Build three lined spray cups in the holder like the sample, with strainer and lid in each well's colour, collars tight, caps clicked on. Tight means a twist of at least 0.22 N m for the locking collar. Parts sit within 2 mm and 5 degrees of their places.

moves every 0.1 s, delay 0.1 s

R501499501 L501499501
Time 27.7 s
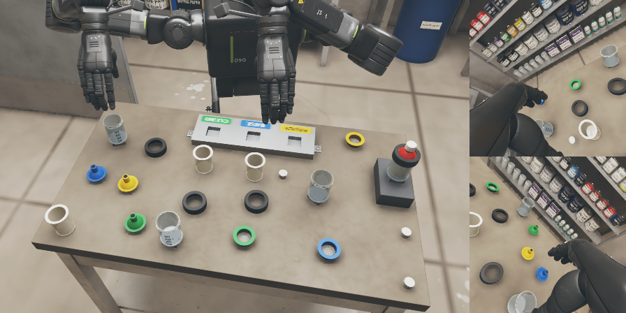C549 R424657441500600500506500400096t515488623i521606624m504606625r487607622l472604602e377649516 L515645417500600500494500600096t515512623i521394624m504394625r487393622l472396602e581637450

B500501494
B500505480
B501509462
B502512449
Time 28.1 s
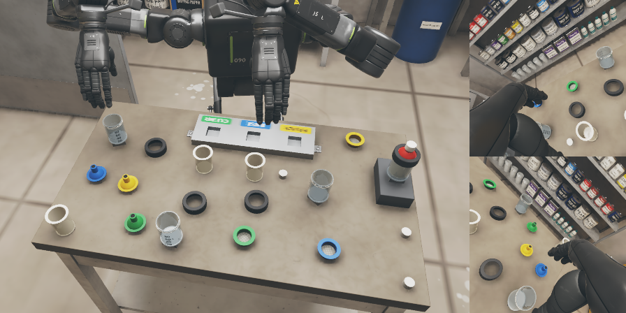C549 R421657445501600500502500400096t515488623i521606624m504606625r487607622l472604602e377649519 L511645417500600500498500600096t515512623i521394624m504394625r487393622l472396602e580637449

B502513443
B502513444
B502511453
B501507469
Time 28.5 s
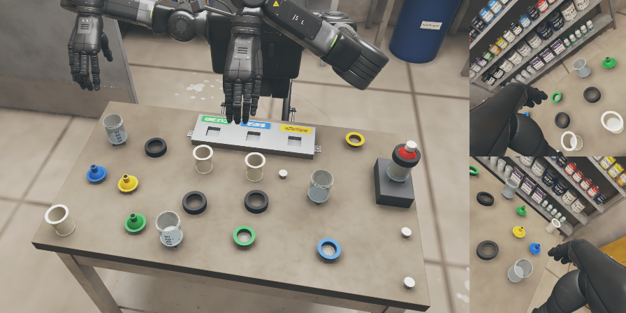C549 R413657461500600500485500401096t515488623i521606624m504606625r487607622l472604602e381649540 L497645418500600500515500599096t515512623i521394624m504394625r487393622l472396602e570637438

B500503487
hold
hold
R502498501
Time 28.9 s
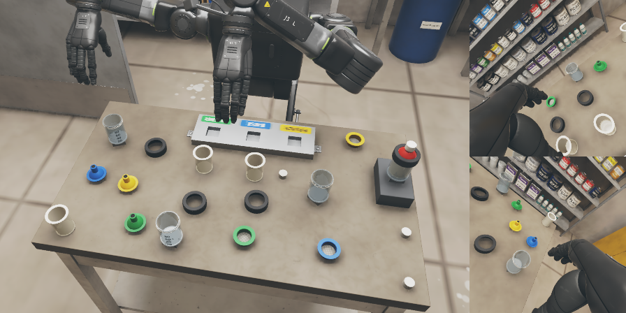C549 R411657465501600500481500402096t515488623i521606624m504606625r487607622l472604602e384649548 L494645418500600500519500598096t515512623i521394624m504394625r487393622l472396602e566637435

hold
hold
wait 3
Lr500503501
Li501500500m501500500r500525500l501510505
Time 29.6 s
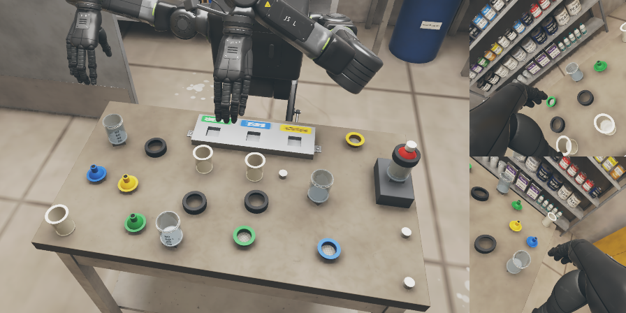C549 R411657465500600500481500402096t515488623i521606624m504606625r487607622l472604602e384649548 L494645418500600500518500598096t515512623i521394624m504394625r487393622l472396602e566637435

Li502500500m502500500r501555484l504540505
Lr502560458l507562484
Li502500500r502540446l506553457
Ll503526455
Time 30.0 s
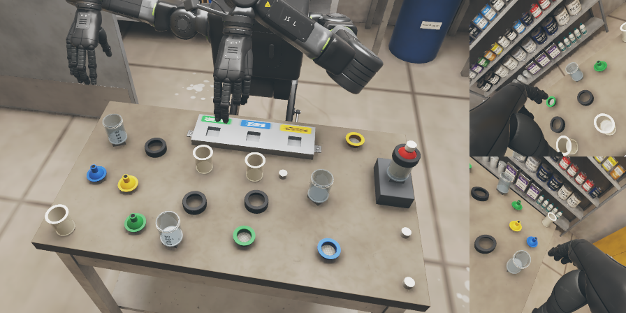C549 R411657465500600500481500402096t515488623i521606624m504606625r487607622l472604602e384649548 L494645418500600500518500598096t515512623i523395624m506394625r489454595l477448600e566637435

Ll500504472
Lr501500495l500500493
Ll501500498
Rr500498500 Lr500500499l501500498
Ri501500500m501500500r500475500l501490505
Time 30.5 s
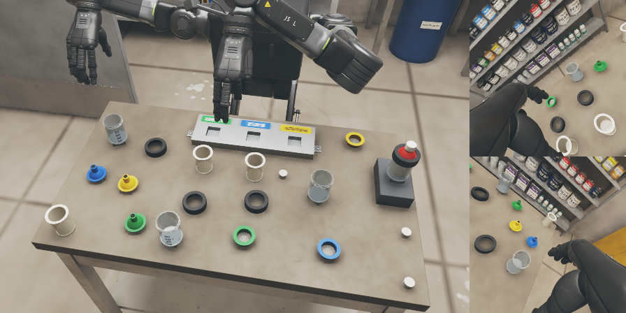C549 R411657465500600500481500402096t515488623i521606624m504606625r487607622l472604602e384649548 L494645418500600500518500598096t515512623i524395624m506394625r490460566l478462562e566637435

Ri502500500m502500500r501445484l504460505
Rr502440459l507438484
Ri502500500r503460446l506447457
Rr501486460l503474455
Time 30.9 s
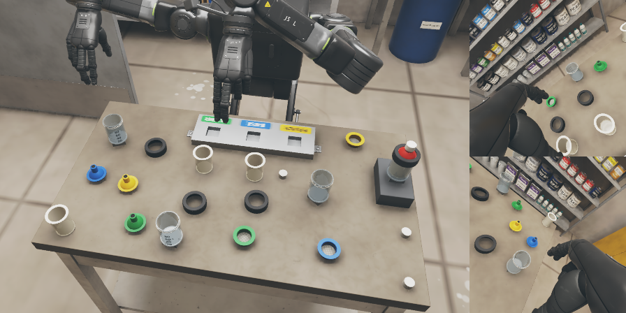C549 R411657465500600500481500402096t515488623i523605624m506606625r488554607l476565607e384649548 L494645418500600500518500598096t515512623i524395624m506394625r490460566l479461560e566637435

Rr501498482l500496472
Rr500500495l500500493
R501497501l501500498
R499492500l501500498
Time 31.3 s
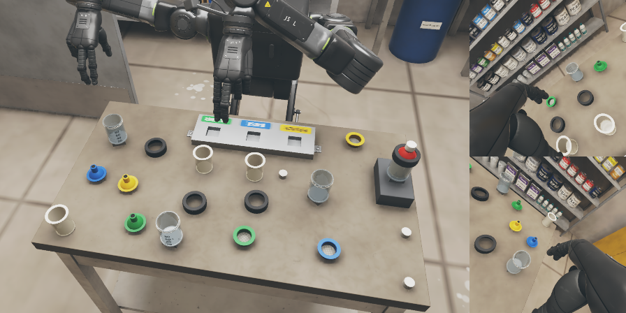C549 R411657465500600500481500402096t515488623i524605624m506606625r490540567l478539562e384649548 L494645418500600500518500598096t515512623i524395624m506394625r490460566l479461560e566637435

R496488498500501500500
R487488495500502500500
R478490491500503500500
R469493488500505500500
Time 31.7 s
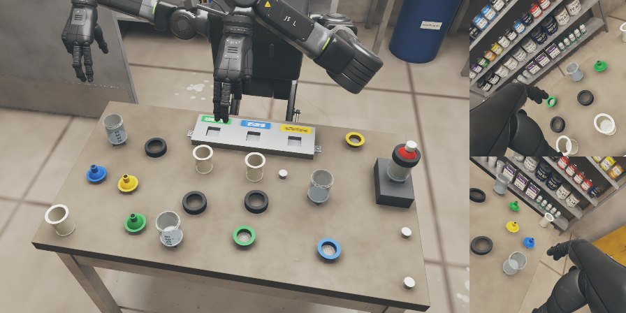C549 R408653463501600500480500402096t515488623i524605624m506606625r490540566l479539560e385645548 L494645419500600500518500598096t515512623i524395624m506394625r490460566l479461560e566637435

R464497486500507501500
R461500484499507501500
R463503485499507501500
R474506490500505501500
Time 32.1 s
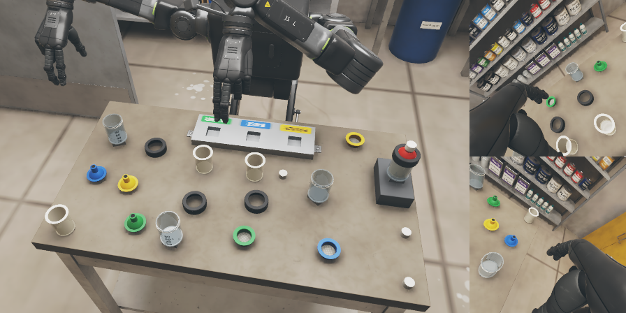C549 R393652457501600500472501404096t515488623i524605624m506606625r490540566l479539560e385642547 L494645418500600500518500598096t515512623i524395624m506394625r490460566l479461560e566637435

R487505495500503501500
R496497498499502501500
R500490500499502500500
R502490501
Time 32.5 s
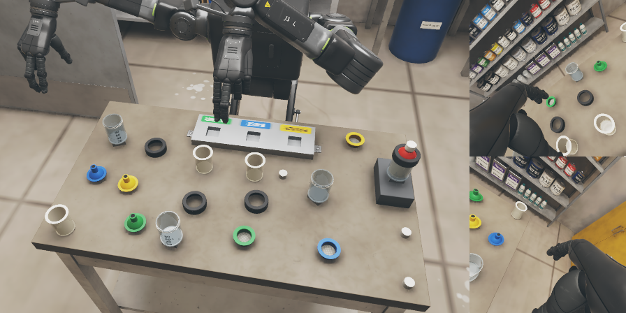C549 R385654454500600500467500406096t515488623i524605624m506606625r490540566l479539560e385642546 L494645418500600500518500598096t515512623i524395624m506394625r490460566l479461560e566637435

hold
hold
hold
hold
hold
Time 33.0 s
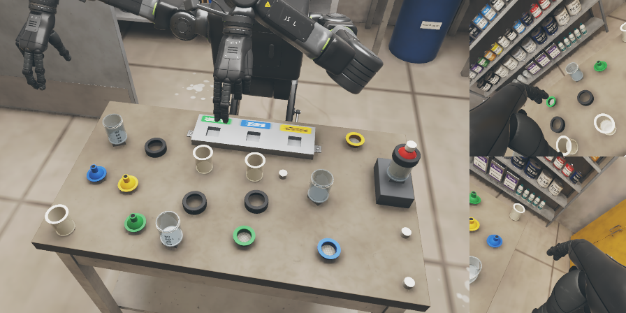C549 R385652454500600500466500406096t515488623i524605624m506606625r490540566l479539560e386640546 L494645418500600500518500598096t515512623i524395624m506394625r490460566l479461560e566637435

R502497502
R502497502
hold
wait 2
R501497500499499502500
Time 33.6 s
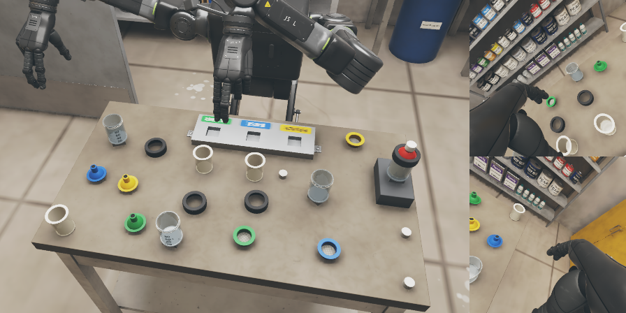C549 R386651454500600500466500406096t515488623i524605624m506606625r490540566l479539560e386640546 L494645418500600500518500598096t515512623i524395624m506394625r490460566l479461560e566637435

R499493497496498504500
R496488492492496508500
R494481487488495512500
R492473483484493517500
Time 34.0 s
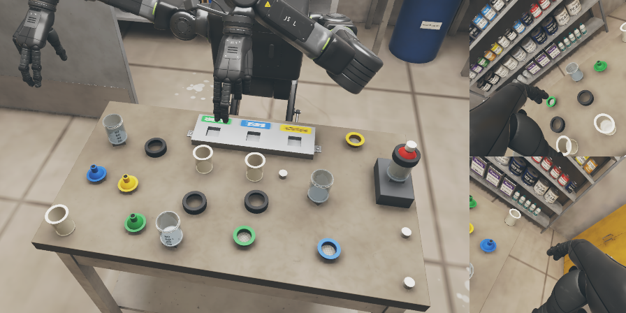C549 R384648452492599492470490405096t515488623i524605624m506606625r490540566l479539560e386640546 L494645418500600500518500598096t515512623i524395624m506394625r490460566l479461560e566637435

R491464481480491522500
R493454481476489527500e499507505
R496444483474488532500
R499436488473488537500
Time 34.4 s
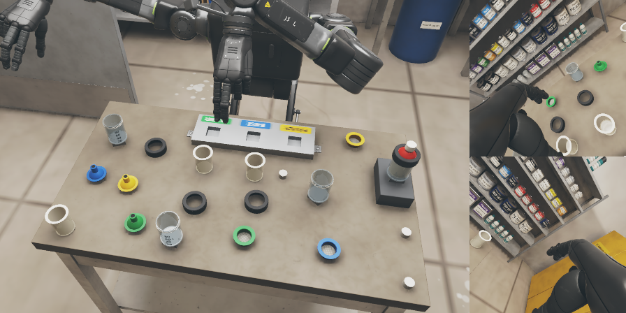C549 R379632442464585461492456411096t515488623i524605624m506606625r490540566l479539560e385642548 L494645418500600500518500598096t515512623i524395624m506394625r490460566l479461560e566637435

R499431493474490543500e497513504
R497431500475494548500e499509506
R498434506477498553500e499510507
R503440511480500555500e498513505
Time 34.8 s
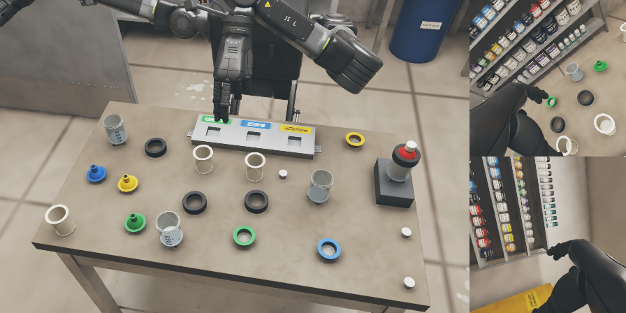C549 R376602439432530433539438432096t515488623i524605624m506606625r490540566l479539560e385645550 L494645418500600500518500598096t515512623i524395624m506394625r490460566l479461560e566637435

R512447515482503557500e498513504
R521455517484505557500e498512503
R530465517486505555500e498512501
R535475516487505553500e499510502
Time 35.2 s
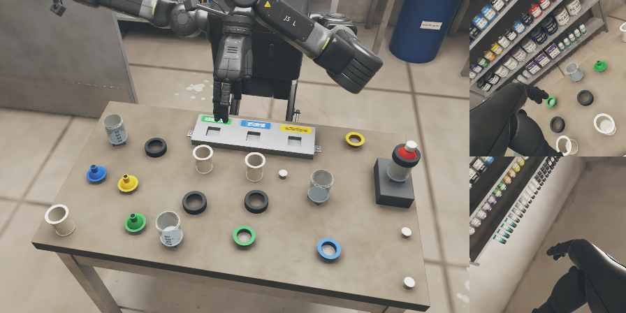C549 R382578445435456438575471441096t515488623i524605624m506606625r490540566l479539560e385649552 L494645418500600500519500598096t515512623i524395624m506394625r490460566l479461560e566637435

R537485514488505550500
R537494511491505545500
R534500509492504539500
R531505508493503534500
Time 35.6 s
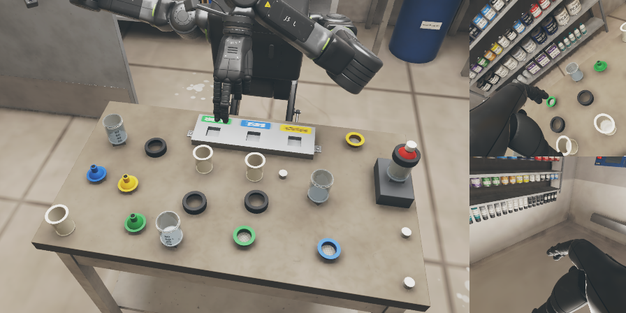C549 R398572451477416451575516436096t515488623i524605624m506606625r490540566l479539560e384653553 L494645418500600500518500598096t515512623i524395624m506394625r490460566l479461560e566637435

R525507505495503527500
R518506504497502520500
R512504502498501513500
R507501502
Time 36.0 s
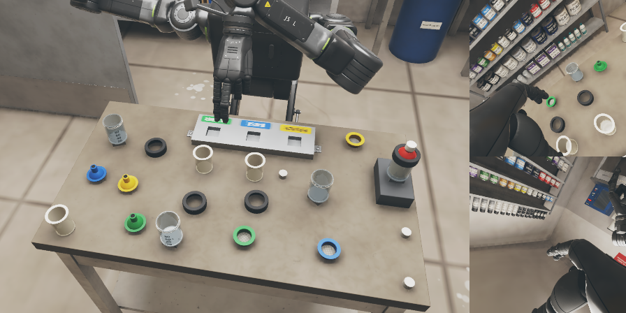C549 R408575453507410457563537432096t515488623i524605624m506606625r490540566l479539560e384654553 L494645418500600500518500598096t515512623i524395624m506394625r490460566l479461560e566637435

R503499501500500502500
hold
hold
hold
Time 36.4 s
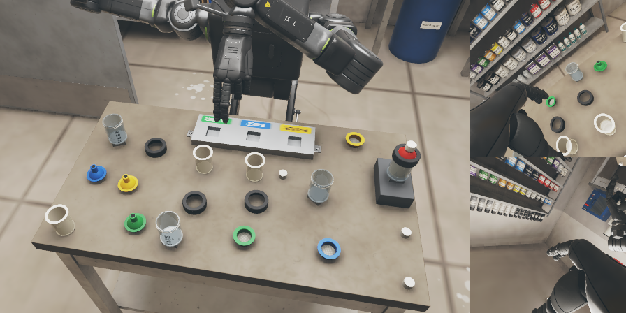C549 R409575453510410457562539432096t515488623i524605624m506606625r490540566l479539560e384654553 L494645418500600500518500598096t515512623i524395624m506394625r490460566l479461560e566637435

hold
R503501500499500502500
R506504500498501506500
R509508499498501510500
R512511498498501514500
R516516496497501518500e497508493
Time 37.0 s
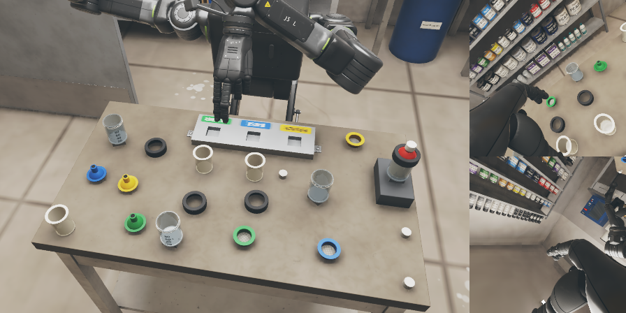C549 R411578453517410459558543431096t515488623i524605624m506606625r490540566l479539560e384656553 L494645418500600500518500598096t515512623i524395624m506394625r490460566l479461560e566637435

R520521494496501522500e496512490
R524526493496500526500e496510488
R527533491496500529500e496508488
R530537490495499532500e497508486
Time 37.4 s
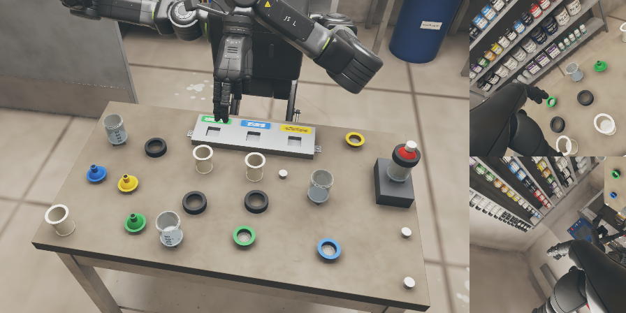C549 R419587450543418463542555428096t515488623i524605624m506606625r490540566l479539560e383659549 L494645418500600500518500598096t515512623i524395624m506394625r490460566l479461560e566637435

R533543489495498536500e497508483
R532547488495497539500e497506480
R530552488496496541500
R528556488496495544500
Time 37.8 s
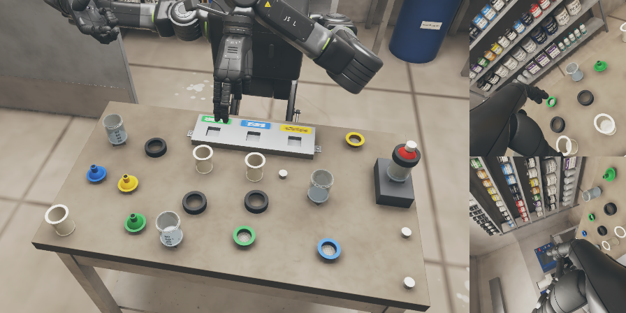C549 R433606445579447469513564424096t515488623i524605624m506606625r490540566l479539560e381662542 L494645418500600500519500598096t515512623i524395624m506394625r490460566l479461560e566637435

R523557489496494545500e498503473
R516556490497493546500e499491480
R508555492498493547500
R499551493499493547500
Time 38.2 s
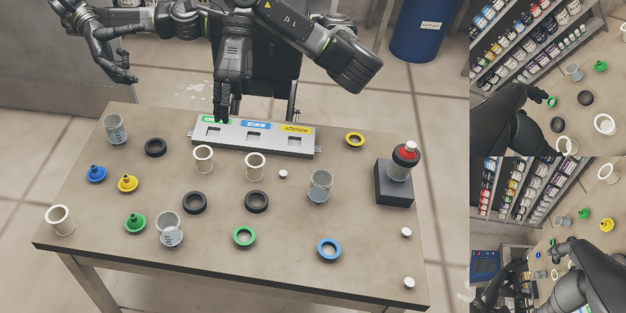C549 R443633440598505479480557420096t515488623i524605624m506606625r490540566l479539560e381663532 L494645418500600500518500598096t515512623i524395624m506394625r490460566l479461560e566637435

R490547493501494546500e501488479
R481538494501494545500
R475529498502495543500
R472521500503497540500
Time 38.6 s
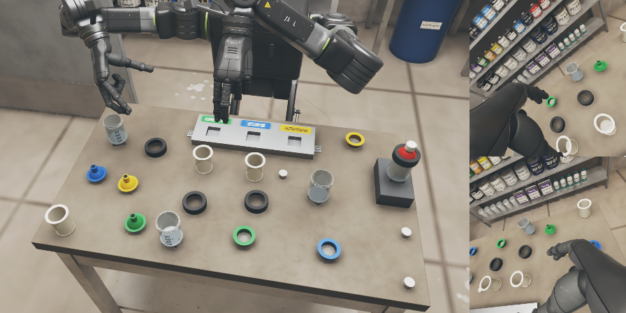C549 R438656438575565488457535417096t515488623i524605624m506606625r490540566l479539560e381659523 L494645418500600500518500598096t515512623i524395624m506394625r490460566l479461560e566637435

R469513501504499537500
R469507502504500533500e506454514 Le499500499
R472502504504500528500e506451520
R468498507504501528500e506458519
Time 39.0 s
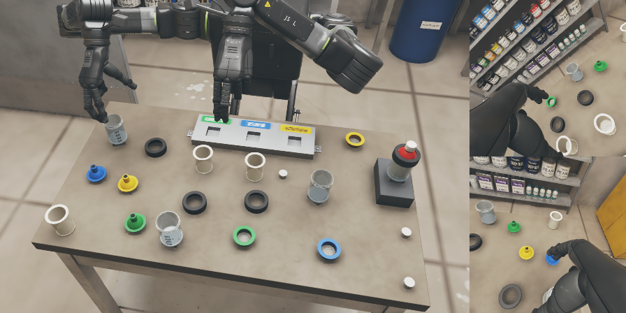C549 R425664437535593494447515417096t515488623i524605624m506606625r490540566l479539560e383654518 L494645418500600500518500598096t515512623i524395624m506394625r490460566l479461560e566637435

R466496508504502527500e505471513
R478494506503502518500e503486504
R490497503502502509500e502494499
R496498501501501504500
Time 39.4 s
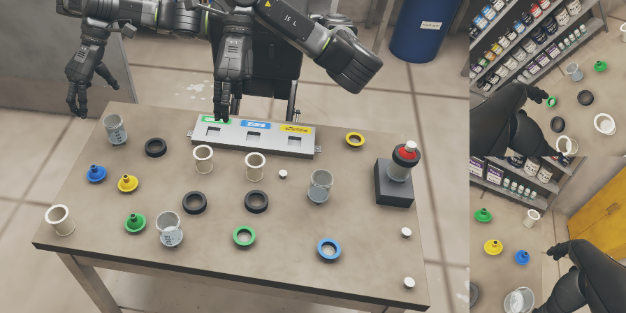C549 R413663440504600499443501418096t515488623i524605624m506606625r490540566l479539560e385642523 L494645419500600500518500598096t515512623i524395624m506394625r490460566l479461560e566637435

R500498501
R502498501500500501500
R502498502
hold
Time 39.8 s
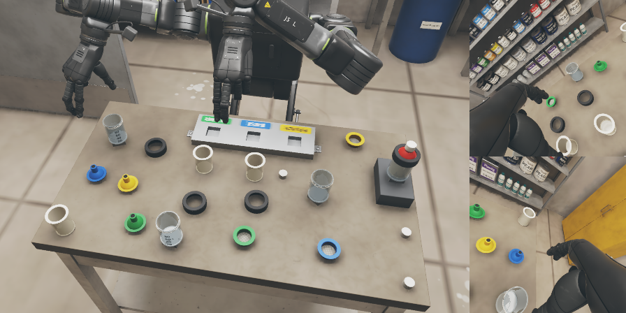C549 R411663440500600500442500418096t515488623i524605624m506606625r490540566l479539560e385641523 L494645418500600500518500598096t515512623i524395624m506394625r490460566l479461560e566637435

L502498501
R502495501500499500500 L504494499e503496501
R504494503500498500500t500503501i500494501m500497500 L509491497500501500500t500497501i500506501m500503500e509491503
R506503506500495500500t500508501i500489501m500492500 L521498493500502500500t500492501i500511501m500508500e525493502
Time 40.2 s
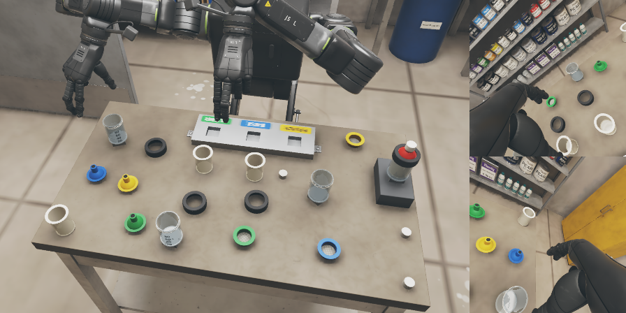C549 R411663440500600500443500418096t515488623i524605624m506606625r490540566l479539560e385641523 L494644418500600500519500598096t515512623i524395624m506394625r490460566l479461560e567637435

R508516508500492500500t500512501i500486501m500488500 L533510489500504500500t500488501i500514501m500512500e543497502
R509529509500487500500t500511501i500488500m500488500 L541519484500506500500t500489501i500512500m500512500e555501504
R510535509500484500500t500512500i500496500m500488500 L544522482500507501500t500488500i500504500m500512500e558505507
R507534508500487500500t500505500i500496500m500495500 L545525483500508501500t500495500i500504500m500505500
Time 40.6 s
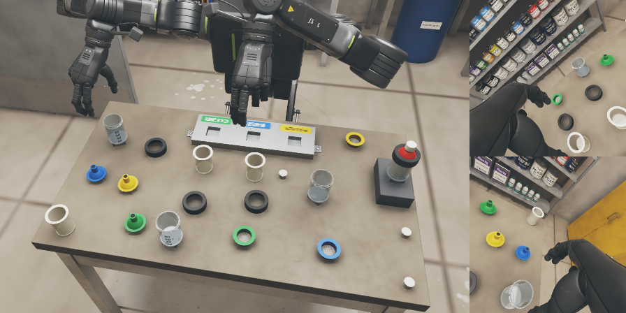C549 R414668443500600500453500412079t515499624i524591626m506595625r490540566l479539560e383645526 L506648413501600500524500597079t515501624i524409626m506405625r490460566l479461560e583635436

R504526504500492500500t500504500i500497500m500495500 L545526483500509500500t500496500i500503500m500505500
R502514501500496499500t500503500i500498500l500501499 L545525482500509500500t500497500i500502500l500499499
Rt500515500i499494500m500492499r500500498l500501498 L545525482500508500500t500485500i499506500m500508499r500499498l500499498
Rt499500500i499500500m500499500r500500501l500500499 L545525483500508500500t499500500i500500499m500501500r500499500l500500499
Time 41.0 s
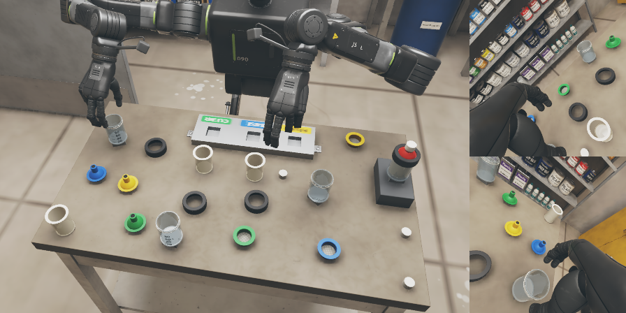C549 R416680444500600500465500406067t515505625i524587626m506587625r490540566l479539560e382652531 L524659406500600500536500593066t515495625i524413626m506413625r490460566l479461560e604644439

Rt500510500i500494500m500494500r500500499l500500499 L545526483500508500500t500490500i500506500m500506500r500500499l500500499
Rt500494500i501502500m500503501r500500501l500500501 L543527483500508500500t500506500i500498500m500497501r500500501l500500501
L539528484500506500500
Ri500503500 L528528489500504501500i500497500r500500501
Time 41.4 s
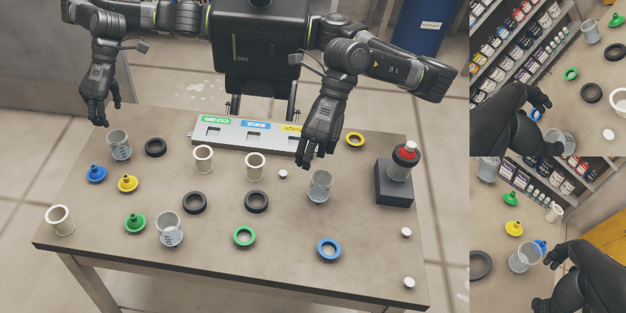C549 R416680445501600500465500406054t515513625i524583626m506583625r490540565l478539559e382652531 L542670398500600500547500589054t515487625i524417625m506417625r490460565l478461559e620656446

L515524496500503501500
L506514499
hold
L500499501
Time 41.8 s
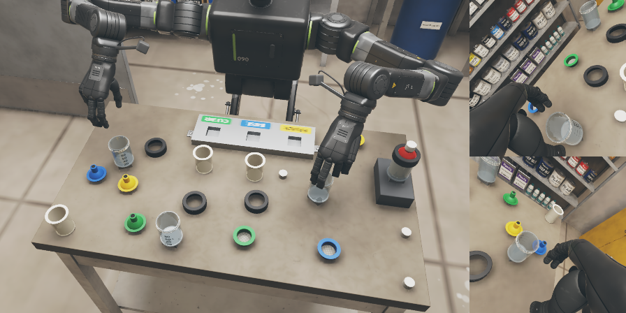C549 R416680444500600500465500406063t515508625i524586626m506586626r490540566l478539560e382652531 L550680395499600500551500586063t515492625i523414625m506414626r490460566l478461560e627662451

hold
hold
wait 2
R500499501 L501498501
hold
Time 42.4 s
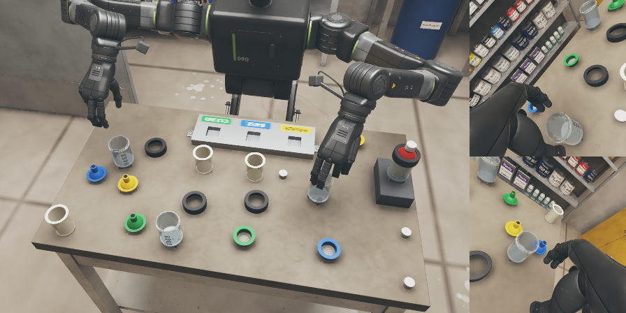C549 R416680444500600500465500406064t515507625i524586626m506586626r490540566l478539560e382652531 L550680395499600500551500586063t515493625i524414625m506414626r490460566l478461560e627662451

hold
R500499501
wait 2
R502492497
R505485491500501500500
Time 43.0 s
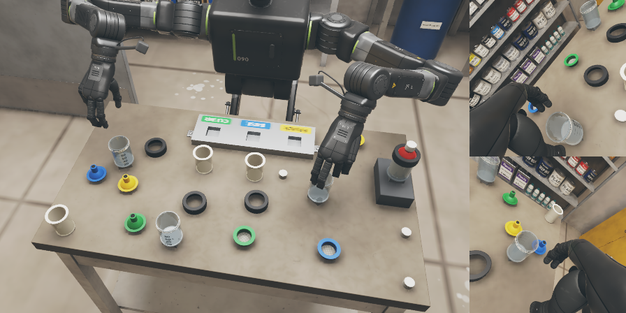C549 R416680444501600500465501406064t515507625i524586626m506586626r490540566l478539560e382653531 L550680395499600500551500586063t515493625i524414625m506414626r490460566l478461560e627662451

R510485477499503501500
R515490465500504501500 L501499501
R517497460500504500500e513474460
R516503462500504500500
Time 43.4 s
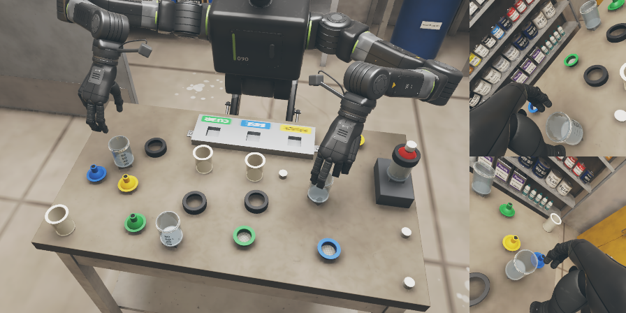C549 R420675433500600501461500408064t515507625i524586626m506586626r490540566l478539560e384645521 L550680395499600500551500586063t515493625i524414625m506414626r490460566l478461560e627662451

R510509476499503500500
R505514489499502500500
R501510498
hold
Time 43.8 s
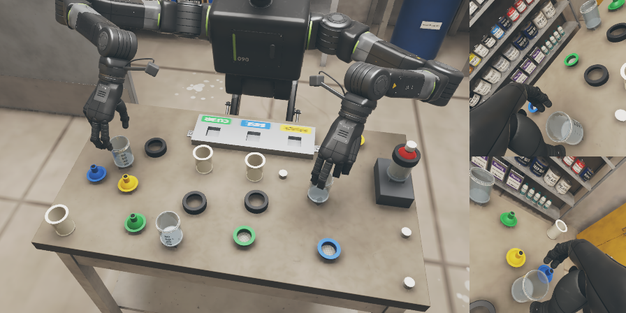C549 R424680424500600500458500409064t515507625i524586626m506586626r490540566l478539560e388640511 L551680395499600500551500586063t515493625i524414625m506414626r490460566l478461560e627662451

hold
hold
R500507501
R500515502
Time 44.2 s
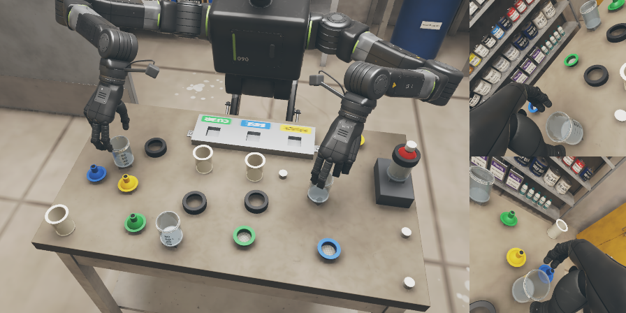C549 R424680424500600500458500409064t515507625i524586626m506586626r490540566l478539560e388641510 L550680395499600500551500586063t515493625i524414625m506414626r490460566l478461560e627662451

R500518502
R500516501
R500512501
R501508501t500501500i500498500m500497500
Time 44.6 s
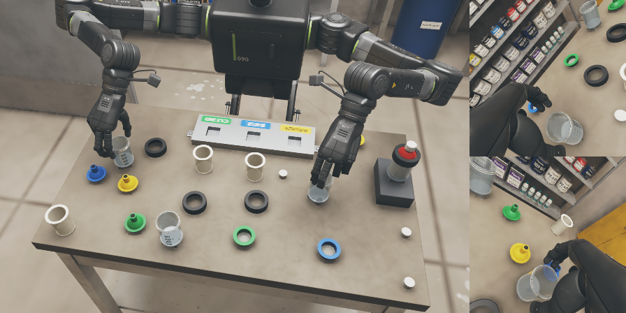C549 R423688424500600500458500409064t515507625i524586626m506586626r490540566l478539560e387643511 L550680395499600500551500586063t515493625i524414625m506414626r490460566l478461560e627662451

R500504501t500504500i500496500m500495500
R500502501500501501500
Ri500496500m500495500
R501499501500500500500t500503500i500495500m500494500
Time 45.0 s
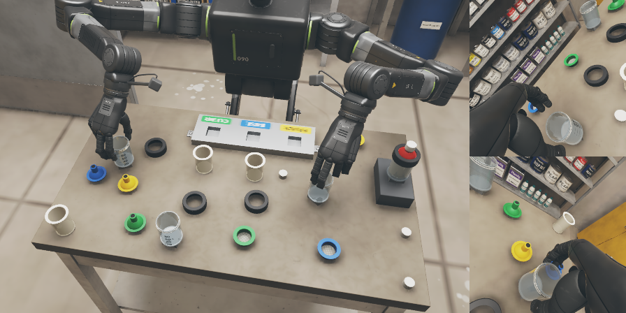C549 R423690424499600500457500410056t515511625i524582626m506582626r490540566l478539560e386644510 L550680395499600500551500586063t515493625i524414625m506414626r490460566l478461560e627662451

Rt500503500i500495500
Rt500504500i500495500m501494500
R500499501i500494500m501494500
Rt500499500i500494500m500497500
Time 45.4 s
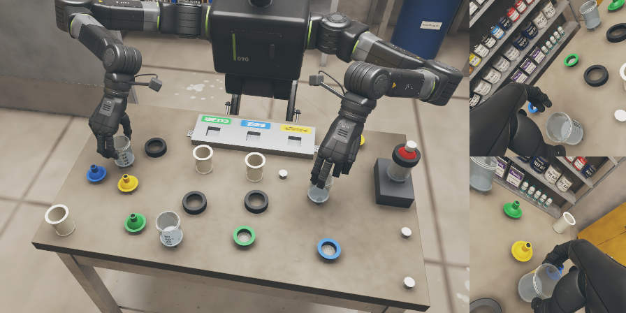C549 R423690424500600500457500410048t515513625i524577626m506576626r490540566l478539560e386644510 L550680395499600500551500586063t515493625i524414625m506414626r490460566l478461560e627662451

Rt500505499i500498499m500497498
Rt501515498i499496499m499495498r500500498l501500498
R501497501t501524496i499493498m500492497r500500497
R502488502500498500500t501523496i499490498m500490497l501500497
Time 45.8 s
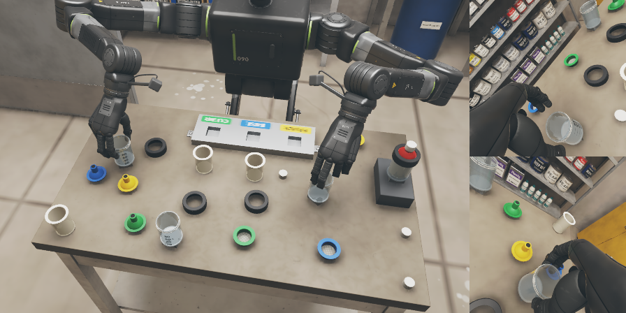C549 R423690424500600500457500410046t515514624i524575625m506574625r490540565l479539559e386644510 L550680395499600500551500586063t515493625i524414625m506414626r490460566l478461560e627662451

R504476503499495500500t501523496i499488498m500488497r500500497l501500497e502490504
R513469506499490500500r500500497e502488505
R526468511500485500500l500500498
R538474516500479500500r500500497l500500498
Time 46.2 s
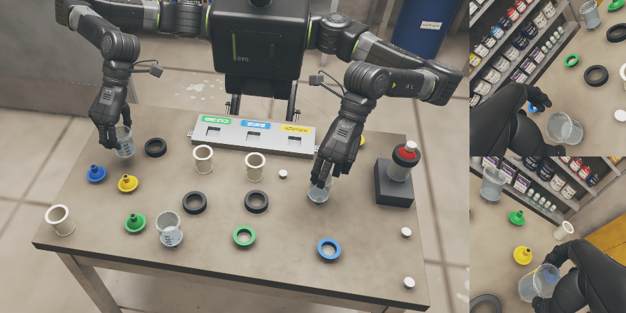C549 R427681426500600499467499406045t515515624i524575625m506574625r490540561l479539556e387641512 L550680395499600500551500586063t515493625i524414625m506414626r490460566l478461560e627662451

R545483519500475500500
R548492521500473500500r500501497l500501498
R549497521500471500500
R549500521501471500500
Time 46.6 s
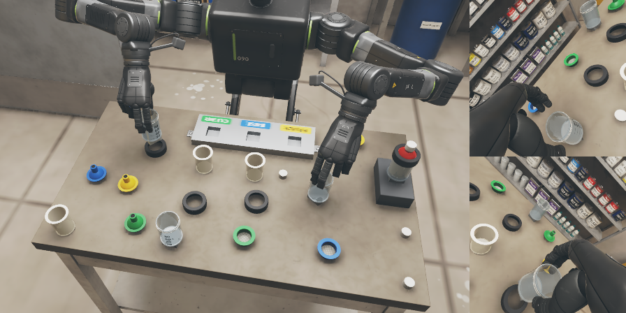C549 R446675433499600499502499400045t515514624i524574625m506574625r490540558l479540553e388639511 L550680395499600500551500586063t515493625i524414625m506414626r490460566l478461560e627662451

R550502521501471499500t502523496r500501498l500501498e504496490
R549503521500472499500e507493488
R549503521500473499500e509493484
R548505521500476499500r499502499l500501499e511493480
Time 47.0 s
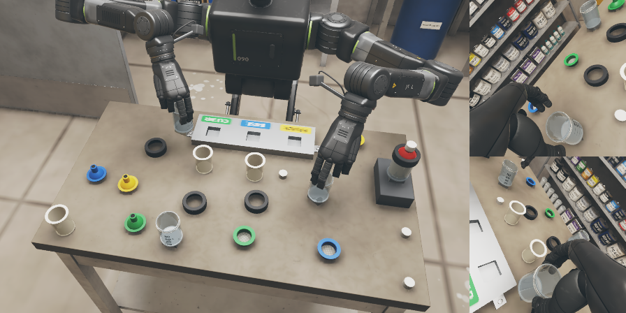C549 R466676441499600499543500410045t515514624i524574625m506574625r490541556l478541551e390637507 L550680395499600500551500586063t515493625i524414625m506414626r490460566l478461560e627662451

R544508519500480499500
R530512514500486499500
R516516508501492499500
R506511503
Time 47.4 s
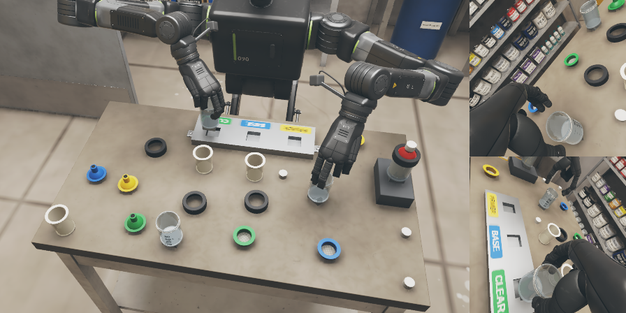C549 R482680448500600499564500423045t515514624i524574625m506574625r490543556l478542551e394635499 L551680395499600500551500586063t515493625i524414625m506414626r490460566l478461560e627662451

R501504502500499500500
hold
hold
hold
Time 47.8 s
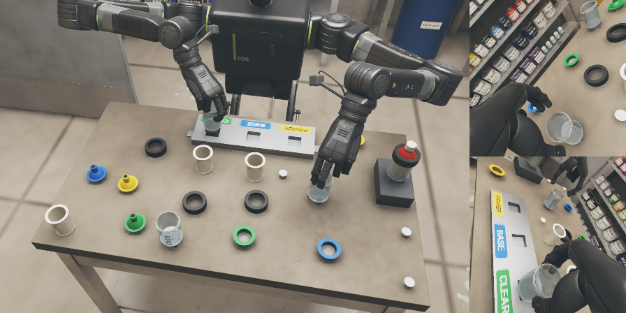C549 R483682448500600500566500425045t515514624i524574625m506574625r490543556l478542551e394636498 L551680395499600500551500586063t515493625i524414625m506414626r490460566l478461560e627662451

R500499499
R500500498
R500501499
R499503499
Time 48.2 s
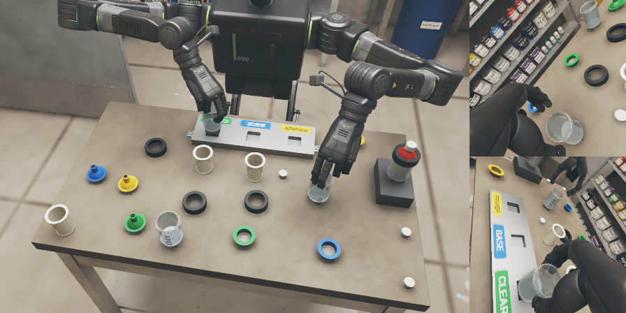C549 R483682447500600500565500424045t515514624i524574625m506574625r490543556l478542551e394636497 L551680395499600500551500586063t515493625i524414625m506414626r490460566l478461560e627662451

R499505500
R500507501
R500508501
R500508501
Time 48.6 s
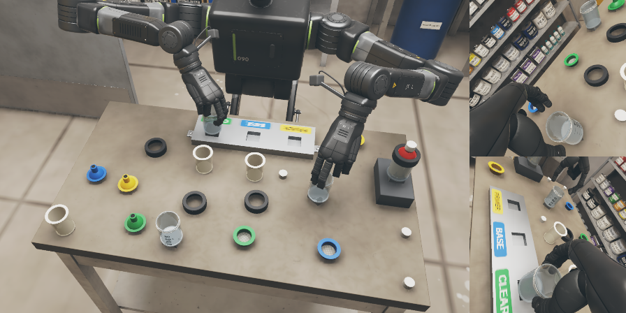C549 R483685447500600500566500424045t515514624i524574625m506574625r490543556l478542551e394637497 L551680395499600500551500586063t515493625i524414625m506414626r490460566l478461560e627662451

R500506501
R500504501
hold
hold
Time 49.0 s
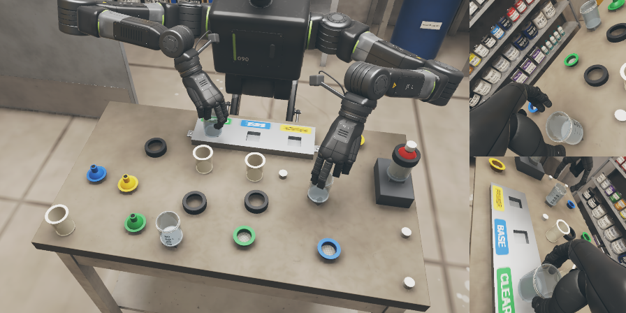C549 R483688447500600500565500424045t515514624i524574625m506574625r490543556l478542551e394638496 L551680395499600500551500586063t515493625i524414625m506414626r490460566l478461560e627662451

hold
Rt501512499i499494499m500494499
R499498501t499500500i500499500m500499500
Rt500499500i500501500m500501500
Rt500499500i500502500m500502500
Rt500499500i500503500m500502500
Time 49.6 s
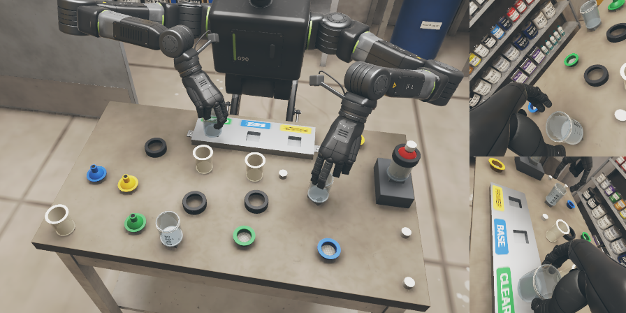C549 R483688447500600500565500424048t515512625i524576625m506575626r490543556l478542551e394639496 L551680395499600500551500586063t515493625i524414625m506414626r490460566l478461560e627662451

Rt500498500i500503500m500503500
Rt500493500i500509500m500510500r500499504l500498503
Rt500495500l500499503
Rt500497500r500498507l501498506
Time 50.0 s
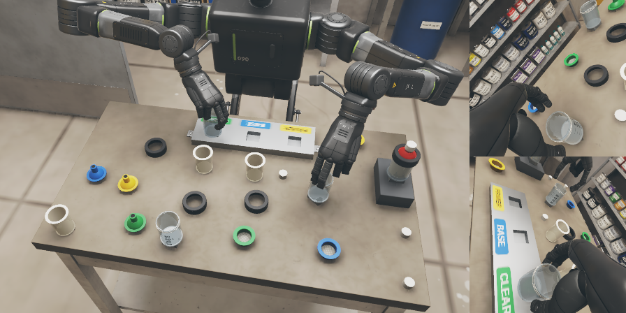C549 R483688447500600500565500424059t515508625i524582625m506581626r490542558l478541552e394639496 L551680395499600500551500586063t515493625i524414625m506414626r490460566l478461560e627662451

Rl501499503 L500501501
Rt500501500r500500504 L500508501
Rr500500502l500500502 L500514500
Rr500500502 L500517500
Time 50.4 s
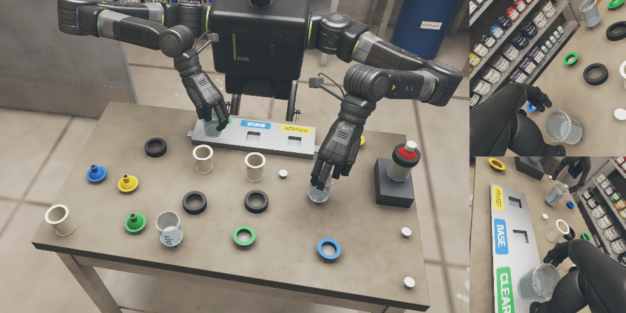C549 R483688447500600500565500424064t515507625i524586625m506586626r490541563l478540556e394638496 L551682395499600500551500586063t515493625i524414625m506414626r490460566l478461560e627663451

L500516501
Rr500500502l500500502 L500512501
Rr500499501 L500507501t500498500i500503500m500504500
Rl501500501 L500504501t500496500i500505500m500505500
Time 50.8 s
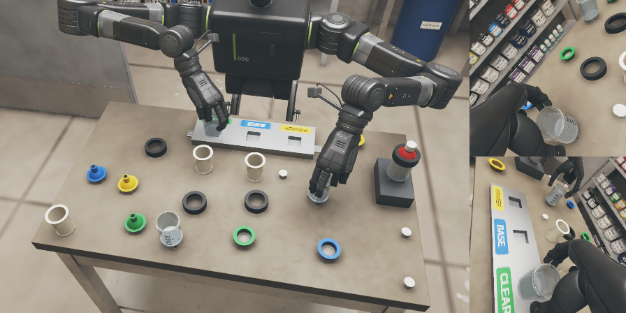C549 R483688447500600500565500424063t515508625i524586625m506586626r490541566l478540558e394639496 L551688394499600500551500586063t515493625i524414625m506414626r490460566l478461560e628665452

L499502501m500505500
Rl501499501 Li500505500m500505500
Lt500497500i500505500m500506500
L500499501t500497500i500505500m500506500
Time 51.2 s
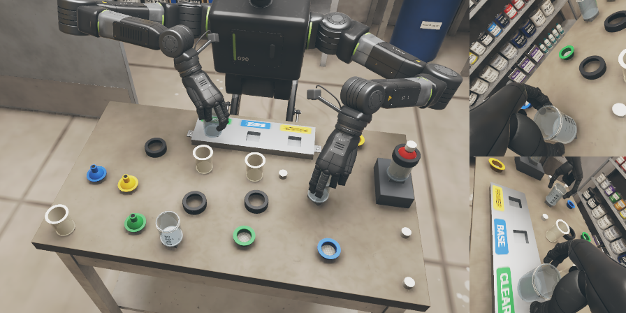C549 R483688447500600500565500424063t515508625i524586625m506586626r490540566l479539560e394639496 L550689394499600500551500586054t515489625i524420625m506420626r490460566l478461560e628666452

Lt500496500i500505500m500506500
Lt500496500i500505500m500506500
R500492501 Lt500499499i500501500m500501499
R500481501e501491504 Lt500490498i500503499m500504498r500500499l501500499
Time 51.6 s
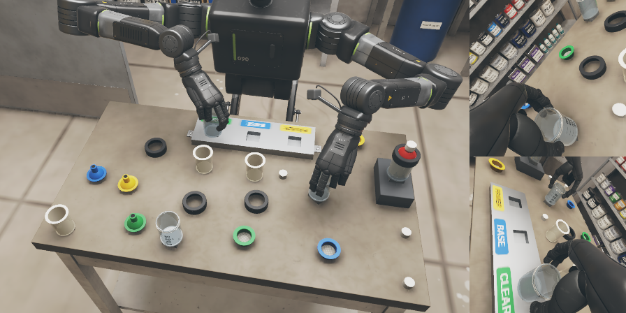C549 R483687447500600500565500424063t515508625i524586625m506586626r490540566l479539560e394639496 L550690394499600500551500586047t515488625i524425626m506426626r490460566l478461560e628666452

R500473499500501500500e503487504 L500493503500501500500t501481497i499507499m500507497r500500497l501500497
R498469497500502500500e503486505 L499484507500503500500t501477496i499510498m500510497
R494472486500505500500 L496478518500509500500r500500497
R488479472500509500500 L492479533500516499500t501478496i499512498m500512497r500500497l501500498
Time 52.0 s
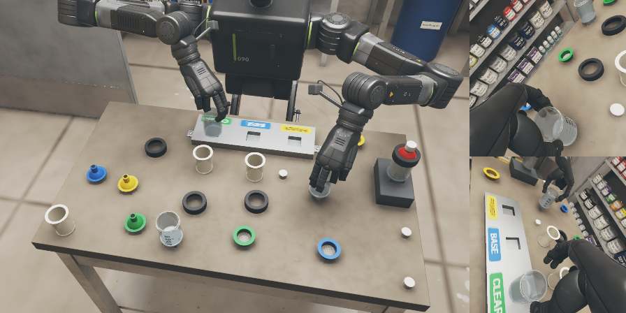C549 R482676446500600499564499423063t515508625i524586625m506586626r490540566l479539560e395634498 L550686396499600500553500584045t515485624i524425625m506426625r490460563l479461557e628665452

R483485461500513500500 L489482544500523500500l501499498
R480487455500516500500 L487483550500529500500r500500497l501499498
R480488453500518500500e511492488 L487485553500532500500t502478496r500500497l500500498
R480489453499520500500e514490487 L487486554500534500500
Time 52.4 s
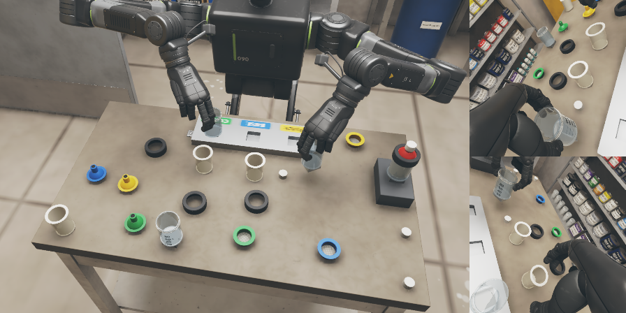C549 R475670429500600500548500412063t515508625i524586625m506586626r490540566l479539560e398632495 L546679414500600500579500561044t515485624i524425625m506426625r490460560l479460555e631663454

R480489454499520500500e515491485 L488491551501531500500r500499497l500500498e501498501
R480490453499520501500e517492482 L488498548501527500500e501499500
R481493456499517501500e517494482 L490507537501520500500
R483499462499513501500e515498483 L494516522501513500500r500499499l500499499
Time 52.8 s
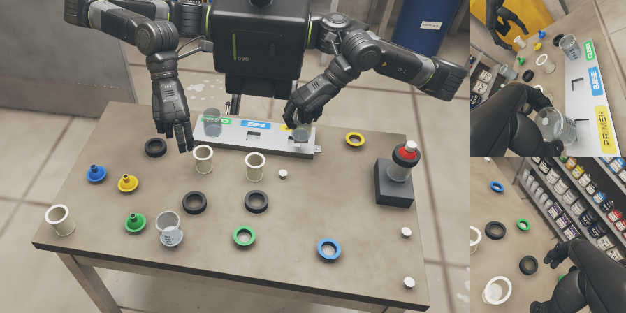C549 R467666409500600500521500402063t515508625i524586625m506586626r490540566l479539560e404628489 L541677434500600499597500524044t515485624i524425625m506426625r490459557l479460553e632663455

R489499473499509500500 L498515510501507501500
R495498488499506500500 L500508504
R498495498499504500500 Lr499499499l500499499
hold
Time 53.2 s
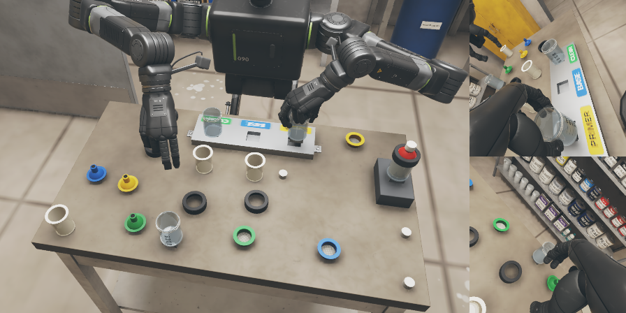C549 R463666399500600500509500400063t515508625i524586625m506586626r490540566l479539560e409628483 L540682438500600500599500515044t515485624i524425625m506426625r490458557l478459552e633665457

hold
hold
hold
hold
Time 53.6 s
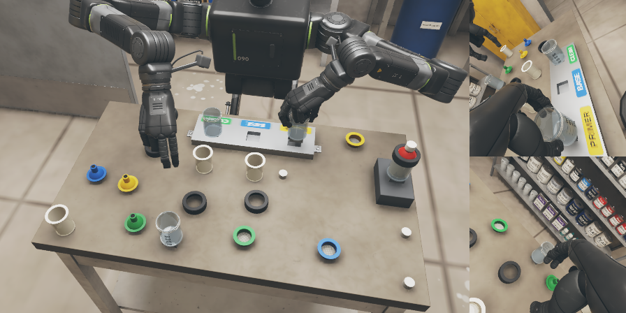C549 R462665399500600500508500400063t515508625i524586625m506586626r490540566l479539560e409627484 L540682438499600500599500515044t515485624i524425625m506426625r490458556l478458551e633665457

L499499501
hold
L499499501
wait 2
L499499500
L499500499501500501500
L499501499501501501500
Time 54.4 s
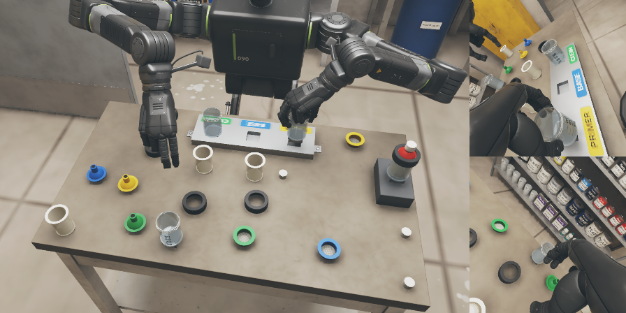C549 R463665399500600500508500400063t515508625i524586625m506586626r490540566l479539560e409627484 L540682438499600500599500515044t515485624i524425625m506426625r490458556l478458551e633665456

L500502499501501501500
L500504500
L500507501
L499508502
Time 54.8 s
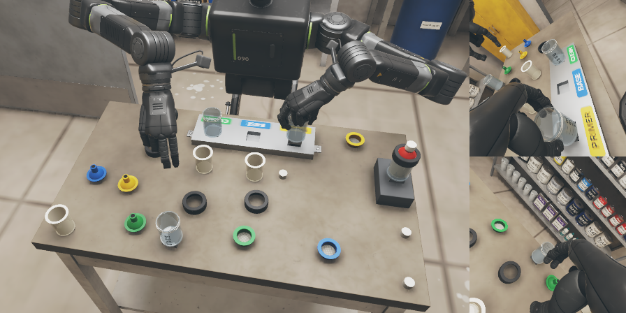C549 R463666399500600500508500400063t515508625i524586625m506586626r490540566l479539560e409627484 L540683437498600502599502514044t515485624i524425625m506426625r490458556l478458551e633666457

L499508501
L500507501
L500505501
hold
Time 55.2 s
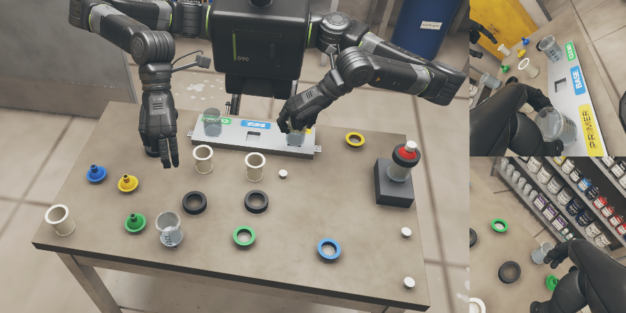C549 R463666399500600500508500400063t515508625i524586625m506586626r490540566l479539560e409627484 L539687437498600502599502514044t515485624i524425625m506426625r490458556l478458551e633668457

hold
hold
L500498501t500489499i499506499m500506499
L500497501t500499500i500501500m500501500
Lt500501500i500499500m500499500
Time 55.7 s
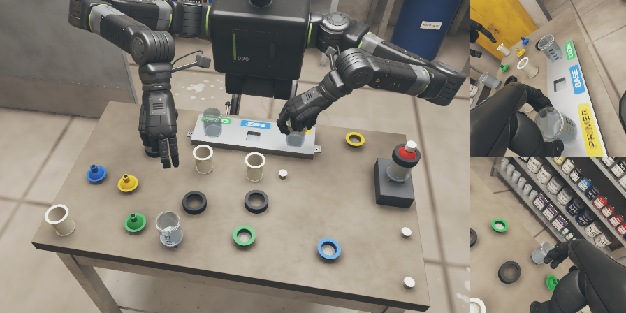C549 R463665399500600500508500400063t515508625i524586625m506586626r490540566l479539560e409627484 L539688437498600502599502514045t515486624i524425625m506426625r490458556l478458551e634668457

Lt500501500i500498500m500498500
Lt500501500i500498500m500498500
Lt500502500i500497500m500497500
Lt500508500i500491500m500490500r500500503l501502502
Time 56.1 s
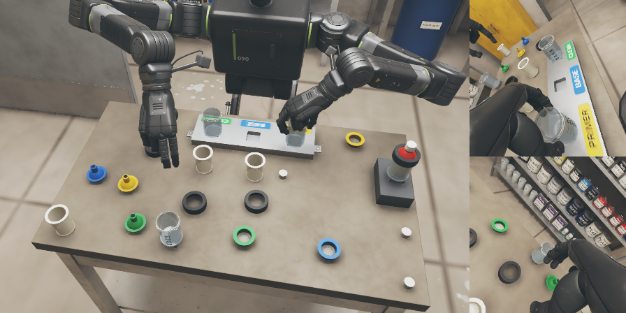C549 R463665399500600500508500400063t515508625i524586625m506586626r490540566l479539560e409627484 L539687437498600502599502514049t515488624i524423625m506424626r490458556l478458551e634668457

Lt500506500r500501504l500501502
Lt500503500r501503504l501502506
L500498501r500501505l500500504
R499495498 L500488501l500501502
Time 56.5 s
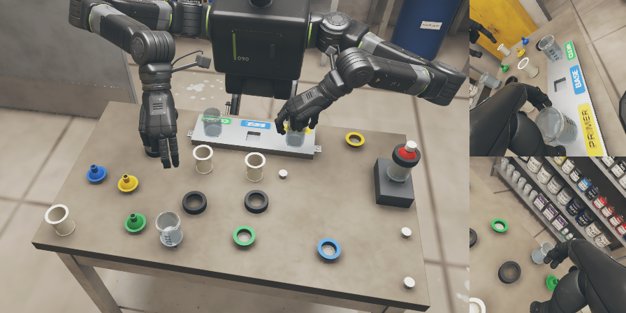C549 R463665399500600500508500400063t515508625i524586625m506586626r490540566l479539560e409627484 L539687437498600502599502514064t515493624i524414625m506414626r490460560l478460555e634668457

R499490492500501500500 L500476501t500499500r500500504l500500502
R499494480500503500500 L503469497500498500500r500500502
R498505467500504500500 L508469492500496500500r500500502
R498514456500506500500 L520474480500490500500r500500502l501500502
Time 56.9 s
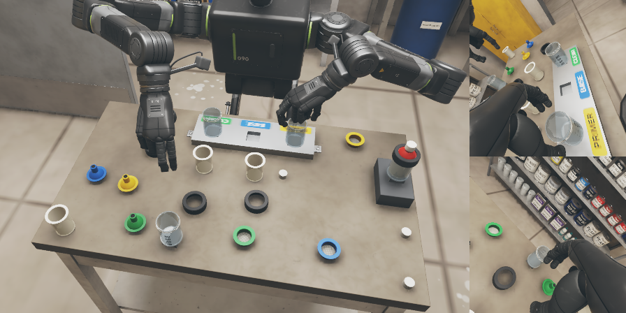C549 R462664393500600500506500400063t515508625i524586625m506586626r490540566l479539560e411627481 L540678436498600502599502516063t515493624i524414625m506414626r490460564l478460558e632665456

R498518451500508500500 L531480469500484499500
R499520451500508500500 L538485462500478499500
R499522455499507500500 L539487462499476499500l500501501
R498523468499505500500 L540487461499474499500
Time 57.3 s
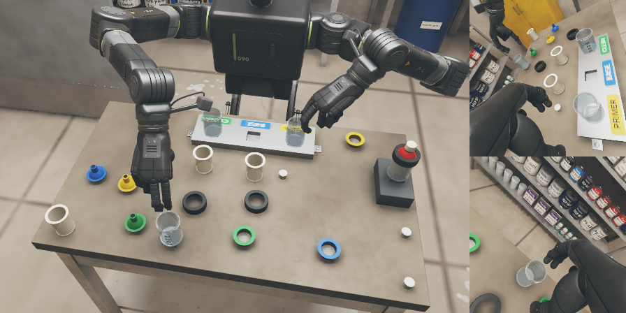C549 R461672373501600501496501400063t515508625i524586625m506586626r490540566l479539560e424632468 L553670423498600502592501540063t515492624i524414625m506414626r490460566l479460559e635662459

R498522483499504501500 L539487461499475498500e506493508
R498514495 L535491464499478498500
R498506500 L532495467499481499500
L522498477499487499500
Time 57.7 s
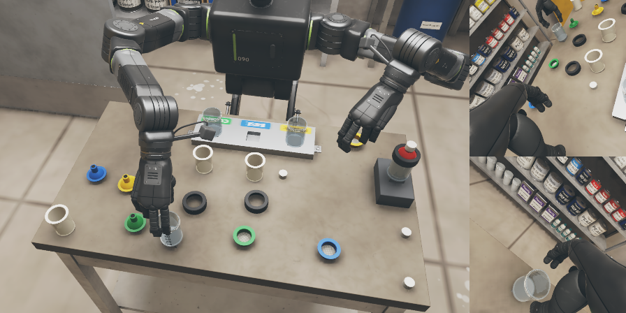C549 R461680366500600501491501400063t515508625i524586625m506586626r490540566l479539560e431638462 L569666406499600501573500568063t515492624i524414625m506414626r490460566l478461560e638660463

L510497489499492499500
L502496498499496499500
hold
hold
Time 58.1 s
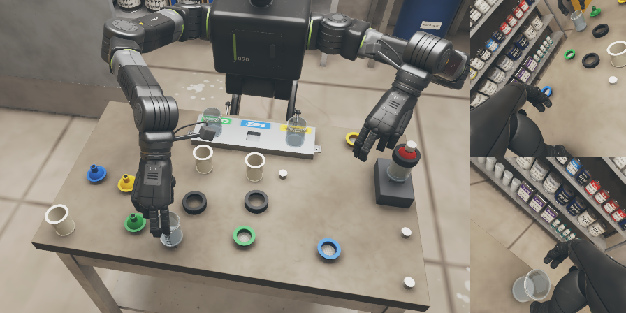C549 R461680366500600500491500400063t515508625i524586625m506586626r490540566l479539560e430638462 L574665402499600500565500576063t515492624i524414625m506414626r490460566l478461560e638660463

hold
R499507501
R499515500500500499500
R498519501e498505499
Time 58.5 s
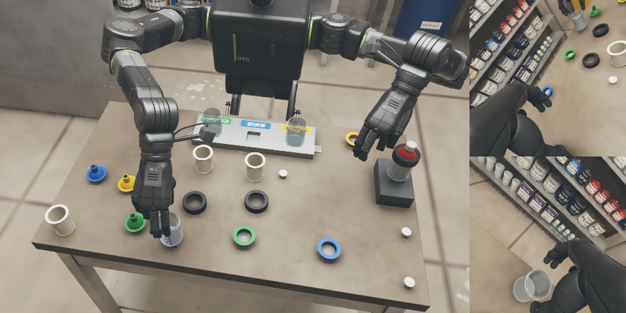C549 R461682366500600500491500400063t515508625i524586625m506586626r490540566l479539560e430638462 L574665402500600500565500576063t515492624i524414625m506414626r490460566l478461560e638660463

R498516501e498504500
R499511502
R500508501t500502500i500497500m500497500
R499504501t500504500i500495500m500495500
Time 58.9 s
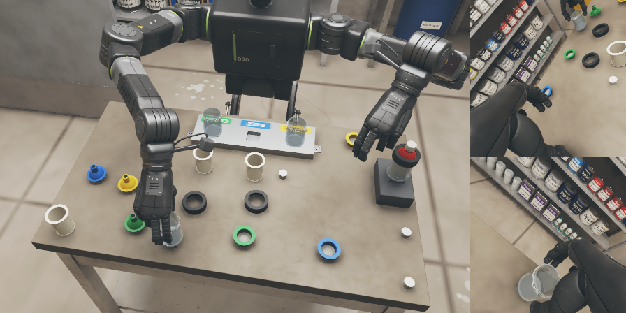C549 R461688366500600500491500400063t515508625i524586625m506586626r490540566l479539560e429640462 L574665402500600500565500576063t515492624i524414625m506414626r490460566l478461560e638660463

R499503501i500495500m500495500
Rt500504500i500495500m500495500
Rt500504500i500495500m500494500
Rt500504500i500495500m500494500
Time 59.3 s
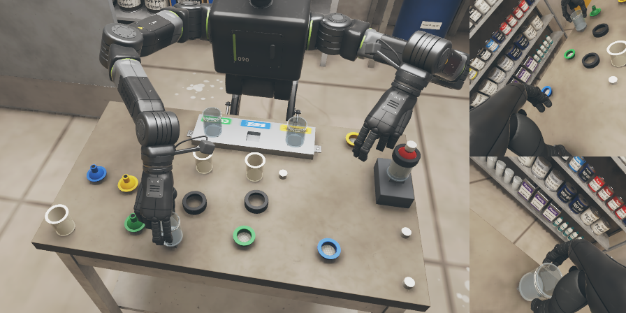C549 R461690366500600501491501400053t515512625i524580625m506580626r490540566l479539560e429641462 L574665402500600500565500576063t515492624i524414625m506414626r490460566l478461560e638660463

Rt500504500i500495500m500494500
Rt500499500i500495500m500499500
Rt500501500i500499500m500498499
Rt500510498i499497499m500495498r500501499l500500498
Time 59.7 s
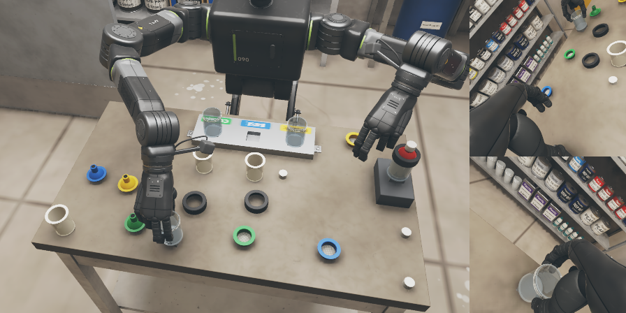C549 R461690366500600501491501400048t515512625i524575626m506576626r490540566l479539560e429641462 L574665402500600500565500576063t515492624i524414625m506414626r490460566l478461560e638660463

Rt501520497i499494499m500491497r500500497
R499497502t501524496i499491498m500490497l501500497
R500487503t501522496i499490498m500489497r500500497l501501497
R502475505t501522496i499488498m500487497r500500497
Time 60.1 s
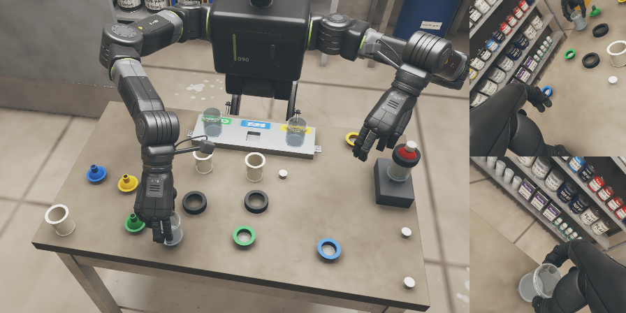C549 R461689366500600501491501400045t515515624i524575625m506575625r490540563l479539557e429641462 L574665402500600500565500576063t515492624i524414625m506414626r490460566l478461560e638660463

R508466514499499500500r500500497l501500497
R514463524t502522496r500500497l500500498
R520467535500499500500
R524475541501498500500r500501497l500500498
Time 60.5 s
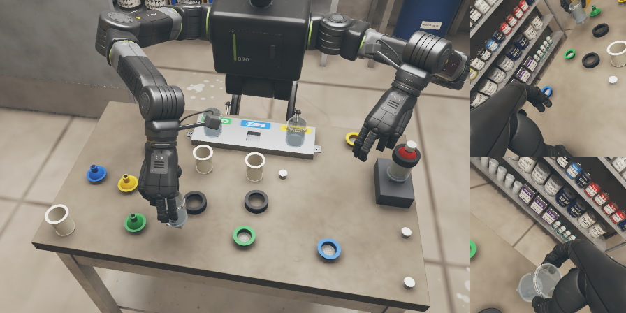C549 R465676372500600499492499400044t515515624i524574625m506574626r490540560l479539554e427634465 L574665402500600500565500576063t515492624i524414625m506414626r490460566l478461560e638660463

R526483544
R527488545500498500500
R528491546r500501498l500501499e495482515
R529492546501498500500e498482514
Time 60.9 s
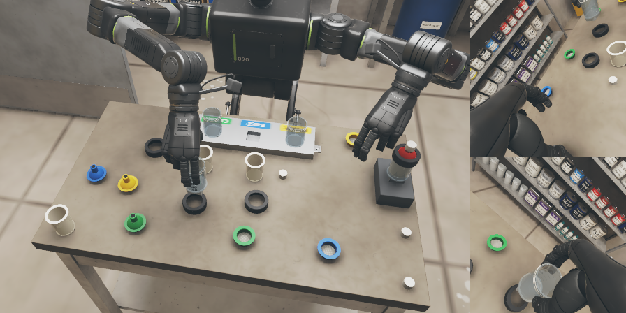C549 R477669390500600499495499400044t515515624i524574625m506574626r490541558l479539553e423626472 L574665402500600500565500576063t515492624i524414625m506414626r490460566l478461560e638660463

R528492546501498500500e500484512
R529493547501498499500r499502499l500501499e502485511 L499499501
R528493546501498499500
R528494546501498500500
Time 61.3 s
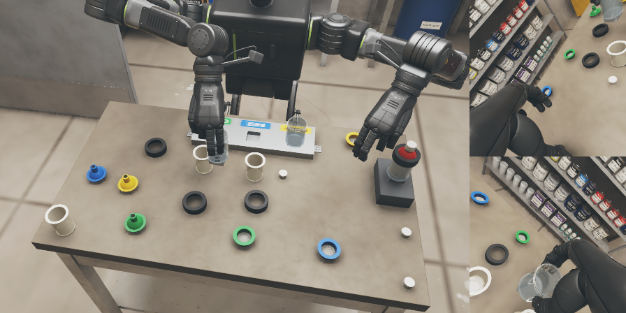C549 R489667409500600500497500400044t515515624i524574625m506574626r490542556l478541551e423619478 L574665402500600500565500576063t515492624i524414625m506414626r490460566l478461560e638660463

R528495546500498500500
R528499546500498500500
R528504546501498500500e514485505
R527511543501498500500e517486503
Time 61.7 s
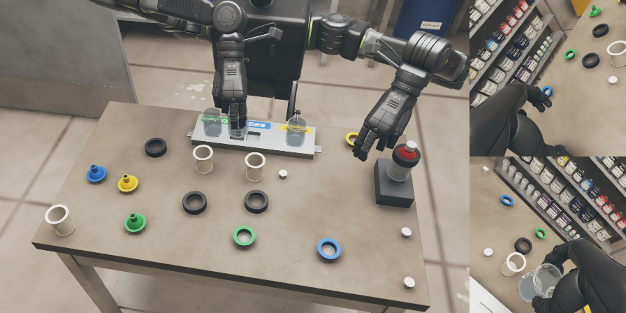C549 R501666428500600499500499400044t515515624i524574625m506574626r490543556l478541551e426613481 L574665402500600500565500576063t515492624i524414625m506414626r490460566l478461560e638660463

R523522537e517492498
R517531529501498500500e516499492
R509532518e512503490
R504527509
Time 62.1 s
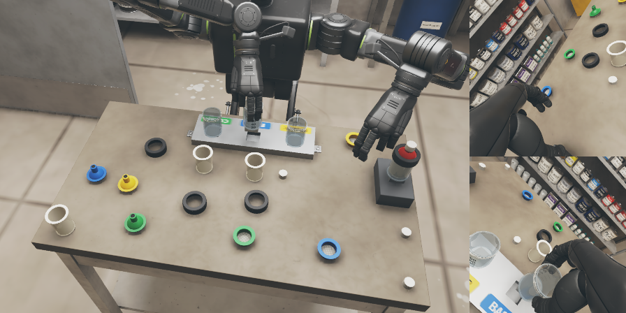C549 R510676442500600500502500400044t515515624i524574625m506574626r490543556l478541551e433609481 L574665402500600500565500576063t515492624i524414625m506414626r490460566l478461560e638660463

R501516504500500499500
R499505501
R499499501
hold
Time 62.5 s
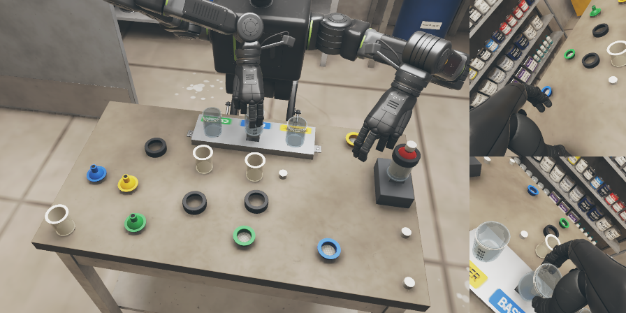C549 R511682443500600500502500400044t515515624i524574625m506574626r490543556l478541551e435610478 L574665402500600500565500576063t515492624i524414625m506414626r490460566l478461560e638660463

hold
R499500500
R499500499500499501500
R499502499
R499504500499499501500
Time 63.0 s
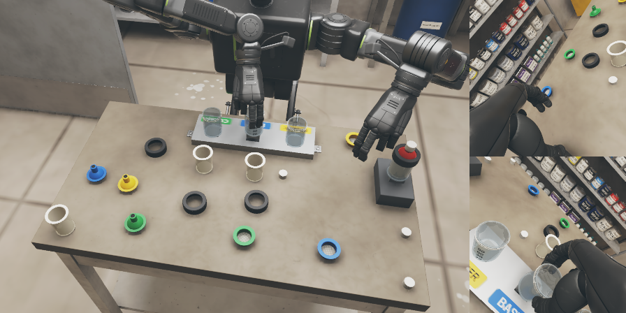C549 R511682442500600500503500400044t515515624i524574625m506574626r490543556l478541551e435611478 L574665402500600500565500576063t515492624i524414625m506414626r490460566l478461560e638660463

R498506500
R499507501
R499508501
R499508501
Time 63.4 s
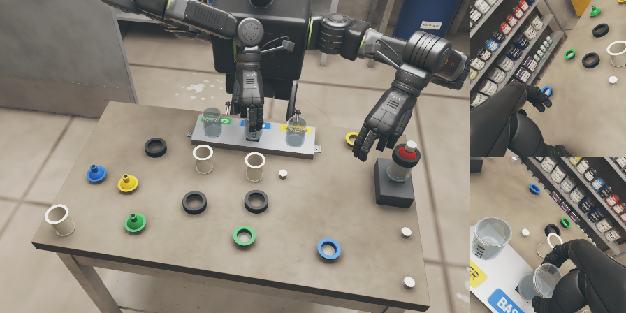C549 R511685442499600500504500400044t516515624i524574625m506574626r490543556l478541551e435612477 L574665402500600500565500576063t515492624i524414625m506414626r490460566l478461560e638660463

R499507501
R499504501
R499501501
hold
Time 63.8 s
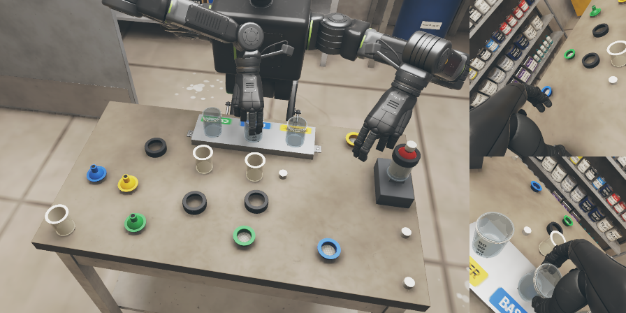C549 R511688442499600500504500400044t516515624i524574625m506574626r490543556l478541551e436613475 L574665402500600500565500576063t515492624i524414625m506414626r490460566l478461560e638660463

hold
Rt501512498i499495499m500494498
R499499501t500499500i500499500m500499500
Ri500501500m500501500
Rt500499500i500502500m500502500
Rt500499500i500503500m500503500
Rt500498500i500503500m500503500
Rt500492500i500509500m500510500r500499504l500500502
Rt500494500l500499503
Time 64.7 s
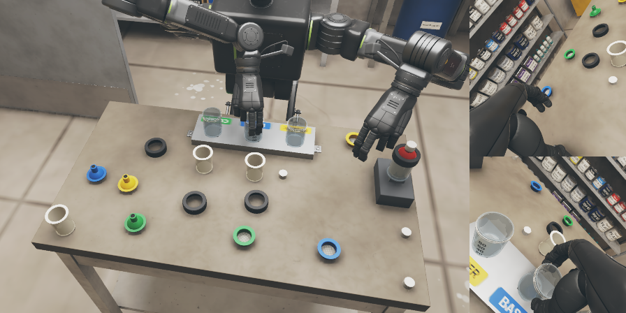C549 R511688442499600500504500400051t516512624i524578625m506577626r490543556l478541551e436613475 L574665402500600500565500576063t515492624i524414625m506414626r490460566l478461560e638660463

Rt499497500i499506500r500498507l501498506
hold
R499495501r500501503l500500503
R499486501t500501500r500500502l500500502
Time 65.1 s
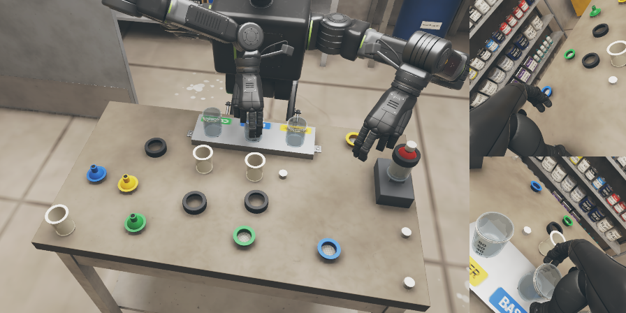C549 R511688442499600500504500400064t515507624i524585625m506586626r490541562l478539556e436613475 L574665402500600500565500576063t515492624i524414625m506414626r490460566l478461560e638660463

R499476501t500501500m500499500r500500502
R497471500e494490512
R492473496l501500501e490493512
R481481489r500499501l501500501
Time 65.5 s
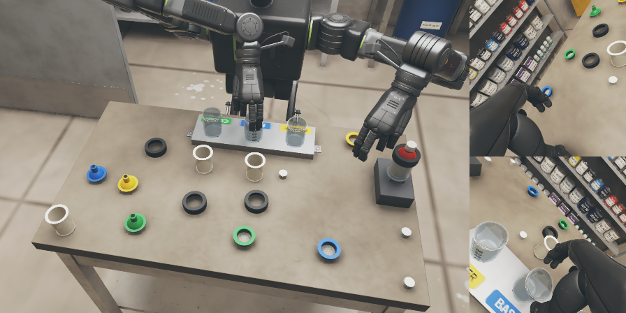C549 R511680442499600499504499400063t515508624i523585625m506586626r490541565l478539558e434610479 L574665402500600500565500576063t515492624i524414625m506414626r490460566l478461560e638660463

R470490482
R461496475
R457500473500504500500
R457503473499514500500
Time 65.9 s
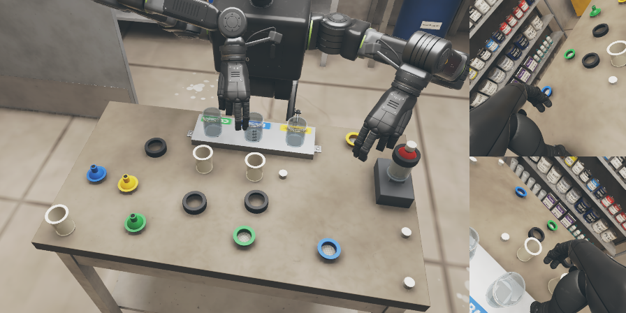C549 R500675434499600500504500400063t515508624i523585625m506585626r490540566l479539559e423613482 L574665402500600500565500576063t515492624i524414625m506414626r490460566l478461560e638660463

R459505473499523500500e494502503
R463511476499528500500
R470516481498526500500
R481521489498519500500
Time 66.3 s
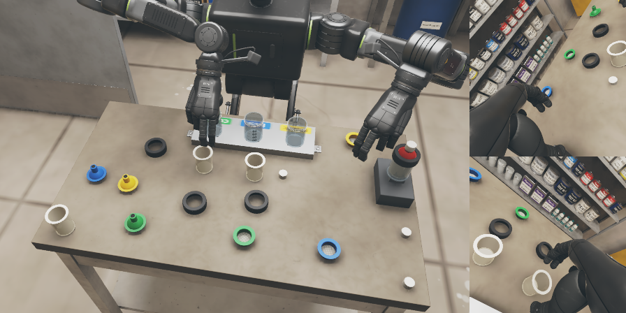C549 R482678423499600499476499403063t515508624i523585625m506585626r490540566l479539559e419616484 L574665402500600500565500576063t515492624i524414625m506414626r490460566l478461560e638660463

R491520495499511500500
R497512500
hold
hold
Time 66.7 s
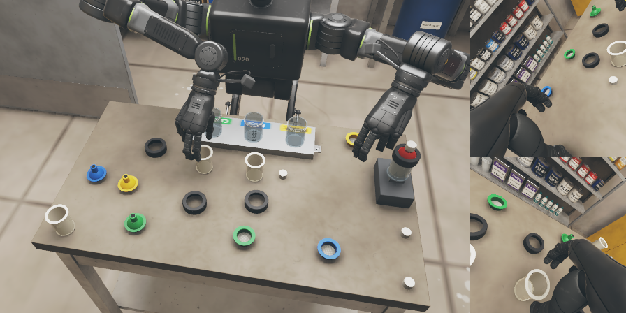C549 R477686420499600499458499409063t515508624i523585625m506585626r490540566l479539559e420618480 L574665401500600500565500576063t515492624i524414625m506414626r490460566l478461560e638660463

hold
R499505501500501500500
R499510500
R499510500500501500500
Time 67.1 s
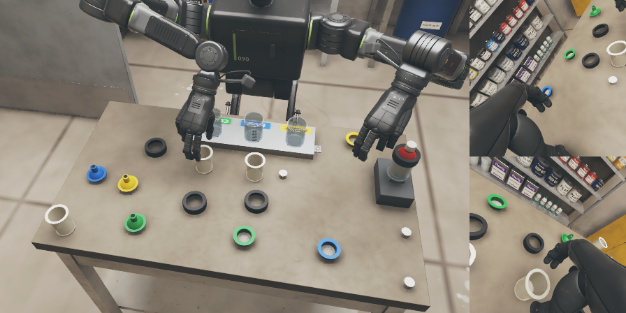C549 R477686420499600498458498409063t515508624i523585625m506585626r490540566l479539559e420618480 L574665402500600500565500576063t515492624i524414625m506414626r490460566l478461560e638660463

R499507501t500503500i500497500m500497500
R499504502t500505500i500495500m500495500
R499502502t500505500m500495500
Rt500505500i500495500m500495500
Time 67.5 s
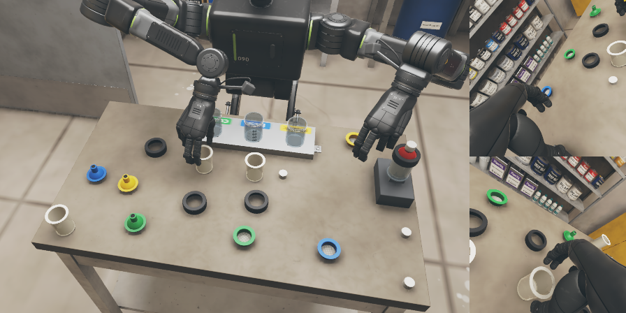C549 R477690420499600499457498410058t515510624i523583625m506583626r490540566l479539559e420620479 L574665402500600500565500576063t515492624i524414625m506414626r490460566l478461560e638660463

Rt500504500i500495500m500494500
Rt500504500i500495500m500494500
Rt500504500i500495500m500494500
Rt500499500i501500500m500499500
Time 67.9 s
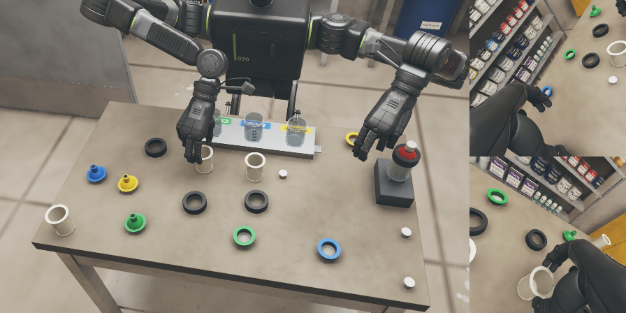C549 R477690420499600499457498410048t515514624i523577625m506576626r490540566l479539559e420620478 L574665402500600500565500576063t515492624i524414625m506414626r490460566l478461560e638660463

Rt500501500
Ri500501500m500500499r500500499l500500499
Rt500503500i499499500m500499499
R499497501
R499486501
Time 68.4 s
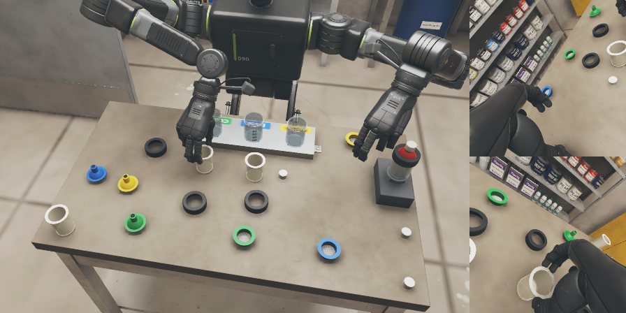C549 R477690420499600499457498410048t515514625i524577625m506576625r490540565l479539559e420620478 L574665402500600500565500576063t515492624i524414625m506414626r490460566l478461560e638660463

R500473502499502500500i500499500
R500458504500505500500e506481513
R501449507500507500500e509477516
R502445513500508500500e509477517
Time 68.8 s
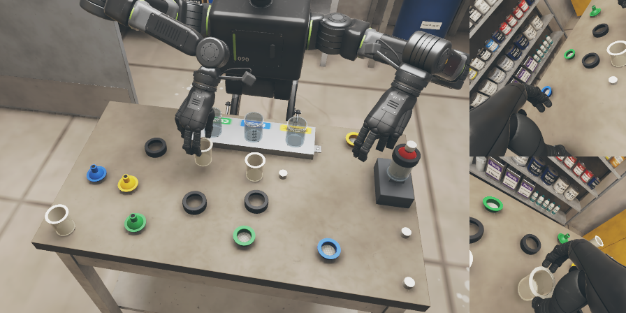C549 R477680420499600498454498411047t515514625i523577626m506576625r490540565l479539558e421616482 L574665402500600500565500576063t515492624i524414625m506414626r490460566l478461560e638660463

R503450521500508500500e509478518
R504464530500508500500
R506479539500508500500
R508495546500508500500
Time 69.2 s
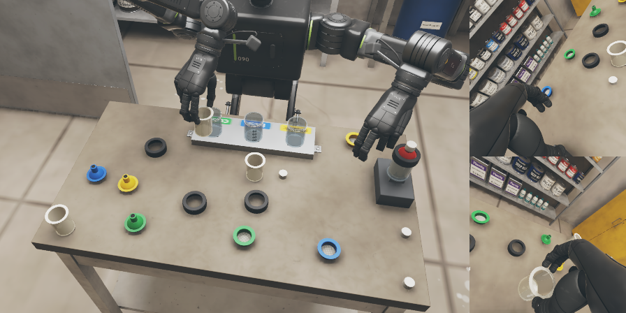C549 R479660428499600498444498417047t515514625i524577626m506576625r490540565l479539558e424606490 L574665402500600500565500576063t515492624i524414625m506414626r490460566l478461560e638660463

R508506548501507501500
R506514537501505501500e506491508
R503517522501503500500
R500512509
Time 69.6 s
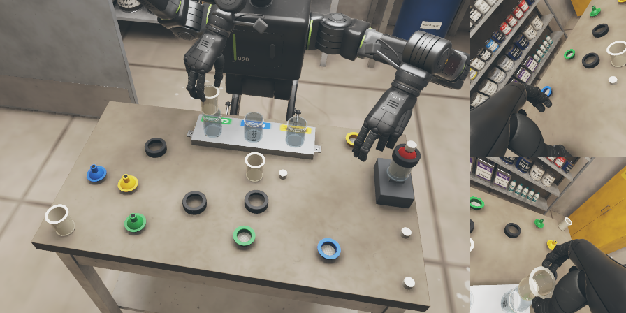C549 R482661446498600498436497423047t515514625i524577626m506576625r490540565l479539558e426602495 L574665402500600500565500576063t515492624i524414625m506414626r490460566l478461560e638660463

hold
hold
hold
hold
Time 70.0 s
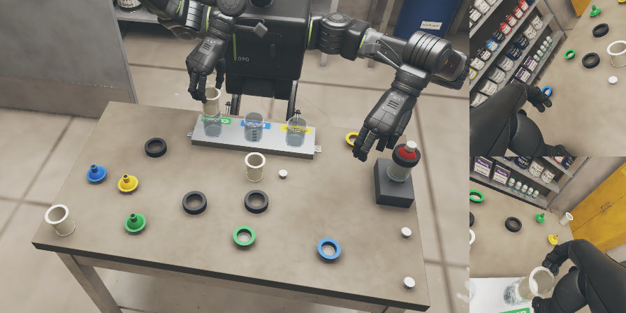C549 R483665448499600499435498424047t515514625i524577626m506576625r490540565l479539558e427602495 L574665401500600500565500576063t515492624i524414625m506414626r490460566l478461560e638660463

R499501503498500498500
R498504503497500496500e490508497
R498507503e490511492
R499511502500500498500e495510489
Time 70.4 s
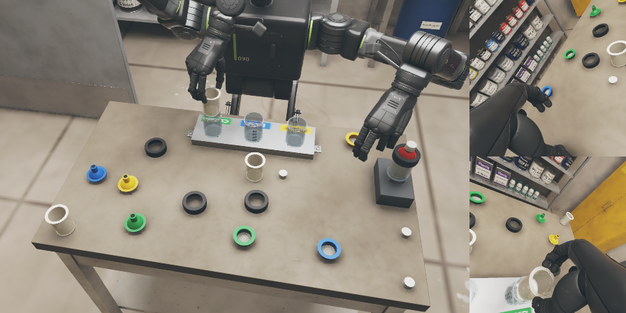C549 R483665448501600497435498424047t515514625i524577626m506576625r490540565l479539558e425603495 L574665402500600500565500576063t515492624i524414625m506414626r490460566l478461560e638660463

R500517501
R500522501
R499525501
R499524501
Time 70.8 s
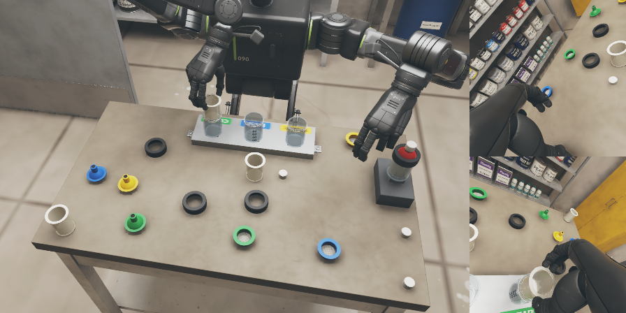C549 R483673448503600497435499424047t515514625i524577626m506576625r490540565l479539558e424607490 L574665402500600500565500576063t515492624i524414625m506414626r490460566l478461560e638660463

R499519502
R499513502t500501500
R499508502
R499503501t500499500i500501500m500501500
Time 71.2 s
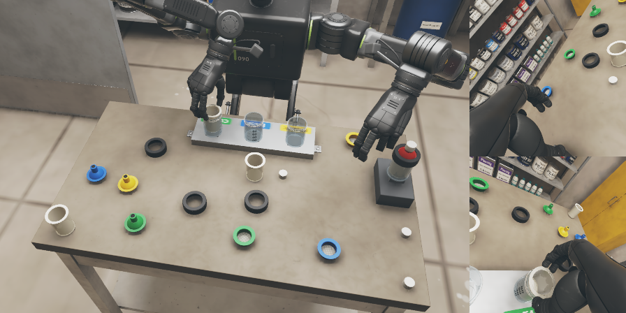C549 R482681448503600497435499424047t515514625i524577626m506576625r490540565l479539558e424609486 L574665402500600500565500576063t515492624i524414625m506414626r490460566l478461560e638660463

Rt500498500i500502500m500502500
Rt500497500i500503500m500503500
Rt500497500i500503500m500503500
Rt500494500i500506500m500507500
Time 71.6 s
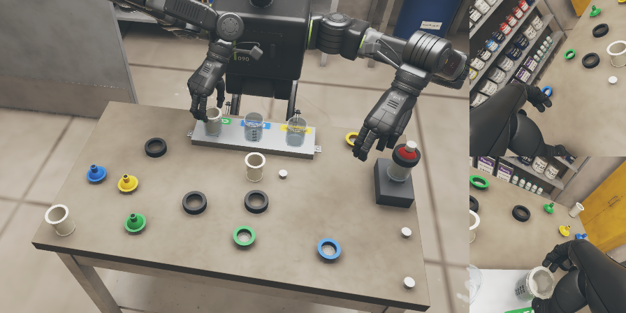C549 R482682448503600497435499424050t515513625i524579626m506577625r490540565l479539558e424610486 L574665402500600500565500576063t515492624i524414625m506414626r490460566l478461560e638660463

Rt500496500i500506500m500507500r500500501l500500501
hold
hold
hold
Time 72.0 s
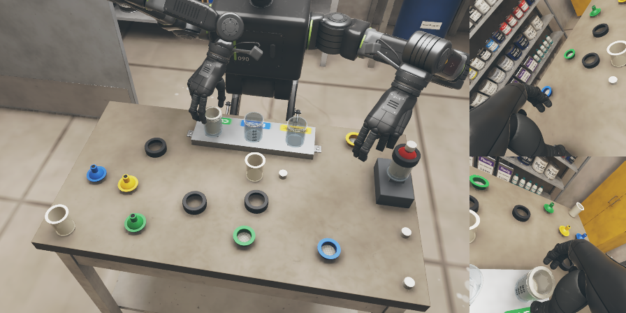C549 R482682448503600497435499424062t515508625i524585626m506585625r490540566l478539559e425610485 L574665402500600500565500576063t515492624i524414625m506414626r490460566l478461560e638660463

hold
Le502496503
Le503491505
R499499501 Le504487507
Re501497502 Le504484509
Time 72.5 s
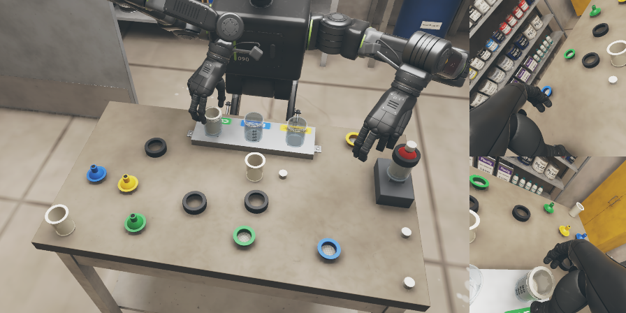C549 R482682448503600497435499424062t515508625i524585626m506585625r490540566l478539559e424610486 L574665402500600500565500576063t515492624i524414625m506414626r490460566l478461560e639658464

Le503483509
R499499501e501497501 Le503484509
Re500501499 Le503484509
Le502484509
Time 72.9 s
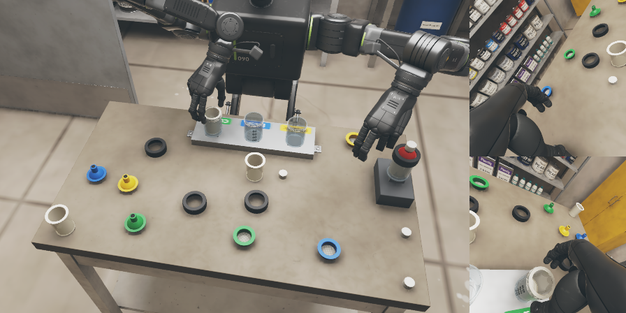C549 R482682448503600497435499424062t515508625i524585626m506585625r490540566l478539559e425609486 L574666402500600500565500576063t515492624i524414625m506414626r490460566l478461560e640652467

Le501487507
Le501486508
Le500484508
Le500483509
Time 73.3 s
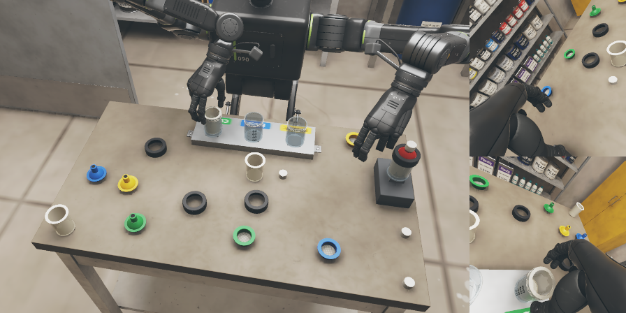C549 R482682448503600497435499424062t515508625i524585626m506585625r490540566l478539559e425609486 L574666402500600500565500576063t515492624i524414625m506414626r490460566l478461560e641646471

Le499485507
Le498484507
Le498484508
Le498483509
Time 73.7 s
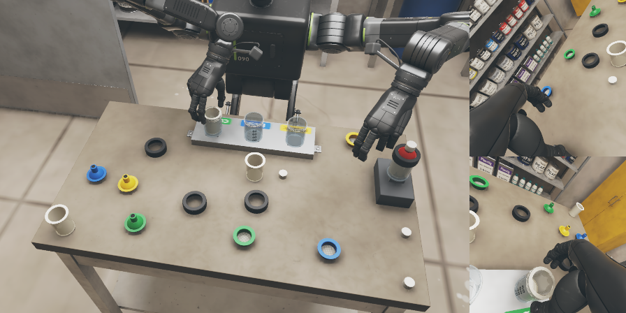C549 R482682448503600497435499424062t515508625i524585626m506585625r490540566l478539559e425609486 L574665402500600500565500576063t515492624i524414625m506414626r490460566l478461560e640639474

Le497484508
hold
hold
hold
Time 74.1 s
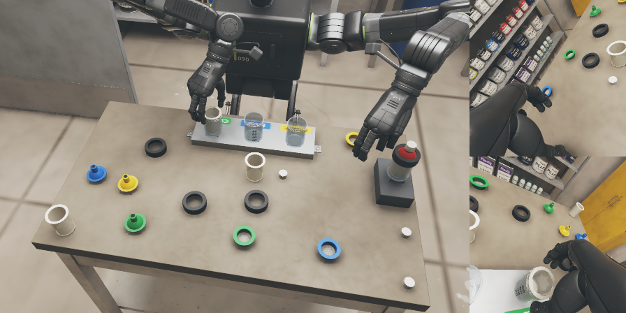C549 R482682448503600497435499424062t515508625i524585626m506585625r490540566l478539559e425609486 L574665402500600500565500576063t515492624i524414625m506414626r490460566l478461560e639633477

R499487501 L497493502
R497475500 L491489503500501500500e497500494
R489471493 L477492505500503500500e494500488
R480476484500499500500 L463501507500504500500e490501482
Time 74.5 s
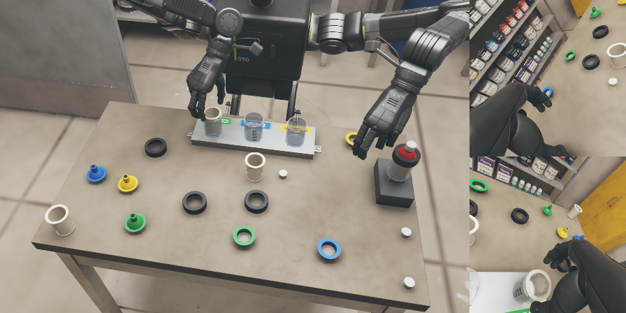C549 R482677448503600497435499424062t515508625i524585626m506585625r490540566l478539559e424608488 L573663402499600500566500575063t515492624i524414625m506414626r490460566l478461560e639633476

R468485474 L453508508500506500500e487499480
R460493468500499501500 L450513509500507500500
R457500465 L449514509499508500500
R457503464499499501500 L449514511499508501500
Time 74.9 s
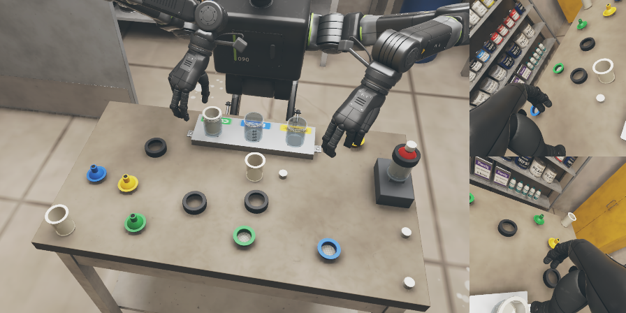C549 R470671438502600497436499423062t515508625i524585626m506585625r490540566l478539559e414612493 L555666405500600500571500570063t515492624i524414625m506414626r490460566l478461560e633632468

R457504464e480518504 L450514511500509501500e476488480
R458504465500498501500e484515503 L451513510500509501500e473487481
R458504465e487515501 L451513510499509501500
R458506465e489516499 L451515510499508501500
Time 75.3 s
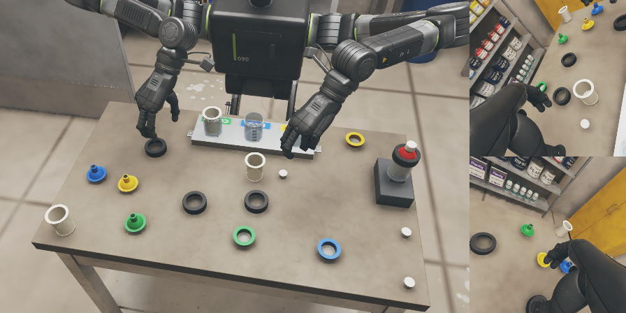C549 R452672422501600498437499422062t515508625i524585626m506585625r490540566l478539559e406620494 L534672409499600500580500560063t515492624i524414625m506414626r490460566l478461560e623627460

R458505464499499501500e492515497 L453516509499507501500
R459504464499498501500e495514494 L458518508500506500500
R459504464499498501500e497513492 L471519506500504500500
R459504464e500511490 L486519504500502501500
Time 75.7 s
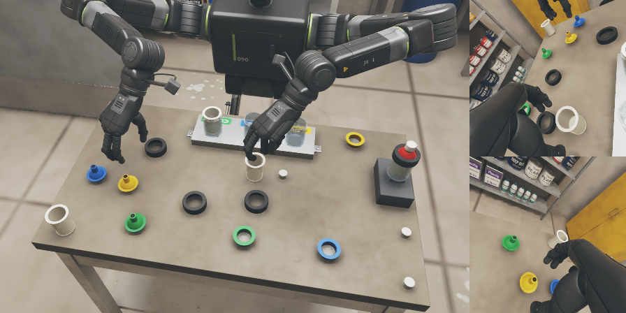C549 R434675407501600498439499421062t515508625i524585626m506585625r490540566l478539559e402627493 L514680412499600499586501552063t515492624i524414625m506414626r490460566l478461560e609624451

R460504464499499501500 L497512502
R460503463499498501500 L500504501
R459504463
R460504464499499501500
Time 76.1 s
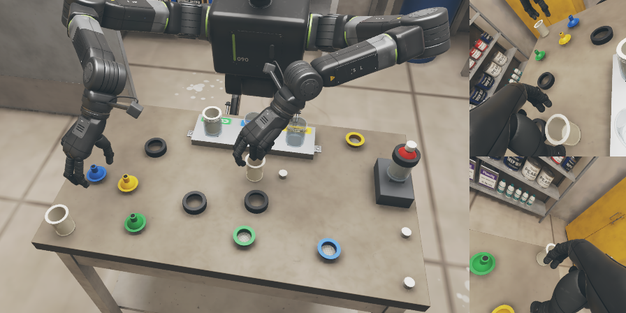C549 R416677392500600499441499420062t515508625i524585626m506585625r490540566l478539559e403631488 L510685413499600500587501550063t515492624i524414625m506414626r490460566l478461560e606625449

R461506465499499501500 L501499501
R466509468
R477514478
R490516488
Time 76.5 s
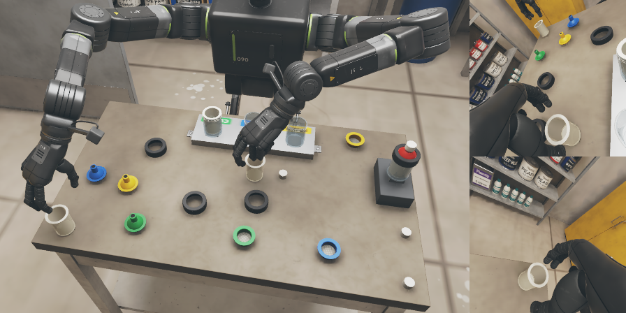C549 R399681378499600499442499419062t515508625i524585626m506585625r490540566l478539559e408638478 L510685413499600500587501550063t515492624i524414625m506414626r490460566l478461560e606625449

R498511496
hold
hold
hold
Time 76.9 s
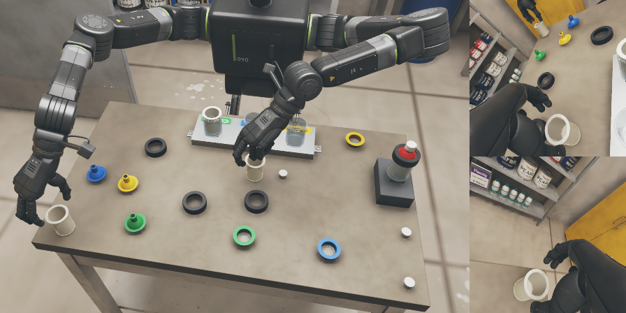C549 R395686375499600498442498419062t515508625i524585626m506585625r490540566l478539559e409641475 L510685413499600500587501550063t515492624i524414625m506414626r490460566l478461560e606625449

hold
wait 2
R503498501 L501499501
L502499501
hold
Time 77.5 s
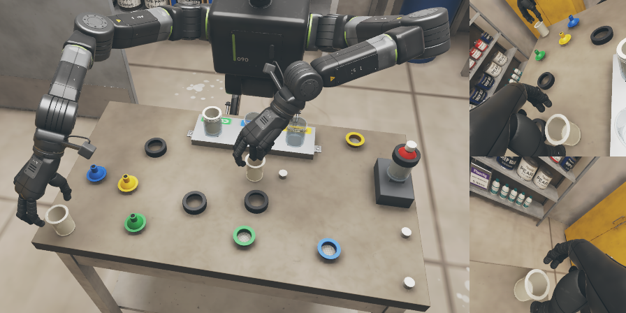C549 R396686374499600498442498419062t515508625i524585626m506585625r490540566l478539559e409641475 L510685413499600500587501550063t515492624i524414625m506414626r490460566l478461560e606625449

hold
hold
L501505501499501500500
L502510501
L502510501
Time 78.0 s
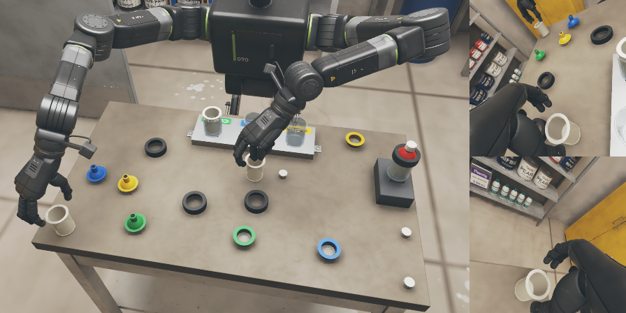C549 R396685374499600498442498419062t515508625i524585626m506585625r490540566l478539559e409641475 L511686413499600499587502550063t515492624i524414625m506414626r490460566l478461560e606625449

L501507500t500497500i500503500m500503500
L501504501t500495500i500505500m500505500
L501502501m500505500
Lt499495500i500505500m500505500
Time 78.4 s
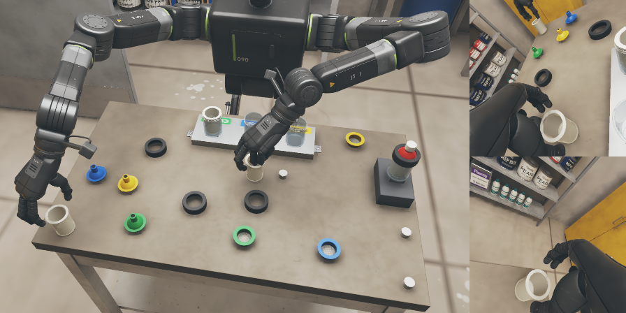C549 R396686374499600498442498419062t515508625i524585626m506585625r490540566l478539559e409641475 L511690413499600499587502549059t516490624i524416625m506416626r490460566l478461560e607627448

Lt499496500i500505500m500505500
L500499501t500496500i500505500m500506500
Lt500496500i500505500m500506500
Lt500501500i500505500m500501500
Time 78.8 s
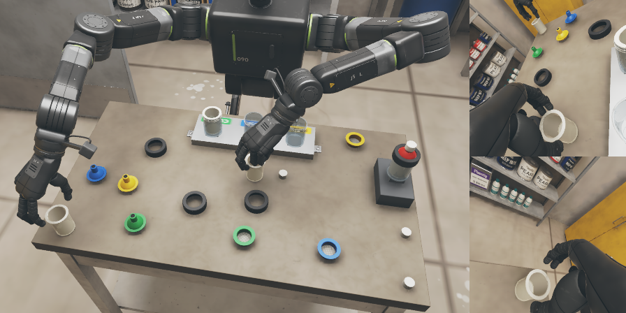C549 R396685374499600498442498419062t515508625i524585626m506585625r490540566l478539559e409641475 L511690413499600499587502549047t515486624i524423625m506423626r490460566l478461560e607627448

Lt500499500i500501500m500501499r500500499l500500499
Li500499500
L501494501
L501483502500501500500r500500499l501499499
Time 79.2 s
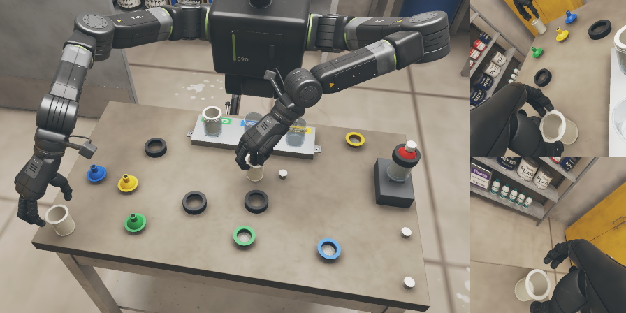C549 R396685374499600498442498419062t515508625i524585626m506585625r490540566l478539559e409641475 L511690413499600499587502549048t515487624i524424626m506424625r490460566l478461559e606627448

L503470503500502500500
R501498501 L506459505500504500500e507492509
L511453510500506500500e512492512
L517455516500507500500e516495513
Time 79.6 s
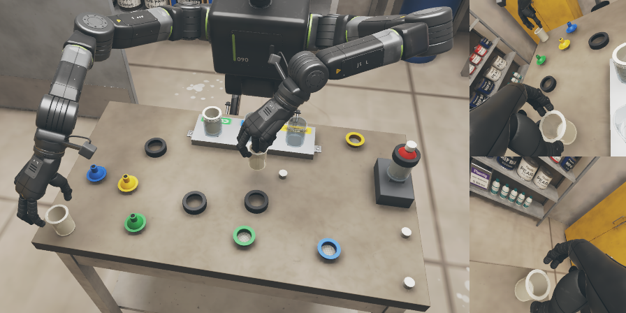C549 R396685374499600498442498419062t515508625i524585626m506585625r490540566l478539559e409641475 L512677414499600499589502545048t515486625i524423626m506424625r490460565l479460558e608625450

L524461521500507500500e522499516
L530470527500508500500e527504518
L534478531500508500500e531509520
L536483533500508500500e532511522
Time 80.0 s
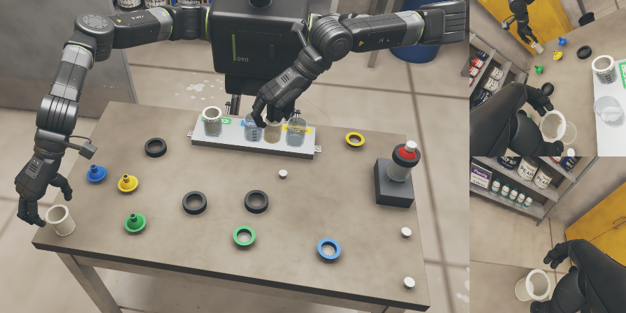C549 R396686374499600498442498419062t515508625i524585626m506585625r490540566l478539559e409641475 L523662423498600498593502535048t515486625i524423626m506424625r490460565l479460558e618624457

L536491533501507500500
L533499530501506500500
L525509522501504499500
L514516513
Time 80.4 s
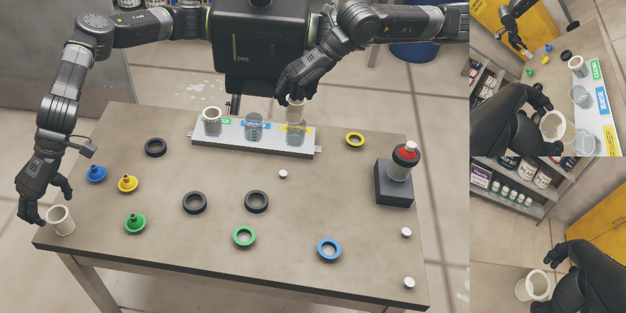C549 R396685374499600498442498419062t515508625i524585626m506585625r490540566l478539559e409641475 L537660436497600499596503527048t515486625i524423626m506424625r490460565l479460558e631630466

L506516506501501499500
hold
L500501501500501500500
hold
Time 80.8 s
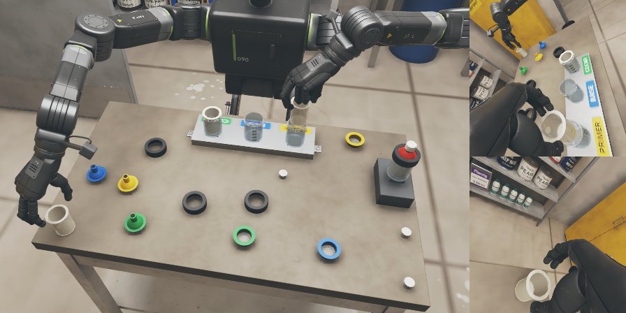C549 R396685374499600498442498419062t515508625i524585626m506585625r490540566l478539559e409641475 L540665438498600500597502525048t515486625i524423626m506424625r490460565l479460558e635635469

hold
L500501500503499500500
L499505499505499500500
L499508499504499500500
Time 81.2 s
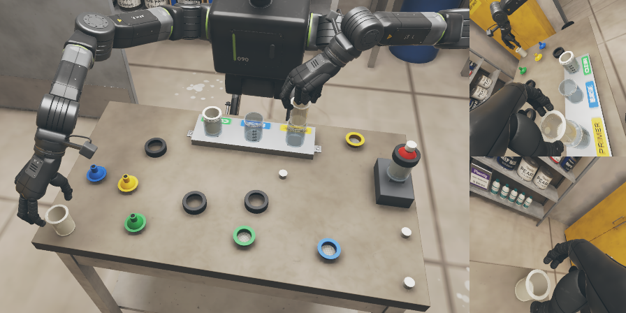C549 R396685374499600498442498419062t515508625i524585626m506585625r490540566l478539559e409641475 L539665438498600502597501525048t515486625i524423626m506424625r490460565l479460558e635635468

L500511500
L501516501e502505500
L501522501e503505501
L500525501
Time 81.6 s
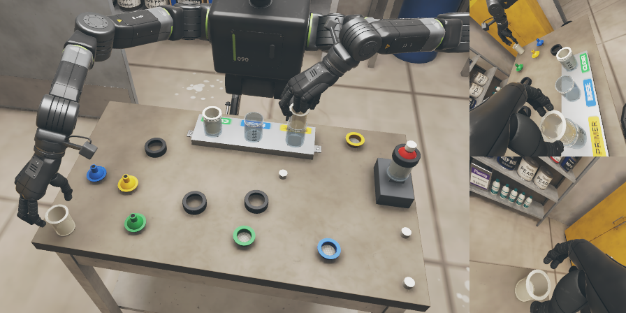C549 R396685374499600498442498419062t515508625i524585626m506585625r490540566l478539559e409641475 L539671437498600504597501526048t515486625i524423626m506424625r490460565l479460558e635636467

L500524501
L500518501
L500513501
L500507501t500499500m500501500
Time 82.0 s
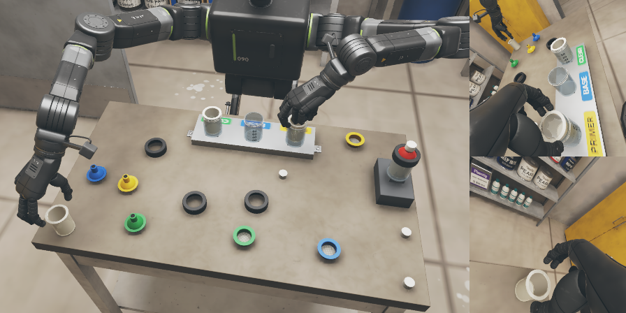C549 R396685374499600498442498419062t515508625i524585626m506585625r490540566l478539559e409641475 L539681437498600504597501526048t515486625i524423626m506424625r490460565l479460558e636639467

L500504502t500501500i500499500m500499500
Lt500502500i500498500m500498500
Lt500503500i500497500m500497500
Lt500503500i500497500m500497500
Lt500506500i500493500m500493500
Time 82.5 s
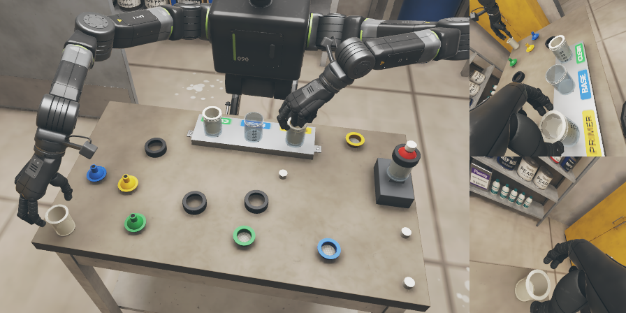C549 R396685374499600498442498419062t515508625i524585626m506585625r490540566l478539559e409641475 L539682438498600504597501526051t515488624i524421626m506422625r490460565l479460558e636640467

Lt500503500r500500501l500500501
Lm500495500
R500500501500499500500
R500505501501499500500
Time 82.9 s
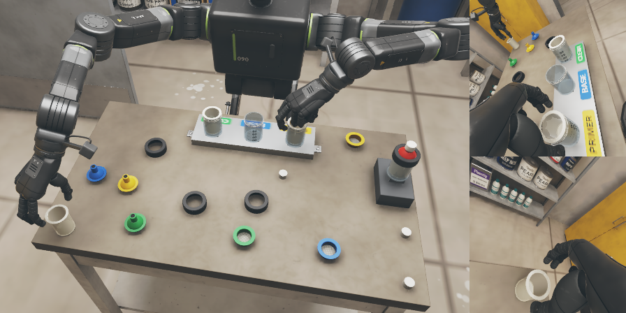C549 R396685374499600498442498419062t515508625i524585626m506585625r490540566l478539559e409641475 L539682438498600504597501526062t515492625i524415626m506415625r490460566l479460559e636640467

R500510501
R500509501
R500505501t500503500i500497500m500497500
R500503501t500505500i500495500m500495500
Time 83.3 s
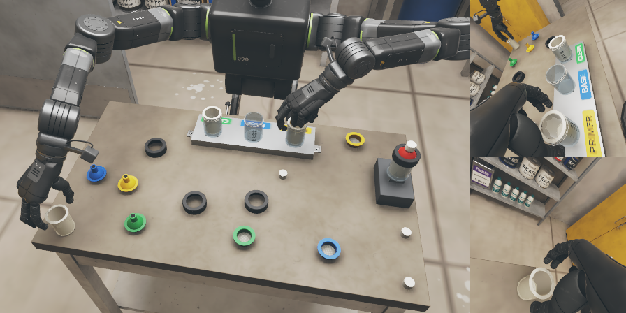C549 R396689374499600499442499418062t515508625i524585626m506585625r490540566l478539559e409643474 L539682437498600504597501526062t515492624i524415626m506415625r490460566l479460559e636640467

Rm500495500
Rt500504500i500495500m500495500
Rt500504500i500495500m500495500
Ri500495500m500495500
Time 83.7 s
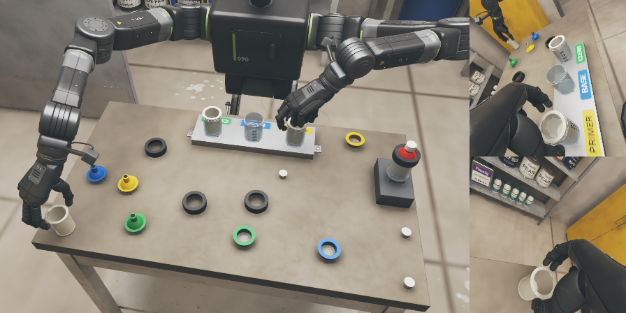C549 R396690374499600499442499418053t515513625i524580626m506580625r490540566l478539559e409643475 L539682438498600504597501526062t515492624i524415626m506415625r490460566l479460559e636640467

Rt500504500i500495500m500495500
Rt500499500i500495500m500501500
Rt500501500i500500499m500500499
Ri500501500r500500499l501500499
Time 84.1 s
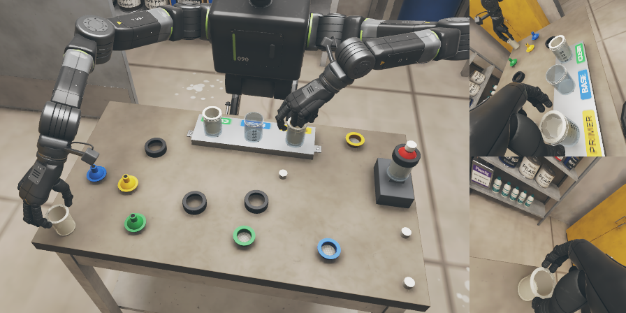C549 R396690374499600499442499418047t515514625i524575626m506576625r490540566l478539559e409643475 L539682438498600504597501526062t515492624i524415626m506415625r490460566l479460559e636640467

R499500502m500499500
Rt501503499
Ri500499500
Rt500502500
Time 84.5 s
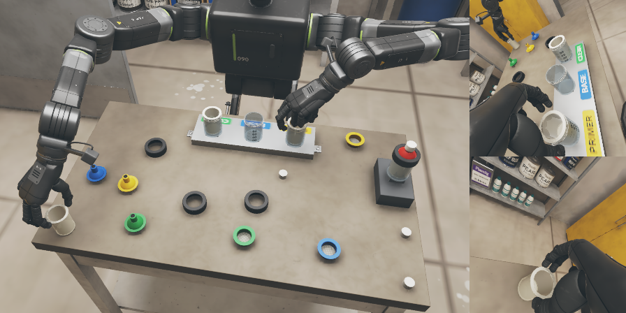C549 R396690374499600499442499418048t515514625i524577626m506577625r490540565l479539559e409643475 L539682438498600504597501526062t515492624i524415626m506415625r490460566l479460559e636640467

hold
hold
L501491501
L501479501500501500500
R501491502500499500500 L505471501499503500500
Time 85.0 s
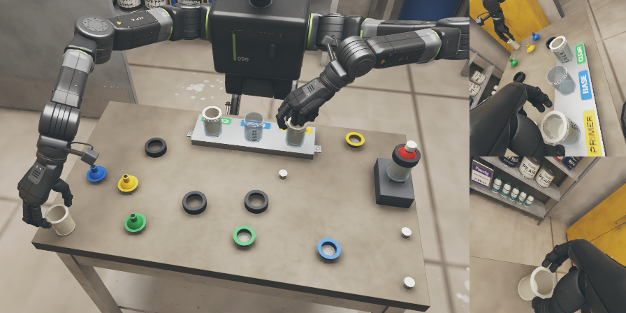C549 R396690374499600499442499418048t515514625i524577626m506577625r490540565l479539558e409643475 L539680437498600504597501526062t515492624i524415626m506415625r490460566l479460559e636640467

R503481503 L512469502499505500500e504495508
R512472508500499500500 L524478503499508500500
R525470515500498500500 L537492504499510500500
R535474522500498500500 L546508504499513501500
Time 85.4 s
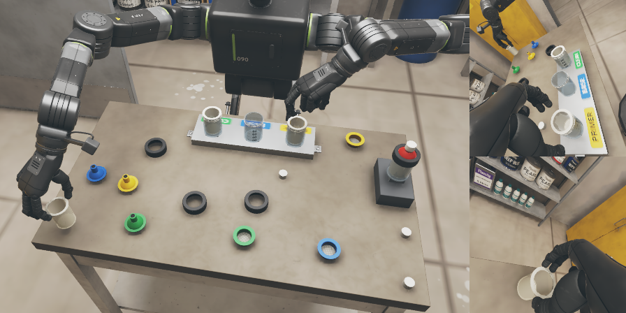C549 R399683376499600499444499417048t515514625i524577626m506577625r490540565l479539558e409640476 L546670438498600503599501517062t515492624i524415626m506415625r490460566l479460559e638639470

R542480526500497500500 L549518505499516501500
R545485528500497500500e495481517 L549525505499517500500
R546488529500496500500 L548527504499517499500
R546490529501496500500 L544531504499516499500
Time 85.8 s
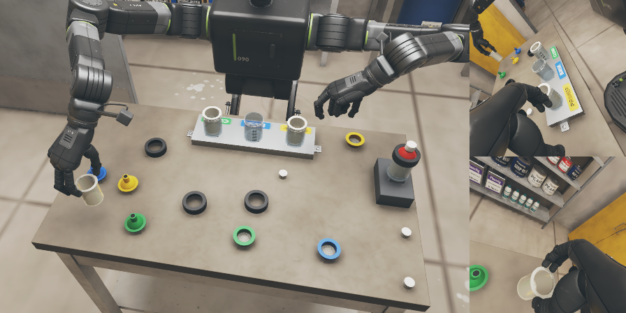C549 R417675387499600498447498415048t515514625i524577626m506577625r490540565l479539558e405633483 L567678439498600501600503495062t515492624i524415626m506415625r490460566l479460559e647653480

R546490529501496499500 L541535504499515500500
R546490529501496499500 L530535503499511500500
R547489529500495499500 L517532502499507499500
R546490529500495500500 L506522502500504499500
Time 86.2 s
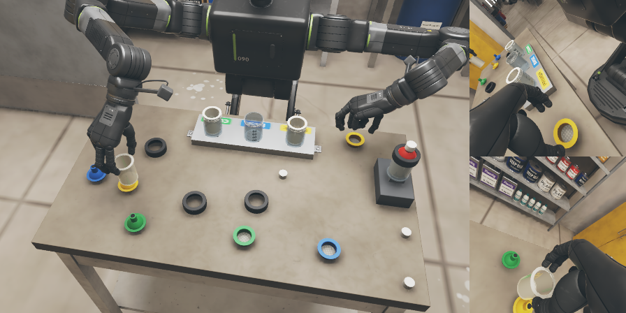C549 R436671398499600498452498412048t515514625i524577626m506577625r490540565l479539558e405627488 L582693440497600500597503477062t515492624i524415626m506415625r490460566l479460559e651662489

R545490529501495500500
R545489528501495500500e512483501
R546489528501495499500e515482500
R546489529500495499500
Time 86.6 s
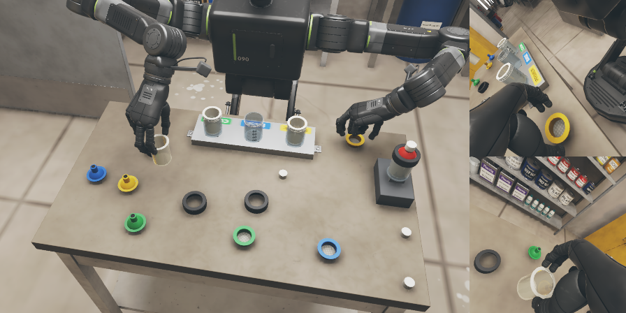C549 R456667410499600498459498409048t515514625i524577626m506577625r490540565l479539558e409621489 L582697440498600501597502474062t515492624i524415626m506415625r490460566l479460559e651663490

R546490530500495500500
R545490529501496500500
R545490529501496499500 L499499501
R546490529500496499500
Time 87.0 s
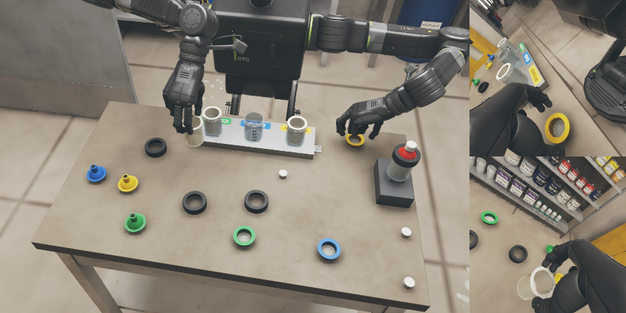C549 R475663422499600499465498406048t515514625i524577626m506577625r490540565l479539558e416615488 L583697441498600501597502474062t515492624i524415626m506415625r490460566l479460559e651663490

R545489529500496500500e527481498
R544490529501496500500e530480499
R545490529500496500500
R543495528500497499500
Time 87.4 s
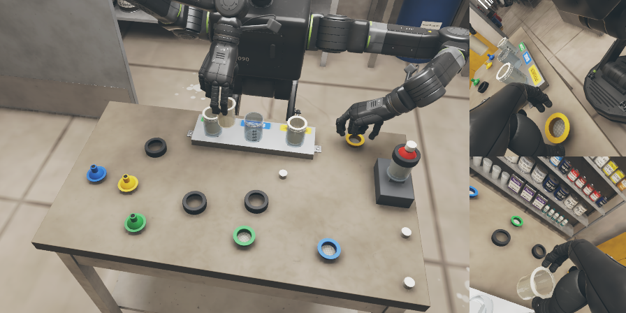C549 R495659433499600499470498405048t515514625i524577626m506577625r490540565l479539558e427607487 L583697441498600501597502474062t515492624i524415626m506415625r490460566l479460559e651663490

R540502525500497499500
R530510519
R517517512501498500500
R506516505
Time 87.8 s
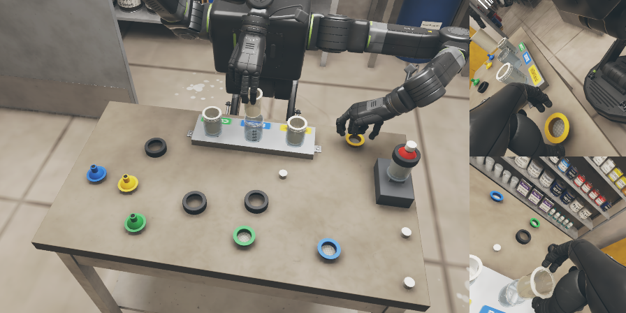C549 R510661442499600498473498404048t515514625i524577626m506577625r490540565l479539558e439602485 L583697441498600501597502474062t515492624i524415626m506415625r490460566l479460559e651663490

hold
hold
hold
R499499501
hold
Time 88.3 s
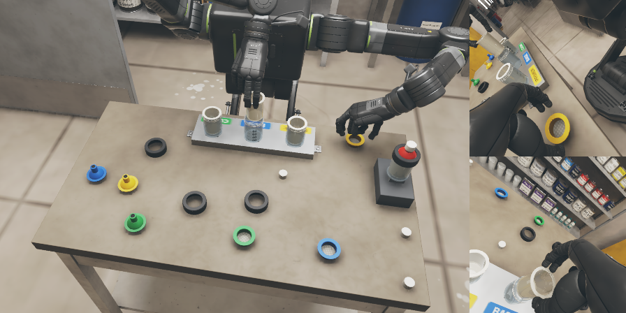C549 R511665443499600499474499403048t515514625i524577626m506577625r490540565l479539558e441603483 L582697441498600501597502474062t515492624i524415626m506415625r490460566l479460559e651663490

hold
R498500501 L498499501
hold
R498499500
hold
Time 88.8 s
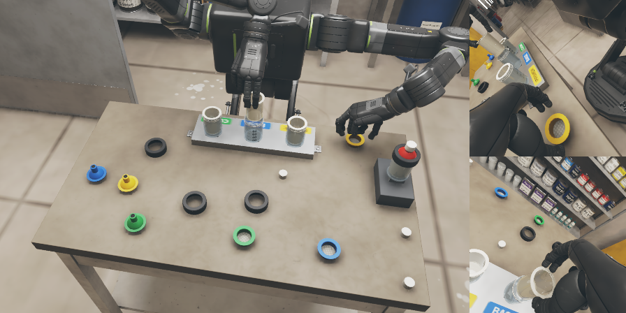C549 R511665443499600499474499403048t515514625i524577626m506577625r490540565l479539558e441603483 L582697441498600501597502474062t515492624i524415626m506415625r490460566l479460559e651663490

hold
R499500501
R501501501500501502500
R502503501500501504500
R502507501500501504500e512496500
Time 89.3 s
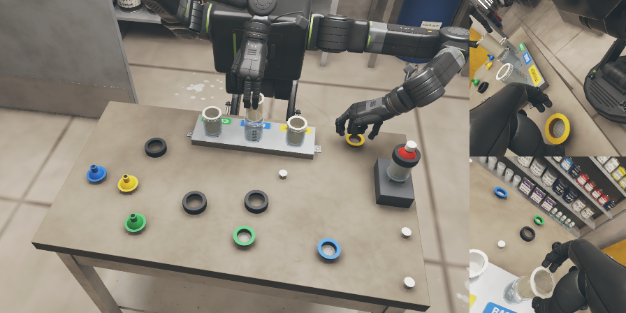C549 R511665443498600499474499403048t515514625i524577626m506577625r490540565l479539558e441603483 L582697441498600501597502474062t515492624i524415626m506415625r490460566l479460559e651663490

R500511501
R499517501
R498522501
R499524501
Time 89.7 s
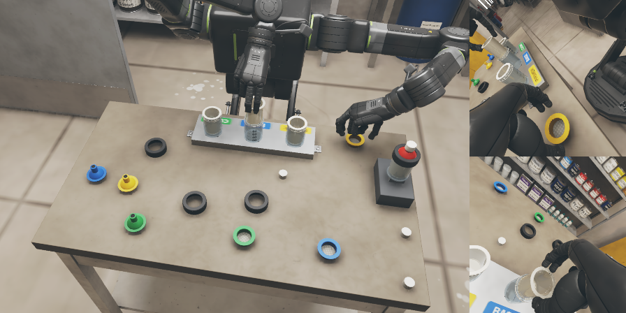C549 R512670443495600499473498404048t515514625i524577626m506577625r490540565l479539558e445603482 L582697441498600501597502474062t515492624i524415626m506415625r490460566l479460559e651663490

R500524501
R500519501
R499513501t500501500
R499507501
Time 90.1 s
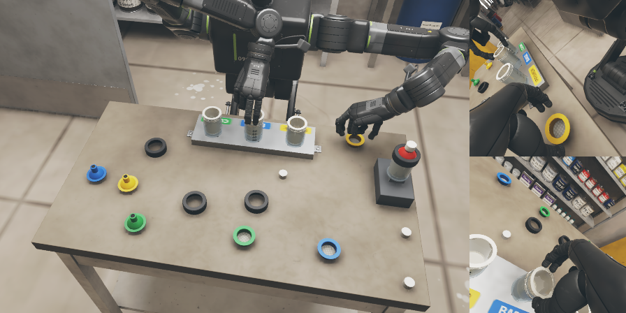C549 R512680443494600499473498404048t515514625i524577626m506577625r490540565l479539558e446606478 L582697441498600501597502474062t515492624i524415626m506415625r490460566l479460559e651663490

R499504501t500499500i500501500m500501500
Rt500498500i500502500m500502500
Rt500498500i500503500m500503500
Rt500497500i500503500m500503500
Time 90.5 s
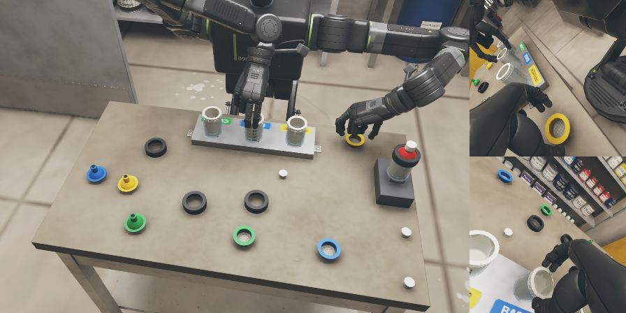C549 R512682443495600499473498404050t515513625i524578626m506578625r490540565l479539558e447607477 L582697441498600501597502474062t515492624i524415626m506415625r490460566l479460559e651663490

Rt500494500i500508500m500507500
Rt500496500r500500501l500500501
Ri500505500
Ri500501500 L499500500
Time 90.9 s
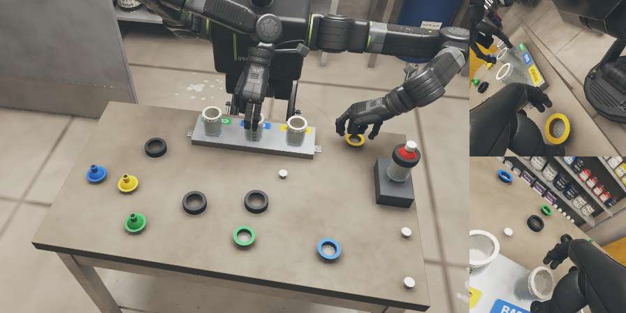C549 R512682443495600499473498404062t515508625i524585626m506585625r490540565l479539559e447607477 L582697441498600501597502474062t515492624i524415626m506415625r490460566l479460559e651663490

L499505500500501499500
L499510500
L499509500
L499506501t500496500i500503500m500503500
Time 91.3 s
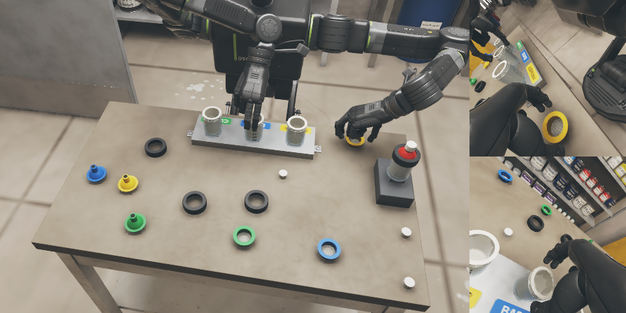C549 R511682443495600499473498404063t515508625i524586626m506585625r490540566l479539559e447607477 L582700440499600501596501474062t515492624i524415626m506415625r490460566l479460559e651663489

L499503501t500495500i500504500m500505500
L499502501499500500500t500495500i500504500
Lt500496500i500505500m500505500
Lt500496500i500505500m500505500
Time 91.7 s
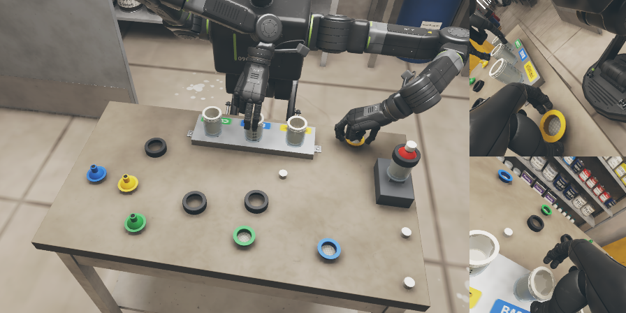C549 R511682443495600499473498404063t515508625i524586626m506585625r490540566l479539559e447607477 L582702440499600500596501473053t515487625i524418626m506419625r490460566l479460559e651663490

Lt500496500i500505500m500505500
Lt500496500i500505500m500505500
Lt501500500i500501500m501500500
R499492501 Lt500499500
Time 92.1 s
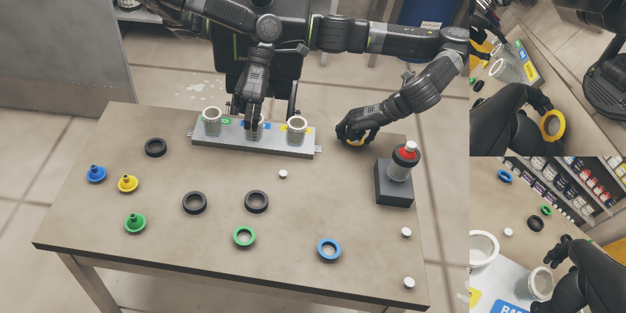C549 R511682443495600499473498404063t515508625i524586626m506585625r490540566l479539559e447607477 L582702440499600500596501473047t515485625i524423626m506424625r490460566l479460559e651663490

R498482500 Lm500499500r500500499l500500499
R491477494500499500500e488494510 L499492501
R481477484500499499500 L498482501t500498500i499501500m500501500
R469482475500499499500 L492468500500501500500r500500499
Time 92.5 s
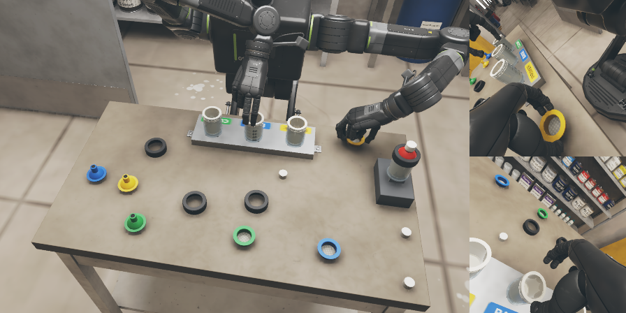C549 R509675441495600499474498403063t515508625i524586626m506585625r490540566l479539559e444605479 L582700440498600500596502474048t515486625i524423626m506422625r490460565l479460558e651663490

R462488468500498499500 L483458500
R458491464500498499500e479509502 L473454499500502500500e490475477
R457491463500498498500e467515505 L464458498500503500500e486469472
R458490465499497498500 L459463498500503500500
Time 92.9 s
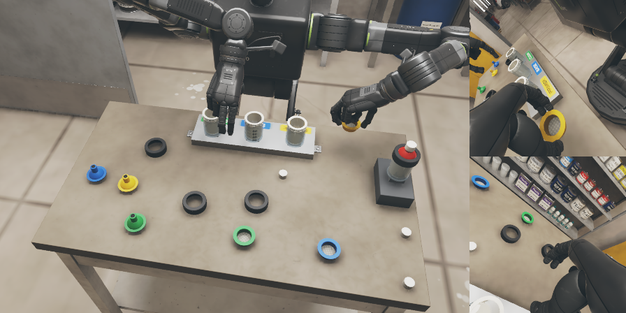C549 R494670427496600500476499403063t515508625i524586626m506585625r490540566l479539559e431609482 L574683440498600500596502471048t515486625i523423626m507423625r490460564l479460558e649657483

R456492465500497498500 L454469499
R457490464 L450472498500502500500i500501500
R457491464499498499500 L449477498500503500500e470468469
R460494466499498499500 L452486498
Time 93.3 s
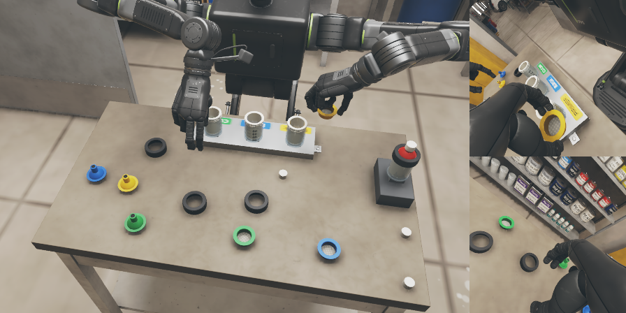C549 R476667411499600500479500402063t515508625i524586626m506585625r490540566l479539559e418617483 L555671438499600500595501468048t515486625i523423626m507423625r490460564l479460558e640644470

R463498470 L459499499500501500500
R474499479499499499500 L472512500500501501500
R487497489 L486521501
L496518501499501501500
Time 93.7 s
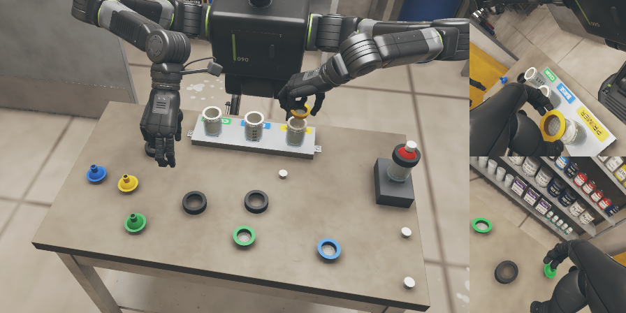C549 R462666400500600500482500402063t515508625i524586626m506585625r490540566l479539559e413623483 L539672438499600501594501466048t515485625i524423626m507423625r490460564l479460558e630637460

R501496501 L500509502
R501497502500500500500
R500499501 L500499501
hold
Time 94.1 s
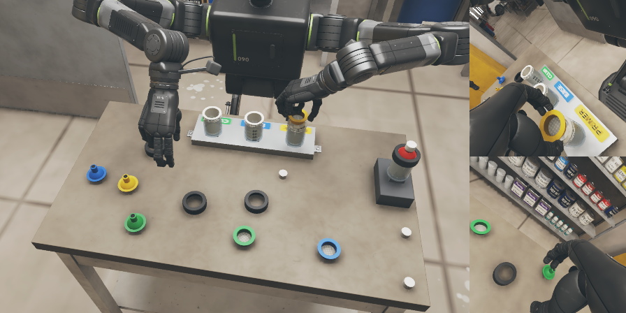C549 R463665400500600499482500402063t515508625i524586626m506585625r490540566l479539559e413623483 L539676438498600500594501465048t515485625i524423626m507423625r490460564l479460558e630638459

hold
hold
R500498502
hold
hold
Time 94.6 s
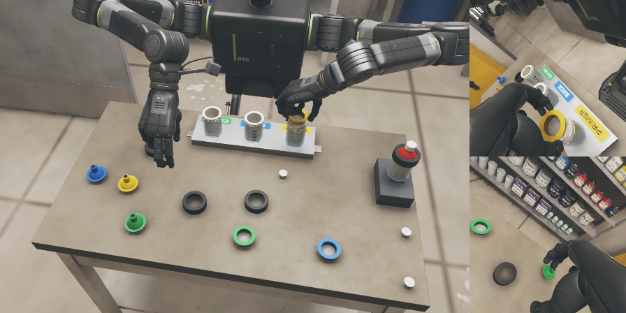C549 R463666400500600500482500402063t515508625i524586626m506585625r490540566l479539559e413623483 L539676438498600500594502465048t515485625i524423626m507423625r490460564l479460558e630639460

R500499501
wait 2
L500502501
L500505500500499500500
L500508500e501500501
L500509501
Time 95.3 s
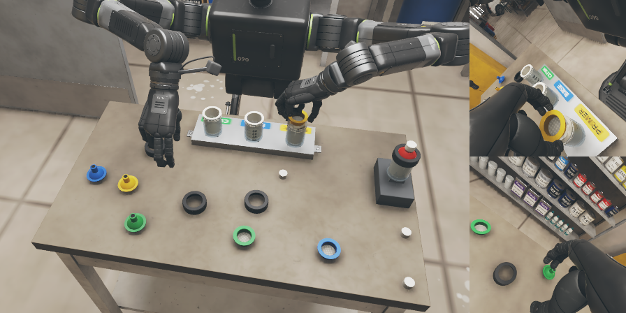C549 R463666400500600500482500402063t515508625i524586626m506585625r490540566l479539559e413623483 L539677438498600500594502466048t515485625i524423626m507423625r490460564l479460558e630639460

L500509502
L500508501
L500505501t500499500
L500502501t500501500i500499500m500499500
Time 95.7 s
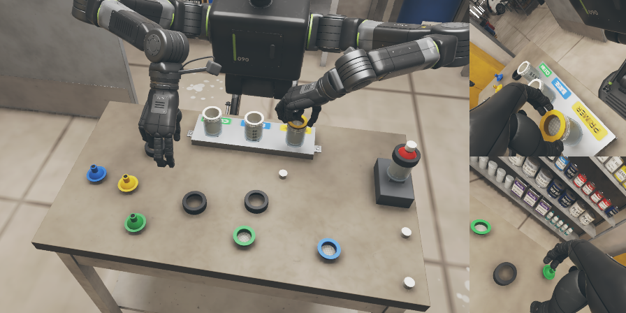C549 R463666400500600500482500402063t515508625i524586626m506585625r490540566l479539559e413623483 L539681437498600500594502466048t515485625i524423626m507423625r490460564l479460558e630640460

Lt500502500i500498500m500498500
Lt500503500i500497500m500497500
Lt500503500i500497500m500497500
Lt500506500i500493500m500493500r500500501
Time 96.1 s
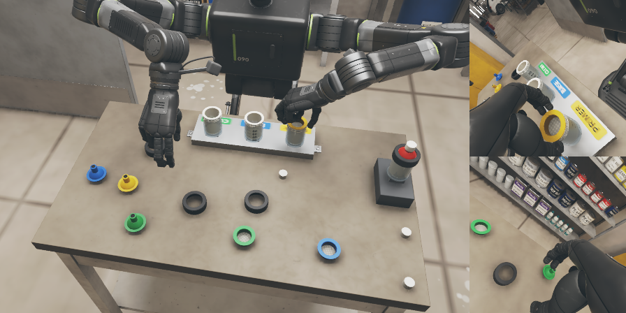C549 R463666400500600500482500402063t515508625i524586626m506585625r490540566l479539559e413623483 L540682437498600500594502466051t515487625i524421626m507421626r490460564l479460558e631640460

Lt500504500l500500501
hold
R501497501 L499496501r500500501
R504493498 L499486501
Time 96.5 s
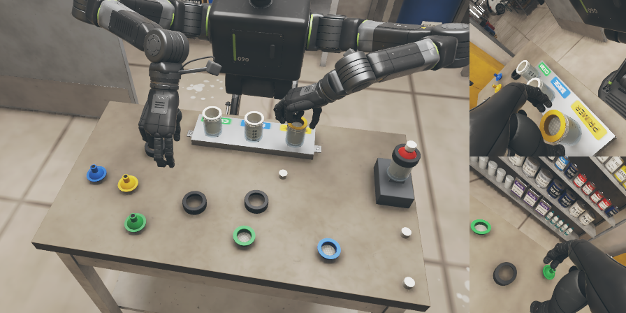C549 R463666400500600500482500402063t515508625i524586626m506585625r490540566l479539559e413623483 L540682437498600500594502466062t515492625i524414626m507415625r490460565l478460559e631640460

R511494492500498500500e512496492 L502478497500498500500
R521504484500497500500e520498484 L508477489500494500500
R529515477500496500500 L515482478501489500500
R534523472499494500500 L521487466501484500500
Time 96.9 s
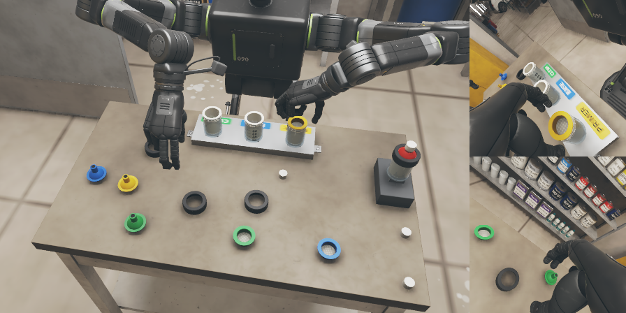C549 R467665396501600500484500401063t515508625i524586626m506585625r490540566l479539559e418622479 L541675435498600500595502469063t515492625i524414626m507414625r490460566l478460559e631638461

R536525470499493500500 L525491459500479499500e506500507
R537527470499492500500 L527492457500475499500e506497509
R536526471499492500500 L527491458500472499500
R537527471499492500500 L527491457500470499500
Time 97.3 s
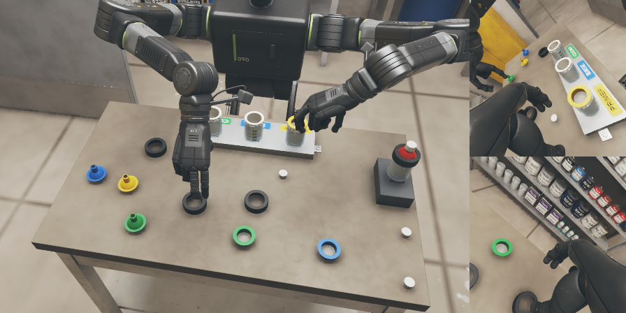C549 R482675383500600500493500400063t515508625i524586626m506585625r490540566l479539559e430627467 L551671419499600501600501498063t515492625i524414626m507414625r490460566l478460559e633638463

R536526471498493500500 L526491457499470499500
R534528472498493500500 L525492458499471499500
R529529477499494500500 L525492458499471499500e496492499
R519528485499496500500 L526492457499472499500e493489497
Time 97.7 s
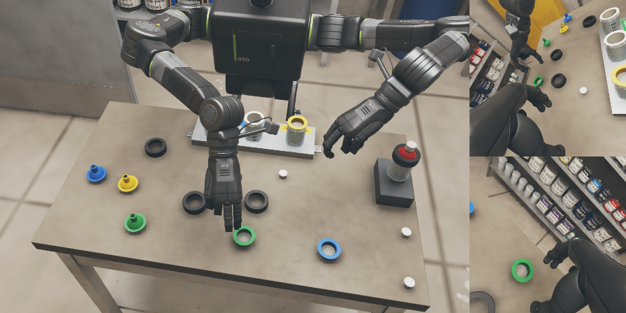C549 R498687370500600499504499400063t515508625i524586626m506585625r490540566l479539559e446638457 L562668400499600501592501539063t515492625i524414626m507414625r490460566l478460559e634638465

R508522493 L525493459499475499500
R501511498 L521499465499481499500
L515502472499485499500
L508499485499490499500
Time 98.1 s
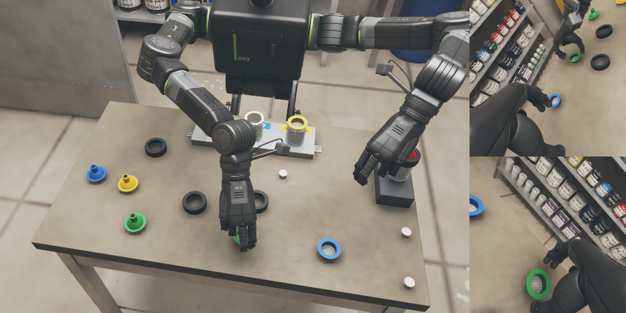C549 R503697366499600499508499400063t515508625i524586626m506585625r490540566l479539559e452644454 L573666383499600501572500569063t515492625i524414626m507414625r490460566l478460559e631634463

L502495496499494499500
hold
L499498502500500500500
L499499501
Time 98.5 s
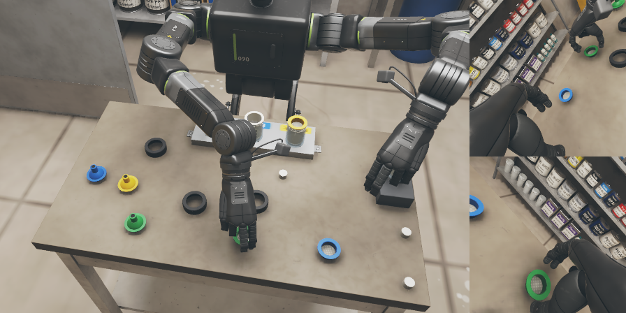C549 R503697366500600498508498400063t515508625i524586626m506585625r490540566l479539559e452644454 L575666379500600500565500576063t515492625i524414626m507414625r490460566l478460559e630633462

hold
hold
hold
hold
R498498502 L499498503
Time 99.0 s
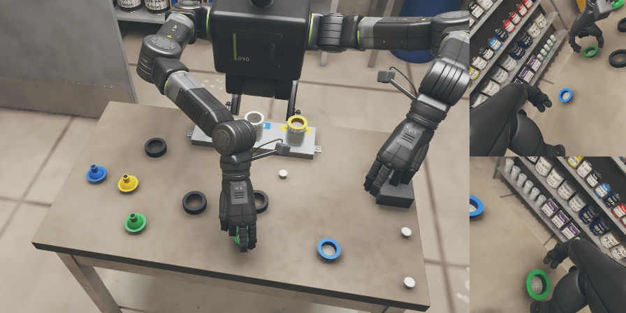C549 R503697366500600498508498400063t515508625i524586626m506585625r490540566l479539559e452644454 L575666379500600501565500576063t515492625i524414626m507414625r490460566l478460559e629634462

hold
hold
hold
R499505501500499499500
R498510501
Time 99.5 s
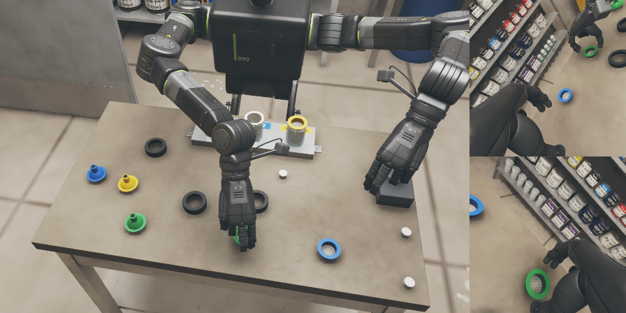C549 R503697366500600498508498400063t515508625i524586626m506585625r490540566l479539559e452644454 L575666379500600500565500576063t515492625i524414626m507414625r490460566l478460559e630634462

R498511501
R499506501t500502500i500498500m500497500
R500504502t500504500i500496500m500495500
R499502502m500495500
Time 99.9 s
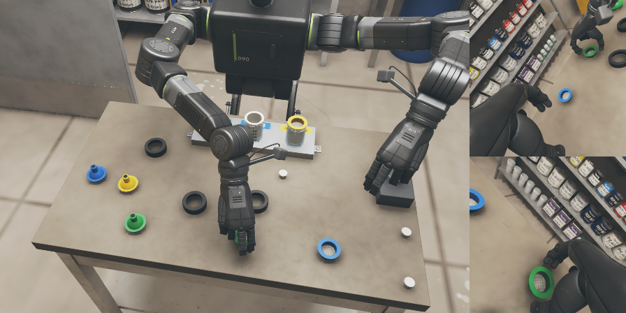C549 R503701366500600498509498400062t515508625i524585626m506585625r490540566l479539559e451646454 L575666379500600501565500576063t515492625i524414626m507414625r490460566l478460559e630634462

Rt500504500i500496500m500495500
R499499501t500504500i500495500m500495500
Ri500495500m500495500
Rt500504500i500495500m500495500
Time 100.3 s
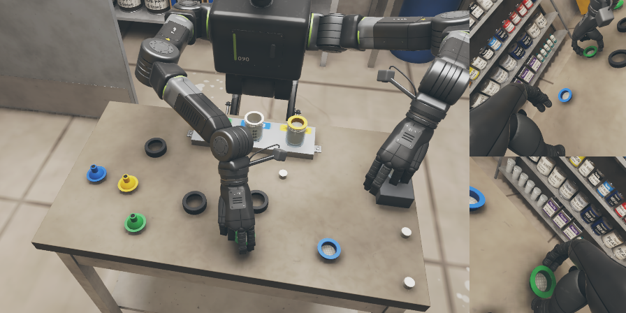C549 R502702366500600498509498400052t515513625i524580626m506579625r490540566l479539559e451646453 L575666379500600500565500576063t515492625i524414626m507414625r490460566l478460559e630634462

Rt500499500i500494500m500498500
Ri500494500m500501500
Rt500502500i500499500m500499500
R499494503r500500499l500500499
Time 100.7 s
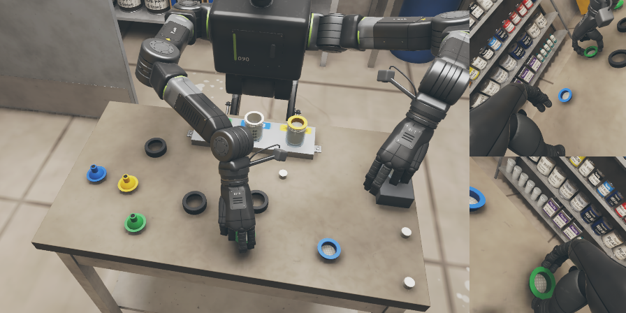C549 R503702366500600498509498400048t515512625i524575626m506576626r490540566l479539559e451646453 L575666379500600500565500576063t515492625i524414626m507414625r490460566l478460559e630634462

R498485506500499500500
R495478515499497500500
R492476530499494500500
R489477542500491500500
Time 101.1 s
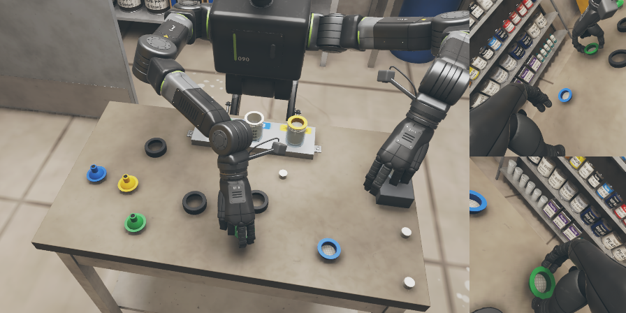C549 R502697368500600498511498401047t515513625i524576626m506576626r490540565l479539559e448643455 L575666379500600501565500576063t515492625i524414626m507414625r490460566l478460559e630634462

R487479548501489500500r500501499
R487481550501487500500
R487482550501486500500e462486524
R488481551501485500500
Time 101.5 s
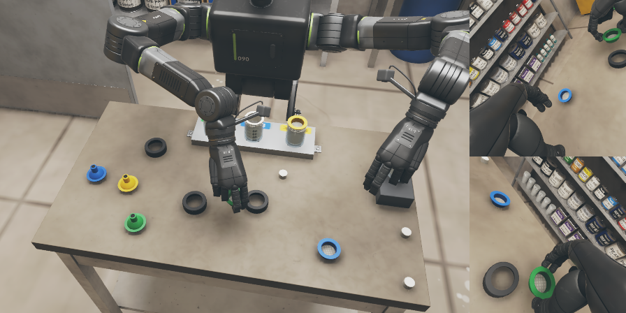C549 R497689387500600498525498403047t515513625i524576626m506576626r490541564l479539558e431635463 L575665379500600500565500576063t515492625i524414626m507414625r490460566l478460559e630634462

R488482551501484500500 L499498501
R487481551501484499500
R486482550501484499500
R487481550501484500500e472499527
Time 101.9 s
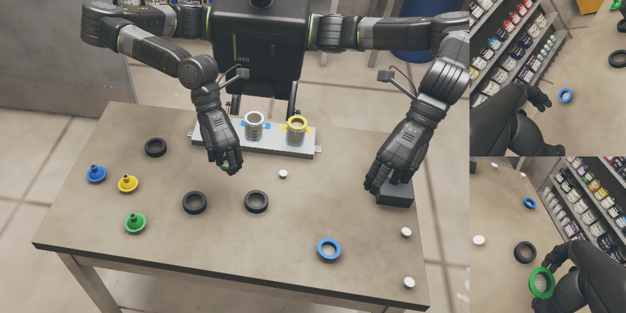C549 R493681407501600498546497411047t515513625i524576626m506576626r490541564l479539558e415632475 L575665379499600500565500576063t515492625i524414626m507414625r490460566l478460559e630634462

R488482550501484500500e474501527
R488481551501485500500e474502529
R487483550501486500500e476505528
R487487549501488500500e478506528
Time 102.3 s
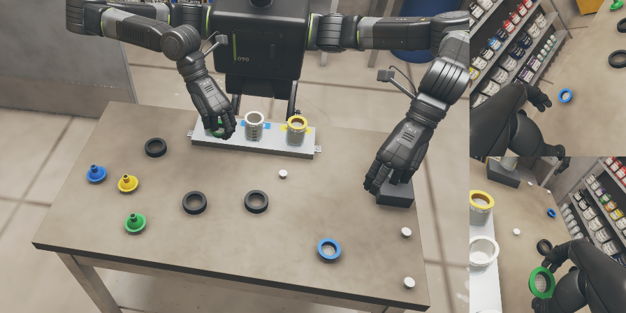C549 R488674428502600498564497424047t515513625i524576626m506576626r490541564l479539558e403632487 L575665379499600501565500576063t515492625i524414626m507414625r490460566l478460559e630634462

R488495546501490500500e480508526
R491504536501492500500e484510520
R495513520501495500500e490510510
R498515509501497500500e495508503
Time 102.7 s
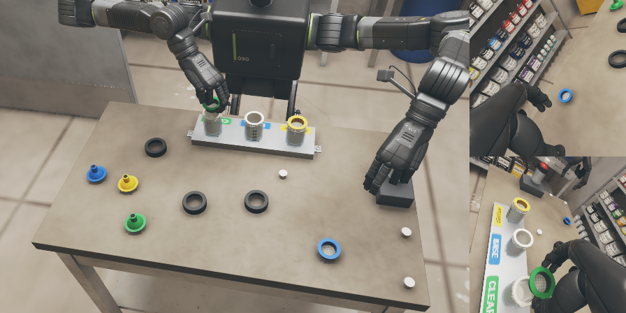C549 R483672446502600498575497434047t515513625i524576626m506576626r490541564l479539558e395635498 L575665379500600500565500576063t515492625i524414626m507414625r490460566l478460559e629634462

R499507503
hold
hold
hold
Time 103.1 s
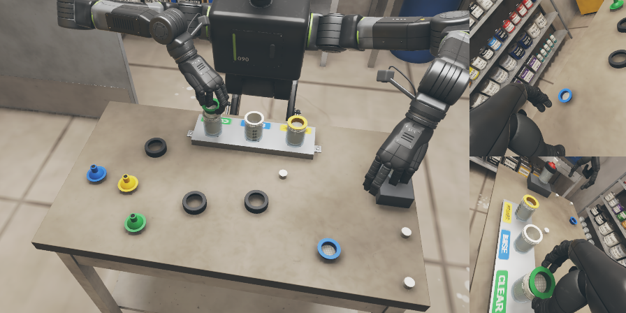C549 R483676448502600499577498436047t515513625i524576626m506576626r490541564l479539558e393637499 L575665379500600501565500576063t515492625i524414626m507414625r490460566l478460559e629634462

hold
hold
R500500500
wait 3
R500502500499500501500
R500504500498500501500
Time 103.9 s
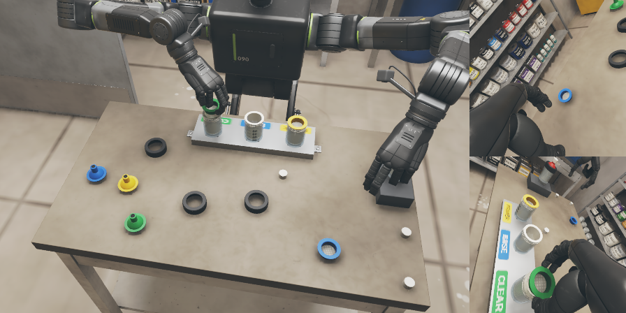C549 R483676448502600499576498436047t515513625i524576626m506576626r490541564l479539558e393637499 L575665379500600500565500576063t515492625i524414626m507414625r490460566l478460559e629634462

R500507500498500501500
R499509500
R499510501
R499508501t501501500
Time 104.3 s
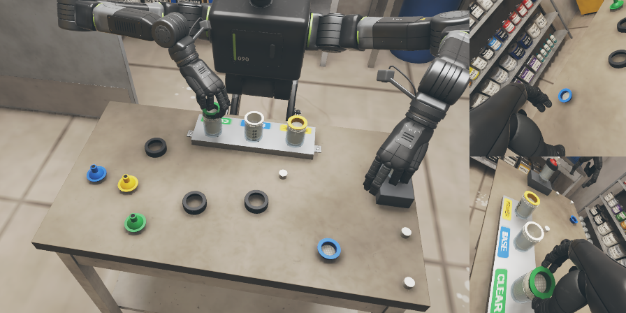C549 R483679448500600497577498436047t515513625i524576626m506576626r490541564l479539558e393638498 L575665379500600500565500576063t515492625i524414626m507414625r490460566l478460559e629634462

R500505501t500501500
R500502501t500499500i500501500m500501500
Rt500498500i500502500m500502500
R499500501t500498500i500503500m500503500
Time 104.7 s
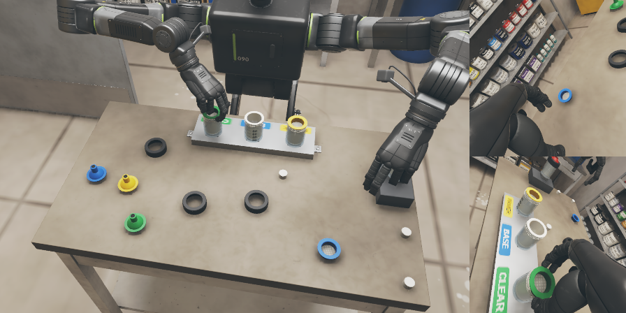C549 R483682447500600497576498436048t515513625i524576626m506576626r490541564l479539558e393639498 L575665379500600500565500576063t515492625i524414626m507414625r490460566l478460559e629634462

Rt500497500i500503500m500503500
Rt500493500i500509500m500509500r500500501l500500501
Rt500496500i500507500
hold
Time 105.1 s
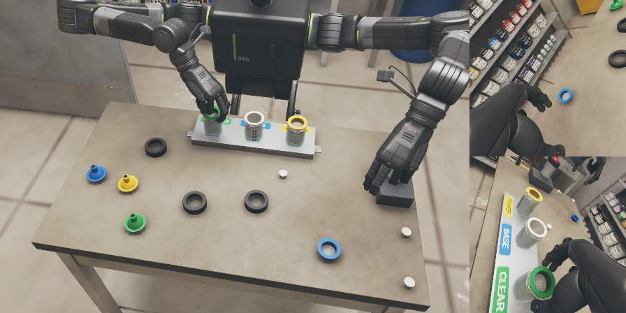C549 R483682447500600497577498436056t515510625i524581626m506580626r490541564l478539559e393639498 L575665379500600500565500576063t515492625i524414626m507414625r490460566l478460559e629634462

R500498501t500501499r500500501
R500491501 L497495499
R499483501 L494493496
R493476499500503500500 L487501490500499500500
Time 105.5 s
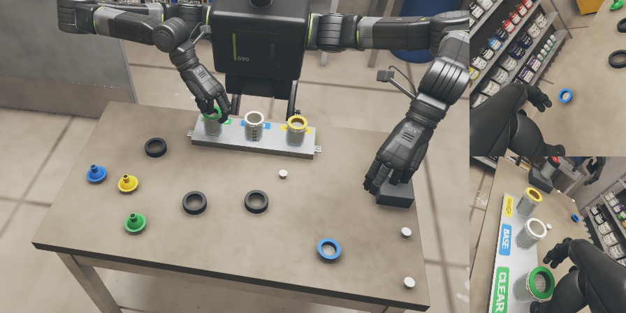C549 R483681447500600497576498436063t515508624i524585626m506586626r490541566l478539559e393639498 L575665379500600500565500576063t515492625i524414626m507414625r490460566l478460559e629634462

R485475495500506500500t500503500m500497499 L481514484499498500500e485497486
R472482488500510500500t500509500i499494499m500492499 L475525479499497500500e481498483
R460492482500514500500t500513501i499490500m500488500e489505520 L472531477499497500500
R452501479500518499500t500512500i500489499m500488500e489509521 L470534475499497500500
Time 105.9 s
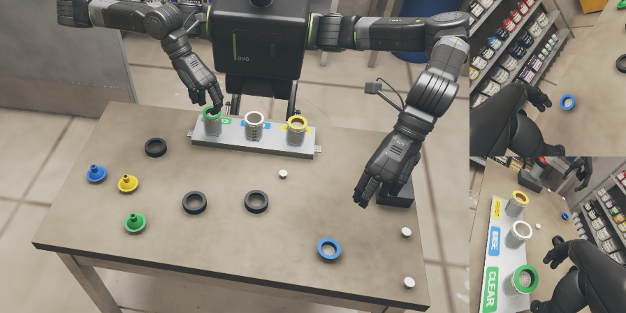C549 R477672445500600497571498430058t515511624i524584626m506583625r490541566l478539559e392637502 L568670372500600500563500577063t515492625i524414626m507414625r490460566l478460559e623632456

R451506479501520499500t500510500i500488500m500489500 L470534475499497500500
R450510479501522500500t500506499i500496499m500497499 L471535476499496500500
R451510479500523500500t500498500i500499500m500499500 L474536478498497501500
R451510479500524500500t500501500i500497500m500499500 L483533485498498501500
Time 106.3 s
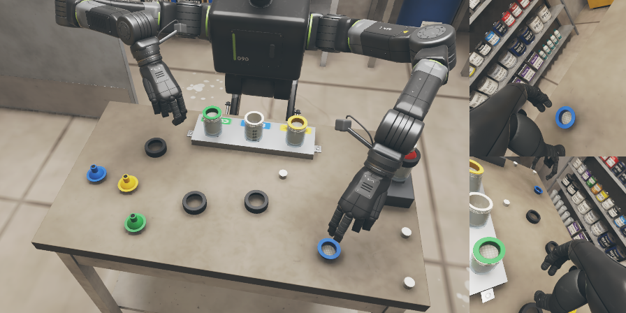C549 R456674436501600498549498413031t515524624i524571625m506570625r490541566l478539559e387642510 L555685362500600500560500580063t515492625i524414626m507414625r490460566l478460559e612636446

R451510479500525501500t501511497i499493499m500493498r500500499l501500499 L491527493
R452510479501524501500t500501500i500499500m500499500r500499500l501500500e498502505 L498515498499499500500
R453509479500523501500t500502500i500499500m500499500 L500505500
R452509479500523501500t500510498i500495499m500496499r500500499l500500499
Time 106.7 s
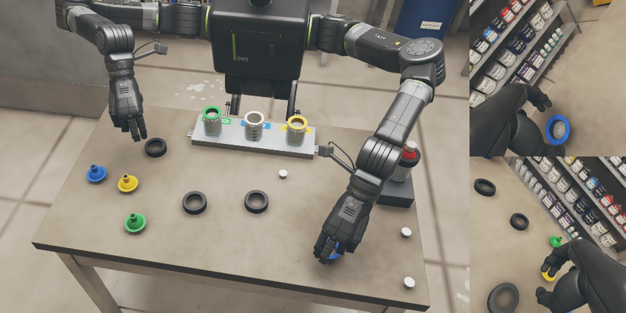C549 R436679427501600499516499401022t516530623i523567624m506566624r490541565l479539559e385645514 L550697357499600499558501581063t515492625i524414626m507414625r490460566l478460559e608641442

R451510479500522500500t500499500i500500501m500500501r500500501l500500501
R453512479500519500500t500496501
R457514480500515501500r500500501l500500501
R471517486500510501500i500501500
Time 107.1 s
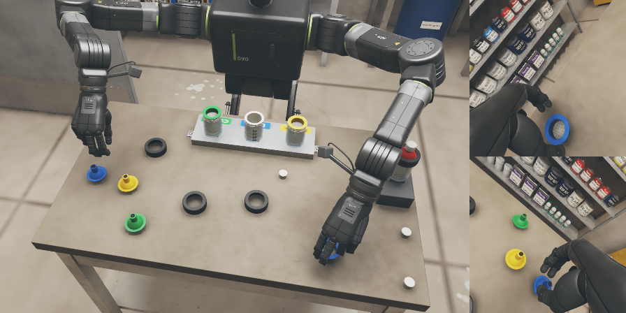C549 R415684418501600500485500401023t515529623i523567625m506567625r490540566l479539560e385647513 L550697357499600498558502582063t515492625i524414626m507414625r490460566l478460559e608641442

R485519494500506501500m500501500
R496513499500503501500
hold
hold
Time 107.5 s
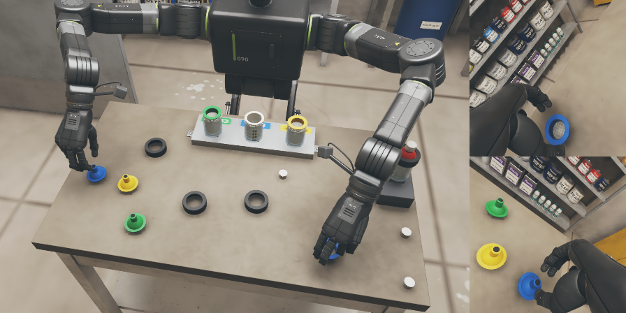C549 R406691414500600501474501403028t515525624i523568625m506568625r490540566l479539560e385649511 L550697357499600498558502582063t515492625i524414626m507414625r490460566l478460559e608641442

R501498500
hold
hold
hold
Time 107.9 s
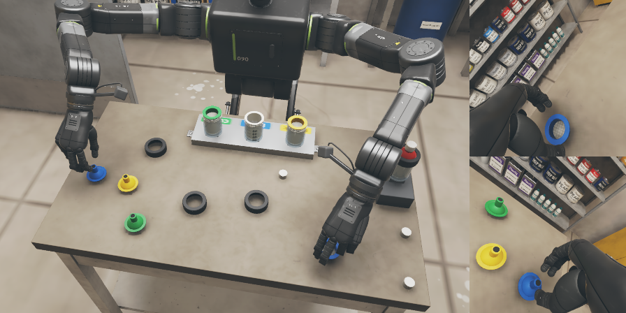C549 R406691413500600500474500403028t515525624i523568625m506569625r490540566l479539560e385649511 L550697357499600498558502582063t515492625i524414626m507414625r490460566l478460559e608641442

hold
R502498501 L502499501
hold
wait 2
L502505501
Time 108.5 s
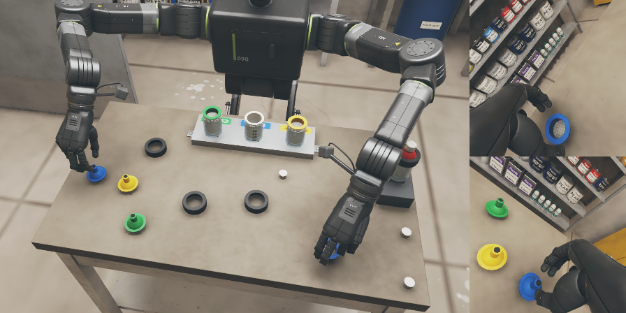C549 R407691413500600500474500403028t515525624i523568625m506569625r490540566l479539560e385649511 L550697357499600498558502582063t515492625i524414626m507414625r490460566l478460559e608641442

L503510501
L503510501
L501506501t500498500i500501500m500503500
L500504501t500496500i500503500m500505500
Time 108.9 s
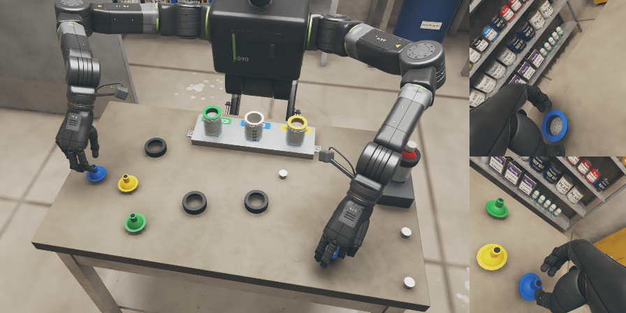C549 R407691413500600500474500403028t515525624i523568625m506569625r490540566l479539560e385649511 L551700357499600498558502582063t515492625i524414626m507414625r490460566l478460559e608643442

L500503501m500505500e498500499
Re501497500 Lt500496500i500503500m500505500e497499499
Lt500496500i500504500m500505500
Li500504500m500505500
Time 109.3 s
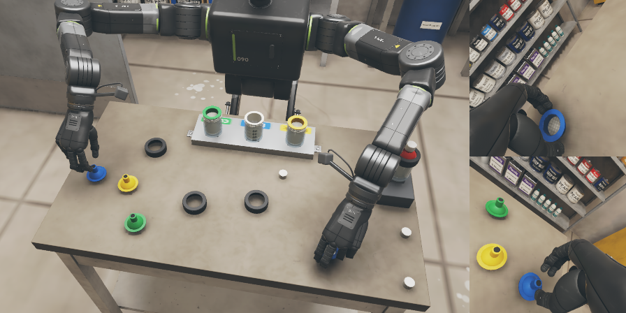C549 R407691413500600500474500403028t515525624i523568625m506569625r490540566l479539560e385649511 L551702357499600498558502582054t515488625i524417626m507420626r490460566l478460559e608643442

Lt500496500i500504500m500505500
Lt500496500i500505500m500505500
Lt500501500i500505500m500501500
Li500506500
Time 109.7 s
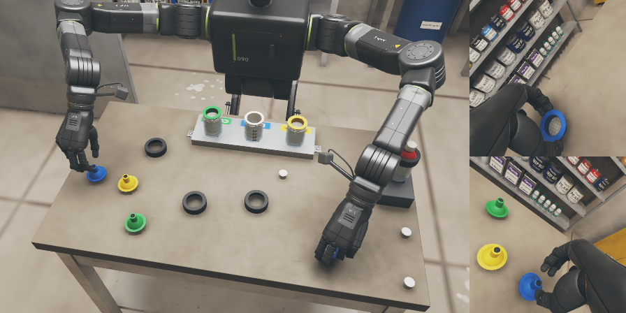C549 R407691413500600500474500403028t515525624i523568625m506569625r490540566l479539560e385648511 L551702357499600498558502582047t515485625i524423626m507425626r490460566l478460559e608643442

L500493503t500498499i500501499m500502499
L499484507500502500500r500500499
L494477517500505500500l501500499
L486476532500509500500
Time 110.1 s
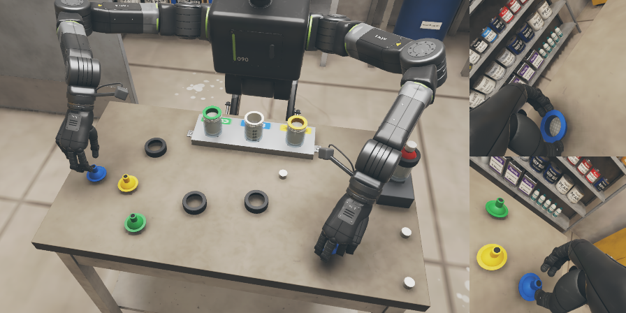C549 R407691413500600500474500403028t515525624i523568625m506569625r490540566l479539560e385648511 L550698358499600498559502580046t515486624i524424625m507425625r490460566l478460559e609641442

L480478544500513500500r500500499e514486514
L478480549501516500500e513487514
L477482550501518500500e513493512
L477482551501520500500e511495510
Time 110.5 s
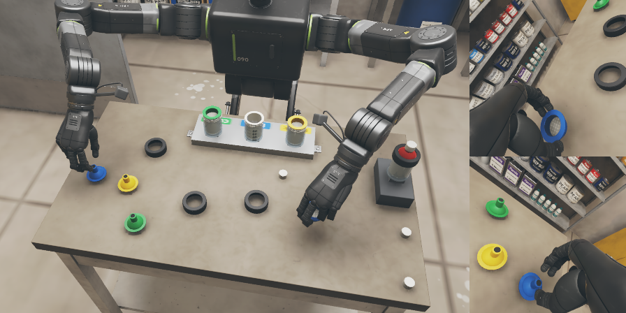C549 R407691414500600500474500403028t515525624i523568625m506569625r490540566l479539560e385649511 L542689376499600498574501567046t515486624i524424625m507425625r490460565l479460558e614636448

R501499501 L477482551501521501500e508496508
L477482551501522501500e504496505
L477482551501522500500
L477481552501523500500
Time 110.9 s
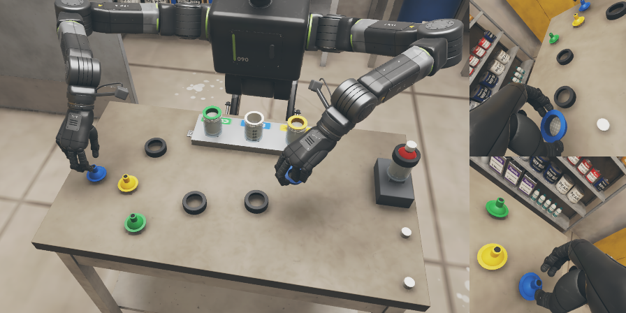C549 R407691414500600500474500403028t515525624i523568625m506569625r490540566l479539560e385649511 L532682397499600499591502542046t515486624i524424625m507425625r490460565l479460558e618634452

L477482552501523500500
L477482551501522501500e495495499
L477483551501521501500e492491499
L477483551501520500500
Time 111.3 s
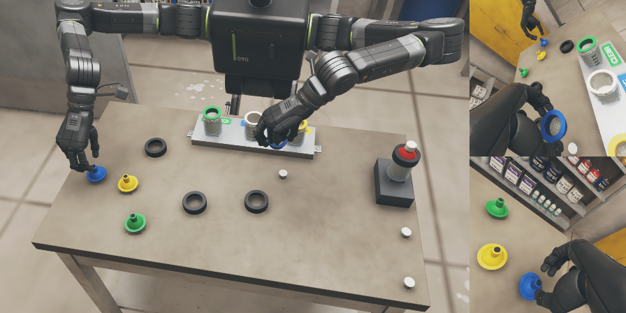C549 R407691414500600501474500403028t515525624i523568625m506569625r490540566l479539560e385649511 L523675419498600499599502512046t515486624i524424625m507425625r490460565l479460558e618632452

L477486551500518500500
L478493548501514500500
L483503538501511501500
L491514523501507501500e494502495
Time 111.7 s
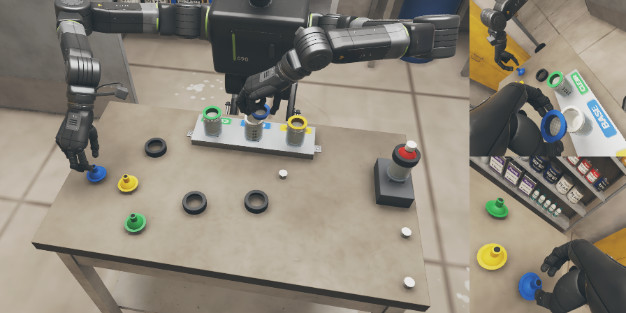C549 R407691414500600500474500403028t515525624i523568625m506569625r490540566l479539560e385648511 L513671439499600500599501488046t515486624i524424625m507425625r490460565l479460558e613628451

L497516510501504501500e497504496
hold
L501501501
L501499501500500500500
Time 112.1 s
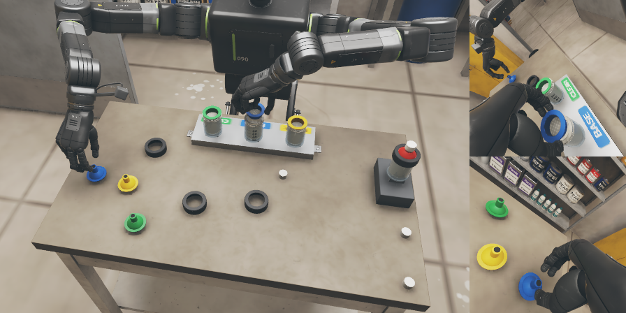C549 R407691413500600501474500403028t515525624i523568625m506569625r490540566l479539560e385648511 L511676443498600501598502483046t515486624i524424625m507425625r490460565l479460558e612629449

hold
L501499501499500500500
L501500501497500501500
L501500501495500501500
L501503501494500501500
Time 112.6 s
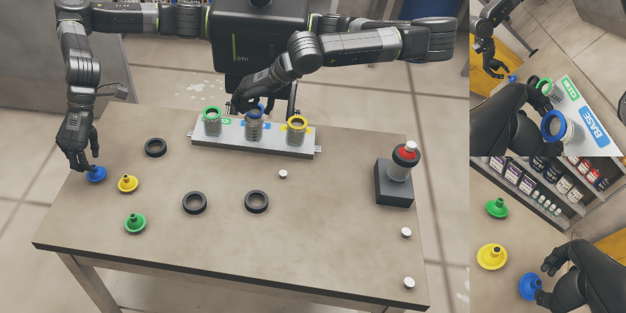C549 R407691414500600500474500403028t515525624i523568625m506569625r490540566l479539560e385648511 L511676443498600499598502482046t515486624i524424625m507425625r490460565l479460558e612629450

L500505501495501501500
L500508501497501501500
L501510500
L501509500
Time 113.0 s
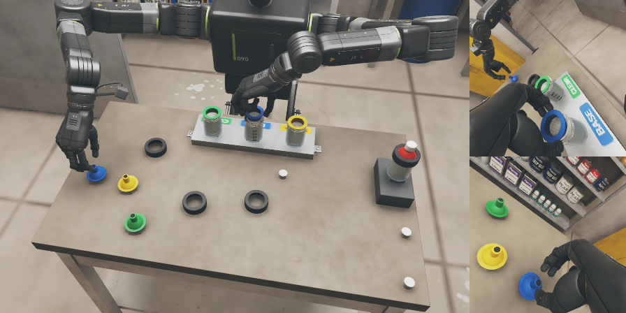C549 R407691414500600500474500403028t515525624i523568625m506569625r490540566l479539560e385648511 L511678443497600492598502481046t515486624i524424625m507425625r490460565l479460558e612629450

L502508501t500498500
L501505501t500499500m500501500
L501503501t500501500i500499500m500499500
Lt500502500i500498500m500498500
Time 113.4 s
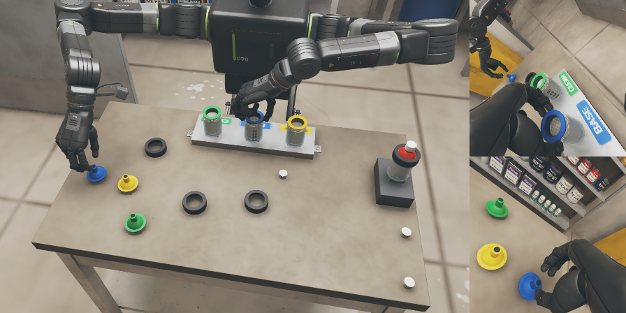C549 R407691414500600500474500403028t515525624i523568625m506569625r490540566l479539560e385648511 L511682443496600492598502481046t515486624i524424625m507425625r490460565l479460558e613631449

Lt500502500i500497500m500497500
Lt500503500i500497500m500497500
Lt500505500i500494500m500493500
Li500494500m500492500r500500501l500500501
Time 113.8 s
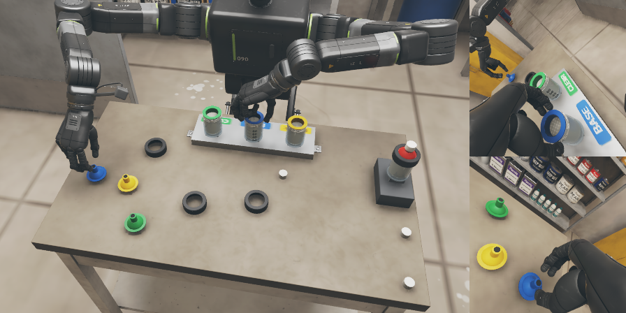C549 R407691414500600500474500403028t515525624i523568625m506569625r490540566l479539560e385648511 L511682443496600492598502481051t515488624i524421625m507422625r490460565l479460558e613631449

Lt500502500
R501503501
R501510501499501499500 Lr500500501
R501514501
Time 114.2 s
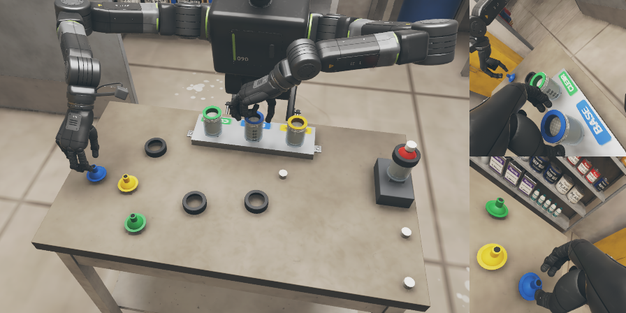C549 R407692414500600500474500403028t515525624i523568625m506569625r490540566l479539560e385649511 L511682443496600492598502481062t515492624i524415625m507415625r490460565l479460559e613631449

R501512501t500501500i500499500m500499500
R501507501t500505500i500495500m500495500
R501503501
Rt500505500i500495500m500495500
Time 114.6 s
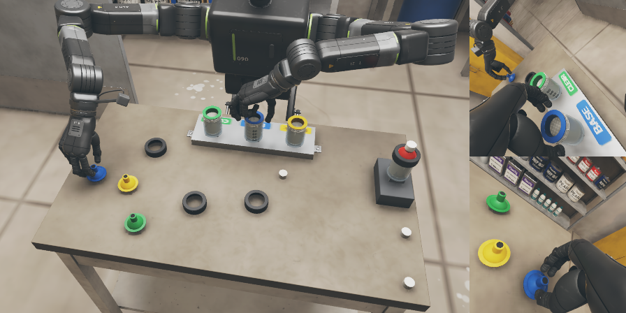C549 R407697414501600500473500404026t515526624i523567626m506567625r490540566l479539560e385651512 L511682443496600492598502481062t515492624i524415625m507415625r490460566l479460559e613631449

Rt500504500i500494500m500495500
Rt500504500i500495500m500495500
Rt499504500i500494500m500495500
Rt499505500i500494500m500495500
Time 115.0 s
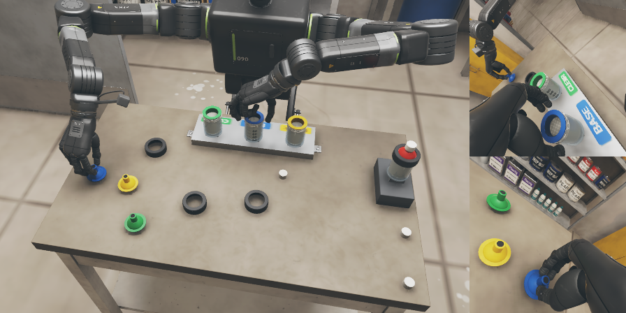C549 R407697414501600500473500404013t516532624i524560626m506561625r490540566l479539560e385651512 L511682443496600492598502481062t515492624i524415625m507415625r490460566l479460559e613631449

Rt499500500i500499500m500494500 L501497501
Rt501504499i500498499m500498499 L501487501e499492504
R501497501t501510497i499496498m499497498r500500498l500500498 L504477498500499500500t500502500i500497500m500497500e501491506
R502486501500499500500t502515495i499494498m499496497r500500497l501500497 L513477492500497500500t500504500i500495500m500496500
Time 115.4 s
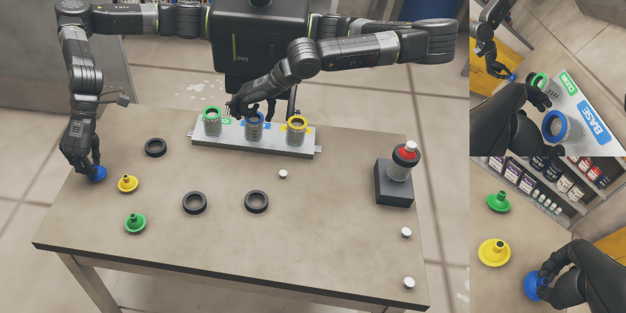C549 R406697414501600500473500404010t515532625i524557626m507557626r490540566l479539560e385651512 L511680442496600492598502481062t515492624i524415625m507415625r490460566l479460559e613630450

R506474502500498500500t501511496i499495498 L524482484500494500500
R518463505500497501500t501511497i499494498m500494498r500500497l501501497 L536488475501491501500
R530461509500496501500m500494497r500500497 L542491469501489501500e528511517
R541465512500495500500l500500498e506482495 L546494466501487500500
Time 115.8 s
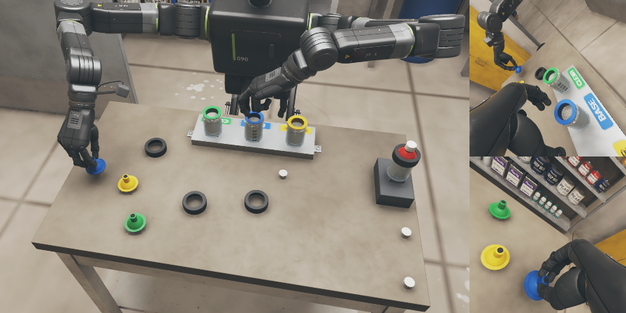C549 R409689414501600500476500403008t515535624i524557625m506558625r490540563l479539557e385648511 L519673436497600492599503489069t515495624i524411625m507411625r490460566l479460559e620631454

R547474514500494500500t501511497r500500497l500500498 L545494467502486500500
R550481515500493500500t501512496i498494498l500500498 L545495467502485500500
R551486515500493500500t501513496i498493498r500501497l500501498 L544495467501484500500
R551488515500492500500t501515495i498492497m500493497l500501498 L544495467501483499500
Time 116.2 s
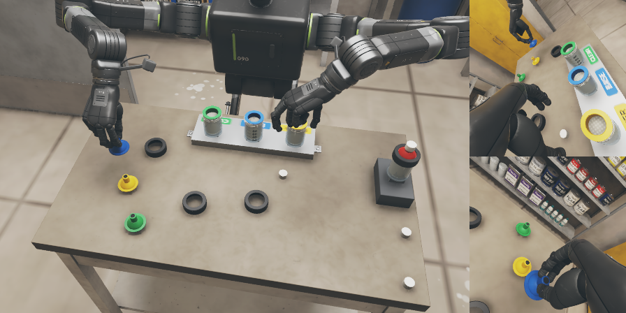C549 R428677420500600499484499401008t515534624i524557625m506557625r490540560l479540554e388642509 L538671422497600495599504510070t515496624i524410625m507411625r490460566l479460559e630636461

R552489516500492500500r500501498l500501498e511484486 L544494467501482499500e511505512
R552490516501492499500r500501498e513482485 L544494467501482500500e509502511
R552490516501492499500l500501499e515482483 L544494467501482500500
R551490515500491500500e517481482 L544494467501482499500
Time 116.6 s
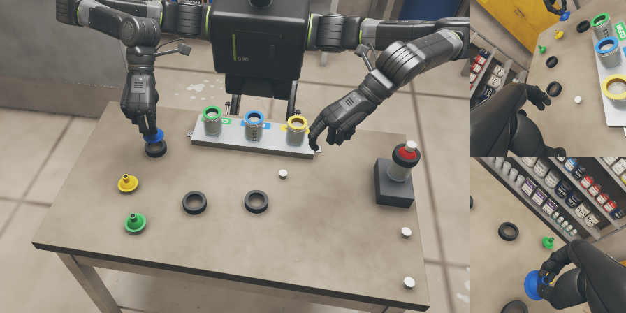C549 R450673426500600500495500400007t515535624i524557625m506557625r490541557l478541552e392635503 L557669407498600496594503534070t515496624i524410625m507411625r490460566l479460559e636639466

R551491515500491500500r499501499 L543494467501483499500
R551490516500492499500 L543494467501484499500
R550490516500492499500 L543495468501485499500
R551489516500492499500 L544494467501485499500
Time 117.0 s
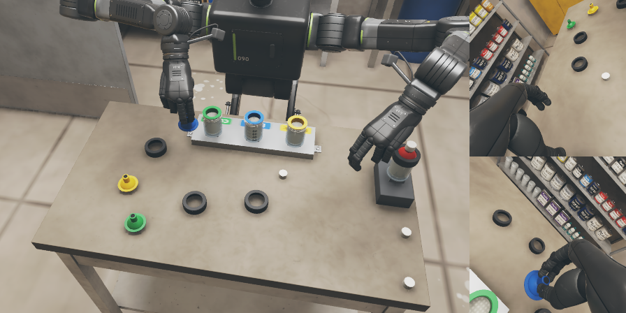C549 R471669432500600500507500400007t515535624i524557625m506557625r490542556l478542551e400628495 L575667393499600498582502557070t515496624i524410625m507411625r490460566l479460559e637640468

R551490516500493500500e531478481 L542495468501487499500e493496493
R552491516500493500500e535477482 L538499470500489499500e492496492
R551493516500494499500e536479482 L532501476500491499500e492498493
R548498515500495499500e535485482 L519500486500494499500
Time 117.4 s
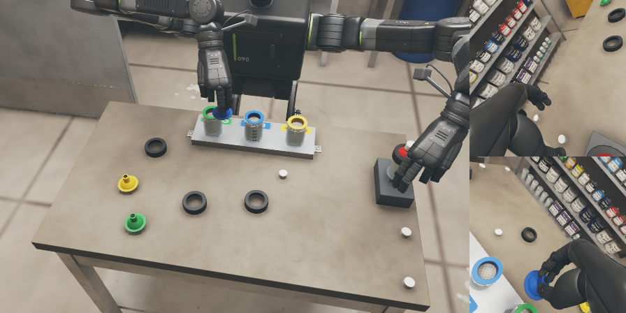C549 R493665438500600499518500402007t515535624i524557625m506557625r490542556l478542551e413619487 L593666379500600500570500571070t515496624i524410625m507411625r490460566l479460559e634639465

R541505514500496499500e532489484 L506496495499496499500
R525515509500497500500 L499496500
R512518506500498500500
R503512503500499499500
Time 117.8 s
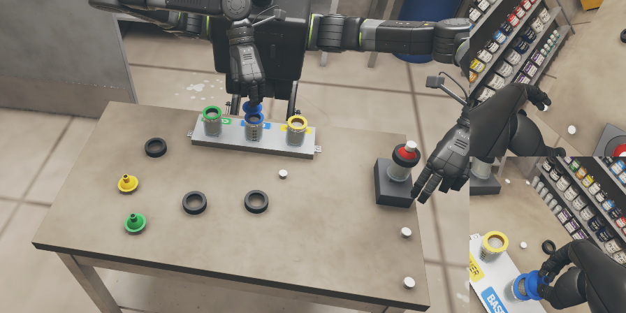C549 R511667443500600500524500403007t515535624i524557625m506557625r490542556l478542551e426614480 L599666375500600500565500576070t515496624i524410625m507411625r490460566l479460559e633639463

R500503501500499499500
hold
R499499501
hold
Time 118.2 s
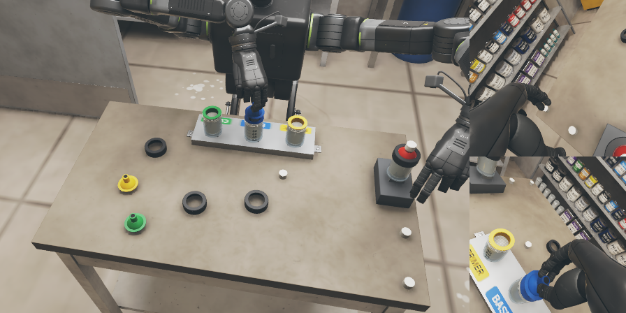C549 R512671443500600500525500403007t515535624i524557625m506557625r490542556l478542551e426615479 L598666375501600500565500576070t515496624i524410625m507411625r490460566l479460559e633639463

hold
hold
R497499501 L498498502
hold
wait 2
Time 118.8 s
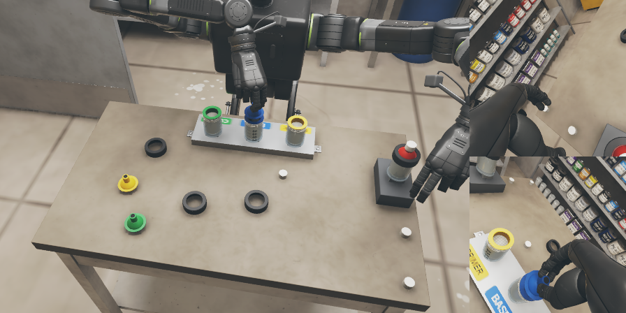C549 R511671443500600500525500403007t515535624i524557625m506557625r490542556l478542551e426615479 L598666375501600500565500576070t515496624i524410625m507411625r490460566l479460559e633639463

R499502502498500499500
R499505503496500499500 L499499501
R499506503496500499500
R499506502
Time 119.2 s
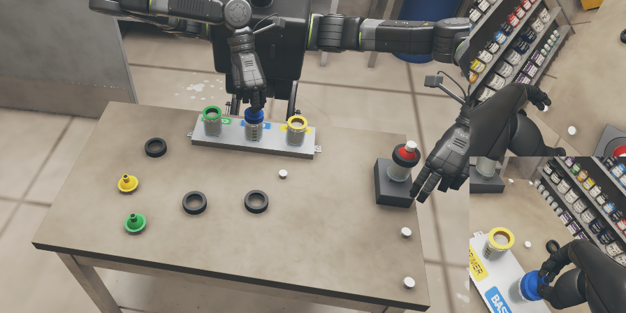C549 R511673443501600497525496403007t515535624i524557625m506557625r490542556l478542551e425615479 L598666375500600500565500576070t515496624i524410625m507411625r490460566l479460559e633639463

R499506501
R499505501t500511497i499494498m500495498r500501500
R500503501t500504499i500498499m500498499r500501500
R499502501t500499500i500501500m500501500r500499500
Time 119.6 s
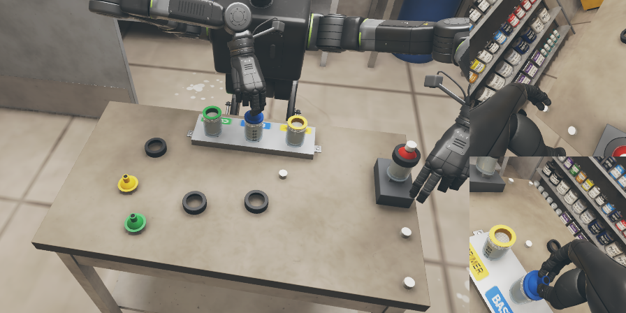C549 R511675443502600496525495403008t515534624i524556625m506557625r490543556l478542551e425616478 L598666375500600500565500576070t515496624i524410625m507411625r490460566l479460559e633639463

Rt500499500i500502500m500501500r500499500
R499500502t500498500i499502500m500502500
Rt500498500i499502500m500502500
Rt500494500i500507500m500507500r500500501l500499501
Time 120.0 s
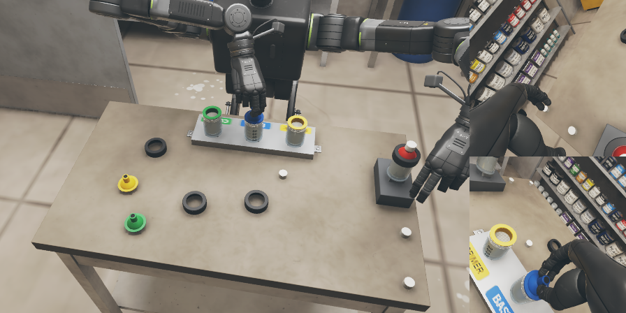C549 R511676443502600496525496403012t515532625i524559626m506559625r490542556l478542551e425616478 L598666375500600500565500576070t515496624i524410625m507411625r490460566l479460559e633639463

Rt500492500i500510500m500509500r500498503l500500503
Rt500494500i500508500r500499506l501498505
Ri500504500l500499503
R499498501m500501500r500500503l501498505
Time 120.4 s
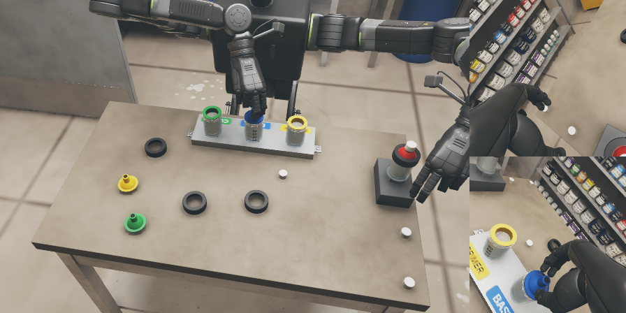C549 R511676443501600496525495403028t515525625i524568626m506568625r490540560l478540555e425616478 L598666375500600500565500576070t515496624i524410625m507411625r490460566l479460559e633639463

R499489501r500500502
R498478500r500500502l501499503
R491476498500501500500r500500502l500500502
R482483494501502500500r500500502e487499511
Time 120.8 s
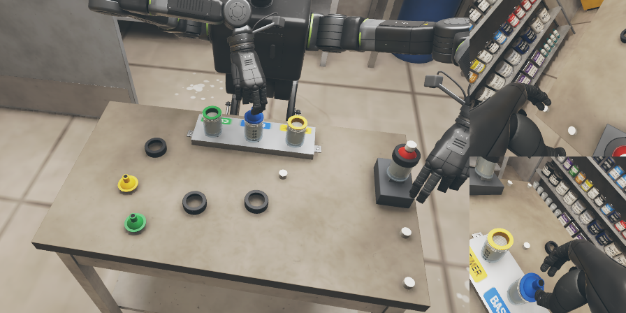C549 R511670443502600496525495403029t515525625i524568626m506569626r490540564l479539559e425615479 L598666375500600500565500576070t515496624i524410625m507411625r490460566l479460559e633639463

R468494486501504500500r500500502e478506512
R456504480500506500500
R449510478500508500500
R447511477501509500500
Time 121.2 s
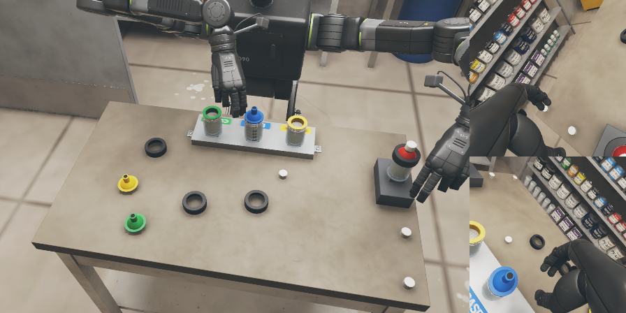C549 R496669436501600496518496402029t515525625i524568626m506569626r490540566l478539560e416618484 L598666375500600500565500576070t515496624i524410625m507411625r490460566l479460559e633639463

R448511477501510500500
R448511477501511500500e477517514
R448512477500511501500e480515514
R448511477500511501500
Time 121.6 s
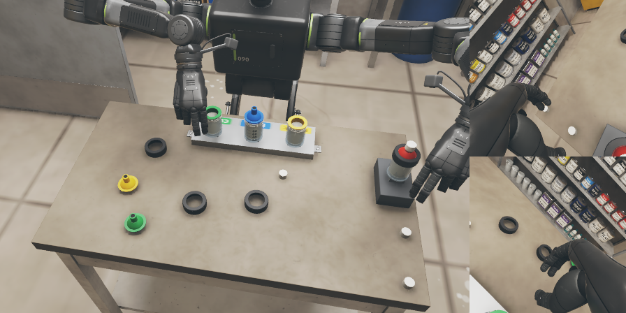C549 R474674426501600498504498400029t515525625i524568626m506569626r490540566l478539560e404627490 L598666375500600500565500576070t515496624i524410625m507411625r490460566l479460559e633639463

R448512477501512500500
R447512477501512500500
R448511477500510501500
R447512477500509501500e491512507
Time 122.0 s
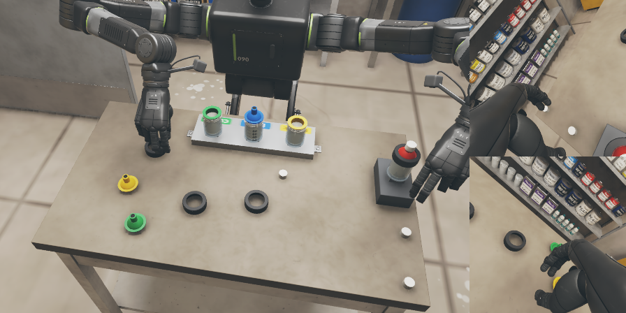C549 R453680416501600499487500401029t515525625i524568626m506569626r490540566l478539560e397634495 L598666375500600500565500576070t515496624i524410625m507411625r490460566l479460559e633639463

R449513477500509501500e493510505
R452515478500508500500
R464518485500506500500
R479521492
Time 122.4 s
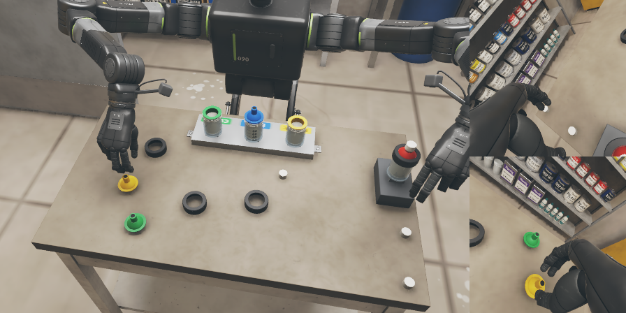C549 R432686407501600500476500403029t515525625i524568626m506569626r490540566l478539560e394639497 L598666375500600500565500576070t515496624i524410625m507411625r490460566l479460559e633639464

R493514497499501501500
hold
hold
R500499502
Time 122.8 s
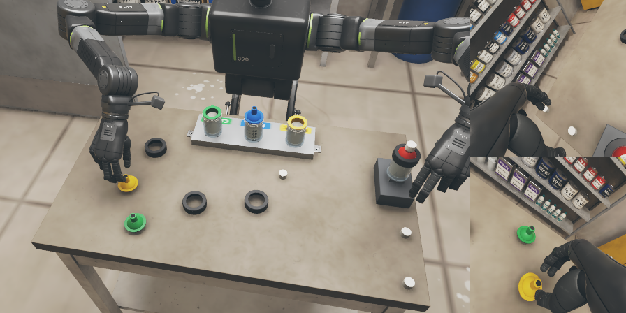C549 R429691405500600500474500403029t515525625i524568626m506569626r490540566l478539560e393642497 L598666375501600500565500576070t515496624i524410625m507411625r490460566l479460559e633639464

hold
R499502501
R500509501500501500500
R500513501
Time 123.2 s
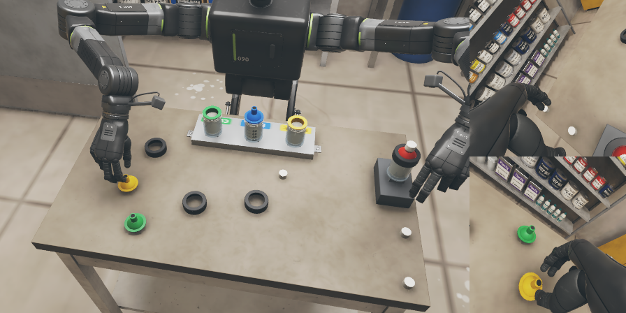C549 R429692405500600500474500403029t515525625i524568626m506569626r490540566l478539560e393642497 L598666375500600500565500576070t515496624i524410625m507411625r490460566l479460559e633639464

R500512501
R499508501t500505500i500495500m500495500
R499504501t500506500
R500502501i500494500m500494500
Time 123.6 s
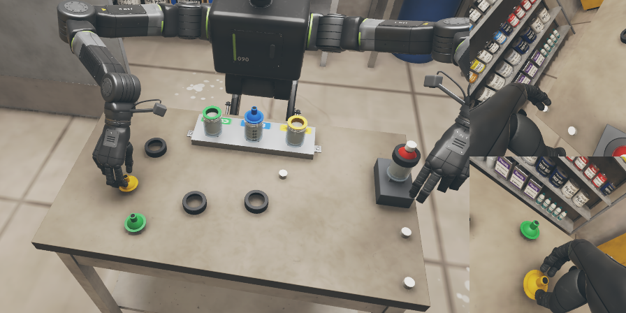C549 R429697405500600500473500404025t515527625i524566626m506566626r490540566l478539560e392644496 L598666375501600500565500576070t515496624i524410625m507411625r490460566l479460559e633639464

Rt500505500i500494500m500494500
Rt500505500i500494500m500494500
Rt500505500i500494500m500494500
Rt500505500i500494500m500494500
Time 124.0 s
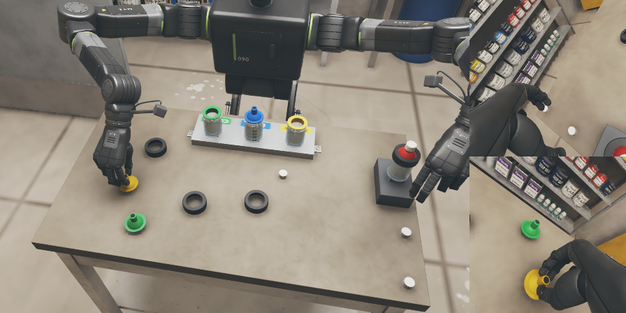C549 R429697405500600500473500404012t515533625i524559626m506559626r490540566l478539560e392644496 L598666375501600500565500576070t515496624i524410625m507411625r490460566l479460559e633639464

Rt500502499i500498499m500498499
Rt501508497i499497498m500497497r500500499l501500499
Rt501514495i498495497m499495496r500500497l501500497
Rt502516495i498494498m499493497
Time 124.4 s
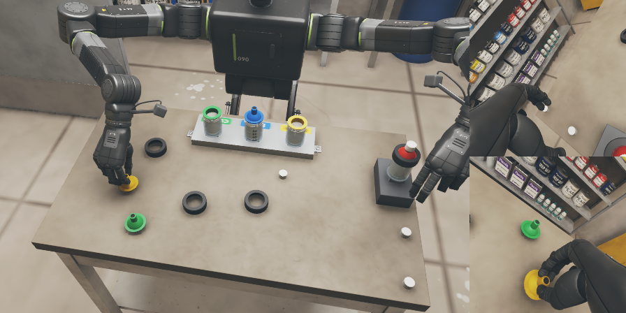C549 R429697405500600500473500404009t515534624i524557625m507558625r490540565l479539559e392644496 L598666375501600500565500576070t515496624i524410625m507411625r490460566l479460559e633639464

R500499502r500500497
Ri499493498r500500497l501500497
R500499501t501513496i499492497
Rr500500497
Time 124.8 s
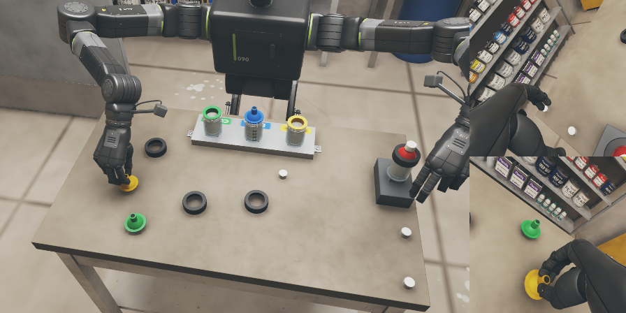C549 R429697405500600500473500404007t515535624i524558626m506557625r490540561l479539556e392644496 L598666375501600500565500576070t515496624i524410625m507411625r490460566l479460559e633639464

Rr500501497l500500498
hold
R500498501
R503491501r500501498l500501498
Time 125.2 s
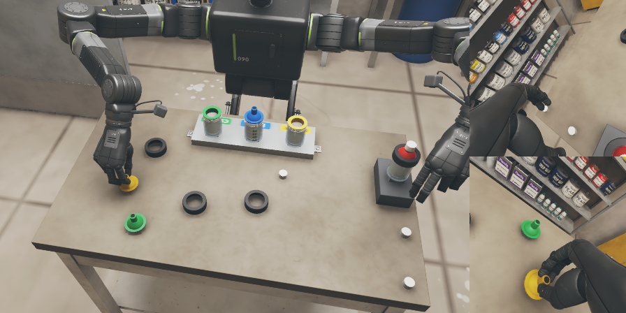C549 R429698405500600500473500404007t515535624i524557625m506557625r490541558l479539553e392644496 L598666375501600500565500576070t515496624i524410625m507411625r490460566l479460559e633639464

R507482501500499500500
R522478501500496500500e508487493
R539479501500494500500r499501499l500501499e514483486
R551481501500493500500
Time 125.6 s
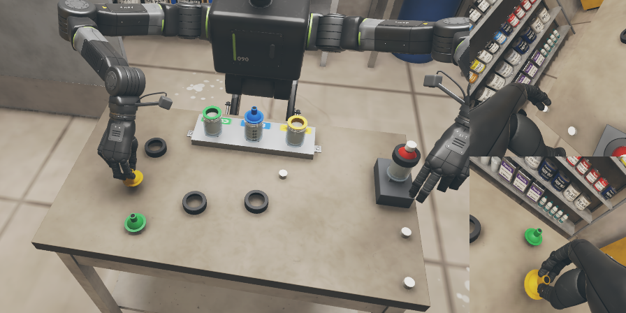C549 R435691405500600500477500403007t515535624i524557625m506557625r490541557l479540552e394642495 L598666375501600500565500576070t515496624i524410625m507411625r490460566l479460559e633639464

R554484501500492500500
R555485501500490499500
R555486502500489499500
R555485504500489500500e526485479
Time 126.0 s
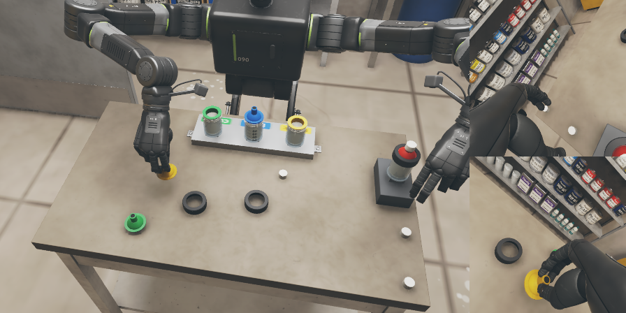C549 R458684405500600500489500401007t515535624i524557625m506557625r490542556l478541551e402636486 L598666375500600500565500576070t515496624i524410625m507411625r490460566l479460559e633639463

R555485506500489500500
R554484509500488499500
R553485512500487499500
R552485516500487500500
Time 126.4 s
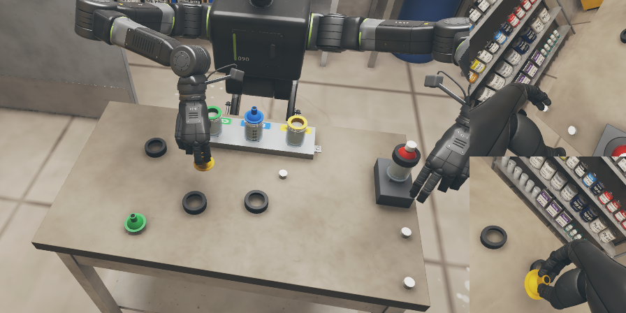C549 R482679407500600500506500400007t515535624i524557625m506557625r490542556l478541551e413630478 L598666375500600500565500576070t515496624i524410625m507411625r490460566l479460559e633639464

R551485519500487500500e527487488
R551485523500487499500e526486491
R549484525500488499500
R547485528500489500500
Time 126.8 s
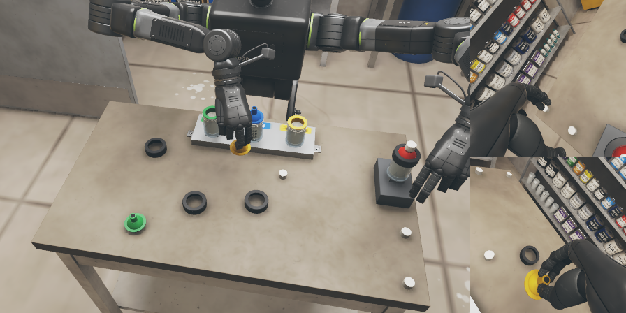C549 R504673415500600500525500403007t515535624i524557625m506557625r490542556l478541551e424625473 L598666375500600500565500576070t515496624i524410625m507411625r490460566l479460559e633639464

R546485530500489500500
R546486531500489499500
R545486531500490499500
R543492531500492499500
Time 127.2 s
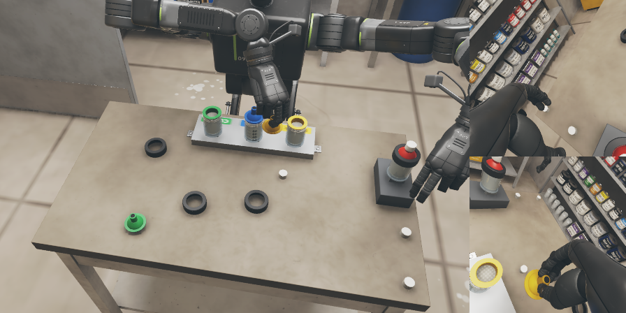C549 R524667427500600500540500408007t515535624i524557625m506557625r490542556l478541551e435620470 L598666375500600500565500576070t515496624i524410625m507411625r490460566l479460559e633639464

R541498529500493500500
R530509522500494500500e524496496
R516517512500496499500
R503515505
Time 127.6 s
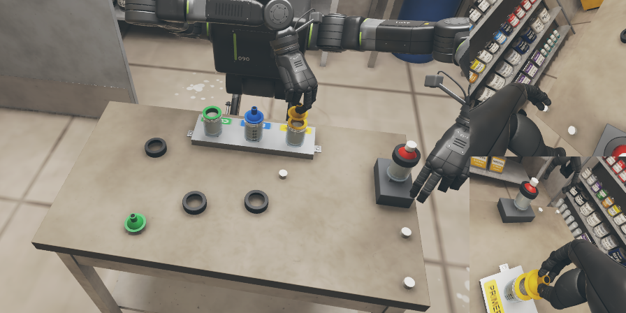C549 R539668437499600500549500413007t515535624i524557625m506557625r490542556l478541551e447616468 L598666375500600500565500576070t515496624i524410625m507411625r490460566l479460559e633639463

hold
hold
hold
hold
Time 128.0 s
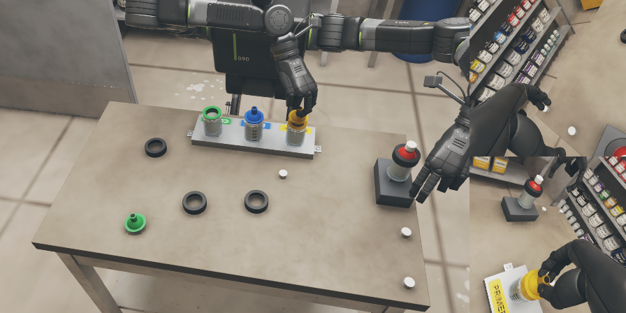C549 R539671438500600500549500413007t515535624i524557625m506557625r490542556l478541551e448617467 L598666375501600500565500576070t515496624i524410625m507411625r490460566l479460559e633639463

R500501502497499501500
R499504502495499501500
R499506502
R499506502
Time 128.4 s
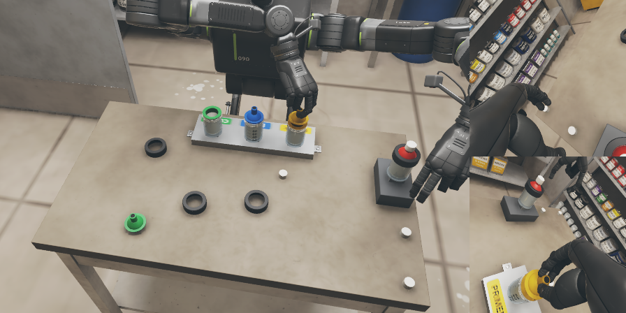C549 R540673438499600496550497413007t515535624i524557625m506557625r490542556l478541551e448617468 L598666375500600500565500576070t515496624i524410625m507411625r490460566l479460559e633639464

R499506501
R499505501t502510497i498494498m500496498r500501500
R499503501t500503499i499498499m500498499
R499502502t500499500i500501500m500501500r500499500
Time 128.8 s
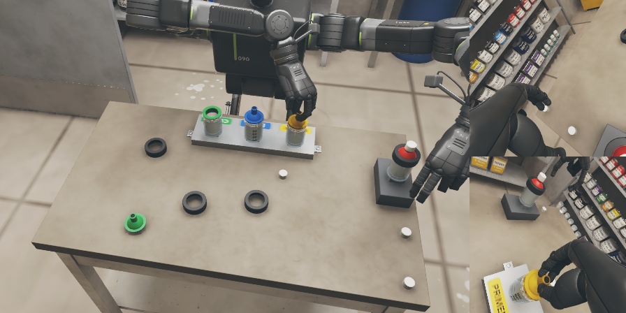C549 R540675438499600496550497413007t515535624i524557625m506557625r490542556l478541551e448618467 L598666375500600500565500576070t515496624i524410625m507411625r490460566l479460559e633639463

R499501502499500500500t500499500i500501500m500501500r500499500
Rt500498500i500502500m500502500
R499499501t500498500i500502500m500503500
Rt500494500i500506500m500507500r500500501l500500501
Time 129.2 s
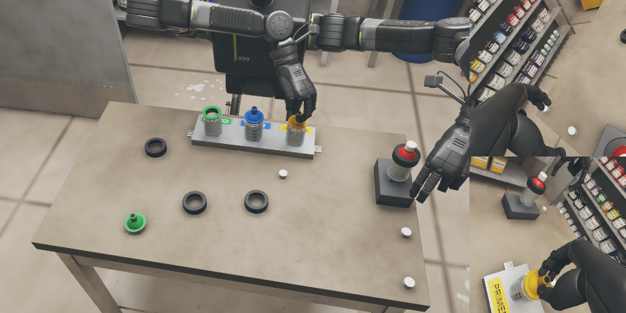C549 R540676438499600495550496413012t515533624i524559625m506559625r490542556l478541551e448618467 L598666375500600500565500576070t515496624i524410625m507411625r490460566l479460559e633639463

Rt500492500i500509500m500510500r500498503l501498503
Rt500494500m500507500r500499506l501498505
Rl500499503
R499498501m501501500r500500503l500500502
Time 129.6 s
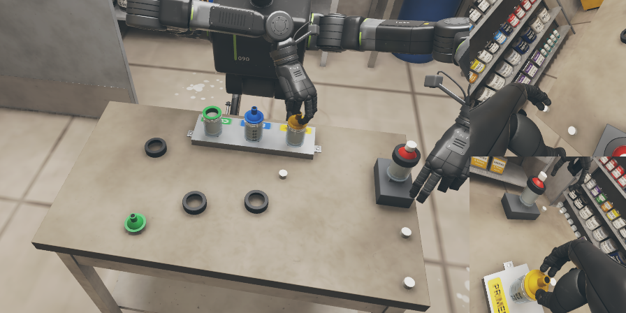C549 R540676438499600495550496413028t514526624i524568625m506568625r490540560l479539555e448618467 L598666375500600500565500576070t515496624i524410625m507411625r490460566l479460559e633639463

Rt501500500r500500502l500501503
Rr500500502
Rr500500502
Rr500500502l500500501
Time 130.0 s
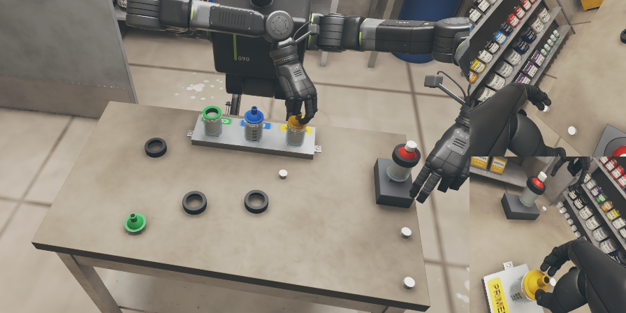C549 R539676438499600495550496413028t515525624i524569625m507569625r490540564l478540558e448618467 L598666375500600500565500576070t515496624i524410625m507411625r490460566l479460559e633639463

Rr500500502
R498493501
R498482501l501499501
R495476499500501500500
R489478496500502500500
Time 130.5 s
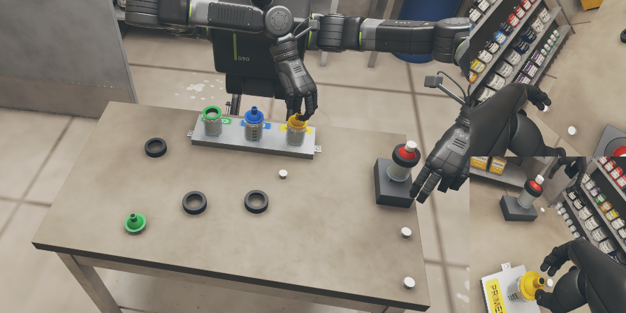C549 R539671438499600495550496413028t515525624i524569625m507569625r490540566l478539559e448617468 L598666375500600500565500576070t515496624i524410625m507411625r490460566l479460559e633639463

R478487488500503500500
R466497480500504499500
R456504474501506499500e469510504
R453507473501508500500
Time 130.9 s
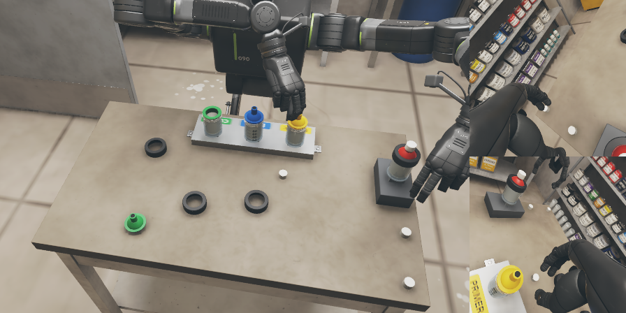C549 R529667431500600495545496411028t515525624i524569625m507569625r490540566l479539559e440617469 L598666375500600500565500576070t515496624i524410625m507411625r490460566l479460559e633639463

R454507473500509500500
R454508473500509500500
R454508473500509500500
R452508472501510500500
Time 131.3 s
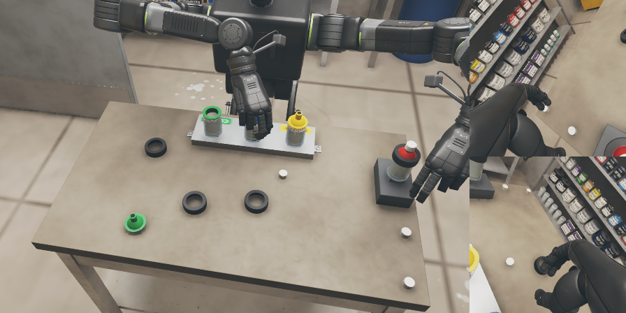C549 R509671419500600497534497406028t515525624i524569625m507569625r490540566l479539559e427622472 L598666375500600500565500576070t515496624i524410625m507411625r490460566l479460559e633639463

R453508472501511500500
R453508472500512500500e482509507
R453508473500511500500e484510506
R453508473500511500500e486510505
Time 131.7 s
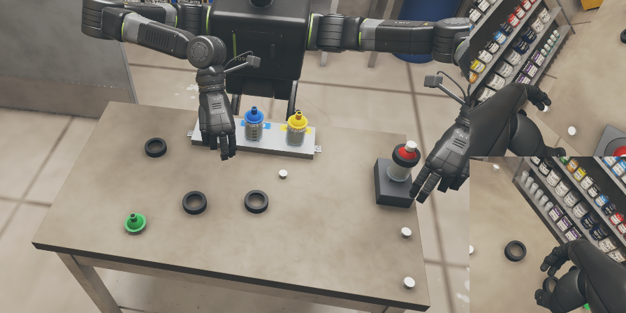C549 R489675407500600498518498402028t515525624i524569625m507569625r490540566l479539559e418627475 L598666375500600500565500576070t515496624i524410625m507411625r490460566l479460559e633639464

R453508473500511500500
R453507472500511500500
R453508472500510500500
R454509473500510500500
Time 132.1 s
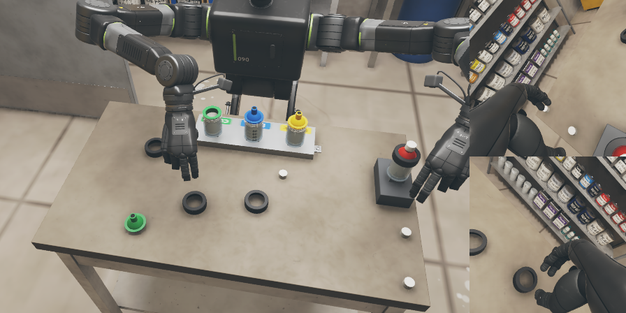C549 R470679395500600499503499400028t515525624i524569625m507569625r490540566l479539559e413632476 L598666375500600500565500576070t515496624i524410625m507411625r490460566l479460559e633639464

R454508473500510500500
R453508472500509500500
R454509473500508500500
R456512475500507500500
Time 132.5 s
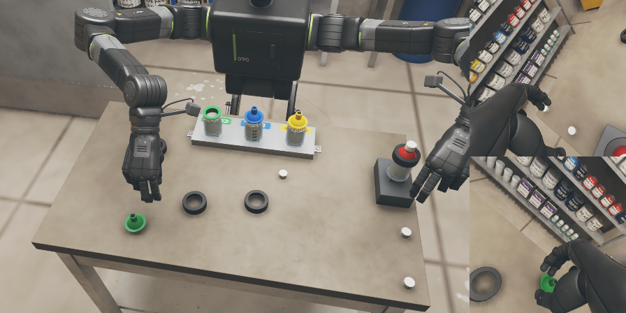C549 R451683383500600500489500401028t515525624i524569625m507569625r490540566l479539559e411637476 L598666375500600500565500576070t515496624i524410625m507411625r490460566l479460559e633639464

R465515480500505500500
R479518489500503501500
R491515496499502501500
R498507500499501500500e501500499
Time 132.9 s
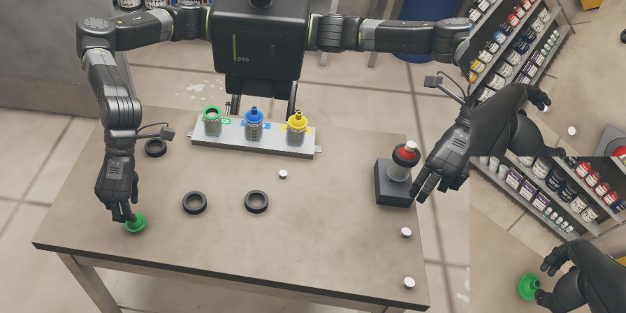C549 R438690376499600501483501401028t515525624i524569625m507569625r490540566l479539559e411642473 L598666375501600500565500576070t515496624i524410625m507411625r490460566l479460559e633639464

hold
hold
hold
R499507501
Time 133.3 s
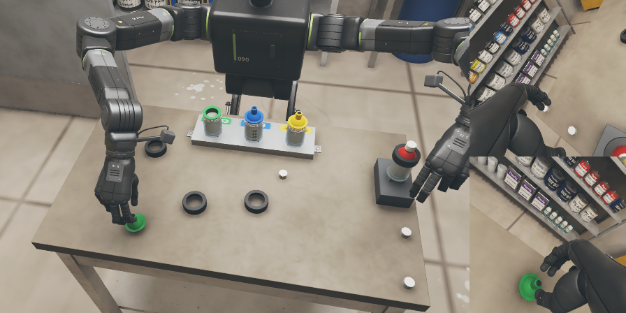C549 R438691376500600500482500402028t515525624i524569625m507569625r490540566l479539559e411642473 L598666375500600500565500576070t515496624i524410625m507411625r490460566l479460559e633639464

R498514501
R498515501
R499509501t500503500i499497500m500497500
R500505502t500505500i499495500m500495500
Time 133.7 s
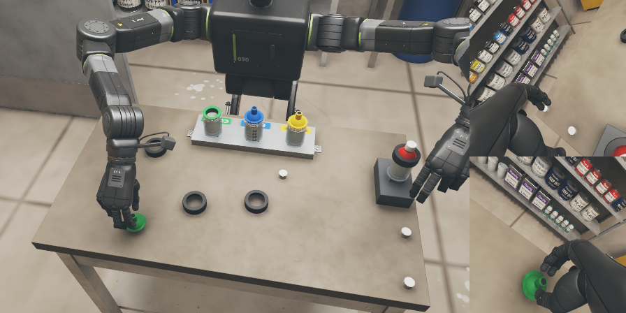C549 R438696376500600500482500402028t515526624i524569625m507569625r490540566l479539559e410644473 L598666375500600500565500576070t515496624i524410625m507411625r490460566l479460559e633639464

R499503502i500495500m500495500
Rt500504500i500495500m500495500
Rt500504500i500495500m500495500
Ri500495500m500495500
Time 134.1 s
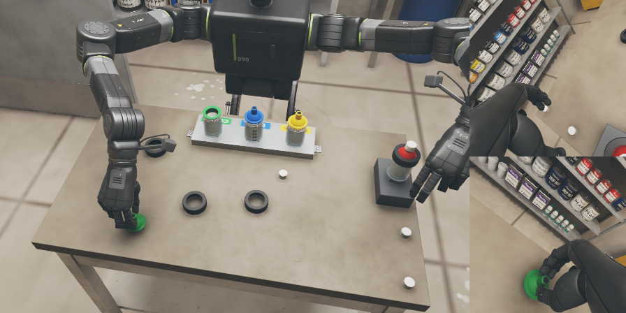C549 R438697376500600500482500402017t515531624i524563625m507563625r490540566l479539559e410645473 L598666375500600500565500576070t515496624i524410625m507411625r490460566l479460559e633639464

Rt500504500i500495500m500495500
Rt500504500i500495500m500494500
Rt500499500i500498500m500497500
R500499501t500505498i499498499m499498498
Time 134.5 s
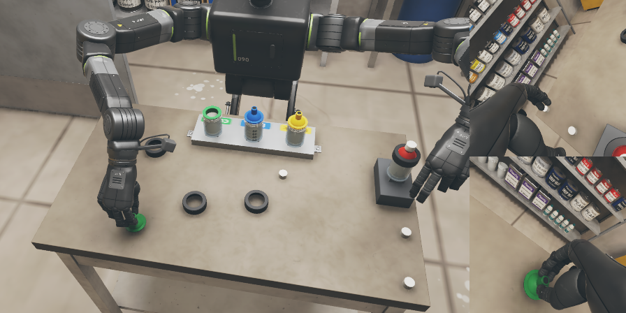C549 R438697376500600500482500402010t515533625i524558626m507558626r490540566l479539559e410645473 L598666375500600500565500576070t515496624i524410625m507411625r490460566l479460559e633639464

R501494502t501512496i499496498m499496497r500500497l500500498
R502485505500499500500t501517495i499494498m499495497l501500497
R507477514499496500500t501514495r500500497
R514476527499492500500t501513496i499492497m500494497r500500497l501501497
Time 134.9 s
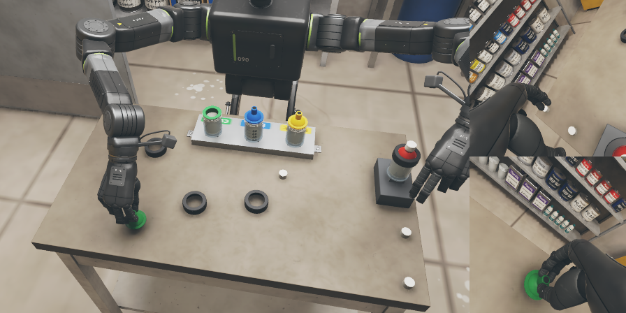C549 R439694377500600500483500401008t515535624i524558626m506557625r490540563l479539557e410644473 L598666375500600500565500576070t515496624i524410625m507411625r490460566l479460559e633639464

R521477537500489500500m500493497r500500497
R524479542501486500500i498491497l500500498
R526481543501484500500i498492497r500500497l500500498
R527482544500483499500
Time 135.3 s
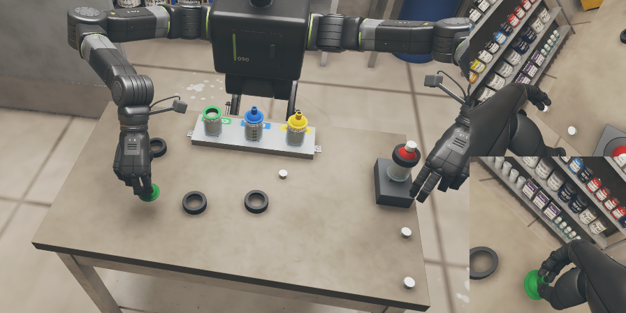C549 R448685392499600500500500400007t515535624i524558625m506557625r490540560l479540555e404640481 L598666375500600500565500576070t515496624i524410625m507411625r490460566l479460559e633639464

R526482544500482499500r500501497l500501498e488493520
R526481545501481500500
R526481546501480500500
R526482545501480500500m500494498r500501499l500501499
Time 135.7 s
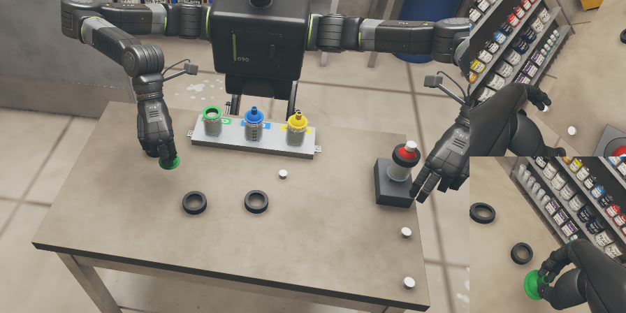C549 R459677410499600499526499403007t515535624i524557625m506557625r490541557l479540552e398637490 L598666375500600500565500576070t515496624i524410625m507411625r490460566l479460559e633639464

R526482544501481499500
R526481544501481499500
R526482544501482500500t502513496r499501499l500501499e498494508
R526482544501483500500e500490508
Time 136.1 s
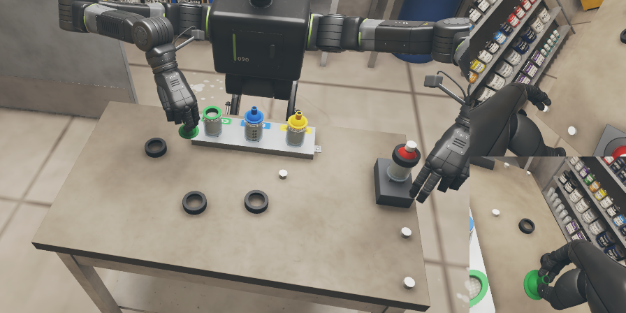C549 R470670428500600499551499414007t515535624i524557625m506557625r490542557l478541552e395636495 L598666375500600500565500576070t515496624i524410625m507411625r490460566l479460559e633639463

R526486544501485500500
R524494541501488499500
R519504531501491499500
R511513518500494499500
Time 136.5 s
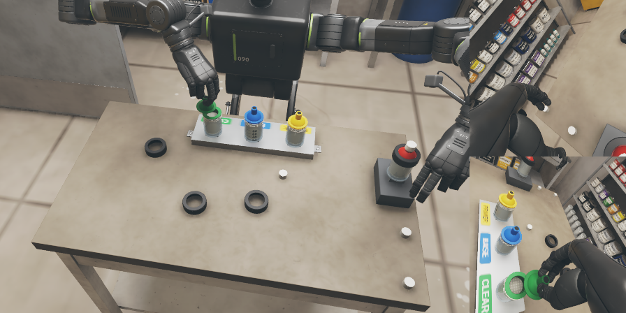C549 R481666445500600499567500426007t515535624i524557625m506557625r490542556l478542551e395633498 L598666375500600500565500576070t515496624i524410625m507411625r490460566l479460559e633639463

R504514508500496500500
R500508503
hold
hold
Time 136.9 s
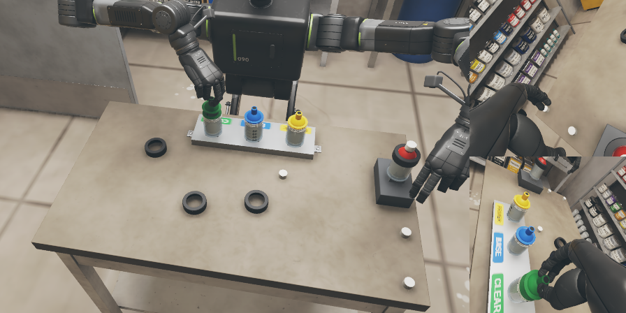C549 R483671448500600499571500429007t515535624i524557625m506557625r490542556l478542551e395635498 L598666375500600500565500576070t515496624i524410625m507411625r490460566l479460559e633639463

hold
R499500502499500498500
R498501503498501497500
R498502503497501497500
R498504503497500498500
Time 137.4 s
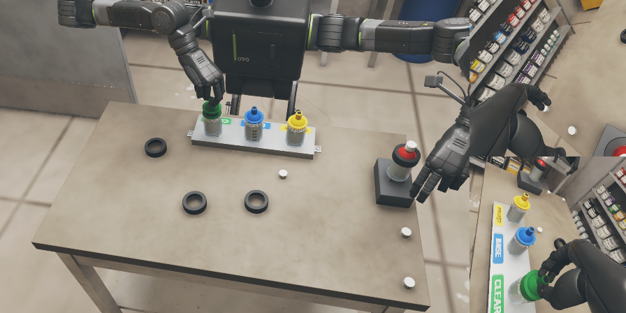C549 R483671448502600498570497429007t515535624i524557625m506557625r490542556l478542551e394636499 L598666375500600500565500576070t515496624i524410625m507411625r490460566l479460559e633639463

R498506502
R499506501
R499506501e500498502
R500505501t502510497i498494498m500496498r500501500e500500500
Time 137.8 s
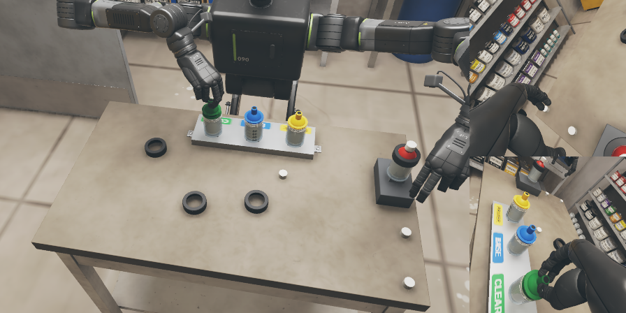C549 R482674448504600496570494429007t515535624i524557625m506557625r490542556l478542551e392638500 L598666375500600500565500576070t515496624i524410625m507411625r490460566l479460559e633639463

R499503501t501503499i499498499m500499499e499502500
R499503501t500499500i500501500m500501500r500499500e500502499
Rt500499500i500501500m500501500r500499500
Rt500498500i500502500m500502500
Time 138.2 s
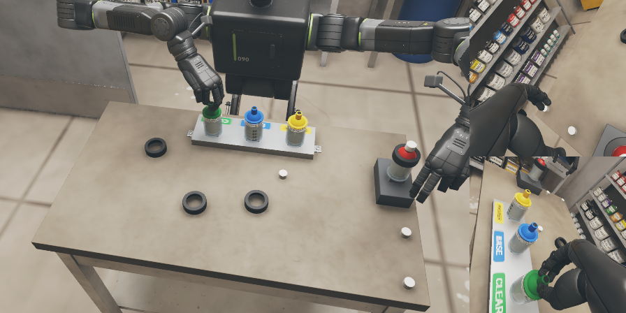C549 R482676448504600496570494429009t516534624i524559625m506557625r490543556l478542551e392638500 L598666375500600500565500576070t515496624i524410625m507411625r490460566l479460559e633639463

Rt500498500i500502500m500503500
Rt500494500i500506500m500508500r500500501l500499501
Rt500492500i500509500m500510500r500498503l501497503
Rt500494500i499507500r500499506l501497504
Rm500504500r500499504l501499505
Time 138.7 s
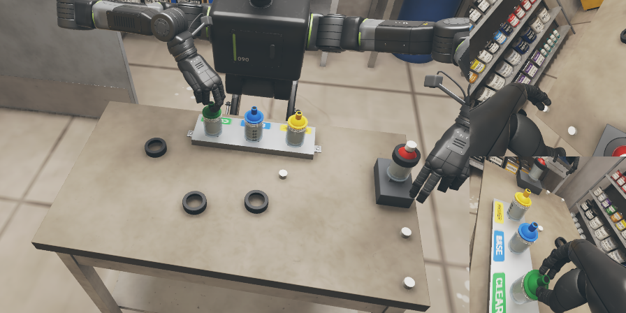C549 R482676448503600496570494429022t515528624i524565626m506565625r490541557l478541552e392638500 L598666375500600500565500576070t515496624i524410625m507411625r490460566l479460559e633639463

R500498501r500500503l500500504 L499498501
R500489501r500500502l500500502 L496494502500499500500
R499477501t500498500i500501500m500501500r500500502l500500502 L490489503
R493473500500502500500t500493500i500507500m500507500r500500502 L477493505500496500500
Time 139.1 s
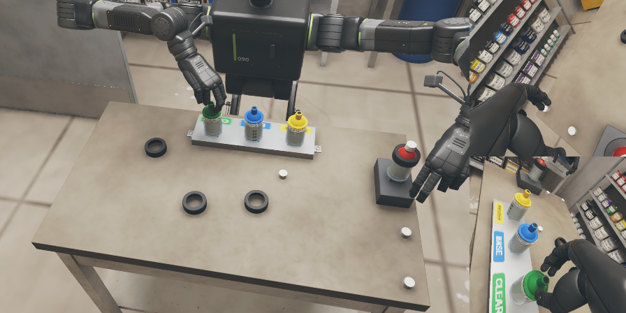C549 R483674448504600496570494429028t515525624i524568626m506569625r490540562l478539557e393638500 L598665375500600500565500576070t515496624i524410625m507411625r490460566l479460559e633639463

R485476497500504500500t500487500i500512500m500512500r500500502l501500502 L464501507500494500500e498493502
R472489493501506500500t500483500i500517500m500516500r500500502 L454510509500491500500e497492501
R460504489501509500500t500485500i500515500m500515500r500500502 L450514510500489500500
R453517487502512500500t500490500l500500501 L448516510500487500500
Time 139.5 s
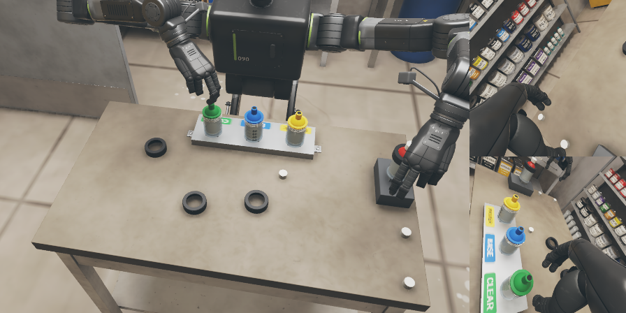C549 R477666447503600496567495426051t515514624i524580626m506580625r490540565l479539559e391636503 L585665377500600500558500581070t515496624i524410625m507411625r490460566l479460559e632636464

R453522486502513500500e486519523 L449515510500486500500
R454527487502514501500e488517523 L449516510500485500500
R456530488501515501500 L449516510499484501500
R461537489501514501500 L448517510499484501500e469479485
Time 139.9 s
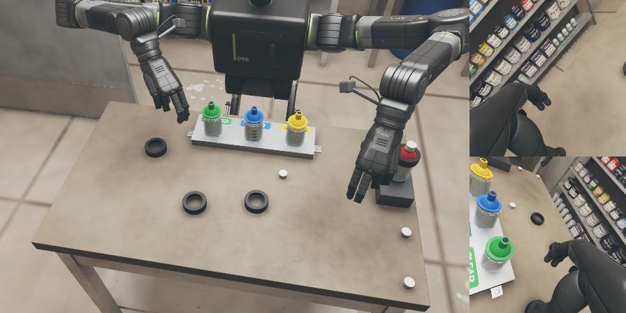C549 R457675441503600498552497414070t515504624i524589626m506590625r490540566l479539560e386645513 L563673381501600500541499591070t515496624i524410625m507411625r490460566l479460559e626631460

R468541491501512501500 L450516510500484501500e463478484
R479539494501509502500 L450516510500484500500e458480482
R491533498501506501500 L449517510500485500500e453485480
R498519500500503501500 L450516510500486501500e450488481
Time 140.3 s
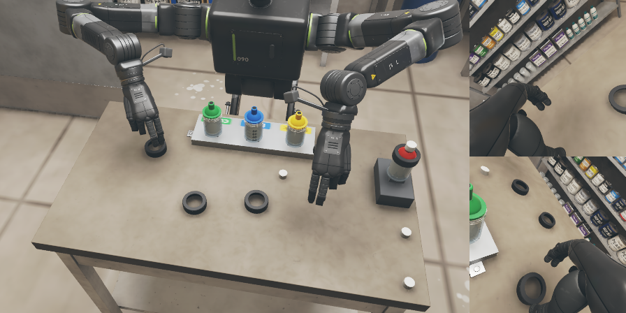C549 R443691437501600500536500407071t515504624i524589626m506590625r490540566l479539560e383652518 L542680385500600500519500598070t515496624i524410625m507411625r490460566l479460559e612623454

R500508501 L451517509500486501500e447491483
L452518509500488500500
L454520509500490500500
L468521507500492501500
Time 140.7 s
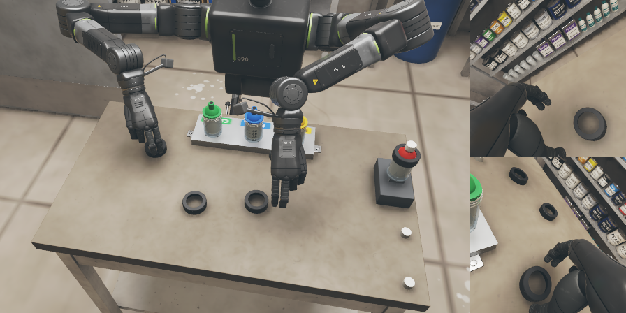C549 R442697437501600500533500406071t515504624i524589626m506590625r490540566l479539560e383654519 L520688389501600500500500600070t515496624i524410625m507411625r490460566l479460559e590619446

R502498501 L484521504499495501500
L495514502
L500505501
L501500501500500500500
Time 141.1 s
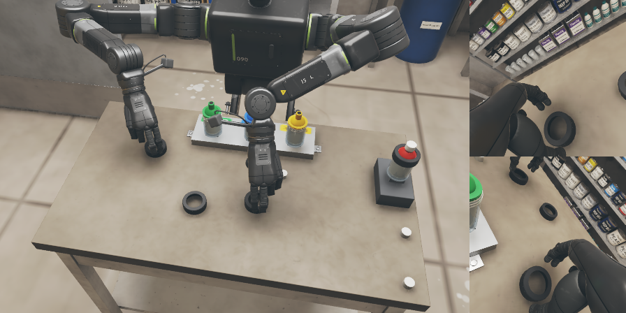C549 R442697437501600500533500406071t515504624i524589626m506590625r490540566l479539560e383654519 L511696390500600500492500600070t515496624i524410625m507411625r490460566l479460559e579622443

L501499501
hold
hold
hold
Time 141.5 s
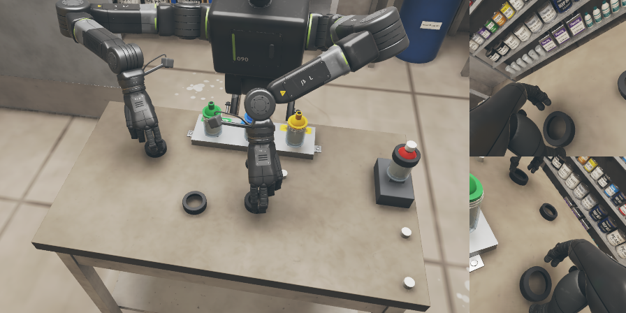C549 R442697437501600500533500406071t515504624i524589626m506590625r490540566l479539560e383654519 L511697390500600500492500600070t515496624i524410625m507411625r490460566l479460559e579622443

R503499500 L503499500e499498501
hold
hold
hold
L502506501
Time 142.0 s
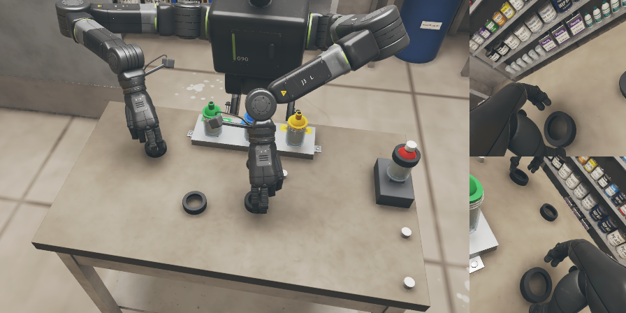C549 R443697436501600500533500406071t515504624i524589626m506590625r490540566l479539560e383653518 L511697390500600500492500600070t515496624i524410625m507411625r490460566l479460559e579621443

L502513502
L502514502
L501510501t500496500i500504500m500503500
L501506501t500493500i500506500m500505500
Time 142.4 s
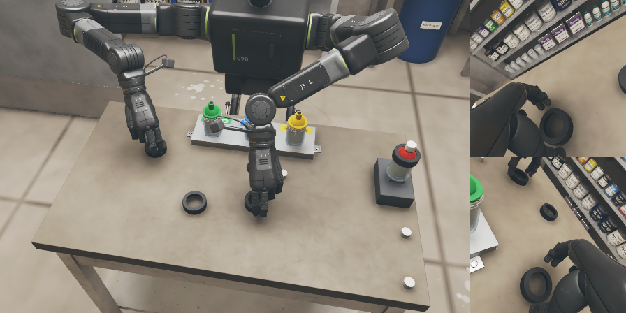C549 R443697436501600500533500406071t515504624i524589626m506590625r490540566l479539560e383653518 L511701390500600500492500600070t515496624i524410625m507411625r490460566l479460559e579623442

L501503501i500506500
Lt500494500i500506500m500505500
Lt500495500i500506500m500505500
Lt500496500i500506500m500505500
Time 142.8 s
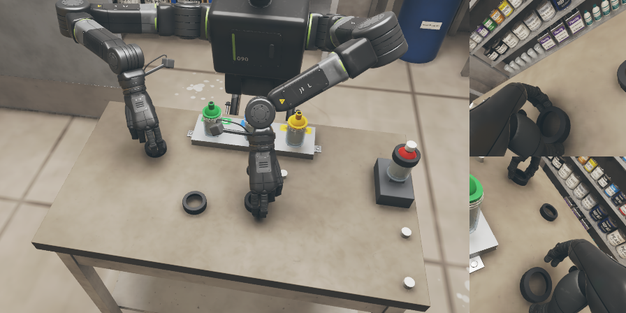C549 R443697436501600500533500406071t515504624i524589626m506590625r490540566l479539560e383653518 L511703391500600500492500600057t515489624i524417625m507416625r490460566l479460559e578624441

Lt500501500i500500501m500505500
Lt501495500i500502500m500502499
Lt501485499i499505500m500505499r500500498l500500498
Lt502476497i499510499m499508498r500500497
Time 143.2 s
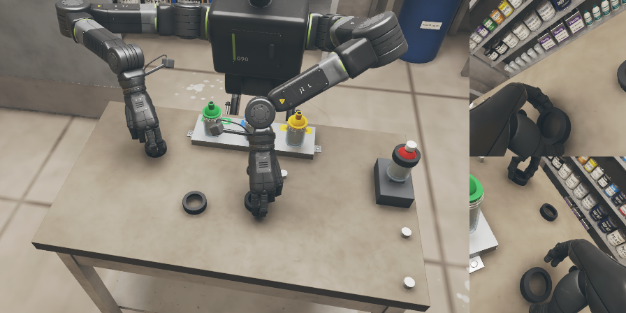C549 R443697436501600500533500406071t515504624i524589626m506590625r490540566l479539560e383653518 L511703391500600500492500600055t515490624i524419626m507419625r490460566l479460559e578624441

L501492501500499500500i499510499m499509498l501500497
L502481502500498500500t501477496i499513498m500511497r500500497
L505469507500495500500t501478496r500500497l501499498e502483511
L509459515500491500500m500511498l500500498e504477516
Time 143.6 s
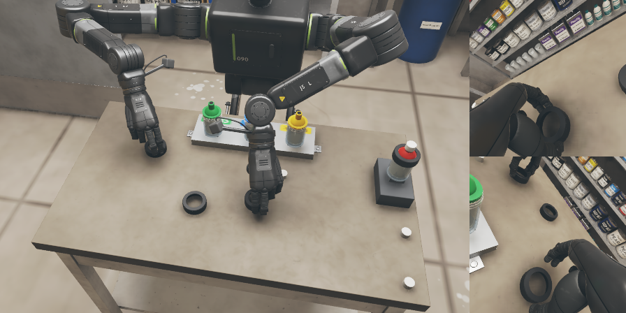C549 R443697436501600500533500406071t515504624i524589626m506590625r490540566l479539560e383653518 L511700391500600500490500600052t515486624i524419625m506419625r490460563l479460556e579623442

L514456523500487500500i499512499r500500497l500500498e508475519
L518458530500484500500e509475521
L521463535501482500500r500500497l500499498e509475523
L523467538501481500500
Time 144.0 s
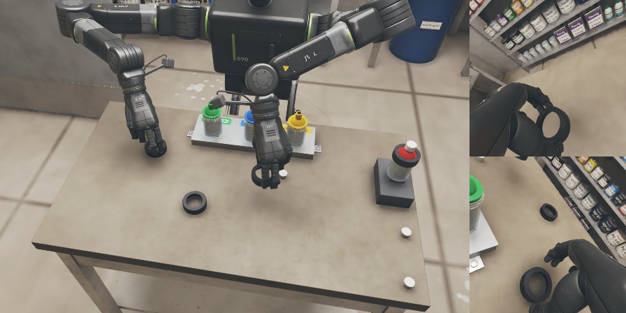C549 R443697437501600500533500406071t515504624i524589626m506590625r490540566l479539560e383654518 L516683399500600499473500596052t515486624i524420625m506419625r491460560l479460554e582612450

L525470539501480500500e514487516
L526472541501479500500r499499499l500499498e514489515
L526475542501479500500
L526476544500480499500
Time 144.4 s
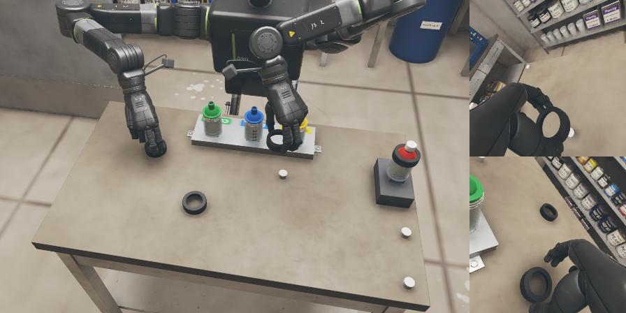C549 R443697436501600500533500406071t515504624i524589626m506590625r490540566l479539560e383653518 L526670415499600500448500585052t515486624i524420626m506419625r490460558l479459552e588605458

L526481543500482499500r500499499
L525490540501484499500
L521504532501487500500e508493514
L514520521501490500500r500498499e500497505
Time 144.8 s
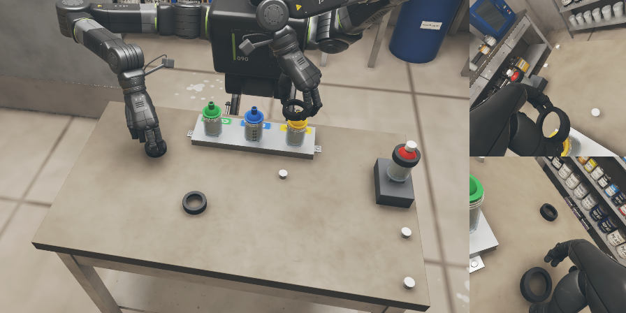C549 R443697437501600500533500406071t515504624i524589626m506590625r490540566l479539560e383653518 L536663432500600499427500569052t515486624i524420626m506419625r490459557l478458551e593600467

L507528511501492500500
R501499500 L503530505501495500500
L501523501
L502511501500499500500
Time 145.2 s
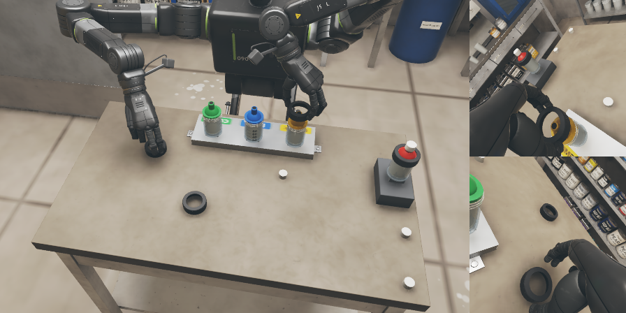C549 R443697436501600500533500406071t515504624i524589626m506590625r490540566l479539560e383653518 L540673438499600500420500560052t515486624i524420626m506419625r490457556l478458551e592599467

hold
hold
hold
L500502500
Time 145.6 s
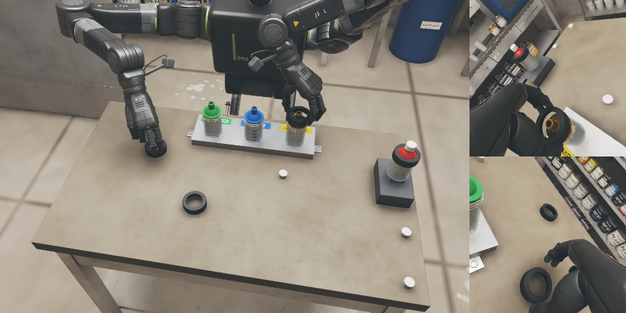C549 R443697436501600500533500406071t515504624i524589626m506590625r490540566l479539560e383653518 L540676438500600500419500559052t515486624i524420626m506419625r490457556l478458551e592600465

L500505501
L501507501
L502507501
L502507501
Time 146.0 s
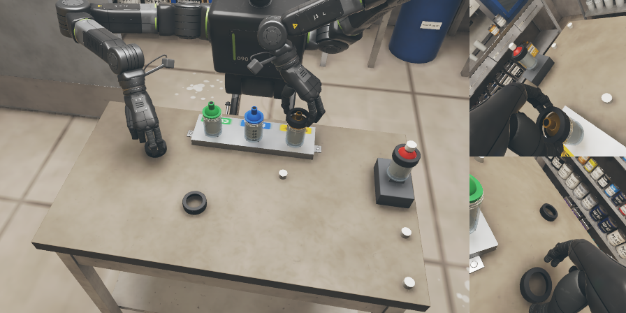C549 R443697436501600500533500406071t515504624i524589626m506590625r490540566l479539560e383653518 L539678438500600500419500559052t515486624i524420626m506419625r490457556l478458551e591601465

L501506501
L501504501
L501502501
hold
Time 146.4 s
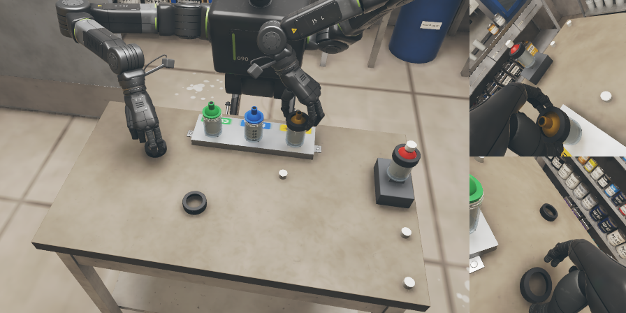C549 R443697436501600500533500406071t515504624i524589626m506590625r490540566l479539560e383653518 L540681438500600500419500559052t515486624i524420626m506419625r490457556l478458551e590601463

hold
L501500501500513500500e513511492
L501500501500527500500
L502500500500540500500
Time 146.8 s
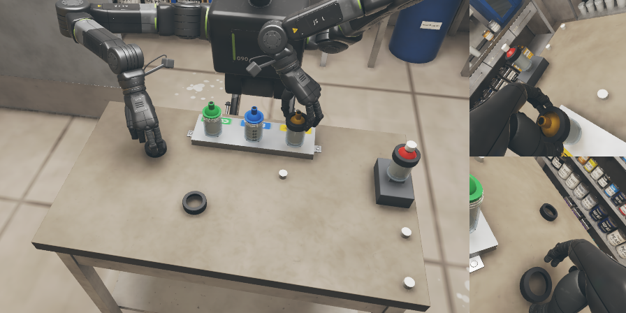C549 R443697436501600500533500406071t515504624i524589626m506590625r490540566l479539560e383653518 L539681438500600500427500568052t515486624i524420626m506419625r490457556l478458551e592603462

L502500501500549500500e550528497
L502500501500554500500
L501501501501555501500
L501501501501554501500
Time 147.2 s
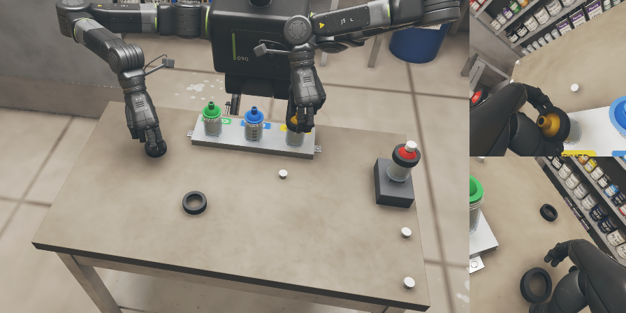C549 R443697436501600500533500406071t515504624i524589626m506590625r490540566l479539560e383653518 L540681438500600500489500599052t515486624i524420626m506419625r490457556l478458551e611614461

L501500501500553501500
L501501501500551501500
L501501501500549500500
L501500501500547500500
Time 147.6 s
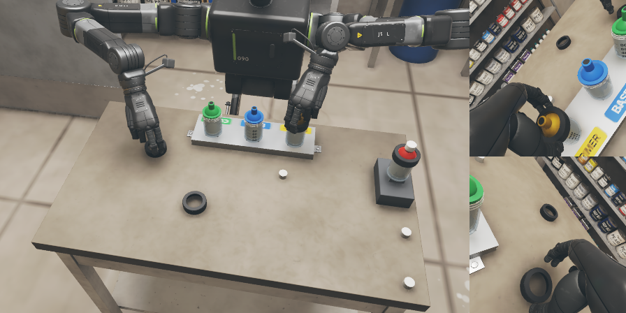C549 R443697436501600500533500406071t515504624i524589626m506590625r490540566l479539560e383653518 L540681438500600500560500580052t515486624i524420626m506419625r490457556l478458551e632633465

L500500501501547501500
L500501501501548501500t500478496e502531489
L500501501501551500500e494530479
L501501501501553500500
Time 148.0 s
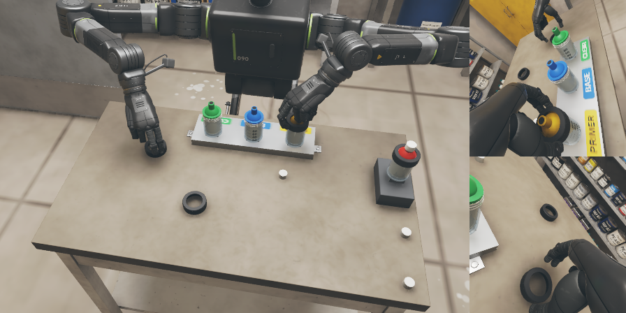C549 R443697436501600500533500406071t515504624i524589626m506590625r490540566l479539560e383653518 L540681438500600499597500524052t514486624i524420626m506419625r490457556l478458551e637645465

L500501501502556500500
L500501502502556500500
L500501502501556500500e464503466
L500500502501556499500
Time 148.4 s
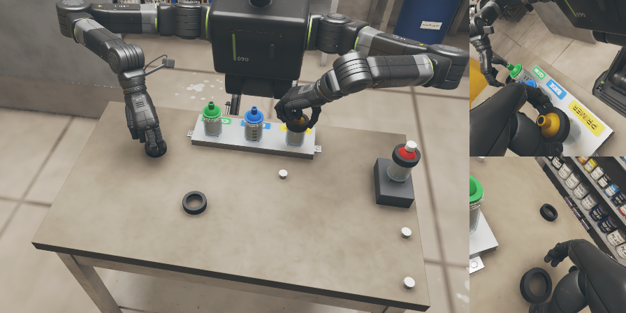C549 R443697436501600500533500406071t515504624i524589626m506590625r490540566l479539560e383654518 L540681438500600499586500448052t514486624i524420626m506419625r490457556l478458551e629652454

L500501502501556499500e457498469
L500501502501555499500e458495474
L500500502500556499500
L500500502500556499500e458493481
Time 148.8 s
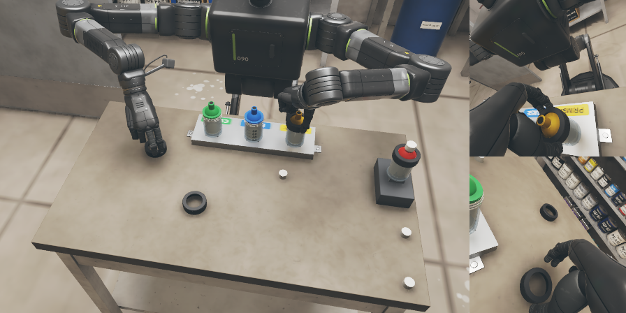C549 R443697436501600500533500406071t515504624i524589626m506590625r490540566l479539560e383653518 L540682438499600499522500402052t514487624i524420626m506419625r490457556l478458551e612651442

L500501501500554499500e465467493
L500500502500553499500e466442505
L501500502500554499500e467436513
L501500502500551499500t501484498i499508499m500507499e472450514
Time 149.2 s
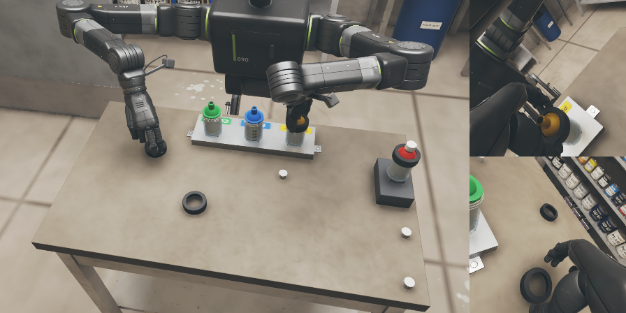C549 R443697436501600500533500406071t515504624i524589626m506590625r490540566l479539560e383654518 L539682438499600500447499415052t514487624i524420626m506420625r490457556l478458551e597639438

L501500501500538499500t500495500i500502500m500502500e480470510
L501500500500523499500t500501500i500499500m500499500e488484506
L502501500500511499500t499501500i500499500m500499500
Lt499502500i500498500m500498500
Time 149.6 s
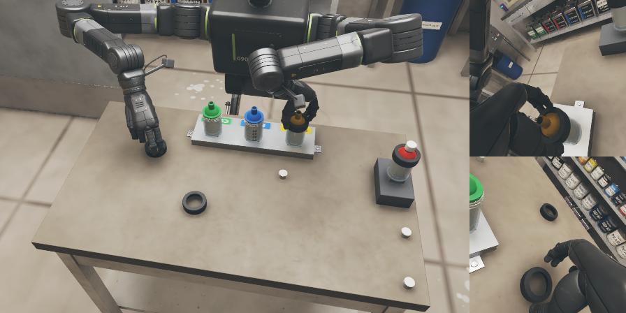C549 R443697436501600500533500406071t515504624i524589626m506590625r490540566l479539560e383654518 L539682438499600500414500449055t515489624i524419626m506418625r490457556l478458551e590624443

Lt499502500i500498500m500497500
Lt500506500i500494500m500494500r500501502l500501501
Lt500507500i500493500m500493500r500502504l500501504
Lt501505500r500501503l500501503
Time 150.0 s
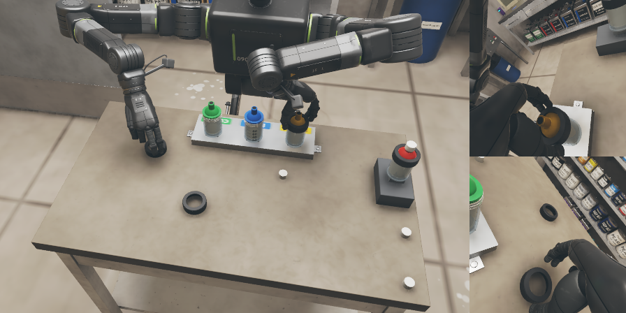C549 R443697436501600500533500406071t515504624i524589626m506590625r490540566l479539560e383654518 L540682438500600500413500451063t514493624i524415626m506414625r490458557l478459551e589624443

Lr500501506l501501505
Lr500501505l500500503
L502498501i499499500r500500504l500500503
L502498501500492500500r500500502l500500502
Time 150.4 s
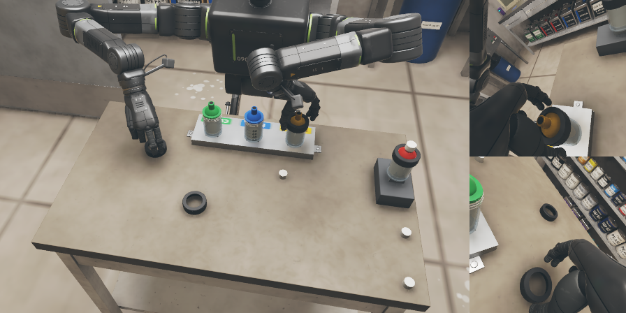C549 R443697436501600500533500406071t515504624i524589626m506590625r490540566l479539560e383654518 L540682438500600500413500451070t515496624i524411626m506410625r490460563l478460557e589624443

L501499501500480500500r500500502e506499502
L501500501500466501500
L501499501500453500500l500500501e516499505
L501499501500446500500r500500501e523499508
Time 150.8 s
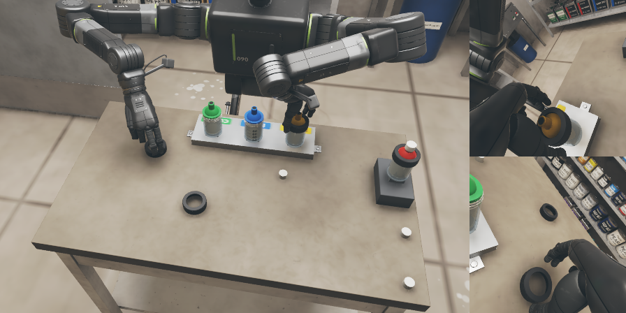C549 R443697436501600500533500406071t515504624i524589626m506590625r490540566l479539560e383654518 L540682438500600500435500424071t515496624i523410626m506410625r490460565l478460558e591624443

L501499501500443500500e529498512
L501499501500443501500l501501501e539510511
L501499501499445501500e546526508
L501499501500445500500
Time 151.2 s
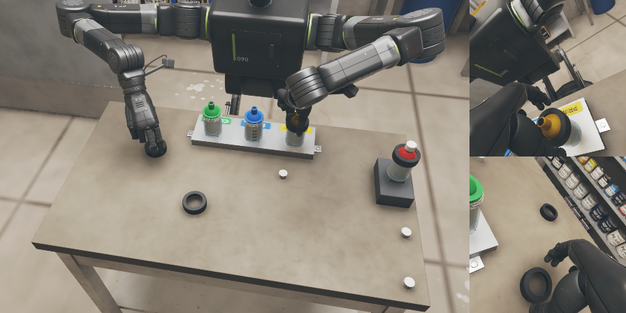C549 R443697436501600500533500406071t515504624i524589626m506590625r490540566l479539560e383654518 L539682438500600500512500401071t515496624i523410626m506410625r490460566l479461559e603625447

L501499501500444500500e546520520
L501499501499443500500
L501499501499444501500
L501499501499445501500
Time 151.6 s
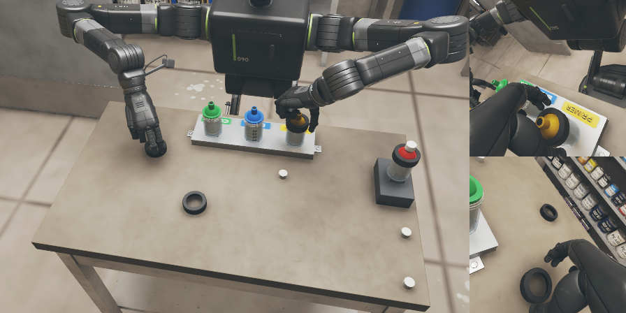C549 R443697436501600500533500406071t515504624i524589626m506590625r490540566l479539560e383654518 L540682438501600500581499441071t515496624i523410626m506410625r490460566l479461560e622633455

L500499500499446501500e527496534
L500499500499450501500
L500499501499455500500e511483528
L500499501500459500500
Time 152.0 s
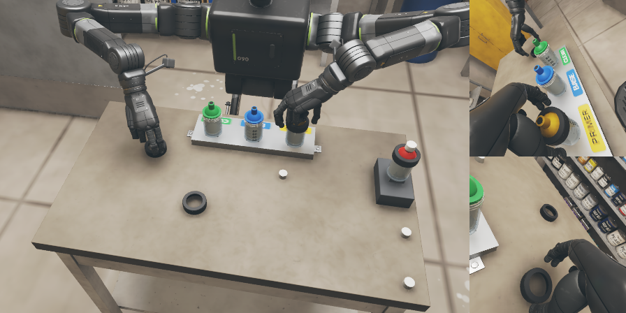C549 R443697436501600500533500406071t515504624i524589626m506590625r490540566l479539560e383653518 L540682438500600500599500512071t515496624i523410626m506410625r490460566l479461560e634632468

L500498501500460500500e501486514
L500499501500459500500e498494503
L501499501499459500500e493495495
L501499500499457500500e486492487
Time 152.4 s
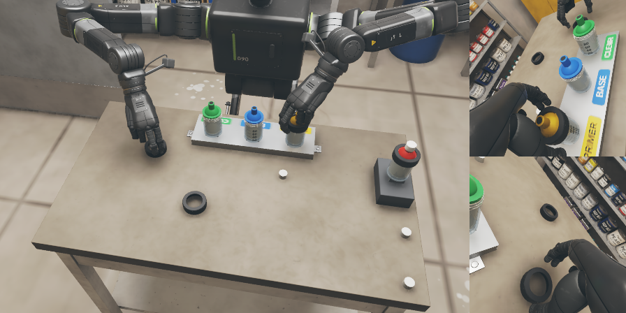C549 R443697436501600500533500406071t515504624i524589626m506590625r490540566l479539560e383654518 L540682438500600501576499564071t515496624i523410626m506410625r490460566l479461560e634627474

L500499500500455500500e478490478
L500499500500451500500e466484472
L500499500500446500500
L500499500500444500500e444466479
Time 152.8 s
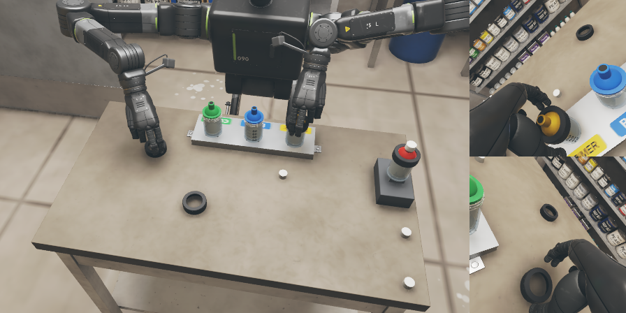C549 R443697436501600500533500406071t515504624i524589626m506590625r490540566l479539560e383653518 L540682438500600500519500598071t515496624i523410626m506410625r490460566l479461560e626622466

L500499501500444499500e441473479
L500500502500444499500
L501500502501444499500e445478492
L502499502501451499500t500495500i500504500m500505500
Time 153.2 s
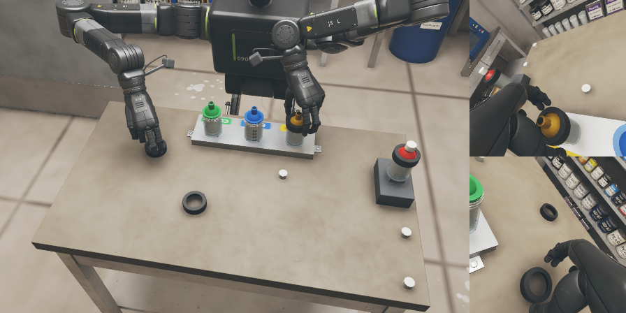C549 R443697436501600500533500406071t515504624i524589626m506590625r490540566l479539560e383653518 L540682438499600500443500582071t515496624i523410626m506410625r490460566l479461560e603611459

L501499502500467499500e472489500
L501500501500482500500t500495500m500505500
L502499501t500495500i500504500m500505500
Lt500495500i500504500m500505500
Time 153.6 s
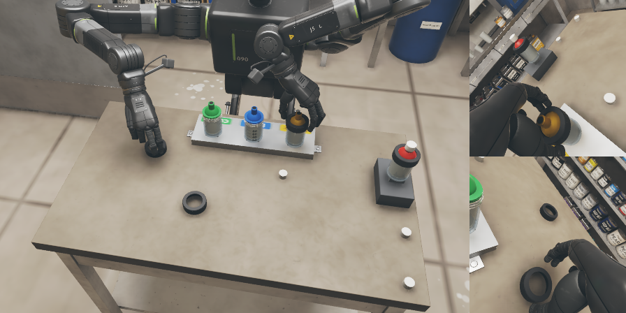C549 R443697436501600500533500406071t515504624i524589626m506590625r490540566l479539560e383653518 L540682438500600500414500551062t515492624i523414626m506415625r490460566l479461560e590606458

L501499501500500500500i500504500m500505500
Lt500496500i500504500m500505500
Lt500501500i500504500m501500500
Li501500500m500499500
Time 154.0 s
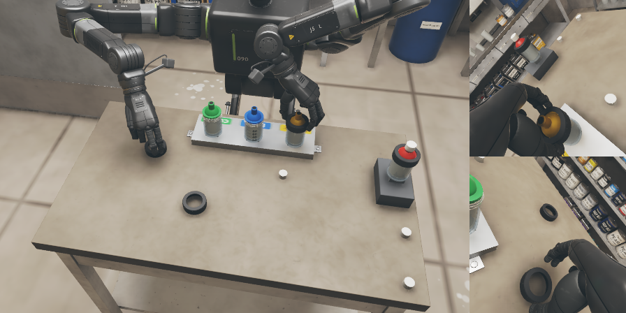C549 R443697436501600500533500406071t515504624i524589626m506590625r490540566l479539560e383653518 L540682438500600500414500550055t515489624i523418626m506420626r490460566l479461560e590606458

L502500501500502500500t501486498i500505499m500507498r500500499l500500499
L502500501500512500500t502470494i499512498m499515496r500500497l500500497
L501499501500525500500t503460490i498519497m499520495
L501499500500540501500m500519495r500500497l501500497e532508505
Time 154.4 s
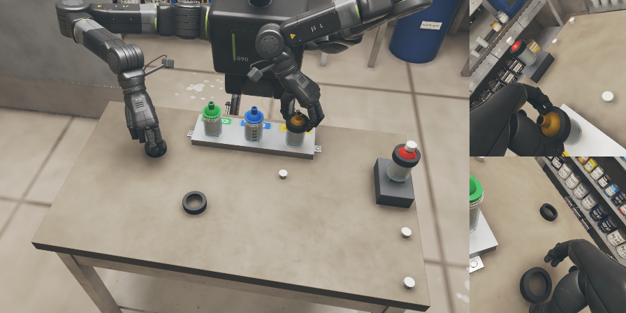C549 R443697436501600500533500406071t515504624i524589626m506590625r490540566l479539560e383653518 L540682438500600500420500560051t516487624i524419625m506420625r490460564l479461558e591606458

L501499500500551501500t502461489i498521496m500521494r500500497l501499497
L501500501500556501500
L501500501500556500500r500500497l500500498e558534509
L501500501500556500500r500500497l500500498
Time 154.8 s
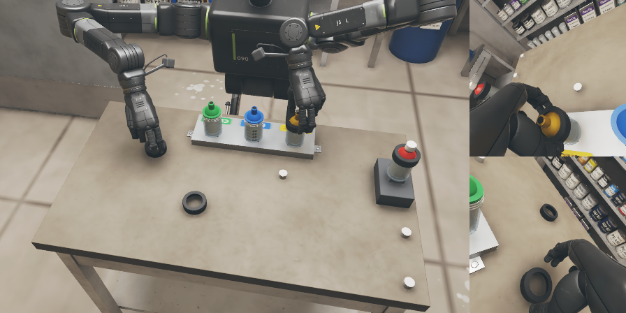C549 R443697436501600500533500406071t515504624i524589626m506590625r490540566l479539560e383653518 L540682438500600501480499598050t515486624i524420625m505421625r490460561l479460555e608613460

L500500501500555500500
L500500501500553500500r500499497l500499498e547544515
L501500501500551500500
L501500502500548501500
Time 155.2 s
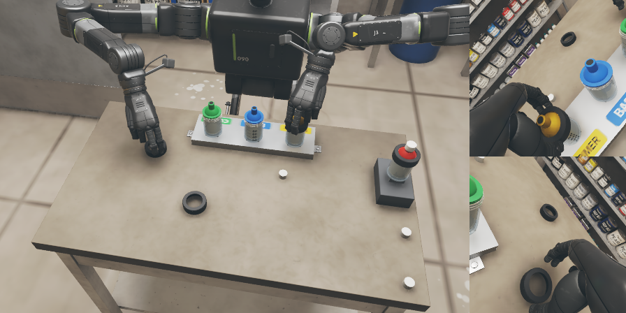C549 R443697436501600500533500406071t515504624i524589626m506590625r490540566l479539560e383653518 L539682438501600500554499584050t515486624i524420625m505421625r491459558l479460552e630630465

L500500502501547501500r499499499l500499499
L500500501501547500500e505528492
L500500501501549500500e498532482
L501501501500551500500r500499499
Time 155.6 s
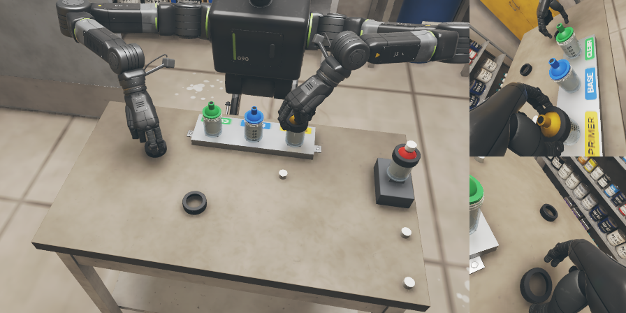C549 R443697436501600500533500406071t515504624i524589626m506590625r490540566l479539560e383653518 L539682438501600500595499531050t515486624i524420625m505421625r490458557l478459551e637643466

L501501501500554500500
L500500502500556500500
L500500502501556500500
L500500502500557500500e463501467
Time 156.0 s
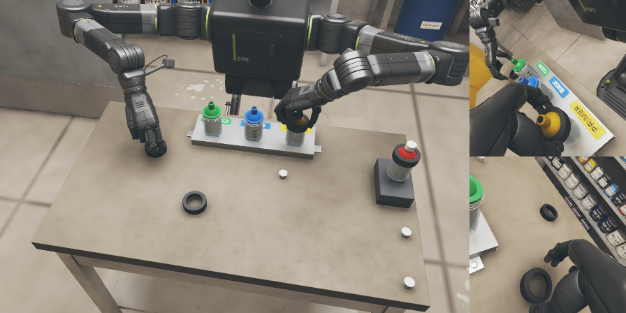C549 R443697436501600500533500406071t515504624i524589626m506590625r490540566l479539560e383654518 L540682438500600499590500456050t515486624i524420625m505421625r490458556l478459551e630651456

L500501502500557499500
L501501503500556499500e458496472
L501501502500557499500
L501500502500557499500e456496478
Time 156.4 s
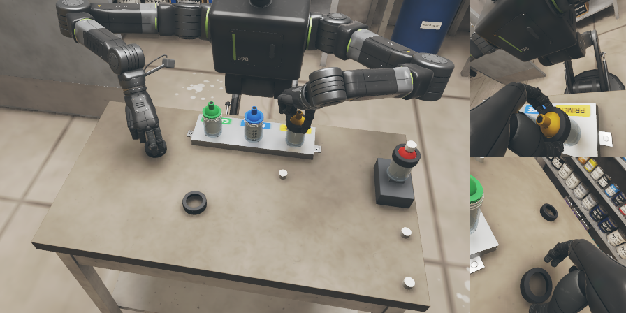C549 R443697436501600500533500406071t515504624i524589626m506590625r490540566l479539560e383653518 L540682438499600499530500405050t515487624i524420625m505421625r490458556l478459551e614651443

L501501502500557499500e460481486
L500500502500555499500e465456497
L500500503500549498500e470448506
L501500504499542498500e474453510
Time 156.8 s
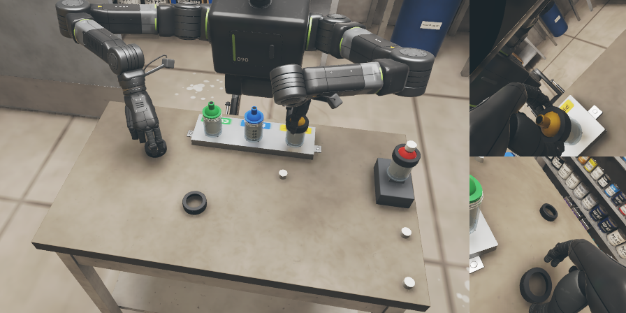C549 R443697436501600500533500406071t515504624i524589626m506590625r490540566l479539560e383654518 L539683438498600500454499411050t517487624i524421625m505422625r490458556l478459551e599643438

L501500503499535499500t497460488i498519497m501518495r500499500e479466509
L501500503500527499500e485477507
L502500502500516499500t490460488
Lt485460488m502516495
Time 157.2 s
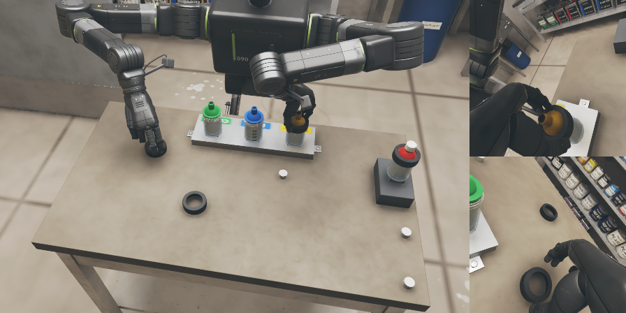C549 R443697436501600500533500406071t515504624i524589626m506590625r490540566l479539560e383653518 L539683439499600501421499439049t528487624i522420625m505425625r490457556l478459551e591628441

hold
L502500501499502499500t481460488i501520497
hold
Lt480460487
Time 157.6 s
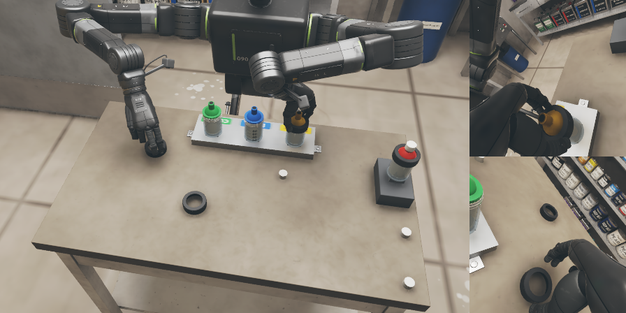C549 R443697436501600500533500406071t515504624i524589626m506590625r490540566l479539560e383653518 L539683439499600500420500440049t527487624i522420625m505424625r490457556l478459551e590627441

L502500501500498499500
L502500500500490499500t484461488i500519496m502515495
L502500500499486500500t493481497i500509499m501508498e503498502
L502500500499487500500t504500500i499500500m499501500
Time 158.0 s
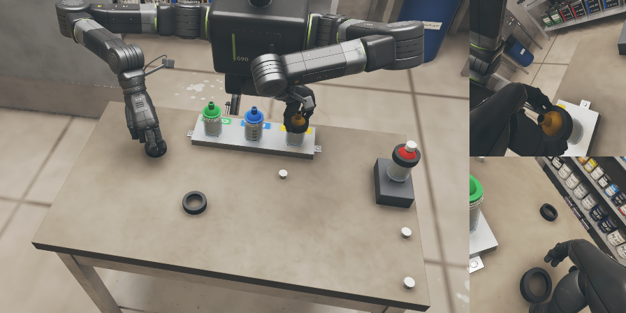C549 R443697436501600500533500406071t515504624i524589626m506590625r490540566l479539560e383653518 L539683439499600501427500431050t521487624i524420625m506423625r490457556l478459551e591627441

L502499501499491499500t506501500i499499500m499501500
L502500500500496499500t505501500i499498500m499500500
Lt503500500i500497500m500498500
Lt501501500i500496500m500497500
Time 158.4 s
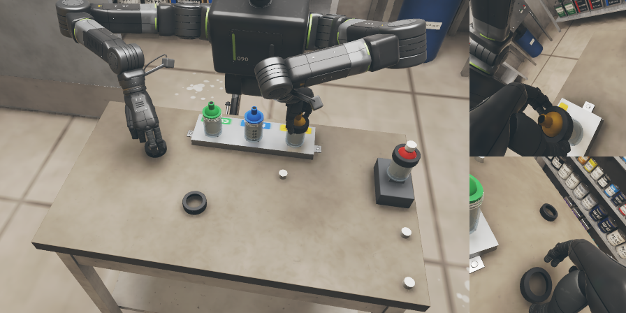C549 R443697436501600500533500406071t515504624i524589626m506590625r490540566l479539560e383653518 L539683439500600501435500424055t525490624i523418625m505422625r490457556l478459551e592627442

Lt496507500i500491500m501490500r500500503l501502502
Lt493508500i500491500m501489500r500500504l500502505
R501500501 Lt492505500i500495500r500501504l501502505
R501507500 Lt494501500i501500500r500504505l500501503
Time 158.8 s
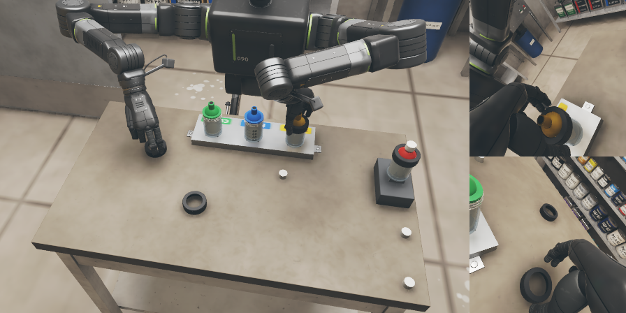C549 R443697436501600500533500406071t515504624i524589626m506590625r490540566l479539560e383653518 L539683439500600500435500424071t521497624i523409625m505412625r490457559l479461554e592627442

R501513500499499500500 Lt496499500m501499500r500503504l500500502
R501513500 L501499501r500502503l500500502
R501509501t500505500i500498500m500497500 Lr500500502
R501505501t500506500i500496500m500495500 Lr500500502l500500502
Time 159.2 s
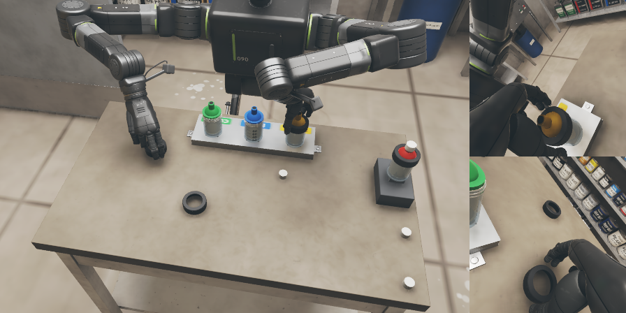C549 R443702436501600499534499406071t515504624i524589626m506590625r490540566l479539560e383655518 L539683439500600500435500424071t516496624i524410625m506410625r490460564l478461557e592627442

R501502501t500506500m500495500
Rt500505500i500496500m500495500 Ll500500502
Rt500505500i500496500m500495500
Ri500496500m500495500
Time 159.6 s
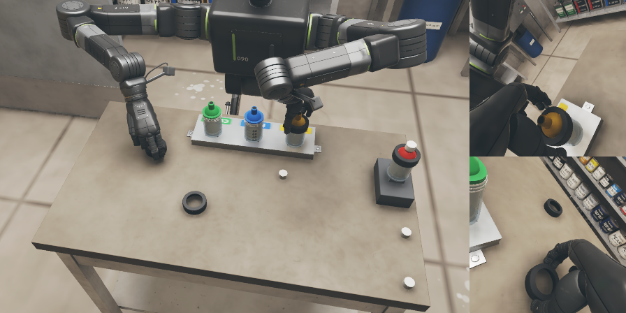C549 R443703436501600500534499406059t515511624i524585626m506584625r490540566l479539560e382656518 L539683439500600500435500424071t516496624i524410625m506410625r490460566l478461559e592627442

Rt500504500i500496500m500495500
Rt500499500i500495500m500501500
Rt500501500i500500499m500499500 L501497501500493500500
Rt500510499i500497499m500495499r500500499l500500499 L501495501500481500500
R502491501t501520498i499494499m500491498r500500497l501500497 L501493500499469500500e514496507
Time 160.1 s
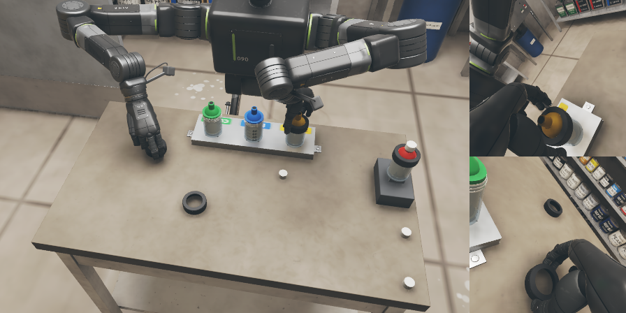C549 R443703436501600500534499406056t515511624i524581626m506582626r490540566l479539560e382656518 L539682439500600500438500422071t516496624i524410625m507410625r490460566l478461560e593627442

R502479501500499501500t501523496i499490499m500489497 L502493500499460500500e519494510
R505464502500497501500t501522497r500500497 L502492501500455501500e526495513
R510453503500494500500t501522496i499488499m500488497r500500497l501500497 L502492502500454501500e530500513
R518450506500492500500 L501492501500455500500e534509512
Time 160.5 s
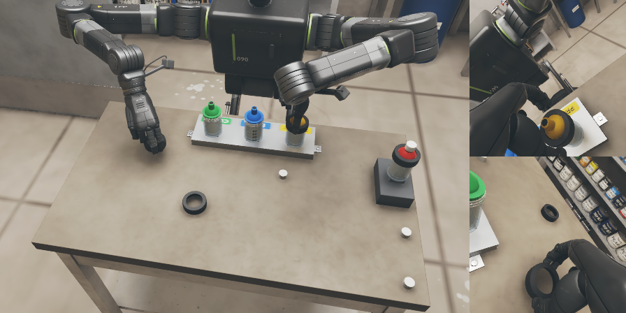C549 R443695436500600499536499407052t515514624i524581625m506581625r490540563l479539557e383653518 L539680439500600500487500401071t516496624i524410625m507410625r490460566l478461560e601625446

R525450508500490500500r500500497 L501492500500454500500e537518511
R533455510501489500500r500501497l500500498 L501493500500453501500e540523513
R539461512501489500500 L502493501500454501500e538514520
R544467515500489500500r500501497l500500498 L502492502500454500500e533503526
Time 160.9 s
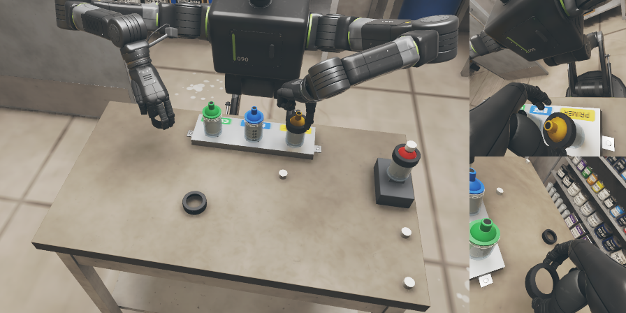C549 R453675439500600500548499412052t515514624i524581625m506580625r490540560l479539554e386645513 L539677439500600500552500414071t516496624i524410625m507410625r490460566l478461560e616631451

R546472516500489500500 L501491502499454500500e530497530
R546480516500490500500 L500492501499454500500e527495531
R544489515500491500500r500501499l500501499 L500492501500454500500e524500527
R535504512500493499500 L500489501500458501500e519506520
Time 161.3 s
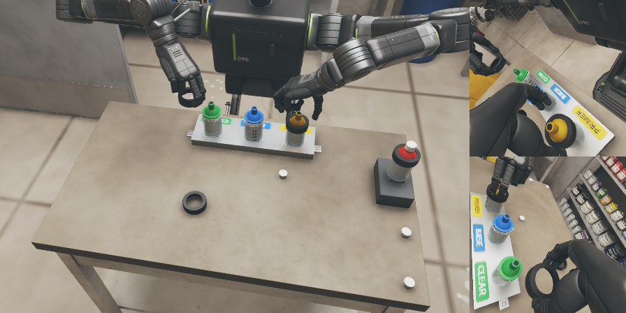C549 R472663445500600500561500421052t515514624i524581625m506580625r490541557l479539552e392635504 L539674439501600499594499465071t516496624i524410625m507410625r490460566l478461560e628631463

R523520508500494499500 L500483501500464501500e513504515
R511530504500496499500r499501499l500501499 L501479495500475500500e505496510
R503531502500497500500 L503478487500487500500t499499500m500501500e498492504
R499522501 L508486474500492500500t499493500i500506500m500506500
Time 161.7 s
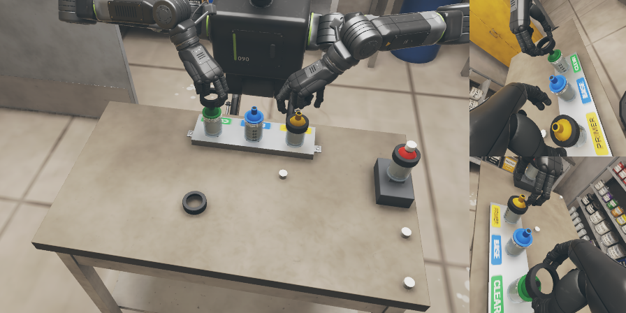C549 R483670448500600500568500427052t515514624i524581625m506580625r490542556l478541551e395634498 L540668438500600500599500516071t516496624i524410625m507410625r490460566l478461560e634631470

R499510501 L514497460500491500500t500488500i500512500m500512500
L517507452500489499500t500488500i500512500m500512500
L518513450500488499500t500489500i500512500m500512500e495503491
L519516451499487500500t500491500i500505500m500505500e496503493
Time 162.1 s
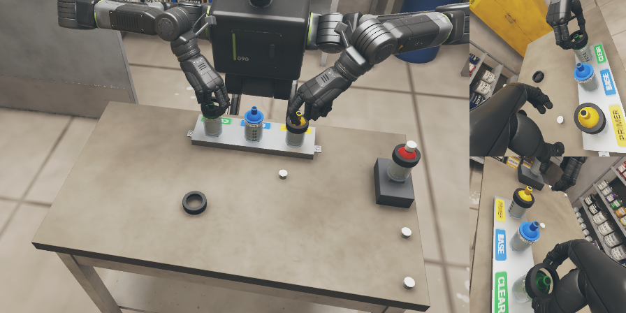C549 R483676448500600500569500428052t515514624i524581625m506580625r490542556l478541551e394636497 L545666422500600500596500529051t515486624i524420625m507420625r490460566l478461560e633632468

L521516453499485500500t500498500i500505500m500505500e497504493
L525517454499484500500t500498500i500503500m500503500e498506493
L528517456499484500500t500498500r500499500e499507494
L533518459499484500500t501486497i499507498m500507498r500499498l501500498e500507496
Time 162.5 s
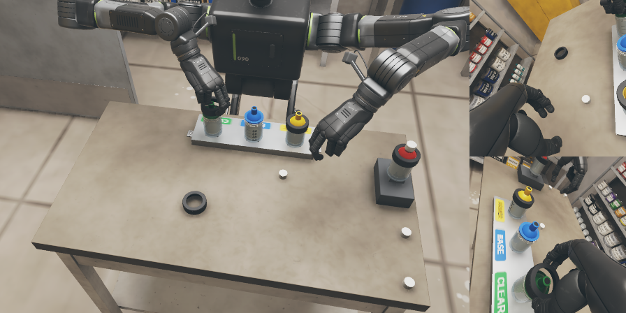C549 R483676448500600500569500428052t515514624i524581625m506580625r490542556l478541551e394636498 L554673402500600501587500549037t515480624i524428626m506428625r490460566l478461560e631633465

L536517462499483499500t500498500i500502500m500501500r500500501l501500500
L540517466499483499500i500499500m500499500r500500501
L542516470500484500500i500497501e506516498
L545516472500486500500
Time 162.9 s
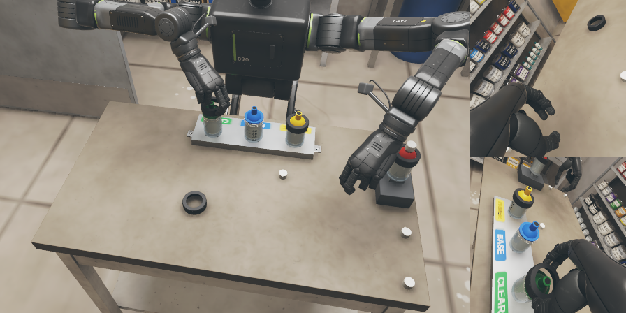C549 R483676448500600500569500428052t515514624i524581625m506580625r490542556l478541551e394636497 L569681385500600500573500568029t515475624i524431625m506430625r490460566l479461560e632637463

L546516473499486500500
L545517475499487499500
L544519476499489499500
L533520481499492499500e499507496
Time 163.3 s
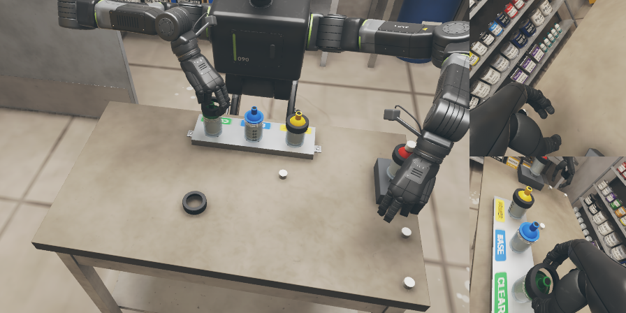C549 R483676448500600500569500428052t515514624i524581625m506580625r490542556l478541551e394636497 L588688373500600501558500581033t515477624i524429625m507429625r490460566l479461560e634643463

L520522489500494500500e499505497
L507516496
hold
L499500501
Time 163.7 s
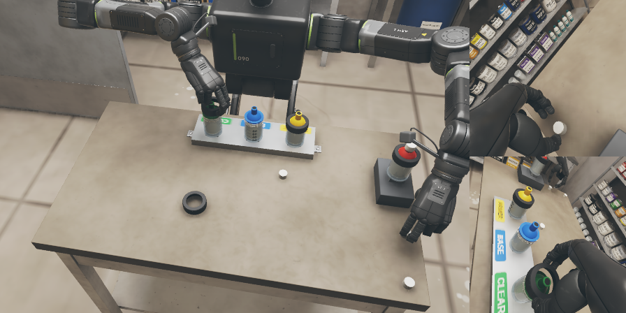C549 R483676448500600500569500428052t515514624i524581625m506580625r490542556l478541551e394636498 L598697367500600501551499586033t515477624i524429625m507429625r490460566l479461560e634646461

hold
hold
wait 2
R498499501 L498498501
L497497502
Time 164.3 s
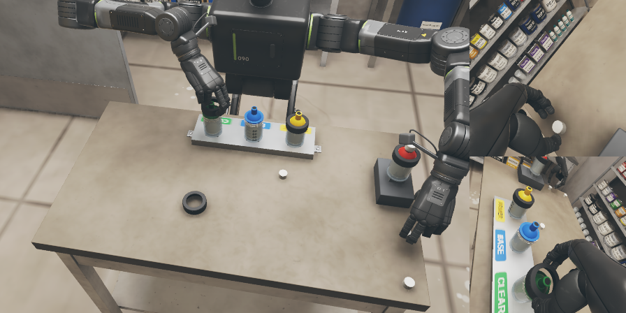C549 R483676448500600500569500428052t515514624i524581625m506580625r490542556l478541551e394636498 L598698367500600501551499586033t515477624i524429625m507429625r490460566l479461560e634646461

hold
L499498501
hold
hold
R498502501501500499500
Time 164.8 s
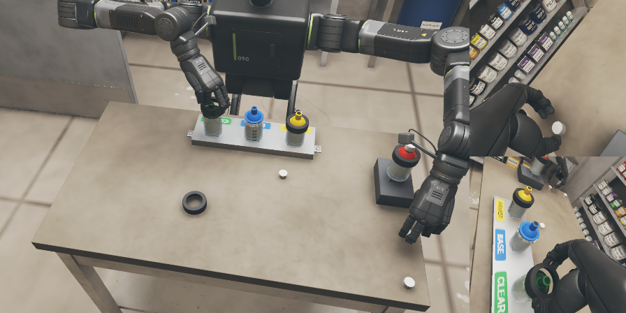C549 R483676448500600500569500428052t515514624i524581625m506580625r490542556l478541551e394636498 L597698367500600501551499586033t515477624i524429625m507429625r490460566l479461560e634646461

R498506501
R498508501
R499507501
R499506501
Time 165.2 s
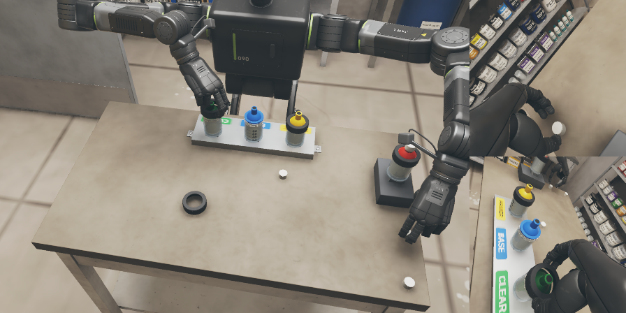C549 R482678448501600501569500428052t515514624i524581625m506580625r490542556l478541551e394637498 L597698367500600501551499586033t515477624i524429625m507429625r490460566l479461560e634646461

R500505501t502522496m500488498r500501500l500501500
R500504502
R499503502
hold
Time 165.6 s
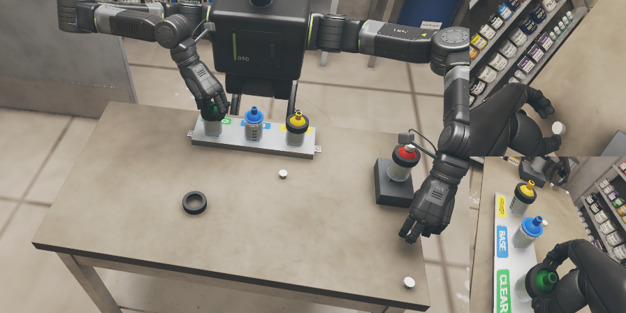C549 R483681448501600501569500428052t515514624i524581625m506580625r490543556l478542551e393639497 L597698367500600501551499586033t515477624i524429625m507429625r490460566l479461560e634646461

hold
R499501502500512500500
R500501502500525500500e508483499
R500501502500537500500
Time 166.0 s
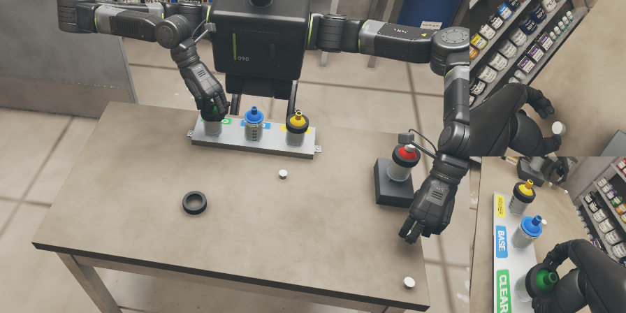C549 R482681448501600500565500424052t515514624i524581625m506581625r490543556l478542551e394638498 L597698367500600501551499586033t515477624i524429625m507429625r490460566l479461560e634646461

R500501502501545500500
R501501502501550500500e535462480
R501501501500553501500
R501501501500555501500e554459475
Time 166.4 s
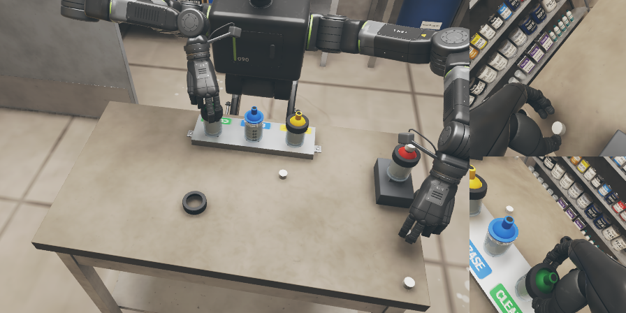C549 R483681448502600501510501400052t515514624i524581625m506581625r490543556l478542551e403625493 L597697367500600501551499586033t515477624i524429625m507429625r490460566l479461560e634646461

R500501501500556501500
R500501501500556501500e557472479
R500501501500556501500
R500501501500556500500
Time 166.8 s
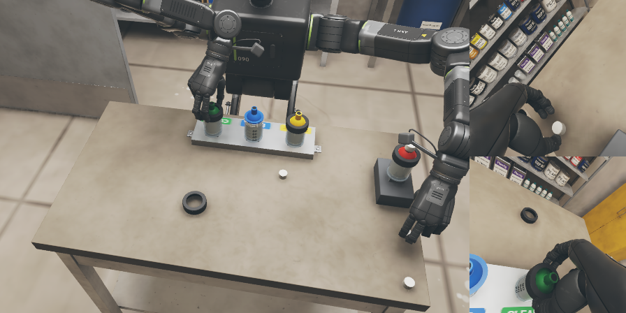C549 R483681448501600499436500423052t515514624i524581625m506581625r490543556l478542551e424611484 L597698367500600501551499586033t515477624i524429625m507429625r490460566l479461560e634646461

R500501500500556500500e541493485
R499501500500556500500t504522496m499488498
R499501500500556500500
R499501500500556500500e520504490
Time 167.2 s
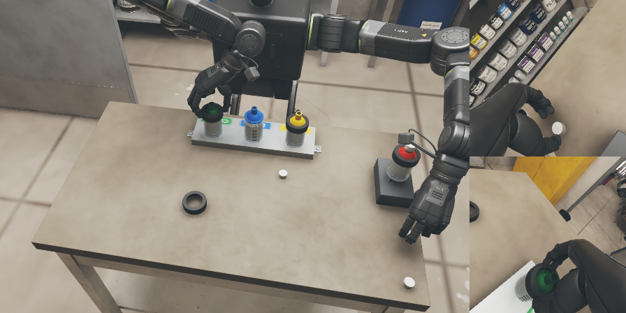C549 R483681448500600499400500492052t515514624i524581625m506581625r490543556l478542551e441608478 L597697367500600501551500586033t515477624i524429625m507429625r490460566l479461560e634646461

R499501500500556500500
R499501500500556500500
R498501500500557500500e499504496
R498501500500556499500e488508496
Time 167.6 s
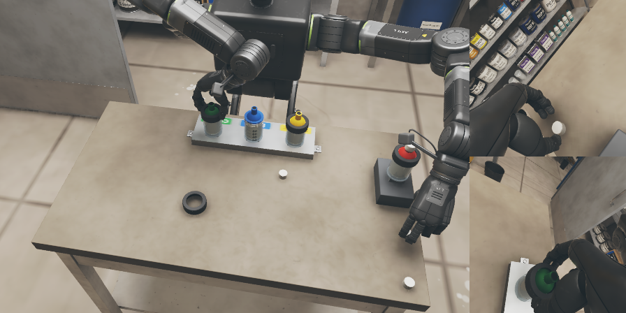C549 R483681448499600499425500566052t516514624i523581625m506580625r490543556l478542551e446609475 L597698367500600501551499586033t515477624i524429625m507429625r490460566l479461560e634646461

R498501500499555499500e472516495
R497501500500555500500t501522496e465517499
R497501501500556500500
R498501501499556500500e465503516
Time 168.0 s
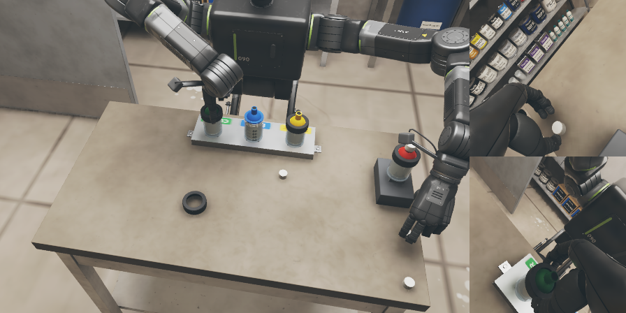C549 R483681447499600500494500600052t516514624i523581625m505580625r490543556l478542551e436614474 L597698367500600501551500586033t515477624i524429625m507429625r490460566l479461560e634646461

R498501501499556500500e457508520
R498501501499556499500e454511524
R497501502500556499500t502520497i499490499m501489498e456509530
R497501502500545499500t501509499i500495500m500495499e466506527
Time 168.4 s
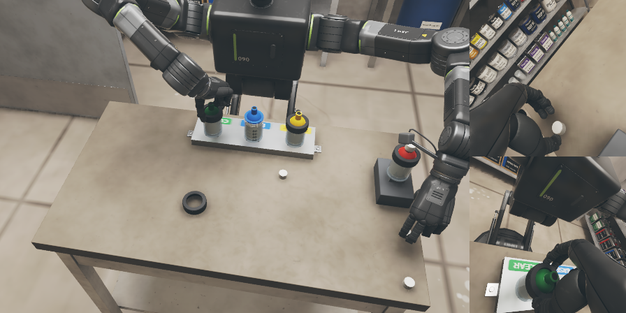C549 R483682447499600501568501574052t515514624i523581625m505580625r490543556l478542551e420616482 L597698367500600501551499586033t515477624i524429625m507429625r490460566l479461560e634646461

R498501502500529500500t500499500i500501500m499500500e477506518
R499501501499515500500m499501500
Rt501499500i500502500m500501500
R499500501500502500500t501498500i500502500m500502500 L499499501
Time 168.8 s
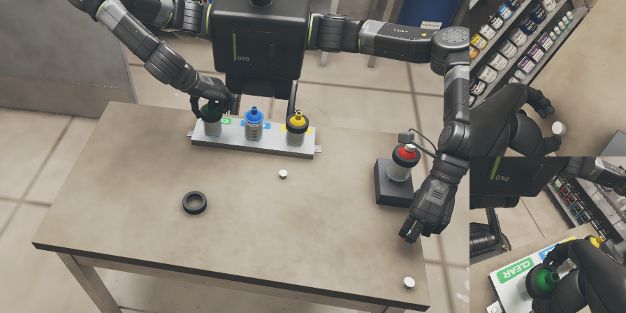C549 R482682448500600501593500536055t514512624i524582625m505582625r490543556l478542551e410618490 L597697367500600501551500586033t515477624i524429625m507429625r490460566l479461560e634646461

Rt501496500i500504500m500504500
Rt500491500i500508500m501509500r500498504l501498503
Rt500493500i500506500m501507500r500499503l501497504
Ri500503500m501503500r500498507l500499504
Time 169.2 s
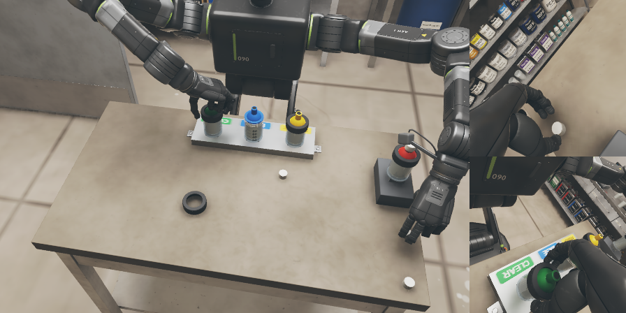C549 R482682448499600502594500534064t515508624i524587625m505587625r490543556l478542551e410618491 L597698367500600501551499586033t515477624i524429625m507429625r490460566l479461560e634646461

Rr500500504l501498503
R501499502499500499500r500500504l501498503
R502499502499497499500r500500502l501499503
R501499502499487500500r500500502
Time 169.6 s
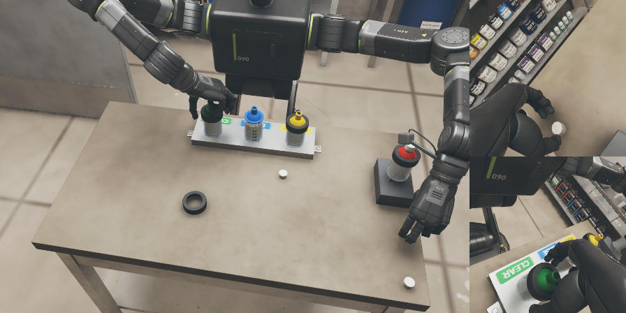C549 R482682448500600501594500534071t515504624i524590625m506590625r490541563l479539556e409618491 L597698367500600501551499586033t515477624i524429625m507429625r490460566l479461560e634646461

R500500501500474500500r500500502
R500500501500460500500l500500501
R499500501500451500500r500499501l500500501
R499499501500447500500r500499501
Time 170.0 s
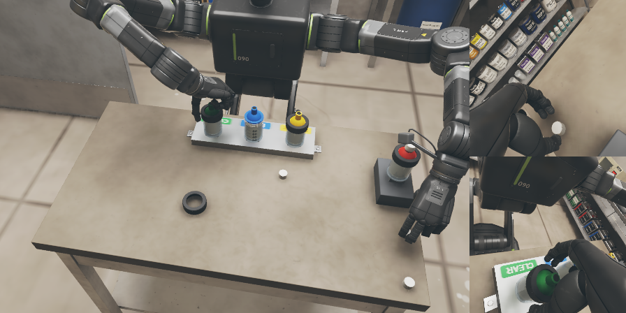C549 R483682448500600500577500564072t515503624i524590625m506590625r490541565l479539558e414621483 L597698367500600501551499586033t515477624i524429625m507429625r490460566l479461560e634646461

R499499501501445500500e535506470
R499499502500446501500
R499499502500446501500
R499499501500445501500e535489490
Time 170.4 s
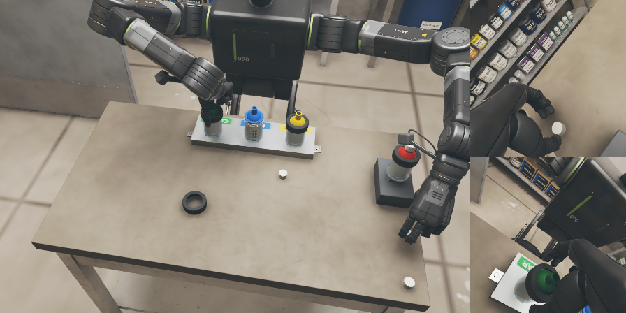C549 R483682448500600500510500599072t515503624i524590625m506590625r490540566l478539559e426624471 L597698367500600501551499586033t515477624i524429625m507429625r490460566l479461560e634646461

R499499501500445501500e534479499
R499498501500446501500e526479504
R498499501500446500500e521478509
R498499501500446500500e515477513
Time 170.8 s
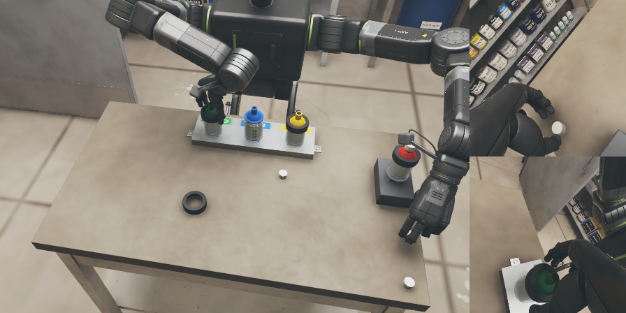C549 R483682448500600500436500577072t515503624i524590625m506590625r490540566l478539559e438618469 L597698367500600501551499586033t515477624i524429625m507429625r490460566l479461560e634646461

R499499501500446500500e509477517
R499499501500446500500e499482517
R499499501500446500500e490487517
R499499501500446500500e483489519
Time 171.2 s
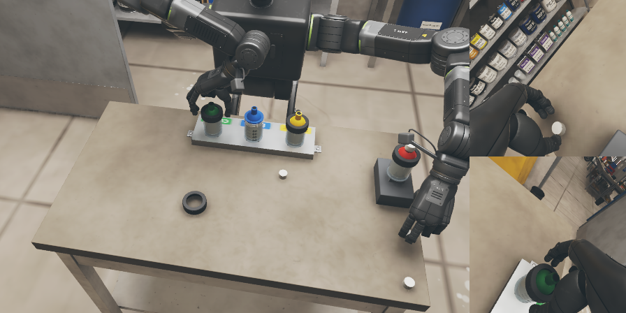C549 R483682448500600500400500509072t515503624i524590625m506590625r490540566l478539559e441609476 L597698367500600501551499586033t515477624i524429625m507429625r490460566l479461560e634646461

R499499501500447500500
R500499501500446500500
R500499501500447500500
R499499501500446500500
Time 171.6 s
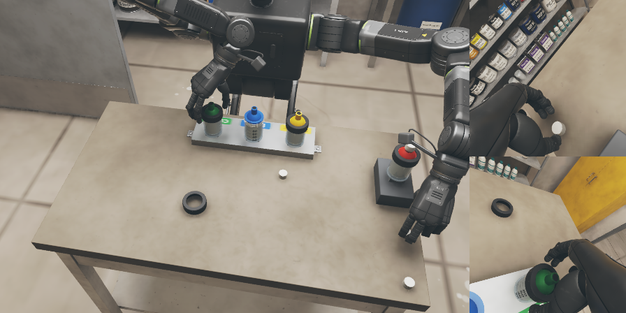C549 R483682448500600500423500436072t515503624i524590625m506590625r490540566l478539559e430609483 L597698367500600501551500586033t515477624i524429625m507429625r490460566l479461560e634646461

R499499501500446500500
R500499501500445500500e447535522
R500499502500447499500
R499499502500450499500
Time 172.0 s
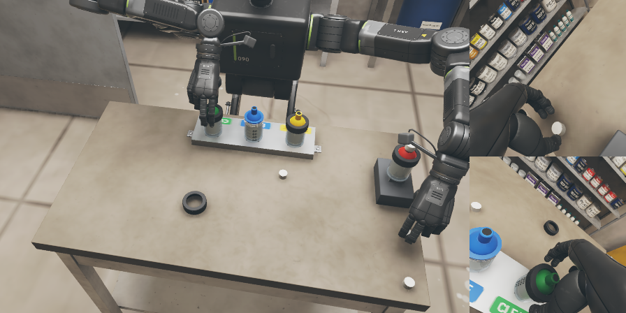C549 R483682448500600500492500400072t515503624i524590625m506590625r490540566l478539559e408621490 L597698367500600501551499586033t515477624i524429625m507429625r490460566l479461560e634646461

R499500501500452499500t500503500i500497500m500498500
R499500500500463499500t500506500i500494500m500495500e482524511
R500499500500475499500t500506500i500494500
R500499501500487500500t500506500i500494500m500495500
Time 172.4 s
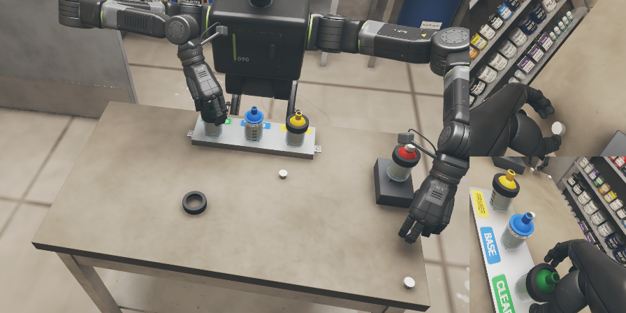C549 R483682448500600500555500416067t515506624i524587625m506588625r490540566l478539559e395635497 L597698367500600501551499586033t515477624i524429625m507429625r490460566l479461560e634646461

Rt500505500i500494500m500495500
R499499501t500505500i500495500m500495500
Rt500499500i500495500m500495500
Ri500501500m500495500
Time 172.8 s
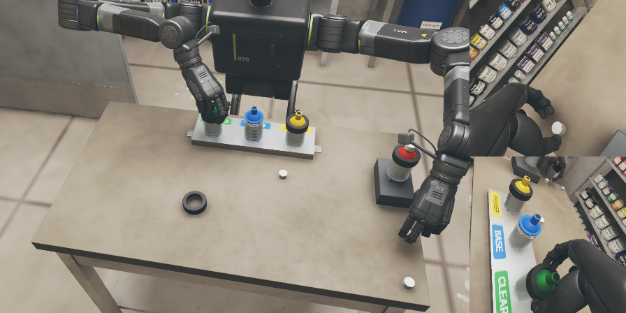C549 R483682448500600499564500423056t515511624i524581625m506582625r490540566l478539559e394636497 L597698367500600501551499586033t515477624i524429625m507429625r490460566l479461560e634646461

Rt500513499i499495500m500495499r500500499
Rt502530495i499489498m500490497r500500497l501501498
R499500501500505500500t503542490i498481497m500484495
R499499501500516500500t503539490m500482495r500500497l501501497
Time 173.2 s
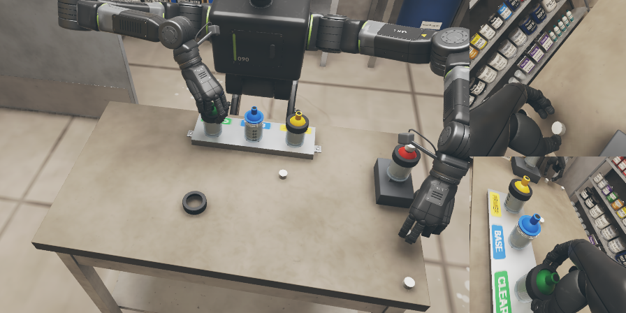C549 R483682448500600500564500423053t515512624i524580625m506580625r490540565l479539559e394636497 L597698367500600501551499586033t515477624i524429625m507429625r490460566l479461560e634646461

R499499501500529500500t503539489i498479496m499480494r500500497
R499500501500540500500l500500498
R499500501500548500500t504539489r500500497l500500498e532463484
R499500501500553500500
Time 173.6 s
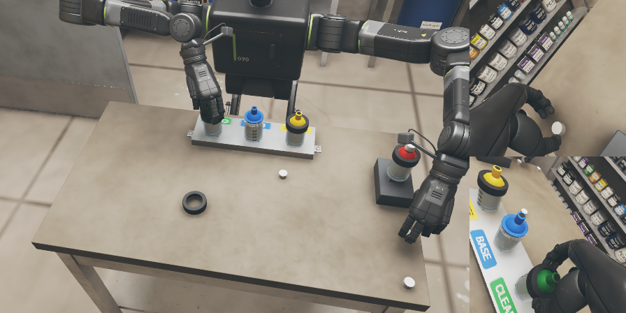C549 R483682448500600500532500405051t515514624i524579625m506580625r490540561l479540556e399630495 L597697368500600501551499586033t515477624i524429625m507429625r490460566l479461560e634646461

R499500501499555500500r500501497l500501498
R499500501499557500500e557465476
R499500501500556500500r500501497l500501498
R499500501500556500500e553479482
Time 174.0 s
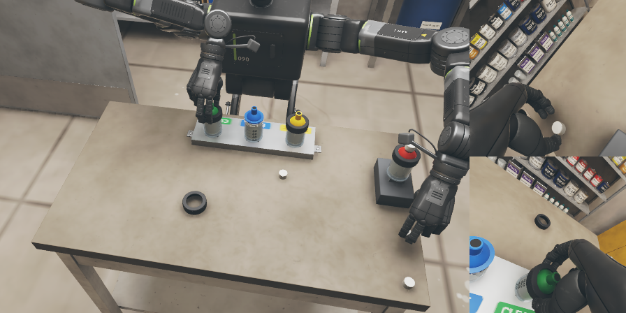C549 R483682448501600500456500410051t515514624i524579625m506580625r490541558l478541553e418614486 L597698367500600501551499586033t515477624i524429625m507429625r490460566l479461560e634646461

R498500501500556501500
R498500501500556501500r500501499l500501499
R499500502500556500500e534498487
R499500502500556500500
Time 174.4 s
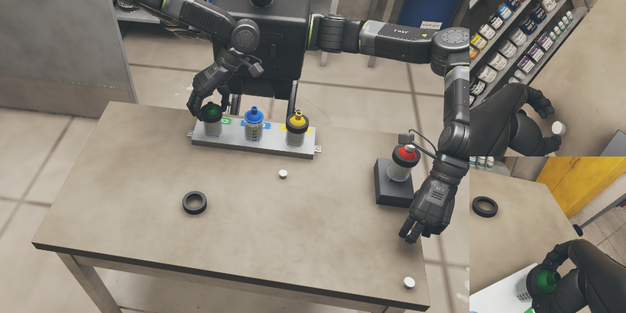C549 R483682448500600500405500470051t515514624i524579625m506580625r490541557l478541552e437608479 L597698367500600501551499586033t515477624i524429625m507429625r490460566l479461560e634646461

R499500502500556500500e521502491
R499500502500556500500
R499500502500556500500
R499500501500555500500
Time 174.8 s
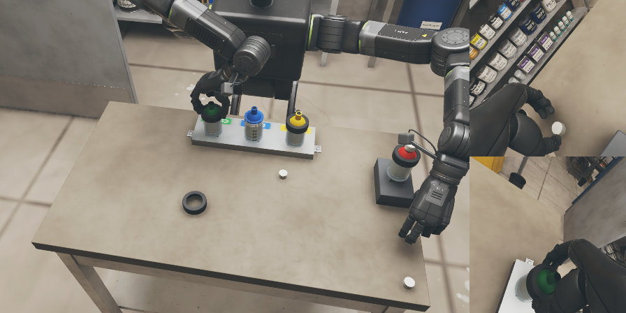C549 R483682448500600500413500549051t515514624i524579625m506580625r490542556l478542551e445609476 L597698367500600501551499586033t515477624i524429625m507429625r490460566l479461560e634646461

R499501501500556500500e486510495
R499501502500556500500e474515495
R499500502500556500500
R499501502500555499500
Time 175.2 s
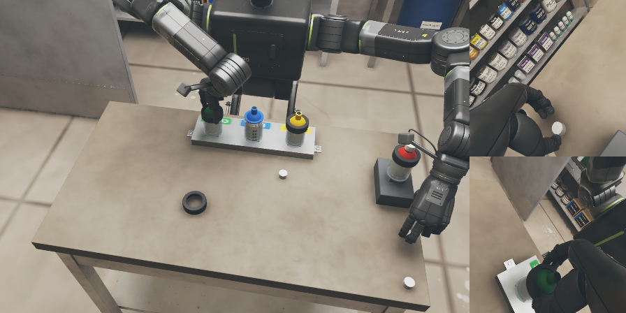C549 R483683448499600500475500597051t515514624i524579625m506580625r490542556l478542551e439612474 L597698367500600501551500586033t515477624i524429625m507429625r490460566l479461560e634646461

R500501502500555499500e462508514
R500500502499555499500e454513518
R499501502500555499500e454512523
R499500502500549499500e460509526
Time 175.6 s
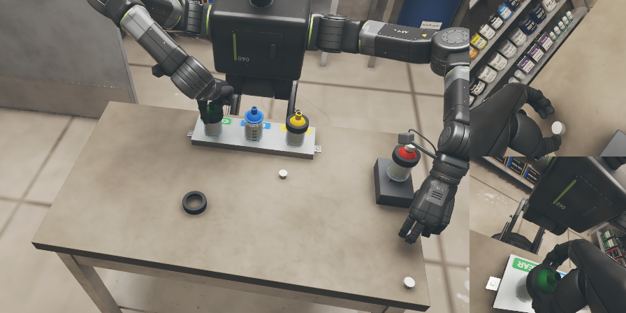C549 R483683448499600500552500585051t515514624i524579625m506580625r490542556l478542551e424615480 L597698367500600501551499586033t515477624i524429625m507429625r490460566l479461560e634646461

R500500503500541499500e467509524
R500500503499533500500t508540489r499501499e475507521
R500500502499527500500
R500500501499515499500t514540488e489503510
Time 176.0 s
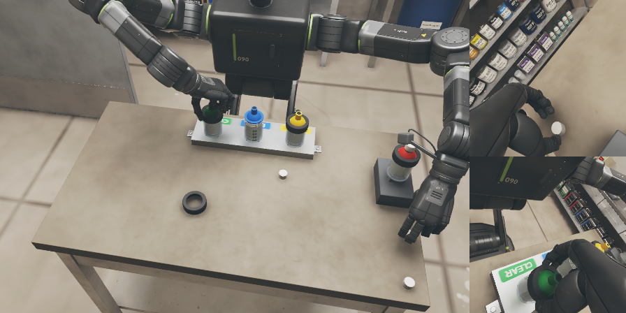C549 R483683449500600501592500540050t508513624i524577625m506580625r490542556l478542551e410619490 L597698367500600501551499586033t515477624i524429625m507429625r490460566l479461560e634646461

hold
R500500500500502500500t517540488
Rt518541488
hold
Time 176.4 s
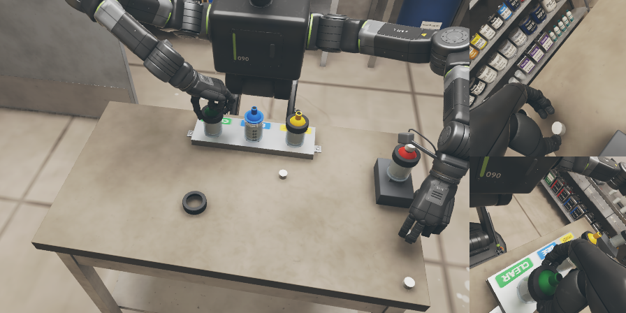C549 R483683449500600501596499529050t507514624i525577625m507580625r490543556l478542551e408619492 L597698367500600501551499586033t515477624i524429625m507429625r490460566l479461560e634646461

R499500501499497500500t519541488
R499500501499489500500t517540489i497482496m498480495
R499500500500485500500t508520498i498491499m499490499
R499500500500485500500t496500500i500499500m501500500
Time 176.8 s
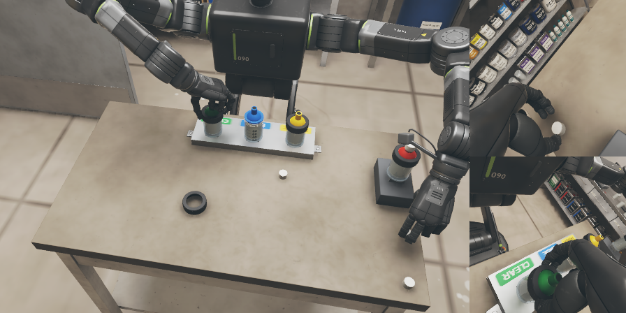C549 R483683449500600500593500536050t512513624i525577625m507580625r490543556l478542551e409620490 L597698367500600501551499586033t515477624i524429625m507429625r490460566l479461560e634646461

R499500501500490500500t494500499i501500500m501502500
Rt494500499i501501500m501503500
Rt496500499i500502500m500503500
Rt498498500i500503500m500504500
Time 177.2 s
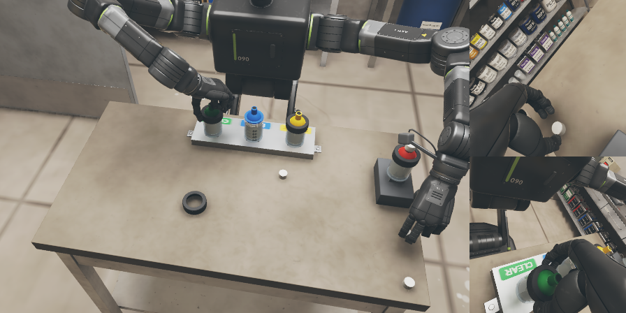C549 R483683448500600500587499550055t510510624i525579625m507581625r490543556l478542551e410621487 L597698367500600501551499586033t515477624i524429625m507429625r490460566l479461560e634646461

Rt502492500i499509500m500508500r500499502l500500502
Rt504491500i499511500m500510500r500498506l501498505
Rt505495500i499507500m499506500r500499504l500499503
R499498502500498500500m499501500r500499507l501498505
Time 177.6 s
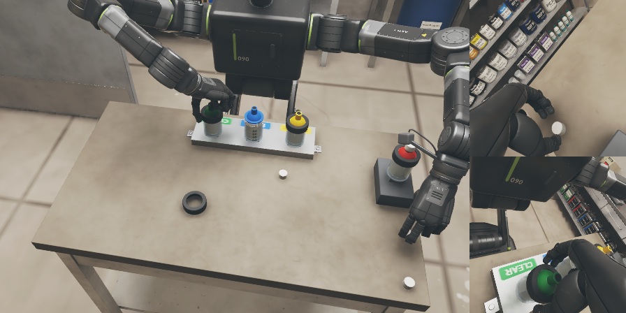C549 R483683448500600500587500550069t511504624i525587625m507589625r490542558l478541553e410621487 L597698367500600501551499586033t515477624i524429625m507429625r490460566l479461560e634646461

R499496501500489500500t503501501l500500503
R499494501500477500500t502501501m500498500r500499505l500500502
R500494501500466500500r500500502l500500502
R500494501500459500500r500500501
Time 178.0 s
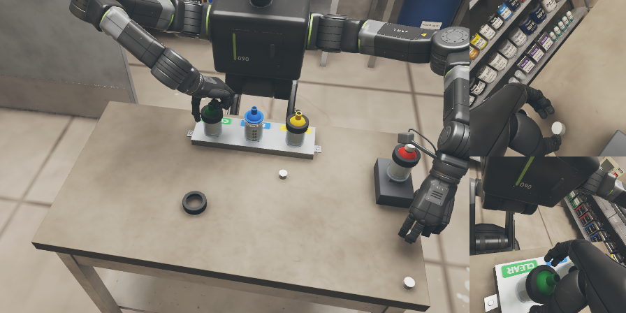C549 R483682448500600500578500563072t515503624i524590625m506590625r490540565l478540558e413622483 L597697368500600501551500586033t515477624i524429625m507429625r490460566l479461560e634646461

R499494501500456500500e530502475
R499493501500454500500
R499493501500454501500l501499501
R500493501500453501500
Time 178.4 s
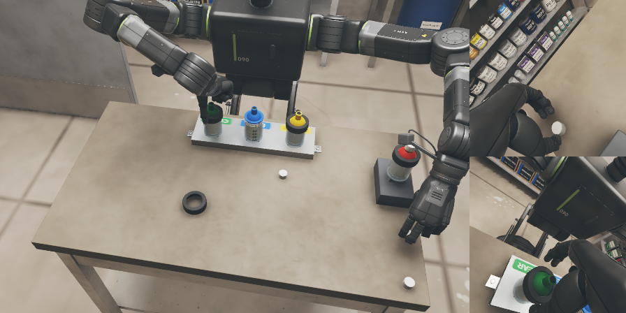C549 R483680448500600500527500596071t515503625i524590625m506590625r490540566l478540559e423624474 L597698367500600501551499586033t515477624i524429625m507429625r490460566l479461560e634646461

R500493501500453501500e529492490
R499493501500453500500e531478500
R499493502500454500500e527475506
R499493502500455500500e524474511
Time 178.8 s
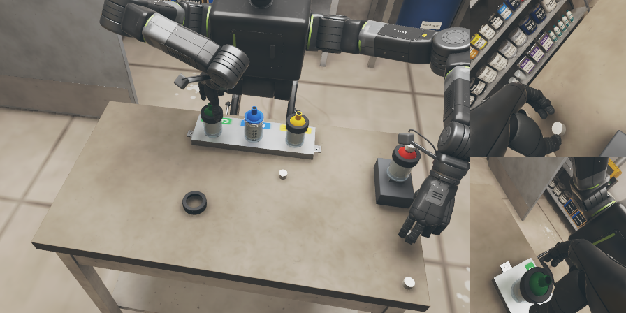C549 R483677448500600500459500591071t515503625i524590625m506590625r490540566l479539560e435620470 L597698367500600501551499586033t515477624i524429625m507429625r490460566l479461560e634646461

R499493501500455501500e523470518
R499493501500454501500e515475518
R499493502500453500500e506480518
R499493502500454499500e497485517
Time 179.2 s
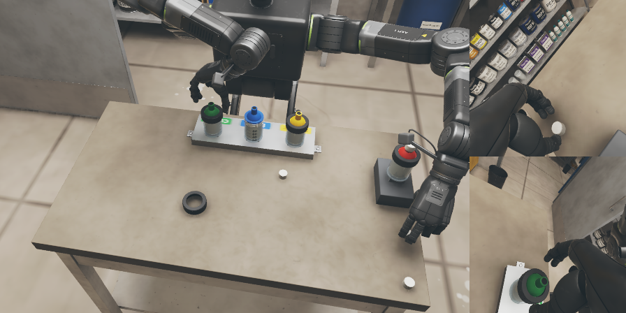C549 R483674448499600500412499547071t515503625i524590625m506590625r490540566l479539560e443609476 L597698367500600501551499586033t515477624i524429625m507429625r490460566l479461560e634646461

R499490501500459500500e491490514
R499487500500466500500e488495511
R498487494500477500500e493495510
R497490486500486500500e499494508
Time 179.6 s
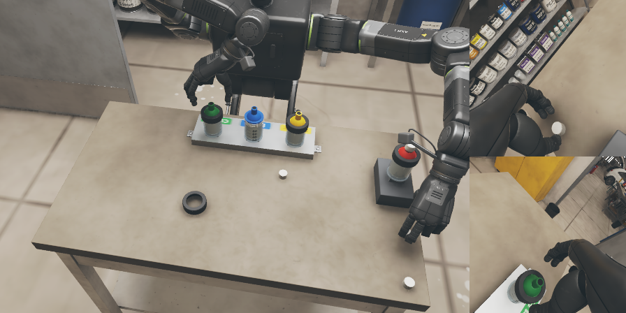C549 R483671448500600500401500490071t515503625i524590625m506590625r490540566l479539560e440604482 L597697367500600501551500586033t515477624i524429625m507429625r490460566l479461560e634646461

R495500472500486500500e498502499
R492510459500480500500e492512489
R490519453500474500500e485520484
R490521451499469500500e481523485
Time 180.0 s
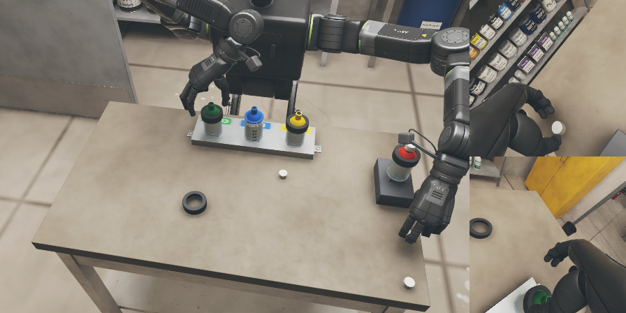C549 R481670437500600500406500465071t515503625i524590625m506590625r490540566l479539560e437605482 L597698368500600501551500586033t515477624i524429625m507429625r490460566l479461560e634646461

R490522450499466499500
R491521451499465499500
R490522450499465500500
R490523450499465500500
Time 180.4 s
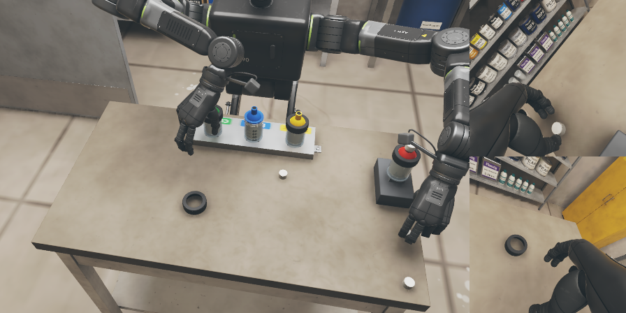C549 R477679416500600501432500426071t515503625i524590625m506590625r490540566l479539560e428616477 L597698367500600501551499586033t515477624i524429625m507429625r490460566l479461560e634646461

R491524452499469499500
R491525455499474499500
R494526467499481499500
R496524483499488499500
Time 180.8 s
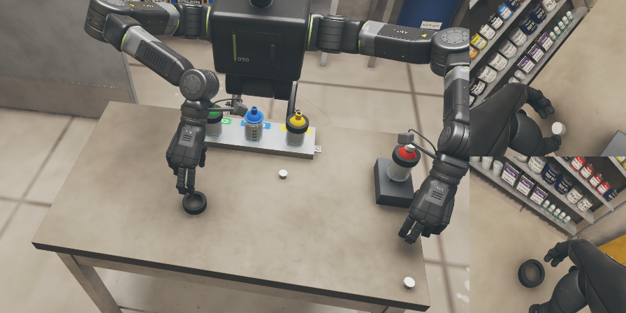C549 R473690395499600501472501404071t515503625i524590625m506590625r490540566l479539560e422629471 L597698367500600501551499586033t515477624i524429625m507429625r490460566l479461560e634646461

R498516494
hold
hold
hold
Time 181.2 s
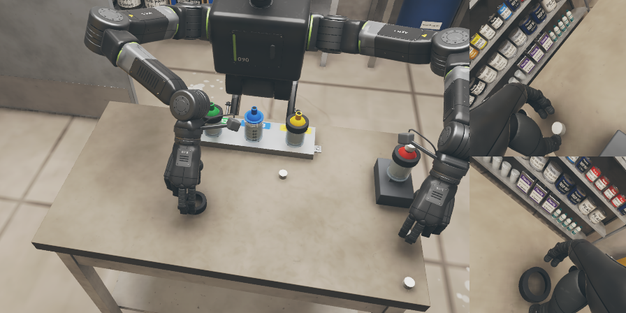C549 R472697390500600500482500402071t515503625i524590625m506590625r490540566l479539560e420634469 L597698367500600501551500586033t515477624i524429625m507429625r490460566l479461560e634646461

hold
R500507501
R500514501
R500515501
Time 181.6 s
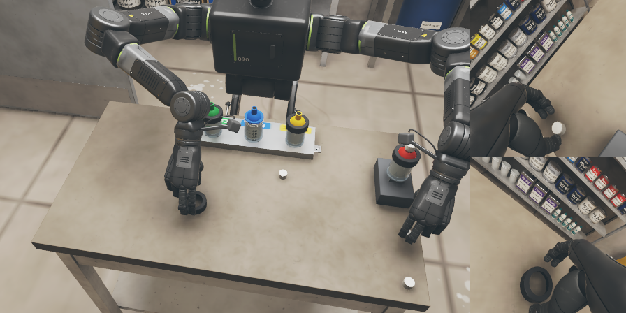C549 R473699390500600500482500402071t515503625i524590625m506590625r490540566l479539560e420635469 L597698367500600501551499586033t515477624i524429625m507429625r490460566l479461560e634646461

R500510501t500501500i500497500m500497500
R500505501t500503500i500495500m500495500
R499503502i500495500m500495500
Rt500503500i500495500m500495500
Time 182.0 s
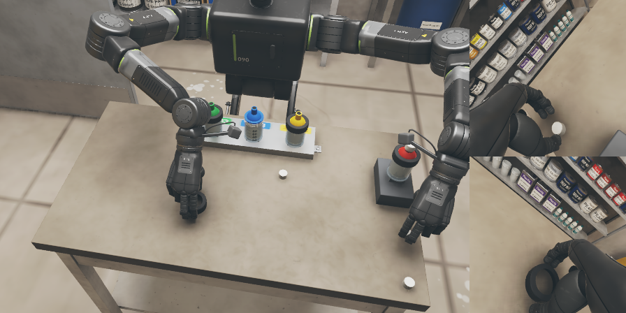C549 R473703390500600500482500402066t515505625i524586625m506586625r490540566l479539560e420637468 L597698367500600501551499586033t515477624i524429625m507429625r490460566l479461560e634646461

Rt500503500i500495500m500495500
Rt500503500i500495500m500495500
Rt500503500i500495500m500495500
Rt500503500i500495500m500495500
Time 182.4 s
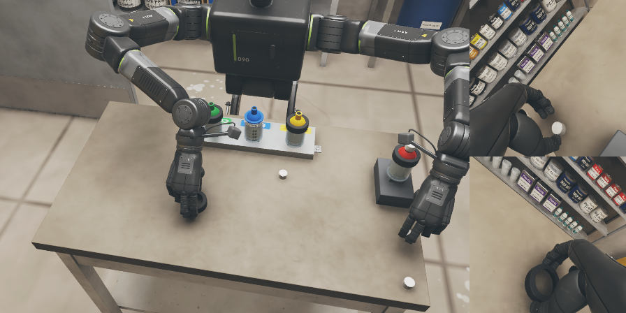C549 R473703390500600500482500402057t515508625i524580625m506581625r490540566l479539560e420637468 L597698367500600501551499586033t515477624i524429625m507429625r490460566l479461560e634646461

Rt500504500i500495500m500495500
Rt500501500i499499500m500499500
Rt500511499i499496499m500496498r500500499l500500498
Rt501519498i499492499m500492498r500500497
R501490503500498500500t501523497i499490498m500490497l501500497
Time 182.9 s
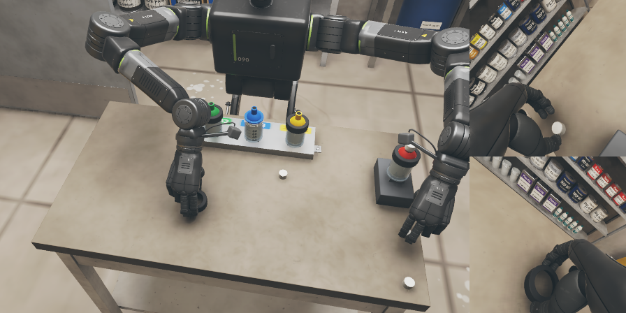C549 R473703390500600500482500402054t515509625i524578625m506578625r490540566l479539560e420637468 L597698367500600501551499586033t515477624i524429625m507429625r490460566l479461560e634646461

R504479507500497500500t501523497i499488498m500488497r500500497l501501497
R511470518499493500500i499487498m500487497r500500497
R519466530500488500500l501501498
R525466537500484500500t502523497r500500497l500500498
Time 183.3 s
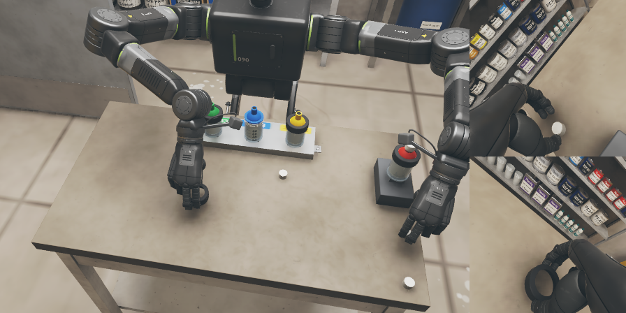C549 R475696393500600500487500401052t515511624i524577625m506577625r490540562l479540556e419634470 L597698367500600501551499586033t515477624i524429625m507429625r490460566l479461560e634646461

R527467540500482500500e495483514
R528469541501480500500r500501497l500500498e495484514
R528468541501479500500e495486513
R527469541501478500500r500501498l500501498e495490511
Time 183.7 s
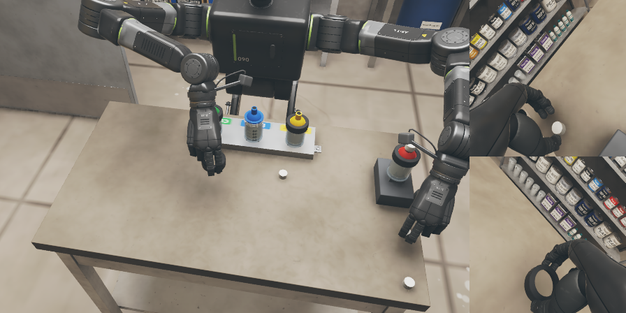C549 R486683409500600499512499401052t515510625i524577625m507577625r490540559l479540554e416627477 L597698367500600501551499586033t515477624i524429625m507429625r490460566l479461560e634646461

R527469540500478499500e498491509
R528469541501478499500
R528470541501479500500m499489498r500501499l500501499
R528476542500480500500
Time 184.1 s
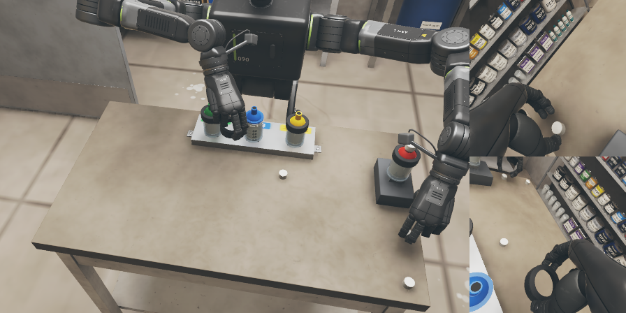C549 R498670425500600500542499409052t515510625i525577625m507577625r490541557l478541552e415622481 L597698367500600501551499586033t515477624i524429625m507429625r490460566l479461560e634646461

R527486540500483500500
R521502531501487499500r500501499e505498497
R513519520501490499500e502505494
R505529510501493499500e499511492
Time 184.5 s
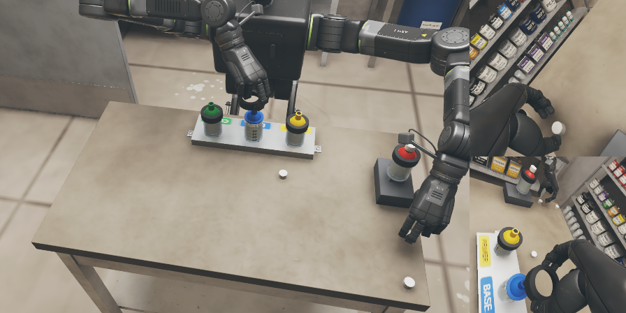C549 R509664441500600499563500423052t515510625i524577625m506577625r490542556l478542551e417620481 L597698368500600501551500586033t515477624i524429625m507429625r490460566l479461560e634646461

R501531504500495500500
R499520501500497500500
R499508501
hold
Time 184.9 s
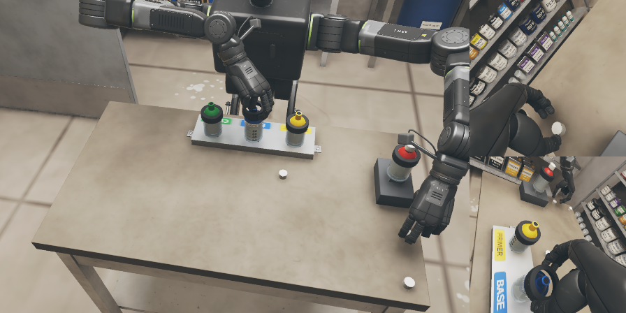C549 R511676443500600500569500428052t515510625i524577625m506577625r490543556l478542551e417624478 L597698367500600501551499586033t515477624i524429625m507429625r490460566l479461560e634646461

hold
hold
R501502500499501500500
R502505498498501501500
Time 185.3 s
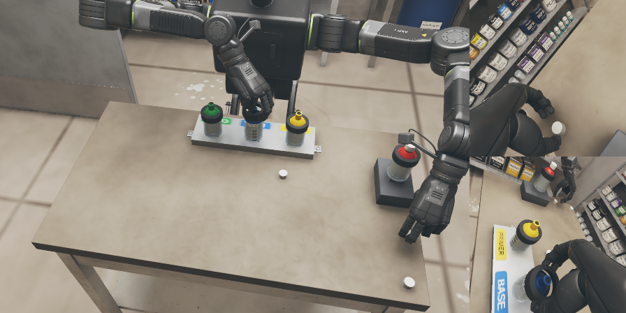C549 R511676443500600500569500428052t515510625i524577625m506577625r490543556l478542551e416624478 L597698367500600501551500586033t515477624i524429625m507429625r490460566l479461560e634646461

R501506499
R500506500
R499506501
R499506502
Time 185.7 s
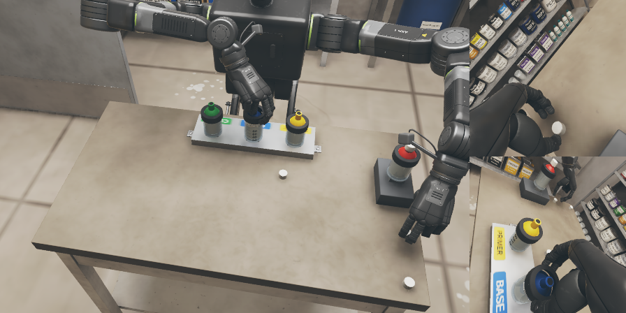C549 R512679442499600498569500427052t515510625i524577625m506577626r490543556l478542551e418625477 L597698367500600501551499586033t515477624i524429625m507429625r490460566l479461560e634646461

R499504502
R499502501
R499500501
hold
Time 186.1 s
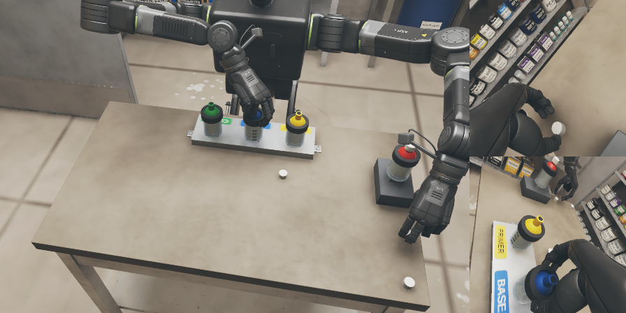C549 R512681442499600498569499427052t515510625i524577625m506577626r490543556l478542551e418625476 L597698367500600501551499586033t515477624i524429625m507429625r490460566l479461560e634646461

hold
R499500501500512500500
R499500501500526500500e518478503
R499500501500540500500
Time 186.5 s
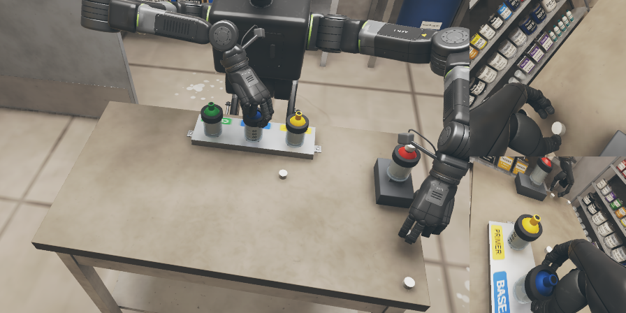C549 R512681442499600499560500420052t515510625i524577625m506577625r490543556l478542551e418624477 L597698367500600501551499586033t515477624i524429625m507429625r490460566l479461560e634646461

R499500501500550500500
R499500501499554500500e555466500
R499500501499555501500
R499500502500556501500
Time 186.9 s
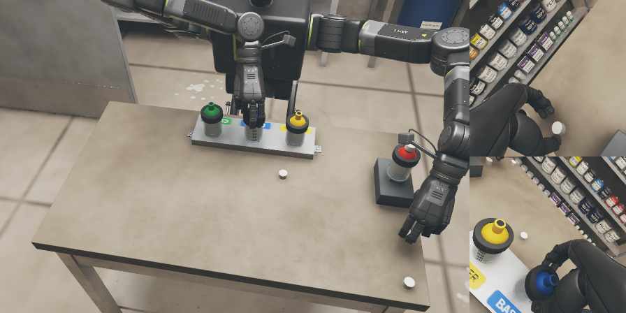C549 R511681442499600500494500400052t514510624i524577625m506577626r490543556l478542551e435611477 L597698367500600501551500586033t515477624i524429625m507429625r490460566l479461560e634646461

R498501502500556500500e557487499
R498500502500555500500m501488497e549499493
R499500502500556500500e536521476
R500500502500556500500e524540463
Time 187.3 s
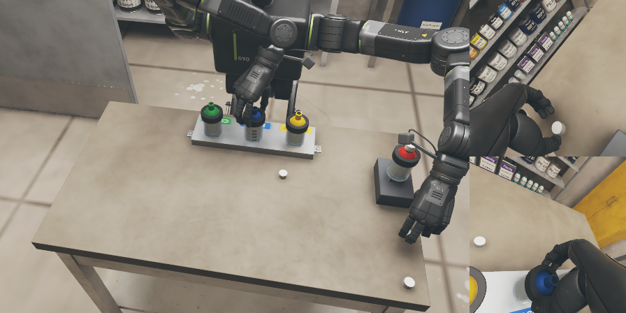C549 R511681442499600500425500434052t514510624i525577625m506577626r490543556l478542551e456605476 L597698367500600501551500586033t515477624i524429625m507429625r490460566l479461560e634646461

R499501502500556500500e520539468
R499501502501556500500
R500500503501556500500
R500500502500555500500
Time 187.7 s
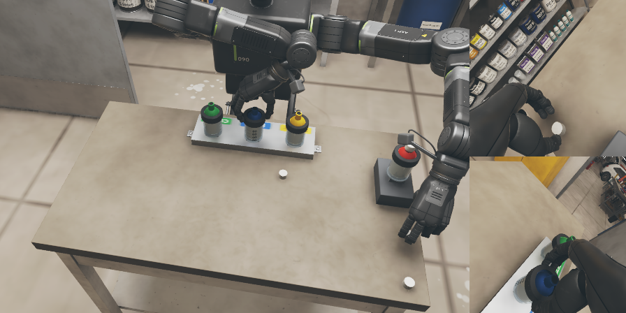C549 R511681443499600501400499509052t514510624i525577625m507577625r490543556l478542551e464618465 L597698367500600501551499586033t515477624i524429625m507429625r490460566l479461560e634646461

R500501502500555499500
R500501501500555499500e490519488
R500501501500555499500e477531482
R500501501500556499500e469531484
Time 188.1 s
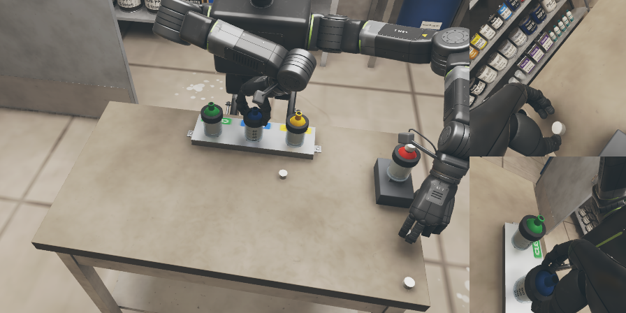C549 R511682443500600501437499577052t514510624i525577625m507577625r490543556l478542551e465623462 L597697368500600501551500586033t515477624i524429625m507429625r490460566l479461560e634646461

R500501501500556499500t504523497i497488498
R500501501500555499500
R500501501499556499500
R500501501499555499500
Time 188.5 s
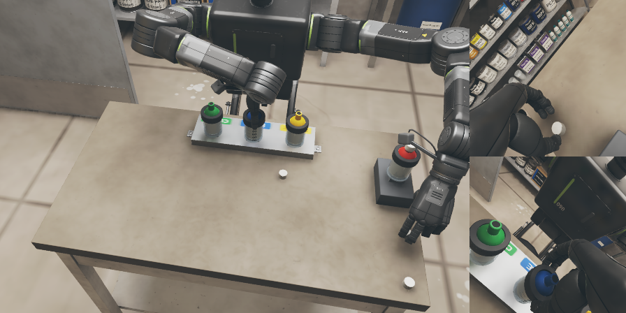C549 R511682443501600501511499599052t516510625i524577625m507577625r490543556l478542551e451630459 L597698367500600501551499586033t515477624i524429625m507429625r490460566l479461560e634646461

R500500500499556499500
R500501500499556499500
R499501500499554499500t501518498i499491499m500492498
R499500500499540498500t500506500i500497500m500497500
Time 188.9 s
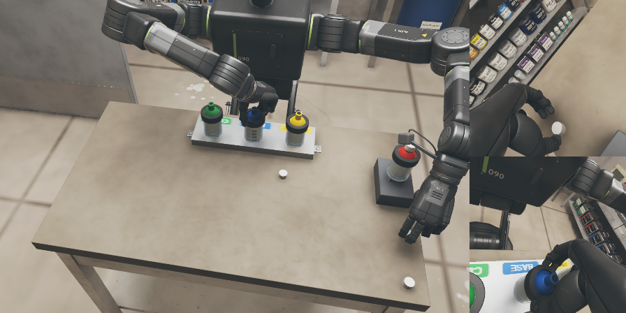C549 R512682443500600499579500561052t516510625i524577625m506577625r490543556l478542551e434625467 L597698367500600501551499586033t515477624i524429625m507429625r490460566l479461560e634646461

R499500501499524498500t500499500i500501500m500501500
R499500501500512499500t501499500i500501500m500501500
Rt501498500i499502500m500502500
Rt501498500i500502500m500502500
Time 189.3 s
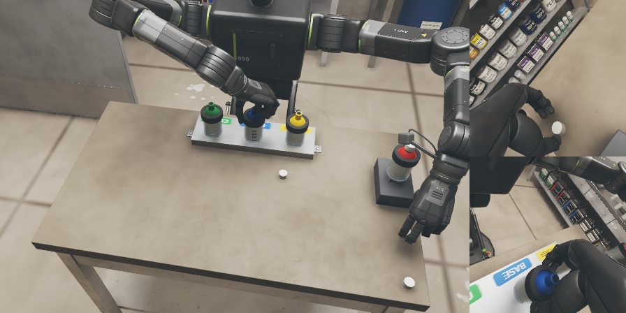C549 R512682443501600500594499533056t515508625i524578625m506579625r490543556l478542551e427620474 L597698367500600501551499586033t515477624i524429625m507429625r490460566l479461560e634646461

R499499501t500495500i500508500m500507500r500499501l500499501
R499499501t500494500i500511500m500511500r500497503l500500503
Rt499497500i500509500m500509500r500498506l500499504
Rl501497504
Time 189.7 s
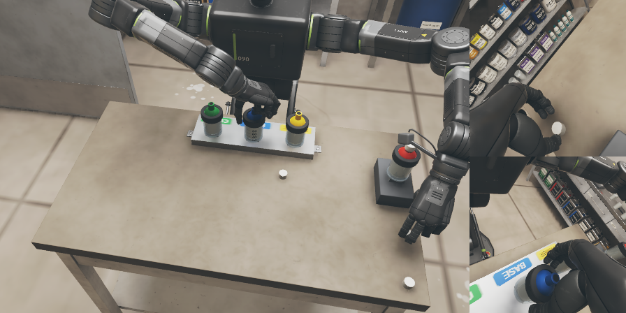C549 R512682443501600499594499533070t516503625i524588625m506587626r490541558l478541553e426620474 L597698367500600501551499586033t515477624i524429625m507429625r490460566l479461560e634646461

Rt500501500r500500503l501498505
R499498501501500501500t500501500r500500502
R499498501501494501500r500500502
R499498501500483500500r500500502l500500502
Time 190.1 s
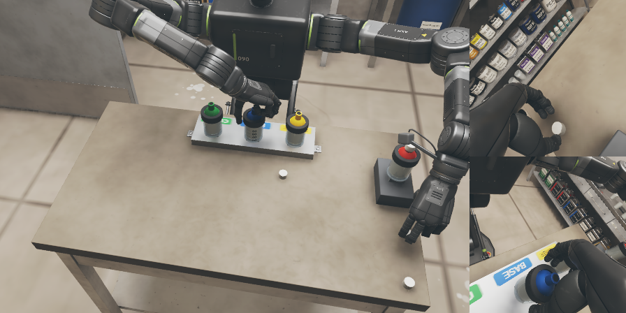C549 R512682443500600500594500534071t515503625i524590625m506590626r490540563l479539558e427620474 L597698367500600501551499586033t515477624i524429625m507429625r490460566l479461560e634646461

R499499501500470500500r500500502
R499500501500457500500r500500502e529517475
R499500501500449500500r500500502
R500499501500446501500
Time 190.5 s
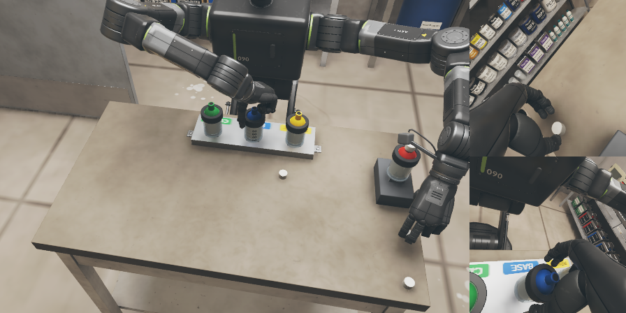C549 R511682443501600500567500574071t515504625i524590625m506590626r490540565l478539560e433625467 L597698367500600501551499586033t515477624i524429625m507429625r490460566l479461560e634646461

R499499502500446501500
R499499502500446501500
R498499502500445501500
R499499501500445501500e539498497
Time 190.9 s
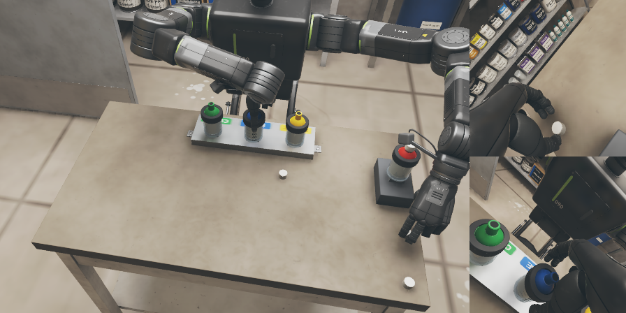C549 R511682443500600500495500600071t515504625i524590625m506590626r490540566l478539560e450631459 L597698367500600501551499586033t515477624i524429625m507429625r490460566l479461560e634646461

R499499501500445501500e538478509
R499499501500446501500e535467517
R498499501500445501500e524473516
R498499501500446500500
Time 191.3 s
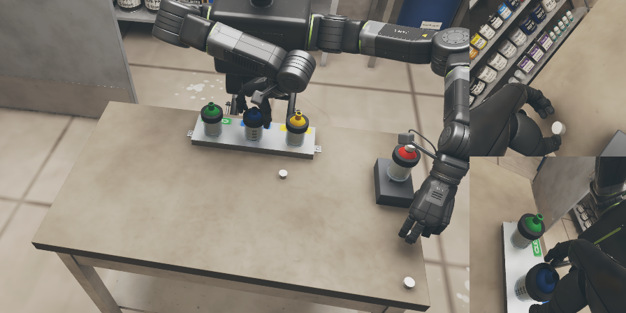C549 R511682443500600500426500567071t515504625i524590625m506590626r490540566l478539560e464624461 L597698367500600501551499586033t515477624i524429625m507429625r490460566l479461560e634646461

R499499501500445500500e500491506
R499499500500446500500
R499498501500446500500
R499499501500446500500e479493505
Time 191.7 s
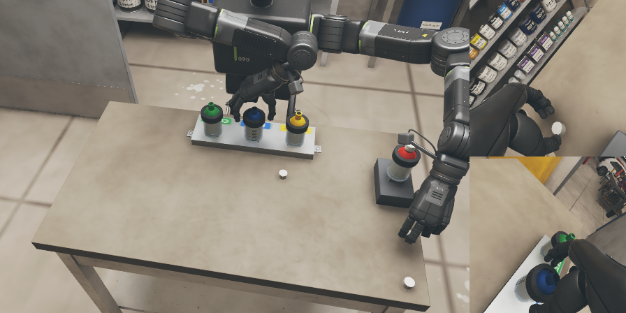C549 R511682442500600500400500493071t515504625i524590625m506590626r490540566l478539560e465619464 L597698367500600501551499586033t515477624i524429625m507429625r490460566l479461560e634646461

R499499501499447500500e478481515
R500499501500446500500e474476521
R500498502500445500500
R500499502500445500500
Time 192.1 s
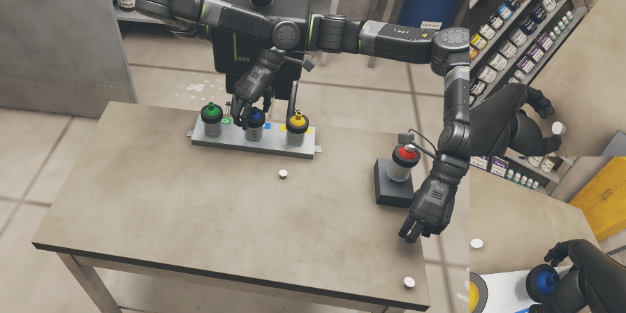C549 R511682442500600500434500425071t515504625i524590625m506590626r490540566l478539560e455613470 L597698367500600501551500586033t515477624i524429625m507429625r490460566l479461560e634646461

R499499501500447500500
R499499500500446500500
R499499501500446500500
R500499502501446499500
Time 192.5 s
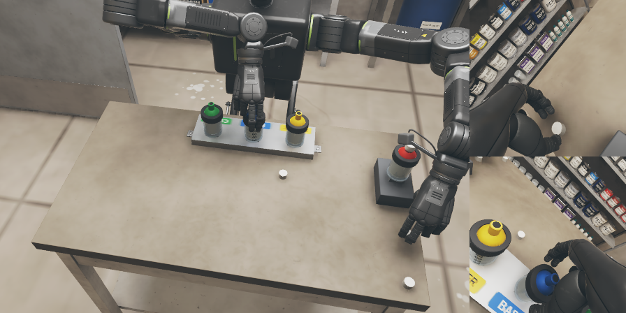C549 R511682442500600500507500400071t515504625i524590625m506590626r490540566l478539560e434619471 L597698367500600501551499586033t515477624i524429625m507429625r490460566l479461560e634646461

R500499502500453499500t500504500i500495500m500495500
R499499500500467499500
R499500500500482499500t500504500i500495500m500495500
Rt500504500i500495500m500495500
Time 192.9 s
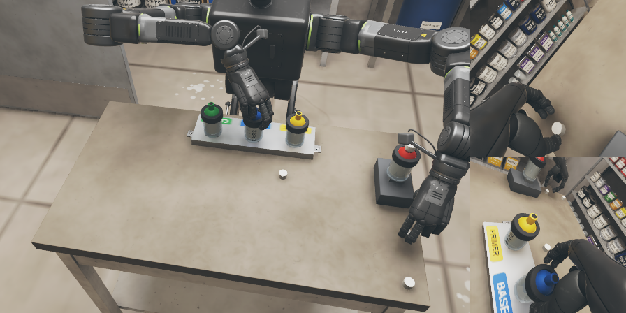C549 R511682442500600499561499421064t515507625i524586625m506585626r490540566l478539560e418632472 L597698367500600501551499586033t515477624i524429625m507429625r490460566l479461560e634646461

R499499501500498500500t500504500i500495500m500495500
Rt500504500i500495500m500495500
R499499501t500504500i500495500m500495500
Rt500499500i500495500m500494500
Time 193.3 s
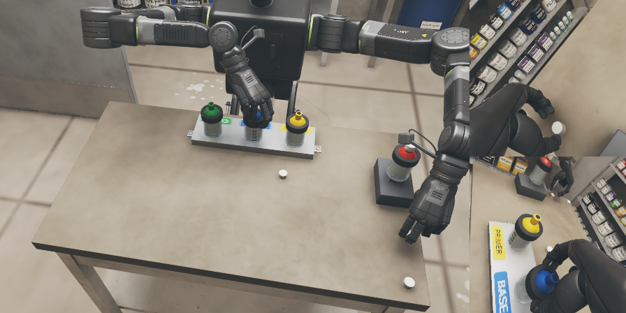C549 R512682442500600499564499423056t515510625i524580625m506580626r490540566l478539560e417633472 L597698367500600501551500586033t515477624i524429625m507429625r490460566l479461560e634646461

Rt500509500m500496499
Rt501525497i499490499m500490497r500500497l501500498
R499500502501504500500t503540491i498485497m499485495e503494501
R499499502500515500500t503540489i498482496m499483494l501501497
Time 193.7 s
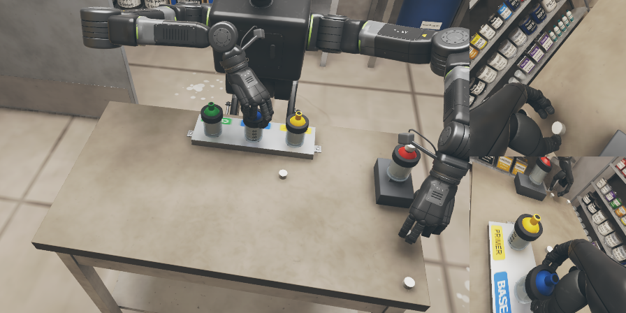C549 R512682442500600500563500423052t515511625i524578626m506578625r490540565l479539559e417633472 L597698367500600501551499586033t515477624i524429625m507429625r490460566l479461560e634646461

R499499501500528500500t504540489i498479496m499480494r500500497l501500497
R499499501500542500500m500479494
R499499501500551500500r500500497l500500498
R499500501499556500500t503539489r500500497l500500498e555467495
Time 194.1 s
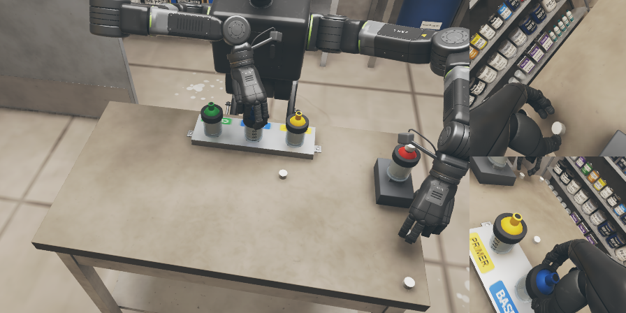C549 R511682442501600500522500403051t515513625i525579625m505579625r491540561l479539556e424626472 L597698367500600501551499586033t515477624i524429625m507429625r490460566l479461560e634646461

R499500501500557501500
R499499501500557501500r500501497l500501498
R499499501500556501500e553488497
R499500502500556500500e547499493
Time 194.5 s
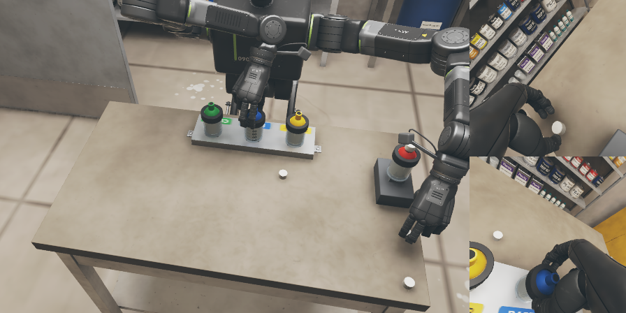C549 R511682442500600500445500417051t515513625i525578626m506579625r491540558l479540553e446615470 L597698367500600501551499586033t515477624i524429625m507429625r490460566l479461560e634646461

R499500502500556500500r499501499l500501498e537512487
R499500502500557500500
R499500502500556500500e524518487
R499500502500556500500t504539489i497479495r500501499l500501499
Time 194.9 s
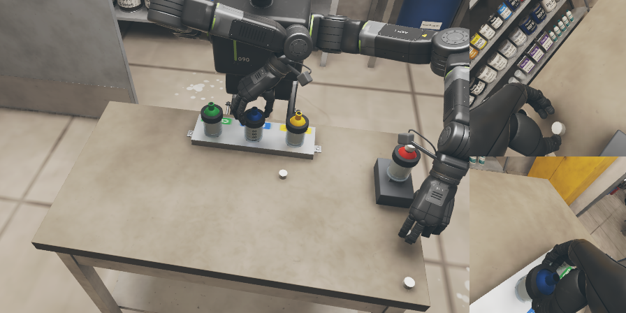C549 R511682443500600499402500482051t515513625i525578626m506579625r490541557l478541551e462617466 L597698367500600501551499586033t515477624i524429625m507429625r490460566l479461560e634646461

R499500502501556500500e513510494
R500500502500556499500
R500500502499556499500e494516490
R500500501500555499500e479530483
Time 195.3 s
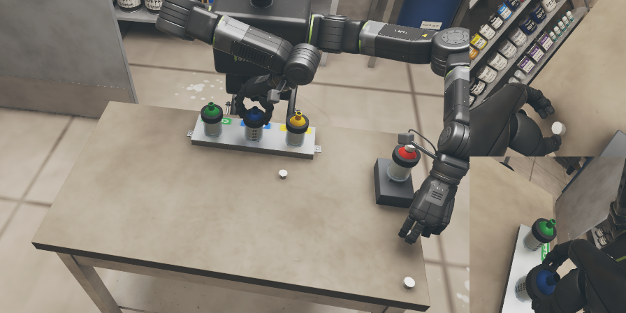C549 R511682443499600500419500559051t515513625i524578625m506578625r490542556l478542551e467621463 L597698367500600501551499586033t515477624i524429625m507429625r490460566l479461560e634646461

R499500500500556499500e470537481
R499500500500556500500
R500500501500556500500
R500500502499556499500e458503505
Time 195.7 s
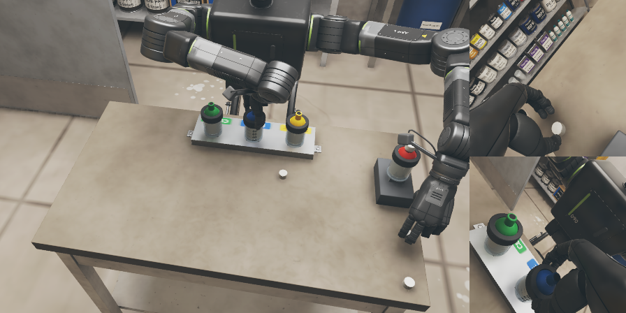C549 R511682443499600501487499599051t515513625i524578625m505578625r490542556l478542551e456632458 L597698367500600501551499586033t515477624i524429625m507429625r490460566l479461560e634646461

R499500502499556499500
R499501501499556499500
R499501501499554499500
R499500502499548499500
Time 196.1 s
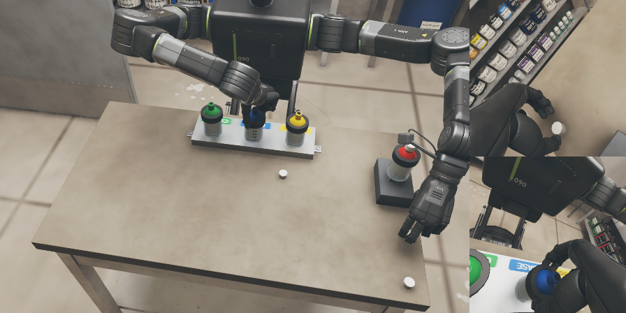C549 R511683443499600501563500578051t515512625i524578625m505578625r490542556l478542551e438631462 L597698367500600501551499586033t515477624i524429625m507429625r490460566l479461560e634646461

R499500502499540499500
R499500502499533500500t509540489m500480494r500501500
R499500502500525500500t512541489
R499500501500514499500t515541489
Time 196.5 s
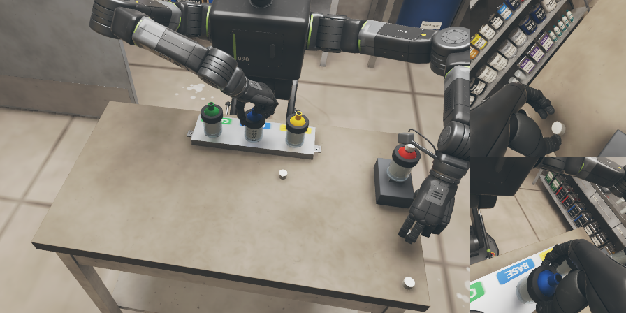C549 R511683444500600501594500535050t506512624i525576625m507579625r490543556l478542551e426624471 L597698368500600501551499586033t515477624i524429625m507429625r490460566l479461560e634646461

Rt519541489i496482496m498479494
R499500500499502500500
Rt522541489
Rt523541488
R499500500500497500500t524542488i496482496
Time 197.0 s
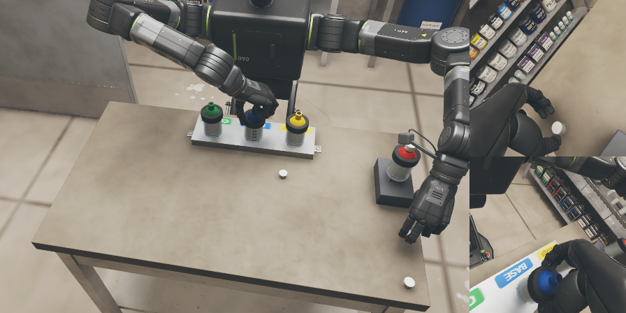C549 R511683444501600501596499529050t505513623i525576625m508579625r490543556l478542551e424623474 L597698367500600501551499586033t515477624i524429625m507429625r490460566l479461560e634646461

R499500500500489500500t518539491i497483496m497480494
R500499500500486501500t510518499i498492499m498491498
R500500500499486501500t496500499i500499500m501500500
R499499501499491500500t494500499i501500500m502502500
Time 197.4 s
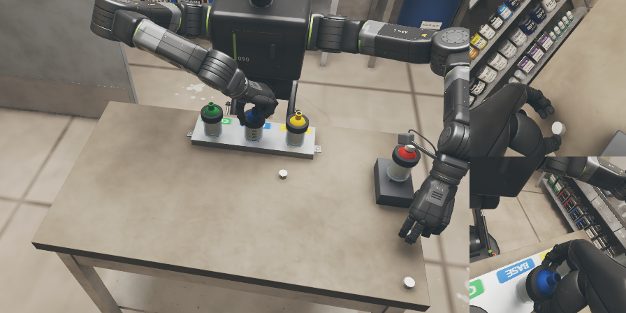C549 R511683443500600501590500544052t512511624i525577625m507578625r490543556l478542551e426625471 L597698367500600501551499586033t515477624i524429625m507429625r490460566l479461560e634646461

Rt493499499i500501500m501503500
R498500501500499500500t496499499i500501500m500503500
R499500501t498497500i500503500m500504500
Rt504493500i499509500m499508500r500499502l500498504
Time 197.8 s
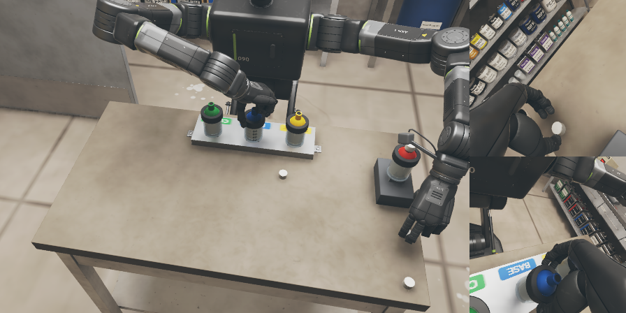C549 R511683443500600500587499549056t505509623i525579625m508582625r490543556l478542551e427627469 L597698367500600501551499586033t515477624i524429625m507429625r490460566l479461560e634646461

Rt507493501i498514500m499510500r500498506l500499503
Rt508496501i498509500m498506500r500499504l501498506
Rt506499501i499503500m499501500r500499503l500499503 L499499502
Rm499499500r500498504l500500503 L500505502499500500500
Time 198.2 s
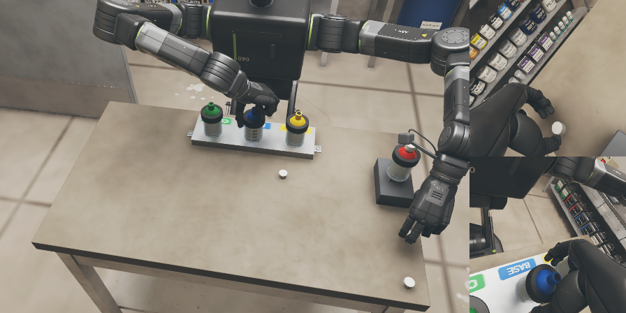C549 R511683443500600500587500549074t512502624i524591625m507591625r490541561l478540555e427627469 L597698367500600501551499586033t515477624i524429625m507429625r490460566l479461560e634646461

Rt502501500l500500502 L500512502
Ri500499500 L500513502499499499500
Rt501501500r500500502l500500502 L500509501t500496500i500503500m500503500e502509499
Rl500500501 L499504501500500500500t500494500i500505500m500505500
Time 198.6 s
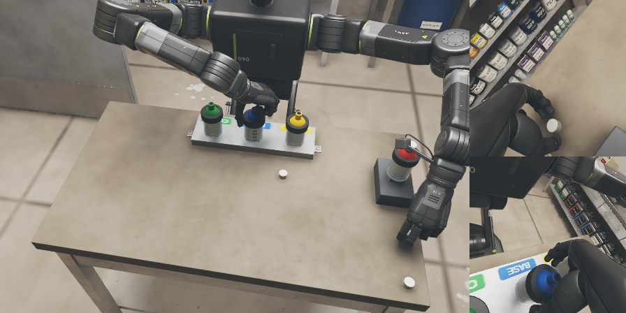C549 R511683443500600500587500549072t514504624i524590625m506590625r490539564l478540558e427627469 L597702368501600500550500586033t515477624i524429625m507429625r490460566l479461560e635648462

Rr500501501 L500502501i500505500
Rl501499501 L499499501t500495500i500505500m500505500
Lt500496500i500505500m500505500
Lt500496500i500505500m500505500
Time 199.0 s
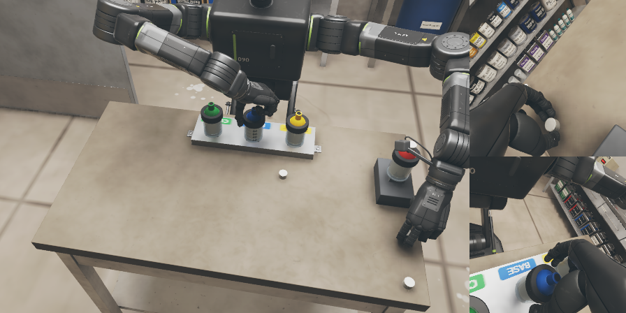C549 R511683443500600500587500550071t515504624i524590625m506590625r490540566l479539559e427627469 L598703368500600500550500586021t515471624i524435625m506435625r490460566l479461560e635650461

Lt500496500i500505500m500505500
Lt500501500i500506500m500501500
R499498501500494500500 Lt500494498i500502499m500502499
R499495502500483500500 Lt501486495i499505497m499505497r500500497l500500498
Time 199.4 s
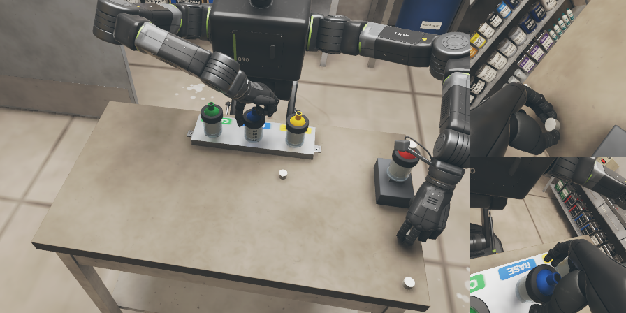C549 R511683443500600500587500550071t515504624i524590625m506590625r490540566l479539560e427627469 L597703368500600500550500586016t515471625i524440626m507438626r490460566l479461560e635650461

R500493501500470500500 Lt502477492i498507496m499509496l500500497
R500493501500461500500e532509481 Li498509497l501500497
R500494501500456500500e537508482 Li498510497m500509496r500500497l501500497
R500493502500454500500
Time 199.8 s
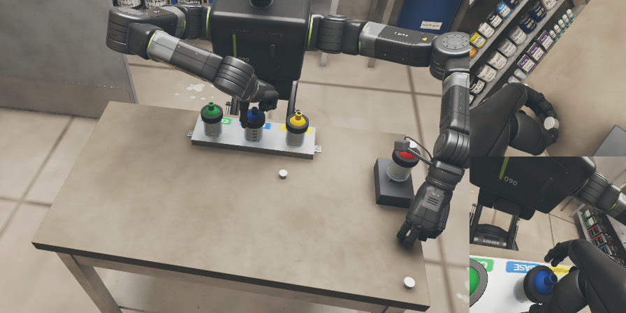C549 R511680443500600500556500583071t515504624i524590625m506590625r490540566l479539560e435630464 L598703367500600500550500586012t515466623i524439625m506439625r490460563l479461557e635650461

R499493501500454501500 L499493502r500500497l500500498
R499493501500453501500 L498481503r500500497l500500498
R499493501500453501500e539496496 L494469508
R499493502500454501500e539474509 L487461516r500499497l500499498
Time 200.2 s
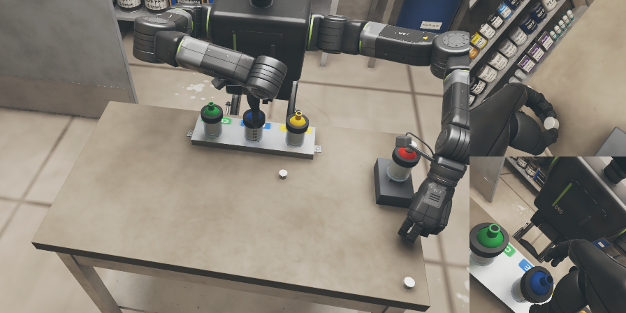C549 R511678443500600501492499600071t515504624i524590625m506590625r490540566l479539560e451633458 L597699368500600500550500586012t515466624i524439625m506439625r491460560l479461554e635649462

R499492502500454501500e542455523 L480459524
R499492502500454500500e539455528 L474463532
R499493501500455500500e528469523 L471471536t503482494i498511496r499499499l500499498
R499494501500454500500e515480517 L468477537
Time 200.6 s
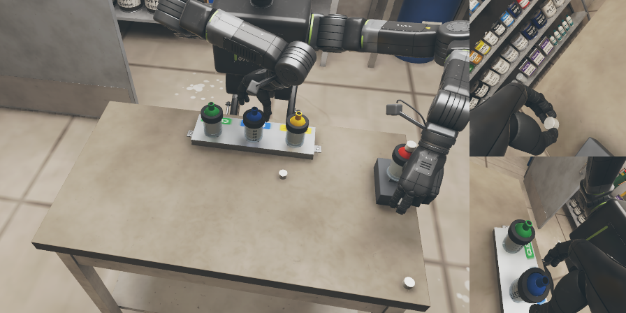C549 R512675443500600500432500574071t515504624i524590625m506590625r490540566l479539560e466618465 L589684379500600499550501586012t515466624i524439625m506439625r491459558l479460553e637644467

R498494501500454500500e505488510 L467481538
R499493501500453500500e497491507 L466483540r500499499l500499499
R499490501500456500500e492491507 L465483541500506500500
R500487501499461500500 L466483541500515500500
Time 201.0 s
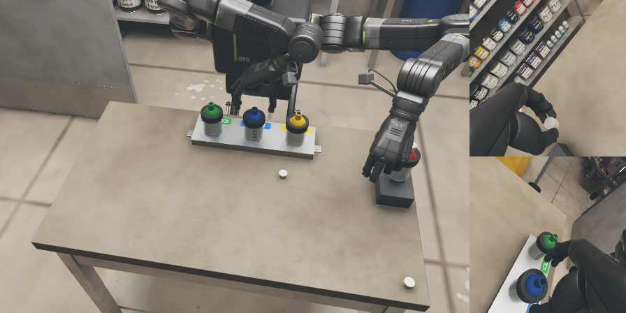C549 R511673443500600501401500516071t515504624i524590625m506590625r490540566l479539560e468612470 L575676395501600499551500586012t515467624i524439625m506439625r490458556l478459551e640641472

R495484499499467500500 L466484541501524500500
R488482496500472500500e477491508 L467484540501531500500
R479485492500470500500t500505500i500494500m500494500e470484517 L466484539501536500500
R472490489500462500500t500511500i500489500m500489500e458485520 L465484540501539501500
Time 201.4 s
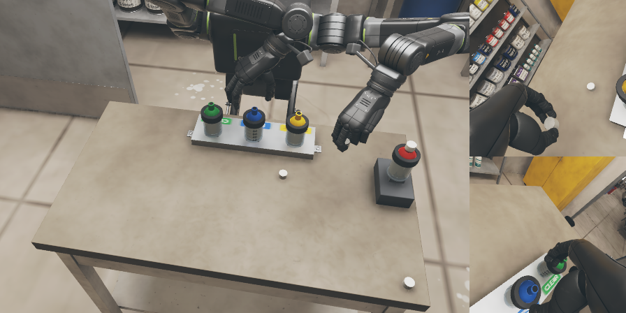C549 R508667442500600500405500469071t515504624i524590625m506590625r490540566l479539560e461608473 L562670411501600499578500562012t515467624i524439625m506439625r490458556l478458551e640640473

R468495488500456500500t500511500i500488500m500488500e445497515 L465484541501539501500
R468497488500454500500t500511500i500488500m500488500e436510511 L465484541500539501500
R468499487500454500500t500510500i500495500m500495500 L467489538500535501500
R465498485500454500500i500495500m500495500 L469496536501530501500
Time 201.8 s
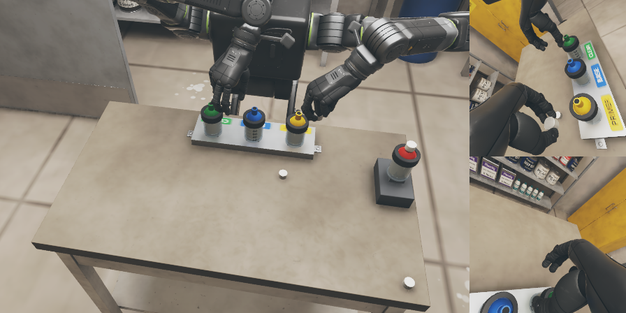C549 R496665436500600500441500419044t515516625i524575625m506576625r490540566l479539560e439606480 L548664428500600499599500513012t515467624i524439625m506439625r490458556l478458551e636636468

R459498483500463500500t500503500i500496500m500496500e434538512 L476505529501523500500e487495488
R453498481500480500500t500501500i500498500m500498500e449533514 L486514517501515500500e494500493
R453501480500492500500t501512497i499493499m500493498r500500498l500500498e462526515 L494515507501508501500
R458505481t500503499i500498499m500498499r499500500l500501500e473520513
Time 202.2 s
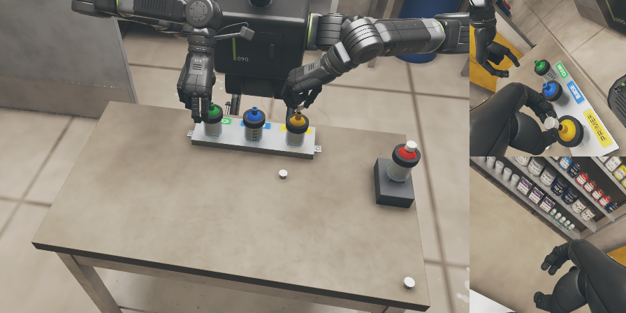C549 R478664428500600500481500402035t515522625i524571625m506572625r490540566l479539560e413620486 L539668438500600499599500484012t515467624i524439625m506439625r490458556l478458551e631635463

R468505486t500499500i501500500m500500501r500500501l500500501
R483500494i501503500m500503501l500500501 L500499501
R494496499i500502501 L500499501
hold
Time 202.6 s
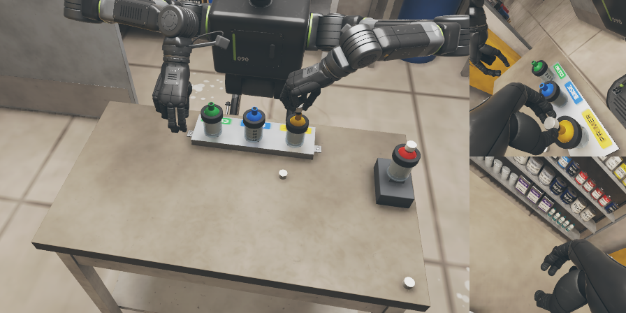C549 R467666423500600500482500402033t515523624i524571625m506571625r490540566l479539560e404626490 L539669438500600500598500482012t515467624i524439625m506439625r490458556l478458551e631636463

hold
hold
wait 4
L501500501
hold
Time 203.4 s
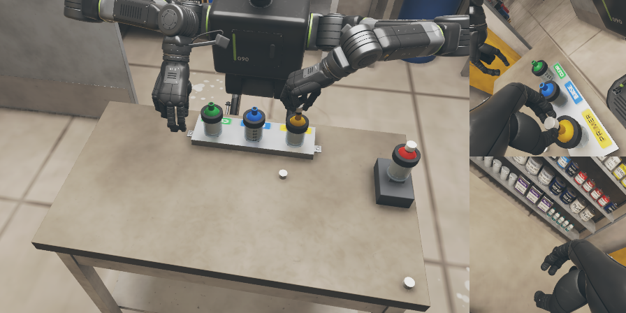C549 R467665423500600500482500402034t515523624i524571626m506571625r490540566l479539560e404626490 L539669438499600500598501482012t515467624i524439625m506439625r490458556l478458551e631636463

hold
hold
L500502501500500501500
L501505501500500502500
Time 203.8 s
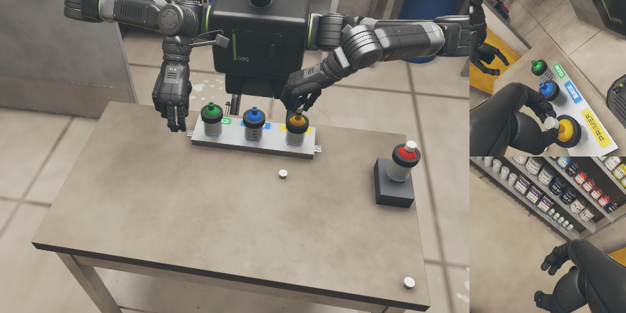C549 R467665423500600500482500402034t515523624i524571626m506571625r490540566l479539560e404626490 L540669438499600500598501482012t515467624i524439625m506439625r490458556l478458551e631636463

L502507501500501502500
L501507501
L500507501
L499507501
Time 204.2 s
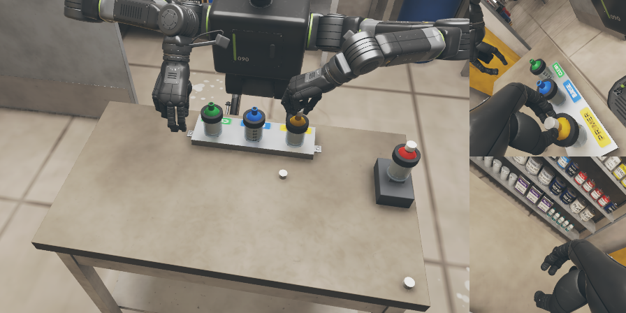C549 R467665423500600500482500402034t515523624i524571626m506571625r490540566l479539560e404626490 L540673438497600500598503482012t515467624i524439625m506439625r490458556l478458551e633638463

L499507501
L500505501
L500503501
hold
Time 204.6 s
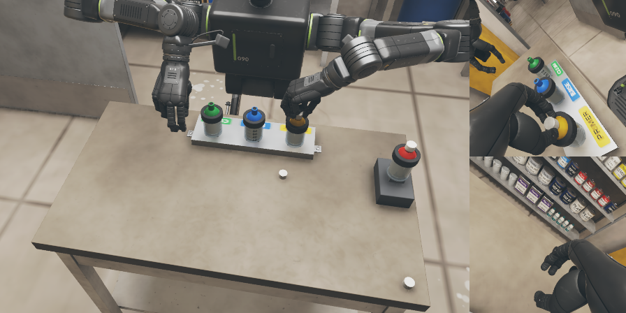C549 R467665423500600500482500402034t515523624i524571626m506571625r490540566l479539560e404626490 L540675438497600500598503482012t515467624i524440625m506439624r490458556l478458551e633639463

hold
L500499501
L500496501
L500496501
hold
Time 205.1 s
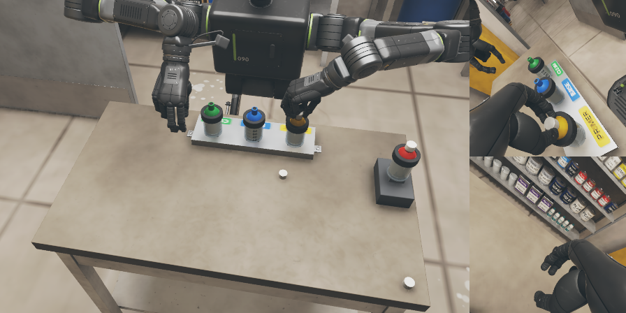C549 R467666423500600500482500402034t515523624i524571626m506571625r490540566l479539560e404626490 L540674438497600500598503482012t515467624i524440625m506439624r490458556l478458551e633639463

hold
L500500501t501486496i498508498m500506498r500499500
L500502501t500495499i499503499m500502499
Lt500501500i500499500m500499500r500501500
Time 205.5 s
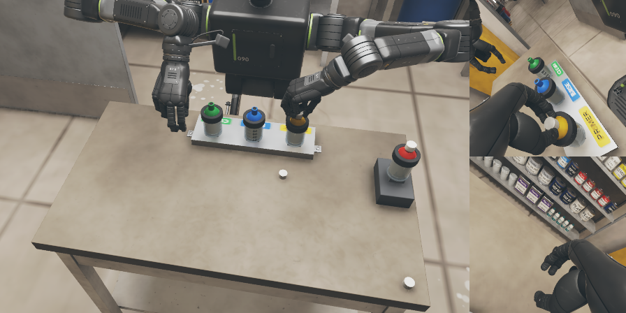C549 R467665423500600500482500402034t515523624i524571626m506571625r490540566l479539560e404626490 L540675438497600500598503482013t515467624i523439625m506439625r490457556l478458551e633639463

Lt500501500m500499500r500501500
Lt500502500i500498500m500498500
Lt500502500i500498500m500498500
Lt500506500i500494500m500494500r500500501l500501501
Lt500507500i500492500m500491500r500502503l501503503
Lm500494500r500501506l500501504
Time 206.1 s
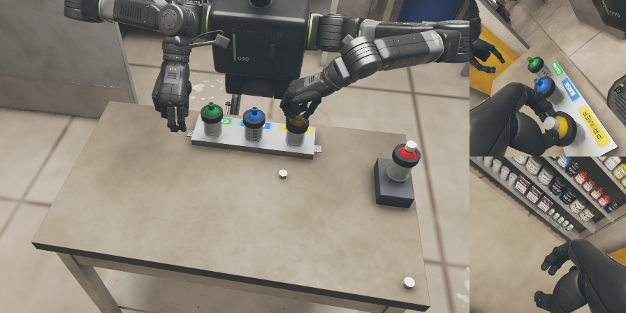C549 R467665423500600500482500402034t515523624i524571626m506571625r490540566l479539560e404626490 L540675438497600500598503482020t515471624i524436625m506435625r490458556l478458551e633640463

Ll500501503
R502497501 L499493501i500499500m500500501r500500503l500500506
R506492500500499500500 L499481501t501501500r500500502
R515493498500496500500 L502471497500498500500r500500502e496488502
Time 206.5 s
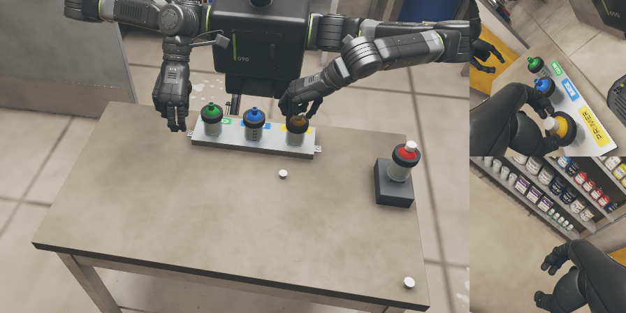C549 R467665423500600500482500402034t515523624i524571626m506571625r490540566l479539560e405626490 L540674438497600500598503482032t514476624i524429625m506429625r490459562l478461555e633639463

R528502496500493500500 L506470490500494500500e498488504
R540513494500490500500 L512478478500489500500r500500502e500493504
R546519493499487500500 L519492464500484500500r500500502e502500503
R548523492499485500500 L524504454500480499500
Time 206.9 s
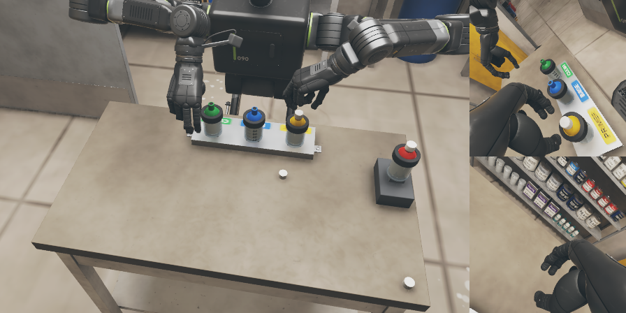C549 R478666421500600500491500400034t515523624i524571626m506571625r490540566l479539560e410624484 L542664433497600500599503490033t515477624i524429625m506429626r490459564l478461559e632635464

R548523493500483500500 L525511452500477499500
R549523493500482500500 L525514451500474499500
R548523494500482499500e527510475 L525515451500471499500e502503501
R548523494499482499500 L525515451500469499500
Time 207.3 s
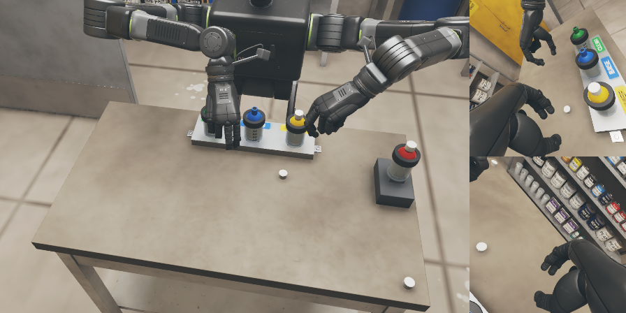C549 R498676417499600500514500401034t515523624i524571626m506571625r490540566l479539560e421628472 L553668413498600500598502522033t515477624i524429625m506429626r490460566l478461559e634638464

R547523493499483499500 L524514452500469499500
R546524493500484499500 L524515451500468499500e495498495
R544525493500486500500 L524515450499467499500e492495493
R536526494499489500500 L524515451499467499500e489493491
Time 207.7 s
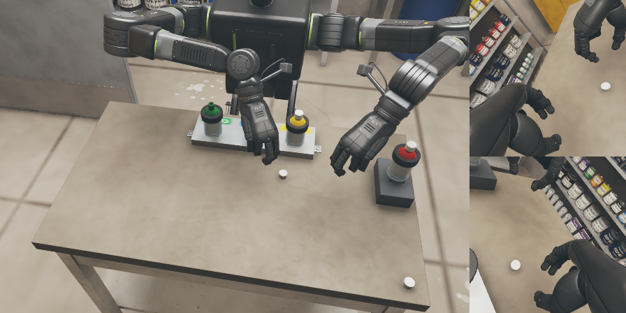C549 R519686414500600500539500408034t515523624i524571626m506571625r490540566l479539560e434634462 L563674392499600502578500563033t515477624i524429625m506429626r490459566l478461559e633638463

R522525497499492499500 L524515452499468499500e484492486
R509519500 L523514452499468499500e480495481
R501509501 L523514451499469499500e478503476
R499502501 L524515450499471499500
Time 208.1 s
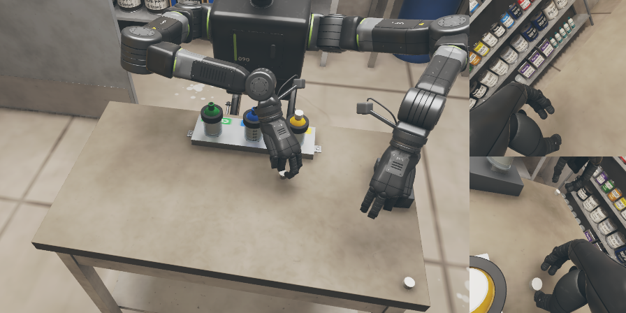C549 R530697412500600500549500413034t515523624i524571626m506571625r490540566l479539560e442640457 L574681371499600501542499591033t515477624i524429625m506429626r490459566l478461559e627635458

L524516450499473499500
L524516451499475498500
L523517453499478498500
R499498501500499500500 L519520461499482499500
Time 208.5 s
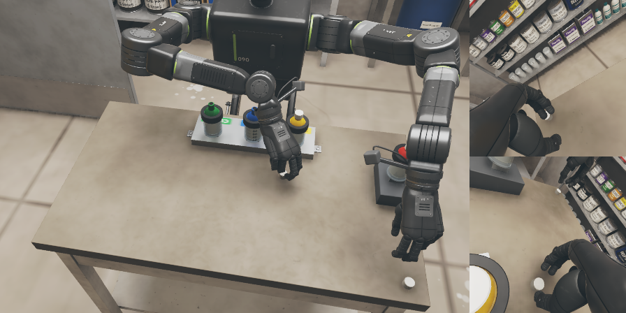C549 R530698412500600500549500413034t515523624i524571626m506571625r490540566l479539560e442640457 L585688350499600501504499600033t515477624i524429625m506429626r490459566l478461559e615638447

L510523476499488499500
L504519489499493499500
L501509497
L499501501499499500500
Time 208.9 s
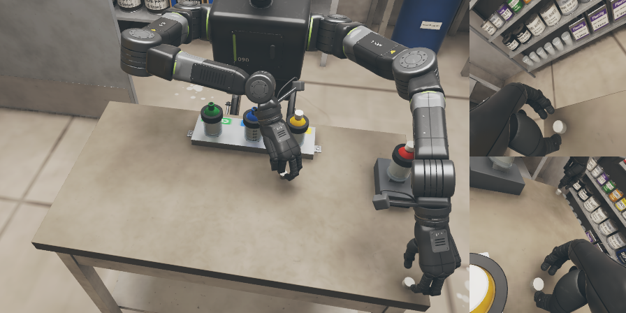C549 R530698412500600500550500413034t515523624i524571626m506571625r490540566l479539560e442640457 L590697338500600501484499599033t515477624i524429625m506429626r490459566l478461559e604645439

hold
hold
L499498501
hold
R499502501
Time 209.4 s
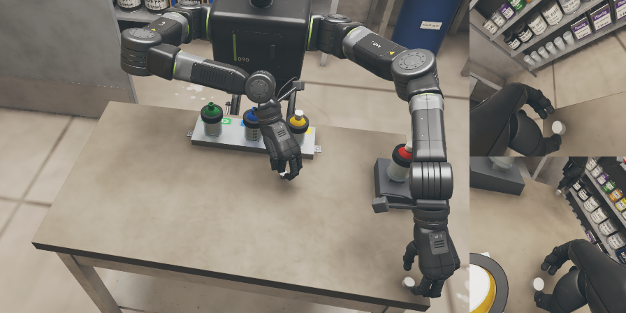C549 R530698412500600500550500413034t515523624i524571626m506571625r490540566l479539560e442640457 L591697337500600501483499599033t515477624i524429625m506429626r490459566l478461559e604646439

R499509501500501500500
R499513501
R499511501
R499507501t500505500i500494500m500495500
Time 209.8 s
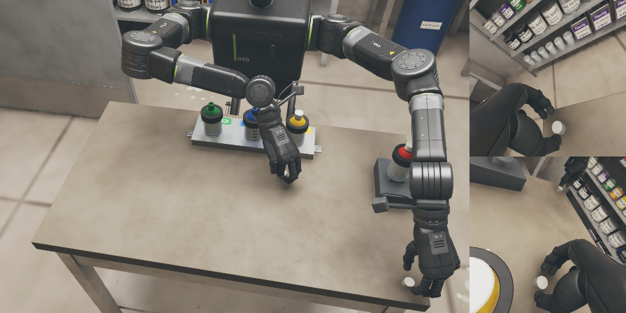C549 R530702412500600500549500413034t515523624i524571626m506571625r490540566l479539560e442642456 L590697337500600501483499599033t515477624i524429625m506429626r490459566l478461559e604646439

R499504501
Rt500505500i500494500m500495500
Rt500504500i500494500m500495500
Rt500504500i500494500m500495500
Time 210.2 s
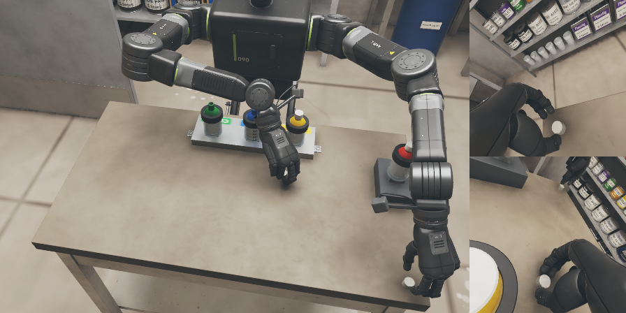C549 R529703411500600500549500413023t515528624i524565626m506566625r490540566l479539560e442643456 L590697337500600501483499599033t515477624i524429625m506429626r490459566l478461559e604646439

Ri500494500m500495500
Rt500501500m500495500
Rt500499500i500499499m500495500
Rt500501500i500497499m500499500
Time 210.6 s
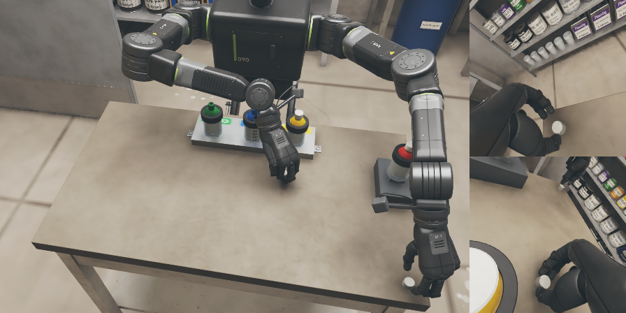C549 R530703411500600500549500413017t515529625i524560626m506561626r490540566l479539560e442643456 L590697337500600501483499599033t515477624i524429625m506429626r490459566l478461559e604646439

R499498501t501510497i499494498m500498498r500500499l500500499
R498488502t502519495i498491498m500495497r500500497l501500497
R496475503500499500500t502521494i498490497m500493497
R489462509499497500500m500492497r500500497
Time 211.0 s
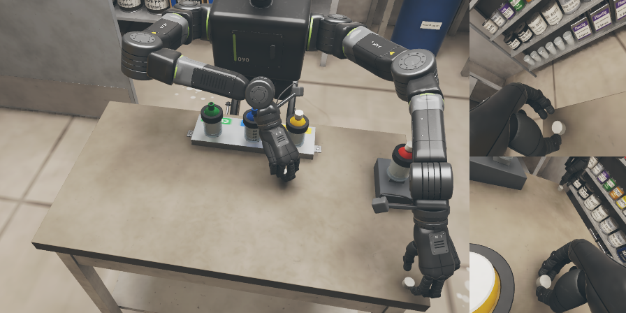C549 R529700412500600500549500413013t516531624i524559626m506560625r490540564l479539558e442643456 L590698337500600501483499599033t515477624i524429625m506429626r490459566l478461559e604646439

R481457516500496500500t501518494i498488496r500500497l501500497
R472457522500495500500m499491496
R466462526500494500500t501520493i497488495m499490495r500500497
R462467529500494500500r499500497l500500498e461489525
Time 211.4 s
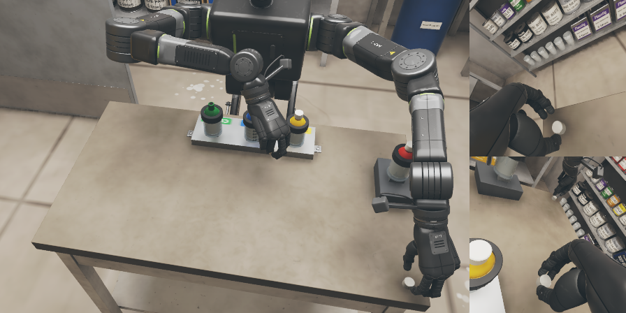C549 R521684418500600499555499416012t515532624i524558626m506560625r491540561l480539555e433635462 L590697337500600501483499599033t515477624i524429625m506429626r490459566l478461559e604646439

R461471531501494500500l500500498e460493527
R460474532501493500500t502520493r500501497e461495530
R458476533501493501500m500491496r500501498l500501498e461499532
R458477533500493501500
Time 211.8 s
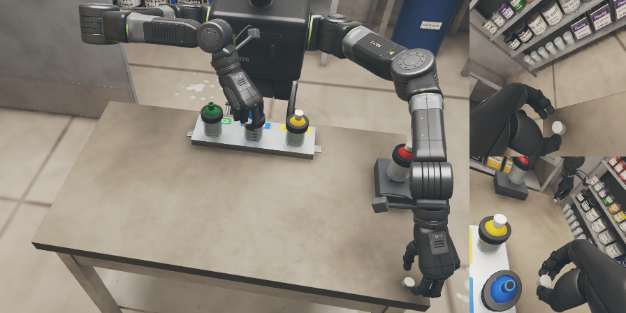C549 R504672431500600499562499422012t515532624i524558625m506560625r490540558l479539553e416632474 L590698337500600501483499599033t515477624i524429625m506429626r490459566l478461559e604646439

R458478532501494500500
R460484531501495500500r500501499l500501499
R463492529501496500500
R474505520501497500500
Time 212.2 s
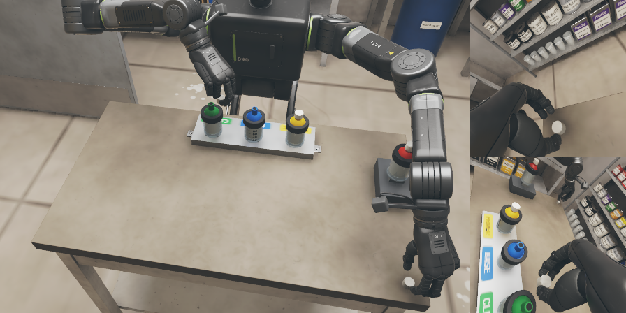C549 R488665444500600499568499427012t515532624i524558625m506560625r490541557l479541551e401634488 L590697337500600501483499599033t515477624i524429625m506429626r490459566l478461559e604646438

R486515511501498500500i498489496r499502499l500501500e488509514 L500499501
R496513504e496505504
hold
R500500501
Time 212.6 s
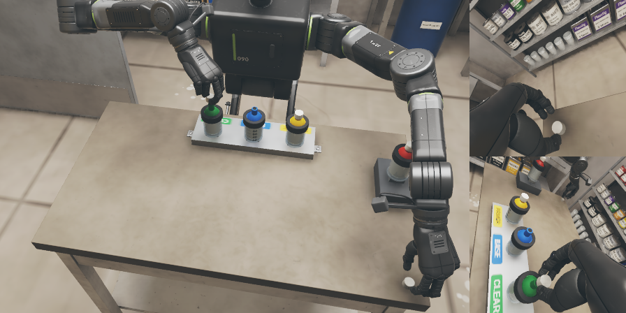C549 R483669448501600500570499429012t515532624i524558625m506560625r490543556l478542551e395638495 L590697337500600501483499599033t515477624i524429625m506429626r490459566l478461559e603646438

hold
hold
R500502501500500498500
R500506501501499497500
R499507501501499497500
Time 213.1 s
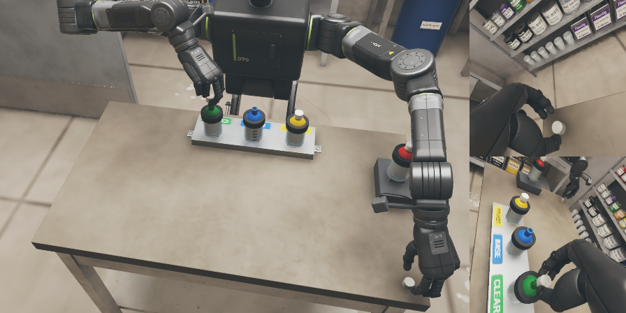C549 R483669448501600500570499429012t515532624i524558625m506560625r490543556l478542551e394639495 L590697337500600501483499599033t515477624i524429625m506429626r490459566l478461559e603646438

R499507501
R500507501
R500507501
R500507501
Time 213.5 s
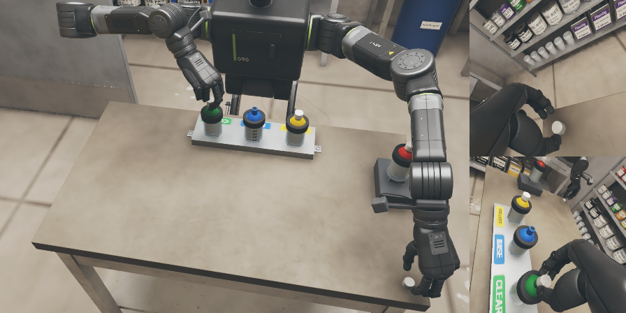C549 R483672448504600501571498429012t515532624i524558625m506560625r490543556l478542551e393642496 L590697337500600501483499599033t515477624i524429625m506429626r490459566l478461559e603646438

R500506501
hold
R499502501
hold
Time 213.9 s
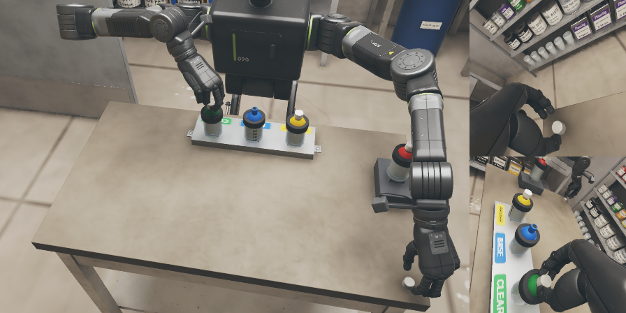C549 R483675448504600501571497429012t515532624i524558625m506560625r490543556l478542551e393643496 L590697337500600501483499599033t515477624i524429625m506429626r490459566l478461559e603646438

hold
R499499501
R499497501
R500496501
hold
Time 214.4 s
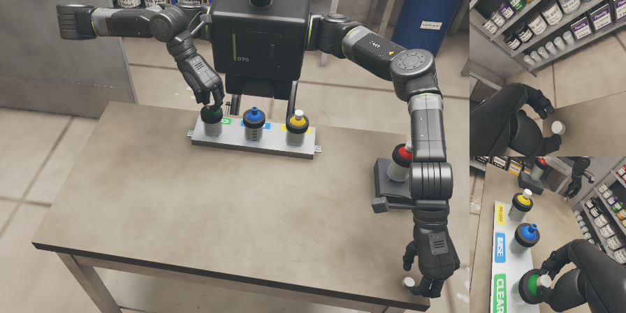C549 R483674448504600501571498429012t515532624i524558625m506560625r490543556l478542551e393643496 L590698337500600501483499599033t515477624i524429625m506429626r490459566l478461559e603646438

R500498502
hold
hold
R500501501t501513496i499493498m500493497
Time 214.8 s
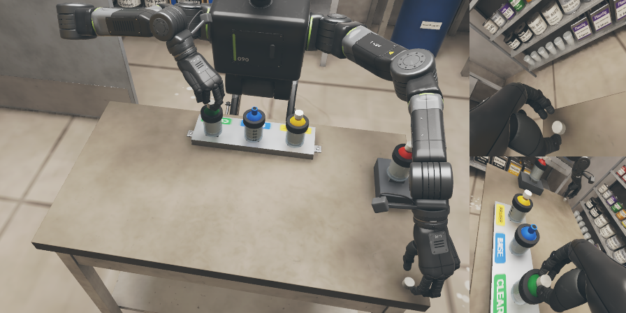C549 R483674448504600501571498429012t515532624i524558625m506560625r490543556l478542551e393643496 L590697337500600501483499599033t515477624i524429625m506429626r490459566l478461559e603646438

R500502501t500503499i500498499m500498499
Rt500499500i500501500m500501500
Rt500499500i499502500m500502500
Rt500498500i499502500m500502500
R499501501t500498500i500502500m500503500
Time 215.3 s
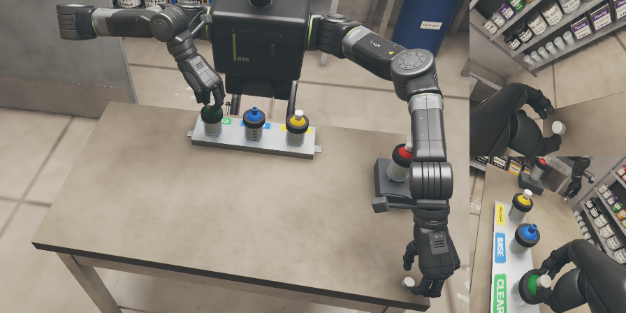C549 R483675448504600501571498429016t515530624i524560626m506562625r490543556l478542551e393643495 L590697337500600501483499599033t515477624i524429625m506429626r490459566l478461559e603646438

Rt500493500i500509500m500507500r500499502l500499501
Rt500492500i500512499m500509500r501497503l500500503
Rt500495500i500509500m500507500r500498506l500499504 L500503501
Ri500503500m500503500r500499504l501497504 L500510501499500500500
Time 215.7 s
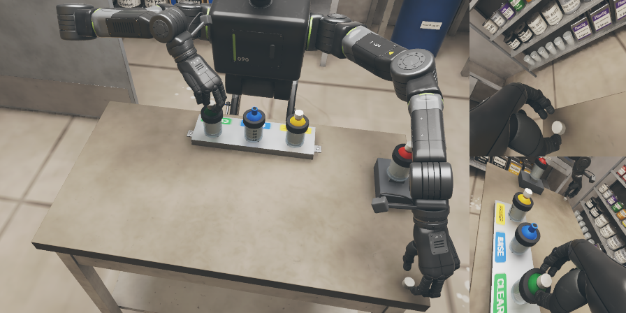C549 R483675448504600501571498429032t515523624i524570625m506569625r490541558l478541553e393643496 L590698337500600501483499599033t515477624i524429625m506429626r490459566l478461559e603646438

Rr500500503l501498505 L500513502
Rr500501504 L500510502m500501500
L500505501t500496500i500504500m500506500
Rr500500502l500500502 L499503501
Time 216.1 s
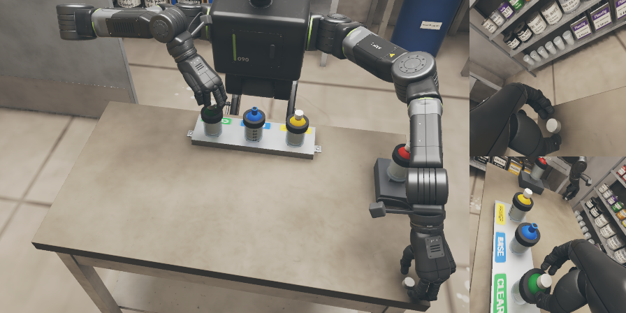C549 R483675448504600501571498429034t515522624i524571625m506571625r490541563l479539558e393643496 L591703337500600500483500599032t515477624i524429625m506430626r490459566l478461559e605648438

Rr500500502 Lt500496500i500505500m500506500
Rr500499501 Lt500496500i500505500m500506499
Li500505500m500506500
Lt499497500i500505500m500505500
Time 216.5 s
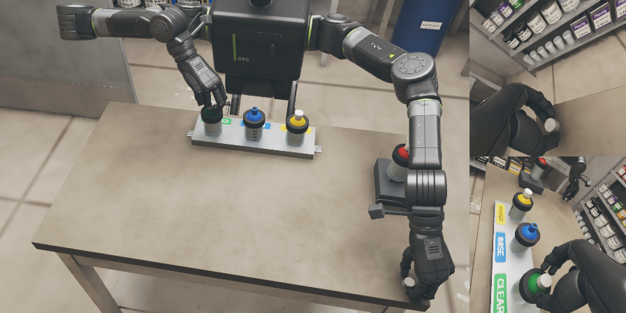C549 R483675448504600501571498429034t515522624i524571625m506571625r490540566l478539560e393643496 L590703337500600500483500599020t516472624i524435625m506438625r490459566l478461559e605648438

Lt499499500i500505500m500502500
R500497501 Lt499501500i500505500m500499499
R500489501 Li500505500
R499481501500501500500 L500497502i500505500
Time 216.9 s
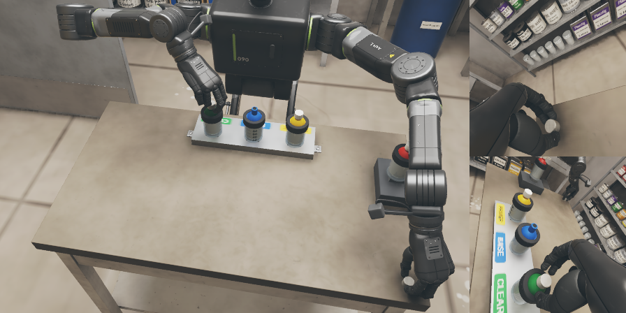C549 R483674448504600501571498429034t515522624i524571625m506571625r490540566l478539560e393643495 L590703337500600500483500599017t515472624i524441626m506439625r490459566l478461559e604648438

R495477500500502500500e501490504 L498489504t501494499i500501499m500502499
R487478499500505501500 L494480509t501488498i499502499m500505499r500500498l501500498
R471484495500511501500 L485476521t502487497i499502498r500500497
R458491492500517501500 L477478532500501499500t501489497i499505498l501500497
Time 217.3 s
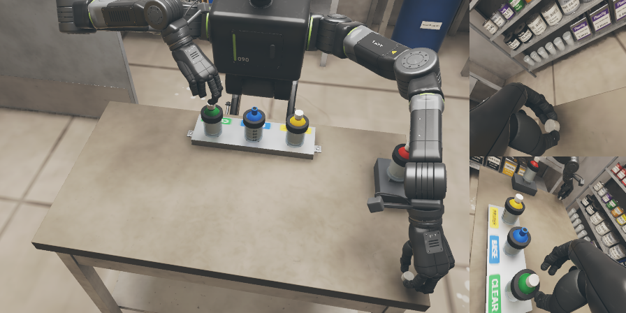C549 R479666447503600501567499426034t515522624i524571625m506571625r490540566l478539560e393639497 L589698340500600500483500599014t515470624i524441625m506439625r490459565l479461558e606646439

R450496491500522501500 L471481540500502499500t501489496i499507497m500507497r500500497e522485517
R449498490500524502500 L468483542500502500500t501487496i498508497m500508496r500500497l500500498e521490517
R449499489500525502500 L469484542t501485495i498509497m500509496l500500498
R451500489500525502500 L469484542501502500500t501483495m499509496r500500497l500500498
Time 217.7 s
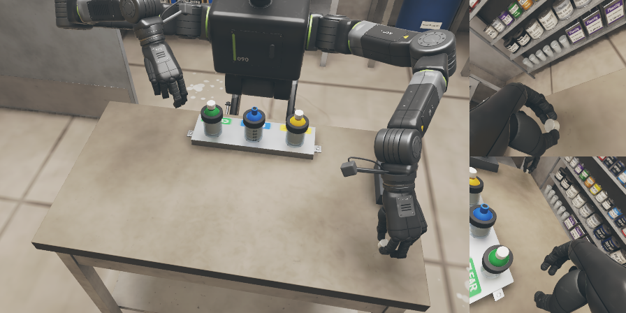C549 R458664443502600500540499408034t515522624i524571625m506571625r490540566l478539560e388643507 L577691356501600499485501599013t515469624i524442625m506440625r491460561l479460555e615639447

R455504491500521502500e494504518 L468484543501502500500t502480494i498510497m499510496l500499498
R464507493500516502500e495505514 L467484543501503500500i498509497r499499497l500499498
R479502497499511502500 L468484543l500499498
R493497499500507501500 L469485542501502500500i498510496l500499498e499486507
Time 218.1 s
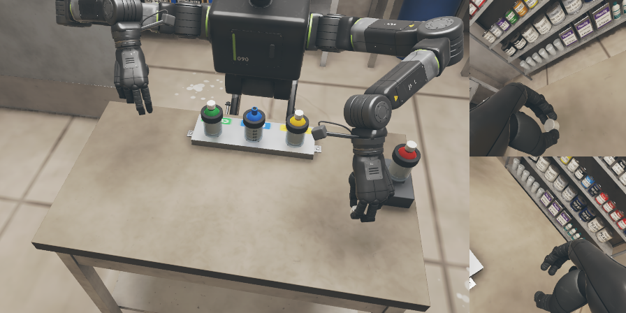C549 R441667439501600500513500401034t515522624i524571625m506571625r490540566l478539560e385645515 L563685373501600499489501599012t515469624i524442625m506440625r490459558l479460553e619633452

R500495500 L469483543501503501500m500510495r500499498e497484507
L469484543501503501500e495484506
L468484543501502500500e491484504
L467483543501502500500e488482503
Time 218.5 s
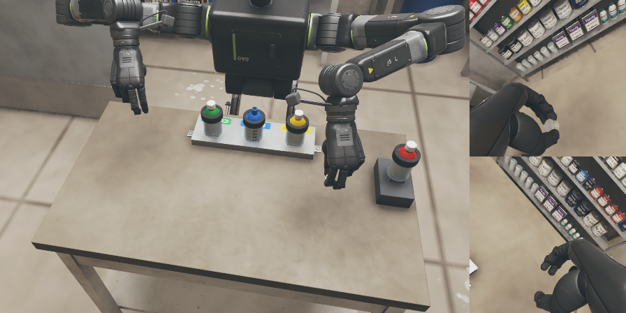C549 R440666439500600500509500400034t515522624i524571625m506571625r490540566l478539560e385645515 L550678391500600499492501600012t515469624i523443625m506440625r490458556l478459551e618627455

L468484542501503500500e486482503
L469484542501503500500e484481503
L469485542501502500500e482481503
L468484543500502500500e479479504
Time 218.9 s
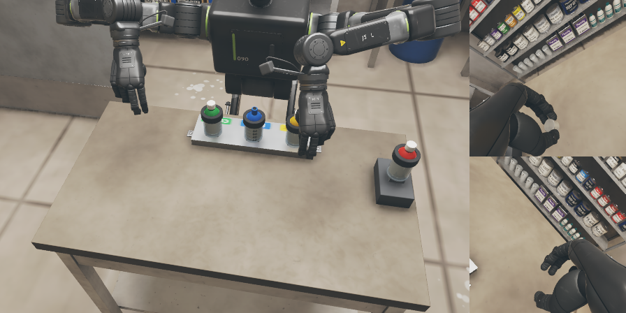C549 R440666439500600500509500400034t515522624i524571625m506571625r490540566l478539560e385645515 L537672408501600499495501600012t515469624i523443625m506440625r490458556l478459551e613619457

L469484543500502500500e477479504
L469484542501502500500e476478506
L469484543501502500500
L470487542501502500500
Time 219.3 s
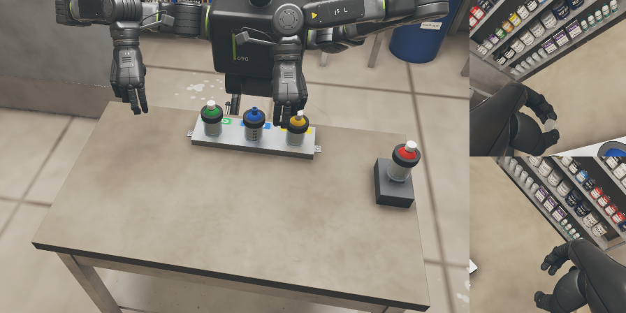C549 R440666439500600500509500400034t515522624i524571625m506571625r490540566l478539560e385645515 L523666426501600499498501600012t515469624i523443625m506440625r490458556l478459551e603610459

L471493540e472489499
L475502534500501501500e473496494
L484512522t501481494i499509497r500499500
L494516511501501500500
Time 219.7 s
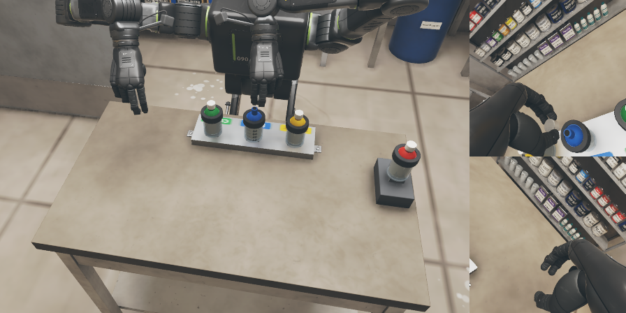C549 R440666439500600500509500400034t515522624i524571625m506571625r490540566l478539560e385645515 L512665441500600499500501600012t515469624i523443625m506440625r490458556l478459551e591605459

L500512504501501500500t500487496i499505498m499507497
hold
hold
Lt501487496
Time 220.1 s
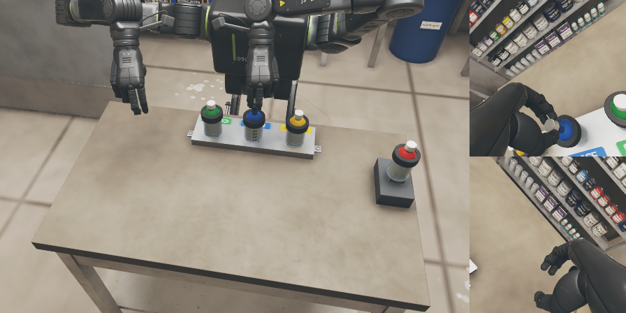C549 R440666439500600500509500400034t515522624i524571625m506571625r490540566l478539560e385645515 L511669443501600500501500600013t515469624i524442625m506440625r490457556l478459551e588605458

hold
L501499501
hold
R503498501 L502499501
hold
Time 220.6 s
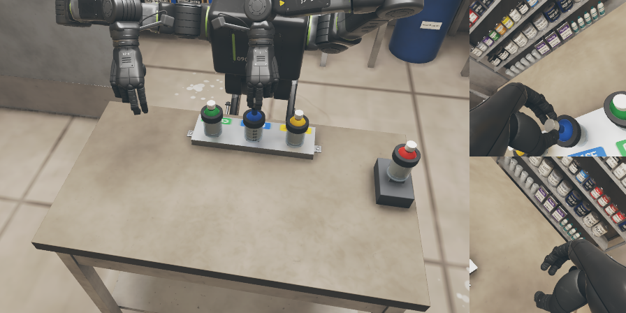C549 R440666439500600500509500400034t515522624i524571625m506571625r490540566l478539560e385645515 L511669443501600500501500600013t515469624i524442625m506440625r490457556l478459551e588605458

L502499500
hold
R501499500
hold
L501501501499500499500
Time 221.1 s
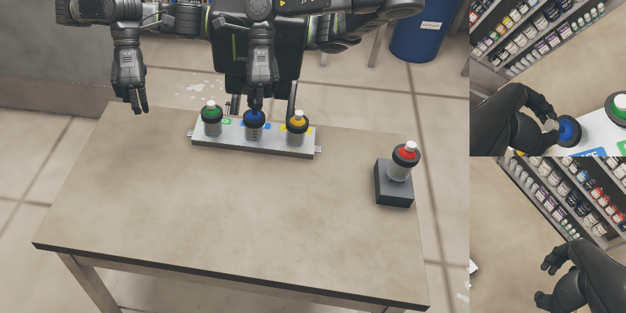C549 R440665439500600500509500400034t515522624i524571625m506571625r490540566l478539560e385645514 L511669443500600500501500600013t515469624i524442625m506440625r490457556l478459551e589606458

L501505501498500497500
L500507500498500496500
L501507500
L501507501
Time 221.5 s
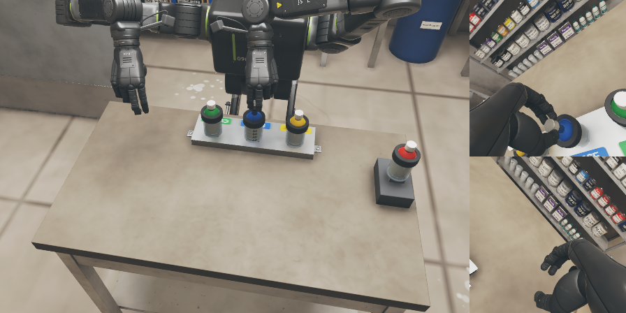C549 R440666439500600500509500400034t515522624i524571625m506571625r490540566l478539560e385645514 L511671443504600498501502600013t515469624i524442625m506440625r490457556l478459551e586605458

L502507501
L501507501
L501507501
L501504501
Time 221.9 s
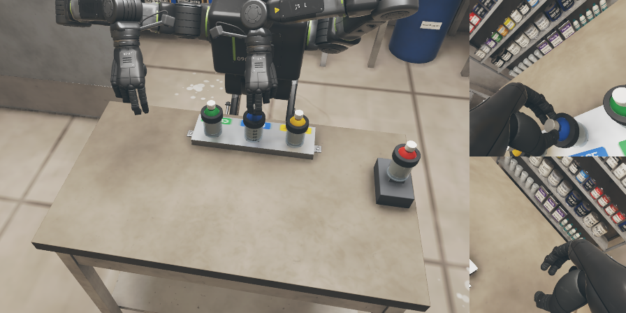C549 R441666439500600500509500400034t515522624i524571625m506571625r490540566l478539560e385645514 L511674443505600498501502600013t515469624i524442625m506440625r490457556l478459551e585606456

Lt500486495i499506498m500508496
L502502501t501484495i499507498m500509496
Lt501482494i498508497
Lt501481494m500510496
L502501501
L502499501
L502496501
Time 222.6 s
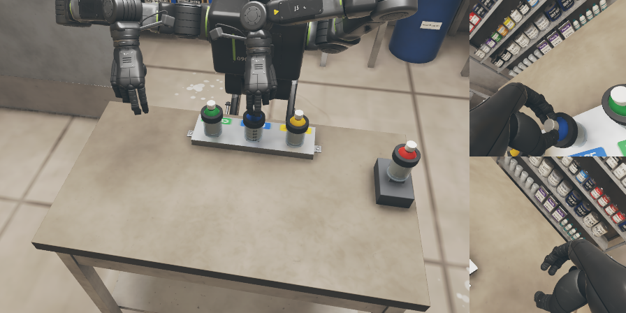C549 R440666439500600500509500400034t515522624i524571625m506571625r490540566l478539560e385645514 L511675443504600498501502600012t515469624i523443625m506441624r490457556l478459551e585606456

hold
Lt501484495i499506498m499509496
Lt501487497i499505499m500508497
hold
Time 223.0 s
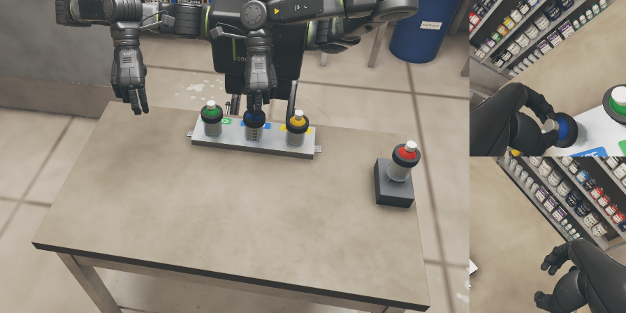C549 R440666439500600500509500400034t515522624i524571625m506571625r490540566l478539560e385645514 L511674443505600498501502600013t515469624i523443625m506441624r490457556l478459551e585606456

Lm500507497
L501500501t500494498i500502499m499504498
L501502501t500500499i500500499m499500500
L501502500t500501500i500499500m500499500
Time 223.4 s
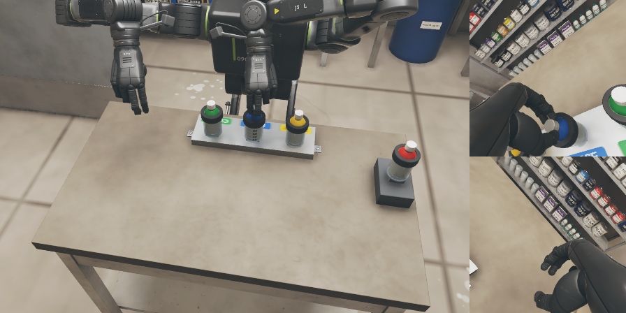C549 R440666439500600500509500400034t515522624i524571625m506571625r490540566l478539560e385645514 L511674443505600498501502600014t514470624i524442625m506440625r490457556l478459551e585606456

Lt500501500i500498500m500498500
Lt500502500i500497500m500498500
L502500501t500503500i500496500m500497500
Lt500508500i500490500m500492500r500502503l500501503
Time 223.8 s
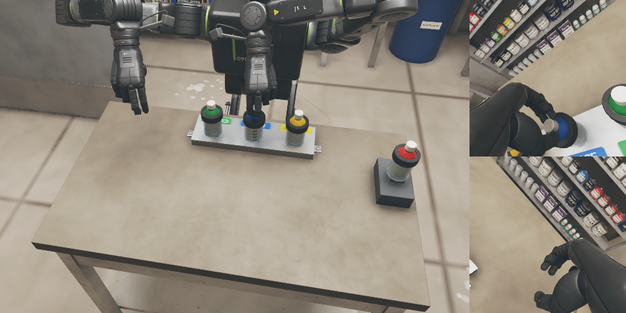C549 R440666439500600500509500400034t515522624i524571625m506571625r490540566l478539560e385645514 L511675442505600498501502600018t514472624i524440625m506438625r490457556l478459551e585606456

Lt501506500i500490500m500492500r500502506
Lt501503500r500502506l501503504
L501491501r500500503l501501505
L501480501i500498500m500498500r500500502
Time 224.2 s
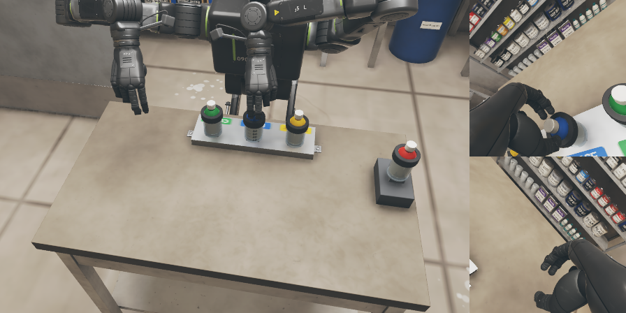C549 R440666439500600500509500400034t515522624i524571625m506571625r490540566l478539560e385645514 L511675443505600498501502600033t515478624i524430625m506430625r490460562l479461555e585606456

L506475499t500506500i500493500m500493500r500500502
L512476496500501500500t500511500i500488500m500488500l500500502
R502499501 L525480491500502501500t500513500i500487500m500487500r500500502e532503507
L537485485500503501500r500500502e546510508
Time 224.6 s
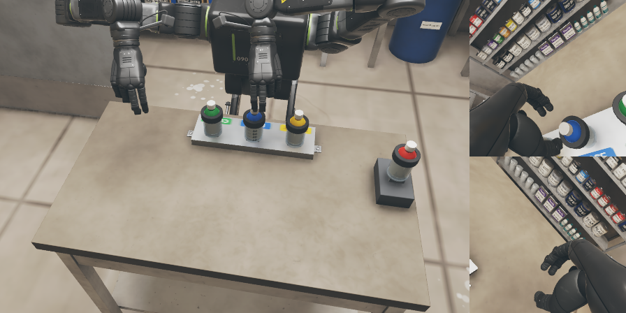C549 R440666439500600500509500400034t515522624i524571625m506571625r490540566l478539560e385645514 L514666441505600498502502600049t515485624i524421625m506421625r490460564l479461559e589605458

L546489481501504501500e554519508
L549492480501505501500e556527508
L548492480501506501500e553529511
L548492481501506501500e549531514
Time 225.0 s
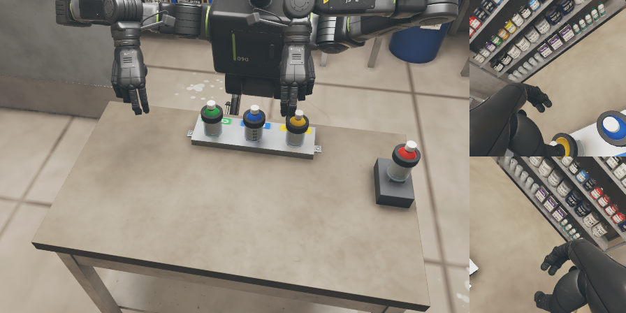C549 R441666439500600500509500400034t515522624i524571625m506571625r490540566l478539560e385645514 L533661433502600499508501600061t515492624i524415625m506415625r490460566l479461559e611613462

L547493481501505501500e544532515
L546496482500504501500e538531516
L536501486500503501500
L523505491500502500500
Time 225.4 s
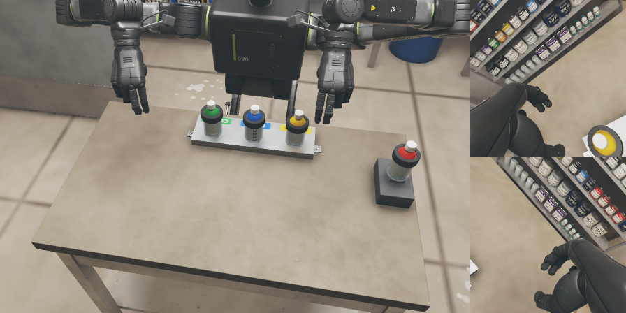C549 R441665439500600500509500400034t515522624i524571625m506571625r490540566l478539560e385645515 L552659425500600500515500599062t515492624i524415625m506415625r490460566l479461559e629626468

L511501496500502500500
L503492499
L500489501
hold
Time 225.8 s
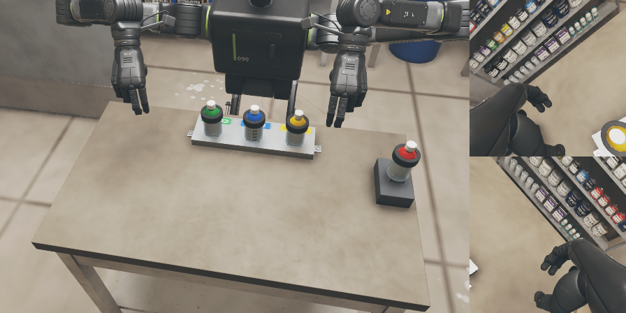C549 R441666439500600500509500400034t515522624i524571625m506571625r490540566l478539560e385645514 L556659423500600500517500598062t515492624i524415625m506415625r490460566l479461559e634631470

L500498501
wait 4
L500499501
L499499501
hold
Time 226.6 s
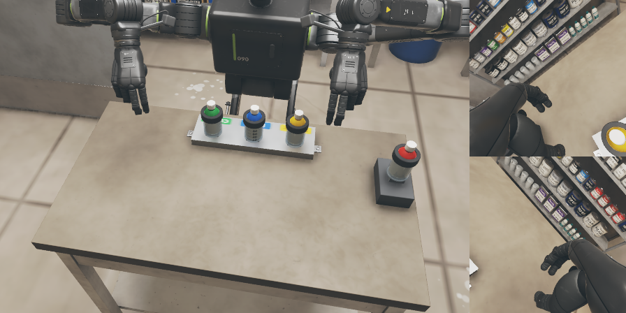C549 R441666439500600500509500400034t515522624i524571625m506571625r490540566l478539560e385645514 L556658423500600500517500598062t515492624i524415625m506415625r490460566l479461559e634630470

hold
hold
hold
hold
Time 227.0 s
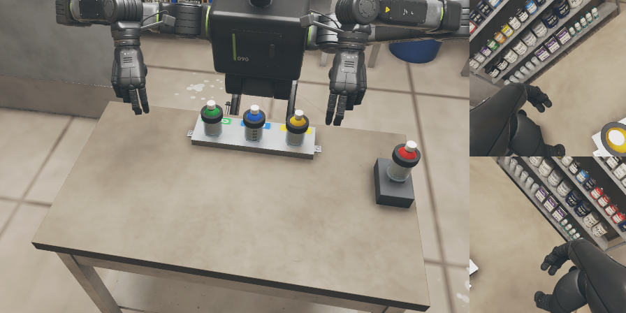C549 R441666439500600500509500400034t515522624i524571625m506571625r490540566l478539560e385645514 L556658423500600500517500598062t515492624i524415625m506415625r490460566l479461559e633630470

hold
hold
hold
hold
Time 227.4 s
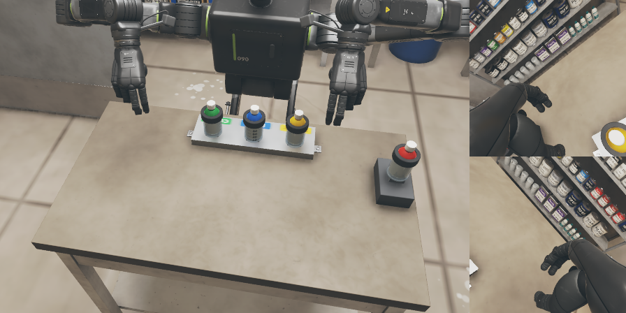C549 R441666439500600500509500400034t515522624i524571625m506571625r490540566l478539560e385645514 L556658423500600500517500598062t515492624i524415625m506415625r490460566l479461559e633630470

done
